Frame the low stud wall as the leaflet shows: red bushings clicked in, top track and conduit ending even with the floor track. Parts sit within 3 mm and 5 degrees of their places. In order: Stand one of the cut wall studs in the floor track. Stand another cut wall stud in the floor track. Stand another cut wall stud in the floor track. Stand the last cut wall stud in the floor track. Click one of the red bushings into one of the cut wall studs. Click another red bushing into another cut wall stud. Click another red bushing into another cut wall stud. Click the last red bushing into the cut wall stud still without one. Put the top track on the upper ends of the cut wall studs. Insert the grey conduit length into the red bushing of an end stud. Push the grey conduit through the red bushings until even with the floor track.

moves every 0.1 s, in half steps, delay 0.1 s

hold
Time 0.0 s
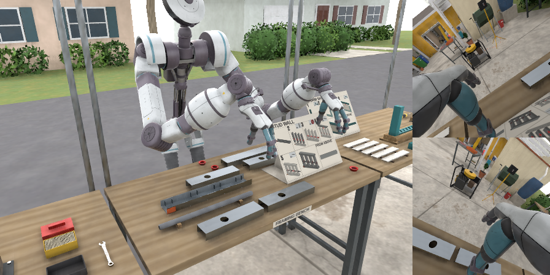C521 R550611526500600500546500411119t521487652i530630654m506630655e442617574 L648620606500600499454501589119t521513652i530370654m506370654e586634703

hold
Li501500500m501500500
Li503500500m502500500
Lm503500500
Li503499500
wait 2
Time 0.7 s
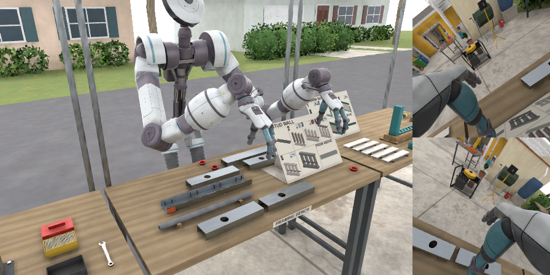C521 R550611526500600500546500411119t521487652i530630654m506630655e442617574 L648620606500600499454501589119t521514652i534370653m509370654e586634703

hold
L500498500i500503501
R499506492495500493500 L504482499t500497501i500506501m500504500
R497512484487502484500 L507464495501500496500t500493501i500509501m500507500
R492528479481504477500 L515452485504500491500t500490501i500510500m500510500
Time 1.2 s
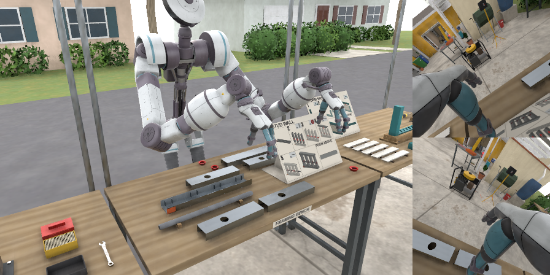C521 R550612524505600495545494411119t521486652i530630654m506630655e439619575 L649617606500600499454501589115t521511653i534377655m509374654e588632702

R486538480479506473500 L521452472506498487500t500489501i500510500m500511500
R479548484478506470500 L515468463503496485500t500490500i500510500m500511500
R475550488476506468500 L505488460502496487500t500490500i500504500m500505500
R467552496476508468500 L499500476500496492500t500496500i500504500m500505500
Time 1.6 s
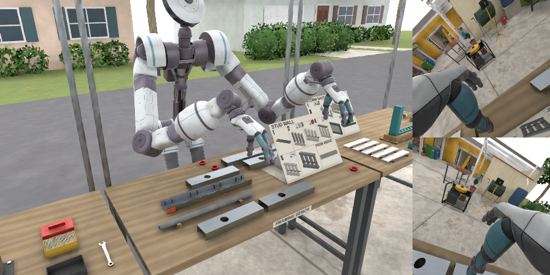C521 R547621520524595479538471412119t521486652i530630654m506630654e425630585 L652610599510600503452502588090t522497653i534388655m509386654e593628696

R462550501476508470500 L500500492t500497500m500504500
R453552509476508470500e411552580 L500500500t500496500i500503500
R444554517474508470500e410552592 Lt499500500i500501500m500501500
R431558525474508470500e409554613 Lt500499500i500501500m500501500
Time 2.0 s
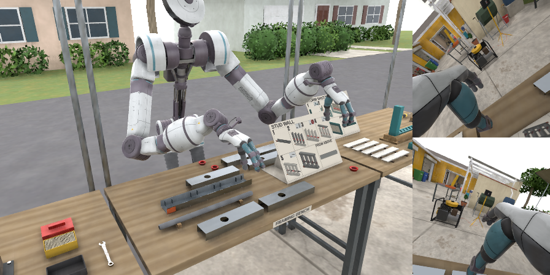C521 R538631521541583461524449417119t521486652i530630654m506630654e407641601 L652610598511599502451503587083t521493653i534391655m509390654e592628696

R420560531474510472500e413550630 Li500499500
R412554539477510476500
R407548546480508481500
R403546549483506487500
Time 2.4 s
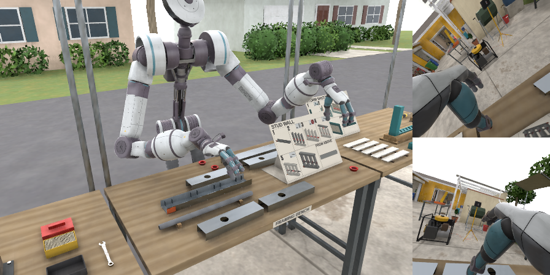C521 R521641528551567447510434426119t521486652i530630654m506630654e390650628 L652610598511599502452503587083t521493653i534390655m509390654e592628696

R403538549484506491500e433512631
R403532549487506494500e437500620
R403530549489504496500e438492615
R403524549492504500500e437482608
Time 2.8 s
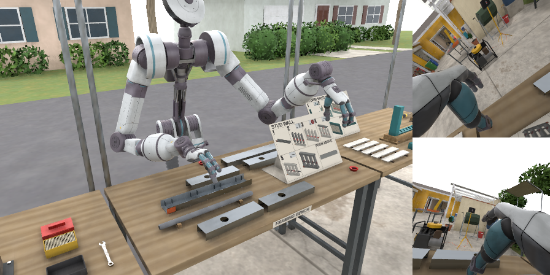C521 R501647538552559439504427432119t521486652i530630654m506630654e376650654 L652610598511599502452504587083t521493653i534390655m509390654e592628696

R402522551494502503500
R401514549497502505500 Li500501500
R399516550497502507500e429458587
R401512547498500509500e427450577
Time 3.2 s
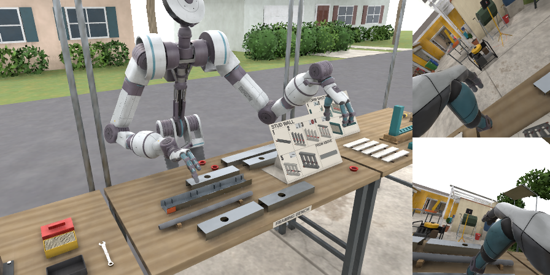C521 R480651549550559437506425434119t521486652i530630654m506630654e362643673 L652610598511599502452503587083t521493653i534390655m509390654e592628696

R401510547500500512500e424442569
R401508547503500514500e418434560
R401506547503498514500e414424553
R401502545505498515500e414416543
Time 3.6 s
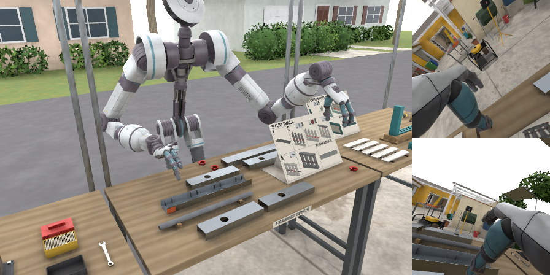C521 R459653560545564438514426434119t521486652i530630654m506630654e344629686 L652611598511599502452503587083t521493653i534391655m509390654e592628696

R401500545505498517500e413406537
R399502546505498517500e415398536
R398500544507498517500e427396536
R400498541507498517500e434394541
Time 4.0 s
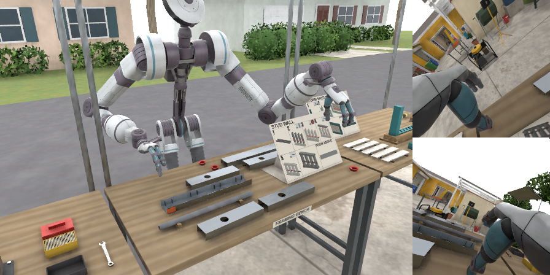C521 R438653570538572442524432431119t521486652i530630654m506630654e327608694 L652610598511599502452503587083t521493653i534391655m509390654e592628696

R400496541508498519500e445392541
R400494539506496519500e458394545
R403492537505498517500
R414494530505498515500
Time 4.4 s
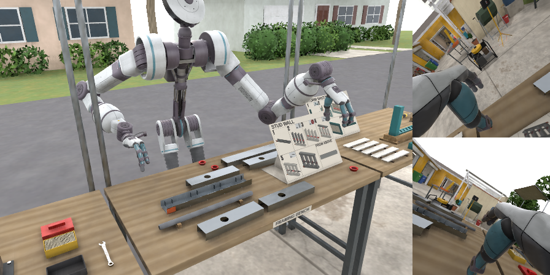C521 R417652578530579447534439428119t521486652i530630654m506630654e318586704 L652610598511599502452504587083t521493653i534391655m509390654e592627696

R433498525504500511500
R461498511
R486498503500500502500
R498500498500500502500
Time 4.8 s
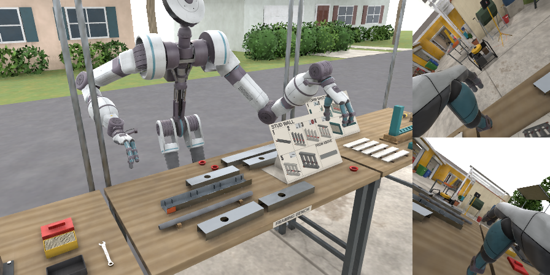C521 R408651582527582449537442428119t521486652i530630654m506630654e318579712 L652610598511599502452503587083t521493653i534391655m509390654e592628696

hold
R500502500
B499500499
B492501491
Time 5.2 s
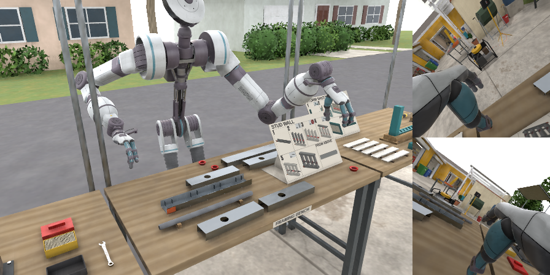C521 R408651582526582449538443427119t521486652i530630654m506630654e317578711 L652610598511599502452503587083t521493653i534391655m509390654e592628696

B479502476
B464503459
B452505445
B443507436
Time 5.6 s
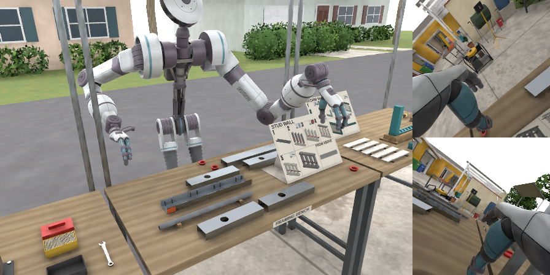C521 R392652600520582447530443423119t521486652i530630654m506630654e315578738 L636611590511599502461503592083t521493653i534391655m509390654e587628694

B440507432
B442507433
B448507439
B457505450
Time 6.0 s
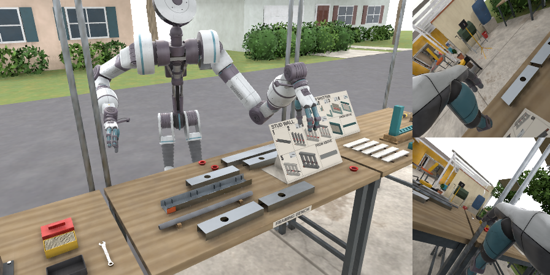C521 R367651640510582443514442420119t521486652i530630654m506630654e319578790 L605610583512599499480503598083t521493653i534391655m509390654e577628694

B470503466
B485501483
hold
hold
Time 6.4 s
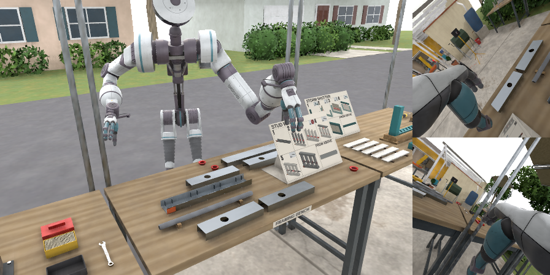C521 R361651655506581442509442419119t521486652i530630654m506630654e323579807 L594610582512599498486504599083t521493653i534391655m509390654e574628694

hold
hold
hold
hold
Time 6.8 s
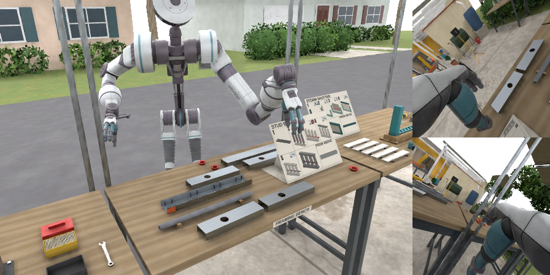C521 R361651653506582443509443419119t521486652i530630654m506630654e322578806 L594610581511599498486503599083t521493653i534391655m509390654e574628694

hold
hold
hold
hold
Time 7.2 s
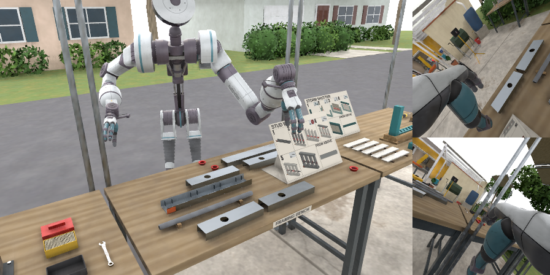C521 R361651653506582443509443419119t521486652i530630654m506630654e323578806 L594611581511599498486503599083t521493653i534391655m509390654e574628694

L482510481497496496500
L462524460495492495500
L441542444493488495500
L429550438492486500500
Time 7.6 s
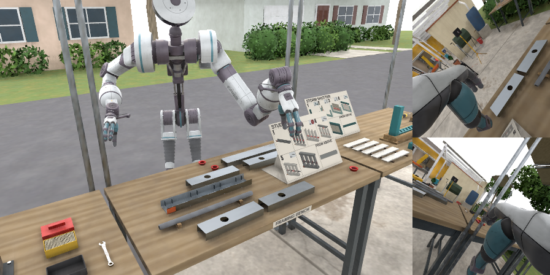C521 R361651654506582443509443419119t521486652i530630654m506630654e322578806 L588615574514599496481506598083t521493653i534391655m509390654e569630692

L421556438491488504500
L419556440489490506500
L422558442489490508500
L424560441492490512500
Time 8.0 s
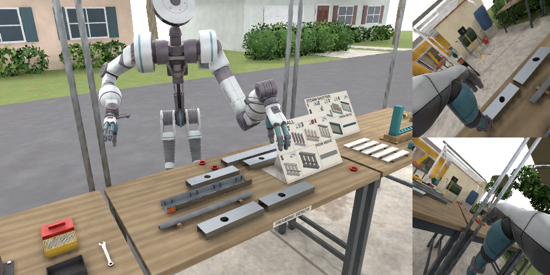C521 R361651654506582443509443419119t521486652i530630654m506630654e322578806 L571627561510599491472511595083t521493653i534391655m509390654e555636687

L426560441491490516500
L425562439491490518500
L427562436492490520500
L430560434492490522500e449506477
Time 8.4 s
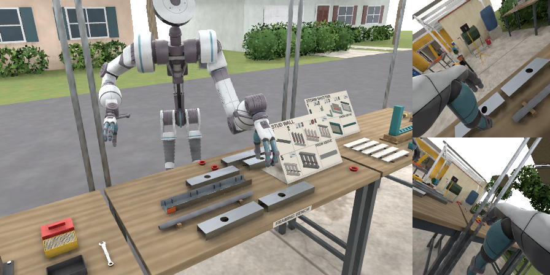C521 R361651654506582443509443419119t521486652i530630654m506630654e322578806 L555640548497599487464511592083t521493653i534391655m509390654e540640682

L434560431492490522500e476498480
L438562428490488524500e498490480
L441560426491488526500e506484477
L447560423491490528500e504480469
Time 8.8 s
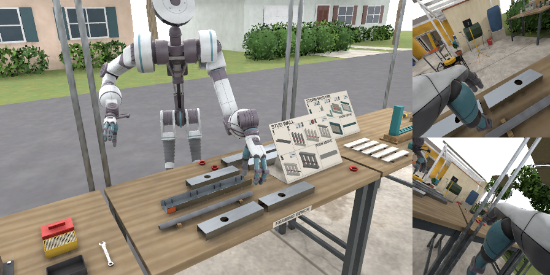C521 R361651654506582443509443419119t521486652i530630654m506630654e322578806 L540652533482597481454508589083t521493653i534391655m509390654e537638676

L452560418491490530500e504472458
L460558416493490530500e493472452
L472550426492492524500e500468455
L483544444495494517500e504474465
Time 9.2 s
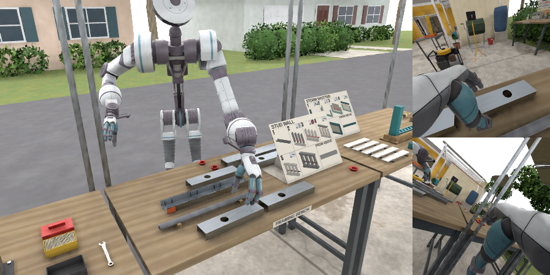C521 R361651654506582443509443419119t521486652i530630654m506630654e322578806 L530664516464590477448501585083t522493653i534391655m509390654e537631666

L498522468e503484481
Le499496494
L500500500
hold
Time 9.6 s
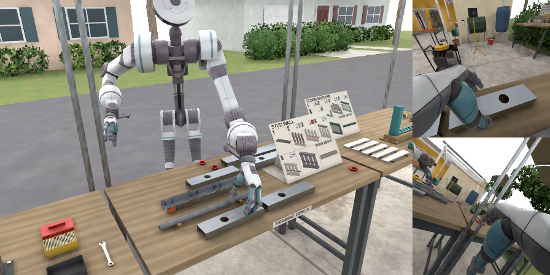C521 R361651653506582443509442419119t521486652i530630654m506630654e323578806 L529667512461589475447501585083t521493653i534391655m509390654e537629663

hold
hold
hold
hold
L502516498500500502500
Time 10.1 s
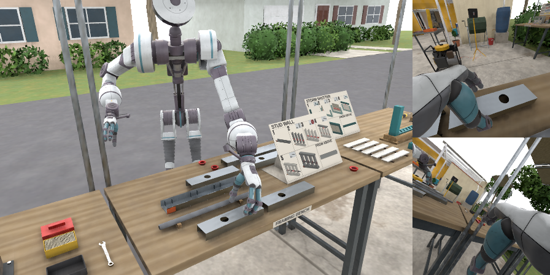C521 R361651653506582443509443419119t521486652i530630654m506630654e323578806 L529667512461589475446501584083t521493653i534391655m509390654e537629664

L501532496
L501536496
L502530498
L502528500
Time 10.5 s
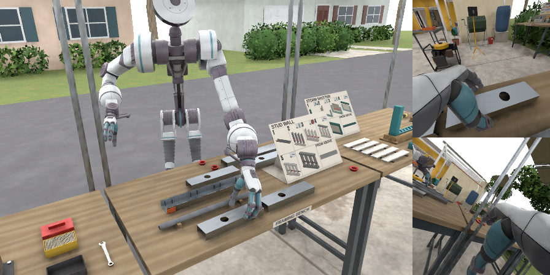C521 R361651654506582443509443419119t521486652i530630654m506630654e323578806 L530673511461588475447500585083t521493653i534391655m509390654e536629663

L500528500
L500516500
L500506500
hold
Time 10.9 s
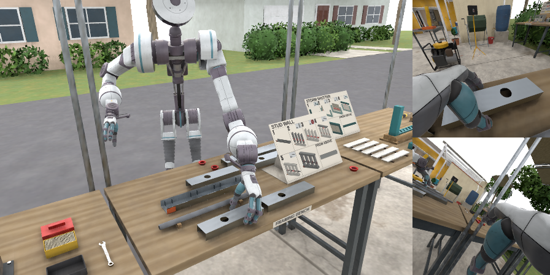C521 R361651654506582443509443419119t521486652i530630654m506630654e323578806 L530677511461588475447500585083t521493653i534391655m509390654e536629663

Lt500499500i500501500m500502500
Lt500496500i500504500m500505500
hold
Lt500496500i500504500m500505500
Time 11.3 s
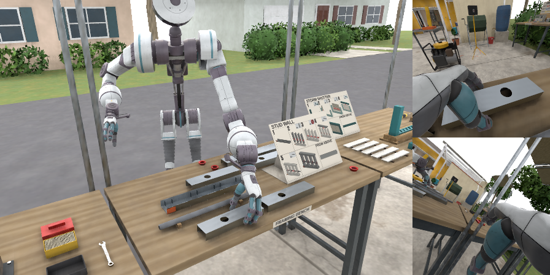C521 R361651654506582443509443419119t521486652i530630654m506630654e323578806 L530677511461588475446500584078t522491653i534393655m509393654e535629663

Lt500496500i500504500m500505500
Li500505500m500505500
Lt500496500i500505500m500505500
Lt500496500i500505500m500505500
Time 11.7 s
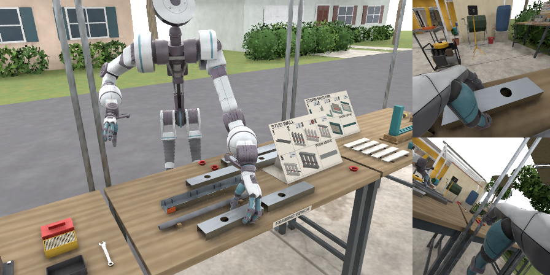C521 R361651654506582443509443419119t521486652i530630654m506630654e323578806 L530677511461588475446500584068t522487653i534398655m509399655e535629663

Lt500496500i500505500m500505500
Lt500496500i500505500m501500500
Lt500501500i500501500m500501500
Lt500488499i499505499m500506499
Lt501476496i499511498m500512497
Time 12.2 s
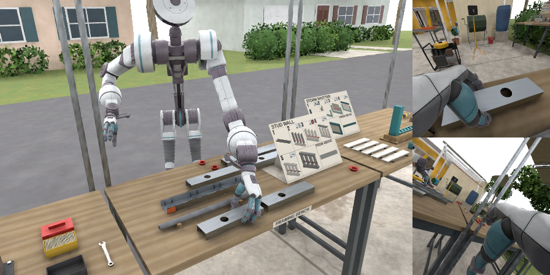C521 R361651654506582443509443419119t521486652i530630654m506630654e323578806 L530677511461588475446500584059t522483653i533403654m509403655e535629663

Lt502466493i499516497m500516495
hold
Lt502466493i499518497m499518496
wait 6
L500496500
L500478500
L500456500
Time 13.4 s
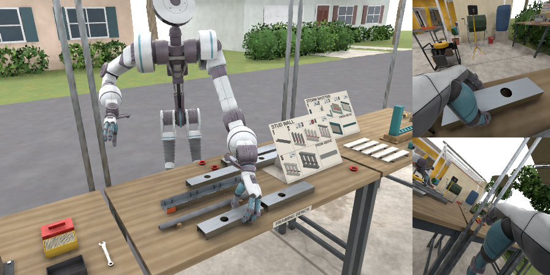C521 R361651653506582443509443419119t521486652i530630654m506630654e323578806 L530676511461589475446500584058t521482653i534404654m509404655e536629663

L500444500
L500448502
L500466502
hold
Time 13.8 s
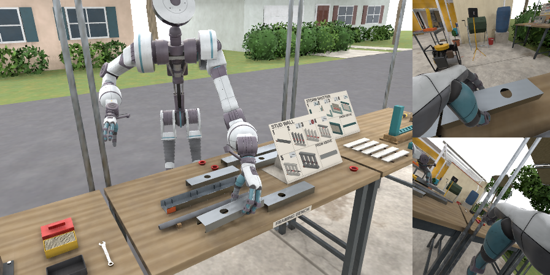C521 R361651654506582443509442419119t521486652i530630654m506630654e323578806 L530666512461589475446500584058t521482653i534404654m509404655e537628663

hold
L500498500
hold
L500496500498500502500
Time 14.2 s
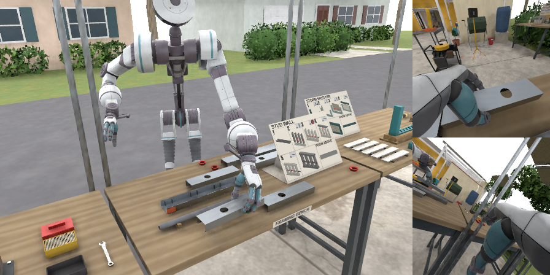C521 R361651653506582443509443419119t521486652i530630654m506630654e323578806 L530666511461589475446500584058t521482653i534404654m509404655e537628663

hold
hold
L494478503493508497500
L489456506488514492500
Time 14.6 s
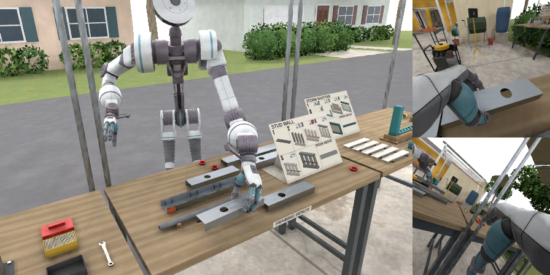C521 R361651653506582443509443419119t521486652i530630654m506630654e323578806 L529665511461588474448502586058t521482653i534404654m509404655e537629663

L480430514484522489500t504466492i498517497
L469416520481526487500
L464410523479528488500e539502525
L458412524479530488500
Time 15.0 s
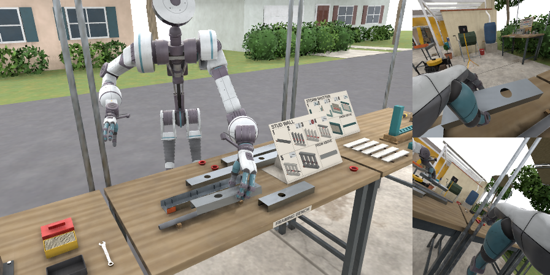C521 R361651654506582443509442419119t521486652i530630654m506630654e323578806 L524648515465588469464518592058t522482653i533404654m509404655e543630668

L458414526479532488500
L458416526479532488500
L460418528481530487500
L460422528481530487500
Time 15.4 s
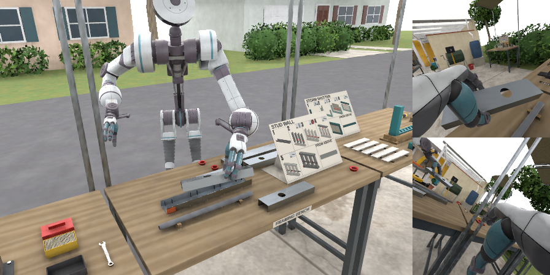C521 R361651653506582443509443419119t521486652i530630654m506630654e323578806 L515631520467587463488535593058t522482653i533404654m509404655e551629672

L462426527480532490500
L464430525480532490500
L466434525480532490500
L468436524481532487500
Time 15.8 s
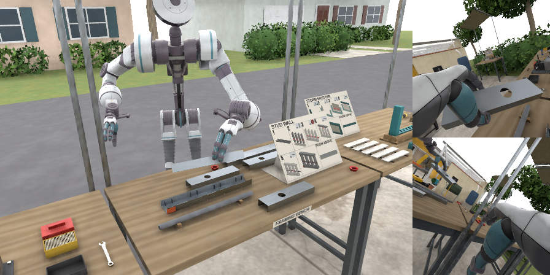C521 R361651653506582443509442419119t521486652i530630654m506630654e323578806 L507616525467584458512548587058t522482653i533404654m509404655e560625673

L468442524482532489500
L470446524480532490500
L472452522480532490500
L473454521480530490500
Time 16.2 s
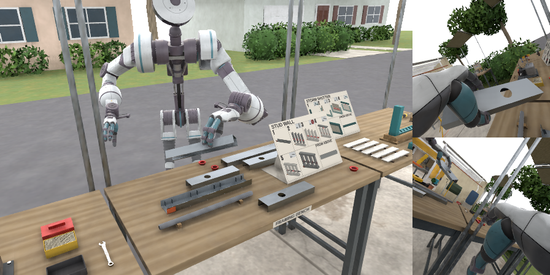C521 R361651654506582443509443419119t521486652i530630654m506630654e323578806 L501605530465581453535558573058t522482653i533404654m509404655e568619673

L471458520480530492500
L473462519480532492500
L475466517480532490500
L477468517478532490500
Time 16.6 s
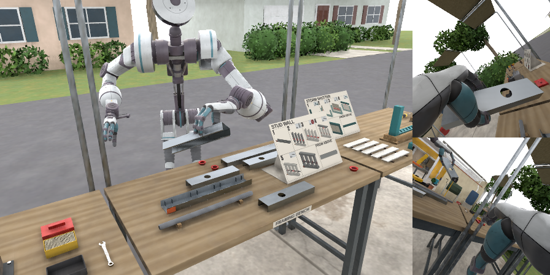C521 R361651653506582443509443419119t521486652i530630654m506630654e323578806 L495597534461577448555564554058t522482653i533404654m509404655e573614671

L476474515478532490500
L476480515478530490500
L476482513478530492500
L476484511480530492500
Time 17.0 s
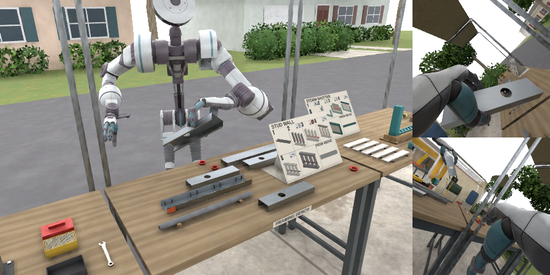C521 R361651654506582443509443419119t521486652i530630654m506630654e323578806 L490592537456571445569566529058t522482653i533404654m509404655e572613669

L477488508480530490500
L477492508478530490500
L477498506478530490500
L477502506478528490500
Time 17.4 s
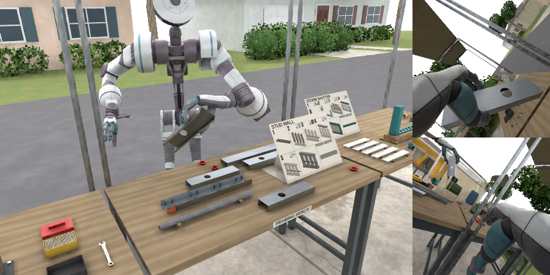C521 R361651654506582443509443419119t521486652i530630654m506630654e322578806 L484591539449565444578563503058t522482653i533404654m509405655e568613665

L476504504476528490500
L476510502475528488500
L474514501477528488500
L473518499477528488500
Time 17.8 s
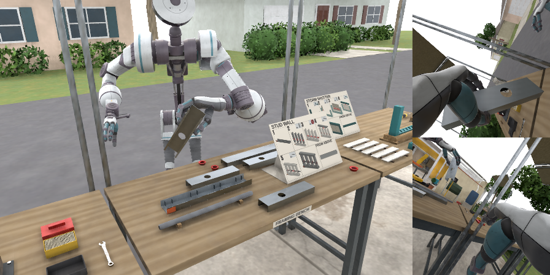C521 R361651654506582443509443419119t521486652i530630654m506630654e322578806 L479593540443559443580554476058t522482653i533404654m509405655e562613660

L471522497478528490500
L473524495477526488500t502466493
L471530495477526488500
L471536495475526488500
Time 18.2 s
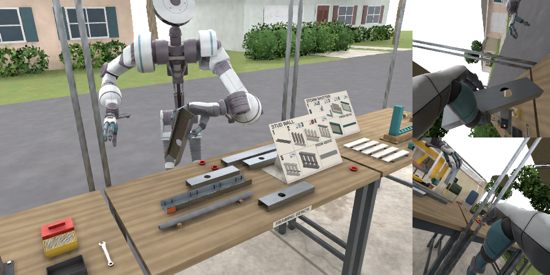C521 R361651653506582443509443419119t521486652i530630654m506630654e322578806 L472598539436554445577541451058t522482653i533404654m509405655e555611654

L468540492475526488500
L468544490475526486500
L468550490477526486500
L470556489477526486500
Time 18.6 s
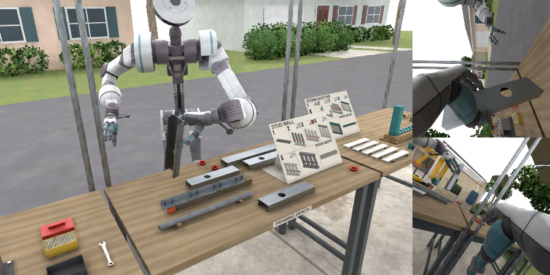C521 R361651653506582443509443419119t521486652i530630654m506630654e322578806 L465608537430549448568524431058t522482653i533404654m509405655e548609648

L470562489477526486500
L475568488477524486500e472482473
L482564491481520487500
L491556496486516490500t501466493
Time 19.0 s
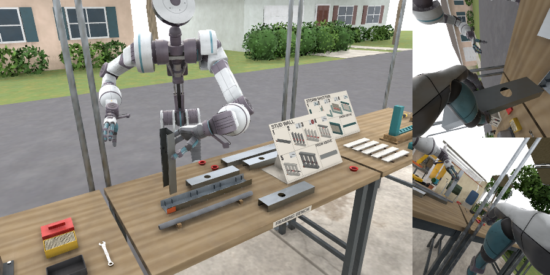C521 R361651653506582443509443419119t521486652i530630654m506630654e322578806 L459622535426547453556505417058t523482653i533404654m509405655e541606643

L496532499493510493500
hold
L500498500
L500500502
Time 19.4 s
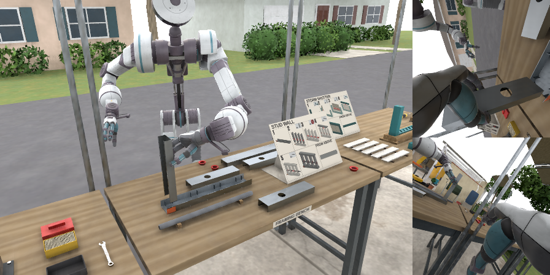C521 R361651653506582443509443419119t521486652i530630654m506630654e323578806 L459626535425548454552501415058t522482653i533404654m509405655e539605642

hold
hold
L502506500498500500500
L504514497494500501500
L504518497
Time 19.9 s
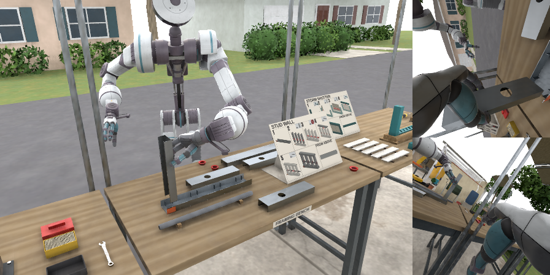C521 R361651653506582443509443419119t521486652i530630654m506630654e323578806 L459627535425547454552500415058t522482653i533404654m509405655e539606642

L502516500496498501500t500466493
L500514500
L500514502500500500500
L500512500
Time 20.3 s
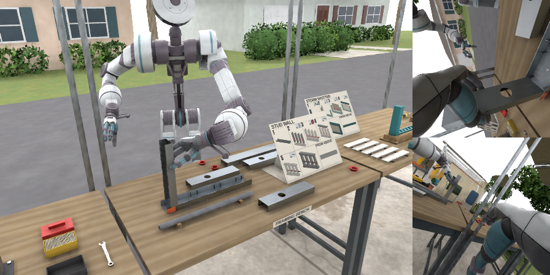C521 R361651653506582443509443419119t521486652i530630654m506630654e323578806 L459631535425546452553498415058t522482653i533404654m509405655e539608643

L500512500
L500508500
hold
hold
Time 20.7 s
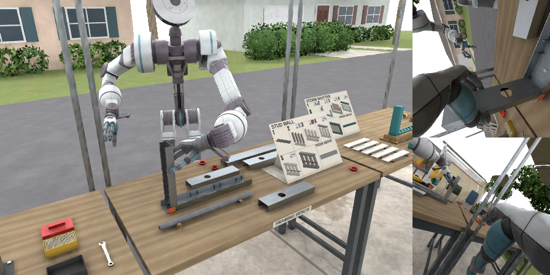C521 R361651653506582443509443419119t521486652i530630654m506630654e323578806 L459633535425546453553499415058t522482653i533404654m509404655e538608643

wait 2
L500506500
L502514500
L502520500
L500518500t500474496i499513499m500513497
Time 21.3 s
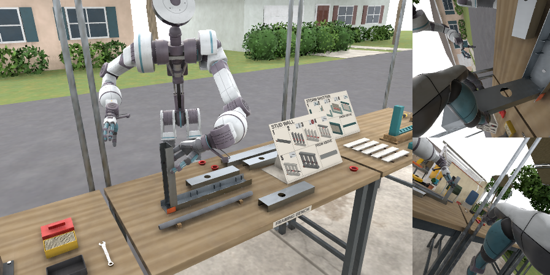C521 R361651654506582443509443419119t521486652i530630654m506630654e323578806 L459635535425546453553499415058t522482653i533404654m509404655e537608643

L498512500t500491499i500504500m500504499
Lt500501500i500499500m500499500
L500502502500500500500
Li500499500m500499500
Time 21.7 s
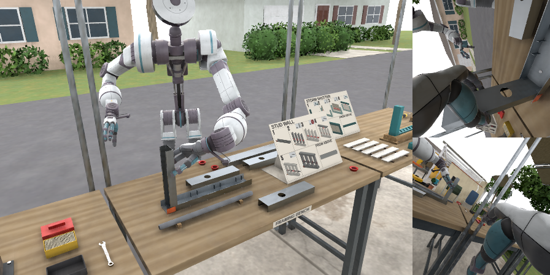C521 R361651654506582443509443419119t521486652i530630654m506630654e323578806 L459637535425546453553499415061t522485653i533403655m509403655e537609644

Lt500499500i500499500m500499500
Lt500502500i500497500m500497500
Lt500505500i500493500m500493500
Lt500508500i500491500m500491500
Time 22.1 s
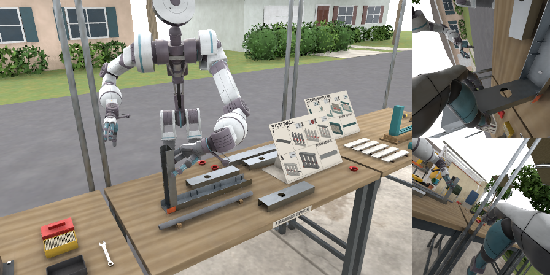C521 R361651654506582443509443419119t521486652i530630654m506630654e323578806 L459638535425546453553499415067t522487653i533399655m509400655e537609644

Lt500509500i500490500m500490500
Lt500505500i500494500
Lm500497500
hold
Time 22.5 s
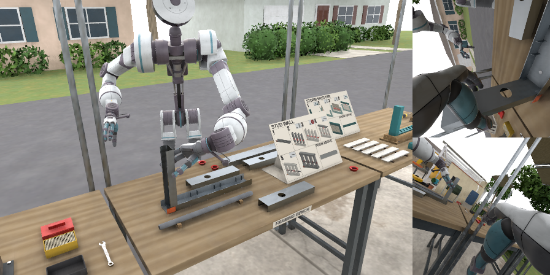C521 R361651654506582443509443419119t521486652i530630654m506630654e323578806 L459637535425546453553499415083t521494653i533390655m509390655e537609644

Lt500499500
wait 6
L521488512
L539476525
L551470531e554506528
L546472530
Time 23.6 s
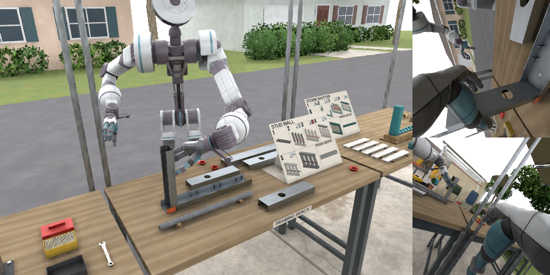C521 R361651653506582443509443419119t521486652i530630654m506630654e323578806 L464634538425546452553498415083t521494653i533390655m509390655e544610648

L530482519
hold
hold
hold
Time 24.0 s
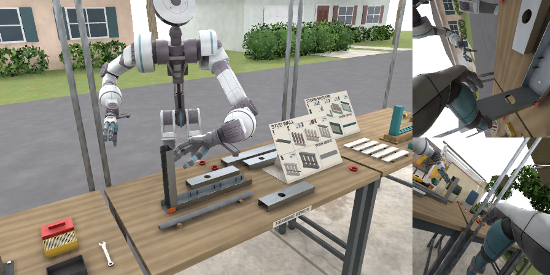C521 R361651654506582443509442419119t521486652i530630654m506630654e323578806 L470631541425546453553499415083t521494653i533390655m509390655e548611650

hold
L502500502
hold
L500500500
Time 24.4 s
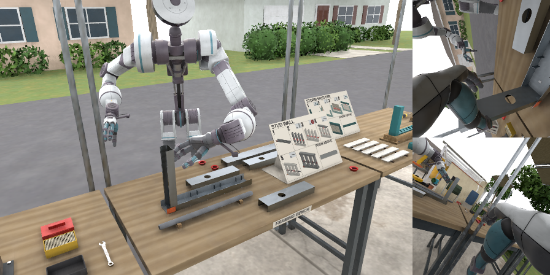C521 R361651654506582443509443419119t521486652i530630654m506630654e323578806 L470631541425546453553499415083t521494653i533390655m509390655e548611650

L500500502t500498500i500501500m500502500
L502502524501500496500t500495500i500504500m500505500
L507506548502500489500
L511516571504500479500t500499500i501500500m500501500
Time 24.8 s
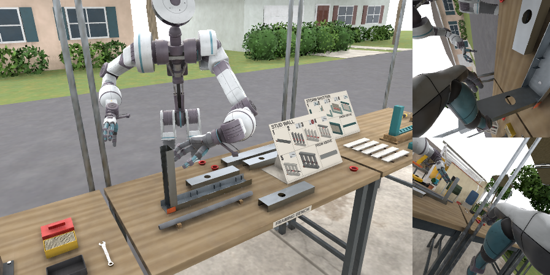C521 R361651653506582443509443419119t521486652i530630654m506630654e323578806 L470632544426548453553498415078t521491653i533393655m509393655e551613653

L516526586509500472500t500494500i500502500m500502499
L523532591510500468500t500499500i500501500m500501500
L533534587512498467500t500497500m500502500e563496545
L542534584514498467500t500502500i500501500m500499500
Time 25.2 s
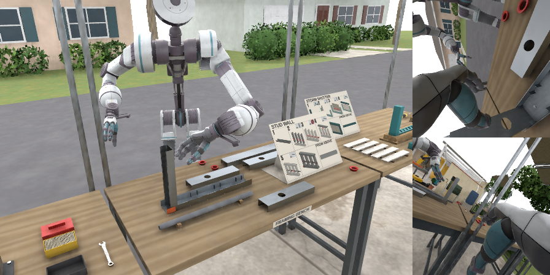C521 R361651654506582443509442419119t521486652i530630654m506630654e323578806 L475638562438564455552491415072t522487653i534394655m509396654e564615664

L552534580516498468500m500499500
L557534575516498468500m500499500
L560538568518498468500
L563542561520496468500
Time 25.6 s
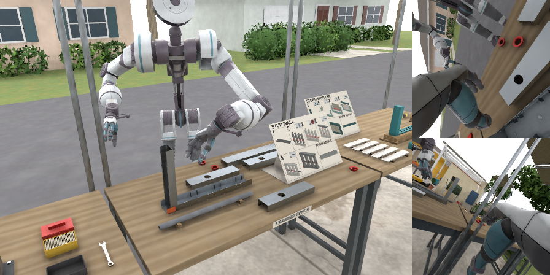C521 R361651654506582443509442419119t521486652i530630654m506630654e323578806 L487646579456581461552487416073t521489653i534395655m509395654e575612671

L563550555520496468500
L562558547520496468500
L556562538519496470500
L540560527518496474500
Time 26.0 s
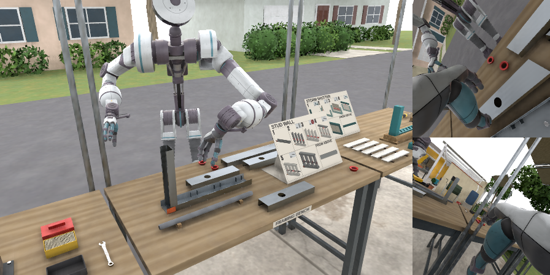C521 R361651654506582443509442419119t521486652i530630654m506630654e323578806 L500657591477593471552487416073t521489653i534395655m509395654e580610675

L523552516512498479500
L509532504508498488500
L502512502
hold
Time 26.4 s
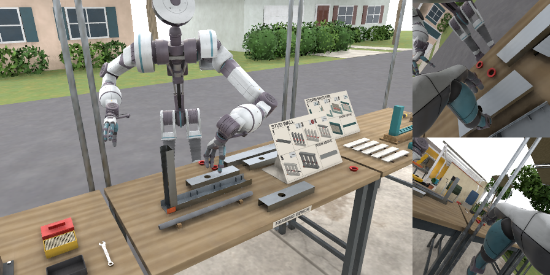C521 R361651653506582443509443419119t521486652i530630654m506630654e322578806 L505667594489597478552487415073t521489653i534395655m509395654e579610674

hold
hold
hold
L500516498
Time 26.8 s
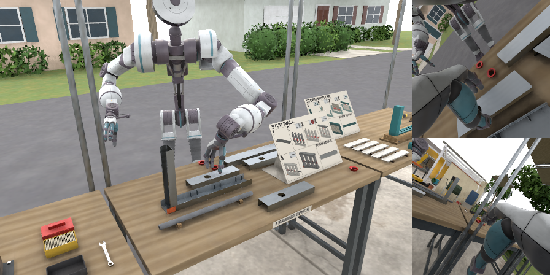C521 R361651654506582443509443419119t521486652i530630654m506630654e323578806 L505667594489597479552487415073t521489653i534395655m509395654e579610674

L500530498
L500536500
L500530500
L500528502
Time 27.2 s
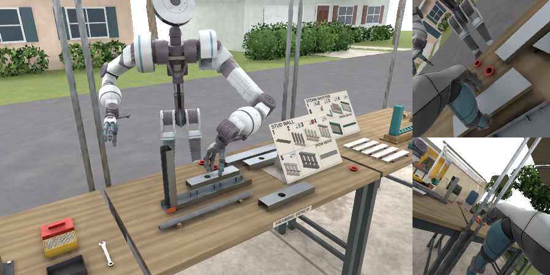C521 R361651654506582443509443419119t521486652i530630654m506630654e322578806 L506672593489597479552487415073t521489653i534395655m509395654e578612674

L500526502
L500518500
hold
hold
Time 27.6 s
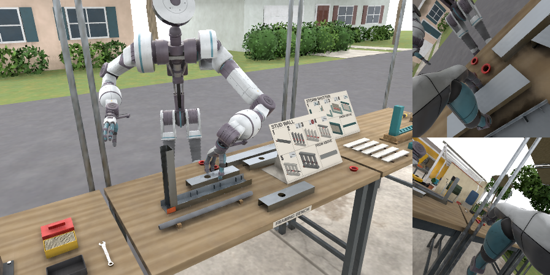C521 R361651654506582443509443419119t521486652i530630654m506630654e322578806 L506677594489597479552487415073t521489653i534395655m509395654e577613675

Lt500498500i500502500m500502500
Lt500495500i500505500m500505500
hold
L500500500t499500500i500505500m500505500
Lt500501500i500505500m500505500
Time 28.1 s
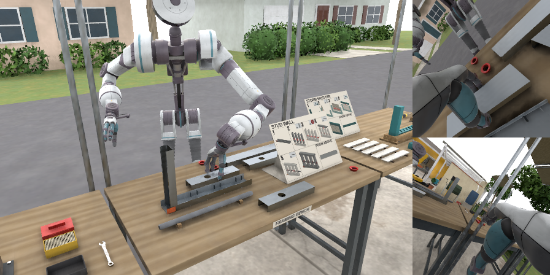C521 R361651654506582443509443419119t521486652i530630654m506630654e323578806 L506677594489597479552487415066t521486653i534400655m509400654e577613675

Li500505500m500505500
Li500505500m500505500
Li500500499m500501500
Lt500493500i500502500m500502500
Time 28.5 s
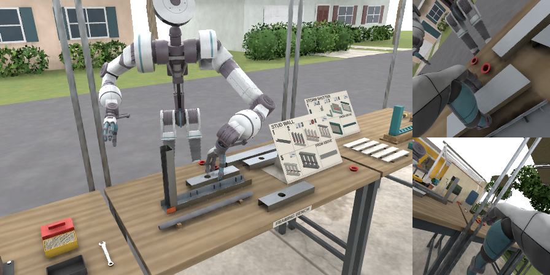C521 R361651654506582443509442419119t521486652i530630654m506630654e323578806 L505677594489597478552487415064t521488653i534404654m509404655e577613675

Lt501486499i499505499m500504498
Lt501481498i499508499m500507498
hold
Lt501482498i499510499m500509498
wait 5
L500496500
L500478500
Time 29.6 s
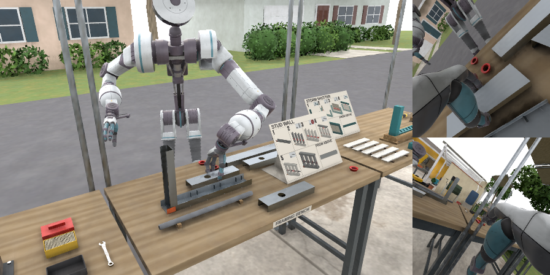C521 R361651654506582443509443419119t521486652i530630654m506630654e323578806 L506677594489597479552487415060t522484653i533404654m509405654e577613675

L500456500
L500446500
L498450502
L500466500500502500500
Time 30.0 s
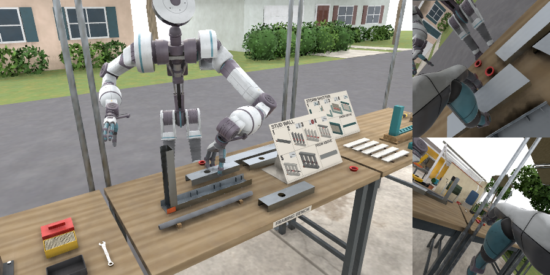C521 R361651654506582443509442419119t521486652i530630654m506630654e323578806 L505667594489597478552487415060t522484653i533404654m509405654e579611674

hold
L500498500500500500500
hold
hold
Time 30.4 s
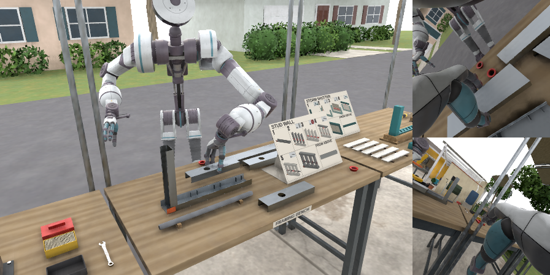C521 R361651653506582443509443419119t521486652i530630654m506630654e323578806 L505665594489597478551487415060t522484653i533404654m509405654e579610674

L502498500
hold
hold
L491492506505492503500e502498500
L479488510509484506500
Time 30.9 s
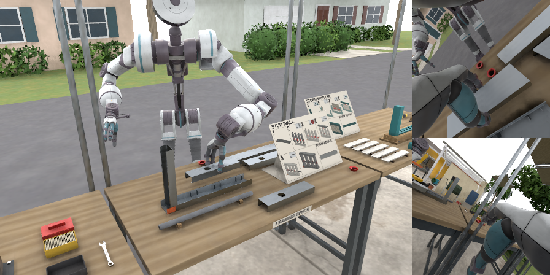C521 R361651653506582443509443419119t521486652i530630654m506630654e323578806 L505665594489597479553488416060t522484653i533404654m509405654e579610674

L468490516514476512500
L461498522517472513500
L456502525517470513500
L453502523517470515500
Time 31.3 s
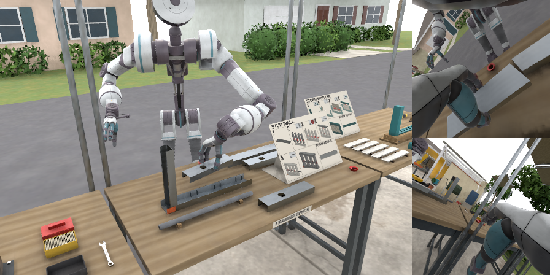C521 R361651653506582443509443419119t521486652i530630654m506630654e323578806 L497664598484598488569502428060t522484653i533404654m509405654e577614677

L453502523517468515500
L453500523517468515500
L455498523517468515500
L457496520515470515500
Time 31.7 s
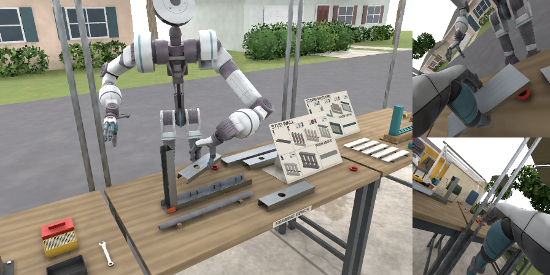C521 R361651653506582443509443419119t521486652i530630654m506630654e323578806 L487664604476597497583519447060t522484653i533404654m509405654e575620683

L459494520516470517500
L461490518516468517500t500483498i500509499
L462488515516468517500
L466486513514470518500
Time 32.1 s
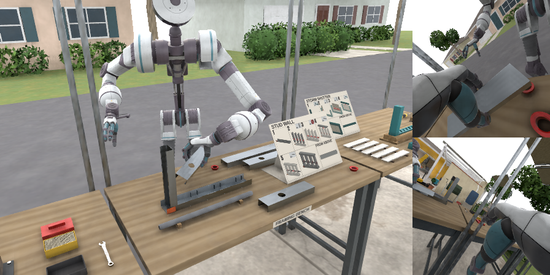C521 R361651653506582443509442419119t521486652i530630654m506630654e323578806 L478663607465594502589534471060t521485653i534405655m509405654e574626690

L467482510514470520500
L469480508516470519500
L471478508516470519500e498518541
L472476505516470519500
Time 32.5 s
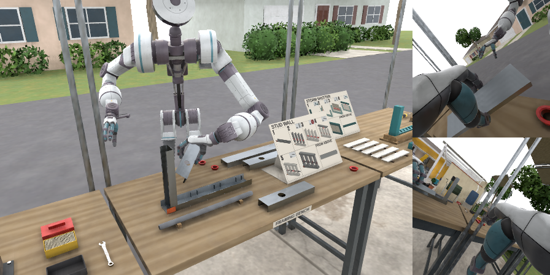C521 R361651653506582443509443419119t521486652i530630654m506630654e323578806 L471658609453588504588548495060t521485653i534405655m509405654e573630699

L476474501516470519500
L477472498516470519500
L481470495516470519500
L482468493516472519500
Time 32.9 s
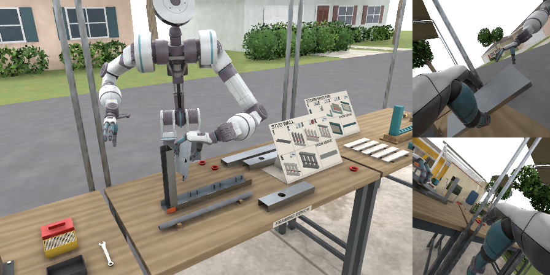C521 R361651653506582443509443419119t521486652i530630654m506630654e323578806 L466652609440580503579558521060t521485653i534405655m509405654e572634707

L486468490516472521500
L490466488516472521500
L493464485516472521500
L496462480516474521500
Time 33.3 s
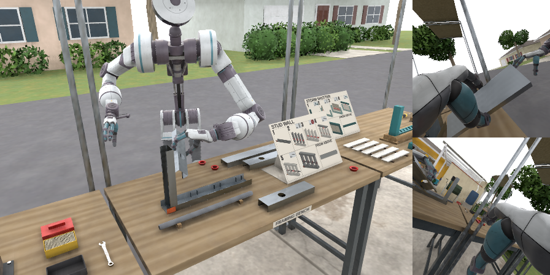C521 R361651653506582443509443419119t521486652i530630654m506630654e323578806 L463645606429570499563564543060t521485653i534405655m509405654e569637714

L499462476519474523500
L501462471519474523500
L504462469519474523500
L508462466518474521500e498504509
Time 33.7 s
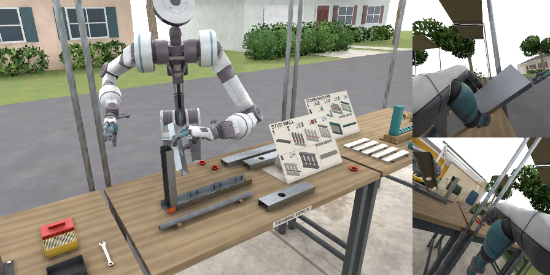C521 R361651653506582443509443419119t521486652i530630654m506630654e323578806 L463636600419558495543565563060t521485653i534405655m509405654e567640717

L511462463520476521500t502482498e500500502
L515462459521476523500e500500498
L520464454521476523500
L523468449522476520500
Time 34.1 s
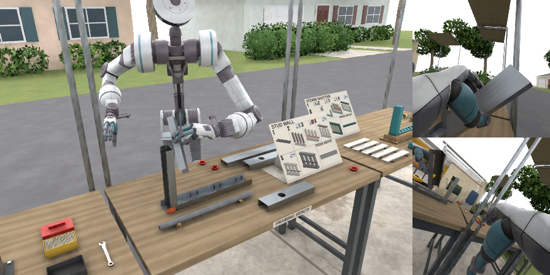C521 R361651654506582443509443419119t521486652i530630654m506630654e323578806 L466628591412546488520559578060t521485653i534405655m509405654e567640717

L526468446522476520500
L530470441523476522500
L533478439524478522500
L535482436524478520500
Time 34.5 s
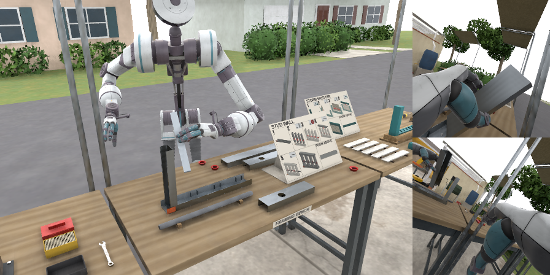C521 R361651654506582443509443419119t521486652i530630654m506630654e323578806 L472622578408534481498545589060t521485653i534405655m509405654e569637712

L538490434526478519500t503482498m499508498
L540498431526478518500
L544508431526476518500
L542516433526476518500
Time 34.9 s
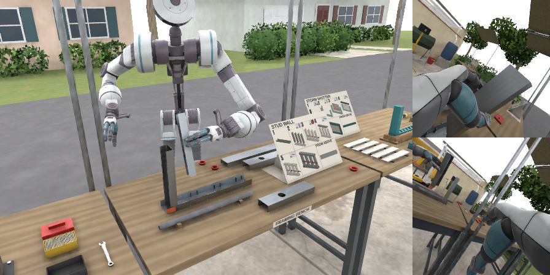C521 R361651653506582443509443419119t521486652i530630654m506630654e322578806 L480620563407525473479526594060t521485653i534405655m509405654e568636706

L539536438526476518500
L536548444525476516500
L525558463523478512500
L514554479516482509500
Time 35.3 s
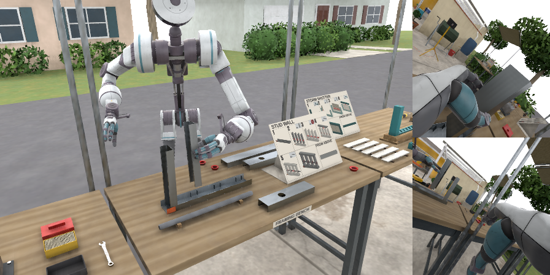C521 R361651653506582443509443419119t521486652i530630654m506630654e322578806 L487629552409520463463506593059t521485653i534405655m509405654e556643705

L504538491509488504500
L502516498
hold
L500502500
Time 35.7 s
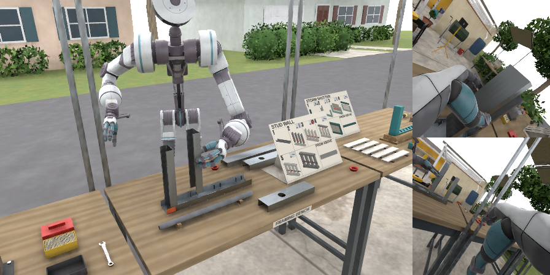C521 R361651653506582443509443419119t521486652i530630654m506630654e322578806 L488634551411519459458501591059t521485653i534405655m509405654e550646707

hold
hold
hold
L500506502
L502514502500500502500
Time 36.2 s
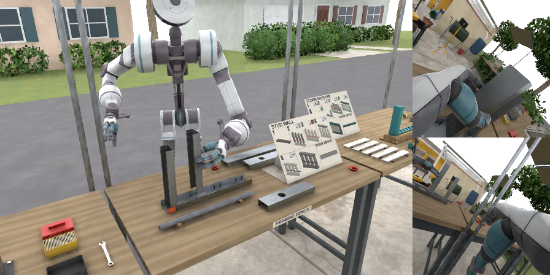C521 R361651653506582443509443419119t521486652i530630654m506630654e323578806 L488634550411520459458501591059t521485653i534405655m509405654e550646707

L502518500
L502516500500498502500
L500514500
L498514502
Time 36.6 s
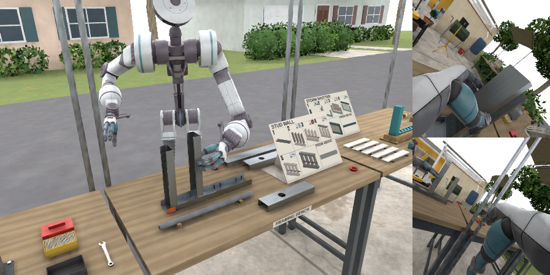C521 R361651653506582443509443419119t521486652i530630654m506630654e323578806 L488638550411519458457500591059t521485653i534405655m509405654e550646708

L500512500
L500512500
L500508500
hold
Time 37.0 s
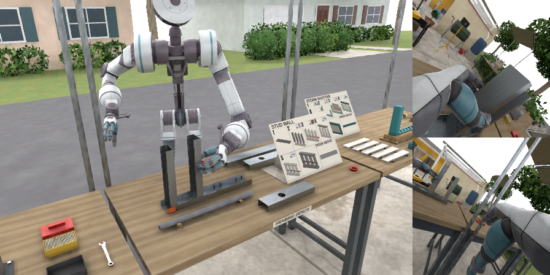C521 R361651654506582443509443419119t521486652i530630654m506630654e323578806 L488641550411519458457500590059t521485653i534405655m509405654e551646708

hold
hold
hold
L500508502
L500516502
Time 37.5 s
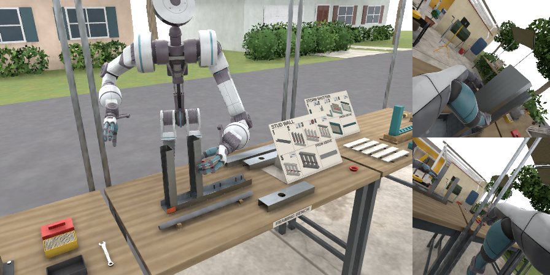C521 R361651653506582443509443419119t521486652i530630654m506630654e323578806 L488642550411519458457500590059t521485653i534405655m509405654e551646708

L502520502
L502518500t503487499i499507499m500506499
Lt501496500i500502500m500502500
Lt500501500i500499500m500499500
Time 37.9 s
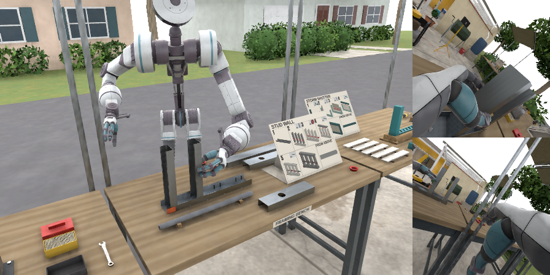C521 R361651653506582443509443419119t521486652i530630654m506630654e323578806 L488645550411519458457501590060t522485653i534404655m509405654e552645708

hold
Lt499501500i500499500m500499500
Lm500499500
Lt500503500i500497500m500497500
Lt500505500i500491500m500491500
L500500500t500508500i500488500m500489500
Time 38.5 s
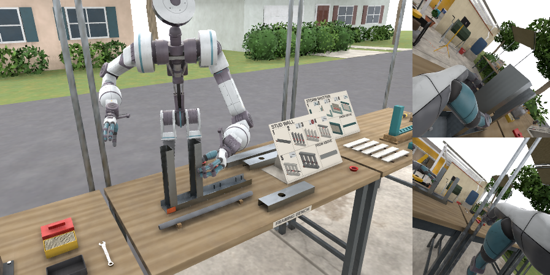C521 R361651654506582443509443419119t521486652i530630654m506630654e323578806 L488645551411519458457500590067t521488653i534401655m509401654e552645708

Lm500490500
Lt500503500m500495500
hold
hold
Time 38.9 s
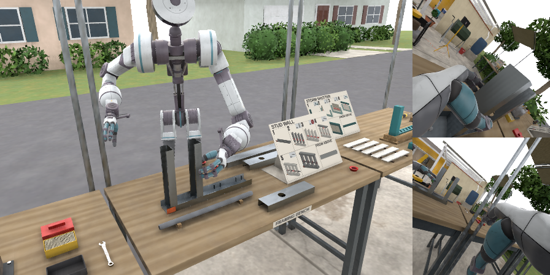C521 R361651654506582443509443419119t521486652i530630654m506630654e323578806 L488645551411519458457500590084t521495653i534390655m509391655e552645708

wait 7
L523496512
L547490524500502502500
L558488528
L553488524
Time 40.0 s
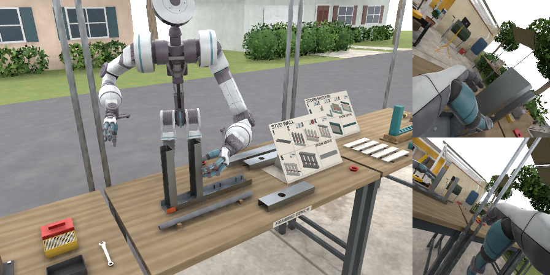C521 R361651653506582443509443419119t521486652i530630654m506630654e323578806 L495644554411518458458500591084t521494653i534390655m509391655e560642712

L532492516
L511496506
hold
hold
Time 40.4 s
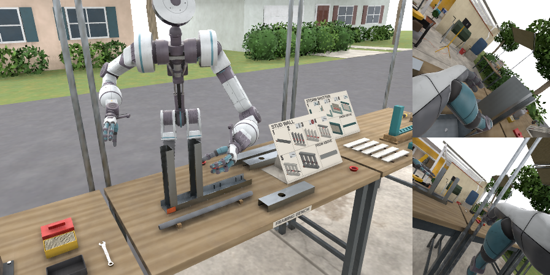C521 R361651654506582443509442419119t521486652i530630654m506630654e323578806 L500643556411518459458500591084t521494653i534390655m509391655e564640714

L502500500
hold
hold
hold
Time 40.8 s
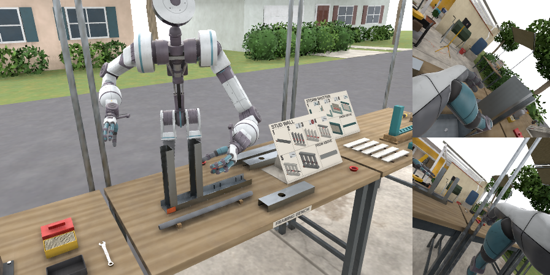C521 R361651654506582443509443419119t521486652i530630654m506630654e323578806 L501643556411518459458500591084t521494653i534390655m509391655e565640714

L507474493499496496500
L515446483495492493500
L519420472488492490500
L518408464485494485500
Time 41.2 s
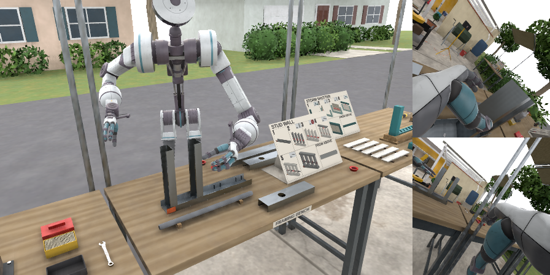C521 R361651654506582443509442419119t521486652i530630654m506630654e323578806 L503636554413520455455504589084t521495653i534390655m509391655e562642712

L515396463477496478500
L514398465475498474500
L510402468474500472500
L507404472474502470500
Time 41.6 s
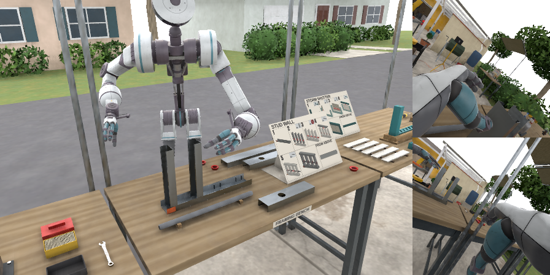C521 R361651653506582443509443419119t521486652i530630654m506630654e323578806 L506615546418526450455525586084t521494653i534390655m509391655e564638702

L506410477474502470500
L504416479476502470500
L503420483478502470500
L501422486480502469500
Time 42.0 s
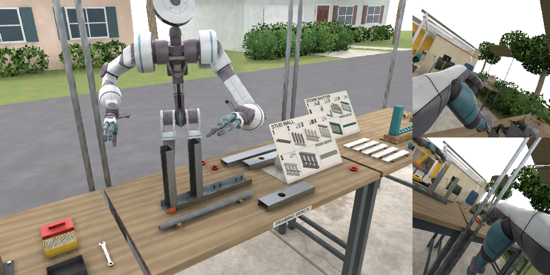C521 R361651654506582443509442419119t521486652i530630654m506630654e323578806 L507596541424534445465549580084t521494653i534390655m509391655e571629693

L500428490482502467500
L499432494482502467500
L500438498483504466500
L496444499485504464500
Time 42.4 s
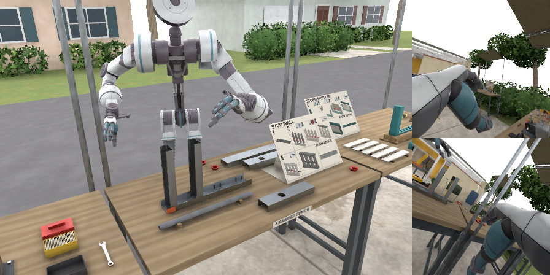C521 R361651654506582443509442419119t521486652i530630654m506630654e323578806 L507581539432544441480567572084t521494653i534390655m509391655e579619686

L496446503487506464500
L497450505489506463500
L499454506489508465500
L496460509491508465500
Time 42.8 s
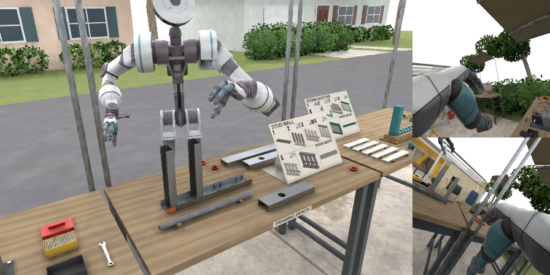C521 R361651653506582443509442419119t521486652i530630654m506630654e323578806 L507571539444555438502576565084t521494653i534390655m509391655e589605681

L496464513493508463500
L497468515495510462500
L499476516499512464500
L500482520501514463500
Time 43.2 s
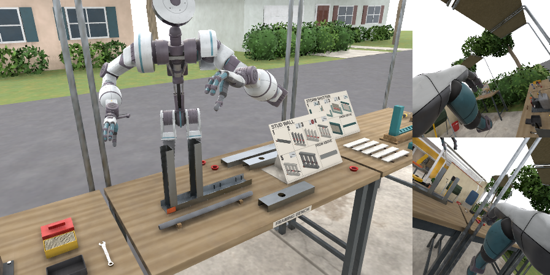C521 R361651654506582443509442419119t521486652i530630654m506630654e323578806 L506564541456565438527575560084t521494653i534390655m509390655e597590678

L500490522502514465500
L501494524502516465500
L503502526504518467500
L505506526506520466500
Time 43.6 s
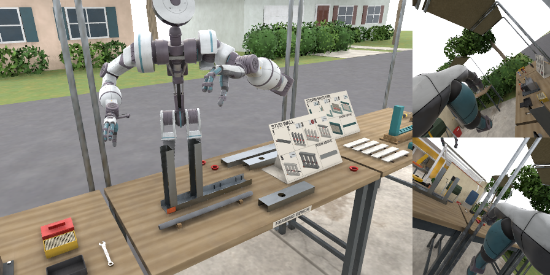C521 R361651654506582443509442419119t521486652i530630654m506630654e323578806 L507563546469575442552565556084t521494653i534390655m509390655e603577677

L507514527508522468500
L509518527509522470500
L511526526511524471500
L513532528511526471500
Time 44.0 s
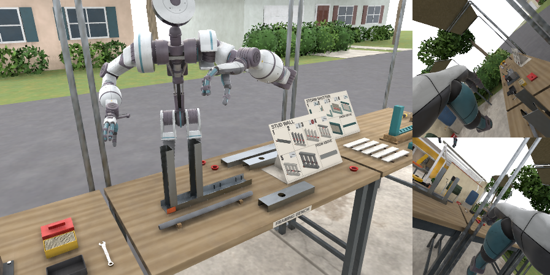C521 R361651654506582443509442419119t521486652i530630654m506630654e323578806 L509567552479584449573548549084t521494653i534390655m509390655e605570676

L515536528511528473500
L519542527512528475500
L521546527512530477500
L525552526512530477500
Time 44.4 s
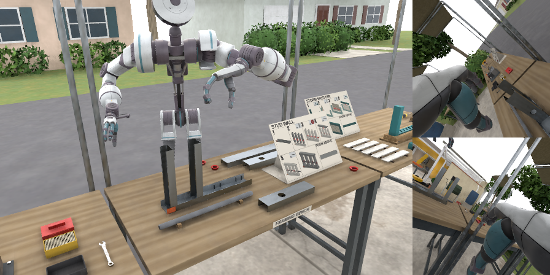C521 R361651654506582443509443419119t521486652i530630654m506630654e323578806 L513575559487590458589529535084t521494653i534390655m509390655e605568675

L527556523512532479500
L531560523513532481500
L532564520511532484500
L534566520509534484500e495504493
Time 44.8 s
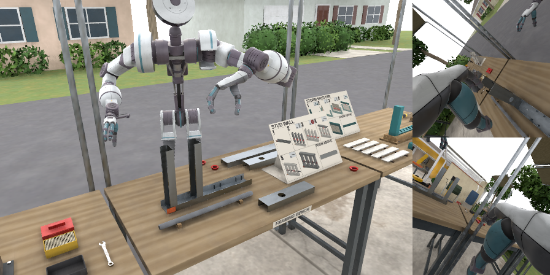C521 R361651654506582443509443419119t521486652i530630654m506630654e322578806 L519587564491594467598514514084t521494653i534390655m509390655e604570675

L536568520510534486500
L540568517510534486500
L544574516510536486500
L545576514508536488500
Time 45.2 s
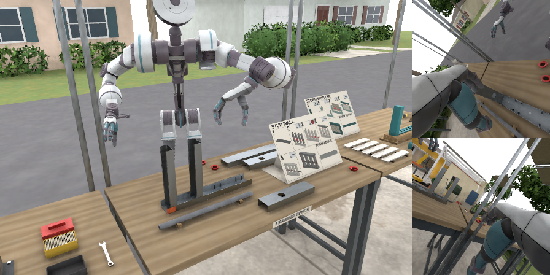C521 R361651654506582443509443419119t521486652i530630654m506630654e322578806 L527602568494596474599504489084t521494653i534390655m509390655e603572673

L547580511508536490500
L549578509506536491500
L544568508505532493500e487508486
L534554506505524493500e490504488
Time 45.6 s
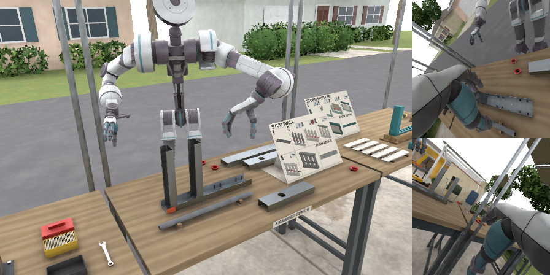C521 R361651654506582443509443419119t521486652i530630654m506630654e322578806 L537618571493598479593498463084t521494653i534390655m509390655e600575672

L519530503503512495500e494502491
hold
hold
L500500500
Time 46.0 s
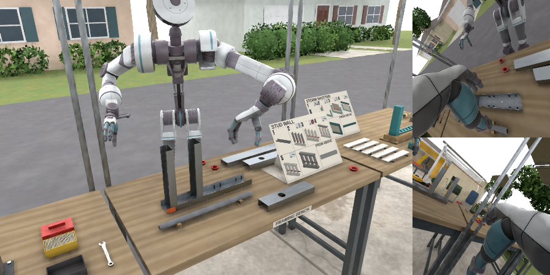C521 R361651653506582443509443419119t521486652i530630654m506630654e323578806 L541623572494598481589497455084t521494653i534390655m509390655e599575670

hold
hold
L500502500
hold
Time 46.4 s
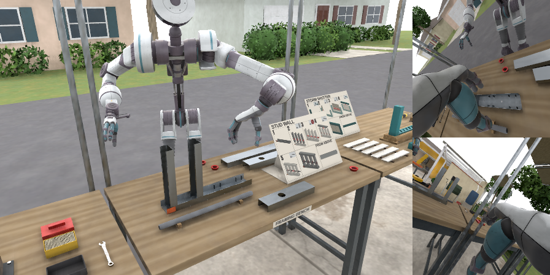C521 R361651654506582443509443419119t521486652i530630654m506630654e323578806 L541623572494598481589497455084t521494653i534390655m509390655e599575670

hold
hold
B504502500
B515507500
B529514500
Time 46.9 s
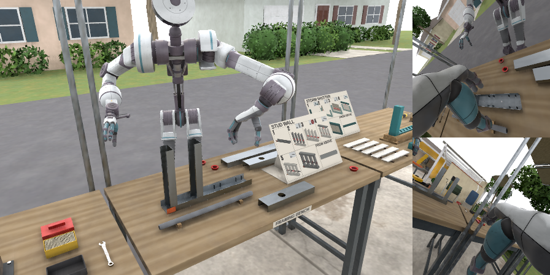C521 R361651653506582443509442419119t521486652i530630654m506630654e324578804 L541623571494598481589497455084t521494653i534390655m509390655e601575668

L506508491 B541519499
B544520499
B539518499
B527512500
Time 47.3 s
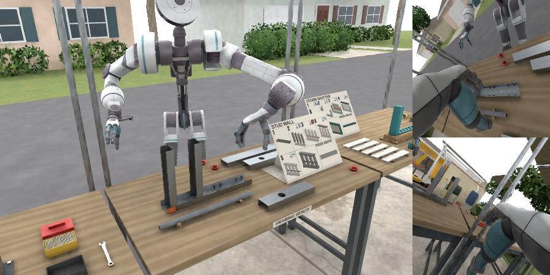C521 R371651636506582443509443419119t521486652i530630654m506630654e334578788 L551624554494598482589497455084t521494653i534390655m509390655e610575652

hold
hold
hold
hold
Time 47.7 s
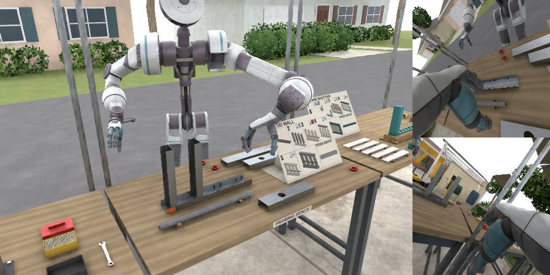C521 R373651633506582443509443419119t521486652i530630654m506630654e335578785 L553623551494598481589497455084t521494653i534390655m509390655e612575649

hold
hold
hold
hold
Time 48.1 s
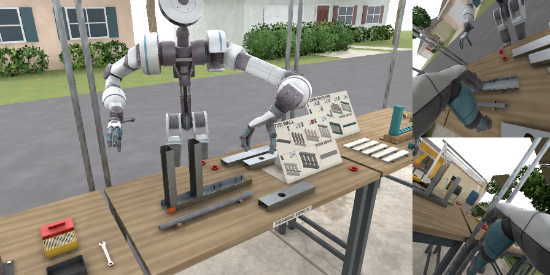C521 R373651633506582443509443419119t521486652i530630654m506630654e335578786 L553624550494598481589497455084t521494653i534390655m509390655e612575649

hold
hold
L504504499500502500500
L516520499500508500500
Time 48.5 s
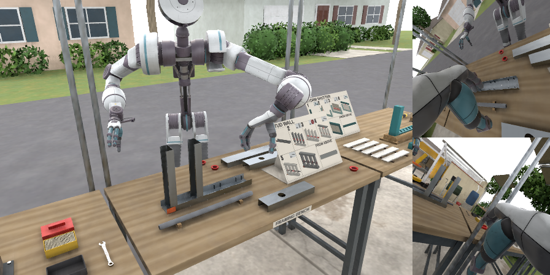C521 R373651633506582443509442419119t521486652i530630654m506630654e335578786 L553623551494598481589497455084t521494653i534390655m509390655e612575649

L529540501502516500500
L543560502502526498500
L553572502499532496500
L559578501500534498500
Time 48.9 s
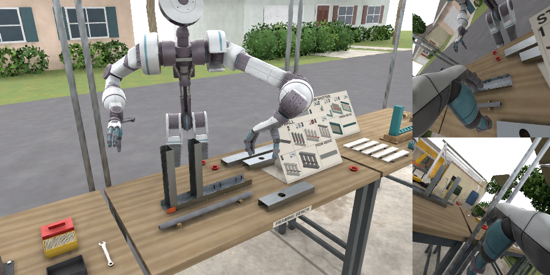C521 R373651633506582443509443419119t521486652i530630654m506630654e335578786 L560633551492598482582496443084t521494653i534390655m509390655e609578648

L563582498500534498500
L566582496500534498500e477508476
L566582494500532498500
L568576491500528500500
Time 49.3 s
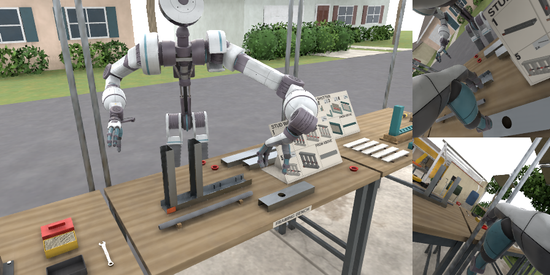C521 R373651633506582443509443419119t521486652i530630654m506630654e335578786 L573650551488598484565496424084t521494653i534390655m509390655e604581643

L565576490500524500500
L557562487502516502500
L543546490504510501500
L523526494
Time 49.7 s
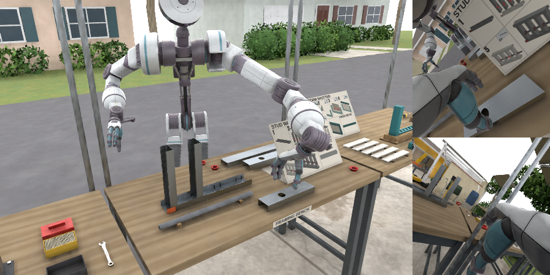C521 R373651633506582443509443419119t521486652i530630654m506630654e335578786 L586665549483598488553499415084t521494653i534390655m509390655e595584635

L509510496
hold
hold
hold
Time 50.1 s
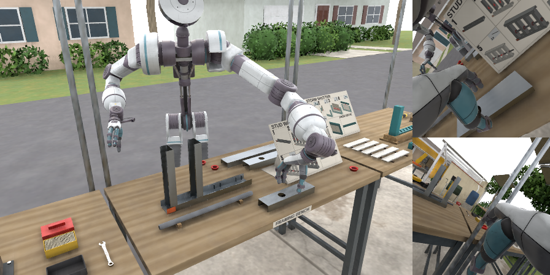C521 R373651633506582443509442419119t521486652i530630654m506630654e335578786 L588667548483598488552499415084t521494653i534390655m509390655e594584634

hold
L500516498
L500532498498500500500
L498538500
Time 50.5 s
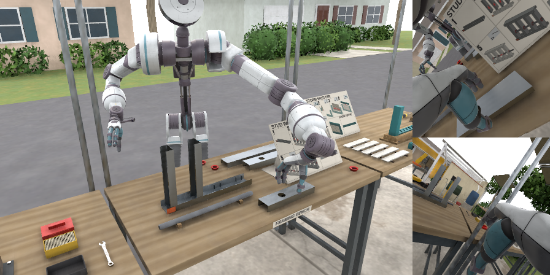C521 R373651633506582443509442419119t521486652i530630654m506630654e335578786 L588669548483598488552499415084t521494653i534390655m509390655e592585633

L502530500
L500526498500500498500
L500526500
L500518500
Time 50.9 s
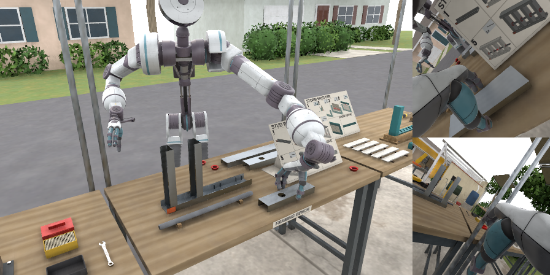C521 R373651633506582443509443419119t521486652i530630654m506630654e335578786 L587676548484598488552498414084t521494653i534390655m509390655e589587631

hold
hold
Lt500497500i500501500m500502500
Lt500494500i500505500m500505500
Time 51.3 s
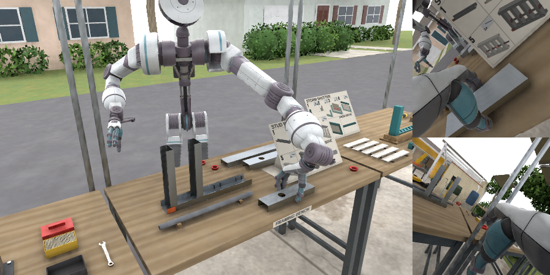C521 R373651633506582443509443419119t521486652i530630654m506630654e335578786 L588677548484598488552498415084t521494653i534390655m509391655e589588631

Lt500494500
Lt500495500i500505500m500505500
Lt500495500i500505500m500505500
Lt500495500i500505500m500505500
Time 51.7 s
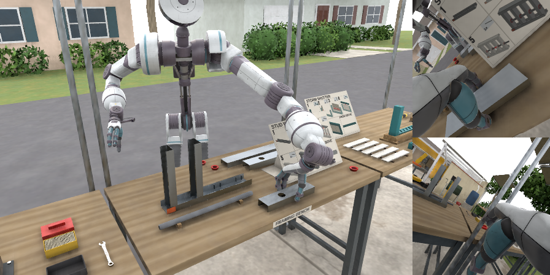C521 R373651633506582443509443419119t521486652i530630654m506630654e335578786 L588677548484598488552498415072t521488653i534396655m509396655e589588631

Li500505500m500505500
Lt500496500i500505500m500505500
Lt500496500i500505500m500505500
Lt500501500i499500500m500501500
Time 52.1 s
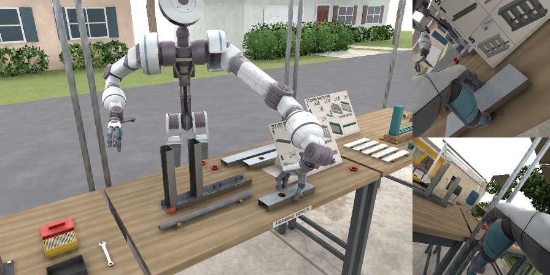C521 R373651633506582443509443419119t521486652i530630654m506630654e335578786 L588677548484598488552498415062t521484653i533401655m509402655e589588631

Lt501494500i499502500m500502499
Lt501487499i499505499m500505498
Lt501483498i500508499m500508498
hold
Lt501483498i500509499m500509499
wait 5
L500496500
L500478500
L500458500e527480511
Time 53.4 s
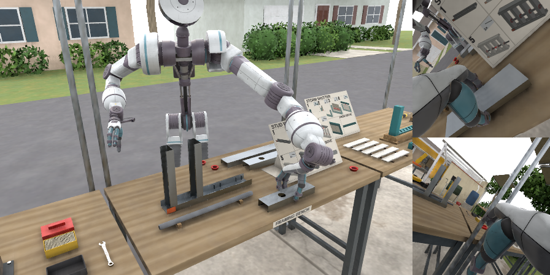C521 R373651633506582443509443419119t521486652i530630654m506630654e335578786 L588677548484598488552498415059t522482653i534403655m509403655e590587632

L500444500e529474513
L500448502e522478510
L500466500e513488506
L500488500
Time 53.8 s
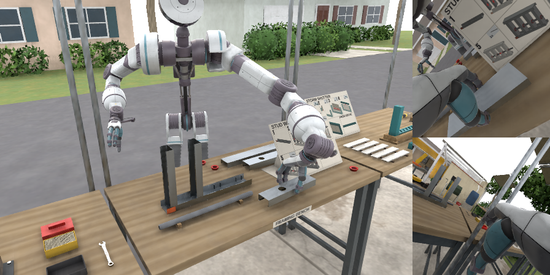C521 R373651633506582443509442419119t521486652i530630654m506630654e335578786 L588666548484598487552497415059t522482653i534403654m509403655e595583634

hold
hold
L500496500
hold
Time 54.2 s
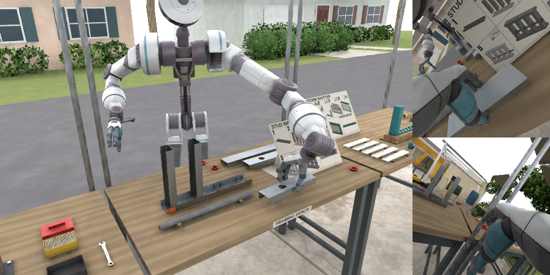C521 R373651633506582443509443419119t521486652i530630654m506630654e335578786 L588666547484598488552498415059t522482653i534403654m509403655e595583634

hold
hold
hold
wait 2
L498496502
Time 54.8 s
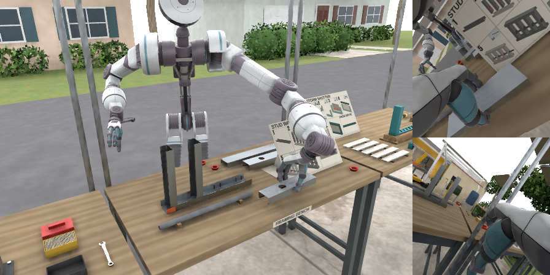C521 R373651633506582443509443419119t521486652i530630654m506630654e335578786 L588666548484598488552498415059t522482653i534403654m509403655e595583634

hold
hold
hold
L483484509499494496500
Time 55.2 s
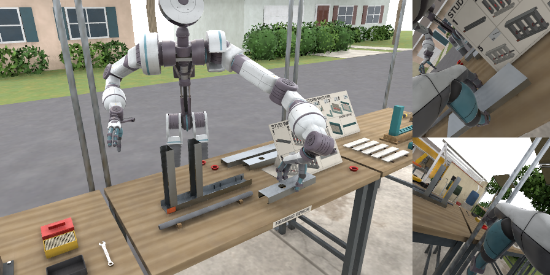C521 R373651633506582443509443419119t521486652i530630654m506630654e335578786 L588666548484598488552498415059t522482653i534403654m509403655e595583634

L467466518498486490500
L454452525500476488500
L444448527500468490500
L438446526501464494500
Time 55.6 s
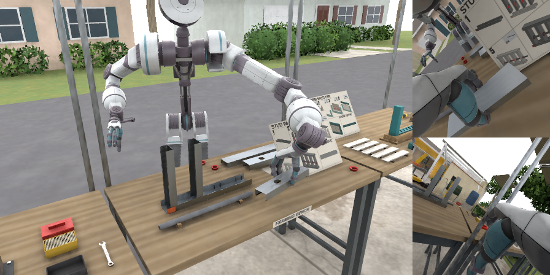C521 R373651633506582443509442419119t521486652i530630654m506630654e335578786 L579658552495599486564492424059t522482653i534403654m510403655e604582644

L435446522499462494500e537490544
L433446521497462496500e534486542
L431446521495462497500e532488541
L431448521494462499500e530492539
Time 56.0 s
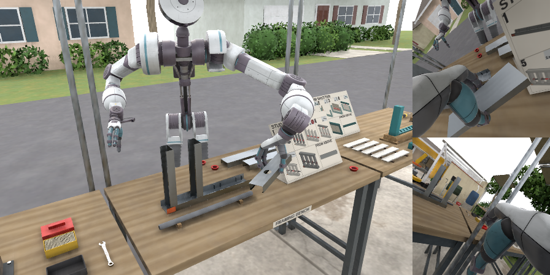C521 R373651633506582443509443419119t521486652i530630654m506630654e335578786 L565647557504599484582487445059t522482653i534403654m510403655e612580653

L430444519492462501500e527490538
L430444517491462506500e525490536
L432446515489462508500e523490534
L433452513489464508500
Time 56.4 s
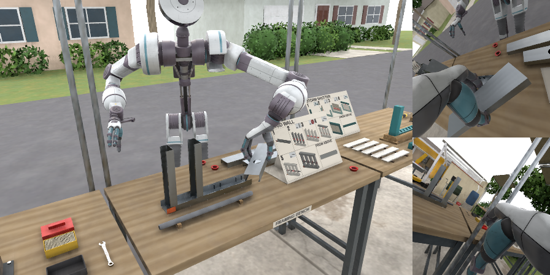C521 R373651633506582443509443419119t521486652i530630654m506630654e335578786 L551636560508598479594486470059t522482653i534403654m510403655e617578660

L433450513488464510500
L433452513488466514500
L437452510487466519500
L439458510488468521500
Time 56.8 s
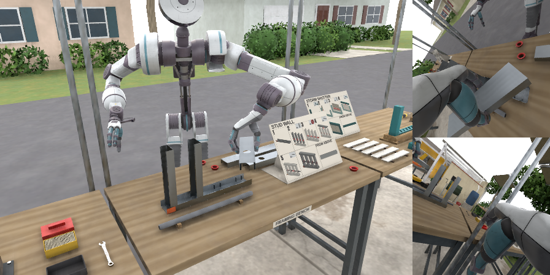C521 R373651633506582443509442419119t521486652i530630654m506630654e335578786 L537626562506596474600493496059t522482653i534403654m510403655e620577666

L443460509488468523500
L444464506490470524500
L448466506491472526500e511502526
L452468505491472528500e510502529
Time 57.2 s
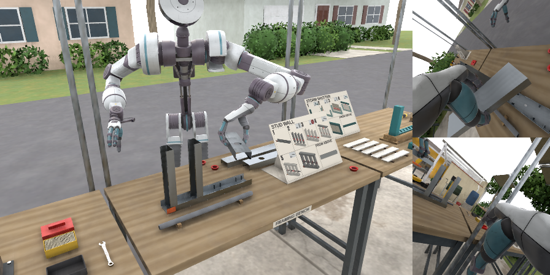C521 R373651633506582443509443419119t521486652i530630654m506630654e335578786 L526618564497595468598509518059t522482653i534403654m510403655e622578671

L454472505491474530500e508508529
L458474504491476530500
L462480503494476532500
L466480502496476533500
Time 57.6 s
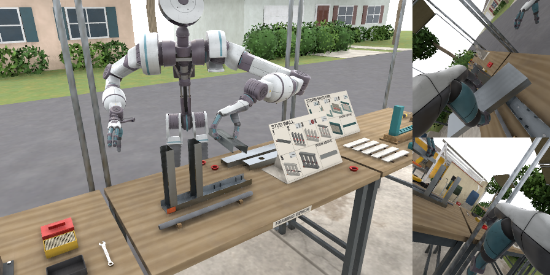C521 R373651633506582443509443419119t521486652i530630654m506630654e335578786 L516613565484591462589530535059t522482653i534403654m510403655e624580676

L468484502498478533500
L472488501498478533500
L474490501500480533500
L478492502502480532500
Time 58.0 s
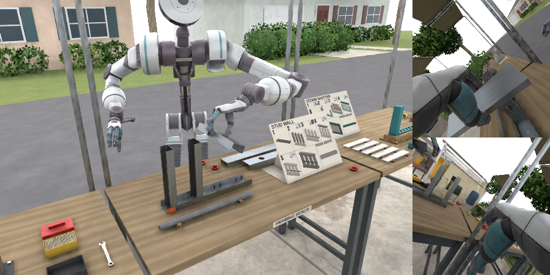C521 R373651633506582443509443419119t521486652i530630654m506630654e335578786 L509610565469586459572549548059t522482653i534403654m510403655e623585681

L480494502502480532500
L482498501502480534500
L484500501504480534500
L488502500506482533500
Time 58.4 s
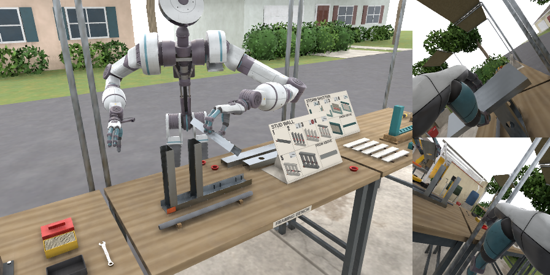C521 R373651633506582443509443419119t521486652i530630654m506630654e335578786 L505609565454578457551563559059t522482653i534403654m509403655e620596687

L490502500506482531500
L490504500506482531500
L490506500508482533500
L494508501510482533500
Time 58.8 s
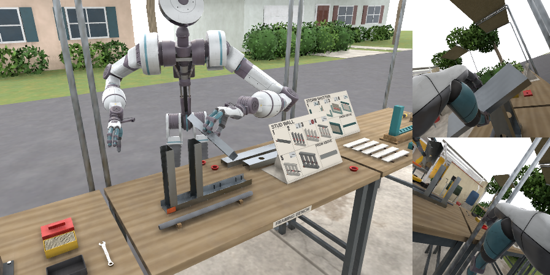C521 R373651633506582443509443419119t521486652i530630654m506630654e335578786 L503610565442568455527568568059t522482653i534403654m509403655e611612695

L496510501510482533500
L498514502510482533500
L500514502512482530500
L500514502514482530500
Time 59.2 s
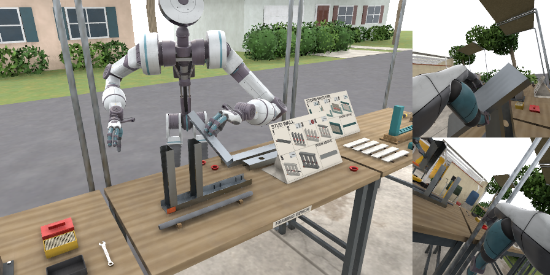C521 R373651633506582443509443419119t521486652i530630654m506630654e335578786 L502612565433557453501565576059t521482653i534403654m509403655e596629705

L500516500514484532500
L502520502514484532500
L504520501516484530500
L507522503518484529500
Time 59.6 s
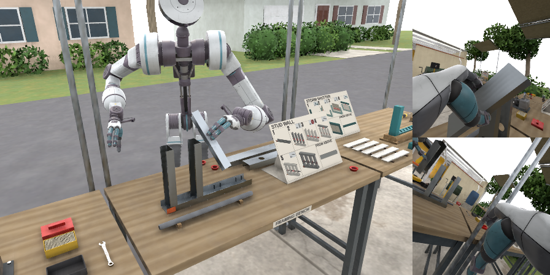C521 R373651633506582443509443419119t521486652i530630654m506630654e335578786 L503616565426546451479553582059t521482653i534403654m509403655e579641714

L509522502518484529500
L511524504518484529500
L513524504518486529500
L515528503520486529500
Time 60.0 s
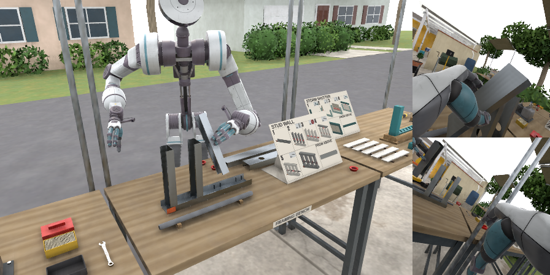C521 R373651633506582443509443419119t521486652i530630654m506630654e335578786 L505621566422537448460535585059t521482653i534403654m509403655e562650721

L519530503520486529500
L525540503522490530500e446516525
L531546504522494528500
L534550506517498525500
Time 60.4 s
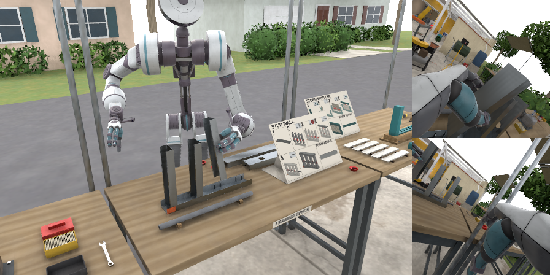C521 R373651633506582443509443419119t521486652i530630654m506630654e335578786 L510629567419527448449511585059t521482653i534403654m509403655e552653726

L534544506512502520500
L523526504506502511500i500507500m499509498
L509510502
hold
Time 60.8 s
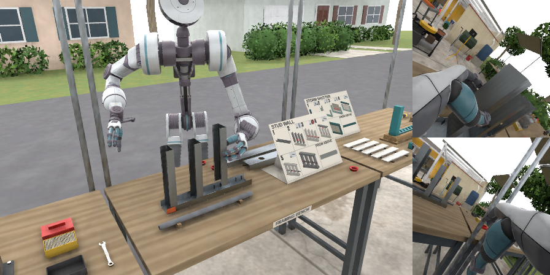C521 R373651633506582443509443419119t521486652i530630654m506630654e335578786 L515635567416522450449501586059t520482653i534403655m509403655e557651729

L496500501502500500500
hold
L502498500
hold
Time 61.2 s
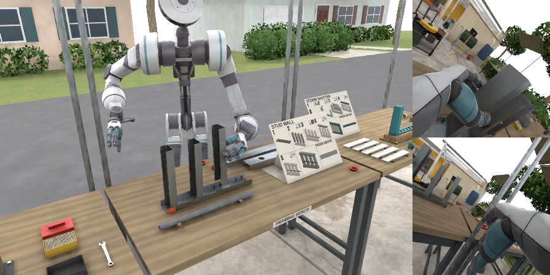C521 R373651633506582443509443419119t521486652i530630654m506630654e335578786 L515635567416523450449500586059t520482653i534403655m509403655e557651728

hold
L498506500498500502500
L498514498499498504500
L500518498499498504500
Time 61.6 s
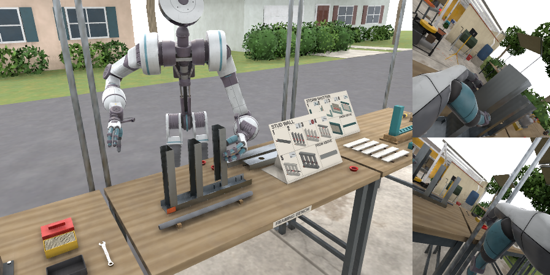C521 R373651633506582443509443419119t521486652i530630654m506630654e335578786 L515636567416521450448500586059t520482653i534403655m509403655e557651729

L500516500
L500514500
L500514500
L500512500
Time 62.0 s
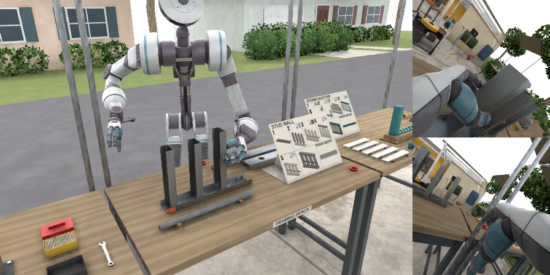C521 R373651633506582443509443419119t521486652i530630654m506630654e335578786 L515640567416520449448500586059t521482653i534403655m509403655e558651729

L502512500
hold
L500502500
hold
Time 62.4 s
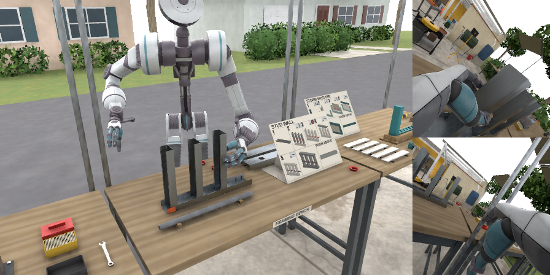C521 R373651633506582443509443419119t521486652i530630654m506630654e335578786 L515642567416520449448500585059t521482653i534403655m509403655e558650730

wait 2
L500506502498500500500
L500514502
L501520504
L500518502t502487499i499506499m500507498
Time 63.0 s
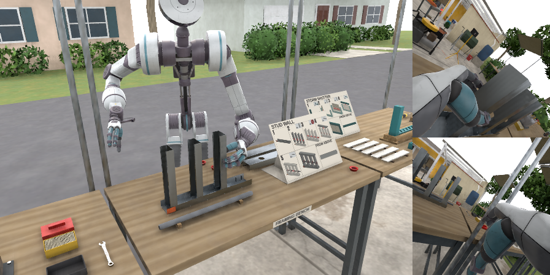C521 R373651633506582443509443419119t521486652i530630654m506630654e335578786 L515644567416520449448500585059t521482653i534403655m509403655e560650730

L500512502t501496500i500502500m500502500
Lt500501500i500499500m500499500
L500502500500500500500
Lt499501500i500499500m500499500
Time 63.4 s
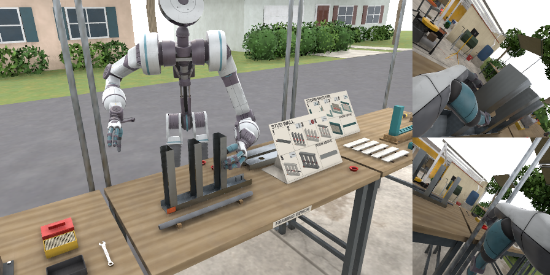C521 R373651633506582443509443419119t521486652i530630654m506630654e335578786 L515646568416519449448501585062t521484653i534401655m509401655e561649731

Li500499500
Lt499503500i500497500m500497500
Lt500506500i500493500m500493500
Lt500508500i500491500m500491500
Lt501507500i500492500m500492500
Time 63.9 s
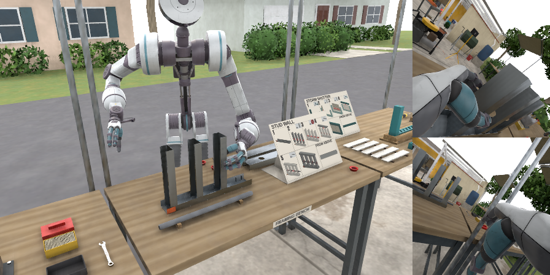C521 R373651633506582443509443419119t521486652i530630654m506630654e335578786 L515646568416520449448501585074t521490653i534395655m509395655e561649731

hold
hold
hold
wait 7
L521494514
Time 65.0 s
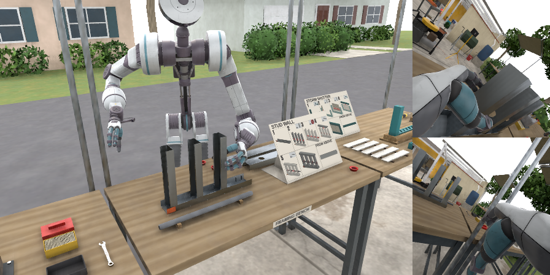C521 R373651633506582443509443419119t521486652i530630654m506630654e335578786 L515646568416519449448501585083t522494653i534390655m509391655e561649731

L542490529
L553488535
L549490532
L530492519
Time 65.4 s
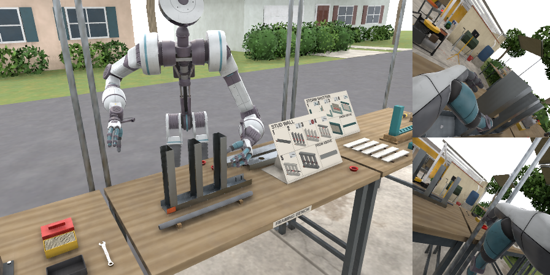C521 R373651633506582443509442419119t521486652i530630654m506630654e335578786 L525643574416520449448501585083t522494653i534390655m509391655e571643737

L511496506
hold
L500500500
hold
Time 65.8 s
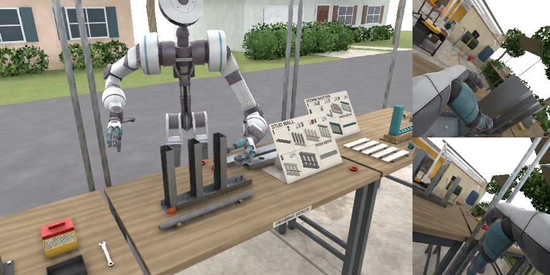C521 R373651633506582443509443419119t521486652i530630654m506630654e335578786 L526643574416520449448501585083t522494653i534390655m509391655e574642738

hold
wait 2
Li499500500
Lt500502500i498497500m499506498
Lt500508500i495490500m498524488
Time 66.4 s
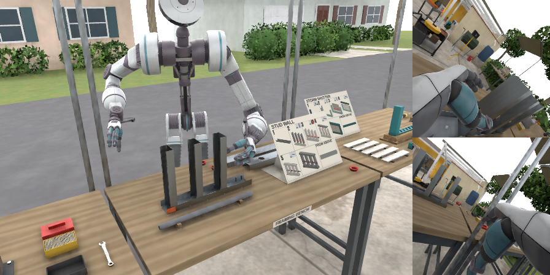C521 R373651633506582443509443419119t521486652i530630654m506630654e335578786 L526643575416520449448501585083t522494653i533390655m509392655e574642738

Lt500515500i493488500m498548464
Lt500517499i492485498m500546446
Lt500512498i492490497m501527453
Li495494498m501508475
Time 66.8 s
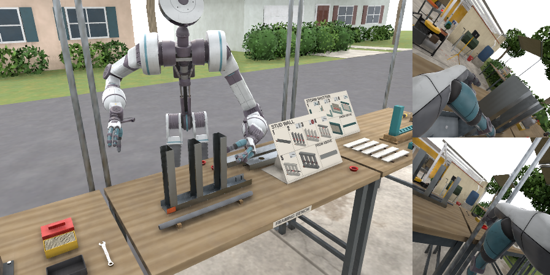C521 R373651633506582443509443419119t521486652i530630654m506630654e335578786 L526643575416520449448501585083t521511653i524373654m508444602e574642738

Lm501501491
Lm500501497
L500498502t500494501i500502500
L502480510499502506500t500490501i500505501
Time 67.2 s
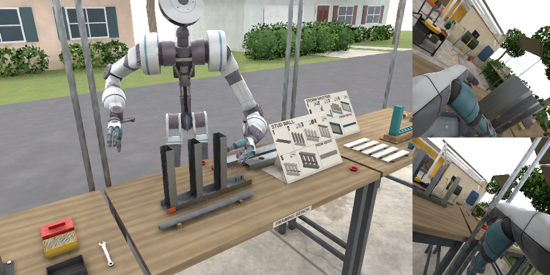C521 R373651633506582443509443419119t521486652i530630654m506630654e335578786 L526643575416519449448501585084t521512652i522371653m508446593e574642738

L502456520500502510500t500488501i499507502
L504430530501504516500t500489500i500509501
L503414538502506524500t500489500i500510501
L506404542501506528500t500489500i500511500
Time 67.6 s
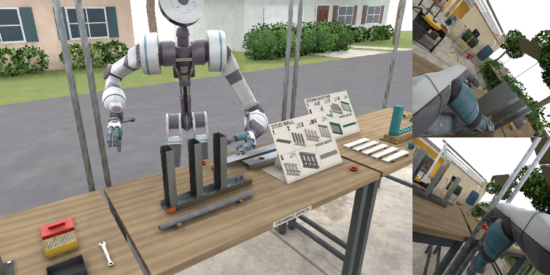C521 R373651633506582443509442419119t521486652i530630654m506630654e335578786 L527629581413510451450494587063t522497653i522382655m508446593e577639742

L506406542502506530500t500493500i500510500
L508406541502508532500t500495500i500510500
L512408541500508535500t500494500i500502500m500500499e525476524
L516408540501508536500t500499500i499500500m500499500e517480525
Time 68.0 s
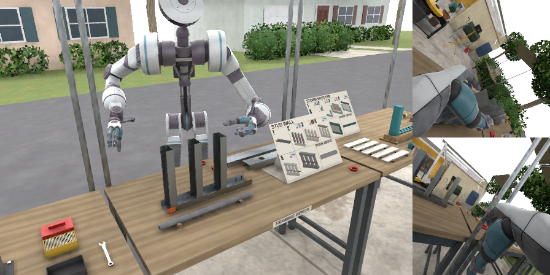C521 R373651633506582443509442419119t521486652i530630654m506630654e335578786 L529608590411490455457482589049t522489653i522393655m508446593e581634748

L518410539503510538500i500502500m500500501e513482524
L524410540503512536500t500497500i500506500m501500500e510484521
L530416541505514536500t500501500i500499500m501500500e504490522
L540422541504516534500i500501500
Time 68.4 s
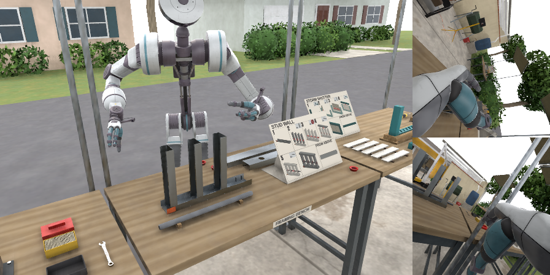C521 R373651633506582443509443419119t521486652i530630654m506630654e335578786 L535589598414468461471469590046t522487653i521396655m509446593e584631753

L551426541504516532500t500502500m499500500
L553444535503514526500m499500500
L550462527503512518500
L533482514502508510500
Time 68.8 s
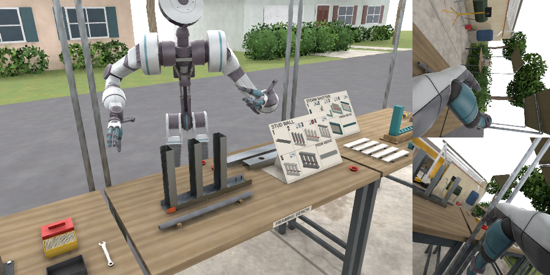C521 R373651633506582443509442419119t521486652i530630654m506630654e335578786 L545576606417454468486461591048t522489653i521396655m508446593e584629757

hold
L502500500
hold
hold
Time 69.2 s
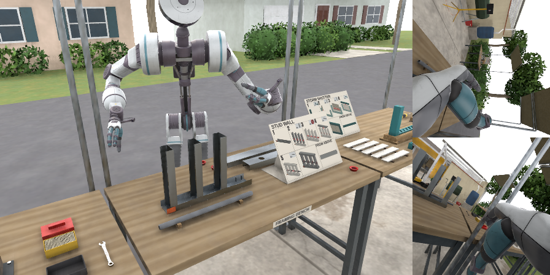C521 R373651633506582443509443419119t521486652i530630654m506630654e335578786 L547575607418453469488461591048t522489653i521396655m508446593e583630756

B499498500
B498494500
B496489500
B495484500
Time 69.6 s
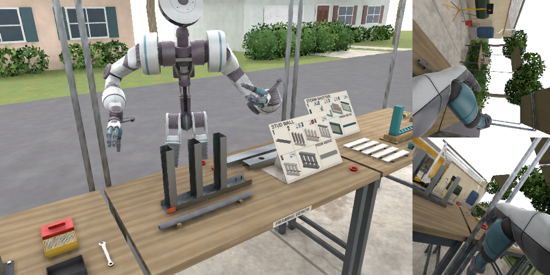C521 R371651633506582443509443419119t521486652i530630654m506630654e333578786 L546575607418452469488461591048t522489653i521396655m508446593e581630757

B493479500
B492475500
B491472500
B490469500
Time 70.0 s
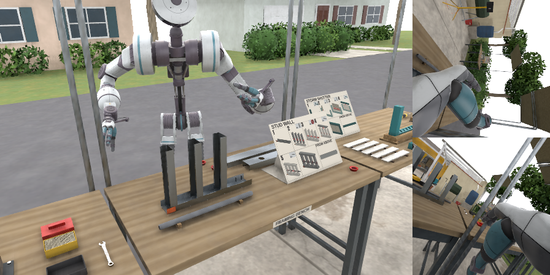C521 R361651636506582443509443419119t521486652i530630654m506630654e322578788 L535575610418452469488461591048t522489653i521396655m508446593e571630759

B489467500
B488465501
B487463501
B487461500
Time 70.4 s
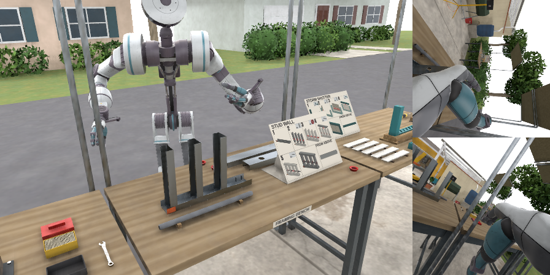C521 R346651639506582443509443419119t521486652i530630654m506630654e307578791 L520575613418452469488461591048t522489653i521396655m508446593e555630763

B487461500
B487462500
B487463500
B488464500
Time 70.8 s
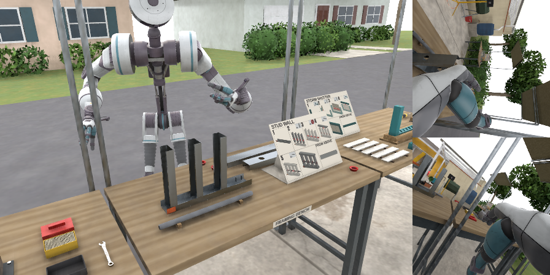C521 R328651643506582443509443419119t521486652i530630654m506630654e290578795 L503575617418453469488461591048t522489653i521396655m508446593e538630766

B489467500
B490470500
B491472500
B492476501
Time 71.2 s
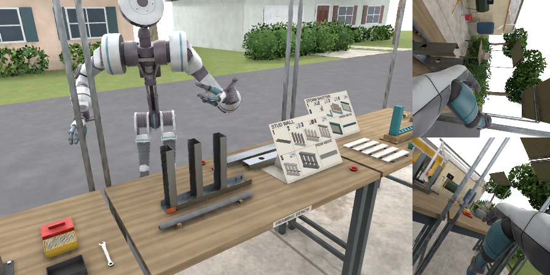C521 R315651646506582443509442419119t521486652i530630654m506630654e277578798 L489575620418453469488461591048t522489653i521396655m508446593e525630769

B493480501
B495485500
B497489500
B498494500
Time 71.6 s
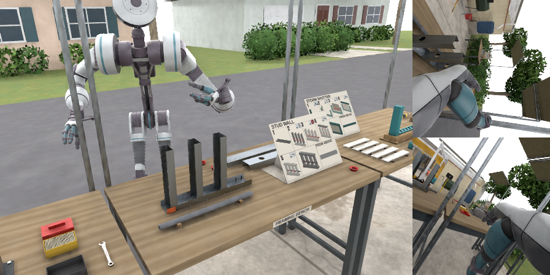C521 R308651647506582443509442419119t521486652i530630654m506630654e270578800 L482575622418453469488461591048t522489653i521396655m508446593e518630771

hold
hold
hold
L500500500
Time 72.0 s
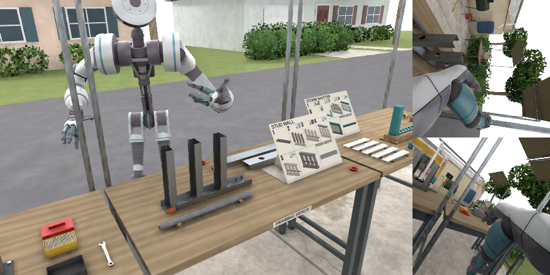C521 R308651647506582443509442419119t521486652i530630654m506630654e269578800 L482575622418452469488461591048t522489653i521396655m508446593e517630771

hold
hold
hold
hold
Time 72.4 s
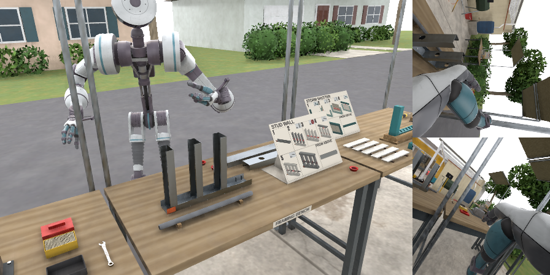C521 R307651647506582443509443419119t521486652i530630654m506630654e269578800 L481575622418453469488461591048t522489653i521396655m508446593e517630771

L526496509500504502500
L554492518502508502500
L582500525504512497500
L599510526502512491500
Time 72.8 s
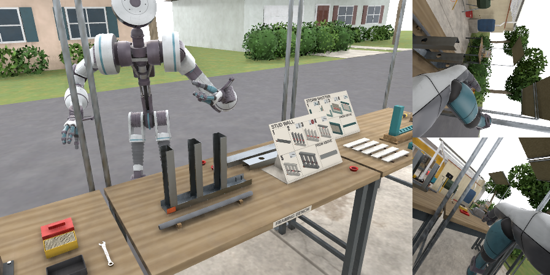C521 R307651647506582443509442419119t521486652i530630654m506630654e269578800 L491574625416453472492460591048t522489653i521396655m508446593e519629772

L606522525501512486500
L606530523500510480500
L604538521501508475500
L601544520501506471500
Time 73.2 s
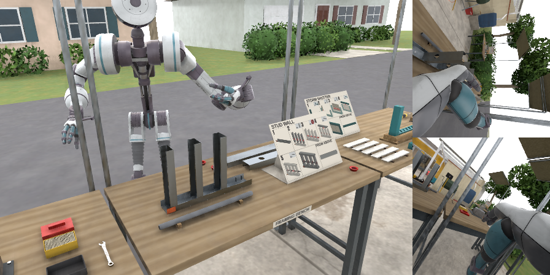C521 R307651647506582443509442419119t521486652i530630654m506630654e269578800 L513581630409465478493460591048t522489653i521396655m508446593e525624771

L597548518500506467500
L597552518502504465500e544462494
L595554519501502463500e542460498
L593556519501502463500
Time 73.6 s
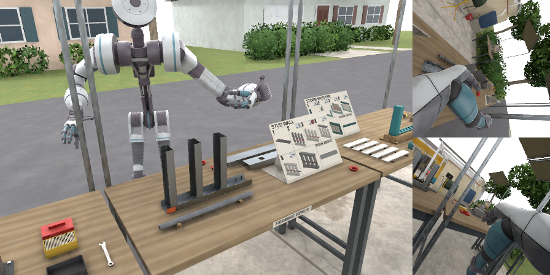C521 R307651647506582443509442419119t521486652i530630654m506630654e269578800 L533593634403489480485462591048t522489653i521396655m508446593e533617770

L589556520503502463500
L589556520503500461500
L587558520503500461500
L585560521503500461500
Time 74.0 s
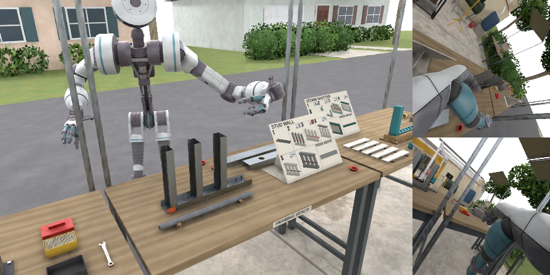C521 R307651647506582443509442419119t521486652i530630654m506630654e269578800 L552606638403515480476466591048t522489653i521396655m508446593e539611769

L583560521505500460500e525468501
L581562521505498460500e521468504
L581564521503498461500e517474505
L580566524503498461500
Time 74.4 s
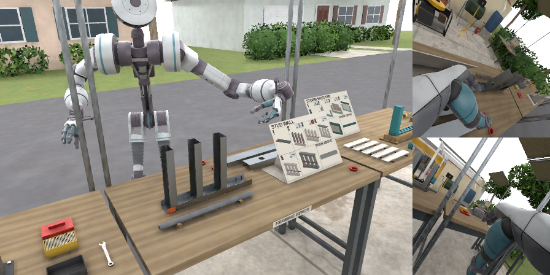C521 R307651647506582443509442419119t521486652i530630654m506630654e269578800 L570620643411542480466472590048t522489653i521396655m508446593e544605769

L578568524505496462500
L575566522505496462500
L572570523505498464500
L570572523505498464500
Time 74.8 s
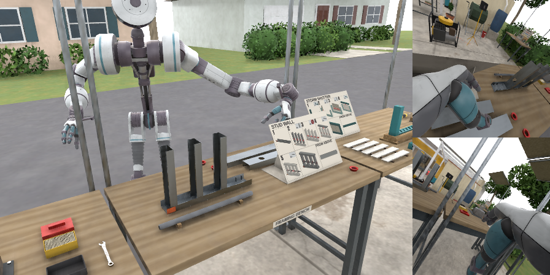C521 R307651647506582443509443419119t521486652i530630654m506630654e269578800 L587635648426564480458479588048t522489653i521396655m508446593e545603769

L568576524506496466500
L564580525504496469500
L557586522505496471500e494506501
L548590519505496473500e494508499
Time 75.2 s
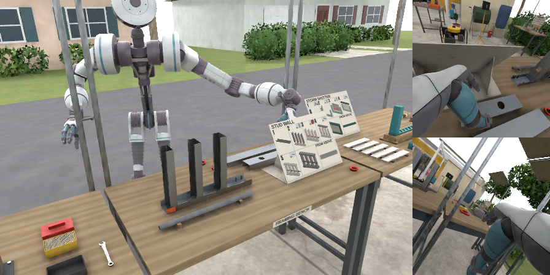C521 R307651647506582443509443419119t521486652i530630654m506630654e269578800 L601653653442579481453486587048t522489653i521396655m508446593e545604769

L533580514504498479500
L516568509504500487500
L506540501
hold
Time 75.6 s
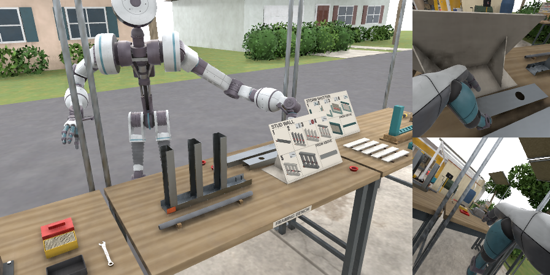C521 R307651647506582443509443419119t521486652i530630654m506630654e269578800 L606667655450585483451488586048t522489653i521396655m508446593e543606767

L500502500502498498500
hold
hold
hold
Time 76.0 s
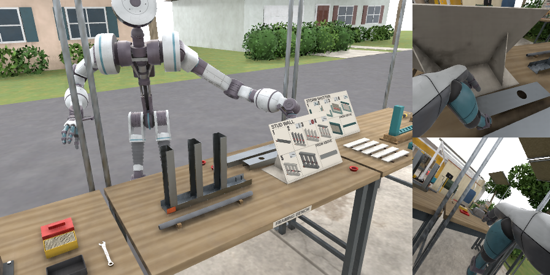C521 R307651647506582443509443419119t521486652i530630654m506630654e269578800 L606667655451585483450488586048t522489653i521396655m508446593e543606767

L500516500
L500530502
L498536502
L500530502500500498500
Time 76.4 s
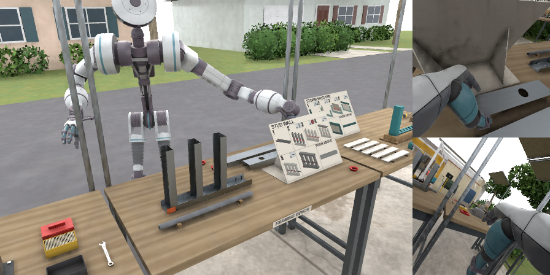C521 R307651647506582443509443419119t521486652i530630654m506630654e269578800 L606672656451585483450488586048t522489653i521396655m508446593e542608766

L500528500
L500528500
L498520500
L500506500
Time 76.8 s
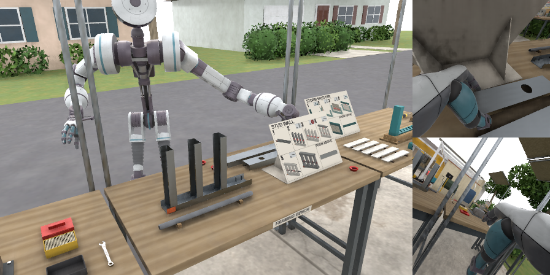C521 R307651647506582443509443419119t521486652i530630654m506630654e269578800 L606677656451586483450489586048t522489653i522396655m508446593e541610765

Li500499500
Lt500498500i500501500
Lt500495500i500504500
hold
Lt500495500i500505500
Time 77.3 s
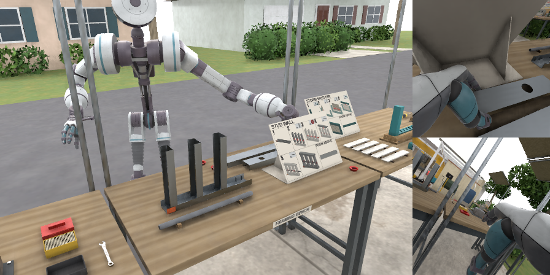C521 R307651647506582443509443419119t521486652i530630654m506630654e269578800 L606678656452586483450489586043t522486653i522399655m508446593e541610765

Lt500501500i500505500
Lt500501500i500505500
Lt499500500i500501500
Lt500489499i501509499m500500498
Lt501479498i502518497m500501496
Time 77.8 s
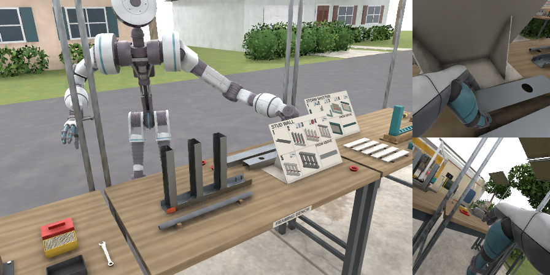C521 R307651647506582443509443419119t521486652i530630654m506630654e269578800 L606677656451586483450488586040t521485653i522403655m508446592e541610765

Lt502472496i503525495
Lt502474496m500500496
Lt502472495i503527495m501500496
Lm501500496
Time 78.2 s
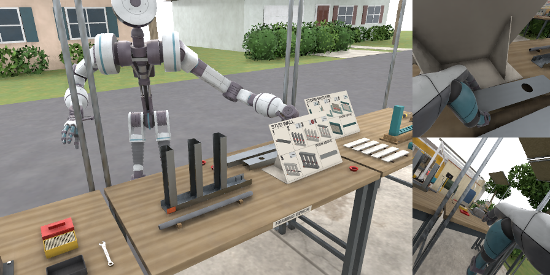C521 R307651647506582443509443419119t521486652i530630654m506630654e269578800 L606678656452586483450489586037t521482653i521404654m508446587e541610765

Lm500500496
hold
Lt503473496m500500496
hold
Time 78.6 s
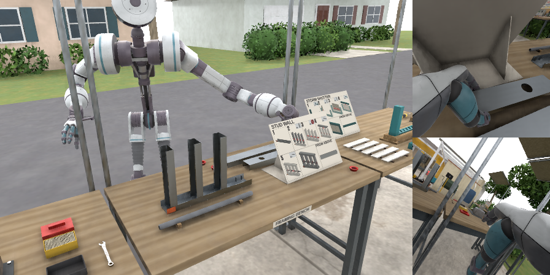C521 R307651647506582443509443419119t521486652i530630654m506630654e269578800 L606677656452586483450489586037t521482653i521404654m509446583e541610765

Lm500499497
L500498500
L498486498502498498500
L493470497503498495500m500499499
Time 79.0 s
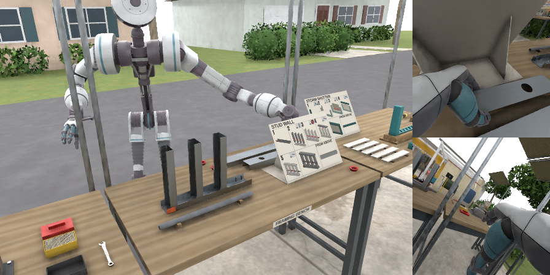C521 R307651647506582443509443419119t521486652i530630654m506630654e269578800 L606677656452586483450489586038t521482653i521404654m509445580e541610765

L489456496505498493500
L487446494504498491500
L482432491506498489500
L475418486508498488500
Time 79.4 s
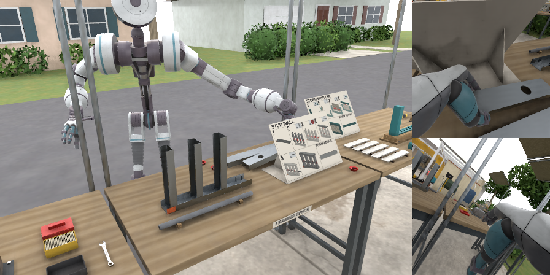C521 R307651647506582443509442419119t521486652i530630654m506630654e269578800 L604666654458590486448489585038t521482653i521404654m509444579e542605772

L468406482508496486500e517454534
L461402479509496484500
L452404474509496482500
L445406468509498482500
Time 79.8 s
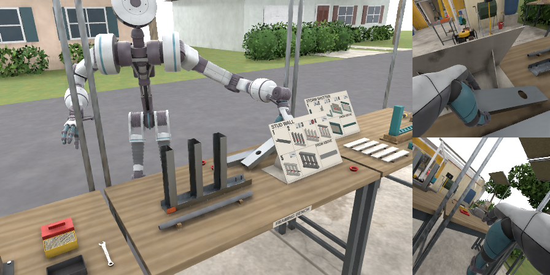C521 R307651647506582443509442419119t521486652i530630654m506630654e269578800 L596646650470595490444491582038t521482653i521404654m509444579e546595778

L438414465509498482500
L431420460509498482500
L425428457507498482500
L420438454507498482500
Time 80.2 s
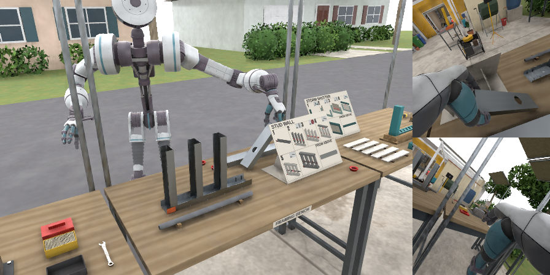C521 R307651647506582443509443419119t521486652i530630654m506630654e269578800 L583629642485599496441494581038t521482653i521404654m509444579e550589777

L418448452507498482500
L420456452507500484500e540454456
L422468456507500484500
L429474458506500487500
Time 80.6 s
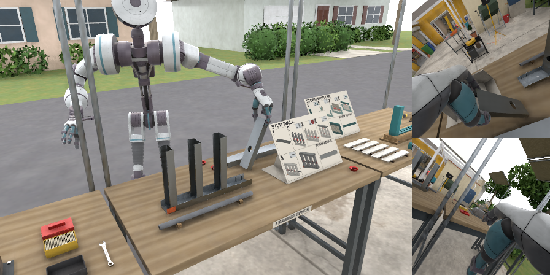C521 R307651647506582443509443419119t521486652i530630654m506630654e269578800 L566620633498600501440498580038t521482653i521404654m509444579e557581768

L438474465504500489500
L450472471502500491500
L461470479503500493500
L473470485
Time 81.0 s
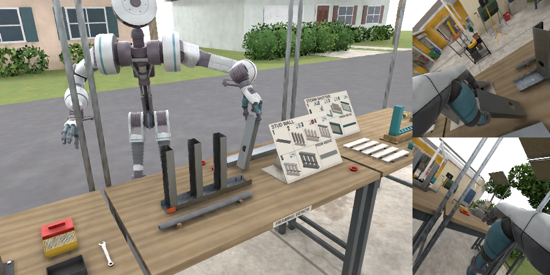C521 R307651647506582443509443419119t521486652i530630654m506630654e269578800 L555614627506600504440500580038t522482653i521404654m509444579e563572758

L482474491502500498500
L489476496
L495476497
L500476500
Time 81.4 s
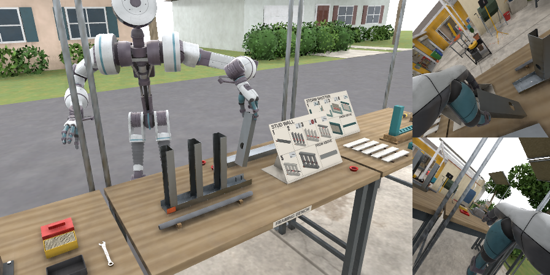C521 R307651647506582443509443419119t521486652i530630654m506630654e269578800 L552609625507600504440501580038t522482653i521404654m509444579e565569754

L500484500
L500492500
L500496500
hold
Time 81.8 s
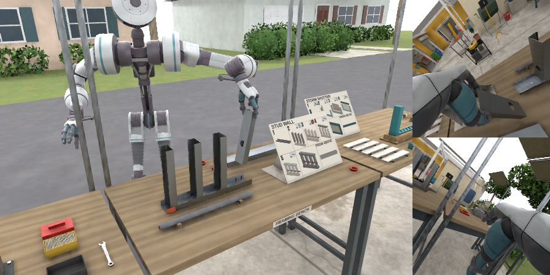C521 R307651647506582443509443419119t521486652i530630654m506630654e269578800 L553607625507600505440501580038t522482653i521404654m509444579e565568754

hold
L498484500500502500500
L498468502498506498500e499498504
L499454504498510498500
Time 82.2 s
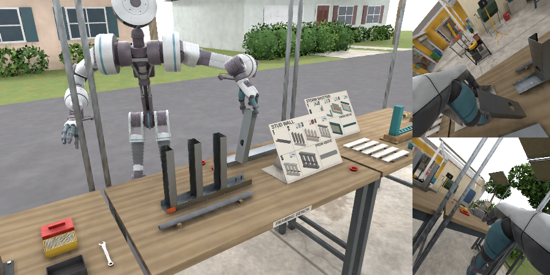C521 R307651647506582443509443419119t521486652i530630654m506630654e269578800 L552604625508600504441501581038t522482653i521404654m509444579e565568754

L498446509498512498500
L496436513498518498500
L497430517498524498500
L495426519496528499500
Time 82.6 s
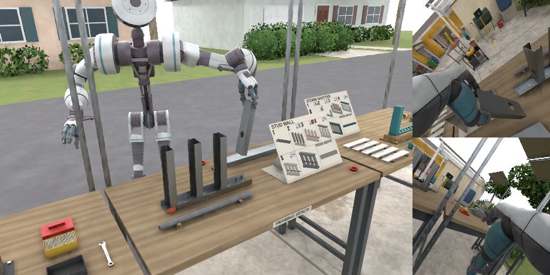C521 R307651647506582443509442419119t521486652i530630654m506630654e269578800 L552591628510600501452504588038t522482653i521404654m509444579e564572757

L496428521495532497500e489520516
L496438523495536497500e487522519
L498452523495538497500e485526519
L498468523495538497500
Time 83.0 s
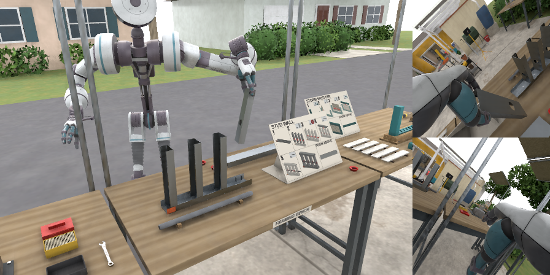C521 R307651647506582443509443419119t521486652i530630654m506630654e269578800 L551578632512599494476508597038t522482653i521404654m509444579e561577761

L500478520493538497500
L501490516494538499500t501473495
L503496514496538499500
L502502510495538497500
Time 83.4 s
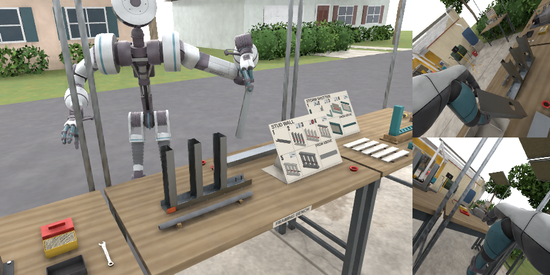C521 R307651647506582443509442419119t521486652i530630654m506630654e269578800 L552576635512598487504513599038t522482653i521404654m509444579e557584764

L503508506495538497500
L504512501495540497500
L506514499495540497500
L506516497493538497500
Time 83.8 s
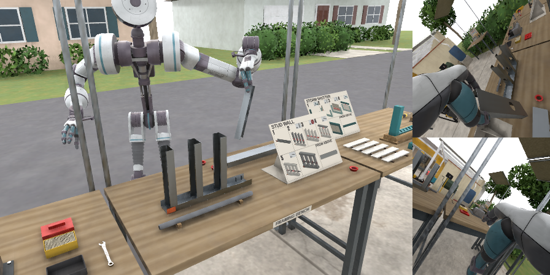C521 R307651647506582443509443419119t521486652i530630654m506630654e269578800 L552578636511597479533516593038t521482653i521404654m509444579e555588765

L505516493493538497500
L504518489495538497500e506494491
L505518485495538497500
L505520483495540497500
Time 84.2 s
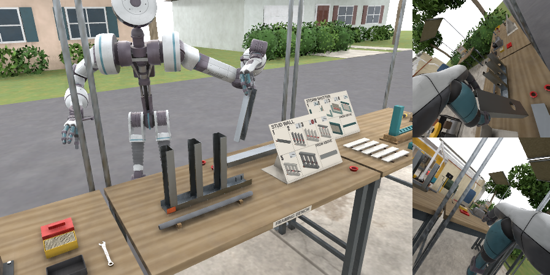C521 R307651647506582443509443419119t521486652i530630654m506630654e269578800 L553582633507596472558519579038t521482653i521404654m509444579e556588764

L506520480495540497500
L506522477495538497500
L503520475495538497500
L503520473495538497500
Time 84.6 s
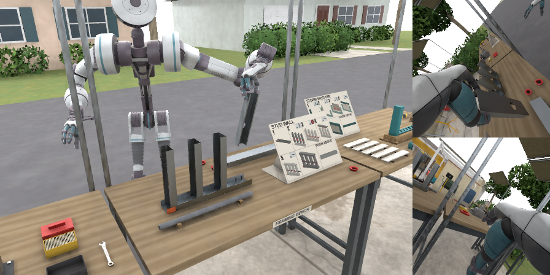C521 R307651647506582443509443419119t521486652i530630654m506630654e269578800 L554587628501594467578519559038t521482653i521404654m509444579e559585758

L503520471495538497500
L502520467497538496500
L502518465495538497500
L499518464495538497500e530436454
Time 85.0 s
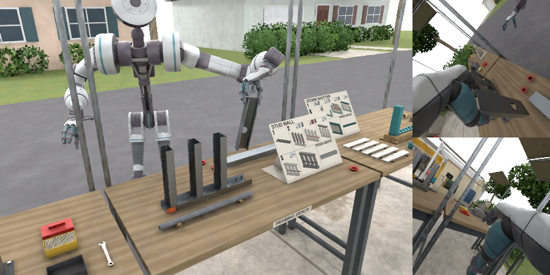C521 R307651647506582443509443419119t521486652i530630654m506630654e269578800 L554591621494593464592518534038t521482653i521404654m509444579e564577749

L497518462495538495500
L495514460495538495500
L495514462495536497500
L494510471498526498500
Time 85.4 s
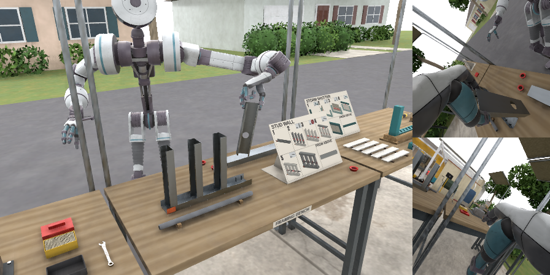C521 R307651647506582443509443419119t521486652i530630654m506630654e269578800 L553595613487592463599516506038t521482653i521404654m509444579e570559738

L497504482498516498500
L501502494498510498500e507428484
L506500501498508500500
L501500496500508500500e504390477
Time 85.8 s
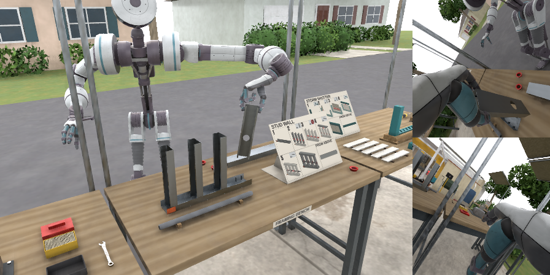C521 R307651647506582443509443419119t521486652i530630654m506630654e269578800 L553597610485592464599515496038t521482653i521404654m509444579e572541734

L495502487500508500500e499384462
L493504483500510498500
L493504483498510498500
L495508485498512498500
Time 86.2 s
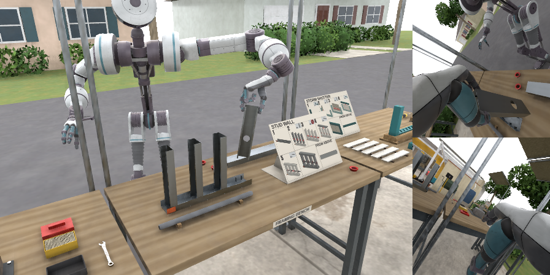C521 R307651647506582443509443419119t521486652i530630654m506630654e269578800 L552597607484592464599513490038t521482653i521404654m509444579e571523726

L496504478498518498500
L494506471498524498500
L487510464495530497500
L484512456495534497500
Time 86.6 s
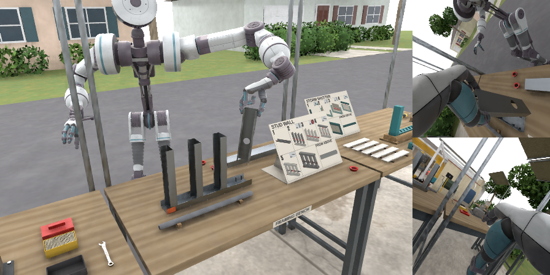C521 R307651647506582443509443419119t521486652i530630654m506630654e269578800 L550599602479591465596511473038t521482653i521404654m509444579e568514711

Re502502502 L483510454495538497500e477484402
Re502502500 L481512455495540495500e481506410
Re502502500 L482514457495538495500e483522422
L480512459495538495500e482524426
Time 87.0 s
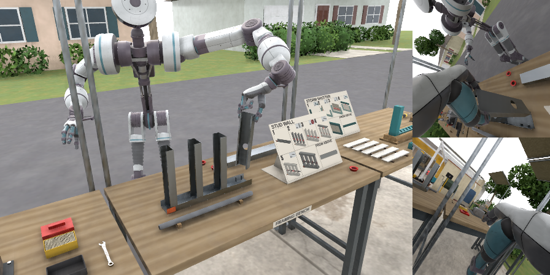C521 R307651647506582443509443419119t521486652i530630654m506630654e269578800 L546602592472591469584507447038t521482653i521404654m509444579e563514692

L481512463495536495500e481522432
L482512469495532495500
L485510476497528496500
L488508482497524496500
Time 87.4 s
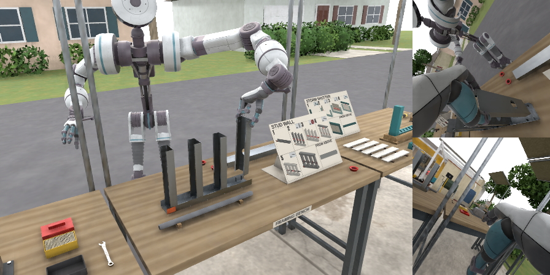C521 R307651647506582443509443419119t521486652i530630654m506630654e269578800 L542605586468591473569503428038t521482653i521404654m509444579e559517679

L492508487497518496500
L494506491498514498500
L497502496500508498500
L500500498500504498500
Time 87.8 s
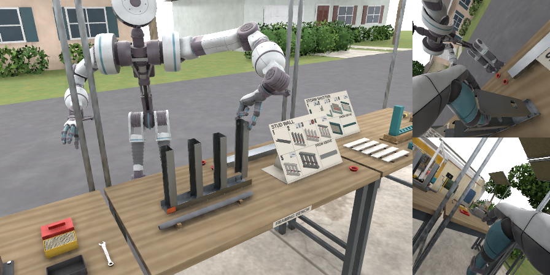C521 R307651647506582443509443419119t521486652i530630654m506630654e269578800 L541607583466591476560501420038t521482653i521404654m509444579e556517674

hold
hold
hold
hold
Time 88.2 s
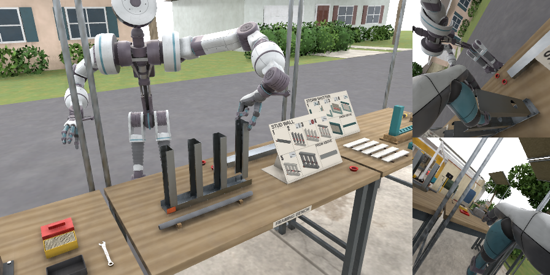C521 R307651647506582443509443419119t521486652i530630654m506630654e269578800 L541607583467591476560501420038t521482653i521404654m509444579e556517673

L498500502
L498502502500500498500
hold
L500500500500500498500
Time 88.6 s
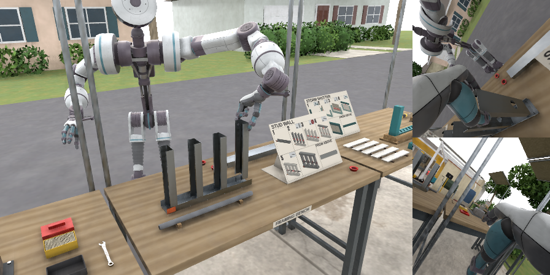C521 R307651647506582443509443419119t521486652i530630654m506630654e269578800 L541608584467591475560500420038t521482653i521404654m509444579e556517674

L498500500500500498500
L498502500499500496500
hold
hold
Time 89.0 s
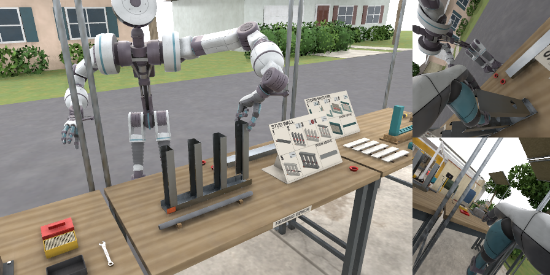C521 R307651647506582443509443419119t521486652i530630654m506630654e269578800 L540608584469592475560498420038t521482653i521404654m509444579e556516674

L500498502
hold
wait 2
L500500502
L502504502498500502500
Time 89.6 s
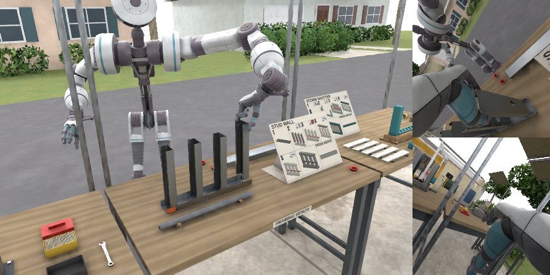C521 R307651647506582443509443419119t521486652i530630654m506630654e269578800 L541608584469592475560498420038t521482653i521404654m509444579e556516674

L502506502
L502506502
L502508502
L502510502
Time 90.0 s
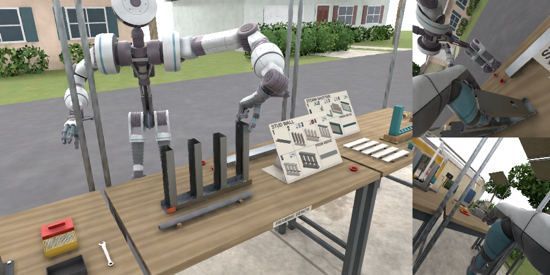C521 R307651647506582443509443419119t521486652i530630654m506630654e269578800 L541610584468591474560499420038t521482653i521404654m509444579e556518674

L502510502
L502506500
L500506500
L500504500
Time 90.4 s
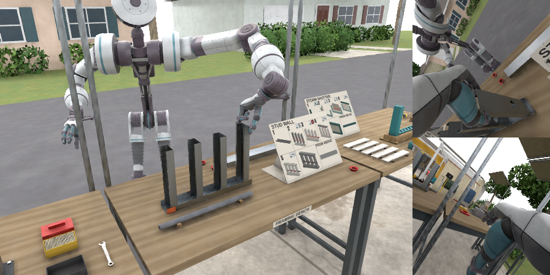C521 R307651647506582443509443419119t521486652i530630654m506630654e269578800 L541612584468591475560499420038t521482653i521404654m509444579e556519674

hold
hold
L500498500
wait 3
L500506502
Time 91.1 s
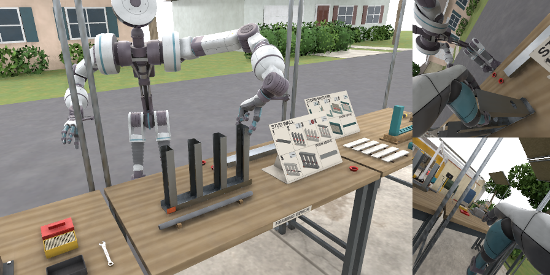C521 R307651647506582443509443419119t521486652i530630654m506630654e269578800 L542613584468591475560499420038t521482653i521404654m509444579e556519673

L498514502
L498520500500498502500
L500520498t500480497i503520497
Lt500493499i501507499
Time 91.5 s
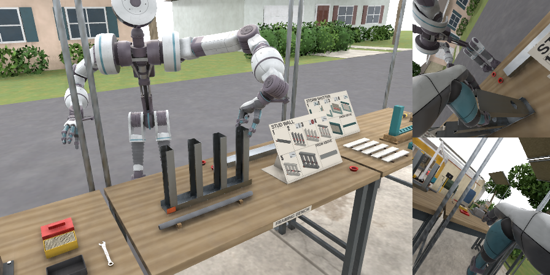C521 R307651647506582443509443419119t521486652i530630654m506630654e269578800 L541617584468591474561499421038t521482653i521404654m509444579e556521673

L500502500t500501500i500499500
hold
Lt501500500i500499500
Lt501500500
Lt500502500i500497500
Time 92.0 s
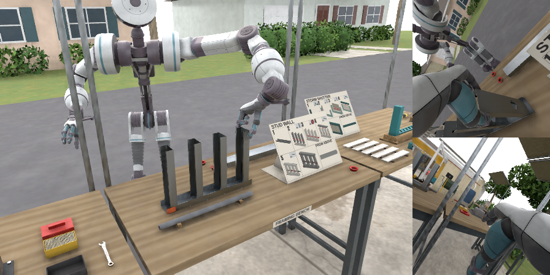C521 R307651647506582443509443419119t521486652i530630654m506630654e269578800 L541617584468591474561499421042t521485653i521401654m509444579e556521672

Lt500506500i500493500m500501504
Lt500510500i500491500m500500507
Lt500509500i500491500m500500507
Lt500505500i500495500m500500507
Lt500501500m500501506
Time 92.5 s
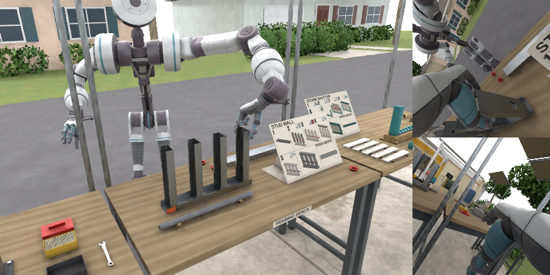C521 R307651647506582443509443419119t521486652i530630654m506630654e269578800 L541617584468591474561499421056t521494653i521391655m509445586e556521672

Lm500501506
Lt500499500
hold
hold
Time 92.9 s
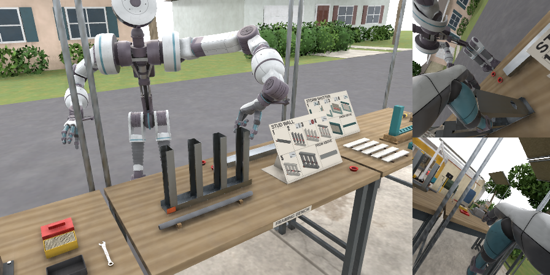C521 R307651647506582443509443419119t521486652i530630654m506630654e269578800 L541617584468591474561499421056t521494653i521391655m509446593e556521672

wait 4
L507476507
L517452515
L522438518
L519446517
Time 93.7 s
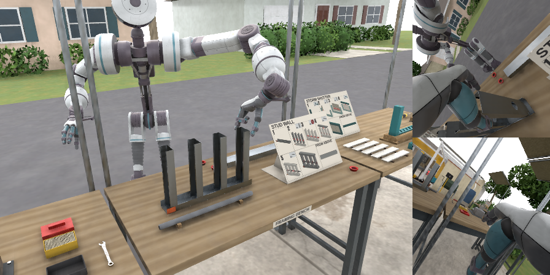C521 R307651647506582443509442419119t521486652i530630654m506630654e269578800 L544611586468591474561499421056t521494653i521390655m509446593e558518677

L512466510e503482514
hold
L500500498
hold
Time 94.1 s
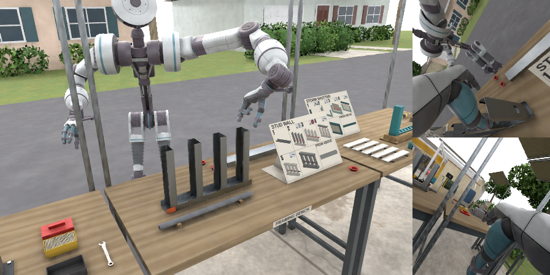C521 R307651647506582443509443419119t521486652i530630654m506630654e269578800 L546605588468591474561499421056t521494653i521390655m509446593e558516679

hold
hold
hold
hold
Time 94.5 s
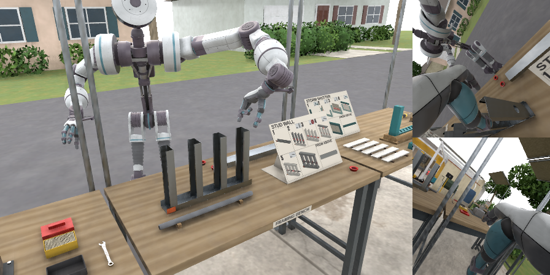C521 R307651647506582443509442419119t521486652i530630654m506630654e269578800 L546604588468591474561499421056t521494653i521390655m509446593e558516679

hold
Ri499500500m500492500
Ri496500500m500460493
Ri493500499m501433467
Ri493500499m502438446
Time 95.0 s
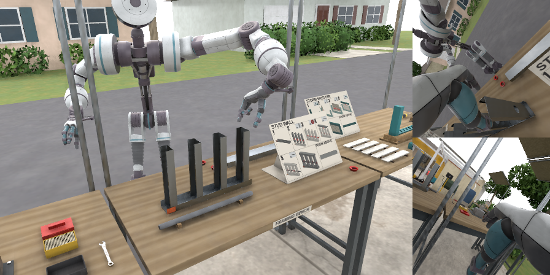C521 R307651647506582443509443419102t521486652i526629653m507589645e269578800 L546605588468591474561499421056t521494653i521390655m509446593e558516679

Rm502466453
Rm501490475
Rm501497491
Rm500499493
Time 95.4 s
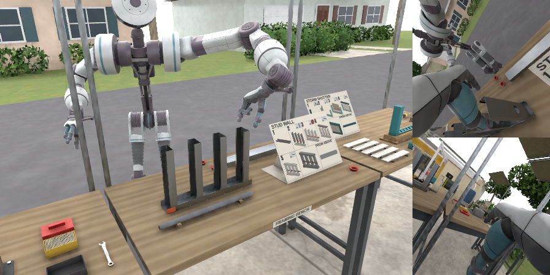C521 R307651647506582443509443419085t521486652i522629653m508554598e269578800 L546605588468591474561499421056t521494653i521390655m509446593e558516679

hold
R513504495498498502500t500503501i500490502 L496490511500496498500
R539512489497494507500t500507501i500486502 L491474530500486498500
R564520486496488511500t500510501i500485501e476530460 L486458556499478496500
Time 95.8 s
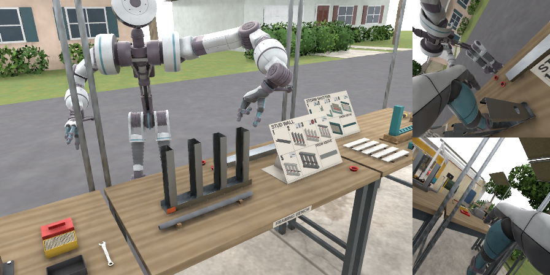C521 R311653646505581442512442419078t522489653i522621654m508554593e268580798 L545602590470591473564499423056t521494653i521390655m509446593e560515684

R586528484493482516500t500511500i500488500e473544442 L476450580499470494500
R596534482493480516500t500510500i500489500 L467454594499466494500
R596534482493480516500t500510500i500489496 L461460595497466494500
R593536486493480518500t500510500i501489490e486556437 L458478591499466496500
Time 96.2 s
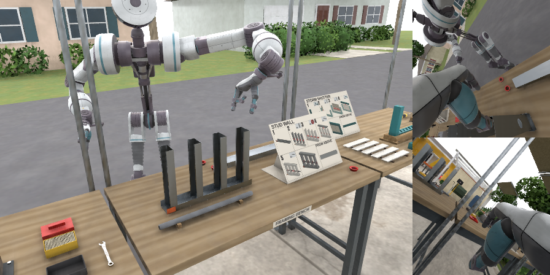C521 R330659642504579438529440425056t522502653i522605654m508554593e264592786 L539593608482592466580494441056t521494653i521390655m509446593e570520714

R591532487493480518500t500510499i502490485e490554439 L456488582497468496500
R587532488493480516500t500510494i501497492e492552438 L454498578495468497500
R590532491493478516500t501512486i501497492e499554439 L447506577494468499500e486644610
R593534495493478518500t502512487i500499500 L442516578494468503500
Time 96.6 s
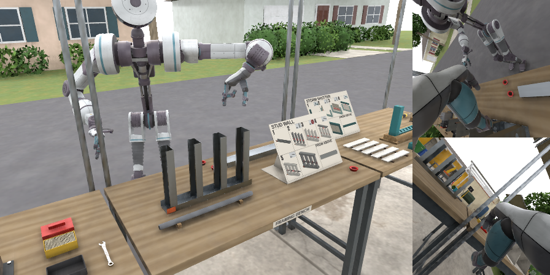C521 R349666639502575434547441434038t522517647i523595640m508554593e263604774 L530592624493591460592490462056t521494653i521390655m509446593e571549740

R597532496493478518500t501502499i500500499 L435526577493466507500
R603534497494476520500t500499497i500499498e513560430 L430540570492466512500
R607530498494476520500t500501496i500499500e512558424 L426548559491468518500
R608528500492474520500t500509496i501493499m500500497e516556424 L423552547492470522500
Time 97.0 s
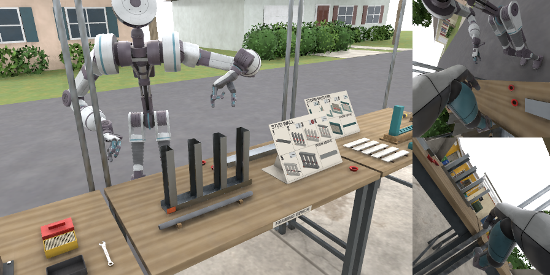C521 R370673638501571430565446446032t523521640i524594638m508554593e267617761 L515599639498589454599495486056t521494653i521390655m509446593e561575761

R606526502492474520500t500500498i500500499m501500500e520554425 L424554531493474528500
R607524504494476520500t500500501i500499499e526554422 L428552518494476532500
R611518505494476520500t500504499i500496499m500500498e531554419 L431546503494480534500
R611514505494476520500t500499496i500502499m499500501e535552418 L435540492496482533500
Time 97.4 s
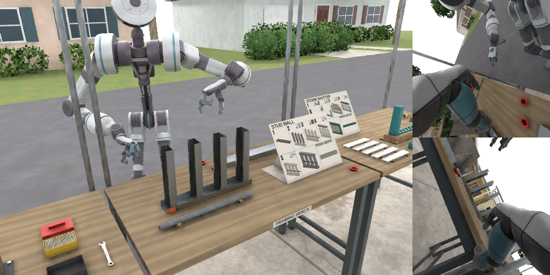C521 R393677638502567425581455462028t523524639i524591638m509554592e274629746 L500609644489586449599516505056t521494653i521390655m509446593e550591775

R611508505493476518500t500501498i500500499m499500500e539550415 L441532481498482535500
R611504507493478518500t500496499i499505500e547548414 L444524472498482535500
R611500507495478517500t501498499i500502500m500500501e553548415 L453514468500484531500
R611494507495478517500e561546415 L466504472500486522500
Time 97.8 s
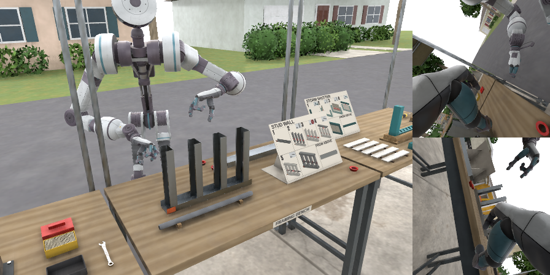C521 R417678639505562422591465477030t524523636i524593637m508554592e284640729 L487614639476582447591538518056t521494653i521390655m509446593e544599776

R611492505495480517500e568542416 L482500481501490514500
R611484504495482515500e574538417
R611482504497482515500e580534420
R609480504497482515500e585532423
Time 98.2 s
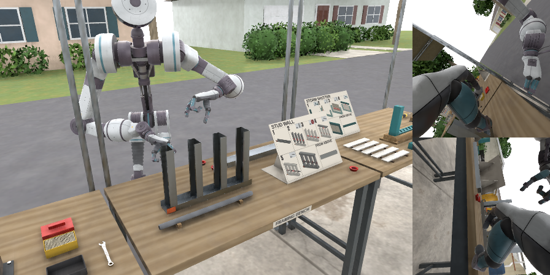C521 R440676639507559420597476491030t524523635i524593637m508554593e300649713 L485614636474580447587543522056t521494653i521390655m509446593e543601775

R608476502496484513500e590526426
R608476500496486513500e594522427
R609474498496486513500
R607476496496484513500
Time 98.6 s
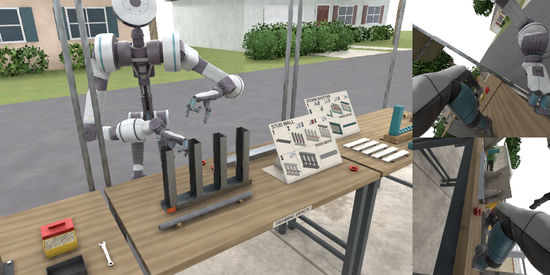C521 R463671639509557418599487502030t524523635i524593637m508554593e320654698 L485614636474580447588543522056t521494653i521390655m509446593e543601775

R607478494496486513500
R606484492496486513500
R590500493500488510500e584494450
R564516492e557494469
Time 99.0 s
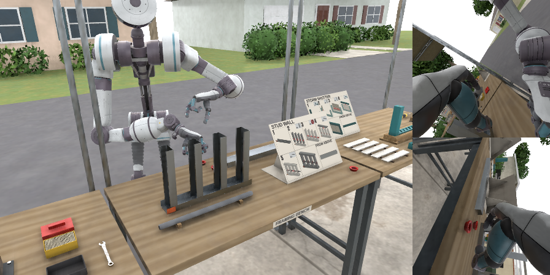C521 R485668637512555417599496511030t524523635i524593637m508554593e341654687 L485614636474580446588543522056t521494653i521390655m509446593e543601775

R536520495
R514510497500498500500 L498500500
hold
R498502500
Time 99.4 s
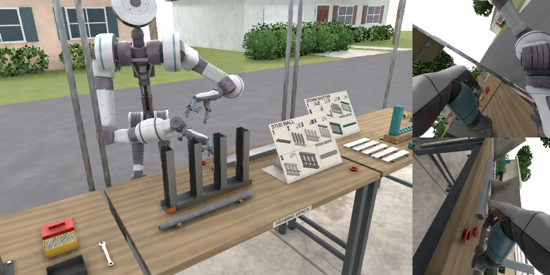C521 R490670636512555418599497513030t524523635i524593637m508554593e346654685 L485614636474580446588543522056t521494653i521390655m509446593e543601775

hold
hold
hold
R500518498
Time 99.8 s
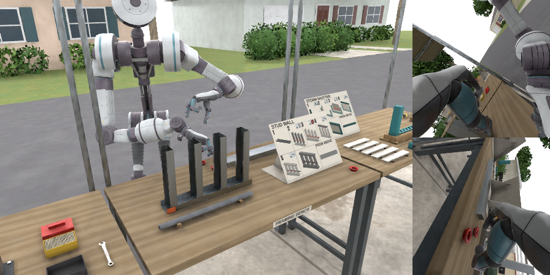C521 R490671637512556418599497513030t524523635i524593637m508554593e345654685 L485614636474580446587543522056t521494653i521390655m509446593e543601775

R499538496502500500500
R498544498
R498536498
R500520500
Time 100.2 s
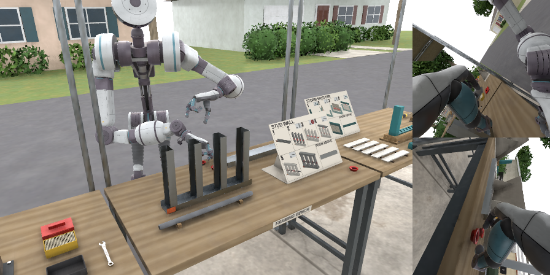C521 R489678636512556418599497513030t524523635i524593637m508554593e345654687 L485614636474580446587543522056t521494653i521390655m509446593e543601775

R500508500
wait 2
Rt500502498i500498498
R500498502t500505498i501495498
hold
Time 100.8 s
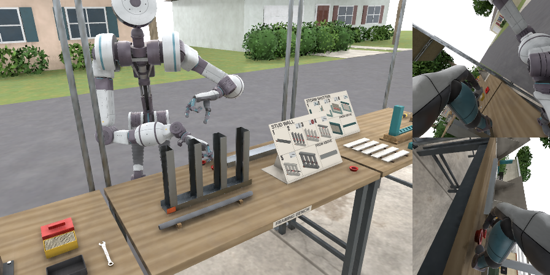C521 R489679636512556418599497513029t524524634i524592636m508554593e344654687 L485614636474580446588543522056t521494653i521390655m509446593e543601775

Ri501496500
Rt500503500i501495500
Rt500504500i500495500
Ri500495500
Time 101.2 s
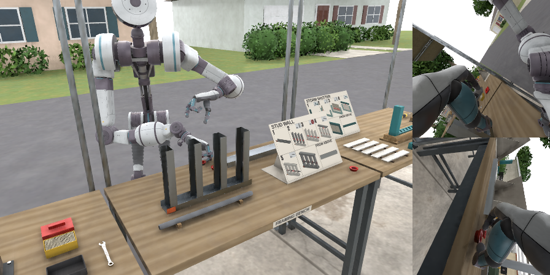C521 R489679636512556418599497513021t524529633i526586635m508554593e344655688 L485614636474580446587543522056t521494653i521390655m509446593e543601775

Rt500503500i500495500
Rt500499500i500499500
Rt500501499i500498499m500500498
Rt500502499i500497498m501499496
Rt501504499i501496499
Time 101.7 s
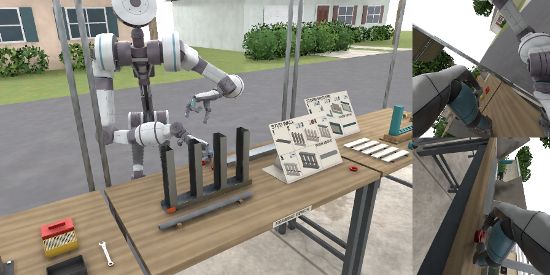C521 R489679636512556418599497513019t524530633i525584635m508554592e344655687 L485614636474580446587543522056t521494653i521390655m509446593e543601775

Rm500500496
Rt500503499m500500496
R502502500m500500496
Rm500500496
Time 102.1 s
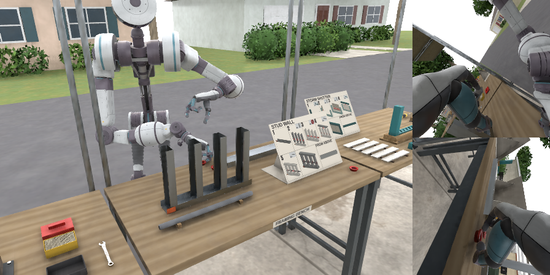C521 R489679636513556418599497513018t524530634i526584636m509554587e345655687 L485614636474580446588543522056t521494653i521390655m509446593e543601775

R500500500
R500490500m500501497
R500480500
R500472500
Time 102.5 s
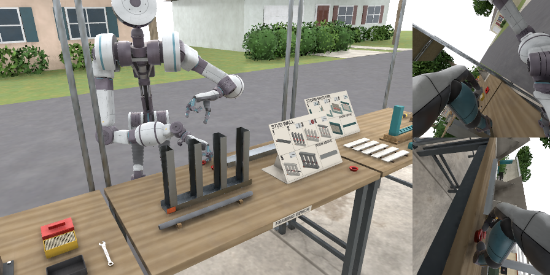C521 R489678636513556418599497513018t524531634i526584636m509554583e345654687 L485614636474580446587543522056t521494653i521390655m509446593e543601775

R500472500t500502499m500501499
R500472500t500501499i500496498m500501500
R500476500m500500502
R500484500
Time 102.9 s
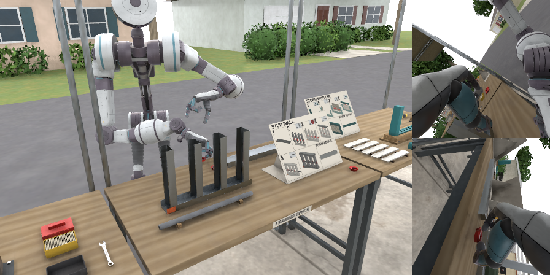C521 R489672636513556418599497513019t524531634i525584636m509555582e345654686 L485614636474580446587543522056t521494653i521390655m509446593e543601775

Rm500499502
hold
hold
hold
R475492497492502501500e479500498
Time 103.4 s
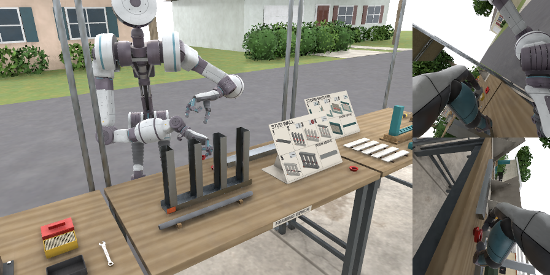C521 R489671636512556418599497513018t524530634i525584636m509554584e345654686 L485614636474580446587543522056t521494653i521390655m509446593e543601775

R448482492482504503500e456500502
R422478484472506505500e432498509
R408478477467506506500
R405482471463506511500
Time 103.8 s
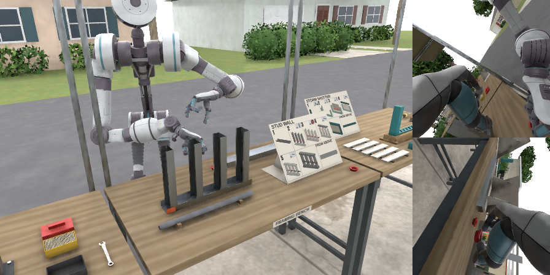C521 R474666633508542409599502510018t524530634i525584636m509554584e332653687 L485614636474580446587543522056t521494653i521390655m509446593e543601775

R410486466464506515500t500502499
R420490464465506521500
R425494461466508523500i501495498m500501499e449486487
R429494460468508524500m500501498
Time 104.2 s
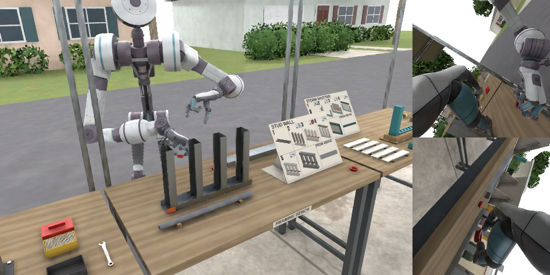C521 R456662626500519402598517504018t524530634i525584636m509554584e319651686 L485614636474580446587543522056t521494653i521390655m509446593e543601775

R431494458470508526500m500501497
R434496453473510528500t500503498
R438498451475512527500
R439498446475512529500e476486478
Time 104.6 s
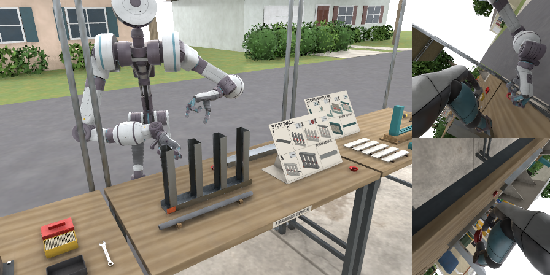C521 R442661616493498400593536492019t525531634i525584636m509555581e311648683 L485614636474580446587543522056t521494653i521390655m509446593e543601775

R442498442477512529500e479484473
R445500437481514530500t500502499i501496498e485486472
R449500434484514532500m500500501
R456500431488514533500t499501499i500496499m500500502
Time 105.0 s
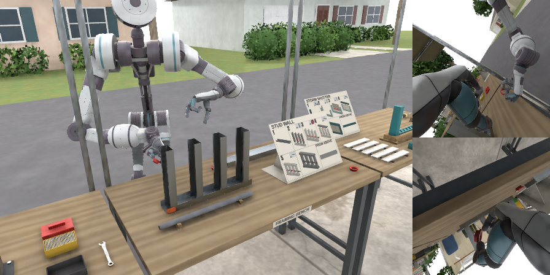C521 R429659603486481403581554478019t525531634i526584635m509555581e307644677 L485614636474580446587543522056t521494653i521390655m509446593e543601775

R462500428492516534500m500499503
R469500424496516535500
R479502423502514534500e526488454
R494500424507514535500t500502499e537486448
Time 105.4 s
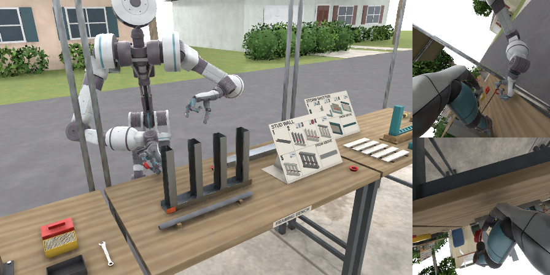C521 R422659587482474405562572468018t524531633i525584636m509554584e310642669 L485614636474580446588543522056t521494653i521390655m509446593e543601775

R504498426513512534500i501495498m500501499e547488448
R513496430518510533500m500501498e552488450
R524494434520508531500e559488446
R535492438522504530500m500500498
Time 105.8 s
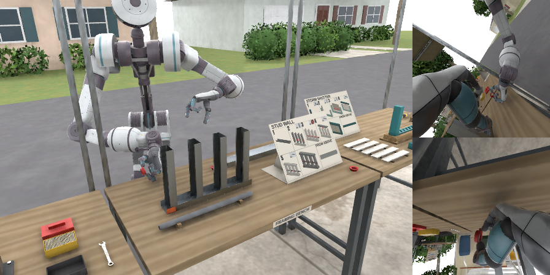C521 R424659572482479404540587473019t524531634i525584636m509555582e320639658 L485614636474580446588543522056t521494653i521390655m509446593e543601775

R543494445526502530500
R549490448528500527500
R558488450528498527500
R567488455528496527500
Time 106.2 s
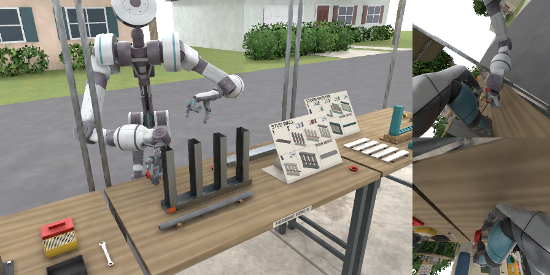C521 R435658561485493401520597490019t524531634i525584636m509555581e336635647 L485614636474580447588543522056t521494653i521390655m509446593e543601775

R574486460530494527500
R580486462527492525500
R585484464525490526500
R576488469520492521500
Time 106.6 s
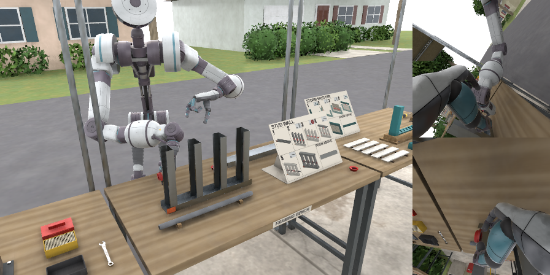C521 R451656552490510401500600510019t524531634i525584636m509555581e357627637 L485614636474580447588543522056t521494653i521390655m509446593e543601775

R560490474515494513500
R534496485509496506500
hold
R500500500
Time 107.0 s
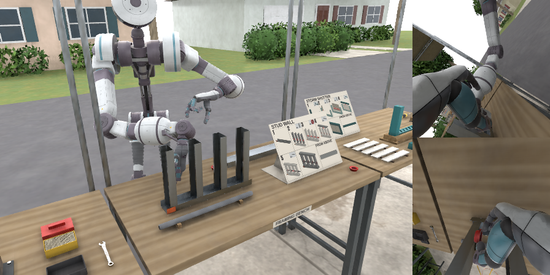C521 R460655548492516402494598517019t524531634i525584636m509555581e367622634 L485614636474580447588543522056t521494653i521390655m509446593e543601775

Rt500501499i501496498m500500501
R500500500m500500502
Rm500500503
hold
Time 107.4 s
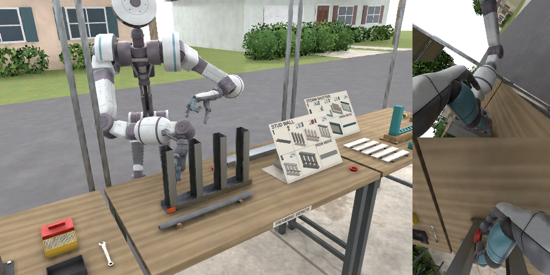C521 R460655549492516402494598517019t524530634i526584635m509555583e367622634 L485614636474580446587543522056t521494653i521390655m509446593e543601775

hold
R507504484
R515506471e517474481
R522506463500498500500e518460468
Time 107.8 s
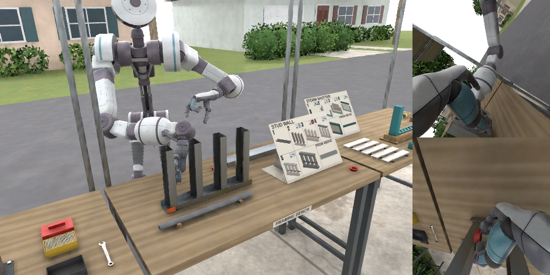C521 R461655546492516402494598517019t524530634i526584635m509555584e369620632 L485614636474580446588543522056t521494653i521390655m509446593e543601775

R522506463e518454464
R520510466500498500500e518456468
R516506468e517458470
R511502482t499502499e510468478
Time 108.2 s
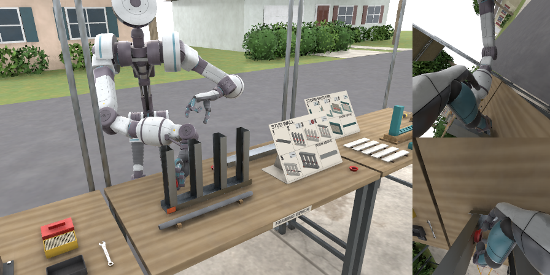C521 R465657538493515401493599515019t524530634i526584635m509555584e373611625 L485614636474580446588543522056t521494653i521390655m509446593e543601775

R505500493t500503499m500500499e501478484
Rt500502499m500500498e495484487
Rt500501499m500500499
Rm500500501e497490494
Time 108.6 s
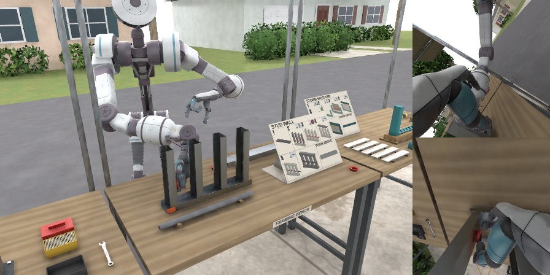C521 R466657537493515401494599516019t524530634i526584635m509555583e373607623 L485614636474580446588543522056t521494653i521390655m509446593e543601775

hold
Ri500497499
hold
hold
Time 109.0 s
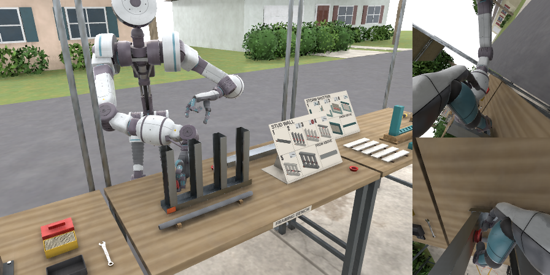C521 R466657537493516401494598516019t524530634i525584635m509555584e373606622 L485614636474580446587543522056t521494653i521390655m509446593e543601775

hold
R500502500e499494494
R498504498e496488491
R495504497e494486489
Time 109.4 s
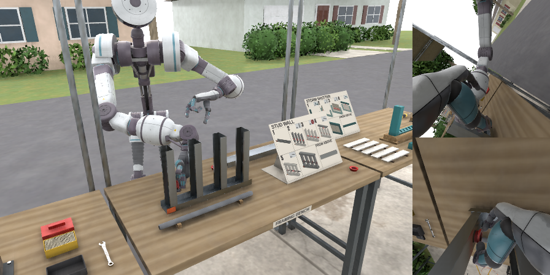C521 R466657537493516401494599516019t524530634i525584635m509555584e373605621 L485614636474580446587543522056t521494653i521390655m509446593e543601775

R491500496e492484487
R493500495
hold
hold
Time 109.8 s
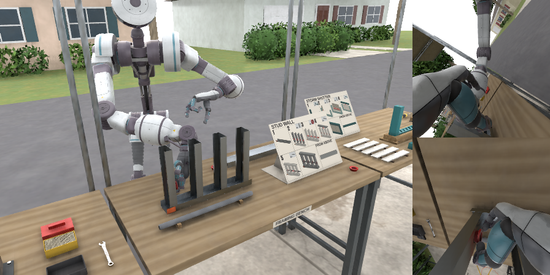C521 R465657536493515401494599516019t524530634i525584635m509555584e372603619 L485614636474580446588543522056t521494653i521390655m509446593e543601775

hold
R498502500
hold
hold
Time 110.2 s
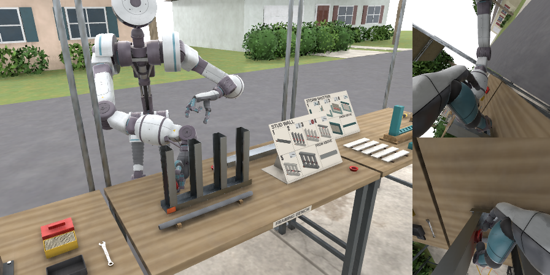C521 R465657537493516401494598516019t524530634i525584635m509555584e372603619 L485614636474580446587543522056t521494653i521390655m509446593e543601775

hold
R498500500500504500500
R498498500500506500500t500502499i501496499
R498498498
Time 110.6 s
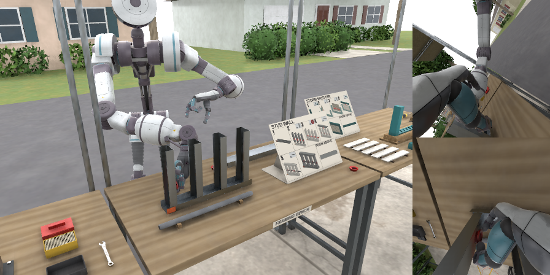C521 R464657537491516402494598516019t524530634i525584635m509555584e372603620 L485614636474580446587543522056t521494653i521390655m509446593e543601775

R500496498i501497499
R502498498
R502500498i500497499m500499501
hold
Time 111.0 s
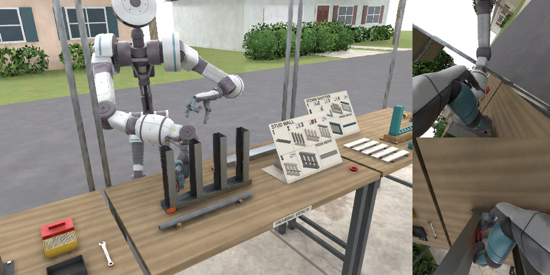C521 R464657536490516402494598516019t524531634i526584636m509555584e373603620 L485614636474580446588543522056t521494653i521390655m509446593e543601775

R500502500
R500502502
hold
hold
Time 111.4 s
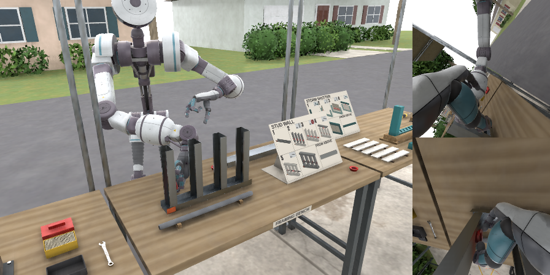C521 R464657536491516402494598516018t524531634i525584636m509554585e373603620 L485614636474580446588543522056t521494653i521390655m509446593e543601775

R500500498
hold
hold
hold
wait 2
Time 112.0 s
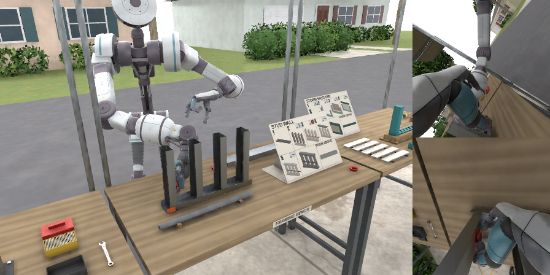C521 R464657536491516402494598516018t524531634i525584636m509554585e373603620 L485614636474580446587543522056t521494653i521390655m509446593e543601775

R496498499500500498500e493492493
R491498496501500496500e486488488
R491498494e484490489
R491498494502498498500e485496495
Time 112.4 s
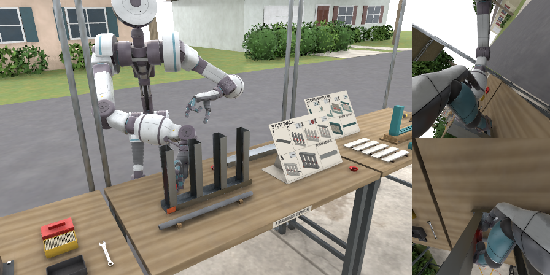C521 R463657536491516402496599517018t524531634i525584636m509554585e371601618 L485614636474580446587543522056t521494653i521390655m509446593e543601775

R491498496502498498500
R491498494501498496500
R493500495502500498500
Ri501496498
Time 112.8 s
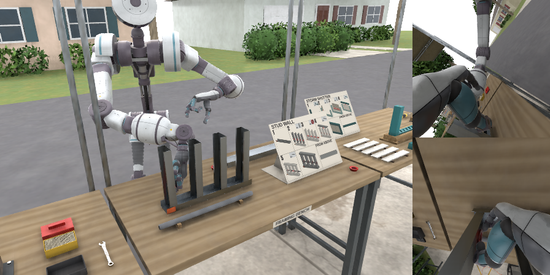C521 R462656535492517402498598518018t524531634i525584636m509554585e368601618 L485614636474580446587543522056t521494653i521390655m509446593e543601775

R500502498500502500500m500500499
R502502502498504502500i501495498m500501498
R505502503498506502500t500502499m500501497e518492499
R507502503498506502500e518488497
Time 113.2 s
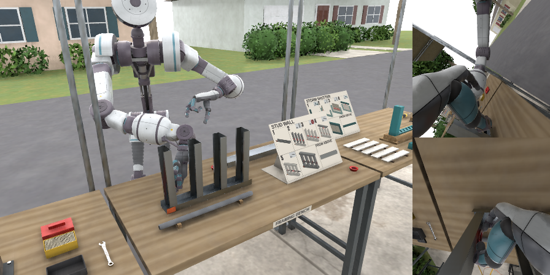C521 R462657535490517402497598517019t524531634i526584635m509555583e370600618 L485614636474580446588543522056t521494653i521390655m509446593e543601775

R509500502m500500498e518490499
R509500504500504502500e517496503
hold
R502500502
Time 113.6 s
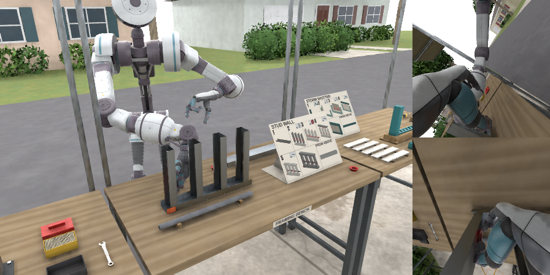C521 R463657536486516402497599517018t524531634i526584636m509555581e374599618 L485614636474580447588543522056t521494653i521390655m509446593e543601775

hold
Rt500501499i500497499m500500501
Rm500500502
Rm500500503
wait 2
R500500500i500498500
Rt500500501i500499500m500500499
R498500500t500499500i500501500
hold
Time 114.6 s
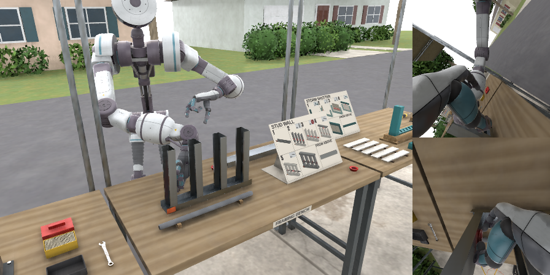C521 R464657536487516402497598517018t524531634i525584636m509555584e374599618 L485614636474580446587543522056t521494653i521390655m509446593e543601775

Rt500498500i500502500
Rt500496500i499505500m500499504
Rt500493501i499508499m500499506
Rt500495499i499506499m500500507
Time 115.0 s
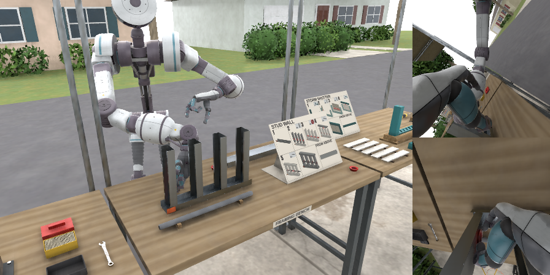C521 R463657536487516402497598517023t524528634i525588636m509554586e374599618 L485614636474580446587543522056t521494653i521390655m509446593e543601775

Rt501497500m500500505
Rm500500503
Rm500500502
R504498509
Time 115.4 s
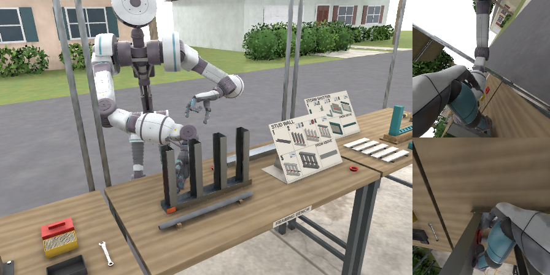C521 R463657536486516402497598517029t524524634i524592635m509554592e374599618 L485614636474580446587543522056t521494653i521390655m509446593e543601775

R504496524
R497494537
R484492546
R478492543
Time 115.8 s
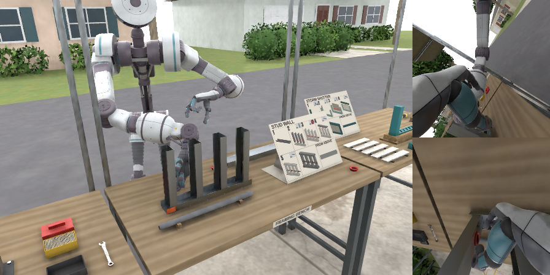C521 R463656542487517402497598517029t524524634i524592635m509554593e370601618 L485614636474580446587543522056t521494653i521390655m509446593e543601775

R482492536
R490496520
hold
R500500502
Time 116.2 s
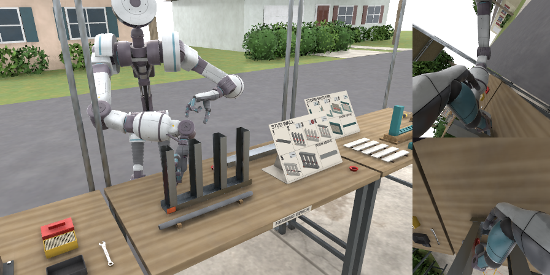C521 R460655548487516402497598517029t524524634i524592635m509554593e366602618 L485614636474580446587543522056t521494653i521390655m509446593e543601775

hold
hold
hold
R500502512505500493500t500499501i500501502
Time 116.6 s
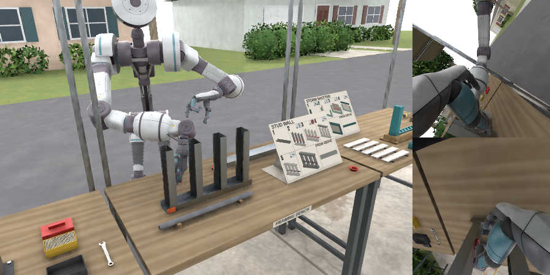C521 R460655548486516402497598517029t524524634i524592635m509554593e366602618 L485614636474580446588543522056t521494653i521390655m509446593e543601775

R499504529509500484500
R497508549516502477500
R494512564519504474500
R493512572521504472500
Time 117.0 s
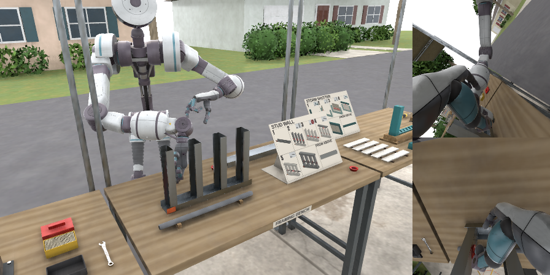C521 R460657558489528405512596527031t524523635i524593637m509554593e359607620 L485614636474580446587543522056t521494653i521390655m509446593e543601775

R493512572523504469500
R491510569523504469500
R488510565521504472500
R485508562521504472500
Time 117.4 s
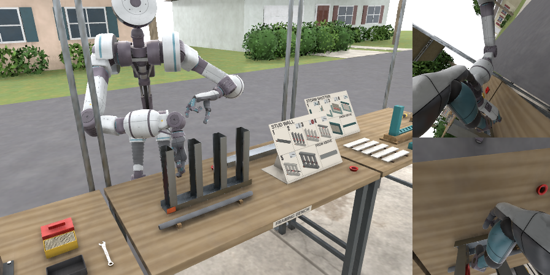C521 R459660573494545411533585541031t524523635i524593637m509554593e348616626 L485614636474580446587543522056t521494653i521390655m509446593e543601775

R485506560521506470500
R483504558521506470500
R482504554521504470500
R478500547521504470500
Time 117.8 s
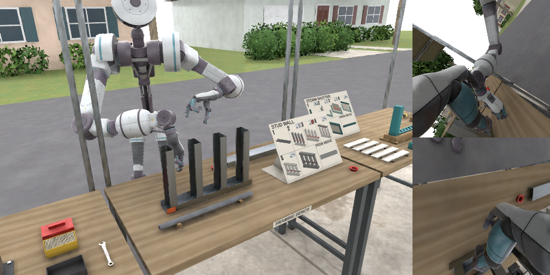C521 R456661586502558419552569551031t524523635i524593637m509554593e336623633 L485614636474580446587543522056t521494653i521390655m509446593e543601775

R476500543521504470500
R473498542520506468500
R471498538518506468500
R467496531518504468500
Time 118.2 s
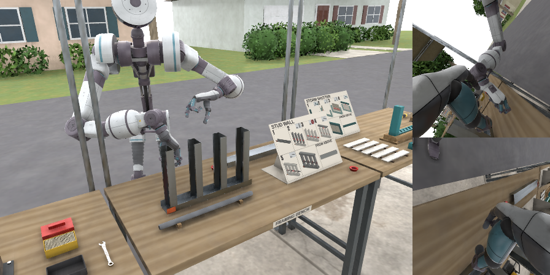C521 R451661596514568428568547556031t524523635i524593637m509554593e322629643 L485614636474580446587543522056t521494653i521390655m509446593e543601775

R464496525516504468500
R466496517513502473500
R474498511508502478500
R484498503504502487500
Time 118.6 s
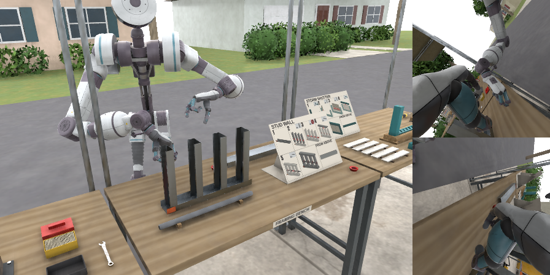C521 R445660600526570434577527558031t524523635i524593637m509554593e308631651 L485614636474580446587543522056t521494653i521390655m509446593e543601775

hold
hold
hold
hold
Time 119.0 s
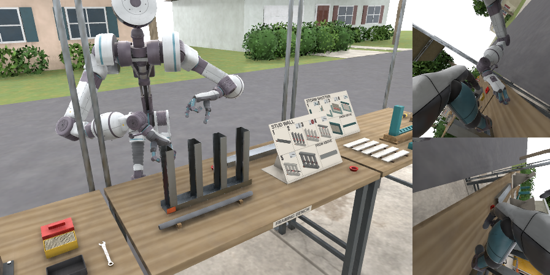C521 R444660600527570434577525558031t524523635i524593637m509554593e307631652 L485614636474580446587543522056t521494653i521390655m509446593e543601775

hold
B500501504
B499506515
B497512531
B495518546
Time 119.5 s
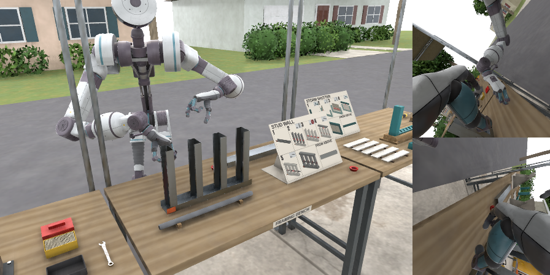C521 R448660602529570435576525560031t524523635i524593637m509554593e312631649 L488614639476580446587543524056t521494653i521390655m509446593e544601782

B493522558
R503498504500500500500 B492526567
R500498502 B491527572
B492527572
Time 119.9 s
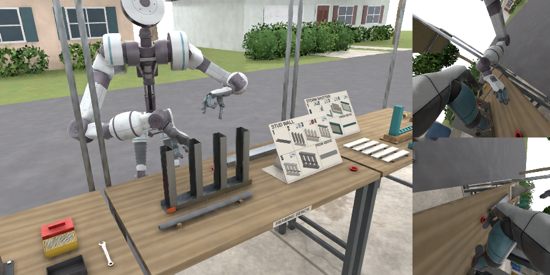C521 R480660617540570441564525573031t524523635i524593637m509554593e339631639 L513614661485580442581543539056t521494653i521390655m509446593e541601813

B492525567
R498500500 B493522559
B495518547
B497512533
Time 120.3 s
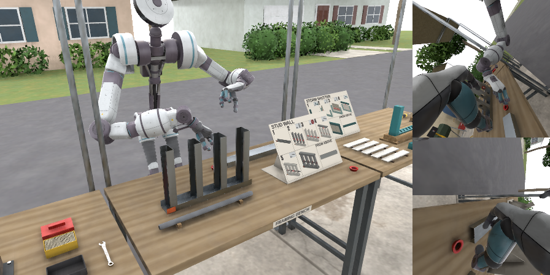C521 R511660640550570449549525583031t524523635i524593637m509554593e366631634 L534614689496580440572544554056t521494653i521390655m509446593e534601841

B498506516
hold
hold
hold
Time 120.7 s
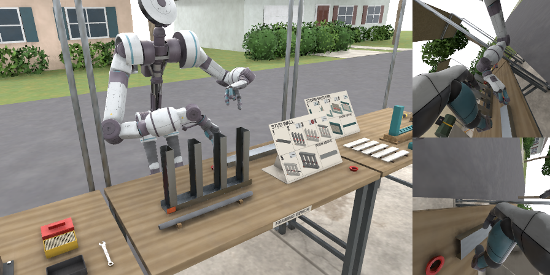C521 R516660645552570452545525586031t524523635i524593637m509554593e370631634 L538614695499580440570543557056t521494653i521390655m509446593e532601846

hold
hold
R489498494507500493500
R475498484513500485500
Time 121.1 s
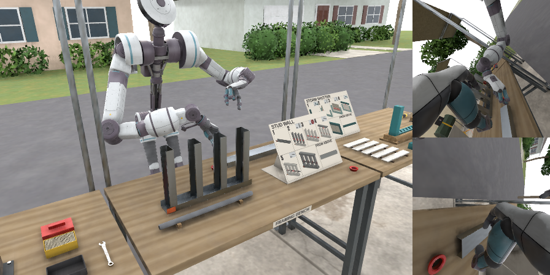C521 R516660645553570452545524586031t524523635i524593637m509554593e368631634 L538614695499580440570543557056t521494653i521390655m509446593e532601846

R461504465520498476500
R457510445521496470500
R466524427515492471500
R478538417507488474500e448466481
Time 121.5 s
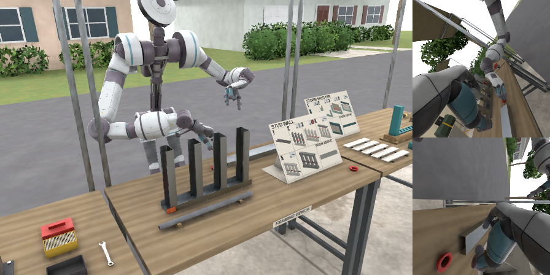C521 R509660637566565462546505588031t524523635i524593637m509554593e351625632 L538614695499580440570543557056t521494653i521390655m509446593e532601846

R491548420502488479500e474482491
R500550437499492486500e496500501
R503538463499494492500e507508505
R501518486
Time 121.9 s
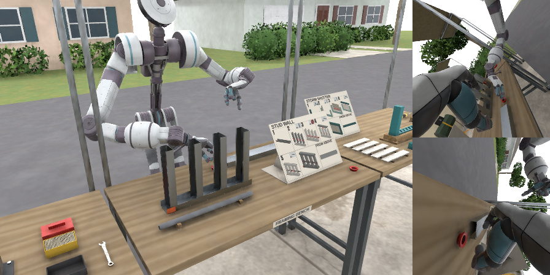C521 R508670623576557469540498592031t524523635i524593637m509554593e349624632 L538614695499580440570543557056t521494653i521390655m509446593e532601846

R501504496
R500502500500500500500
hold
hold
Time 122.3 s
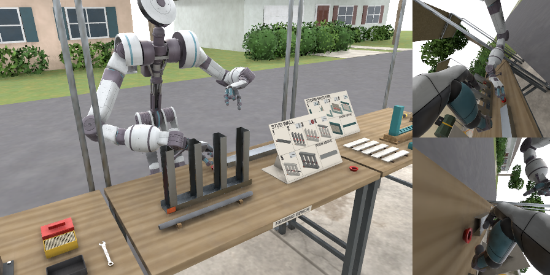C521 R508671622577556469539498592031t524523635i524593637m509554593e349624632 L538614695499580440570543557056t521494653i521390655m509446593e532601846

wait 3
R498500500
hold
hold
R500502500
R500516498
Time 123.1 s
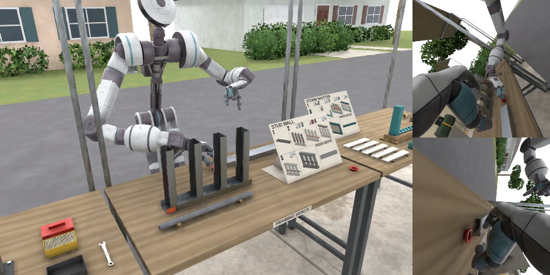C521 R508671622577556469539498592031t524523635i524593637m509554593e349624632 L538614695499580440570543557056t521494653i521390655m509446593e532601846

R500532498
R500538498
R500532498
R500518500
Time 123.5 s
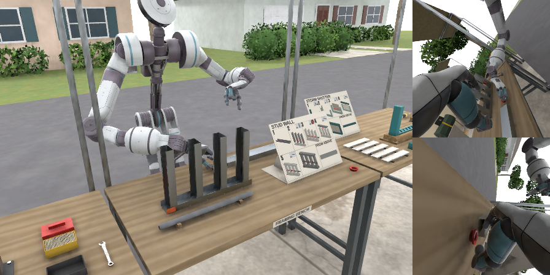C521 R508677622577556469539498592031t524523635i524593637m509554593e350627634 L538614695499580440570543557056t521494653i521390655m509446593e532601846

hold
hold
hold
Rt499504498i500497498
R500500498t500505498i501495498
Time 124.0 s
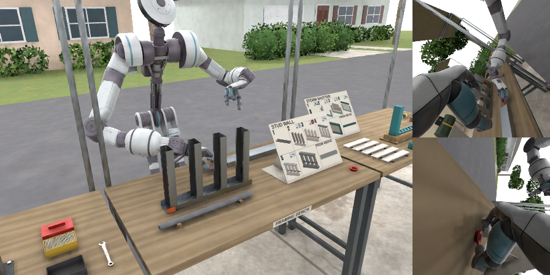C521 R507679622577556469539498592030t524523634i524593636m509554593e350627635 L538614695499580440570543557056t521494653i521390655m509446593e532601846

Rt500505499
Rt500504500i500496500
Rt500504500i500495500
Rt500503500i500495500
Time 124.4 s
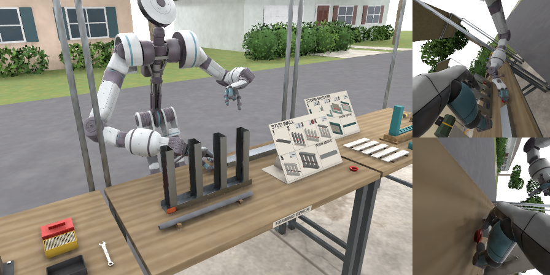C521 R507679621577556469539498592021t524529633i525587635m509554593e350627635 L538614695499580440570543557056t521494653i521390655m509446593e532601846

Rt500502500i500495500
Rt500502500i500495500
Rt500499500i500499500
Rt501502499i501498499m500500497
R500500500m500499496
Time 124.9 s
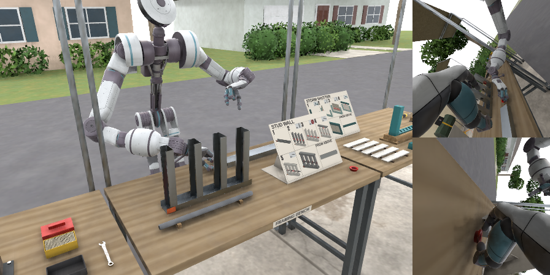C521 R507679621577556469539498592019t524530634i525583636m509554593e350627635 L538614695499580440570543557056t521494653i521390655m509446593e532601846

Rt501504499i501496499
Rm500500496
Rt500503499i500495498m500500496
Rm500500496
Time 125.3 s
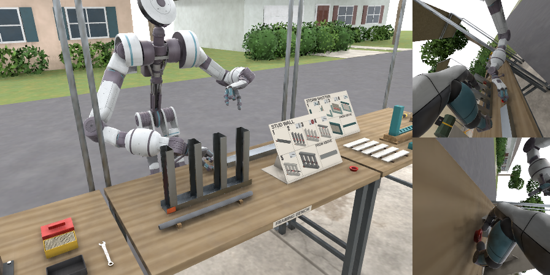C521 R507679621577556469539498592018t525531634i526584636m509554587e350627635 L538614695499580440570543557056t521494653i521390655m509446593e532601846

Rm500500496
R500500500
hold
R500494500m500501498
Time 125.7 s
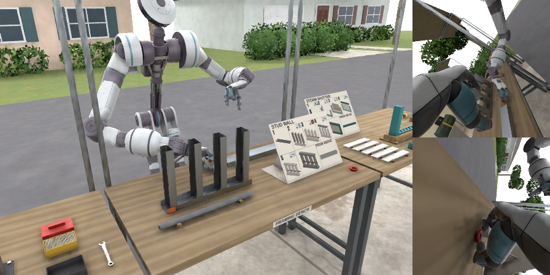C521 R507679621577556469539498592018t524531634i525584636m509554583e350627635 L538614695499580440570543557056t521494653i521390655m509446593e532601846

R500484500
R500474500
R500472500
R500472500
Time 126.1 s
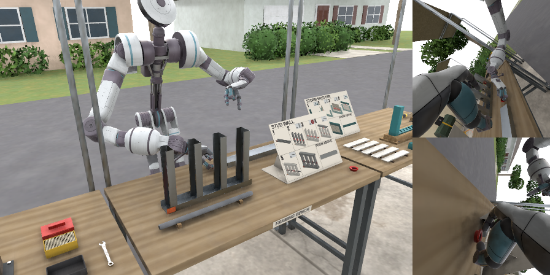C521 R507675622577556469539498592018t524531634i525584636m509555581e349626633 L538614695499580440570543557056t521494653i521390655m509446593e532601846

R500474498
R500480500
R500490500
R500498500
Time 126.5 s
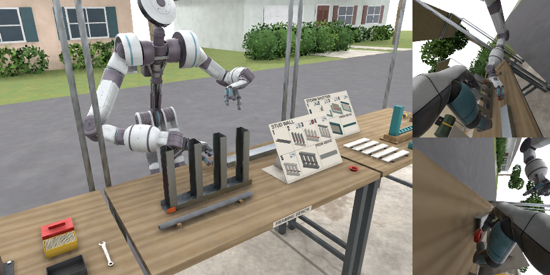C521 R507670622577556469539498592018t524531634i525584636m509555581e348624632 L538614695499580440570543557056t521494653i521390655m509446593e532601846

hold
hold
hold
R498496511489502498500
R495492519479502498500
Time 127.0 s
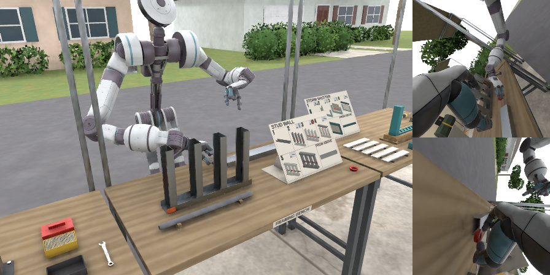C521 R507670622577555467539500592018t524531634i525584636m509555581e348624632 L538614695499580440570543557056t521494653i521390655m509446593e532601846

R488490525471504497500
R478492524465506496500
R467494520463508497500
R460492514463510497500
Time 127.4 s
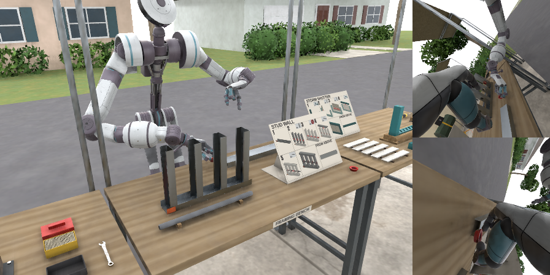C521 R503668626576544452543521588018t524531634i525584635m509555581e341625636 L538614695499580440570543557056t521494653i521390655m509446593e532601846

R454490505463512499500
R449492497464516501500
R445492488464520505500
R444492482467522508500
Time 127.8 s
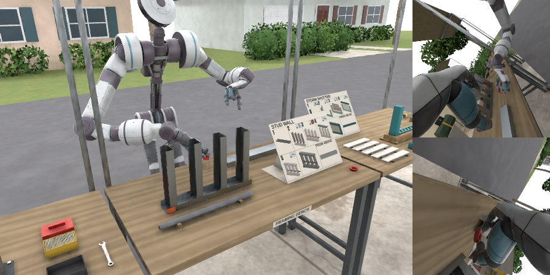C521 R492665625570530435551543575018t524531634i525584635m509555581e331631650 L538614695499580440570543557056t521494653i521390655m509446593e532601846

R444490472470524512500
R447490465473524517500
R451488458475526521500e504530554
R459488453478526524500e520530539
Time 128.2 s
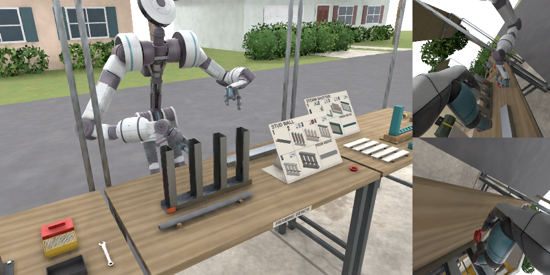C521 R480662618556523420555562556018t524531634i525584635m509555581e328636662 L538614695499580440570543557056t521494653i521390655m509446593e532601846

R468488449483526528500e536526518
R475486446486526531500
R485488444488524533500
R491490443490522534500
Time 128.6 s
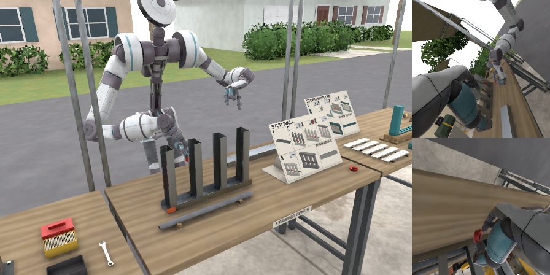C521 R474659606537522410548579539018t524531634i525583635m509555581e336640662 L538614695499580440570543557056t521494653i521390655m509446593e532601846

R501488441492522534500
R507488438493522536500
R514490436493520536500
R522490435495518538500t500503499i500497500
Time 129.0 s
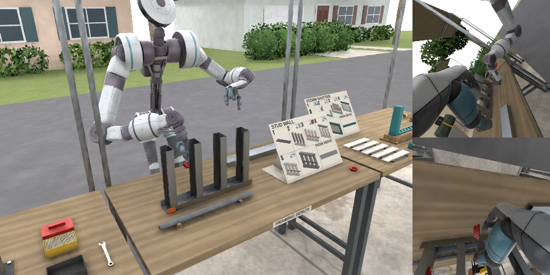C521 R473657593518523404531591528014t525533633i526580634m509555581e353641654 L538614695499580440570543557056t521494653i521390655m509446593e532601846

R532490431495516538500i500498500e612494456
R540490429493514538500t500501501i500499502m500499512
R547494426493514538500t499503501i500497501
R553494423493514536500t499504501i500496501
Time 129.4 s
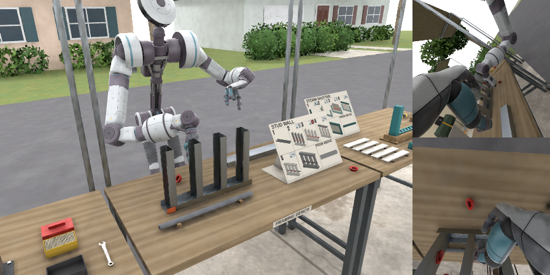C521 R480655578502520402509598520010t524535633i526578635m509553590e375638644 L538614695499580440570543557056t521494653i521390655m509446593e532601846

R552498429491510530500t500505500i501495500
R542502443492506522500t500504500i500495500
R524504467496504513500t500503500i500495500
R510502488t500503500i501495500
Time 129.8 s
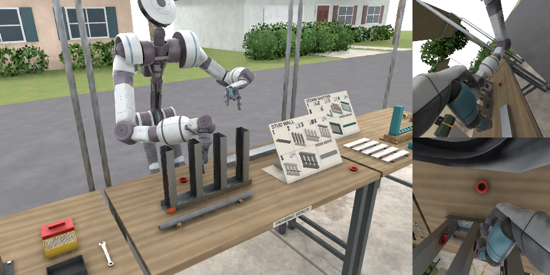C521 R488654566493514401493599515002t524540633i527571636m509554593e391633637 L538614695499580441570543557056t521494653i521390655m509446593e532601846

Rt500504500i501495500
Rt500504500i501495500
Rt500505500
Rt500505500i500498500
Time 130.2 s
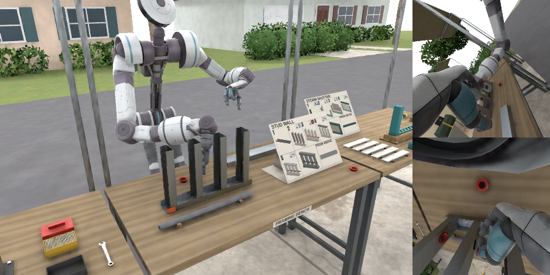C521 R488654565493515401493599515000t524545634i528566636m509554593e392633637 L538614695499580440570543557056t521494653i521390655m509446593e532601846

Rt500505500
Rt500505500
R500500502500500498500t500499499
R500504508502500491500t500493500i499506500
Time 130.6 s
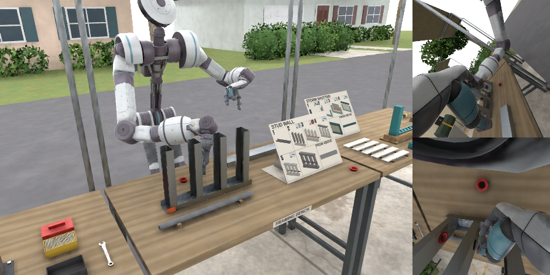C521 R488655565493515401494599515000t524549634i528566636m509554593e391633637 L538614695499580440570543557056t521494653i521390655m509446593e532601846

R497510517507500482500t500483502i497518501
R494516522509498474500t500480502i497520501
R494518522512498467500t500482501i497521500
R494522522516498464500t500489500
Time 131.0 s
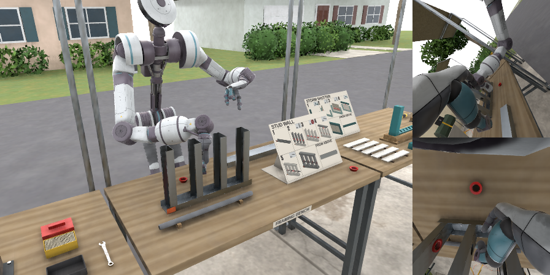C521 R487658570497522402511597522021t524528636i525586637m509554593e385637642 L538614695499580440570543557056t521494653i521390655m509446593e532601846

R494520522516498464500i499507500
R490520520516498464500
R488518521516500464500
R485514519516500464500e448520538
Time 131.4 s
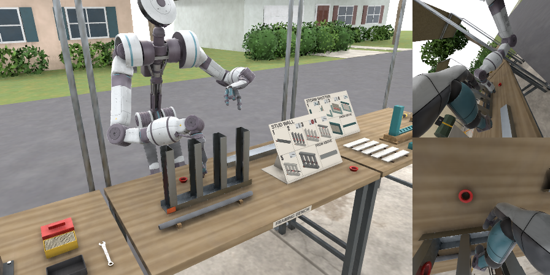C521 R486662574504533406535588532030t524523635i524593637m509554593e375641648 L538614695499580440570543557056t521494653i521390655m509446593e532601846

R483512519518500466500
R481512518518500466500
R481510518518502466500
R477508519518504466500
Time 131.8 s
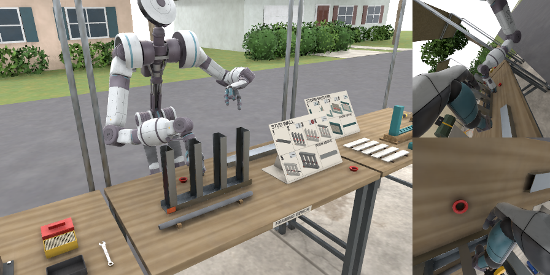C521 R483665579513543410556571542030t524523635i524593637m509554593e364644656 L538614695499580440570543557056t521494653i521390655m509446593e532601846

R475506517518504466500
R473506517518504466500
R473504517518504466500e445508543
R471502518518506466500
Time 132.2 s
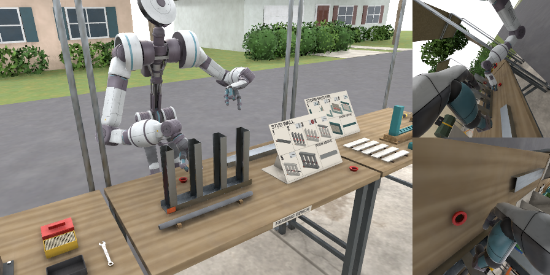C521 R478666583521550416573549548030t524523635i524593637m509554593e353646664 L538614695499580440570543557056t521494653i521390655m509446593e532601846

R468502516518506466500
R468502516518506466500
R468504514518506466500
R468508514516508466500e447498545
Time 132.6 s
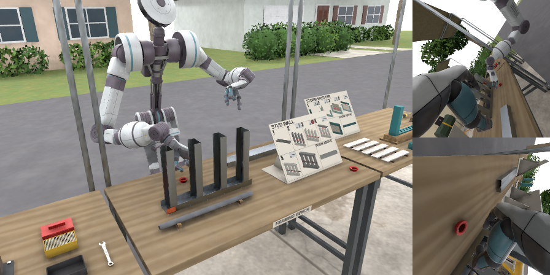C521 R472667587530555422585522549030t524523635i524593637m509554593e341646673 L538614695499580440570543557056t521494653i521390655m509446593e532601846

R470512512516508468500e451496542
R478518510513504473500e459494532
R487518505510502478500
R494516501506502487500
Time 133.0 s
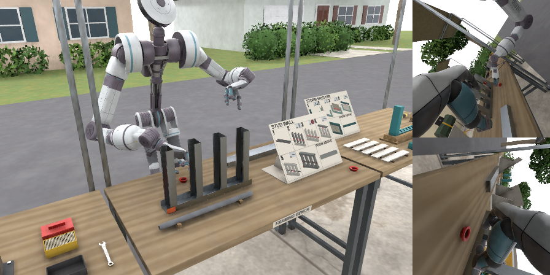C521 R467670589538556426589500546030t524523635i524593637m509554593e333645679 L538614695499580440570543557056t521494653i521390655m509446593e532601846

hold
R500502500500500498500
hold
hold
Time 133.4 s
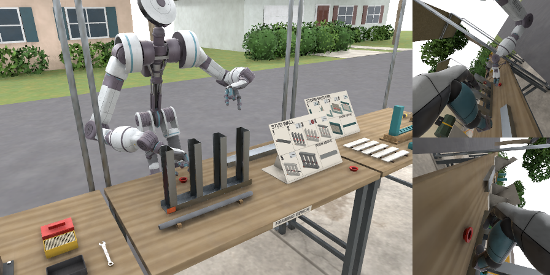C521 R467671589539556427589497545030t524523635i524593637m509554593e332645680 L538614695499580440570543557056t521494653i521390655m509446593e532601846

hold
R500516500
R500534502
R500540502
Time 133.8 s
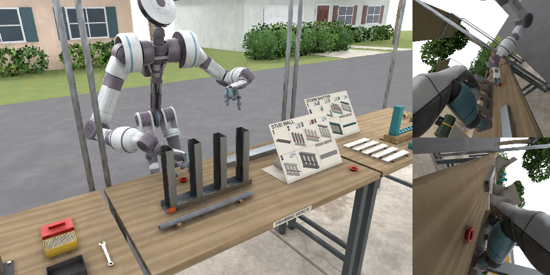C521 R467674589539555427589497546030t524523635i524593637m509554593e332645680 L538614695499580440570543557056t521494653i521390655m509446593e532601846

R500532500
R500518500
R500508500
hold
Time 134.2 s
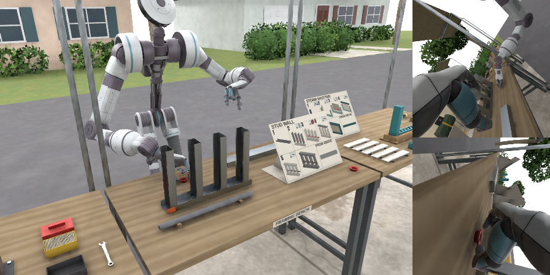C521 R467679589539555427589497546030t524523635i524593637m509554593e332645680 L538614695499580440570543557056t521494653i521390655m509446593e532601846

hold
Rt500501498i500499498
Rt501504498i501496498
Ri501496499
Ri500495500
Ri501495500
Rt500504500i501495500
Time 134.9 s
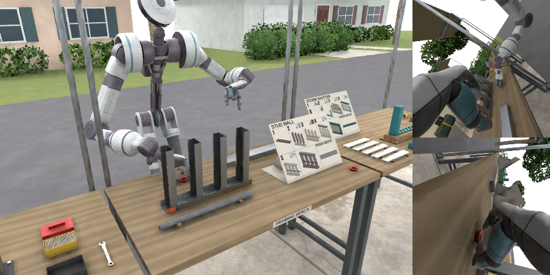C521 R467679589539555427589497546024t525527634i525588635m509554593e332645680 L538614695499580440570543557056t521494653i521390655m509446593e532601846

Ri501495500
Rt499504500i500495500
Rt500499500i499500500
Rt500501499i500498499m500500499
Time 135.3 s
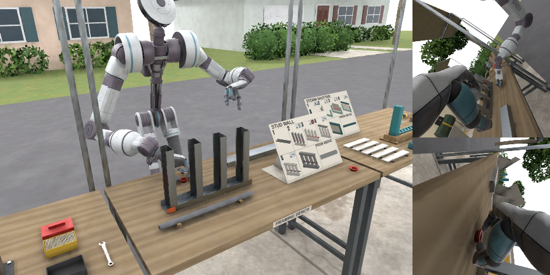C521 R467679589539555427589497546019t524529634i525583636m509554593e332645680 L538614695499580440570543557056t521494653i521390655m509446593e532601846

Rt501502498i501497498m500499496
Rt500502499
Rt500503499i501496499m500500496
Rm500500496
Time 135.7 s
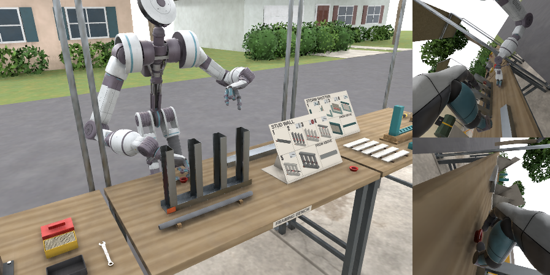C521 R467679589539555427589497546018t525530634i526584635m509553589e332645680 L538614695499580440570543557056t521494653i521390655m509446593e532601846

Rt500502499i500497499m500500496
Rt500501499m500500497
Rm500501498
hold
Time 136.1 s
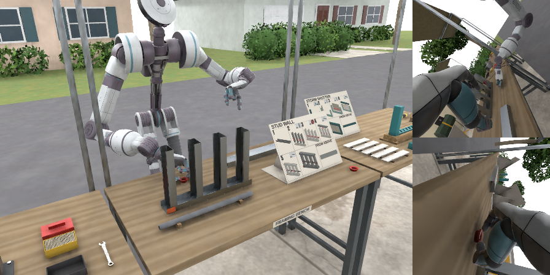C521 R467679589539555427589497546019t524530634i525584635m509554585e332645680 L538614695499580440570543557056t521494653i521390655m509446593e532601846

hold
R500490500
R500478500
R500472500e502502502
R500474500e504504501
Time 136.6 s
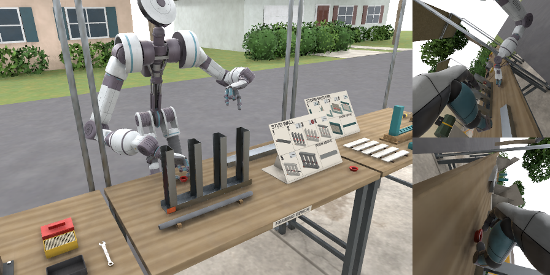C521 R467676589539555427589497546019t524530634i525584635m509554584e332645680 L538614695499580440570543557056t521494653i521390655m509446593e532601846

R500474500e502502500
R500474500e502500498
R500484500e502498500
R500494500e502500500
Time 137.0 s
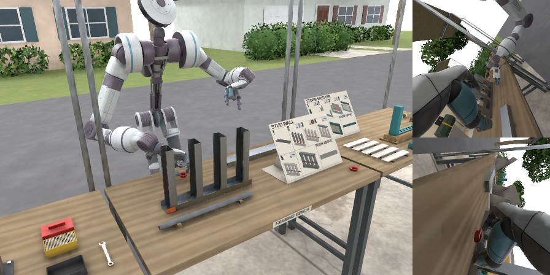C521 R467671589539555427589497546019t524530634i525584635m509554584e332645680 L538614695499580440570543557056t521494653i521390655m509446593e532601846

R500498500
hold
hold
hold
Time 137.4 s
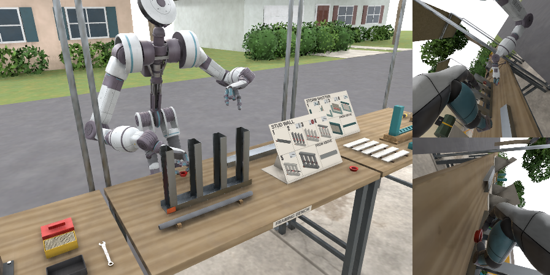C521 R467670589539555427589497546019t524530634i525584635m509554584e332645680 L538614695499580440570543557056t521494653i521390655m509446593e532601846

hold
R496496491496498509500
R490494481489496518500
R488492470482496524500
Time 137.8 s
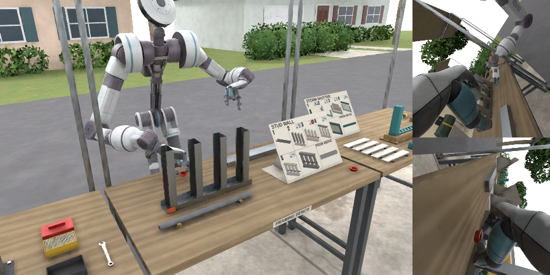C521 R466669587537555425588504547019t524530634i525584635m509554584e332644677 L538614695499580440570543557056t521494653i521390655m509446593e532601846

R487498466479496528500
R493496465477496531500e521500472
R498498468477498531500e530502476
R507500474480498532500i501496499m500500501e538506476
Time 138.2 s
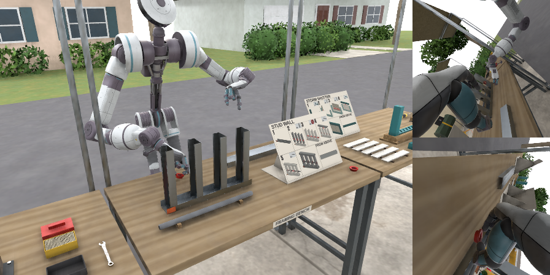C521 R464669580528549418583530546019t524530634i525584635m509554584e336644671 L538614695499580440570543557056t521494653i521390655m509446593e532601846

R514498479480498532500t500502499m500501500e544506475
R519498484480498532500m500500499e550508476
R524496487480500534500t500503499i501495499m500500498
R528496489482502536500m500500497
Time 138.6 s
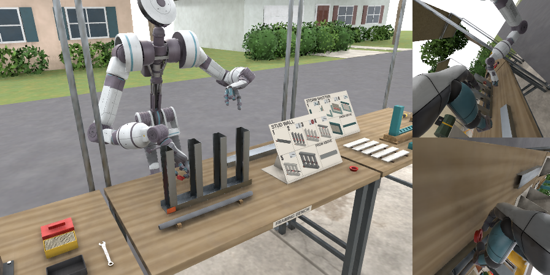C521 R467668576518542411572556541019t525530634i526584636m509555584e345645666 L538614695499580440570543557056t521494653i521390655m509446593e532601846

R531494490484502536500i500495498
R533492494484500536500
R536490495486500535500
R536488495487502537500e578500471
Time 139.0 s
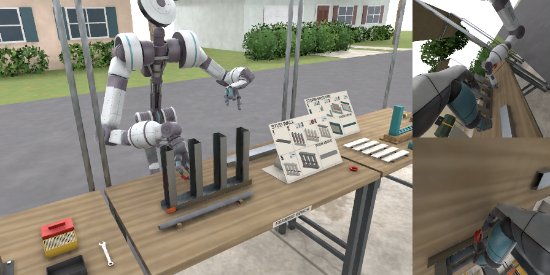C521 R473666573508535407555577533019t524530634i525584636m509555581e358645659 L538614695499580440570543557056t521494653i521390655m509446593e532601846

R535486493487502537500e580496471
R537484493489502537500
R537480491491502536500
R535478489491500538500
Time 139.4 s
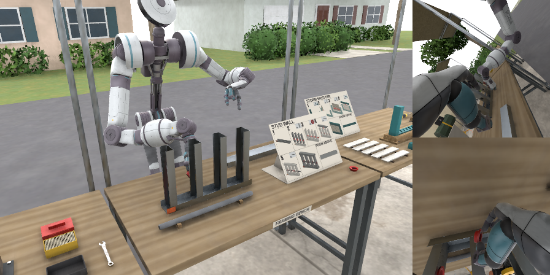C521 R480662571499527404532591525019t524530634i525584636m509555581e374643652 L538614695499580440570543557056t521494653i521390655m509446593e532601846

R532476488491500538500
R529474482491500536500
R527476481490500534500
R521480480491500530500
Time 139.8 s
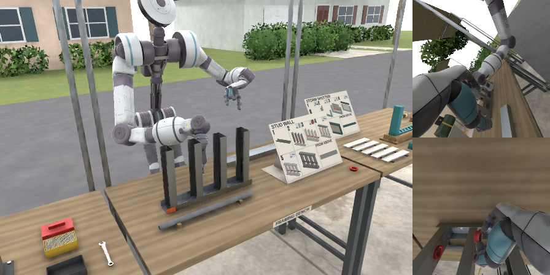C521 R486657568494519402506598519019t524530634i525584636m509555581e388638644 L538614695499580440570543557056t521494653i521390655m509446593e532601846

R515488483494500523500
R508494488496500513500
R503498495
Rt499502498i501496498
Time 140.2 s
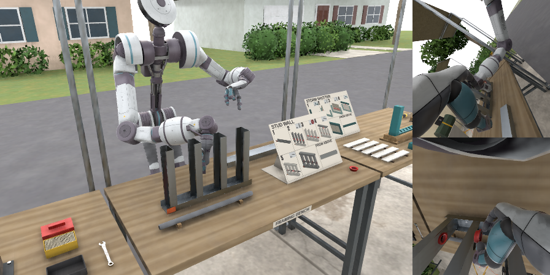C521 R488655565492515401494599516019t524530634i525584636m509555581e393635641 L538614695499580440570543557056t521494653i521390655m509446593e532601846

R500500500500500500500t499501499m500500501
Rm500500502
Ri501497499m500500503
hold
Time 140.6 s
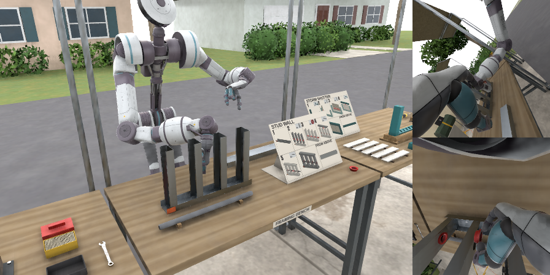C521 R488655565492515401494599516019t524530634i526584635m509555583e393635641 L538614695499580440570543557056t521494653i521390655m509446593e532601846

hold
R506502487
R513506471500502500500
R518506464
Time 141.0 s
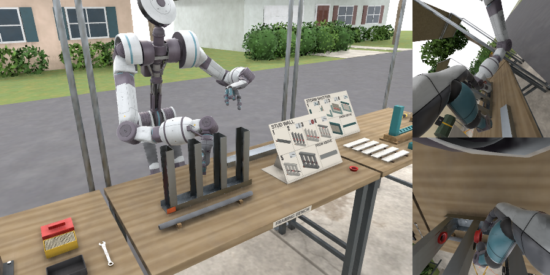C521 R489655562491515402494599515019t524530634i526584635m509555584e395634640 L538614695499580440570543557056t521494653i521390655m509446593e532601846

R520506464
R516506466
R513506471500500500500t501502499i500496499
R509502482
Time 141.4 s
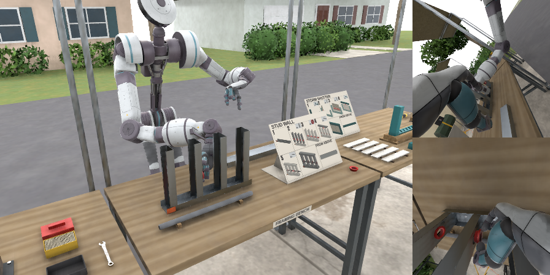C521 R493657555490515402494599515019t524530634i526584635m509555584e400632638 L538614695499580440570543557056t521494653i521390655m509446593e532601846

R505502493m500500499
R502500500502500500500t500501499i500497499m500499500
R500500500
Rm500500501
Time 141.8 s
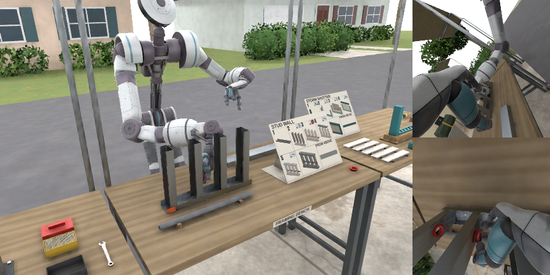C521 R493657554490515402495599516018t525530634i525584636m509554584e401631637 L538614695499580440570543557056t521494653i521390655m509446593e532601846

hold
hold
R500500498498500502500
R497500496498502502500
R495500495
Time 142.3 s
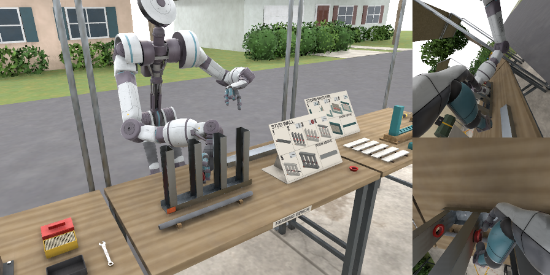C521 R493657554490515402494599515019t525530634i525584636m509555585e401631637 L538614695499580440570543557056t521494653i521390655m509446593e532601846

R493500495
R493500497
hold
hold
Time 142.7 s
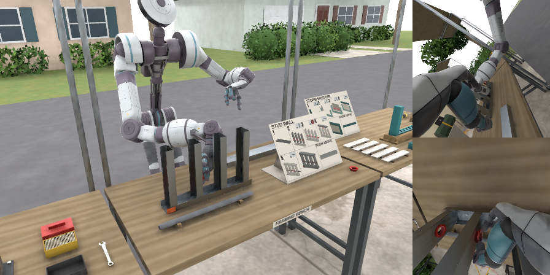C521 R492657553489515402494599516019t525530634i525584636m509555585e400631637 L538614695499580440570543557056t521494653i521390655m509446593e532601846

R500500500
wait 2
R495500497
R491500496502498498500
R491500494
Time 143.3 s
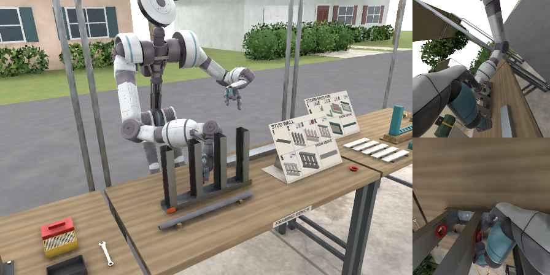C521 R491657552490515402494599516019t525530634i525584636m509555585e399631637 L538614695499580440570543557056t521494653i521390655m509446593e532601846

R491500494502496498500
R491498494501496496500
R489500494
R493500495502500498500
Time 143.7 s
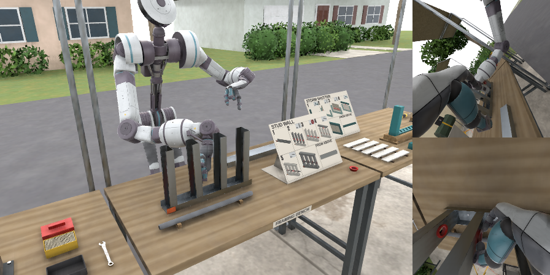C521 R489657552492516402496599517019t524530634i525584636m509555585e396631636 L538614695499580440570543557056t521494653i521390655m509446593e532601846

Ri501496499
R500502500500502502500t500502499i501496498m500500499
R507502503499502504500
R509504504497504505500t500503499i501495498m500500498
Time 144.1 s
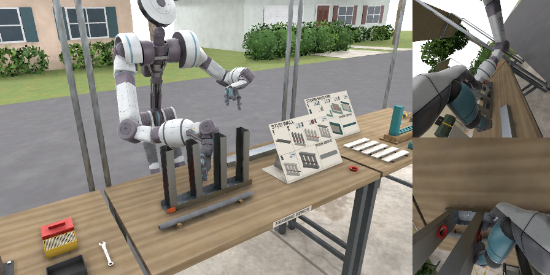C521 R490657552491516402496598517019t524530634i526584636m509555584e397631636 L538614695499580440570543557056t521494653i521390655m509446593e532601846

R511502506497504505500m500500497
hold
R504500501m500501498
hold
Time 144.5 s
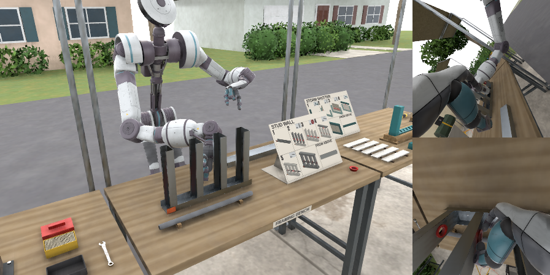C521 R491657552489515402494599515019t524530634i526584636m509555581e399631637 L538614695499580440570543557056t521494653i521390655m509446593e532601846

Rt500501499i500496499m500500501
Rm500499502
Rm500499503
Ri501496498
hold
Ri500497499
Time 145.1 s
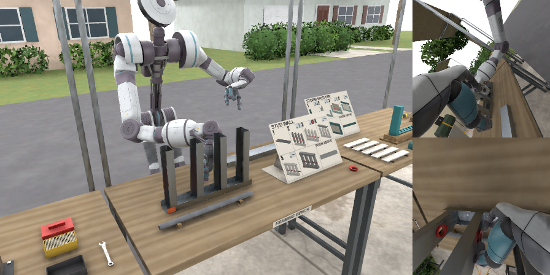C521 R491657552489515402494599515019t524530634i525584636m509554584e399631637 L538614695499580440570543557056t521494653i521390655m509446593e532601846

Rt500501500i500499500
R498500498t500499500i500501500m500500499
hold
Rt500498500i500501500
Rt500496500i499505500m500500504
Rt500494501i499508499m500500507
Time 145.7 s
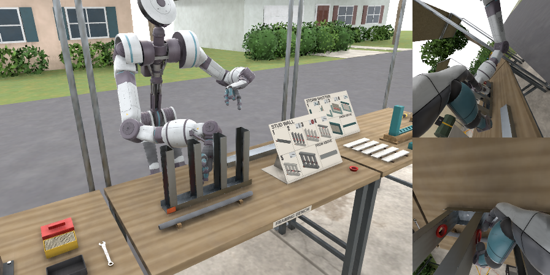C521 R491657552489515402494599516020t524529634i525585636m509554583e399631636 L538614695499580440570543557056t521494653i521390655m509446593e532601846

Rm500500507
Rt500498499m500500505
Rm500500503
hold
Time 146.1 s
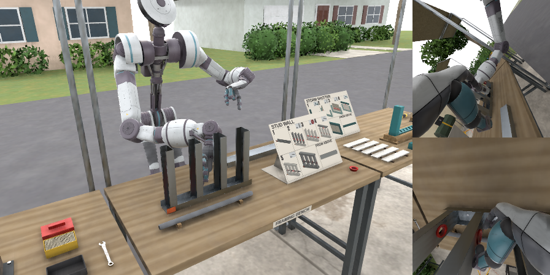C521 R491657552489515402494599516029t524524634i524592635m509554591e399631636 L538614695499580440570543557056t521494653i521390655m509446593e532601846

R500500502
R504500511
R504498524
R495494538
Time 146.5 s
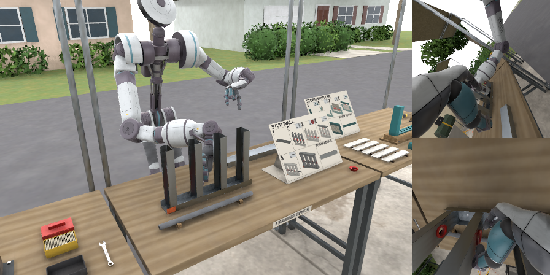C521 R491657554489515402494599516029t524524633i524592635m509554592e399631637 L538614695499580440570543557056t521494653i521390655m509446593e532601846

R484490546m500500501e483518519
R480492545
R482492536
R490496520
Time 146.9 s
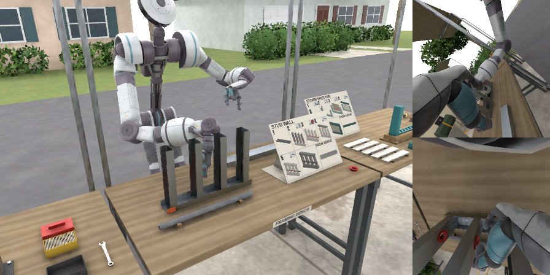C521 R488655563490515402494599516029t524524633i524593635m509554593e395635641 L538614695499580440570543557056t521494653i521390655m509446593e532601846

R497498507
hold
R500502500
hold
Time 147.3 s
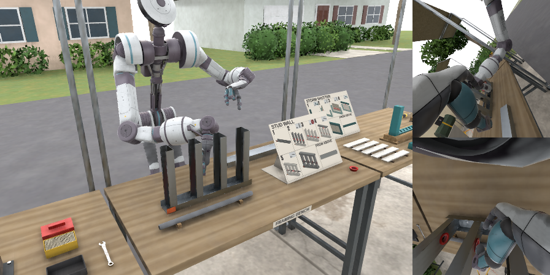C521 R488655564489515402494599516029t524524633i524593635m509554593e394635641 L538614695499580440570543557056t521494653i521390655m509446593e532601846

hold
hold
hold
hold
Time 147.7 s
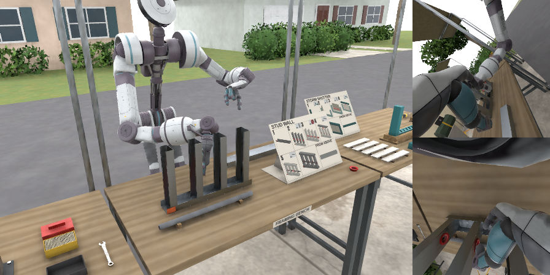C521 R487655564489515402494599516029t524524633i524593635m509554593e394635641 L538614695499580440570543557056t521494653i521390655m509446593e532601846

hold
hold
hold
hold
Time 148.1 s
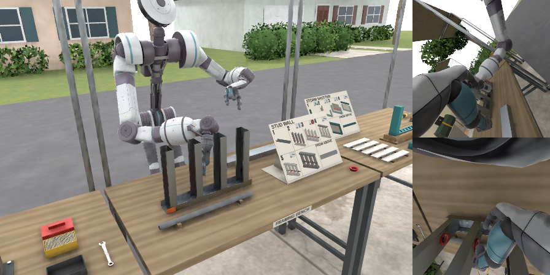C521 R487655564489515402494599516029t524524633i524593635m509554593e394635641 L538614695499580440570543557056t521494653i521390655m509446593e532601846

hold
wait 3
R490482520503498495500t500499502i500501502
R477464539508496490500
R463448552513494481500
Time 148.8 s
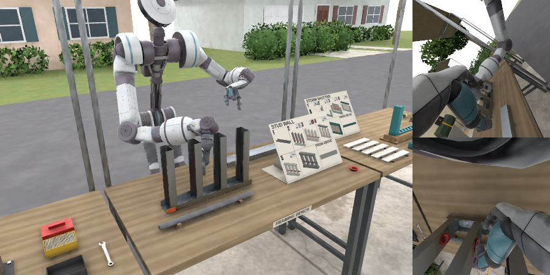C521 R486653567491517402496598517030t524524634i524593636m509554593e391636642 L538614695499580440570543557056t521494653i521390655m509446593e532601846

R457444551515492473500
R457452543514490469500
R461466532514490467500
R468484524514488467500
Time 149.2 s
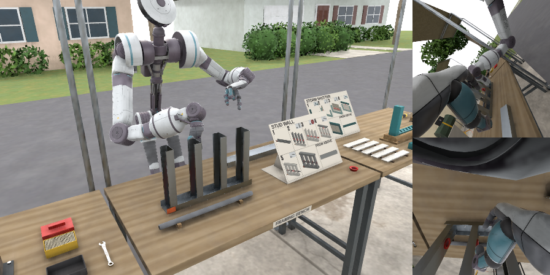C521 R479643578502528404514595528030t524523635i524594637m509554593e376640646 L538614695499580440570543557056t521494653i521390655m509446593e532601846

R473494517512488469500
R479500510509488474500e440512528
R487502507508490478500
R493504503506494487500
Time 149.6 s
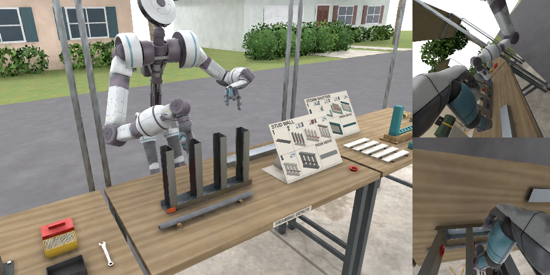C521 R474642581516534407530588537030t524523635i524594637m509554593e364642652 L538614695499580440570543557056t521494653i521390655m509446593e532601846

hold
hold
hold
hold
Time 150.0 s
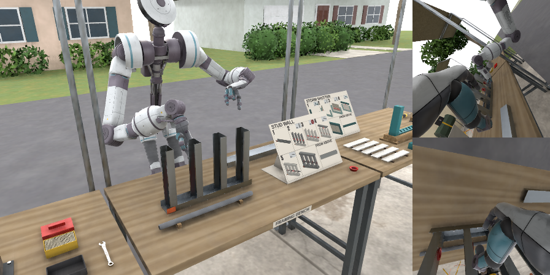C521 R474642581519535408533586539030t524523635i524594637m509554593e363642652 L538614695499580440570543557056t521494653i521390655m509446593e532601846

hold
hold
B500502501
B500506504
B500510506
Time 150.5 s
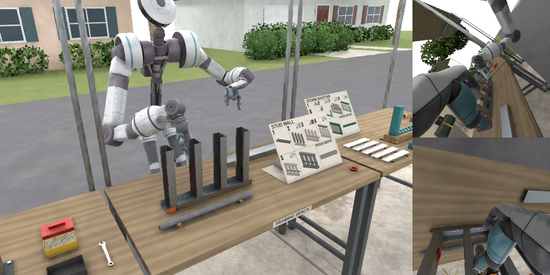C521 R475642582520535408533586540030t524523635i524594637m509554593e364642653 L539614696499580440570543557056t521494653i521390655m509446593e532601847

B499513508
B499516510
B499519512
B499522513
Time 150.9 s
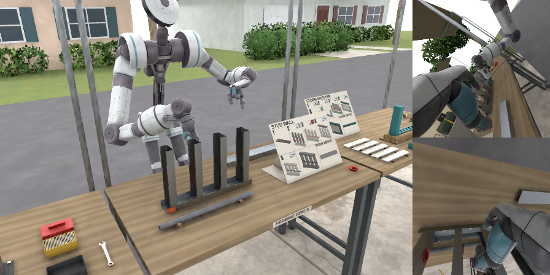C521 R485642588522535409532586540030t524523635i524594637m509554593e372642655 L546614703501580440568543559056t521494653i521390655m509446593e535601854

B499525514
B499527516
B499530518
B498532520
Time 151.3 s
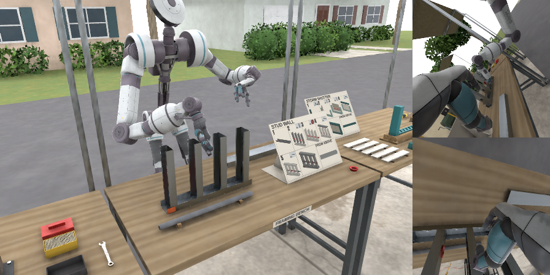C521 R502642597527535410530586542030t524523635i524594637m509554593e386642659 L557614715504580441565543562056t521494653i521390655m509446593e539601865

B498534521
B498535522
B498537522
B498538523
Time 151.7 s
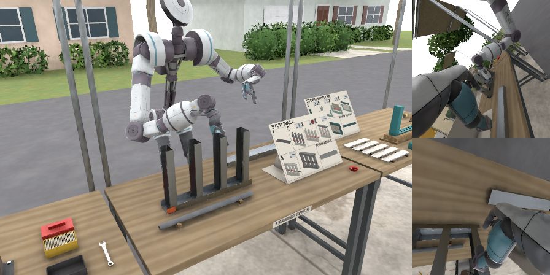C521 R523642611532535412527586544030t524523635i524594637m509554593e403642666 L571614733507580441561543566056t521494653i521390655m509446593e543601881

B498539524
B497540525
B497540525
B498540524
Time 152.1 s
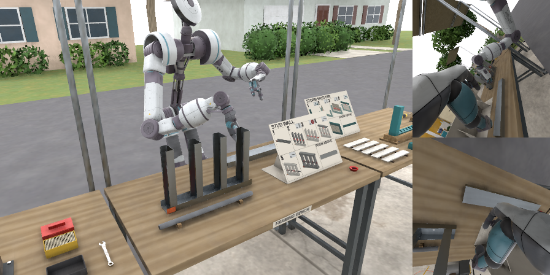C521 R547642629538535414524586545030t524523635i524594637m509554593e423642675 L585614754512580441556543570056t521494653i521390655m509446593e547601900

B498540524
B498540524
B498540524
B498539524
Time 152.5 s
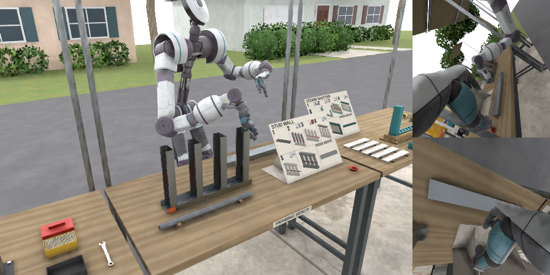C521 R568642648544535417521586547030t524523635i524594637m509554593e442642685 L598614775516580442551543574056t521494653i521390655m509446593e550601918

B498537523
B498535522
B498534520
B498532519
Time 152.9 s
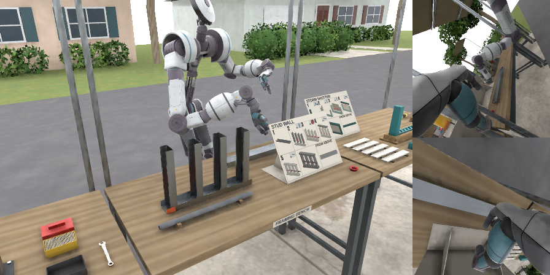C521 R587642667550535420517586548030t524523635i524594637m509554593e458642695 L608614796519580444546543577056t521494653i521390655m509446593e550601935

B498530518
B499527517
B499525515
B499522514
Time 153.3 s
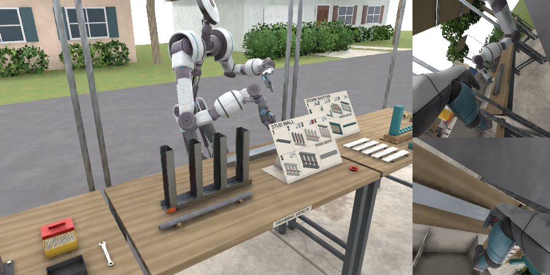C521 R600642683554535423515586549030t524523635i524594637m509554593e470642704 L615614812522580445542543580056t521494653i521390655m509446593e551601948

B499519512
B499516510
B499513508
B500510506
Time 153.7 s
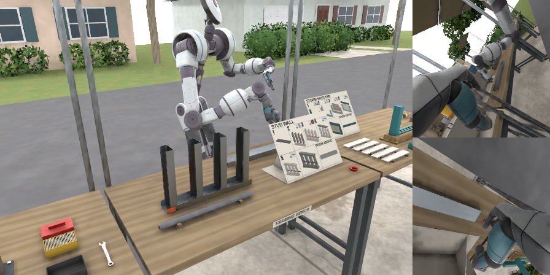C521 R608642692556535425513586549030t524523635i524594637m509554593e477642710 L619614822524580445540543581056t521494653i521390655m509446593e550601956

B500506504
hold
hold
hold
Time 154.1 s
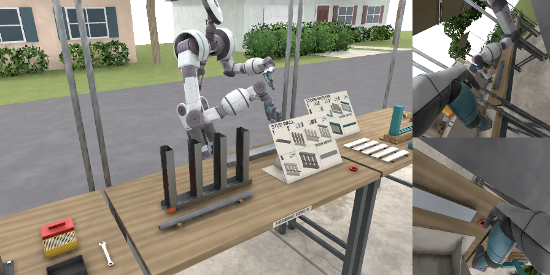C521 R610642694556535425513586550030t524523635i524594637m509554593e479642711 L619614824524580445539543581056t521494653i521390655m509446593e550601958

hold
hold
R498504500505496495500
R494512499514490489500
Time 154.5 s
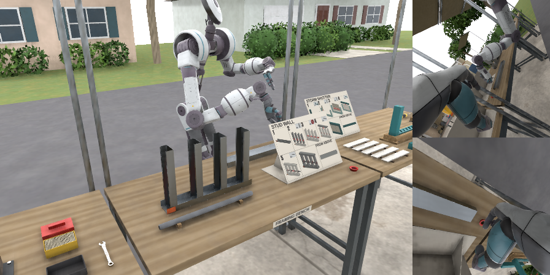C521 R610642694558535426514585551030t524523635i524594637m509554593e478642711 L619614824524580446539543581056t521494653i521390655m509446593e550601958

R491522498520486486500
R495526495523482483500
R501534496528480485500
R505538495528478487500e453492489
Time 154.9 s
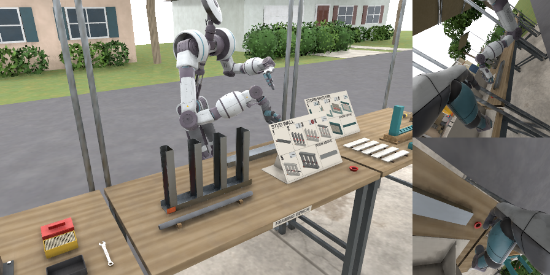C521 R609648694569539440515574566030t524523635i524594637m509554593e467642709 L619614824524580445539543581056t521494653i521390655m509446593e550601958

R511542494528476489500e467490486
R517542493531476492500e482488481
R523544494532476496500
R527542493530476498500
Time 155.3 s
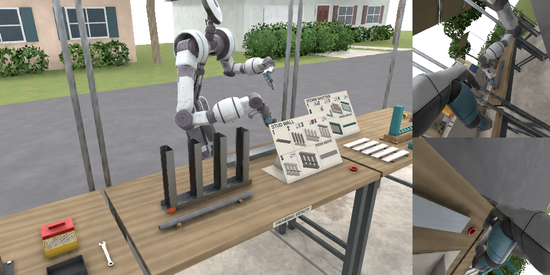C521 R613657694580546461507557582030t524523635i524594637m509554593e464640706 L619614824524580446539543581056t521494653i521390655m509446593e550601958

R531540494531476500500
R538534495531478502500
R542530496531478504500
R544526496532478506500
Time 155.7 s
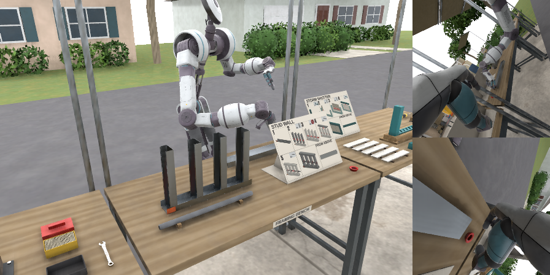C521 R621665694584553485493537592030t524523635i524594637m509554593e473637702 L619614824524580446539543581056t521494653i521390655m509446593e550601958

R548522497532480508500
R550518497532482510500
R549512499532484510500
R547508499530484507500
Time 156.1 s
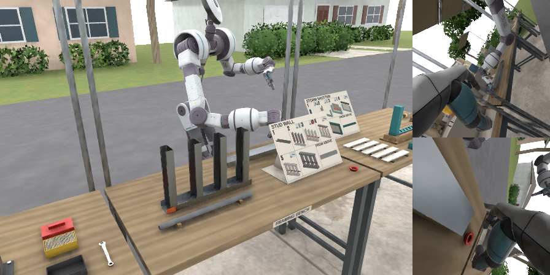C521 R631669695581558510478513597030t524523635i524594637m509554593e492634701 L619614824524580446539543581056t521494653i521390655m509446593e550601958

R535508500525488503500
R522508500521492502500
R510508500513496502500
hold
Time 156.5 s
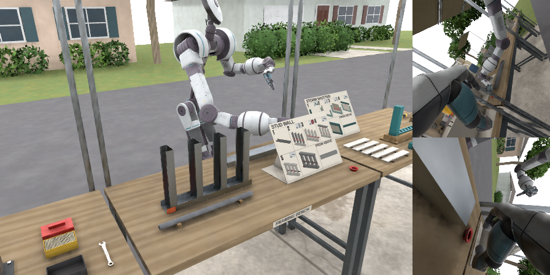C521 R637671695579556525471498596030t524523635i524594637m509554593e504630702 L619614824524580446539543581056t521494653i521390655m509446593e550601958

hold
hold
hold
hold
R500518500500498500500
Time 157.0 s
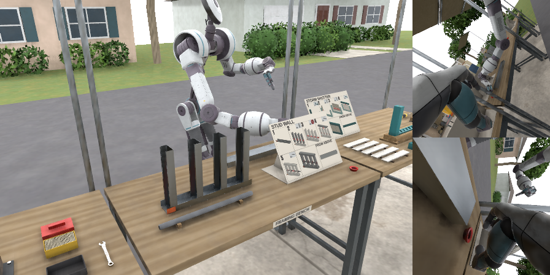C521 R636671695579557525471498596030t524523635i524594637m509554593e504630702 L619614824524580446539543581056t521494653i521390655m509446593e550601958

R500534500
R500540500
R500530500
R498518500
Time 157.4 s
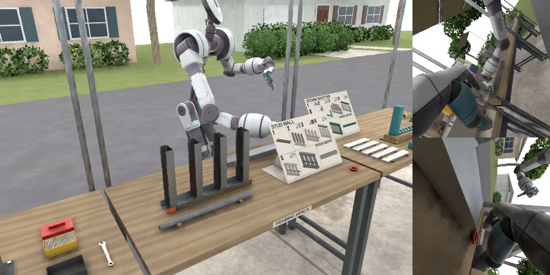C521 R636677695578556526470498595030t524523635i524594637m509554593e506631703 L619614824524580446539543581056t521494653i521390655m509446593e550601958

hold
hold
hold
Rt500502498i500498498
R502500500t500505498i500495498
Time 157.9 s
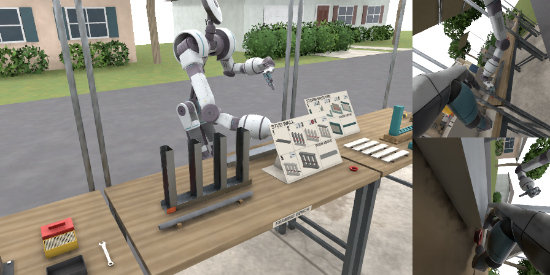C521 R636679696578557526470498595030t524523635i524593636m509554593e506631703 L619614824524580446539543581056t521494653i521390655m509446593e550601958

hold
Ri500495500
Rt501503500i501495500
Rt501503500i501495500
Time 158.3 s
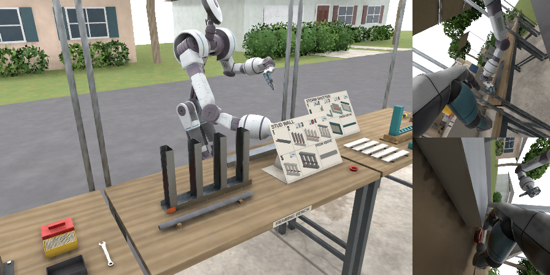C521 R636679695578557526470498595022t524528633i525587635m509554593e506631703 L619614824524580446539543581056t521494653i521390655m509446593e550601958

Rt500503500i500495500
Rt500503500i501495500
Rt500499500i500499500
Rt500501499i500498498m500500498
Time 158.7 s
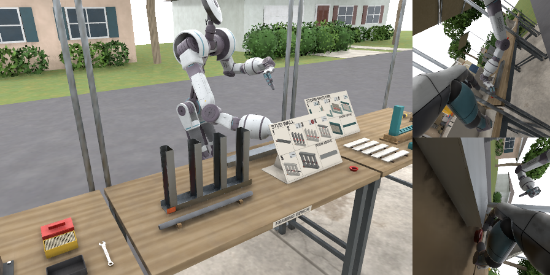C521 R636679695578557526470498595019t524529634i526583636m509554593e506631703 L619614824524580446539543581056t521494653i521390655m509446593e550601958

Rt500502499i500497498m500499496
Rt500504499i500496499
Rm500500496
Rm500500496
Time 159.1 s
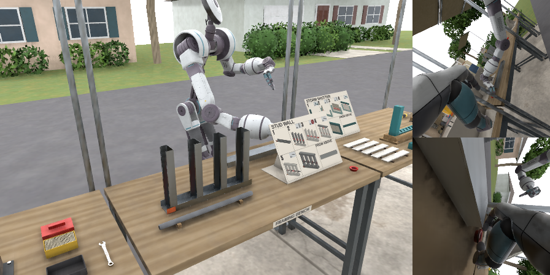C521 R636679695578557526470498595018t524530633i525584636m509553589e506631703 L619614824524580446539543581056t521494653i521390655m509446593e550601958

Ri501495498m500500496
Rm500500496
hold
Rm500500497
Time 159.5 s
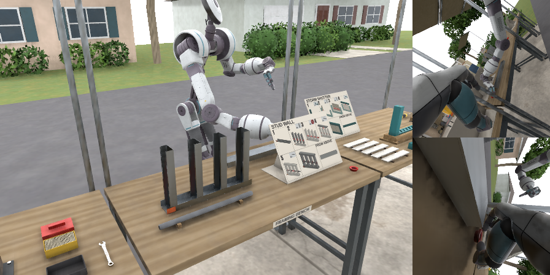C521 R636679695578557526470498595018t524530634i525584636m509554584e506631703 L619614824524580446539543581056t521494653i521390655m509446593e550601958

R500498500
R500490500m500501498
R500478500
R500472498
R500472498
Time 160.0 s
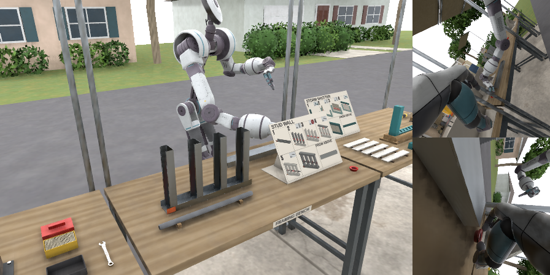C521 R636676695578557526470498595019t524530634i525584636m509555581e505631702 L619614824524580446539543581056t521494653i521390655m509446593e550601958

R500474500
R502476502
R500486502
R500492500
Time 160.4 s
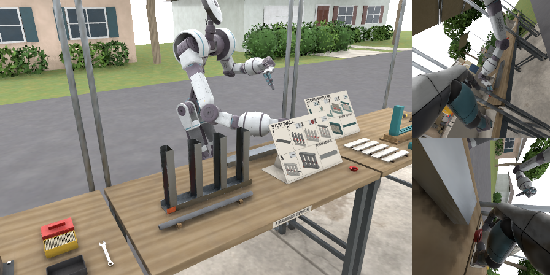C521 R637670695578557525470498596019t524530634i525584636m509555581e504630702 L619614824524580446539543581056t521494653i521390655m509446593e550601958

hold
hold
hold
hold
hold
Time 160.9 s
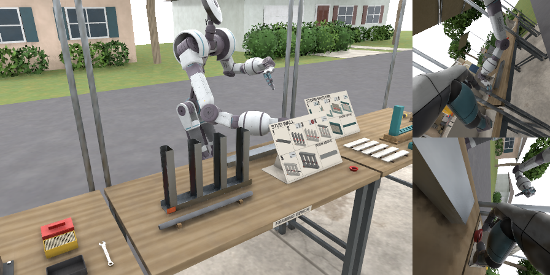C521 R636670695578557526470498595019t524530634i525584636m509555581e504630702 L619614824524580446539543581056t521494653i521390655m509446593e550601958

R485490487494506499500
R468480469486514501500
R444472450478520500500
R429468438475526499500
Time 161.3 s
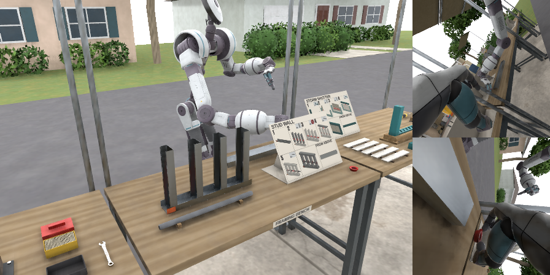C521 R630667689580559513479507597019t524530634i525584636m509555581e494632699 L620614824524580445539543581056t521494653i521390655m509446593e550601958

R420470432475528499500
R418476432477530498500
R418480432477530498500
R416486434478530500500
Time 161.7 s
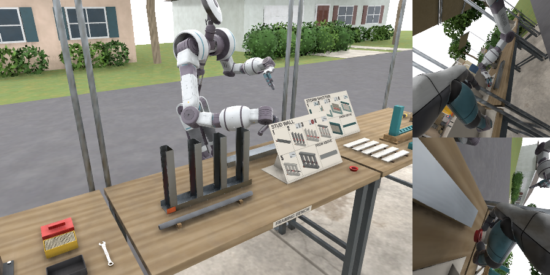C521 R613661674580558485500524597019t524530634i525584636m509555581e469632695 L619614824524580445539543581056t521494653i521390655m509446593e550601958

R416486434478530502500
R414490435478530504500
R414494435479530506500e414486498
R414498435479530510500e423486500
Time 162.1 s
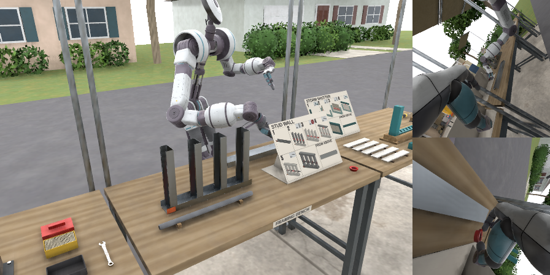C521 R594659659572556459520540589019t524530634i525584636m509555581e449629694 L619614824524580445539543581056t521494653i521390655m509446593e550601958

R415500437478530514500e433482499
R416500434479528516500e440478495
R418502434479526518500e450476493
R418504432477526521500e458476492
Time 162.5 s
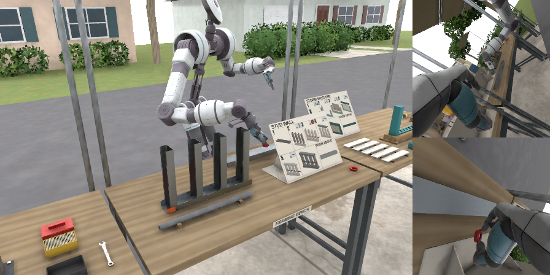C521 R575659644555555438531556577019t524530634i525584636m509555581e436625693 L619614824524580445539543581056t521494653i521390655m509446593e550601958

R420502430478524523500e466476490
R420504430478522524500e473476487
R419504428477520527500e479474484
R421502425477520529500e484474481
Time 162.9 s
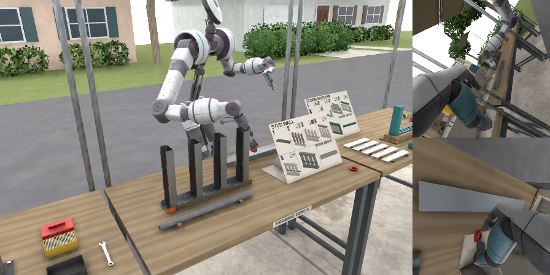C521 R557659629535551422532572561019t524530634i525584636m509555581e429619690 L619614824524580445539543581056t521494653i521390655m509446593e550601958

R422502423477518529500e488474480
R424502423477516531500e492474479
R426500420477514531500e496472478
R428498418475514531500e498474478
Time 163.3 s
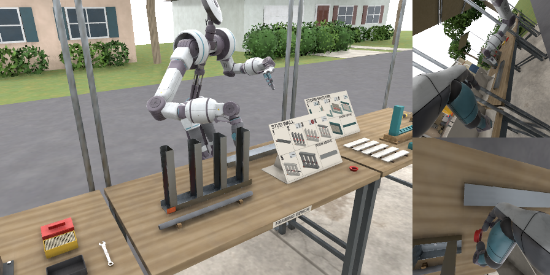C521 R540658612516543411521587545019t524530634i525584636m509555581e426613686 L619614824524580446539543581056t521494653i521390655m509446593e550601958

R427498416475512529500e498474478
R429496416475512529500e500476480
R433492413475510529500e506478480
R437492416477510527500e509484482
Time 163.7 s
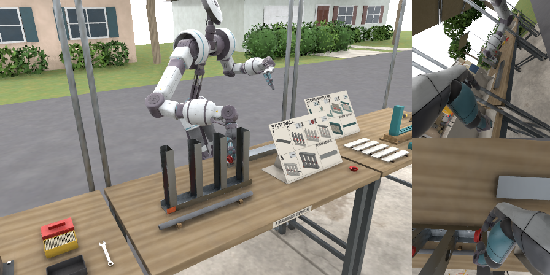C521 R524656594501527404505596527019t524530634i525584636m509555581e425607682 L619614824524580446539543581056t521494653i521390655m509446593e550601958

R450494428480510522500
R465494446483508517500
R482494469
R492500489
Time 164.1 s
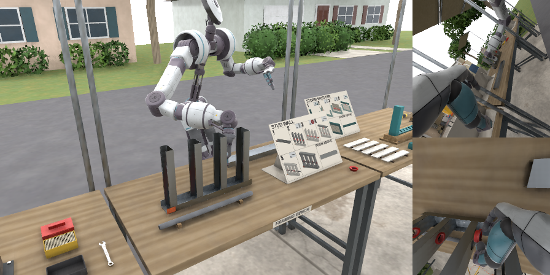C521 R516654582494516401494599516019t524530634i525584636m509555581e427605679 L619614824524580446539543581056t521494653i521390655m509446593e550601958

hold
hold
R500502500498500500500
hold
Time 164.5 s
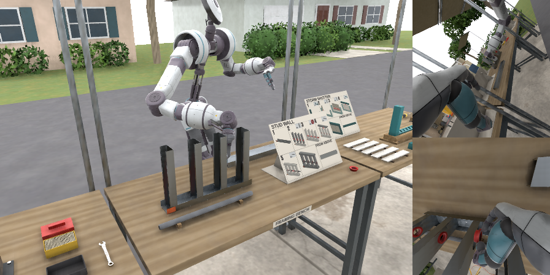C521 R515654582494515401494599515019t524530634i525584636m509555581e427605679 L619614824524580446539543581056t521494653i521390655m509446593e550601958

hold
hold
R507502484
R515506471
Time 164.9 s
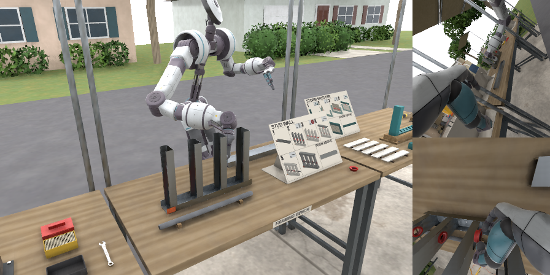C521 R516655581494515401494599515019t524530634i525584636m509555581e428606679 L619614824524580446539543581056t521494653i521390655m509446593e550601958

R518508464500500502500
R518510464
R518508464
R514506469498500500500
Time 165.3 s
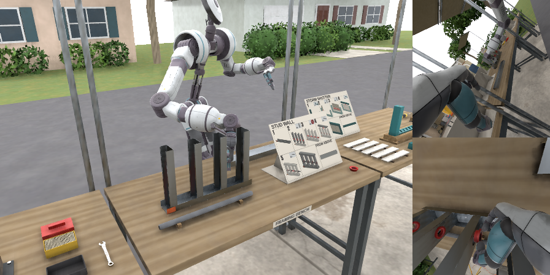C521 R519656573493515401493599515019t524530634i525584636m509555581e435608678 L619614824524580446539543581056t521494653i521390655m509446593e550601958

R508504480
hold
hold
R500500500
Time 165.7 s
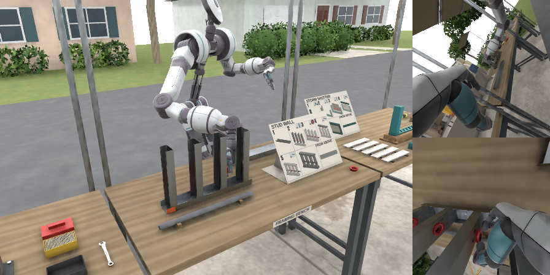C521 R521657570493514401493599514019t524530634i525584636m509555581e437608677 L619614824524580446539543581056t521494653i521390655m509446593e550601958

hold
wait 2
R500498500502500498500
R498498498
R493498497
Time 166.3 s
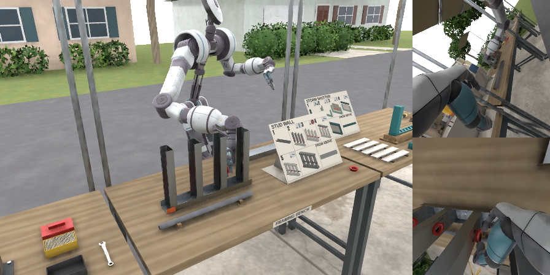C521 R521657570493515401494599515019t524530634i525584636m509555581e437608677 L619614824524580446539543581056t521494653i521390655m509446593e550601958

R491500496
hold
R498500498
hold
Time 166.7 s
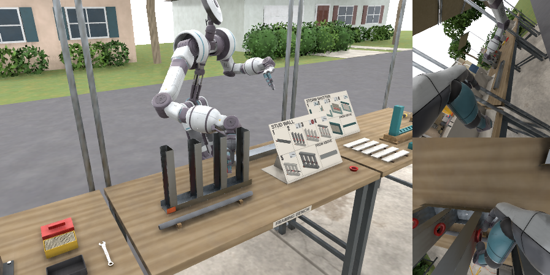C521 R519657569493515401494599515019t524530634i525584636m509555581e436607677 L619614824524580446539543581056t521494653i521390655m509446593e550601958

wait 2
R495500497502500498500
R493498493
R490498492504500497500
R491500494504500497500
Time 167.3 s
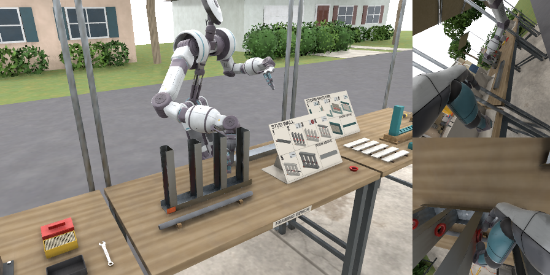C521 R518656568494516401495599516019t524531634i525584636m509555581e435607677 L619614824524580446539543581056t521494653i521390655m509446593e550601958

R489500494502500498500
R489502494502500498500
hold
hold
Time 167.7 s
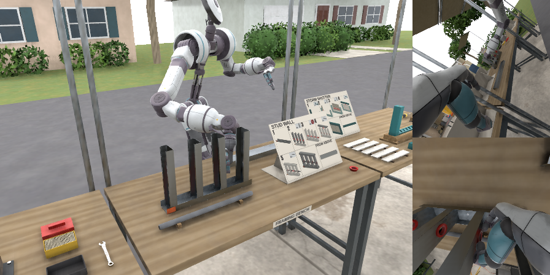C521 R517656568494517402497598517019t524531634i525584636m509555581e434606677 L619614824524580445539543581056t521494653i521390655m509446593e550601958

R500504498500500502500
R504504501499500504500
R507504503497500505500
R509504504
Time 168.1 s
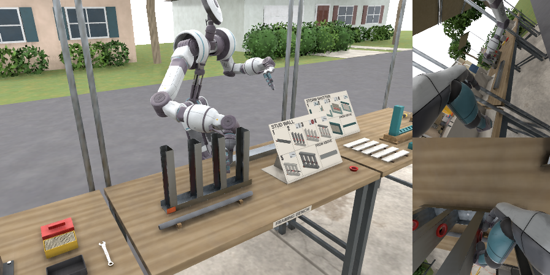C521 R517656568494516402495598517019t524530634i525584636m509555581e435606677 L619614824524580446539543581056t521494653i521390655m509446593e550601958

R507504503498500502500
R504502501
hold
hold
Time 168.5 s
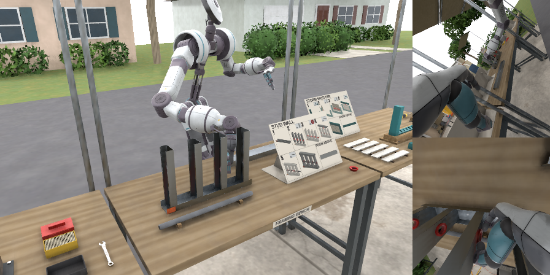C521 R518657569493515401493599516019t524530634i526584636m509555581e436607677 L619614824524580446539543581056t521494653i521390655m509446593e550601958

hold
R500502500t499501499i500498499
R500502498t500499500i500499500
Ri500501500
Rt500499500
Rt500499500i500502500
Rt500498500i500502500
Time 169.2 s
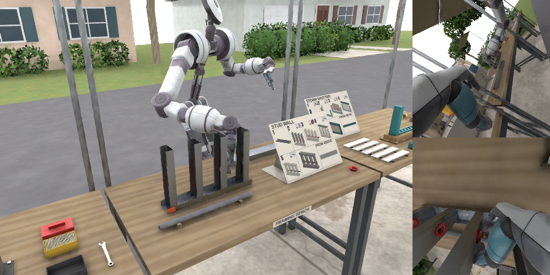C521 R518657568493515401494599516020t524529634i526585636m509555581e436607677 L619614824524580446539543581056t521494653i521390655m509446593e550601958

Rt500495500i499506500m500500503
Rt500494501i499507500m500500507
R498500500t500496500m500500508
Rm500500507
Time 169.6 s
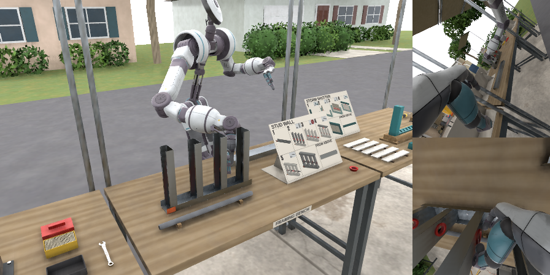C521 R518657568493515401494599516029t524524634i525591636m509554586e436607677 L619614824524580446539543581056t521494653i521390655m509446593e550601958

R500500502t500500499m500500505
R504498511
R504496524
R495494538e482504512
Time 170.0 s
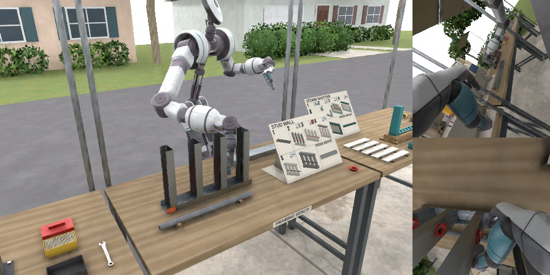C521 R519657570494515401494599516030t524523633i525592636m509554592e435607677 L619614824524580446539543581056t521494653i521390655m509446593e550601958

R484492544e468498512
R480492543
R480494536
R490496520
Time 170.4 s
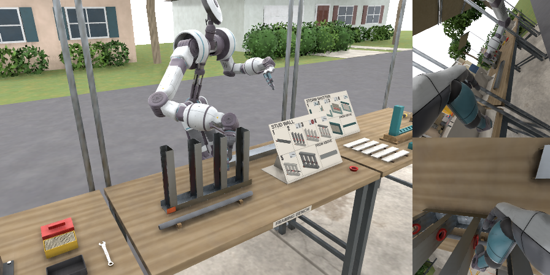C521 R516655579494515401494599516030t524523633i525592636m509554592e428606679 L619614824524580445539543581056t521494653i521390655m509446593e550601958

R495500507
R500500500
hold
hold
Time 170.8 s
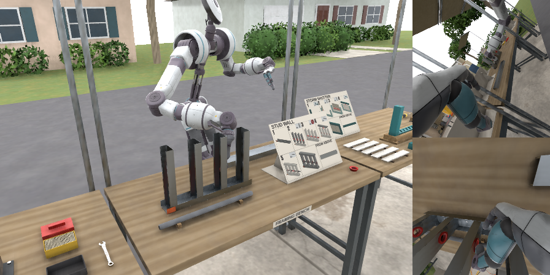C521 R515655581494515401494599516030t524523633i525592636m509554592e427605679 L619614824524580446539543581056t521494653i521390655m509446593e550601958

hold
Li500499500
Lt500505501i500494501
Lt500512500i500487500
Lt501517499i501487499
Lt501515498i501487498
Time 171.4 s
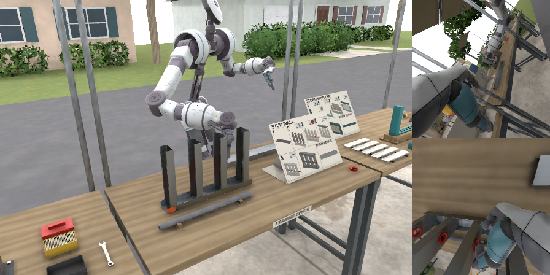C521 R515655581493515401494599516030t524523633i525592636m509554592e427605679 L619614824524580446539543581073t521505653i521378655m509446593e550601958

Lt500509498
Lt500503499
hold
hold
R498496511505504493500 L514478501503498504500t500492502i500509502
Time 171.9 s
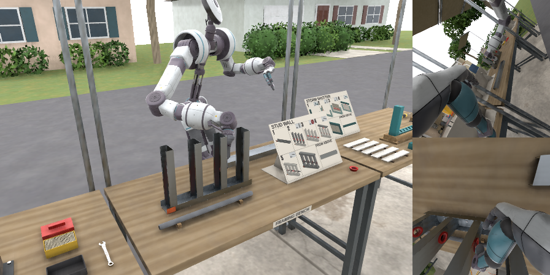C521 R515655581493515401494599516030t524523633i525592636m509554592e427605679 L619614824524580446539543581085t522514652i522371653m509446593e550601958

R496492523509510484500 L529456503503496506500t500489502i500513502
R496490533512512477500 L542444506508486509500t499486501i499514501
R497496539518514474500 L547448510513476514500t499488500i499512500
R497494539519514472500 L545452514513472516500t500490500i500510500
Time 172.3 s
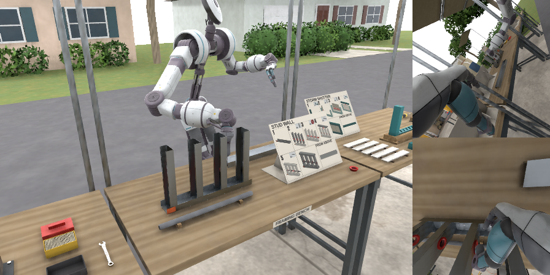C521 R514654586489523403507597523030t524523633i525592636m509554592e423605681 L626605825523584451531542586065t521501654i521385655m509446593e560593960

R497496539521514470500 L544460518515470513500t500491500i500511498
R495498538521514470500e478516524 L543468524516468511500t501491499i501511492e528444517
R495496536521516472500 L544468526516468511500t501490493i502510486e525448516
R495496536521516472500 L543472533516468511500t501490487i501504492e524458508
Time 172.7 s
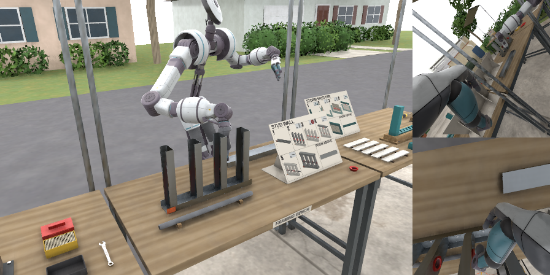C521 R514653595486540409531589534030t524523633i525592636m509554592e419608686 L635597830523591466507534594045t522489653i522401649m509446593e567581963

R494492534521514472500 L544476537516468511500t502490483i501503492e523462504
R492494534523514471500 L544480539518468511500t501493494i501504496e523462506
R492492532523516473500 L543480543518468511500t500499501i502504493e525462501
R492494532523516473500 L541482545520470510500t500500497i501501497e523464504
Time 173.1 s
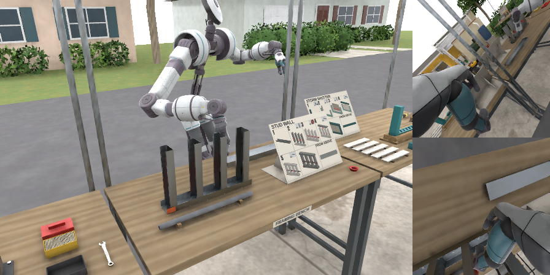C521 R512653603487557419552574543030t524523633i525592636m509554592e415612692 L645593838521596482483522596031t524477639i524407639m509446593e572574964

R489492530521516474500 L544484549520470508500t500501496i500499499e521468502
R488492531521516474500 L542490551522470508500e522470500
R488488533521516474500 L541490555522470508500t500500498e520470500
R488490533521518474500 L541492557522470508500e520470500
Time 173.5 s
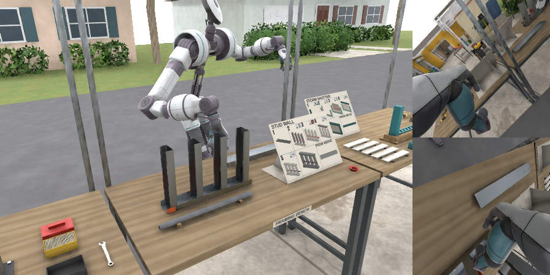C521 R510651610491571430571554546030t524523633i525592636m509554592e412618700 L653590849515599499461507592031t524478636i524407637m509446593e576567964

R486492531522518476500 L540498562522470508500e522470496
R486488533522518476500 L539498564522470508500e520472496
R484488534522518476500 L537500564522470506500e514474499
R482490536522520476500 L531502557519474505500
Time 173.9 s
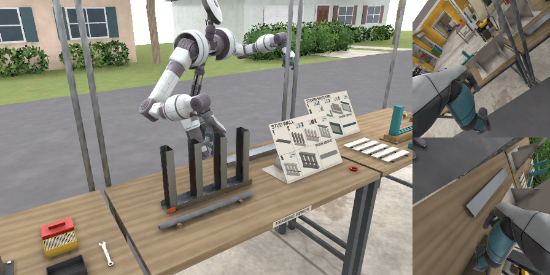C521 R508650618498582443585532543030t524523633i525592636m509554592e411625709 L662589863507598516442491581031t524477635i524407637m509446593e579562963

R482488536522520476500 L523502545517482505500
R483488540522520476500 L511502524511490502500
R483488542522522476500 L503502507
R480490545520524478500e506538564
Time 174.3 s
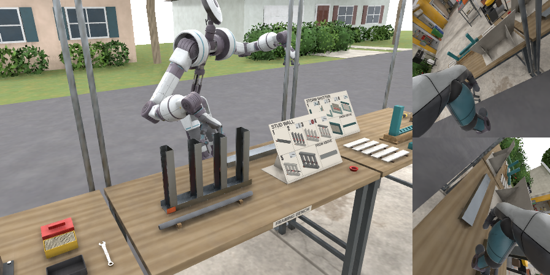C521 R505647627507590457594509533030t524523633i525592636m509554592e411631721 L666589871502597525433483572031t524477635i524407637m509446593e581560963

R480490546518524478500
R481492552518524476500
R480490557518524476500
R479494563516524479500
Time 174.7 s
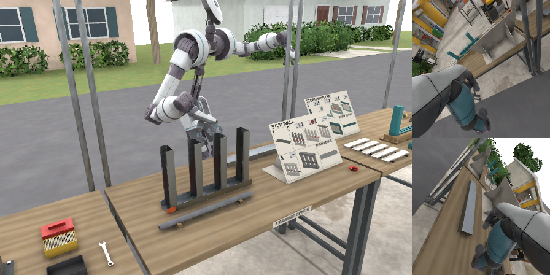C521 R501645638516593467598488515030t524523633i525592636m509554592e412639737 L666589871503597526433483572031t524477635i524407637m509446593e581560963

R482494566516526477500
R484498574514528477500e520534618
R485500580512528477500e519528631
R486506588510528478500e481500638
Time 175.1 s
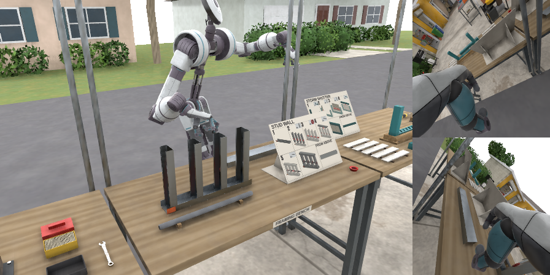C521 R498644653526593473596471494030t524523633i525592636m509554592e415646762 L665589871503597526433483572031t524477635i524407637m509446593e581560963

R487510592510528478500e439468642
R488514600508528476500e425444651
R491516605505528475500e430430660
R496522609505528473500e441420660
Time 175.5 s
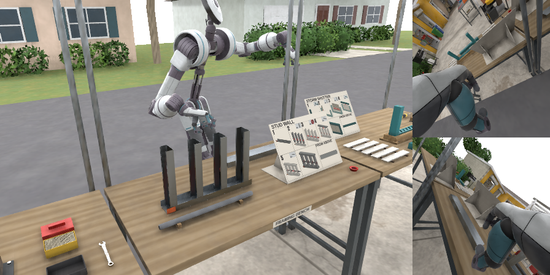C521 R496646673536589472586457472030t524523633i525592636m509554593e402636793 L665589871503597526433483572031t524477635i524407637m509446593e581560963

R501526604505526473500e448412646
R502526585506522477500e460420611
R503520560505516481500e471438573
R500514531502508489500e480464536
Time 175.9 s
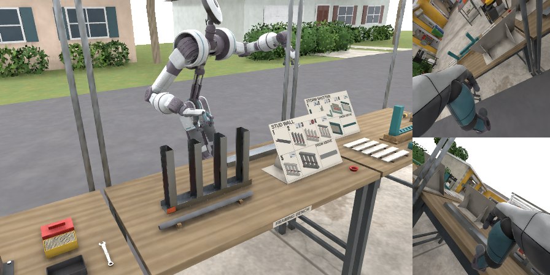C521 R496650693545583468571445456030t524523633i525592636m509554593e395620817 L666589871503597525433483572031t524477635i524407637m509446593e581560963

R500506510
hold
hold
hold
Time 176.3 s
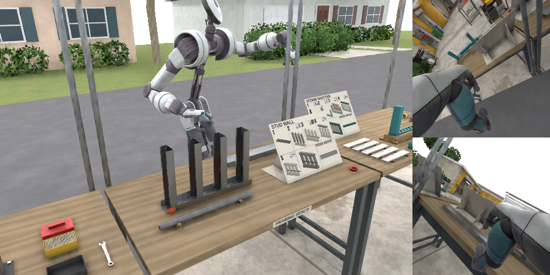C521 R496651695547582468568443454030t524523633i525592636m509554593e394618819 L665589871503597526433483572031t524477635i524407637m509446593e581560963

hold
hold
R502500502 L500500500
hold
hold
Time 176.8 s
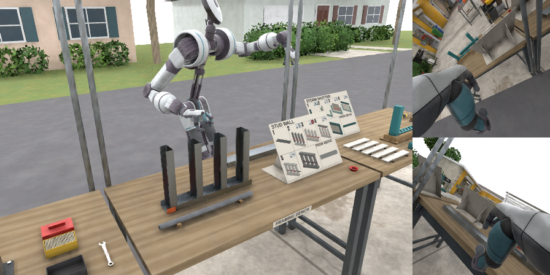C521 R497651695547582468568443455030t524523633i525592636m509554593e394618819 L666589871503597526433483572031t524477635i524407637m509446593e581560963

R500500500
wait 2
B499498499
B499496499
B498494498
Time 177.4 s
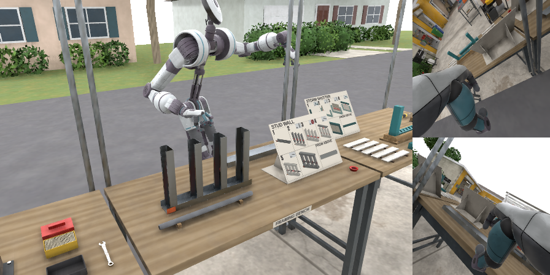C521 R496651695547582468568443455030t524523633i525592636m509554593e393618818 L665590871503597526433483572031t524477635i524407637m509446593e581560962

B497492498
B496490497
B496489496
B495487496
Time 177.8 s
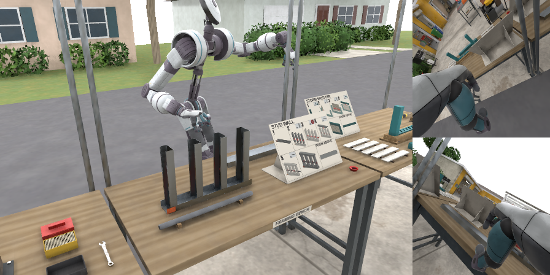C521 R491651692547582467568443454030t524523633i525592636m509554593e390618817 L662589866503597526434483573031t524477635i524407637m509446593e578560959

B494485495
B493483495
B493481494
B492479493
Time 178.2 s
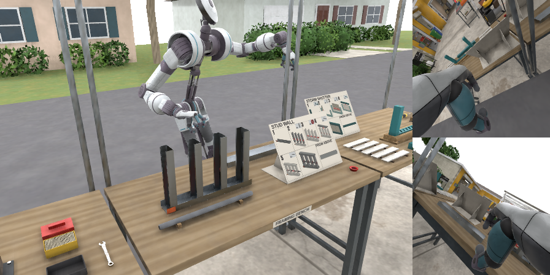C521 R483651688546582466567443453030t524523633i525592636m509554593e383618814 L657589860503597526435483574031t524477635i524407637m509446593e574560954

B491478493
B491476493
B491475492
B490473491
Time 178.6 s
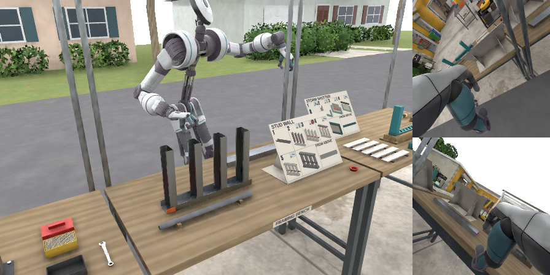C521 R472651682546582465566443451030t524523633i525592636m509554593e375618810 L649589850504597525437483575031t524477635i524407637m509446593e569560946

B489472491
B488470490
B488469490
B487468490
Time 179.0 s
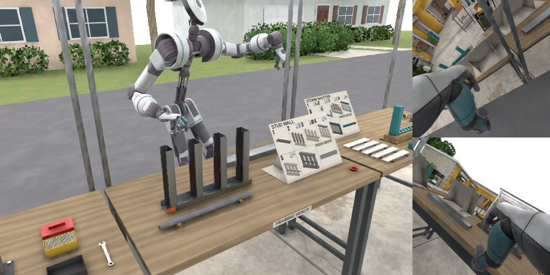C521 R457651675545582464565443450030t524523633i525592636m509554593e364618806 L639589837505597525439483577031t524477635i524407637m509446593e561560935

B487466490
B486465489
B486464488
B486463488
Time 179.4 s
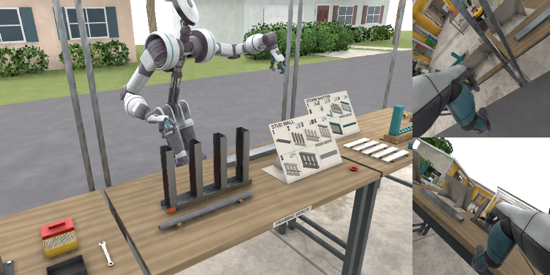C521 R439651667543582463563443447030t524523633i525592636m509554593e350618801 L626589824505597525441483579031t524477635i524407637m509446593e552560924

B485462488
B485462488
B485461487
B484460487
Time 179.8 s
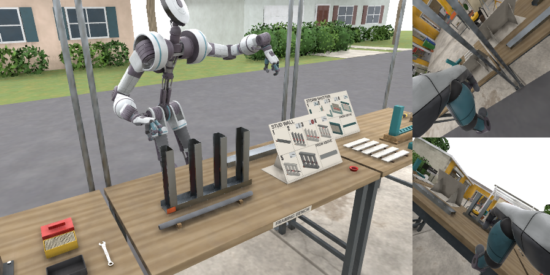C521 R420651659542582461561443445030t524523633i525592636m509554593e335618796 L612589809506597525444483581031t524477635i524407637m509446593e542560912

B484460487
B484459487
B484459487
B484458487
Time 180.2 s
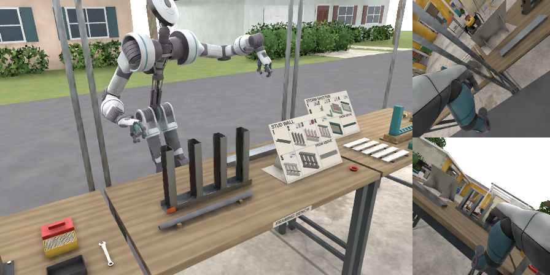C521 R398651651541582460559443443030t524523633i525592636m509554593e319618791 L596589793507597525447483583031t524477635i524407637m509446593e530560899

B484458487
B483458486
B483458486
B484458486
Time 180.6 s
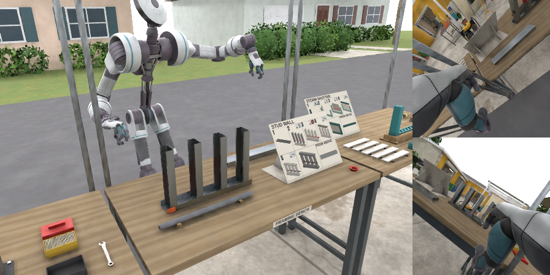C521 R376651644539582458557443441030t524523633i525592636m509554593e303618788 L579589778508597525451483585031t524477635i524407637m509446593e517560887

B484459487
B484459487
B484459487
B484459487
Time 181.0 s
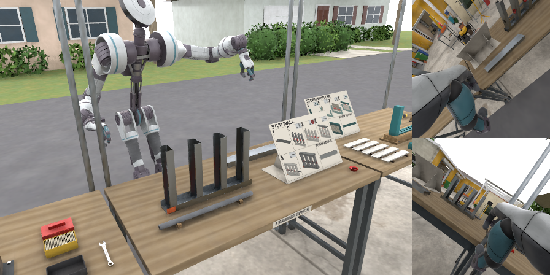C521 R354651638537582457554443438030t524523633i525592636m509554593e286618784 L562589764509597524454483587031t524477635i524407637m509446593e504560875

B484460487
B484461487
B485461488
B485462488
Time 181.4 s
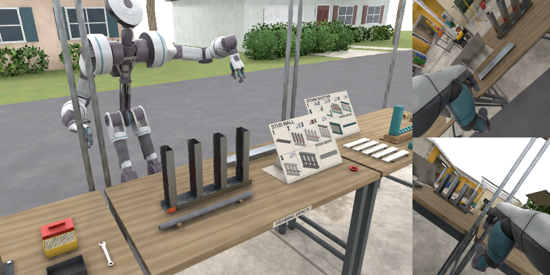C521 R332651633536582455552443436030t524523633i525592636m509554593e270618782 L545589751510597524457483589031t524477635i524407637m509446593e492560864

B486463488
B486464488
B486465489
B486466489
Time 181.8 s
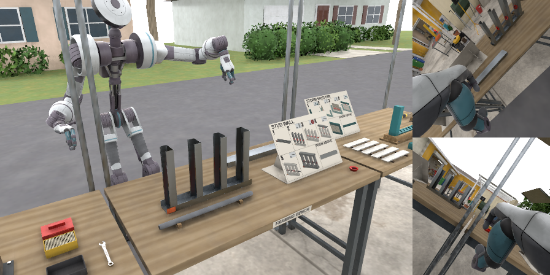C521 R312651629534582454550443435030t524523633i525592636m509554593e255618780 L529589740511597524461483590031t524477635i524407637m509446593e480560855

B487467490
B488468490
B489470490
B489471490
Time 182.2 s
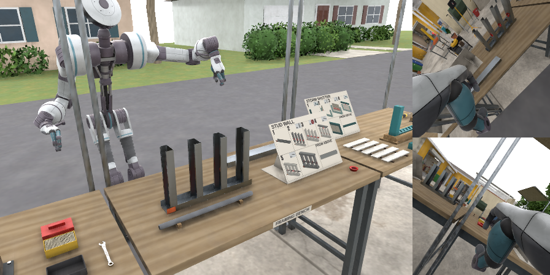C521 R294651626533582453548443433030t524523633i525592636m509554593e242618779 L515589730512597523463483591031t524477635i524407637m509446593e469560847

B489472491
B490474492
B491476493
B491477493
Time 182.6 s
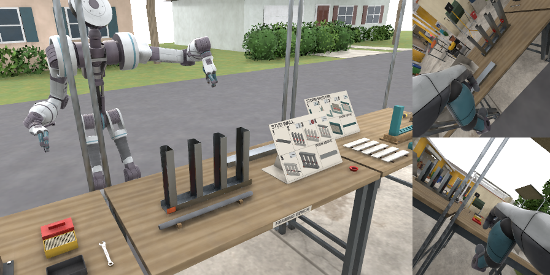C521 R280651625532582452546443432030t524523633i525592636m509554593e232618778 L503589723512597523465483592031t524477635i524407637m509446593e460560840

B492479493
B493481494
B493483494
B494484495
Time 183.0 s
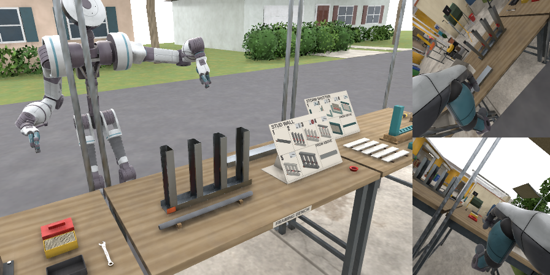C521 R269651623531582452545443431030t524523633i525592636m509554593e224618778 L494589718513597523467483593031t524477635i524407637m509446593e453560836

B494486495
B495488496
B496490497
B497491498
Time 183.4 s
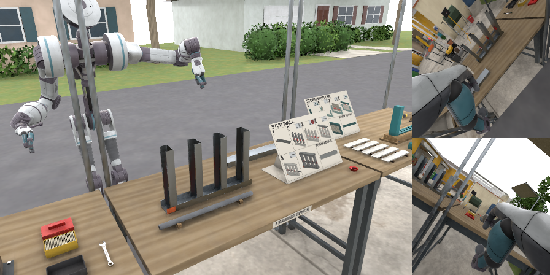C521 R262651623530582451544443431030t524523633i525592636m509554593e218618778 L488589714513597522468483593031t524477635i524407637m509446593e448560833

B498493498
B499496498
B499498499
hold
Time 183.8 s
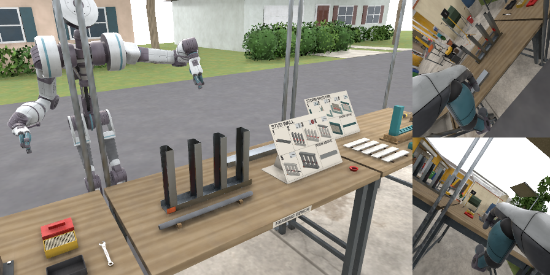C521 R259652622530582451543443430030t524523633i525592636m509554593e216618777 L486589713513597522469483593031t524477635i524407637m509446593e447560832

B500502499
B501504497
B502506495
B503508493
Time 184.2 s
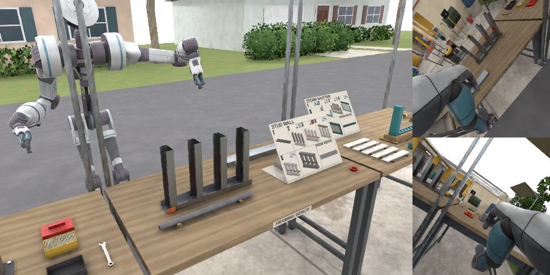C521 R260651623529582451543443430030t524523633i525592636m509554593e218618779 L487589712513597522470483594031t524477635i524407637m509446593e449560831

B503511491
B503513490
B504515488
B505518486
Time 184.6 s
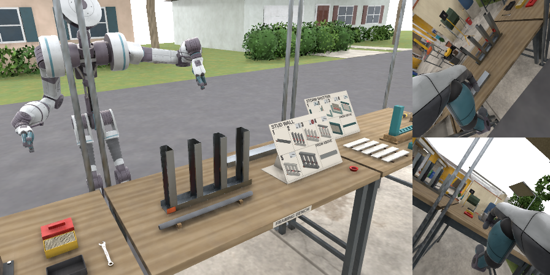C521 R262651626528582450541443429030t524523633i525592636m509554593e225618783 L491589708514597522472483595031t524477635i524407637m509446593e457560828

B505520484
B506521483
B506523482
B507525481
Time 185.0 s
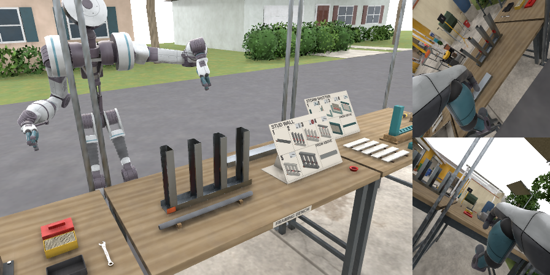C521 R265651631525582449537443427030t524523633i525592636m509554593e236618789 L499589702515597521477483596031t524477635i524407637m509446593e470560823

B507527479
B508529477
B509530476
B509532475
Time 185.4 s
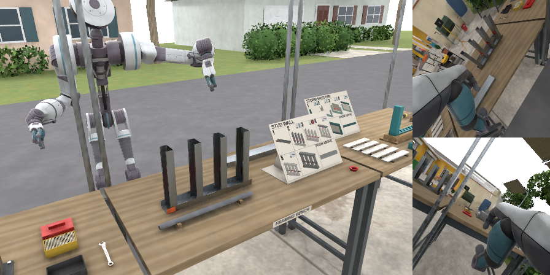C521 R270651637522582447532443425030t524523633i525592636m509554593e251618797 L508589693516597520483483597031t524477635i524407637m509446593e487560816

B509533474
B510534472
B510535471
B510537471
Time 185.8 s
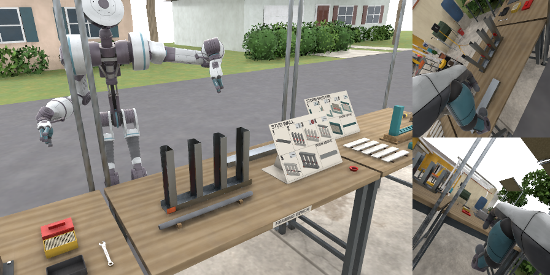C521 R277651645518582445526443422030t524523633i525592636m509554593e271618805 L518589680518597519491483598031t524477635i524407637m509446593e507560805

B511538470
B511539469
B511539469
B512540469
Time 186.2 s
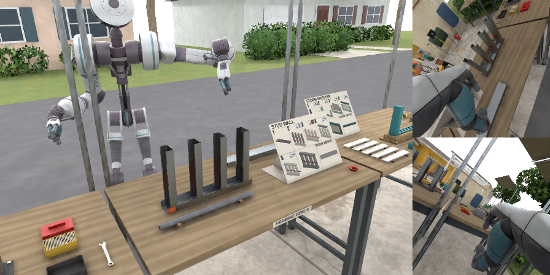C521 R285651652513582444519443420030t524523633i525592636m509554593e293618812 L528589666519597517500483598031t524477635i524407637m509446593e529560791

B512541468
B512541467
B512541467
B512541467
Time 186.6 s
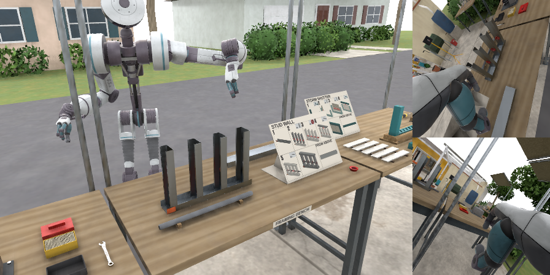C521 R294651659507582443511443419030t524523633i525592636m509554593e318618818 L538589649521597515510483598031t524477635i524407637m509446593e551560773

B512541467
B512541467
B511541467
B511541468
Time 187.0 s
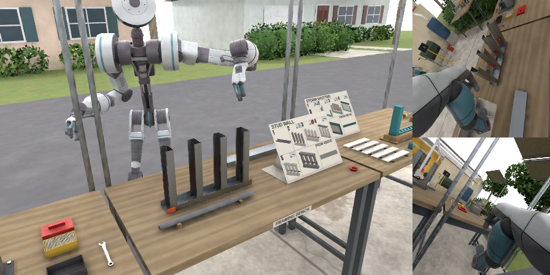C521 R304651665502582443503443418030t524523633i525592636m509554593e343618821 L546589632522597513519483597031t524477635i524407637m509446593e570560754

B512540468
B512540469
B511539469
B511538470
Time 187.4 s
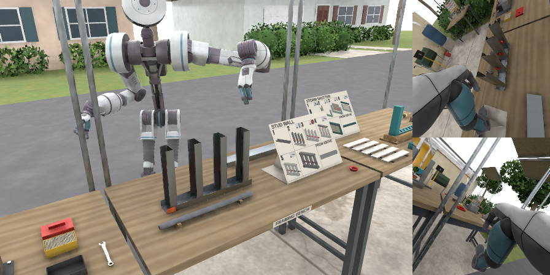C521 R314651670496582443496443418030t524523633i525592636m509554593e368618821 L552589614523597511528483594031t524477635i524407637m509446593e588560734

B510537470
B510536471
B510535472
B510533474
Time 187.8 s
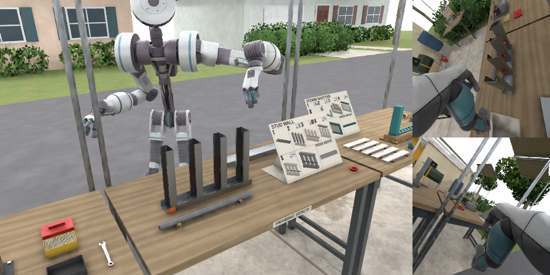C521 R324651674491582443489443419030t524523633i525592636m509554593e390618820 L556589598524597509536483592031t524477635i524407637m509446593e602560714

B509532475
B508531476
B508529477
B508527478
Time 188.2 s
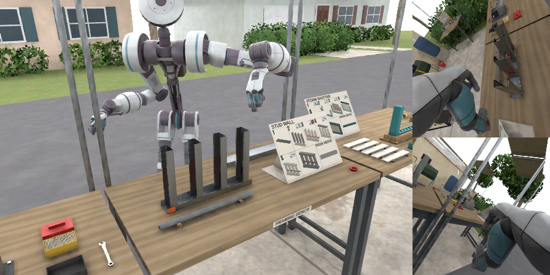C521 R333651676487582444483443420030t524523633i525592636m509554593e409618817 L558589584525597507542483589031t524477635i524407637m509446593e612560696

B507526479
R498502500500500498500 B506524481
B506522483
B506520485
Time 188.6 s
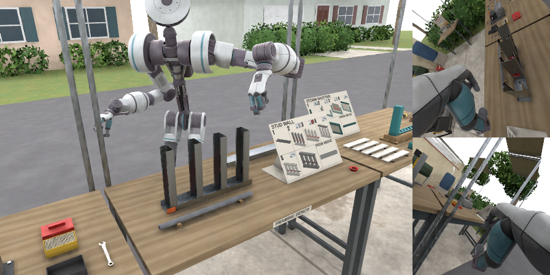C521 R339651677485582445478443421030t524523633i525592636m509554593e424618814 L559589572525597506548483586031t524477635i524407637m509446593e620560682

B505518486
B504515487
B503513489
B503512491
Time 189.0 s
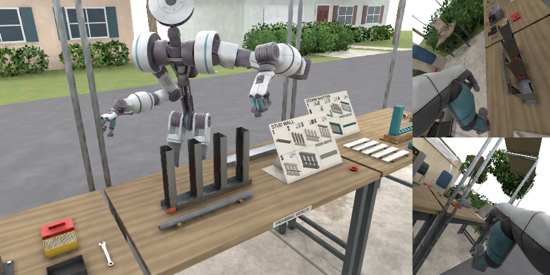C521 R344652678483582445475443422030t524523633i525592636m509554593e433618812 L559589565525597505551483584031t524477635i524407637m509446593e624560672

B502510493
B502507494
B501504496
B501502498
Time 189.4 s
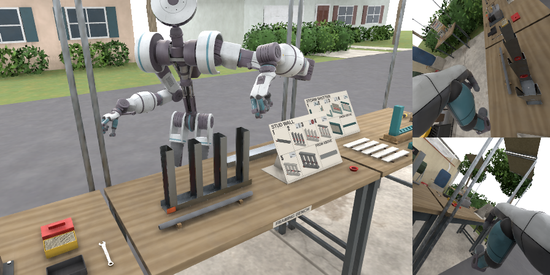C521 R346651679482582446474443422030t524523633i525592636m509554593e438618811 L560590561525597504552483583031t524477635i524407637m509446593e626560667

hold
hold
hold
hold
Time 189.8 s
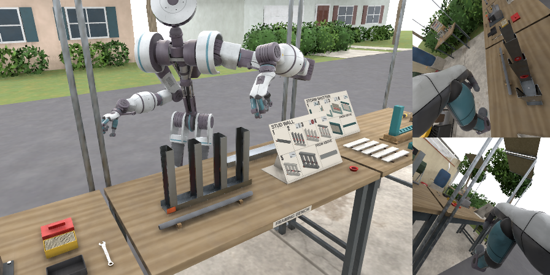C521 R346652679482582446474443422030t524523633i525592636m509554593e438618810 L559589561526597504552483583031t524477635i524407637m509446593e626560667

hold
Le498510498
hold
Le495516495
Le495522497
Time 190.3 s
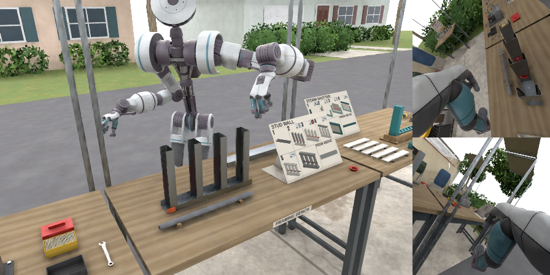C521 R346652679482582446474443422030t524523633i525592636m509554593e438618810 L559589561525597504552483583031t524477635i524407637m509446593e626562666

L504500499
L520502496503492495500
L542504494504484489500
L564510492507478484500
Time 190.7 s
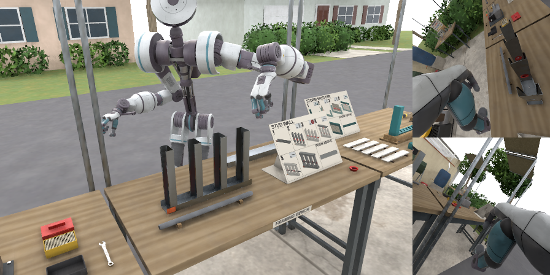C521 R346651679482582446474443422030t524523633i525592636m509554593e438618810 L562589561527596506549480585031t524477635i524407637m509446593e625563666

L577514489509472482500
L586516490508470480500
L590518491508468478500e504480497
L593520495508468476500
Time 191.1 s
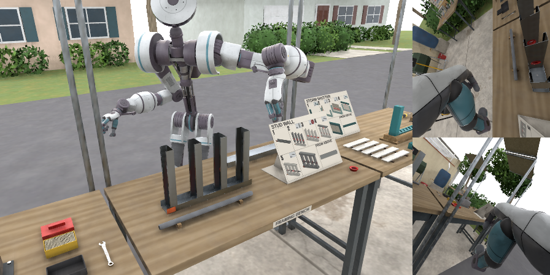C521 R346652679482582446474443422030t524523633i525592636m509554593e438618810 L579593559536591518528470591031t524477635i524407637m509446593e626561666

L593524499508468476500
L596528500506468477500
L598532504503468475500
L599536508503468475500
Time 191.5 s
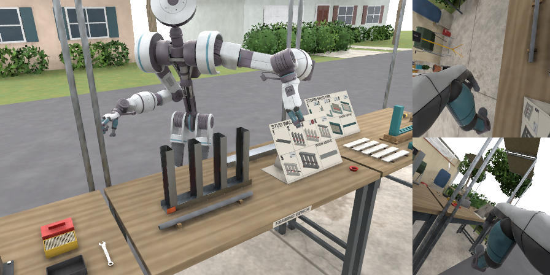C521 R346652679482582446474443422030t524523633i525592636m509554593e438618810 L600598560544584533500463593031t524477635i524407637m509446593e626560666

L598538510504468477500e504492509
L596542512502468477500
L597544516499468476500
L597548520500468478500
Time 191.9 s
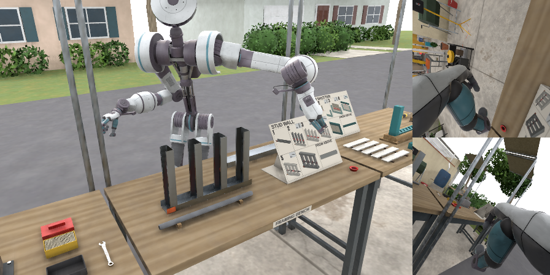C521 R346652679482582446474443422030t524523633i525592636m509554593e438618810 L621606562547575546472463589031t524477635i524407637m509446593e626560668

L598550522500468478500
L597556527498468478500
L593558529498468480500e501500506
L590560534496468480500e501498506
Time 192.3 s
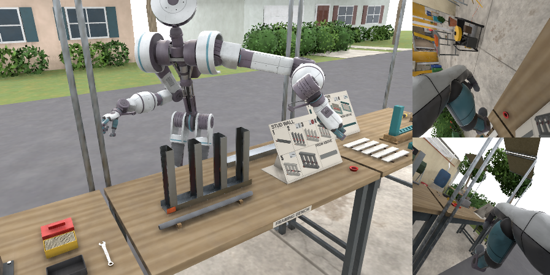C521 R346652679482582446474443422030t524523633i525592636m509554593e438618810 L641617568545569557447469579031t524477635i524407637m509446593e627560669

L588560536496468480500e501498504
L585564541495468483500
L582568546495466485500
L576568549493466485500e499500494
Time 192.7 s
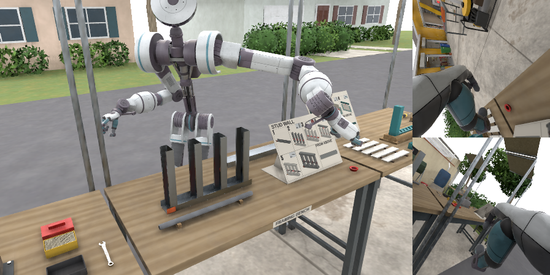C521 R346652679482582446474443422030t524523633i525592636m509554593e438618810 L659630577538565566426479563031t524477635i524407637m509446593e626561668

L573570551493466485500
L569572554493466485500
L564576559493466487500
L558576560494466489500
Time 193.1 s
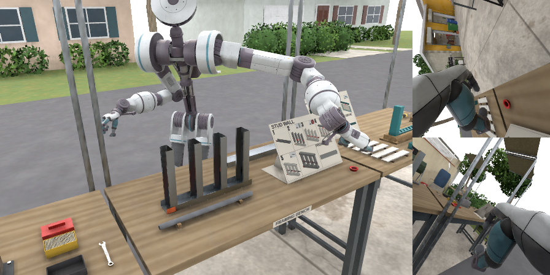C521 R346652679482582446474443422030t524523633i525592636m509554593e438618810 L674644588526565572410489542031t524477635i524407637m509446593e626561665

L553574563494464489500e494516477
L544572563494464491500e491530483
L538570562496464491500
L529564558497462493500
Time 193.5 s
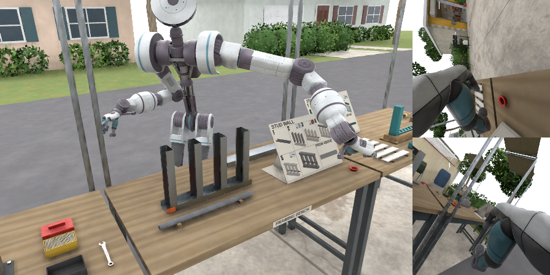C521 R346652679482582446474443422030t524523633i525592636m509554593e438618810 L684660602510566575401497517031t524477635i524407637m509446593e623568662

L522558551499464492500
L513542536501470494500
L506526521503476493500
L501510508501486496500
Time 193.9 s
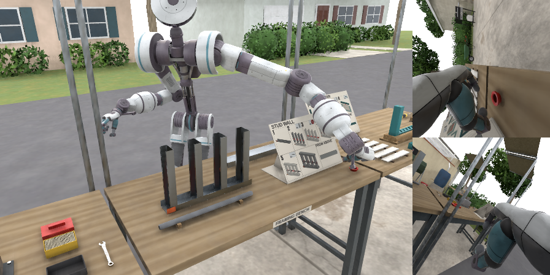C521 R346651679482582446474443422030t524523633i525592636m509554593e438618810 L687671611494566575400501491031t524477635i524407637m509446593e618581658

hold
hold
hold
hold
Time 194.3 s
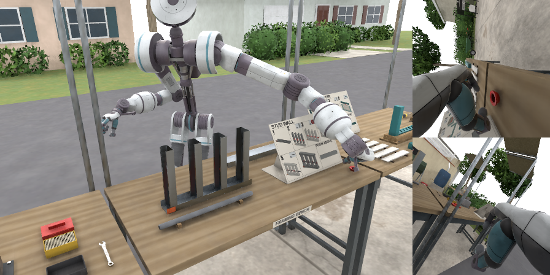C521 R346652679482582446474443422030t524523633i525592636m509554593e438618810 L687672612492566575401503487031t524477635i524407637m509446593e617582658

hold
L502520500
L502538502
L500544502
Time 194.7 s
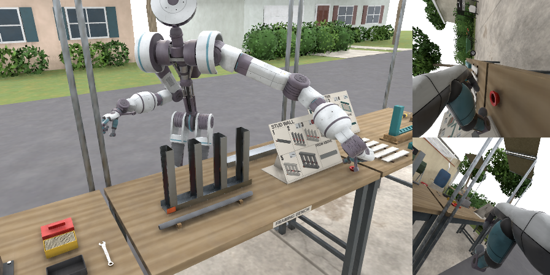C521 R346652679482582446474443422030t524523633i525592636m509554593e438618810 L688674612492566575401502487031t524477635i524407637m509446593e616585656

L500536500
L500520500
hold
L500500500500500500500
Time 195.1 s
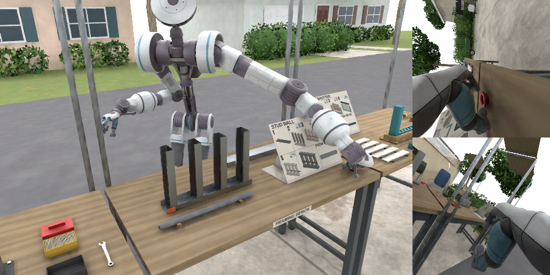C521 R346652679482582446474443422030t524523633i525592636m509554593e438618810 L687680612492565575401502487031t524477635i524407637m509446593e613589655

hold
hold
L502498502t500498498i500501498
Lt501495498i501505498
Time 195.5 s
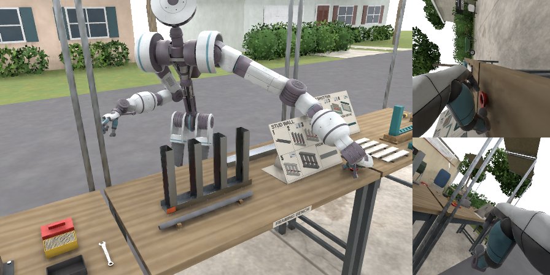C521 R346652679482582446474443422030t524523633i525592636m509554593e438618810 L687680612492565575401502487031t524477635i524407637m509446593e613589654

L502498502
Li500504500
Li501505500
Lt500497500i501505500
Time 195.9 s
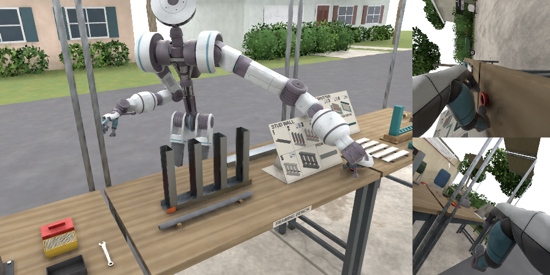C521 R346652679482582446474443422030t524523633i525592636m509554593e438618810 L688680612492565575401502487024t525473633i525412635m509446593e613589654

Lt500496500i501505500
Li500505500
Lt499500500i499500500
L500498500t500499499i500502499m500500499
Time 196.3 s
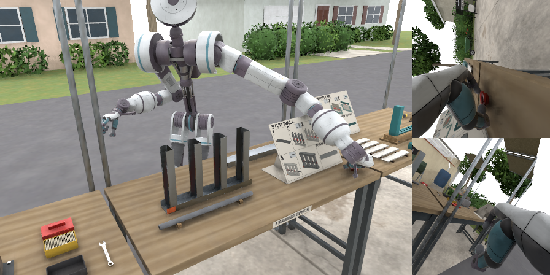C521 R346652679482582446474443422030t524523633i525592636m509554593e438618810 L688680612492565575401502487019t525470634i525416636m509446593e613589654

L500490500t500498498i501503498m500501496
L500478500t500498499
L500472500t500497499i501505498m500500496
L498474500m500500496
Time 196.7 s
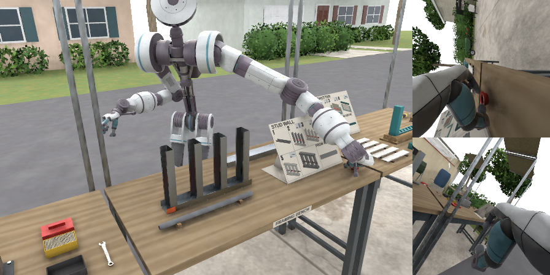C521 R346651679482582446474443422030t524523633i525592636m509554593e438618810 L688677612492565575401502487019t524470633i526416635m509447589e615586656

L500474500m500500496
L500476500m500500496
L500484500
Lm500500497
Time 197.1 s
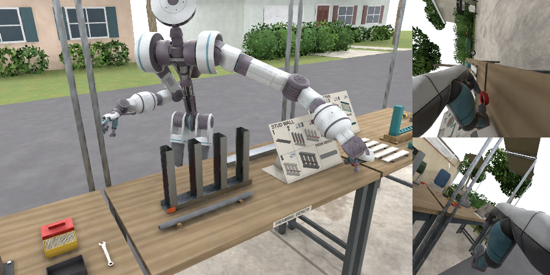C521 R346652679482582446474443422030t524523633i525592636m509554593e438618810 L688672612492566575401502487019t525470634i526416635m509446584e617582658

L500498500
Lm500499498
hold
hold
L502476487501504504500
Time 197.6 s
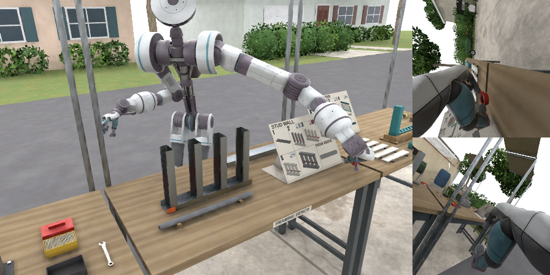C521 R346652679482582446474443422030t524523633i525592636m509554593e438618810 L688671612492565575401502487019t525470634i526416635m509445581e617582658

L501454471501508508500
L490442445499514516500
L474448430496518523500
L462452426491522526500
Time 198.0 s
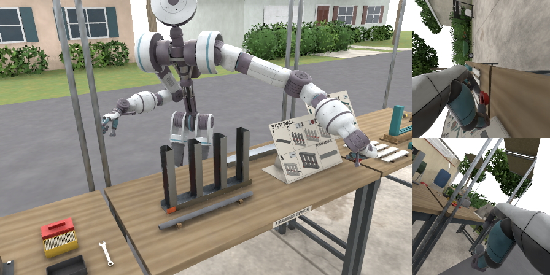C521 R346652679482582446474443422030t524523633i525592636m509554593e438618810 L686662604492565576400494495019t525470634i526416635m509445581e619575655

L451462436484522525500
L445466445481520526500
L440466452479520526500e517478535
L436464453477518527500e512498542
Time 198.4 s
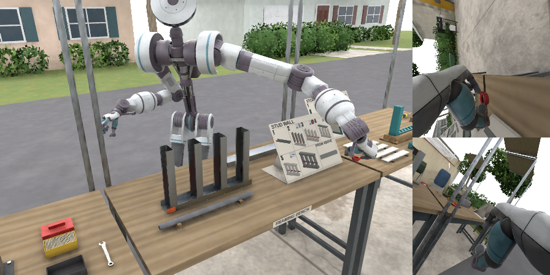C521 R346652679482582446474443422030t524523633i525592636m509554593e438618810 L676654590492571570404476513019t525470634i526416635m509445581e623568660

L430464454477516527500
L423464458477516527500
L417462461474516525500
L412462466472512526500
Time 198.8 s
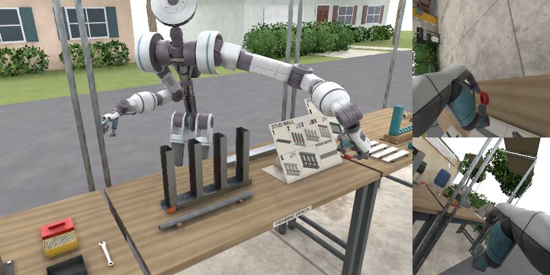C521 R346652679482582446474443422030t524523633i525592636m509554593e438618810 L660647580487580558412463531019t525470634i526416635m509445581e624573669

L407464469472512526500
L403466472472510524500e491542536
L401466474473508521500
L398468479473508521500
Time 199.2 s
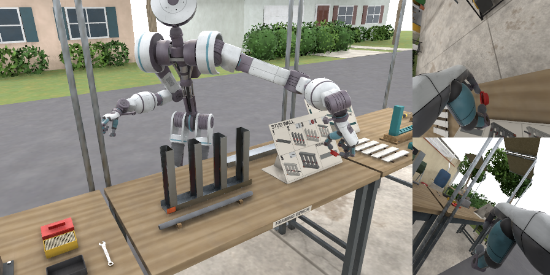C521 R346651679482582446474443422030t524523633i525592636m509554593e438618810 L640639573478588542422458547019t525470634i526416635m509445581e622581678

L397470485472508522500
L396472489471506520500
L395474493471504518500e475556539
L392478500470502516500e472558544
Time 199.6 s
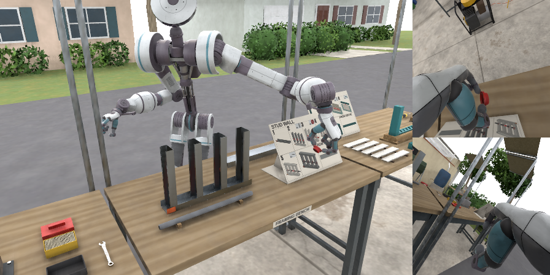C521 R346652679482582446474443422030t524523633i525592636m509554593e438618810 L618632569468591526431459560019t525470634i526416635m509445581e617593685

L391480504470502514500e466562547
L390486511470502512500e461566550
L389488517467502510500e455566555
L390494523467502508500
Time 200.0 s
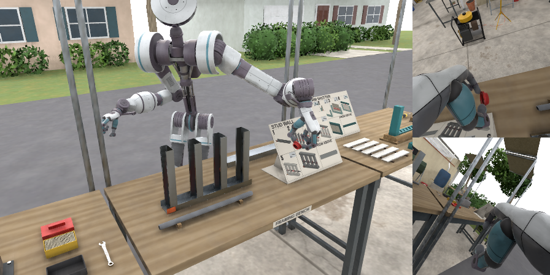C521 R346652679482582446474443422030t524523633i525592636m509554593e438618810 L594628569461592506435468570019t525470634i526416635m509445581e610606696

L391498529467502508500
L393508535467504506500
L394516542464504505500
L399524550464504505500
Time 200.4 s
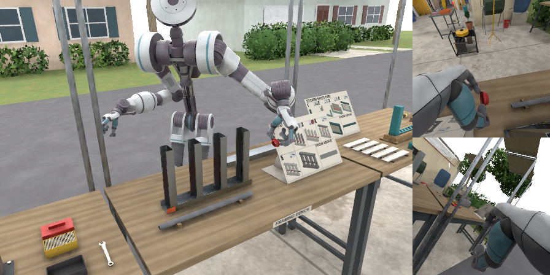C521 R346652679482582446474443422030t524523633i525592636m509554593e438618810 L572628575458590485438484577019t525470634i526416635m509445581e596620712

L404536555464506505500
L417552556462508505500
L431566554464510505500
L457570541468510504500e414496614
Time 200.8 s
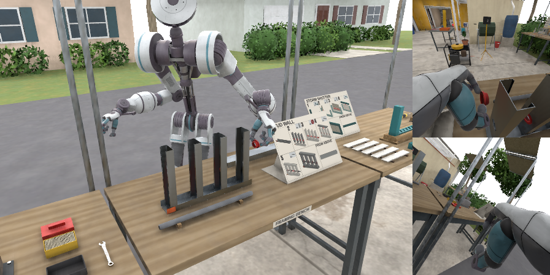C521 R346652679482582446474443422030t524523633i525592636m509554593e438618810 L553636585455582464442504581019t525470634i526416635m509445581e572630739

L478564523476510504500e454484578
L494544509487506505500
L498520502
hold
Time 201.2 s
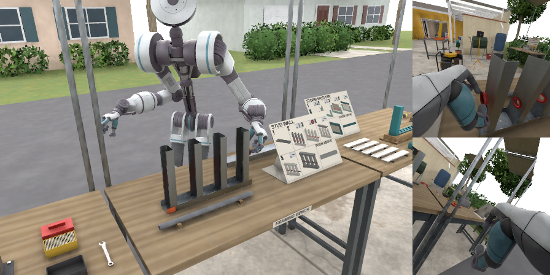C521 R346651679482582446474443422030t524523633i525592636m509554593e438618810 L548646589452575455446515583019t525470634i526416635m509445581e565628749

hold
hold
L502516498498502502500
L501534494
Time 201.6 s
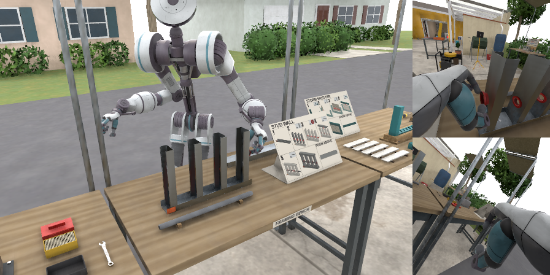C521 R346652679482582446474443422030t524523633i525592636m509554593e438618810 L548647590451575455446515583019t525470634i526416635m509445581e566628749

L501544494
L501542494498500502500
L499542494
L499536496498500502500
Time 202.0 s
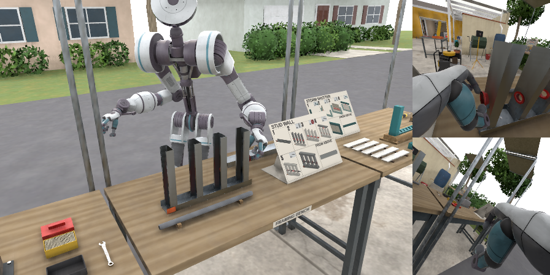C521 R346652679482582446474443422030t524523633i525592636m509554593e438618810 L548656588450574455447515583019t525470634i526416635m509445581e565629749

L500524498
hold
hold
L500500500
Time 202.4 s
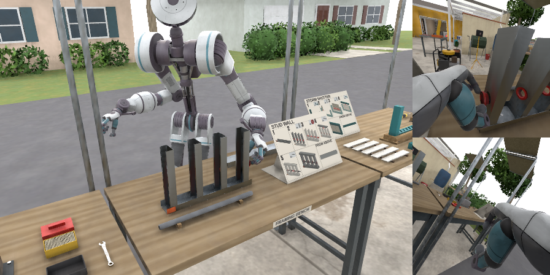C521 R346652679482582446474443422030t524523633i525592636m509554593e438618810 L548660588449573455447515583019t525470634i526416635m509445581e564629749

hold
hold
L502496500502500498500
L502494500
L500494498502500498500
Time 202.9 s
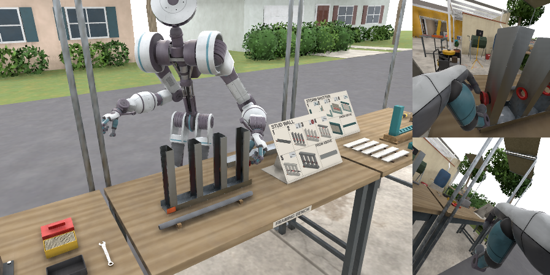C521 R346652679482582446474443422030t524523633i525592636m509554593e438618810 L548659588450574455447515583019t525470634i526416635m509445581e564629749

hold
L500498500
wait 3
L498500498
hold
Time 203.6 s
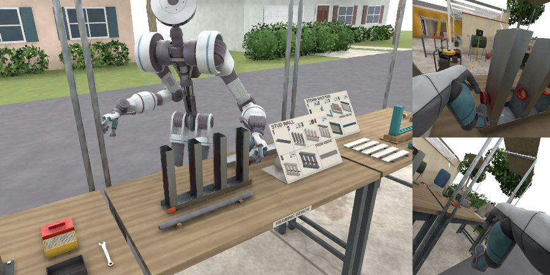C521 R346652679482582446474443422030t524523633i525592636m509554593e438618810 L548659588450574456447514584019t525470634i526416635m509445581e564630748

L493500497t499497499i501505499m500499499
L493500495
L493500495
hold
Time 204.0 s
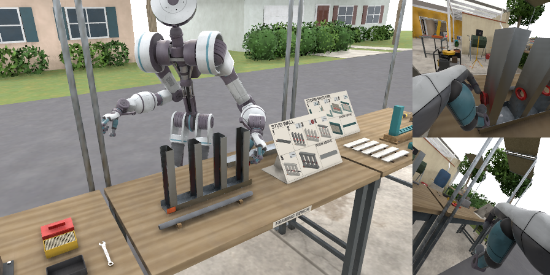C521 R346652679482582446474443422030t524523633i525592636m509554593e438618810 L547659587450574456447514584019t524470634i526416636m509444581e563631748

hold
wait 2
L496498499500500498500
L493498495500498498500
L491498494502498498500e493508493
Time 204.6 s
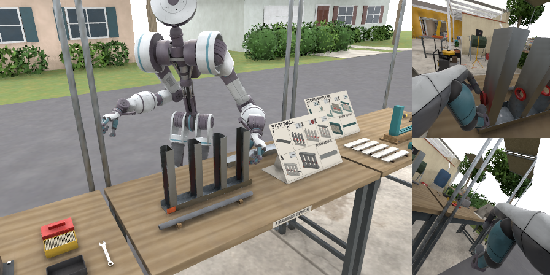C521 R346652679482582446474443422030t524523633i525592636m509554593e438618810 L546658586451575455447515583019t524470634i526416636m509444580e561632747

L489498494502498498500e504502491
L489498494501498496500e509500492
L491500494e507502493
L493498495
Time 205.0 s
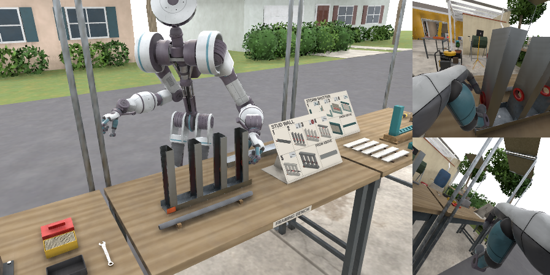C521 R346652679482582446474443422030t524523633i525592636m509554593e438618810 L544658585453576455446515583019t523470634i526416636m509444580e562632746

hold
L500500500
L507500503498500502500
L509502504497500505500
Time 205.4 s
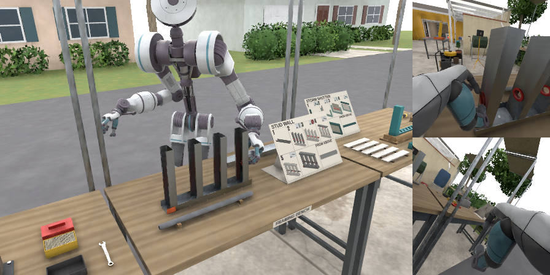C521 R346651679482582446474443422030t524523633i525592636m509554593e438618810 L544658585453576455446515583019t523470634i526416636m509444580e563632746

L511502506497500505500
hold
L503500504498498502500
hold
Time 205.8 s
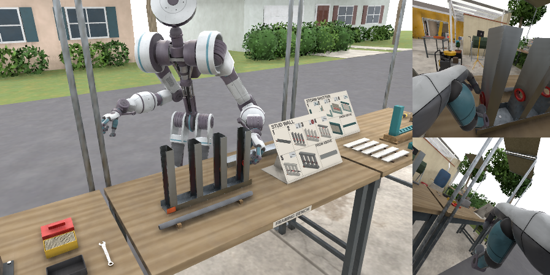C521 R346651679482582446474443422030t524523633i525592636m509554593e438618810 L546659586451574454445515582019t523470634i526416636m509444580e564630748

hold
L500498500
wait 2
Lt500499499i500502499
L498498498t500501500i500501500
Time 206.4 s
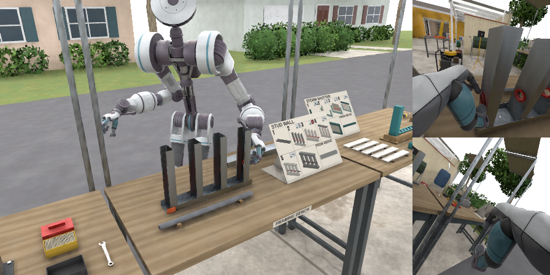C521 R346652679482582446474443422030t524523633i525592636m509554593e438618810 L546659586451574453445515582019t523470634i526416636m509444580e564630748

Li500499500
Lt500501500
Lt500501500i500498500
Lt500504500i499495500m500501505
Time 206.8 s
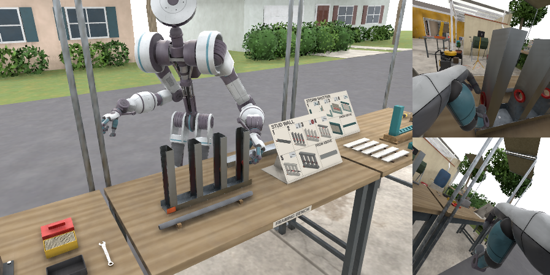C521 R346652679482582446474443422030t524523633i525592636m509554593e438618810 L545658586451573453445515582021t523471634i526415636m509444580e563631748

Lt501507501i499492499m500500507
Lt501505500m500500507
Lt501502499m500500507
Lm500501505
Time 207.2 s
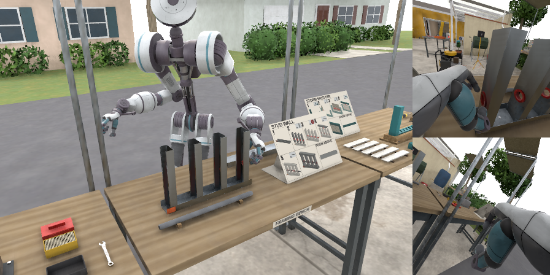C521 R346652679482582446474443422030t524523633i525592636m509554593e438618810 L545658586451573453445515582030t524477634i525408635m509445588e563631748

L500500502m500501504
L507494507
L512484510
L510468512
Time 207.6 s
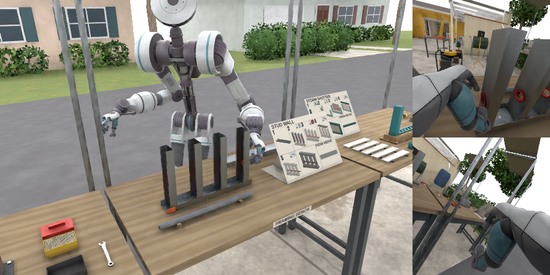C521 R346652679482582446474443422030t524523633i525592636m509554593e438618810 L546658587451574453445515582030t524477633i525407635m509446592e564629749

L506454511
L502452510
L499458506
L501474504
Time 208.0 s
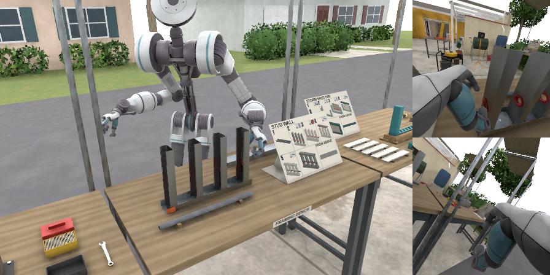C521 R346652679482582446474443422030t524523633i525592636m509554593e438618810 L547649589451574453445515582030t524477633i525407635m509446593e567627750

L500490502
L500498500
hold
hold
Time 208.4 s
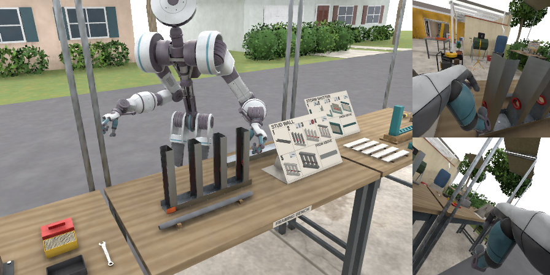C521 R346652679482582446474443422030t524523633i525592636m509554593e438618810 L548646589451573453445515582030t524477633i525407635m509446593e567627750

hold
Lt500500501i500499502m500500501
Lt501505509i500492511m499499511
Lt500517518i502479518m498485539
Lt502529517i507470515m499459555
Lt500531509i506476507m501435546
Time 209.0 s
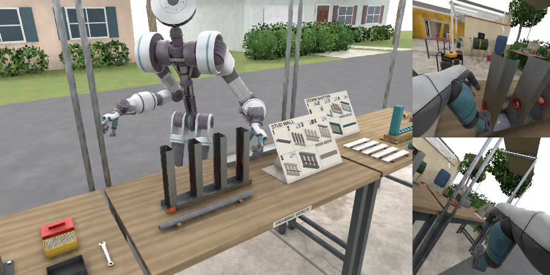C521 R346652679482582446474443422030t524523633i525592636m509554593e438618810 L548646589451573453445515582064t525493650i527385653m507433632e567627750

Lt498519502i507490502m502441524
Lt496508499i504497500m502463505
Lt497503499i503497499m501483500
Li501497499
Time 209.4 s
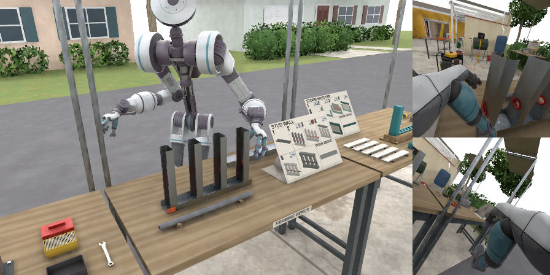C521 R346652679482582446474443422030t524523633i525592636m509554593e438618810 L548646589451573453445515582118t522512652i533375655m509372655e567627750

L502492500500500498500t499494501i500500499m500503500
L511470494501500494500t500489502i500504500m500509500
L521448484500500490500t500487501i500508500m500512500
L537432469495498485500t500489501i500506499m500511500
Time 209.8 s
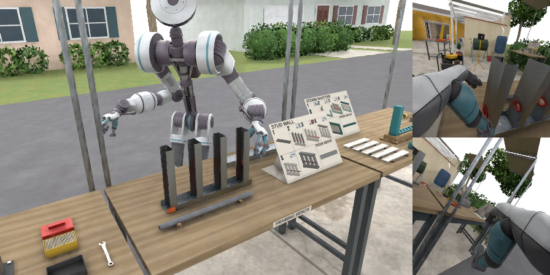C521 R346652679482582446474443422030t524523633i525592636m509554593e438618810 L550640588454575453445517582103t522503654i533381657m509379655e570626748

L547424457490496479500t500496500m500505500
L553424449490494478500t500497500i500504499m500505500e538506442
L554428443487494476500i500502500
L556434439487494474500i500502500m500503500
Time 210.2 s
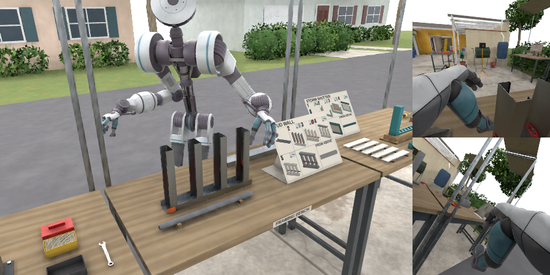C521 R346651679482582446474443422030t524523633i525592636m509554593e438618810 L561625577467578446446532578091t522497654i533386655m509386655e578627736

L557438436487492474500t500498500i500499500m500501500
L561444436489490474500t500501500i500498500
L560454440491488475500t499500500i500501500
L556468451496488476500t500498500i500499500m500501500
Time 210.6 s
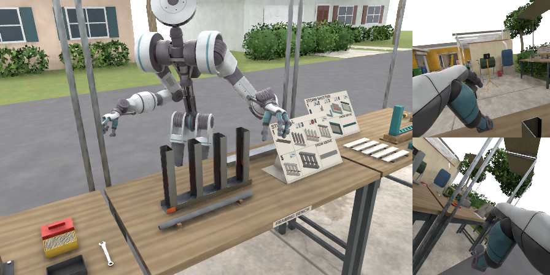C521 R346652679482582446474443422030t524523633i525592636m509554593e438618810 L574613563485578439449547572090t522497654i533385655m509387655e583629721

L546482465501490482500t500494500i500502500m500503500
L525494481i500501500
L507498495t500502500i500499500m500499500
Li500501500m500499500
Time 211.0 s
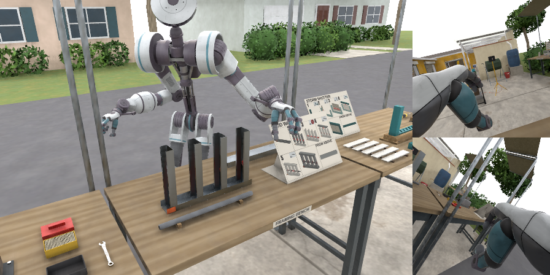C521 R346652679482582446474443422030t524523633i525592636m509554593e438618810 L581611558494579439450551570084t522492654i533386655m509389655e586629714

Lm500498500
B499499500
B497496500
B493492500
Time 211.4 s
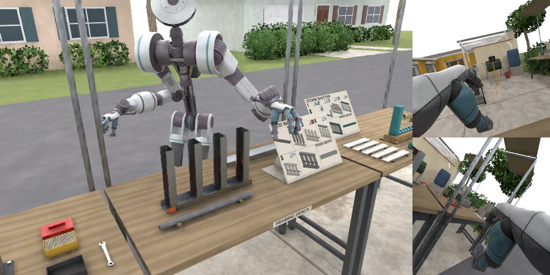C521 R345651679482582446474443422030t524523633i525592636m509554593e437618811 L581611559494579439450551570089t521496654i533387655m509388655e585630715

B487486500
B482480500
B477475500
B474472500
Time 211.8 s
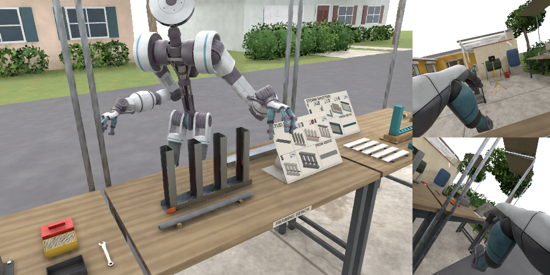C521 R340652688482582446474443422030t524523633i525592636m509554593e432618820 L575611568494579439450551570089t521496654i533387655m509388655e580630724

B471469500
B469466500
B467464500
B466463500
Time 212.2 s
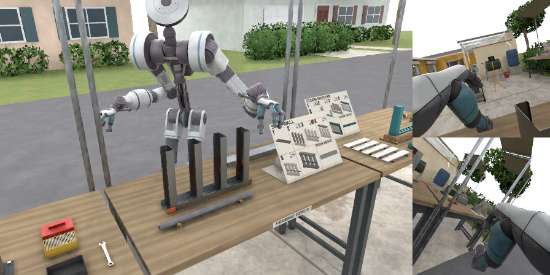C521 R331651705482582446474443422030t524523633i525592636m509554593e423618837 L566611585494579439450551570089t521496654i533387655m509388655e571630741

B465462500
B466463500
B468465500
B470467499
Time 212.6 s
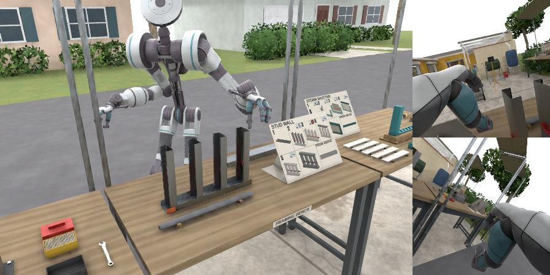C521 R321652724482582446474443423030t524523633i525592636m509554593e413618855 L555610604494578438450551570089t521496654i533387655m509388655e560630760

B473470499
B476474500
B480478501
B484483500
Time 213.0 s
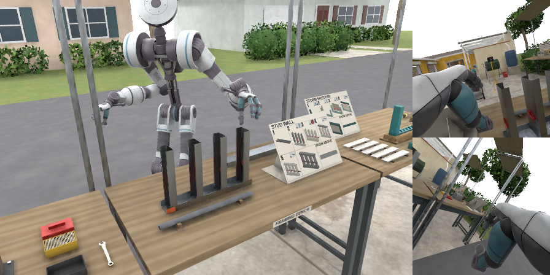C521 R313652738482582446473443423030t524523633i525592636m509554593e405618869 L548610617494578438450551570089t521496654i533387655m509388655e553630773

B489488500
B494494500
hold
L501504496500500500500
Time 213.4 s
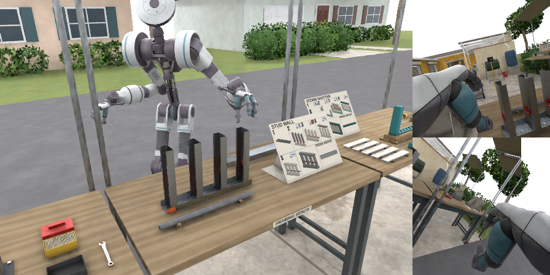C521 R311652742482582446473443423030t524523633i525592636m509554593e403618873 L546610621494578438450551570089t521496654i533387655m509388655e550630777

hold
hold
hold
L518506501507496497500
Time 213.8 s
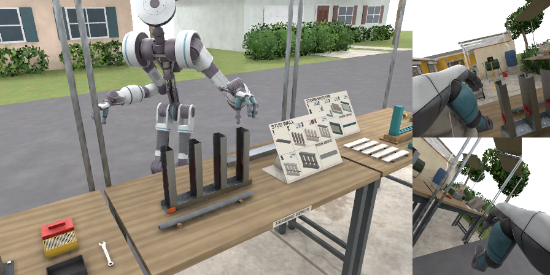C521 R311652741482582446474443422030t524523633i525592636m509554593e403618873 L546611621494578438450551570089t521496654i533387655m509388655e550630777

L536516499515494493500
L547534511525494493500
L545550532532494496500
L540560551534496498500
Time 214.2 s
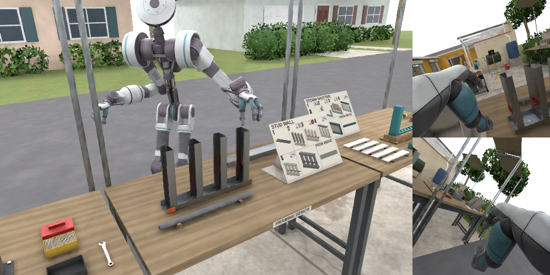C521 R311652741482582446474443422030t524523633i525592636m509554593e403618873 L555618624500588452449541575089t522496654i533387655m509387655e557624777

L534564563535496500500e531458537
L529570566533498502500
L527572566531500502500
L525572567527500503500
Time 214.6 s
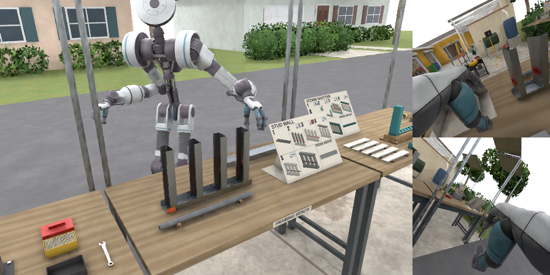C521 R311652741482582446474443422030t524523633i525592636m509554593e403618873 L561633639500596473448523582089t522496654i533387655m509387655e561617786

L521574567525500503500
L519576566525500503500e505474546
L516578564523502502500
L515584558518502501500
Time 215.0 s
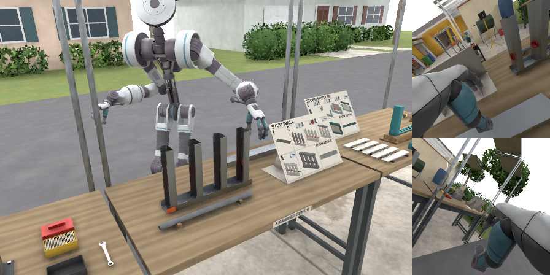C521 R311651741482582446474443423030t524523633i525592636m509554593e403618873 L566649653498600490448507585089t522496654i533387655m509387655e561612795

L513586548516500499500
L508576533512500498500
L504560520508500499500
L501534508
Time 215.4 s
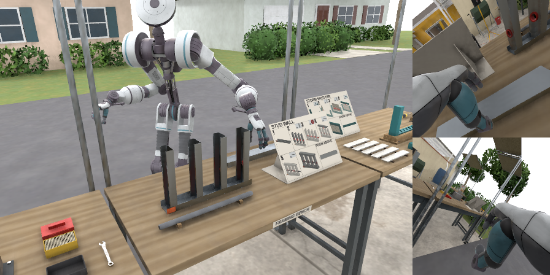C521 R311652741482582446474443422030t524523633i525592636m509554593e403618873 L568665662499600499448500586089t522496654i533387655m509387655e558613800

L500512502
L500502500
hold
hold
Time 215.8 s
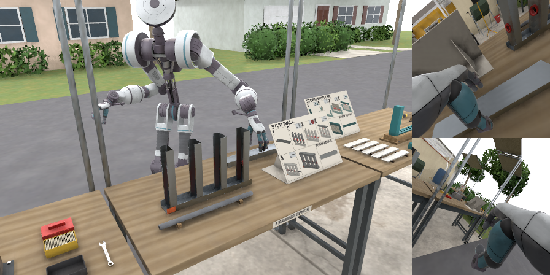C521 R311652741482582446474443422030t524523633i525592636m509554593e403618873 L568667662499600499448500585089t522496654i533387655m509387655e558613800

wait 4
L502498498
hold
L500500500
hold
L500502500
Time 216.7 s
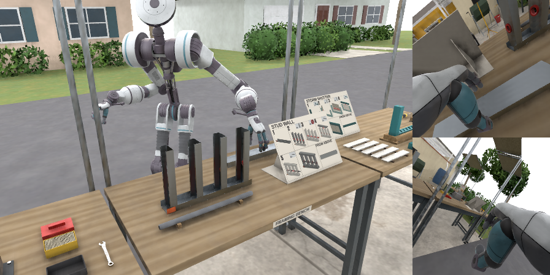C521 R311652741482582446474443422030t524523633i525592636m509554593e403618873 L568667662499600499448500585089t522496654i533387655m509387655e558613800

L502514500
L502530498
L502536500e496506499
L500532498
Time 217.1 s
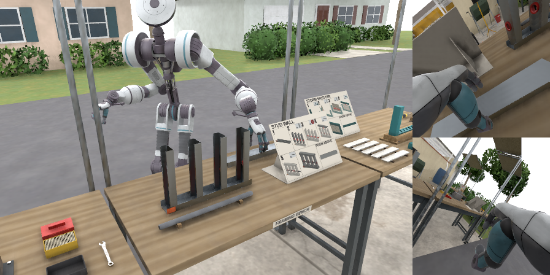C521 R311652741482582446474443422030t524523633i525592636m509554593e403618873 L568671662499600500448500585089t522496654i533387655m509387655e557614800

L500528500
L500526500
L500516500
hold
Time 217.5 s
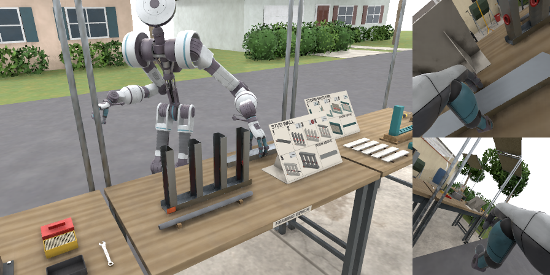C521 R311652741482582446474443422030t524523633i525592636m509554593e403618873 L568677662499600500448500585089t522496654i533387655m509387655e556616800

L500500500
Lt500499500i501499500m500502500
Lt500496500i500502500m500505500
hold
Lt500496500m500505500
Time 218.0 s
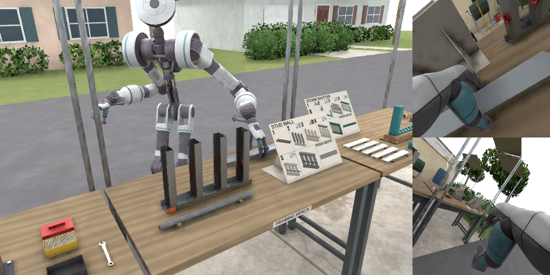C521 R311652741482582446474443422030t524523633i525592636m509554593e403618873 L568677662499600499448500585083t522494654i533389655m509391655e556616800

Lt500497500i500503500m500505500
Lt500497500m500505500
Lt500497500m500505500
Lt500497500i500503500m500505500
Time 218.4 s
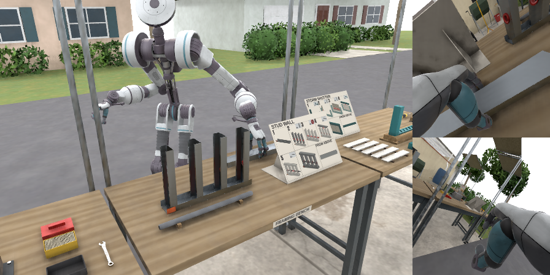C521 R311652741482582446474443422030t524523633i525592636m509554593e403618873 L568677662499600499448500585076t522490654i533391655m509397655e556616800

Lt500496500m500505500
Lm500505500
Lt500496500i500503500m501500500
Lt500501500
Li500503500
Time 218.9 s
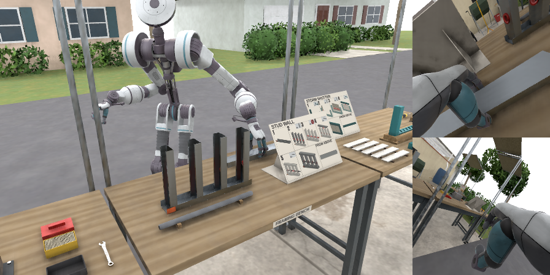C521 R311652741482582446474443422030t524523633i525592636m509554593e403618873 L568677662499600499448500585070t522488654i533395655m509400655e556616800

Li500503500
Li500504500m499501500
hold
Li500504500
Li500505500
Li500500499
Lt500494500i500502499m500503499
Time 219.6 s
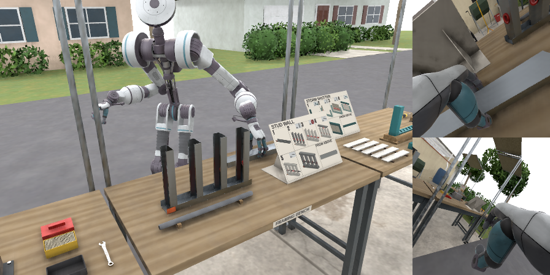C521 R311652741482582446474443422030t524523633i525592636m509554593e403618873 L568677661499600499448500585068t522489653i533400655m509400655e556616800

L500496502t500488499i500504499m500506498
L500478502t500485499i500506500m500507499
L500458500i500506500m500507499
L498444498t500486499i499509500m500509499
L498446500i499509499
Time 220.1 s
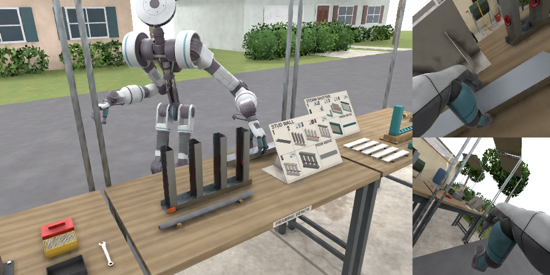C521 R311651741482582446474443422030t524523633i525592636m509554593e403618873 L568672662499600499448500585065t521486653i534401655m509401655e557614800

L500462500t501485499
hold
hold
hold
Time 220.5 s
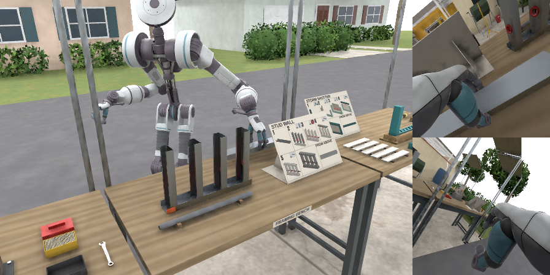C521 R311652741482582446474443422030t524523633i525592636m509554593e403618873 L568666662499600499448500585064t522487653i533402655m509402655e559613800

hold
hold
L483478487500502502500
L468460471501502504500
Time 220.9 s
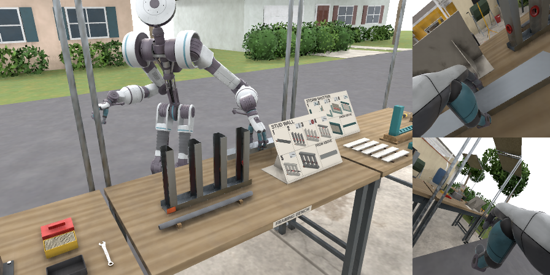C521 R311652741482582446474443422030t524523633i525592636m509554593e403618873 L568666662499600500448500585064t522487653i533402655m509402655e559613799

L455442454501502506500e526500446
L447434447502502510500e532498435
L442426442502502510500e535496424
L444428441502502510500e533496418
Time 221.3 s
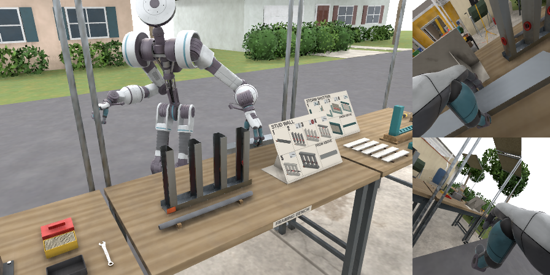C521 R311652741482582446474443422030t524523633i525592636m509554593e403618873 L558654652493600500450496586064t522487653i533402655m509402655e565613786

L444424439500502510500e530494413
L446426441502502510500e530492409
L448424439502502510500e528488403
L449428436502502510500e526486401
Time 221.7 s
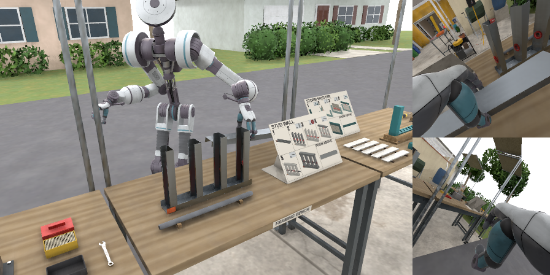C521 R311652741482582446474443422030t524523633i525592636m509554593e403618873 L545639639486599501451492587064t522487653i533402655m509402655e571611767

L451426434500500508500e526478399
L451426434501500506500
L451426434501502506500
L451428432499502506500
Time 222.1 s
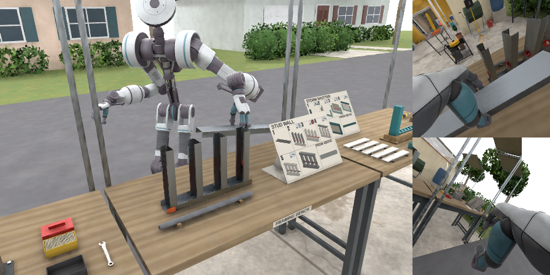C521 R311652741481582446474443422030t524523633i525592636m509554593e403618873 L534624625481598502452489587064t522487653i533402655m509402655e575605745

L452432430
L454434427
L455436425
L455440425
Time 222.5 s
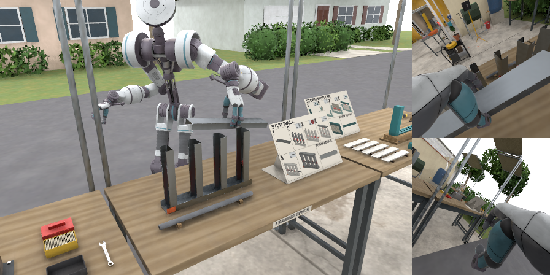C521 R311652741481582446474443422030t524523633i525592636m509554593e403618873 L524610610479598502453488587064t522487653i533402655m509402655e578593722

L461452434500500498500e509424419
L469464445e510420437
L475470452498500498500e504436448
L477474453497498496500e492458447
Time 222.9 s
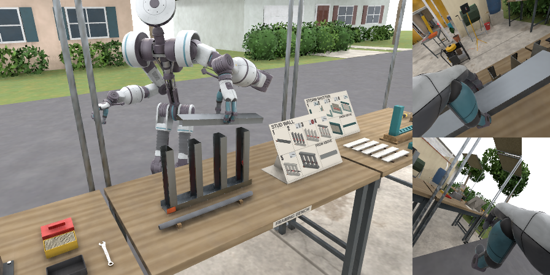C521 R311652741481582446473443422030t524523633i525592636m509554593e403618873 L516601597480598503453488587064t522487653i533402655m509402655e579577707

L475478454497498496500e484476448
L477480452497500496500e474498448
L477482453497500496500e466518447
L474486448499498494500e454528441
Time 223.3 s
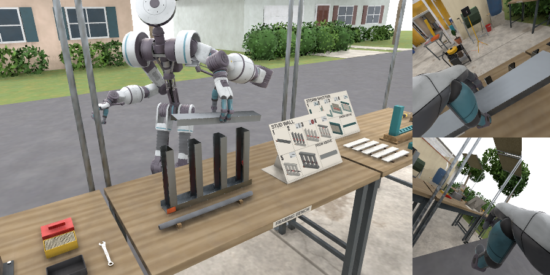C521 R311652741481582446473443422030t524523633i525592636m509554593e403618873 L511597587483599502452490587064t522487653i533402655m509402655e574576696

L470488437498498490500
L463490424498498488500
L458508416497498486500
L457518411497498484500
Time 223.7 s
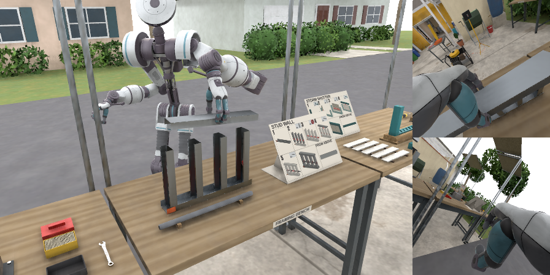C521 R311652741481582446473443422030t524523633i525592636m509554593e403618873 L505595573490599501450494586064t522487653i533402655m509402655e559582680

L465530423497498486500
L475536446496498491500
L489526472
L496510491
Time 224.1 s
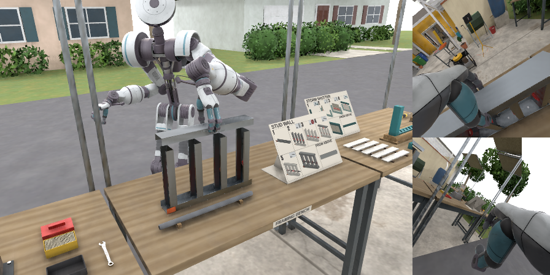C521 R311652741482582446473443422030t524523633i525592636m509554593e403618873 L498602558498600500449499586064t522487653i533402655m509402655e548586671

L500498500498500498500
hold
hold
hold
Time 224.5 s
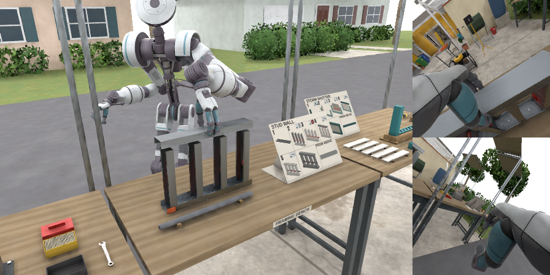C521 R311651741482582446474443422030t524523633i525592636m509554593e403618873 L498603557499600499449500586064t522487653i533402655m509402655e547586671

hold
hold
hold
hold
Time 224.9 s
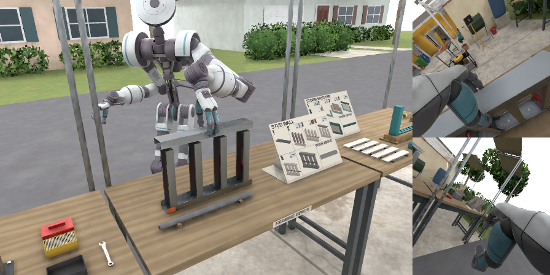C521 R311652741482582446474443422030t524523633i525592636m509554593e403618873 L498603557499600499449500586064t522487653i533402655m509402655e548586671

L500496502
hold
hold
hold
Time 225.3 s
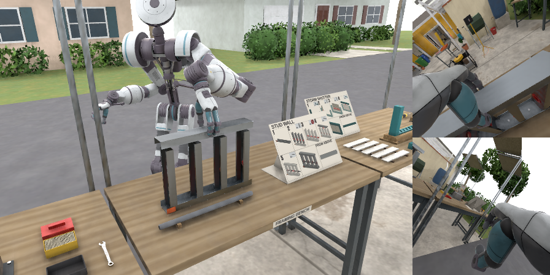C521 R311652741482582446474443422030t524523633i525592636m509554593e403618873 L498603558499600499449500586064t522487653i533402655m509402655e548586671

L498504500
L498510498502500498500
L498510498
hold
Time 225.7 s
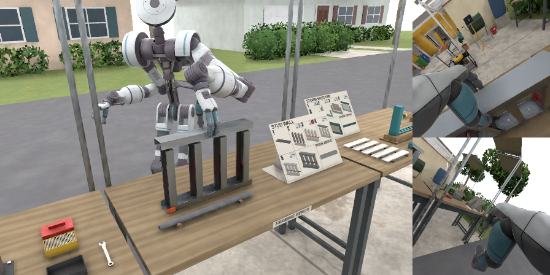C521 R311652741482582446474443422030t524523633i525592636m509554593e403618873 L498605557500600500449500586064t522487653i533402655m509402655e547587671

hold
hold
hold
L502500502500500502500
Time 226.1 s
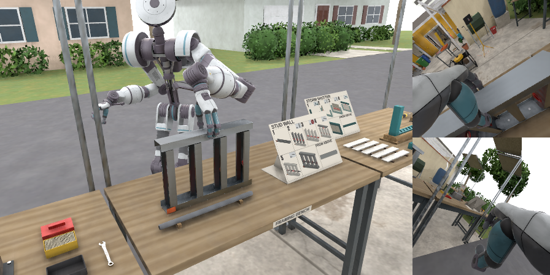C521 R311652741482582446474443422030t524523633i525592636m509554593e403618873 L498605557500600500449500586064t522487653i533402655m509402655e547587671

L502504502
hold
L500498502500502500500
hold
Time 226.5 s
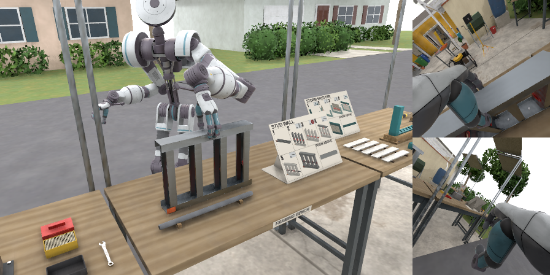C521 R311652741482582446474443422030t524523633i525592636m509554593e403618873 L498606557499600500449499586064t522487653i533402655m509402655e548587671

hold
L500498500
hold
hold
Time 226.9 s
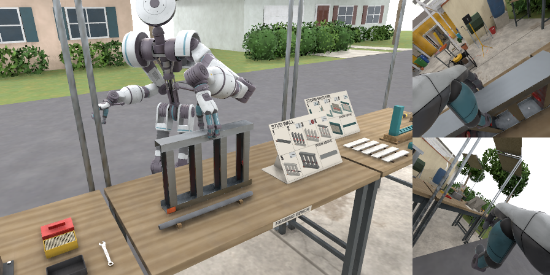C521 R311652741482582446474443422030t524523633i525592636m509554593e403618873 L498606557499600500449499586064t522487653i533402655m509402655e548587671

hold
L498496500500498500500
L498494498
hold
hold
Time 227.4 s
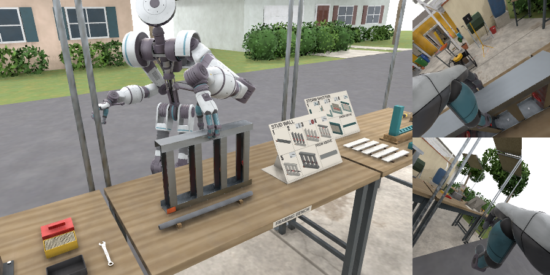C521 R311652741482582446474443422030t524523633i525592636m509554593e403618873 L498606557499600500449499586064t522487653i533402655m509402655e547587671

hold
hold
hold
L500504502500500498500
L500514502
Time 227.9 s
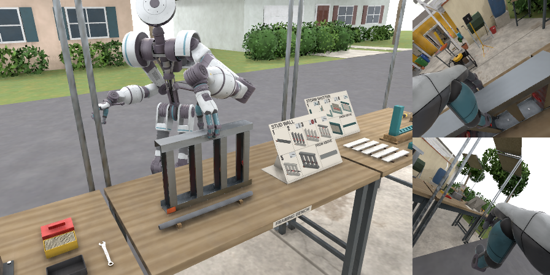C521 R311652741482582446474443422030t524523633i525592636m509554593e403618873 L498606557500600500449500586064t522487653i533402655m509402655e547587671

L500518502
L500516500
L500508500
L498502500t502484499i500507499
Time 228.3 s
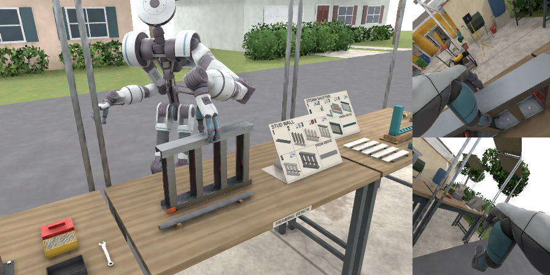C521 R311652741482582446474443422030t524523633i525592636m509554593e403618873 L498610557500600500449500586064t522487653i533402655m509402655e547589672

L500496500498500500500
hold
L500496502
hold
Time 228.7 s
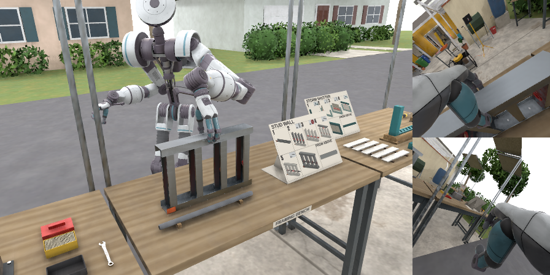C521 R311652741482582446474443422030t524523633i525592636m509554593e403618873 L498610557500600500449500586064t522487654i534402654m509402655e547589672

hold
L500504502
L500512502500500502500
L500514502e507500505
L500512502t501488499i500506499m499506498
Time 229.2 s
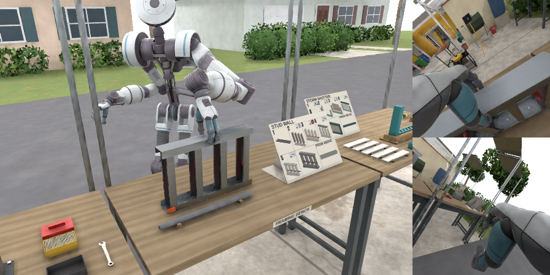C521 R311652741482582446474443422030t524523633i525592636m509554593e403618873 L498613557499600500449500586064t522487654i534402654m509402655e548589673

L500506502t500496500i500502500m500502500
Lt500501500i500499500m500499500
hold
Lt500501500i500499500m500499500
Lt500501500
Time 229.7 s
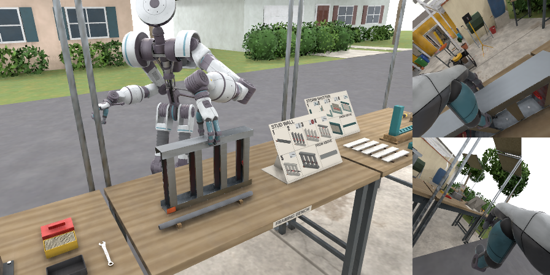C521 R311652741482582446473443422030t524523633i525592636m509554593e403618873 L498613557499600500449500586068t522488654i534400654m509400655e548589673

Lt500503500i500497500m500497500
Lt500506500i500492500m500491500
Lt500508500i500489500m500488500
Lt499506500m500492500
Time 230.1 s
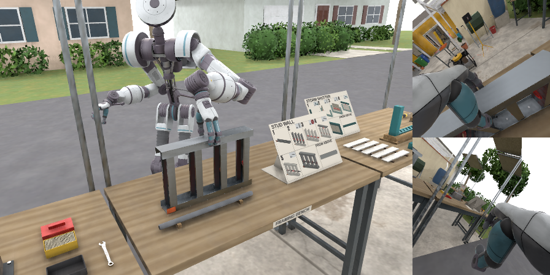C521 R311652741482582446474443422030t524523633i525592636m509554593e403618873 L498614557499600500449500586078t522492654i534394655m509394655e548589673

Lt499502500i500496500
hold
hold
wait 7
L500476500
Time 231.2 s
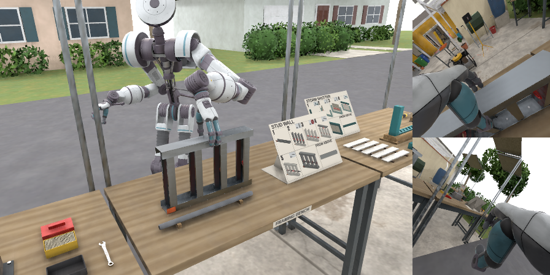C521 R311652741482582446474443422030t524523633i525592636m509554593e403618873 L498614557499600500449500586087t521496654i534388655m509389655e548589673

L500452500
L500438500
L500446500
L500466500
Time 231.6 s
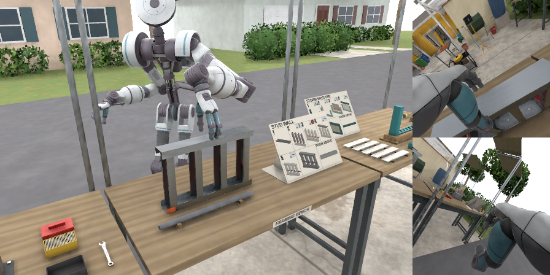C521 R311652741482582446474443422030t524523633i525592636m509554593e403618873 L498603557499600500449500586087t521496654i534388655m509389655e548586671

L500488500
hold
hold
hold
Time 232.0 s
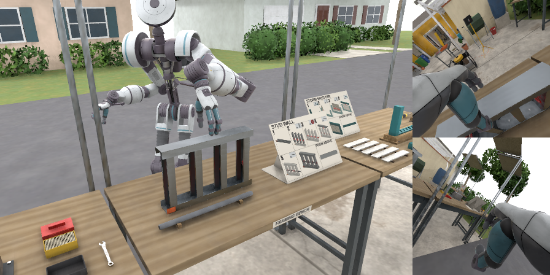C521 R311652741482582446473443422030t524523633i525592636m509554593e403618873 L498601557499600500449500586087t521496654i534388655m509389655e548586670

L498478500500510500500i499502500m500502500
L494456501502520502500t500496500i499505500m500505500
L491442504502530502500t500493500i500509500m500508500
L487444507504534501500t500490500i500510500m500510500
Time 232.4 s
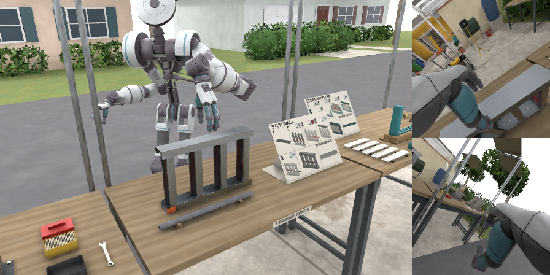C521 R311652741482582446474443422030t524523633i525592636m509554593e403618873 L497594558499600501460499592079t521492654i533393655m509393655e549583670

L488446510504538501500t500490500i500511500m500511500e516470499
L488454510504540501500t500491500i500511500m500511500
L492462512502538502500t500491500i500511500
L494472513503538504500t500491500i500505500m500506500
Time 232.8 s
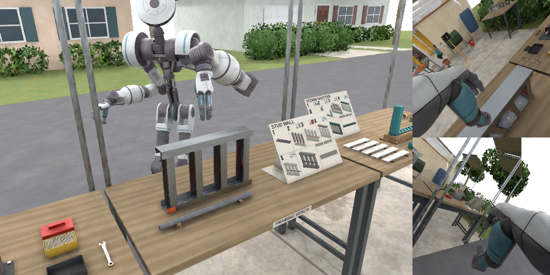C521 R311652741482582446473443422030t524523633i525592636m509554593e403618873 L494584560500600503487497599054t522481654i534407655m509406655e552577670

L497478515505538503500t500502500i500501500m500502500
L499484516505540503500t500498499i500503500m500505499
L503490518505540503500i500502500m500502499
L508496519505536503500t500495500
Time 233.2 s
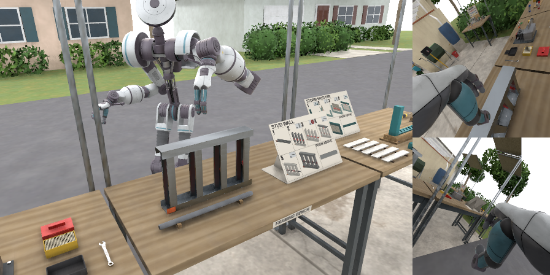C521 R311652741482582446474443422030t524523633i525592636m509554593e403618873 L494580564500600506516494598046t522477653i534411655m509411654e555575672

L507500517504532501500t500498500i500501500m500501500
L505504513504526501500t500494499i500503499m500503499
L503502506502514502500t500498500i500499500m500500501
Li500499500m500499500
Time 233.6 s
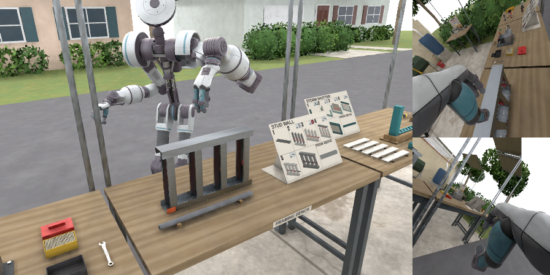C521 R311652741482582446474443422030t524523633i525592636m509554593e403618873 L495580567501600508534492594040t522473653i534413654m509413654e557574673

hold
Lm500499500
B501500500
B505501500
B513501500
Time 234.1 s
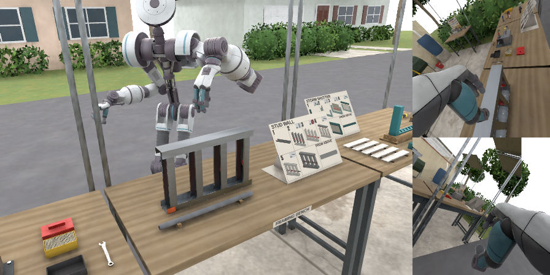C521 R311651741482582446474443423030t524523633i525592636m509554593e403618872 L495580566500600508534492594042t522474653i534411654m509411654e557574673

B524502500
B534502500
B543503500
B550503500
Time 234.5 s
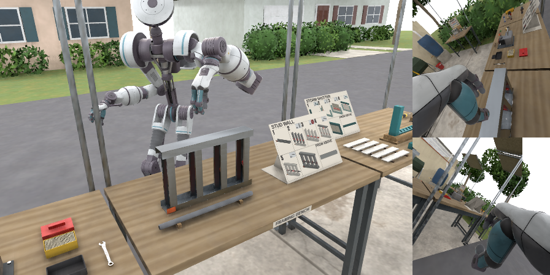C521 R308651728482582446474442423030t524523633i525592636m509554593e400618860 L492580553500600508534492594042t522474653i534411654m509411654e554574660

B557503501
B562504501
B566504501
B569504500
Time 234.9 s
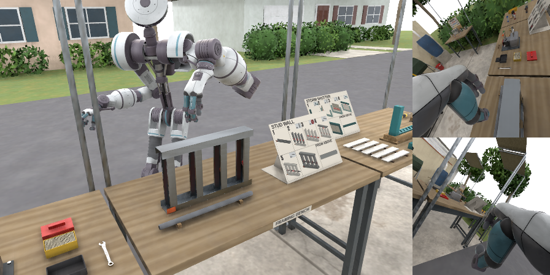C521 R301651703482582446474443423030t524523633i525592636m509554593e393618835 L486580529500600508534492594042t522474653i534411654m509411654e547574635

B571504500
B571505500
B569505500
L500500502 B565504500
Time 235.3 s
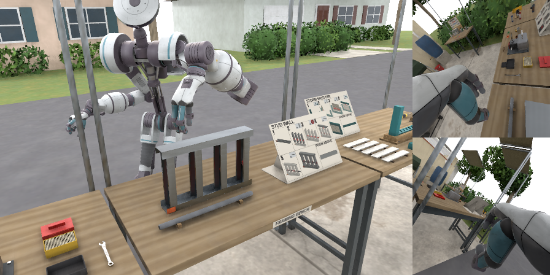C521 R293652673482582446474443422030t524523633i525592636m509554593e385618805 L478580499500600508534492594042t522473653i534411654m509411654e540574606

B561503501
B555503501
B549503500
B541503500
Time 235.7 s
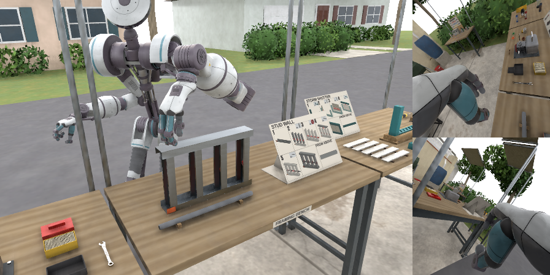C521 R287652650482582446474443422030t524523633i525592636m509554593e379618782 L472581476500600508534492594042t522473653i534411654m509411654e534574583

B532502500
B522502500
B512501500
hold
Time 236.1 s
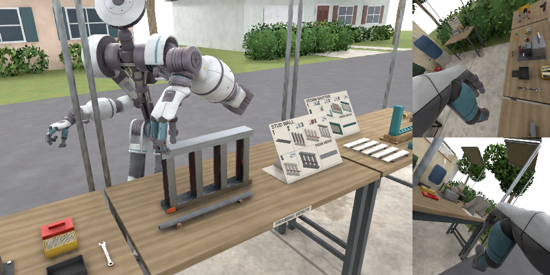C521 R285652640482582446474443422030t524523633i525592636m509554593e376618772 L469581465500600509534492594042t522473653i534411654m509411654e531574573

hold
hold
hold
hold
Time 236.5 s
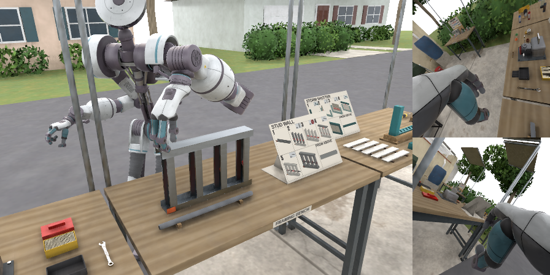C521 R285651641482582446474443422030t524523633i525592636m509554593e376618772 L470580467500600508533492594042t522473653i534411654m509411654e531574574

hold
Le511482504
Le524462508
Le529452511
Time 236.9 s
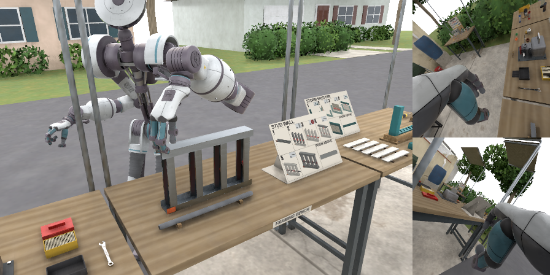C521 R285652640482582446474443422030t524523633i525592636m509554593e376618772 L470580466501600508533492594042t522473653i534411654m509411654e533571574

Le527454511
Le523454512
Le520456510
Le518458509
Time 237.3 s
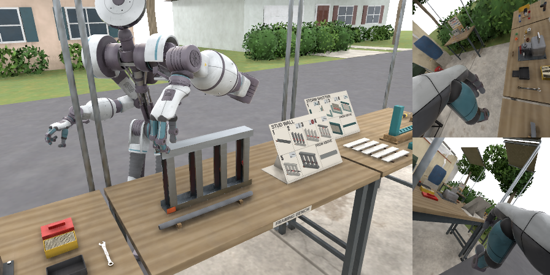C521 R285651640482582446474443422030t524523633i525592636m509554593e376618772 L470580466501600508534492594042t522473653i534411654m509411654e538561576

Le516462507
Le516462509
L500500502e514464508
Le512466508
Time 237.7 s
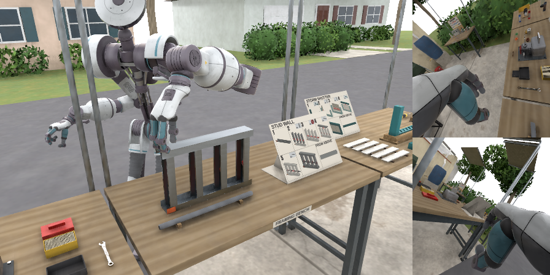C521 R285652640482582446474443422030t524523633i525592636m509554593e376618772 L470580466501600508533492594042t522473653i534411654m509411654e541553577

L500500500e509468506
Le507468505
Le507470505
L500500500e507470507
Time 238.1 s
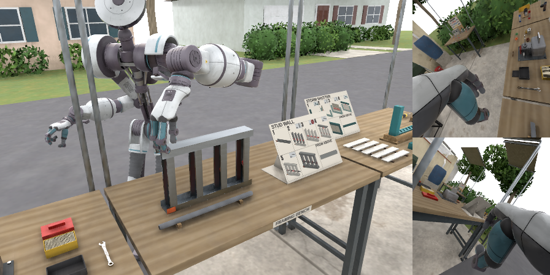C521 R285652640482582446474443422030t524523633i525592636m509554593e376618772 L470580466501600508533492594042t522473653i534411654m509411654e543546578

Le505472503
Le505472505
Le502474502
Le503474504
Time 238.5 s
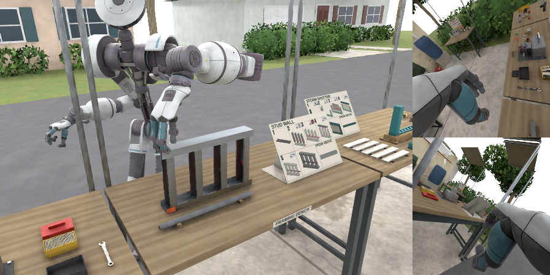C521 R285651640482582446474443422030t524523633i525592636m509554593e376618772 L470580466501600508534492594042t522473653i534411654m509411654e544541579

Le503476504
L500500500e503474504
Le503476504
hold
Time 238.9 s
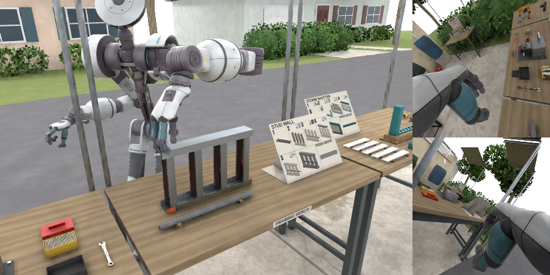C521 R285652640482582446474443422030t524523633i525592636m509554593e377618772 L470580466501600508533492594042t522473653i534411654m509411654e544535580

hold
hold
L503504506502510502500
L506508511502520502500
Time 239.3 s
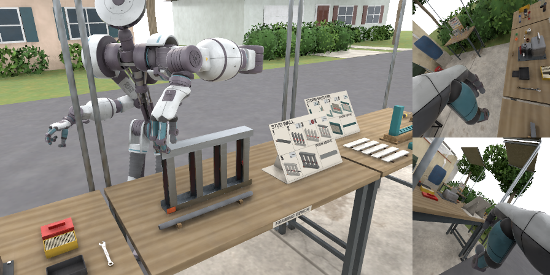C521 R285652640482582446474443422030t524523633i525592636m509554593e376618772 L470580467501600508536492593042t522473653i534411654m509411654e544535580

L511512516502528502500
L514514520502534502500
L517518523504536501500
L517524525505538503500e508502511
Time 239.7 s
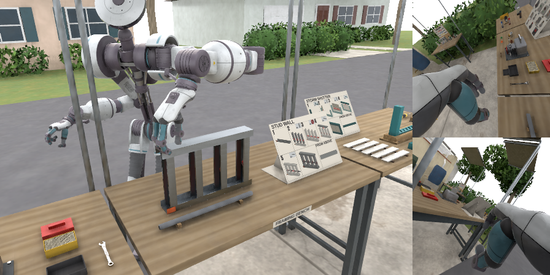C521 R285651640482582446474443422030t524523633i525592636m509554593e376618772 L473584471502600510556491582042t522473653i534411654m509411654e546536583

L519528525505538503500
L521530525505538503500
L522534528505538503500
L522536528505536503500
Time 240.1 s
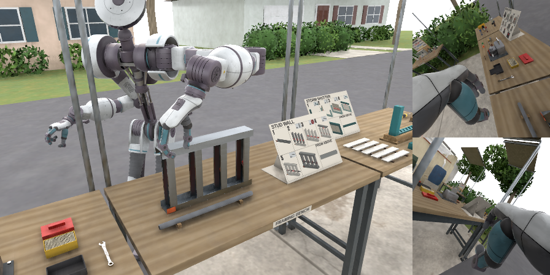C521 R285652640482582446474443422030t524523633i525592636m509554593e376618772 L477590476504599511577490563042t522473653i534411654m509411654e548538585

L522538530506536501500
L522540530506538501500
L522544530504538501500
L522546530505538503500
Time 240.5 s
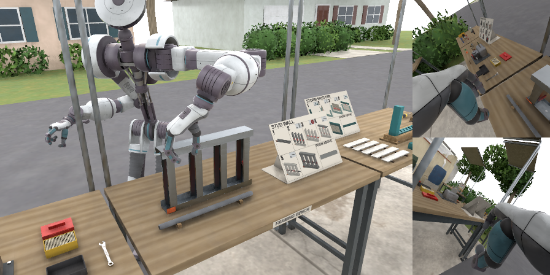C521 R285652640482582446474443422030t524523633i525592636m509554593e376618772 L482599483506599512591489539042t522473653i534411654m509411654e549540586

L522550532505536503500
L523552534505536503500
L523552536504538501500
L523554536506538501500e495504495
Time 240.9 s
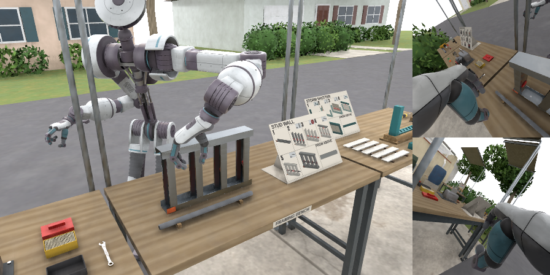C521 R285652640482582446474443422030t524523633i525592636m509554593e376618772 L487609490508599512599491512042t522473653i534411654m509411654e549543586

L521556537506536501500
L519558537504536501500
L520564539504538501500
L520560539505538503500
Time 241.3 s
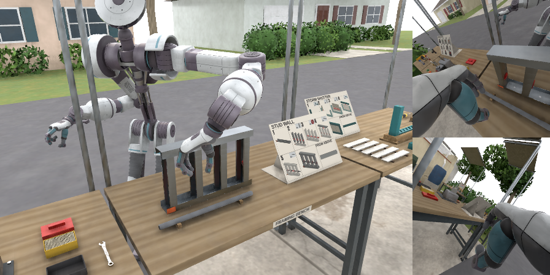C521 R285652640482582446474443422030t524523633i525592636m509554593e376618772 L491622498510599512598491485042t522473653i534411654m509411654e548545585

L518562539505538503500
L516564542504536501500
L514566542504536501500
L512564542504538501500
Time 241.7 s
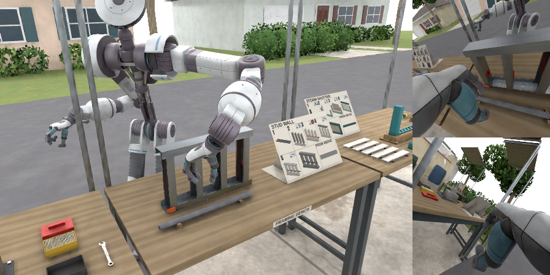C521 R285652640482582446474443422030t524523633i525592636m509554593e376618772 L495636507512599512591494458042t522473653i534411654m509411654e547548584

L510566541504538501500e492512491
L508568541504538501500e489512486
L508568541504536501500
L505568540502536502500
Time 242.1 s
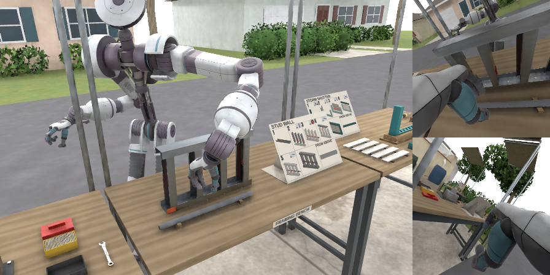C521 R285652640482582446474443422030t524523633i525592636m509554593e376618772 L497650516514598510576496435042t522473653i534411654m509411654e545552582

L503570538502536502500
L500566533504536501500
L498556523504532501500
L499544514502524500500
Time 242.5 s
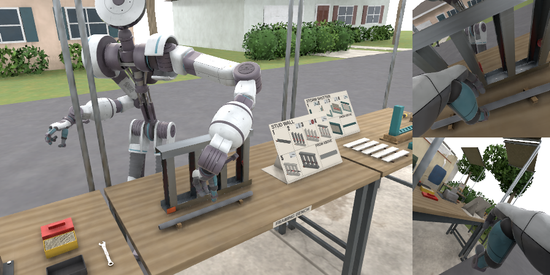C521 R285652640482582446474443422030t524523633i525592636m509554593e376618772 L498664522515598509557499418042t522473653i534411654m509411654e542557579

L500524508500512500500
L501508504500504500500
hold
hold
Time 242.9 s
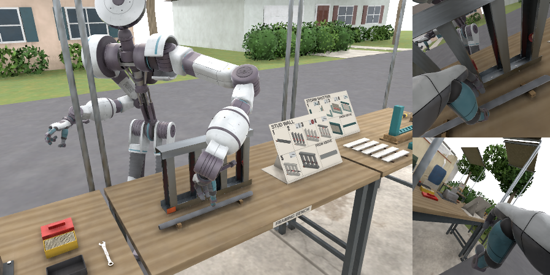C521 R285651640482582446474443422030t524523633i525592636m509554593e376618772 L498667523515598508552499414042t522473653i534411654m509411654e541558578

hold
L499516496e492500491
L501528496
L501532496
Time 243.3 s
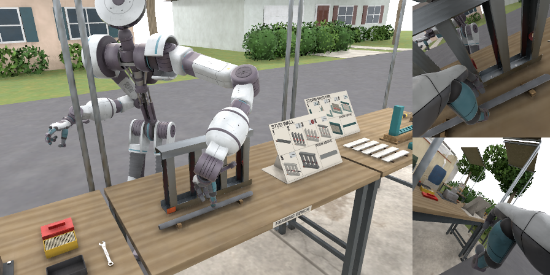C521 R285652640482582446474443422030t524523633i525592636m509554593e376618772 L498670523516598508552499414042t522473653i534411654m509411654e540559577

L502530500498502500500
L500528500
L500526500
L498516500
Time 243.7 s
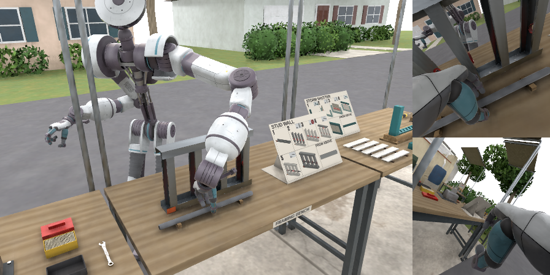C521 R285652640482582446474443422030t524523633i525592636m509554593e376618772 L498676523515599507551498414042t522473653i534411654m509411654e538561576

hold
L500500500500500500500
Lt500498500i500501500m500502500
Lt500495500i500504500m500505500
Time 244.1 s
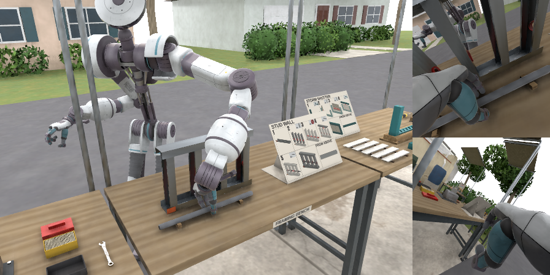C521 R285652640482582446474443422030t524523633i525592636m509554593e376618772 L498677523516598508551499414042t522473653i534411654m509411654e538562576

hold
Lt500496500i500504500m500505500
Lt500496500i500504500m500505500
Li500504500m500505500
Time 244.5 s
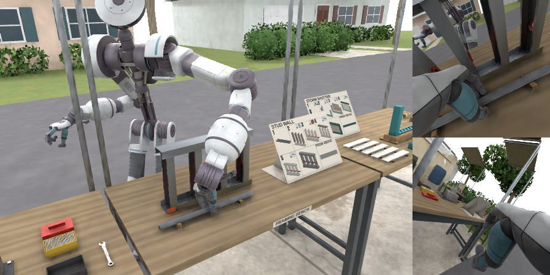C521 R285652640482582446474443422030t524523633i525592636m509554593e376618772 L498677523516599508551498414031t522468653i534416654m509417654e538562576

Lt500496500i500504500m500505500
Lt500496500i500504500m500505500
Lt499496500i500504500m500505500
Lt499496500i500504500m500505500
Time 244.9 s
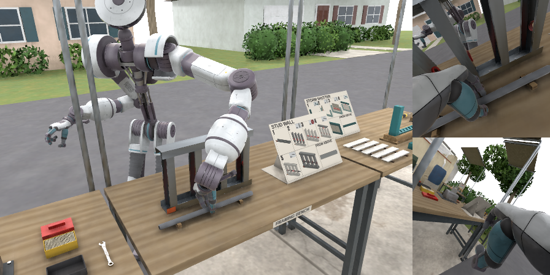C521 R285652640482582446474443422030t524523633i525592636m509554593e376618772 L498677523516599508551498414021t522463653i534421654m509423655e538562576

Lt500496500i500505500m500501500
Lt500501500i500505500
L500500500t500498499i500500499m500502499
Lt500494498i500501499m500504498
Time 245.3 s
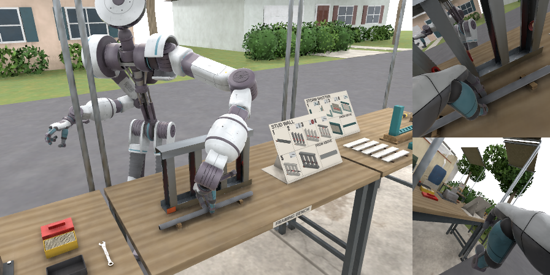C521 R285652640482582446474443422030t524523633i525592636m509554593e376618772 L498677523516598508551498414019t521464654i534425655m509424655e538562576

hold
hold
hold
Lm499503499
Li499502500
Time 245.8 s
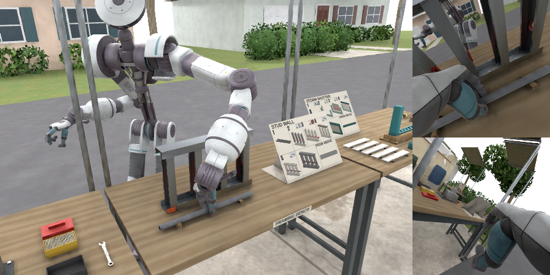C521 R285652640482582446474443422030t524523633i525592636m509554593e376618772 L498677523516599508551498414018t522462653i534424654m509425654e538562576

hold
hold
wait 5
L500498500
L500484500
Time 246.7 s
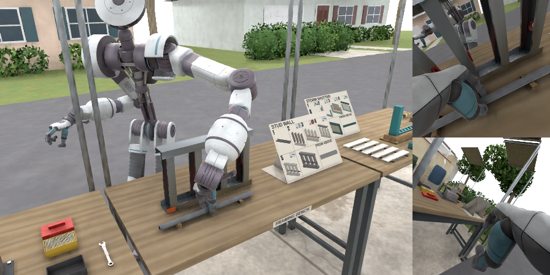C521 R285652640482582446474443422030t524523633i525592636m509554593e376618772 L498677523516598508551499414018t521462653i533424655m509424655e538562576

L500470500
L500464500
L500464500
L500466500
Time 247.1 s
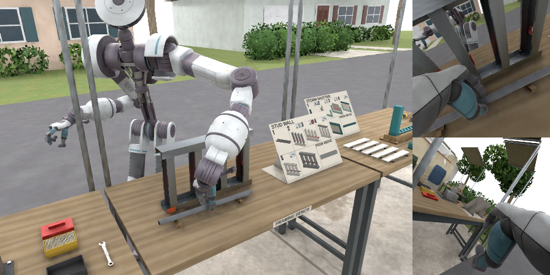C521 R285652640482582446474443422030t524523633i525592636m509554593e376618772 L498671523515599507551498414018t521462653i533424655m509424655e540559577

L500468498
L500480500
hold
L500498500
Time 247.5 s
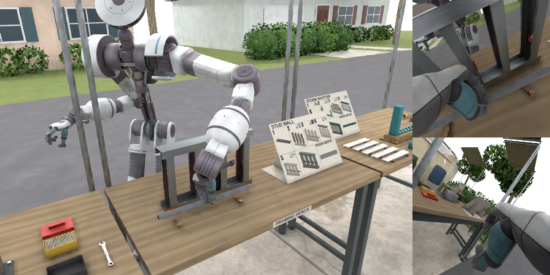C521 R285652640482582446474443422030t524523633i525592636m509554593e376618772 L498666523515599507551498414018t521462653i533424655m509425655e541557579

hold
hold
hold
hold
hold
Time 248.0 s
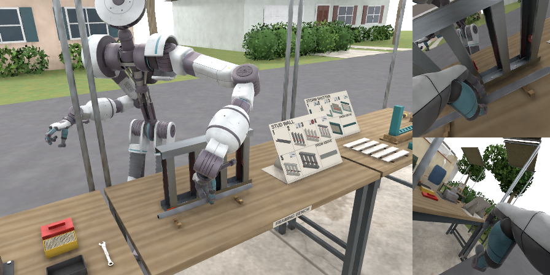C521 R285652640482582446474443422030t524523633i525592636m509554593e376618772 L498666523515599508551499414018t521462653i533424655m509425655e541557579

L500500502
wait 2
L500500500
hold
L498498498
L481492487e489496486
L458486471500502500500e474500468
L433484458500506498500e459506455
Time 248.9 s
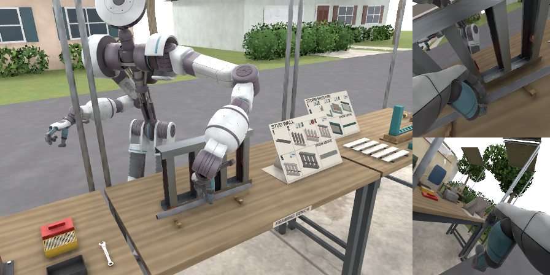C521 R285651640482582446474443422030t524523633i525592636m509554593e377618772 L494664520515599507551499414018t521462653i533424655m509425655e539557576

L415486451500508498500e447512445
L407488448500506498500
L406490446500506500500
L407494450500506500500
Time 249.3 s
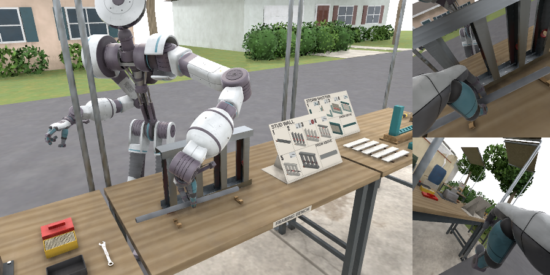C521 R285652640482582446474443422030t524523633i525592636m509554593e377618772 L475662509517598507546498411018t521462653i533424655m509425655e526560564

L406498453500506498500
L404498455e423512445
L402498455500504500500e419508448
L402498457498504500500e418510452
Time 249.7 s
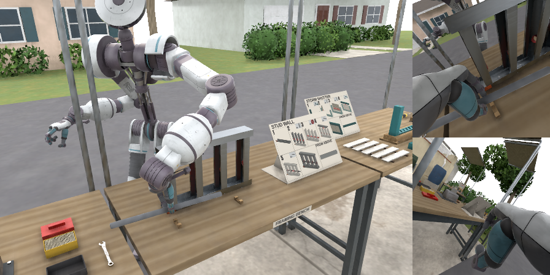C521 R285652640482582446474443422030t524523633i525592636m509554593e377618772 L455661500517598507544499410018t521462653i533424655m509425655e509564553

L401500462e417514459
L402500464498502498500e413514461
L400500468e412514464
L397498473500500500500e413512470
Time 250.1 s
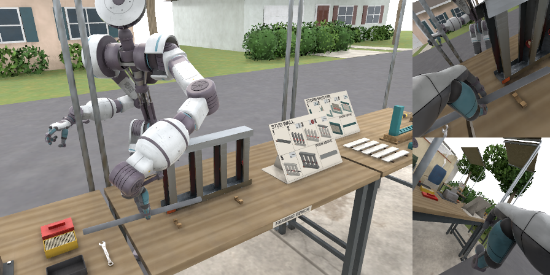C521 R285652640482582446474443422030t524523633i525592636m509554593e377618772 L434662493518598507542498409018t521462653i533424655m509425655e491567545

L396494477500498500500e416510473
L396490487500496500500e423506478
L398486497498494500500e434502484
L405472512498492500500e459494489
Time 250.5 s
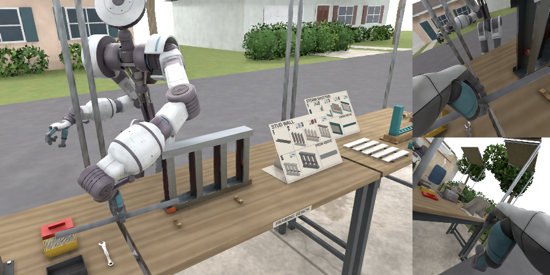C521 R285652640482582446474443422030t524523633i525592636m509554593e377618772 L411660490518598508545499411018t521462653i533424655m509425655e474568540

L416468528500490500500e483492497
L453480541500490502500e518494501
L488488543500492502500e540494509
L508498531500496502500e536498507
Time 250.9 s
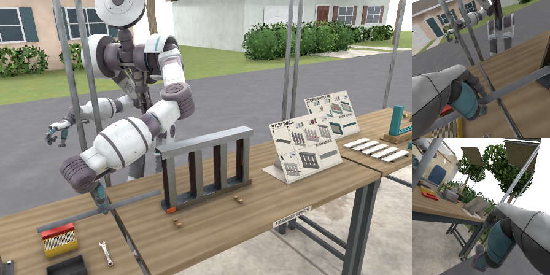C521 R285652640482582446474443422030t524523633i525592636m509554593e376618772 L400655497518598509550498414018t521462653i533424655m509425655e475567540

hold
hold
hold
hold
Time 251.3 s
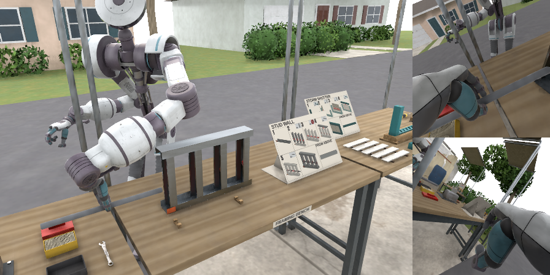C521 R285652640482582446474443422030t524523633i525592636m509554593e376618772 L400655499517598509551499414018t521462653i533424655m509425655e477567540

hold
hold
L510498508
L519498515
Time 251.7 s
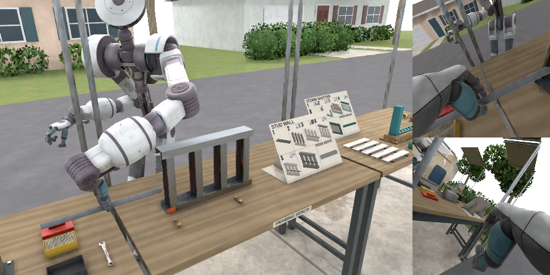C521 R285652640482582446474443422030t524523633i525592636m509554593e376618772 L401655499517598509551499414018t521462653i533424655m509425655e478567541

L526498518
L523498516502500500500
L521498514
L516498511
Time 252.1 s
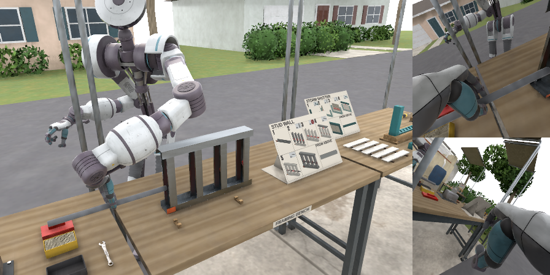C521 R285651640482582446474443422030t524523633i525592636m509554593e376618772 L406655503517598509551499414018t521462653i533424655m509425655e484566542

L509500506
L505500503
hold
hold
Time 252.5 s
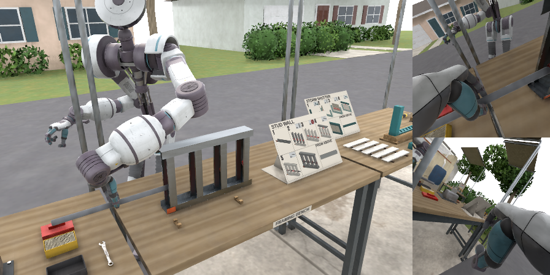C521 R285652640482582446474443422030t524523633i525592636m509554593e376618772 L408655504517598510551499414018t521462653i533424655m509425655e485566543

hold
L509498502
L518498507
L522498508
L518498509
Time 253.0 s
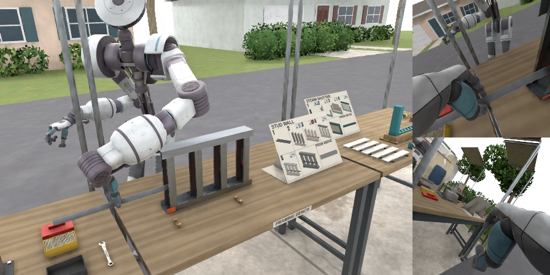C521 R285652640482582446474443422030t524523633i525592636m509554593e376618772 L410655505517598510551499414018t521462653i533424655m509425655e488566544

hold
L503500504
hold
L500500500
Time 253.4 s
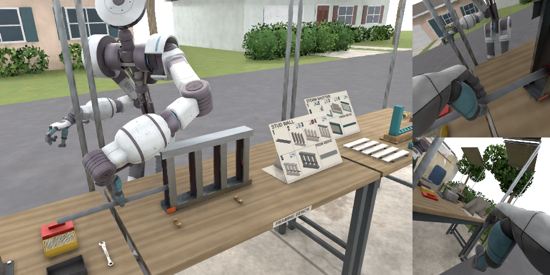C521 R285652640482582446474443422030t524523633i525592636m509554593e376618772 L412655506517598510551499414018t521462653i533424655m509425655e490566544

hold
hold
hold
L521500512e522490506
L542500527
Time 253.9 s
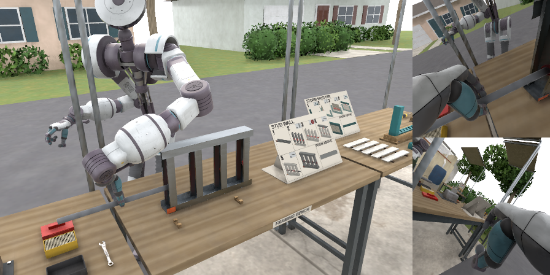C521 R285652640482582446474443422030t524523633i525592636m509554593e377618772 L412655506517598510551500414018t521462653i533424655m509425655e491565545

L555498534500502500500
L558500538
L558500538
L556502538e558488528
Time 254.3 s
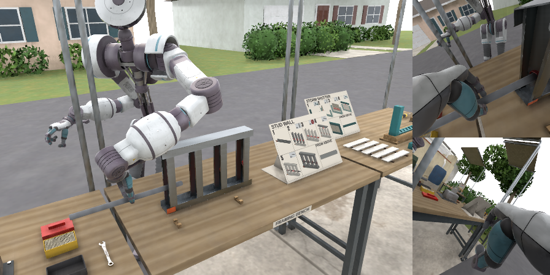C521 R285651640482582446474443422030t524523633i525592636m509554593e376618772 L424655513518598509550499413018t521462653i533424655m509425655e504564550

L553500535e552486527
L546500530
L528498517
L510500508
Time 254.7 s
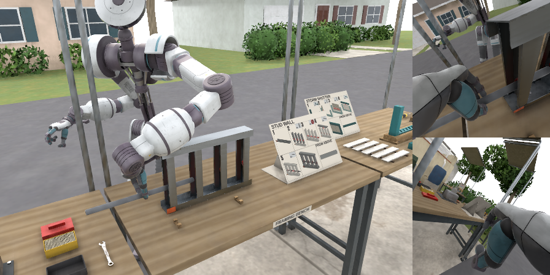C521 R285651640482582446474443422030t524523633i525592636m509554593e376618772 L434655519518598509550499413018t521462653i533424655m509425655e513562555

L500500500
L500500498
hold
hold
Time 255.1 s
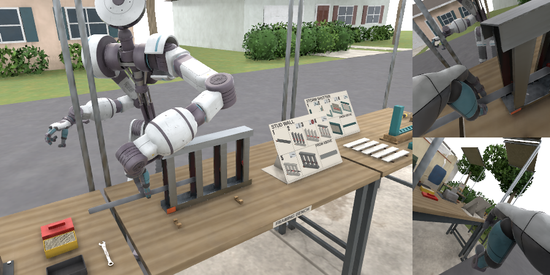C521 R285652640482582446474443422030t524523633i525592636m509554593e376618772 L435655520518598509550499413018t521462653i533424655m509425655e513562555

L507498503500500498500
L511500506
L516500509
L516500511
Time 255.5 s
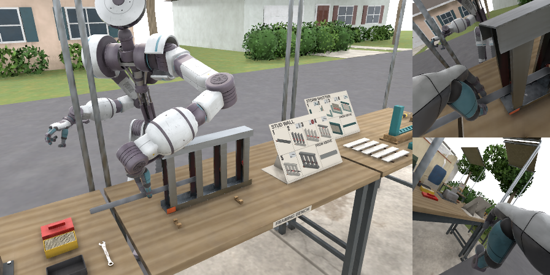C521 R285652640482582446474443422030t524523633i525592636m509554593e376618772 L436655520518598509550499413018t521462653i533424655m509425655e515562556

L521498514
L528498517
L532498518
L530500519
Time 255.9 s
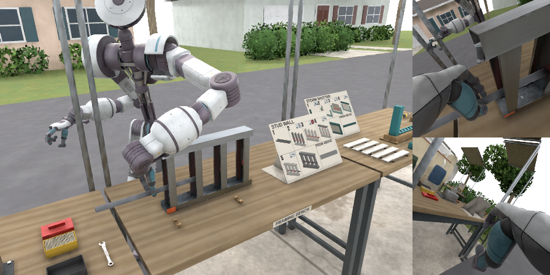C521 R285652640482582446474443422030t524523633i525592636m509554593e376618772 L442655524518598509550499413018t521462653i533424655m509425655e520561559

L518500511
hold
L500498500502500500500
hold
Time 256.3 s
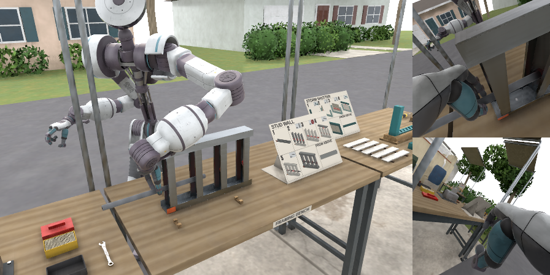C521 R285652640482582446474443422030t524523633i525592636m509554593e376618772 L445655526518598509550499413018t521462653i533424655m509425655e522561561

hold
hold
L500502500t500498500m500502500
L500504500t501500500i500501500m500501500
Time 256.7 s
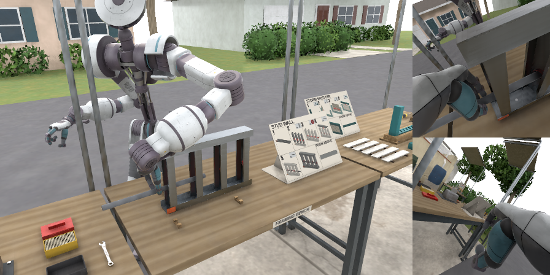C521 R285652640482582446474443422030t524523633i525592636m509554593e376618772 L445655526518598510550499413018t521462653i533424655m509425655e522561561

Lt500501500i500499500m500499500
L496500499
L477500486t500501500i500498500m500498500e481498483
L454502470i500498500m500498500e460502471
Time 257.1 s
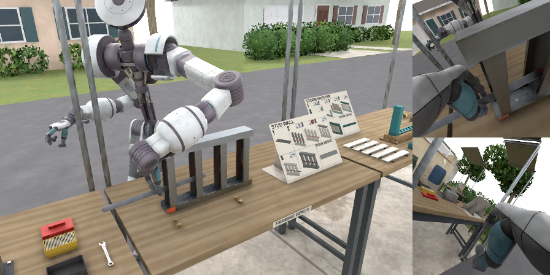C521 R285652640482582446474443422030t524523633i525592636m509554593e376618772 L444655525518598510550499413020t522464653i533423655m509423655e520561559

L430502454t500505500i500495500m500495500e437510459
L415502447t500508500i500491500m500491500e422514454
L410504444t500509500i500490500m500489500e411516452
L410502444e408514456
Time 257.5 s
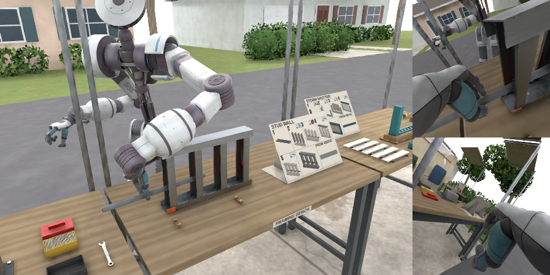C521 R285652640482582446474443422030t524523633i525592636m509554593e377618772 L429656516518598511550500413033t521469653i533416655m509416655e504564550

L410502444t500502500e405514459
L408502444e402514464
L408504444e398512466
L408500442e393510471
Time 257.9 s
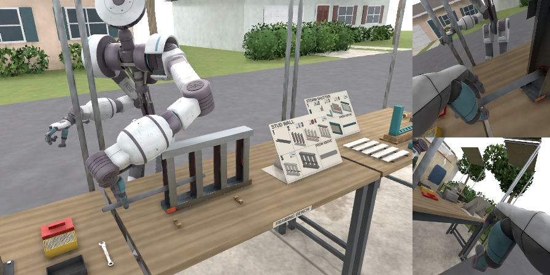C521 R285652640482582446474443422030t524523633i525592636m509554593e377618772 L410656504518598511550500413042t521473653i533411655m509410655e482567542

L410502442e386510477
L416502445e385508483
L440504452
L470504459
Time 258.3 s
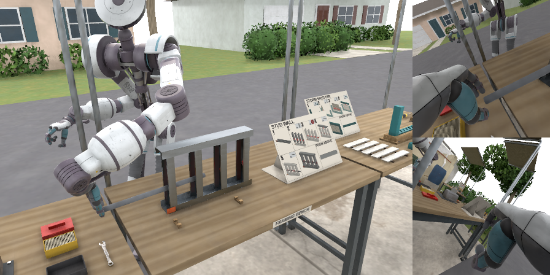C521 R285652640482582446474443422030t524523633i525592636m509554593e377618772 L391657493518598511550501413042t521473653i533411655m509410655e458569538

L505506462
L524506467
L523504479
L509502492
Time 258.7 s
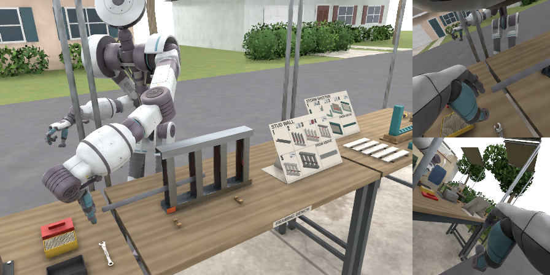C521 R285652640482582446474443422030t524523633i525592636m509554593e376618772 L392658485518598511550500414042t521473653i533411655m509410655e453571538

hold
hold
hold
hold
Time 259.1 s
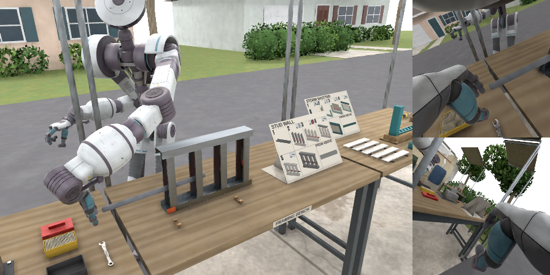C521 R285652640482582446474443422030t524523633i525592636m509554593e376618772 L392658485519598510550499413042t521473653i533411655m509410655e453570538

L511498506
L523498512
L530496517
L532498520
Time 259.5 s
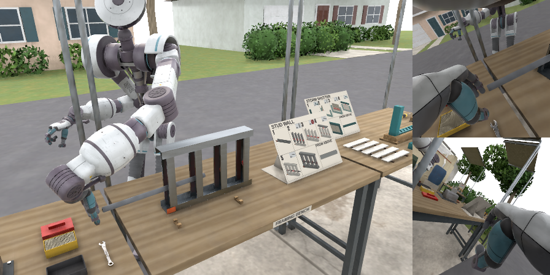C521 R285652640482582446474443422030t524523633i525592636m509554593e376618772 L396658487519598510550499413042t521473653i533411655m509410655e459570539

L537498524e560488505
L546498528e569486507
L551496531e571490511
L553498531i501500500e570492515
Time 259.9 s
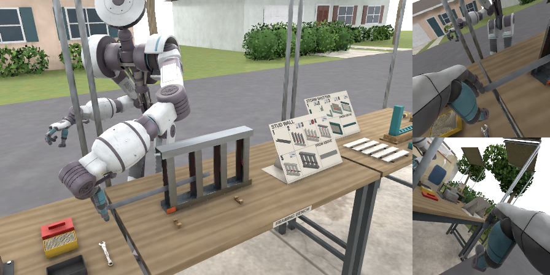C521 R285652640482582446474443422030t524523633i525592636m509554593e376618772 L404657492519598509550499413042t521473653i533411655m509410655e473568540

L544498528e558494514
L535498522e543496512
L519498513
hold
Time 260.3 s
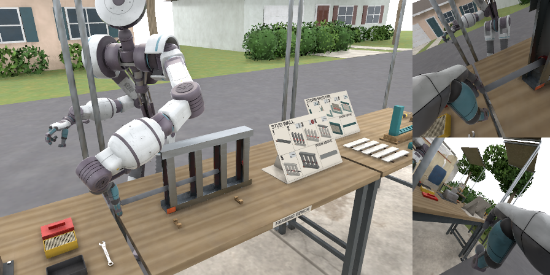C521 R285651640482582446474443422030t524523633i525592636m509554593e376618772 L413657497518598509550499413042t521473653i534411655m509410655e483567542

hold
hold
L500498500
hold
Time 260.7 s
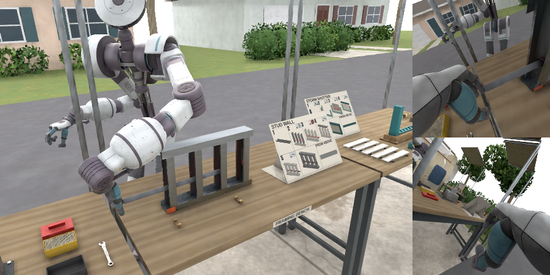C521 R285652640482582446474443422030t524523633i525592636m509554593e376618772 L413657497519598510550499413042t521473653i534411655m509410655e483567542

hold
hold
L504498501
L509496504
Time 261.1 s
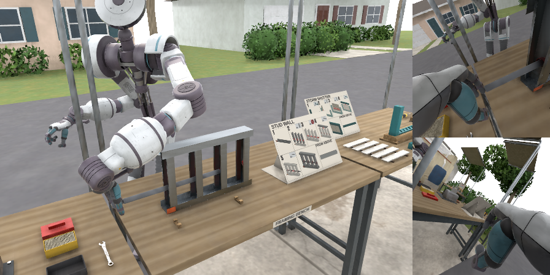C521 R285652640482582446474443422030t524523633i525592636m509554593e376618772 L413657497519598510550499413042t521473653i534411655m509410655e483567542

L516496509
L521498514
L534500520i499500500
L544500526
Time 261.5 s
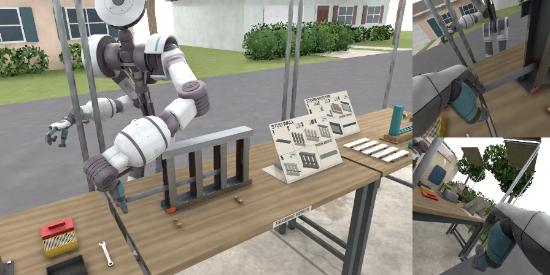C521 R285652640482582446474443422030t524523633i525592636m509554593e376618772 L418656500519598510550499413042t521473653i534411655m509410655e489566544

L553500533e559488521
L558500536e562486525
L558500538e562488527
L556500536i501500500
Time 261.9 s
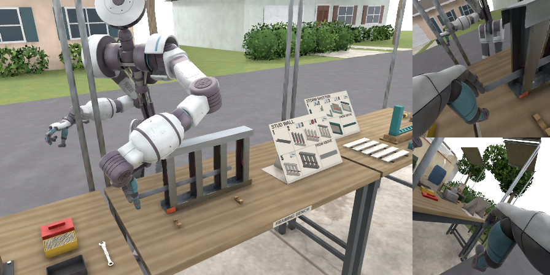C521 R285651640482582446474443422030t524523633i525592636m509554593e376618772 L430656507519598509550499413042t521473653i533411655m509410655e502563549

L555500534
L555498532
L544500528
L532500520
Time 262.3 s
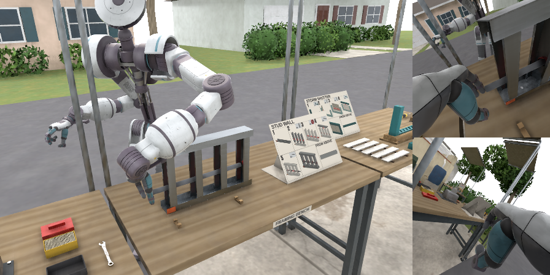C521 R285651640482582446474443422030t524523633i525592636m509554593e376618772 L441656514518598509550499413042t521473653i534411655m509410655e513562555

L523500516
L521500514
L523500514
L521500512
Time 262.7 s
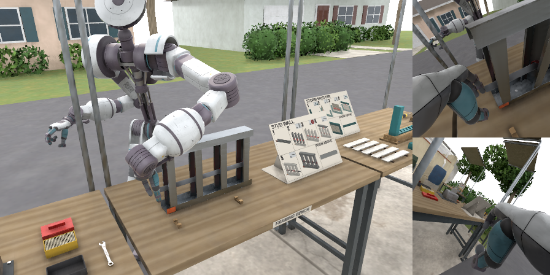C521 R285652640482582446474443422030t524523633i525592636m509554593e376618772 L446656517519598510550499413042t521473653i534411655m509410655e518562558

L514500508
hold
hold
L500500500
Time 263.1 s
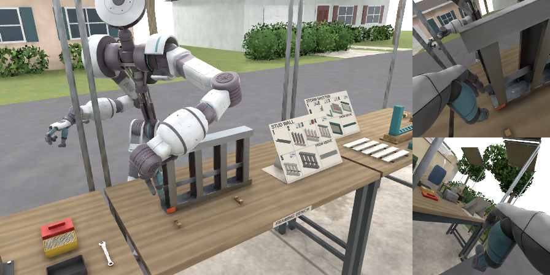C521 R285652640482582446474443422030t524523633i525592636m509554593e376618772 L447656518518598510550499413042t521473653i534411655m509410655e519561559

hold
hold
L502500502
L505500503e505492503
L507500505e507492503
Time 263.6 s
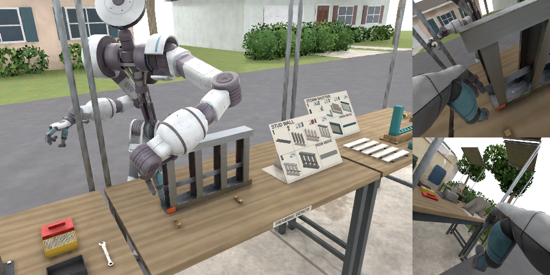C521 R285652640482582446474443422030t524523633i525592636m509554593e376618772 L448656518519598510550499413042t521473653i534411655m509410655e520561559

L507500505i499500500e507494505
hold
hold
hold
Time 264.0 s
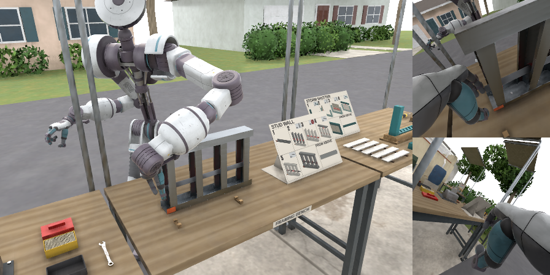C521 R285651640482582446474443422030t524523633i525592636m509554593e376618772 L449656519518598510550499413042t521473653i533411655m509410655e521560559

L500500500
Li501500500
hold
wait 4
L486500490
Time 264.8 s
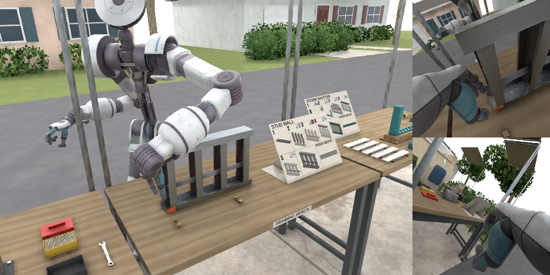C521 R285652640482582446474443422030t524523633i525592636m509554593e376618772 L449656519519598510550499413042t521473653i534411655m509410655e520560559

L468496480
L454490472
L451482468
L454478470
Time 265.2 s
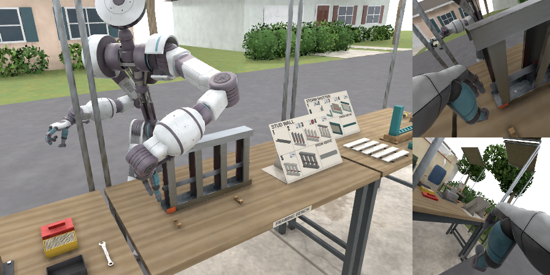C521 R285652640482582446474443422030t524523633i525592636m509554593e377618772 L442655515518598510550500413042t521473653i534411655m509410655e513561555

L461480475
L479488486
hold
L500498500
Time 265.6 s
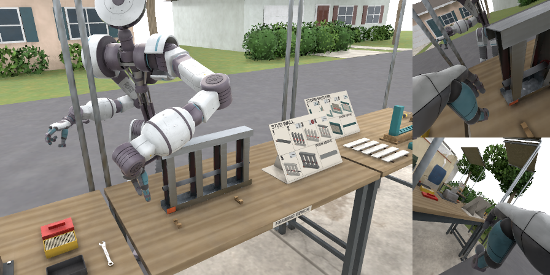C521 R285652640482582446474443422030t524523633i525592636m509554593e376618772 L435651511519598510550500413042t521473653i534411655m509410655e509562552

hold
L500500500
hold
hold
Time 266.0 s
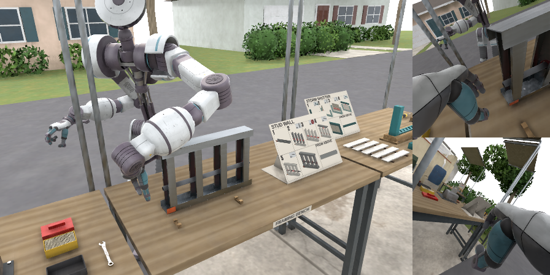C521 R285652640482582446474443422030t524523633i525592636m509554593e376618772 L435651511519598510550499413042t521473653i534411655m509410655e509562552

hold
hold
hold
hold
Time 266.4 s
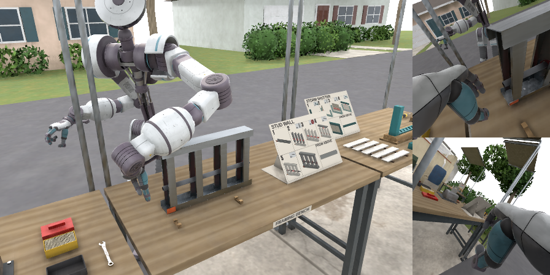C521 R285652640482582446474443422030t524523633i525592636m509554593e376618772 L435651511519598510550499413042t521473653i534411655m509410655e509562552

hold
hold
hold
hold
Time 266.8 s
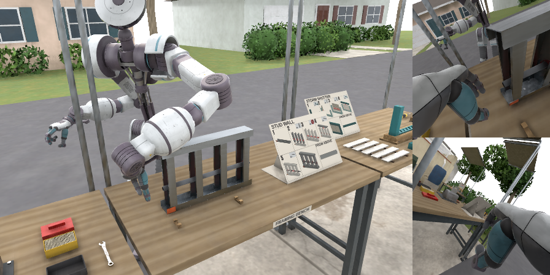C521 R285652640482582446474443422030t524523633i525592636m509554593e376618772 L435651511519598510550499413042t521473653i534411655m509410655e509562552

done
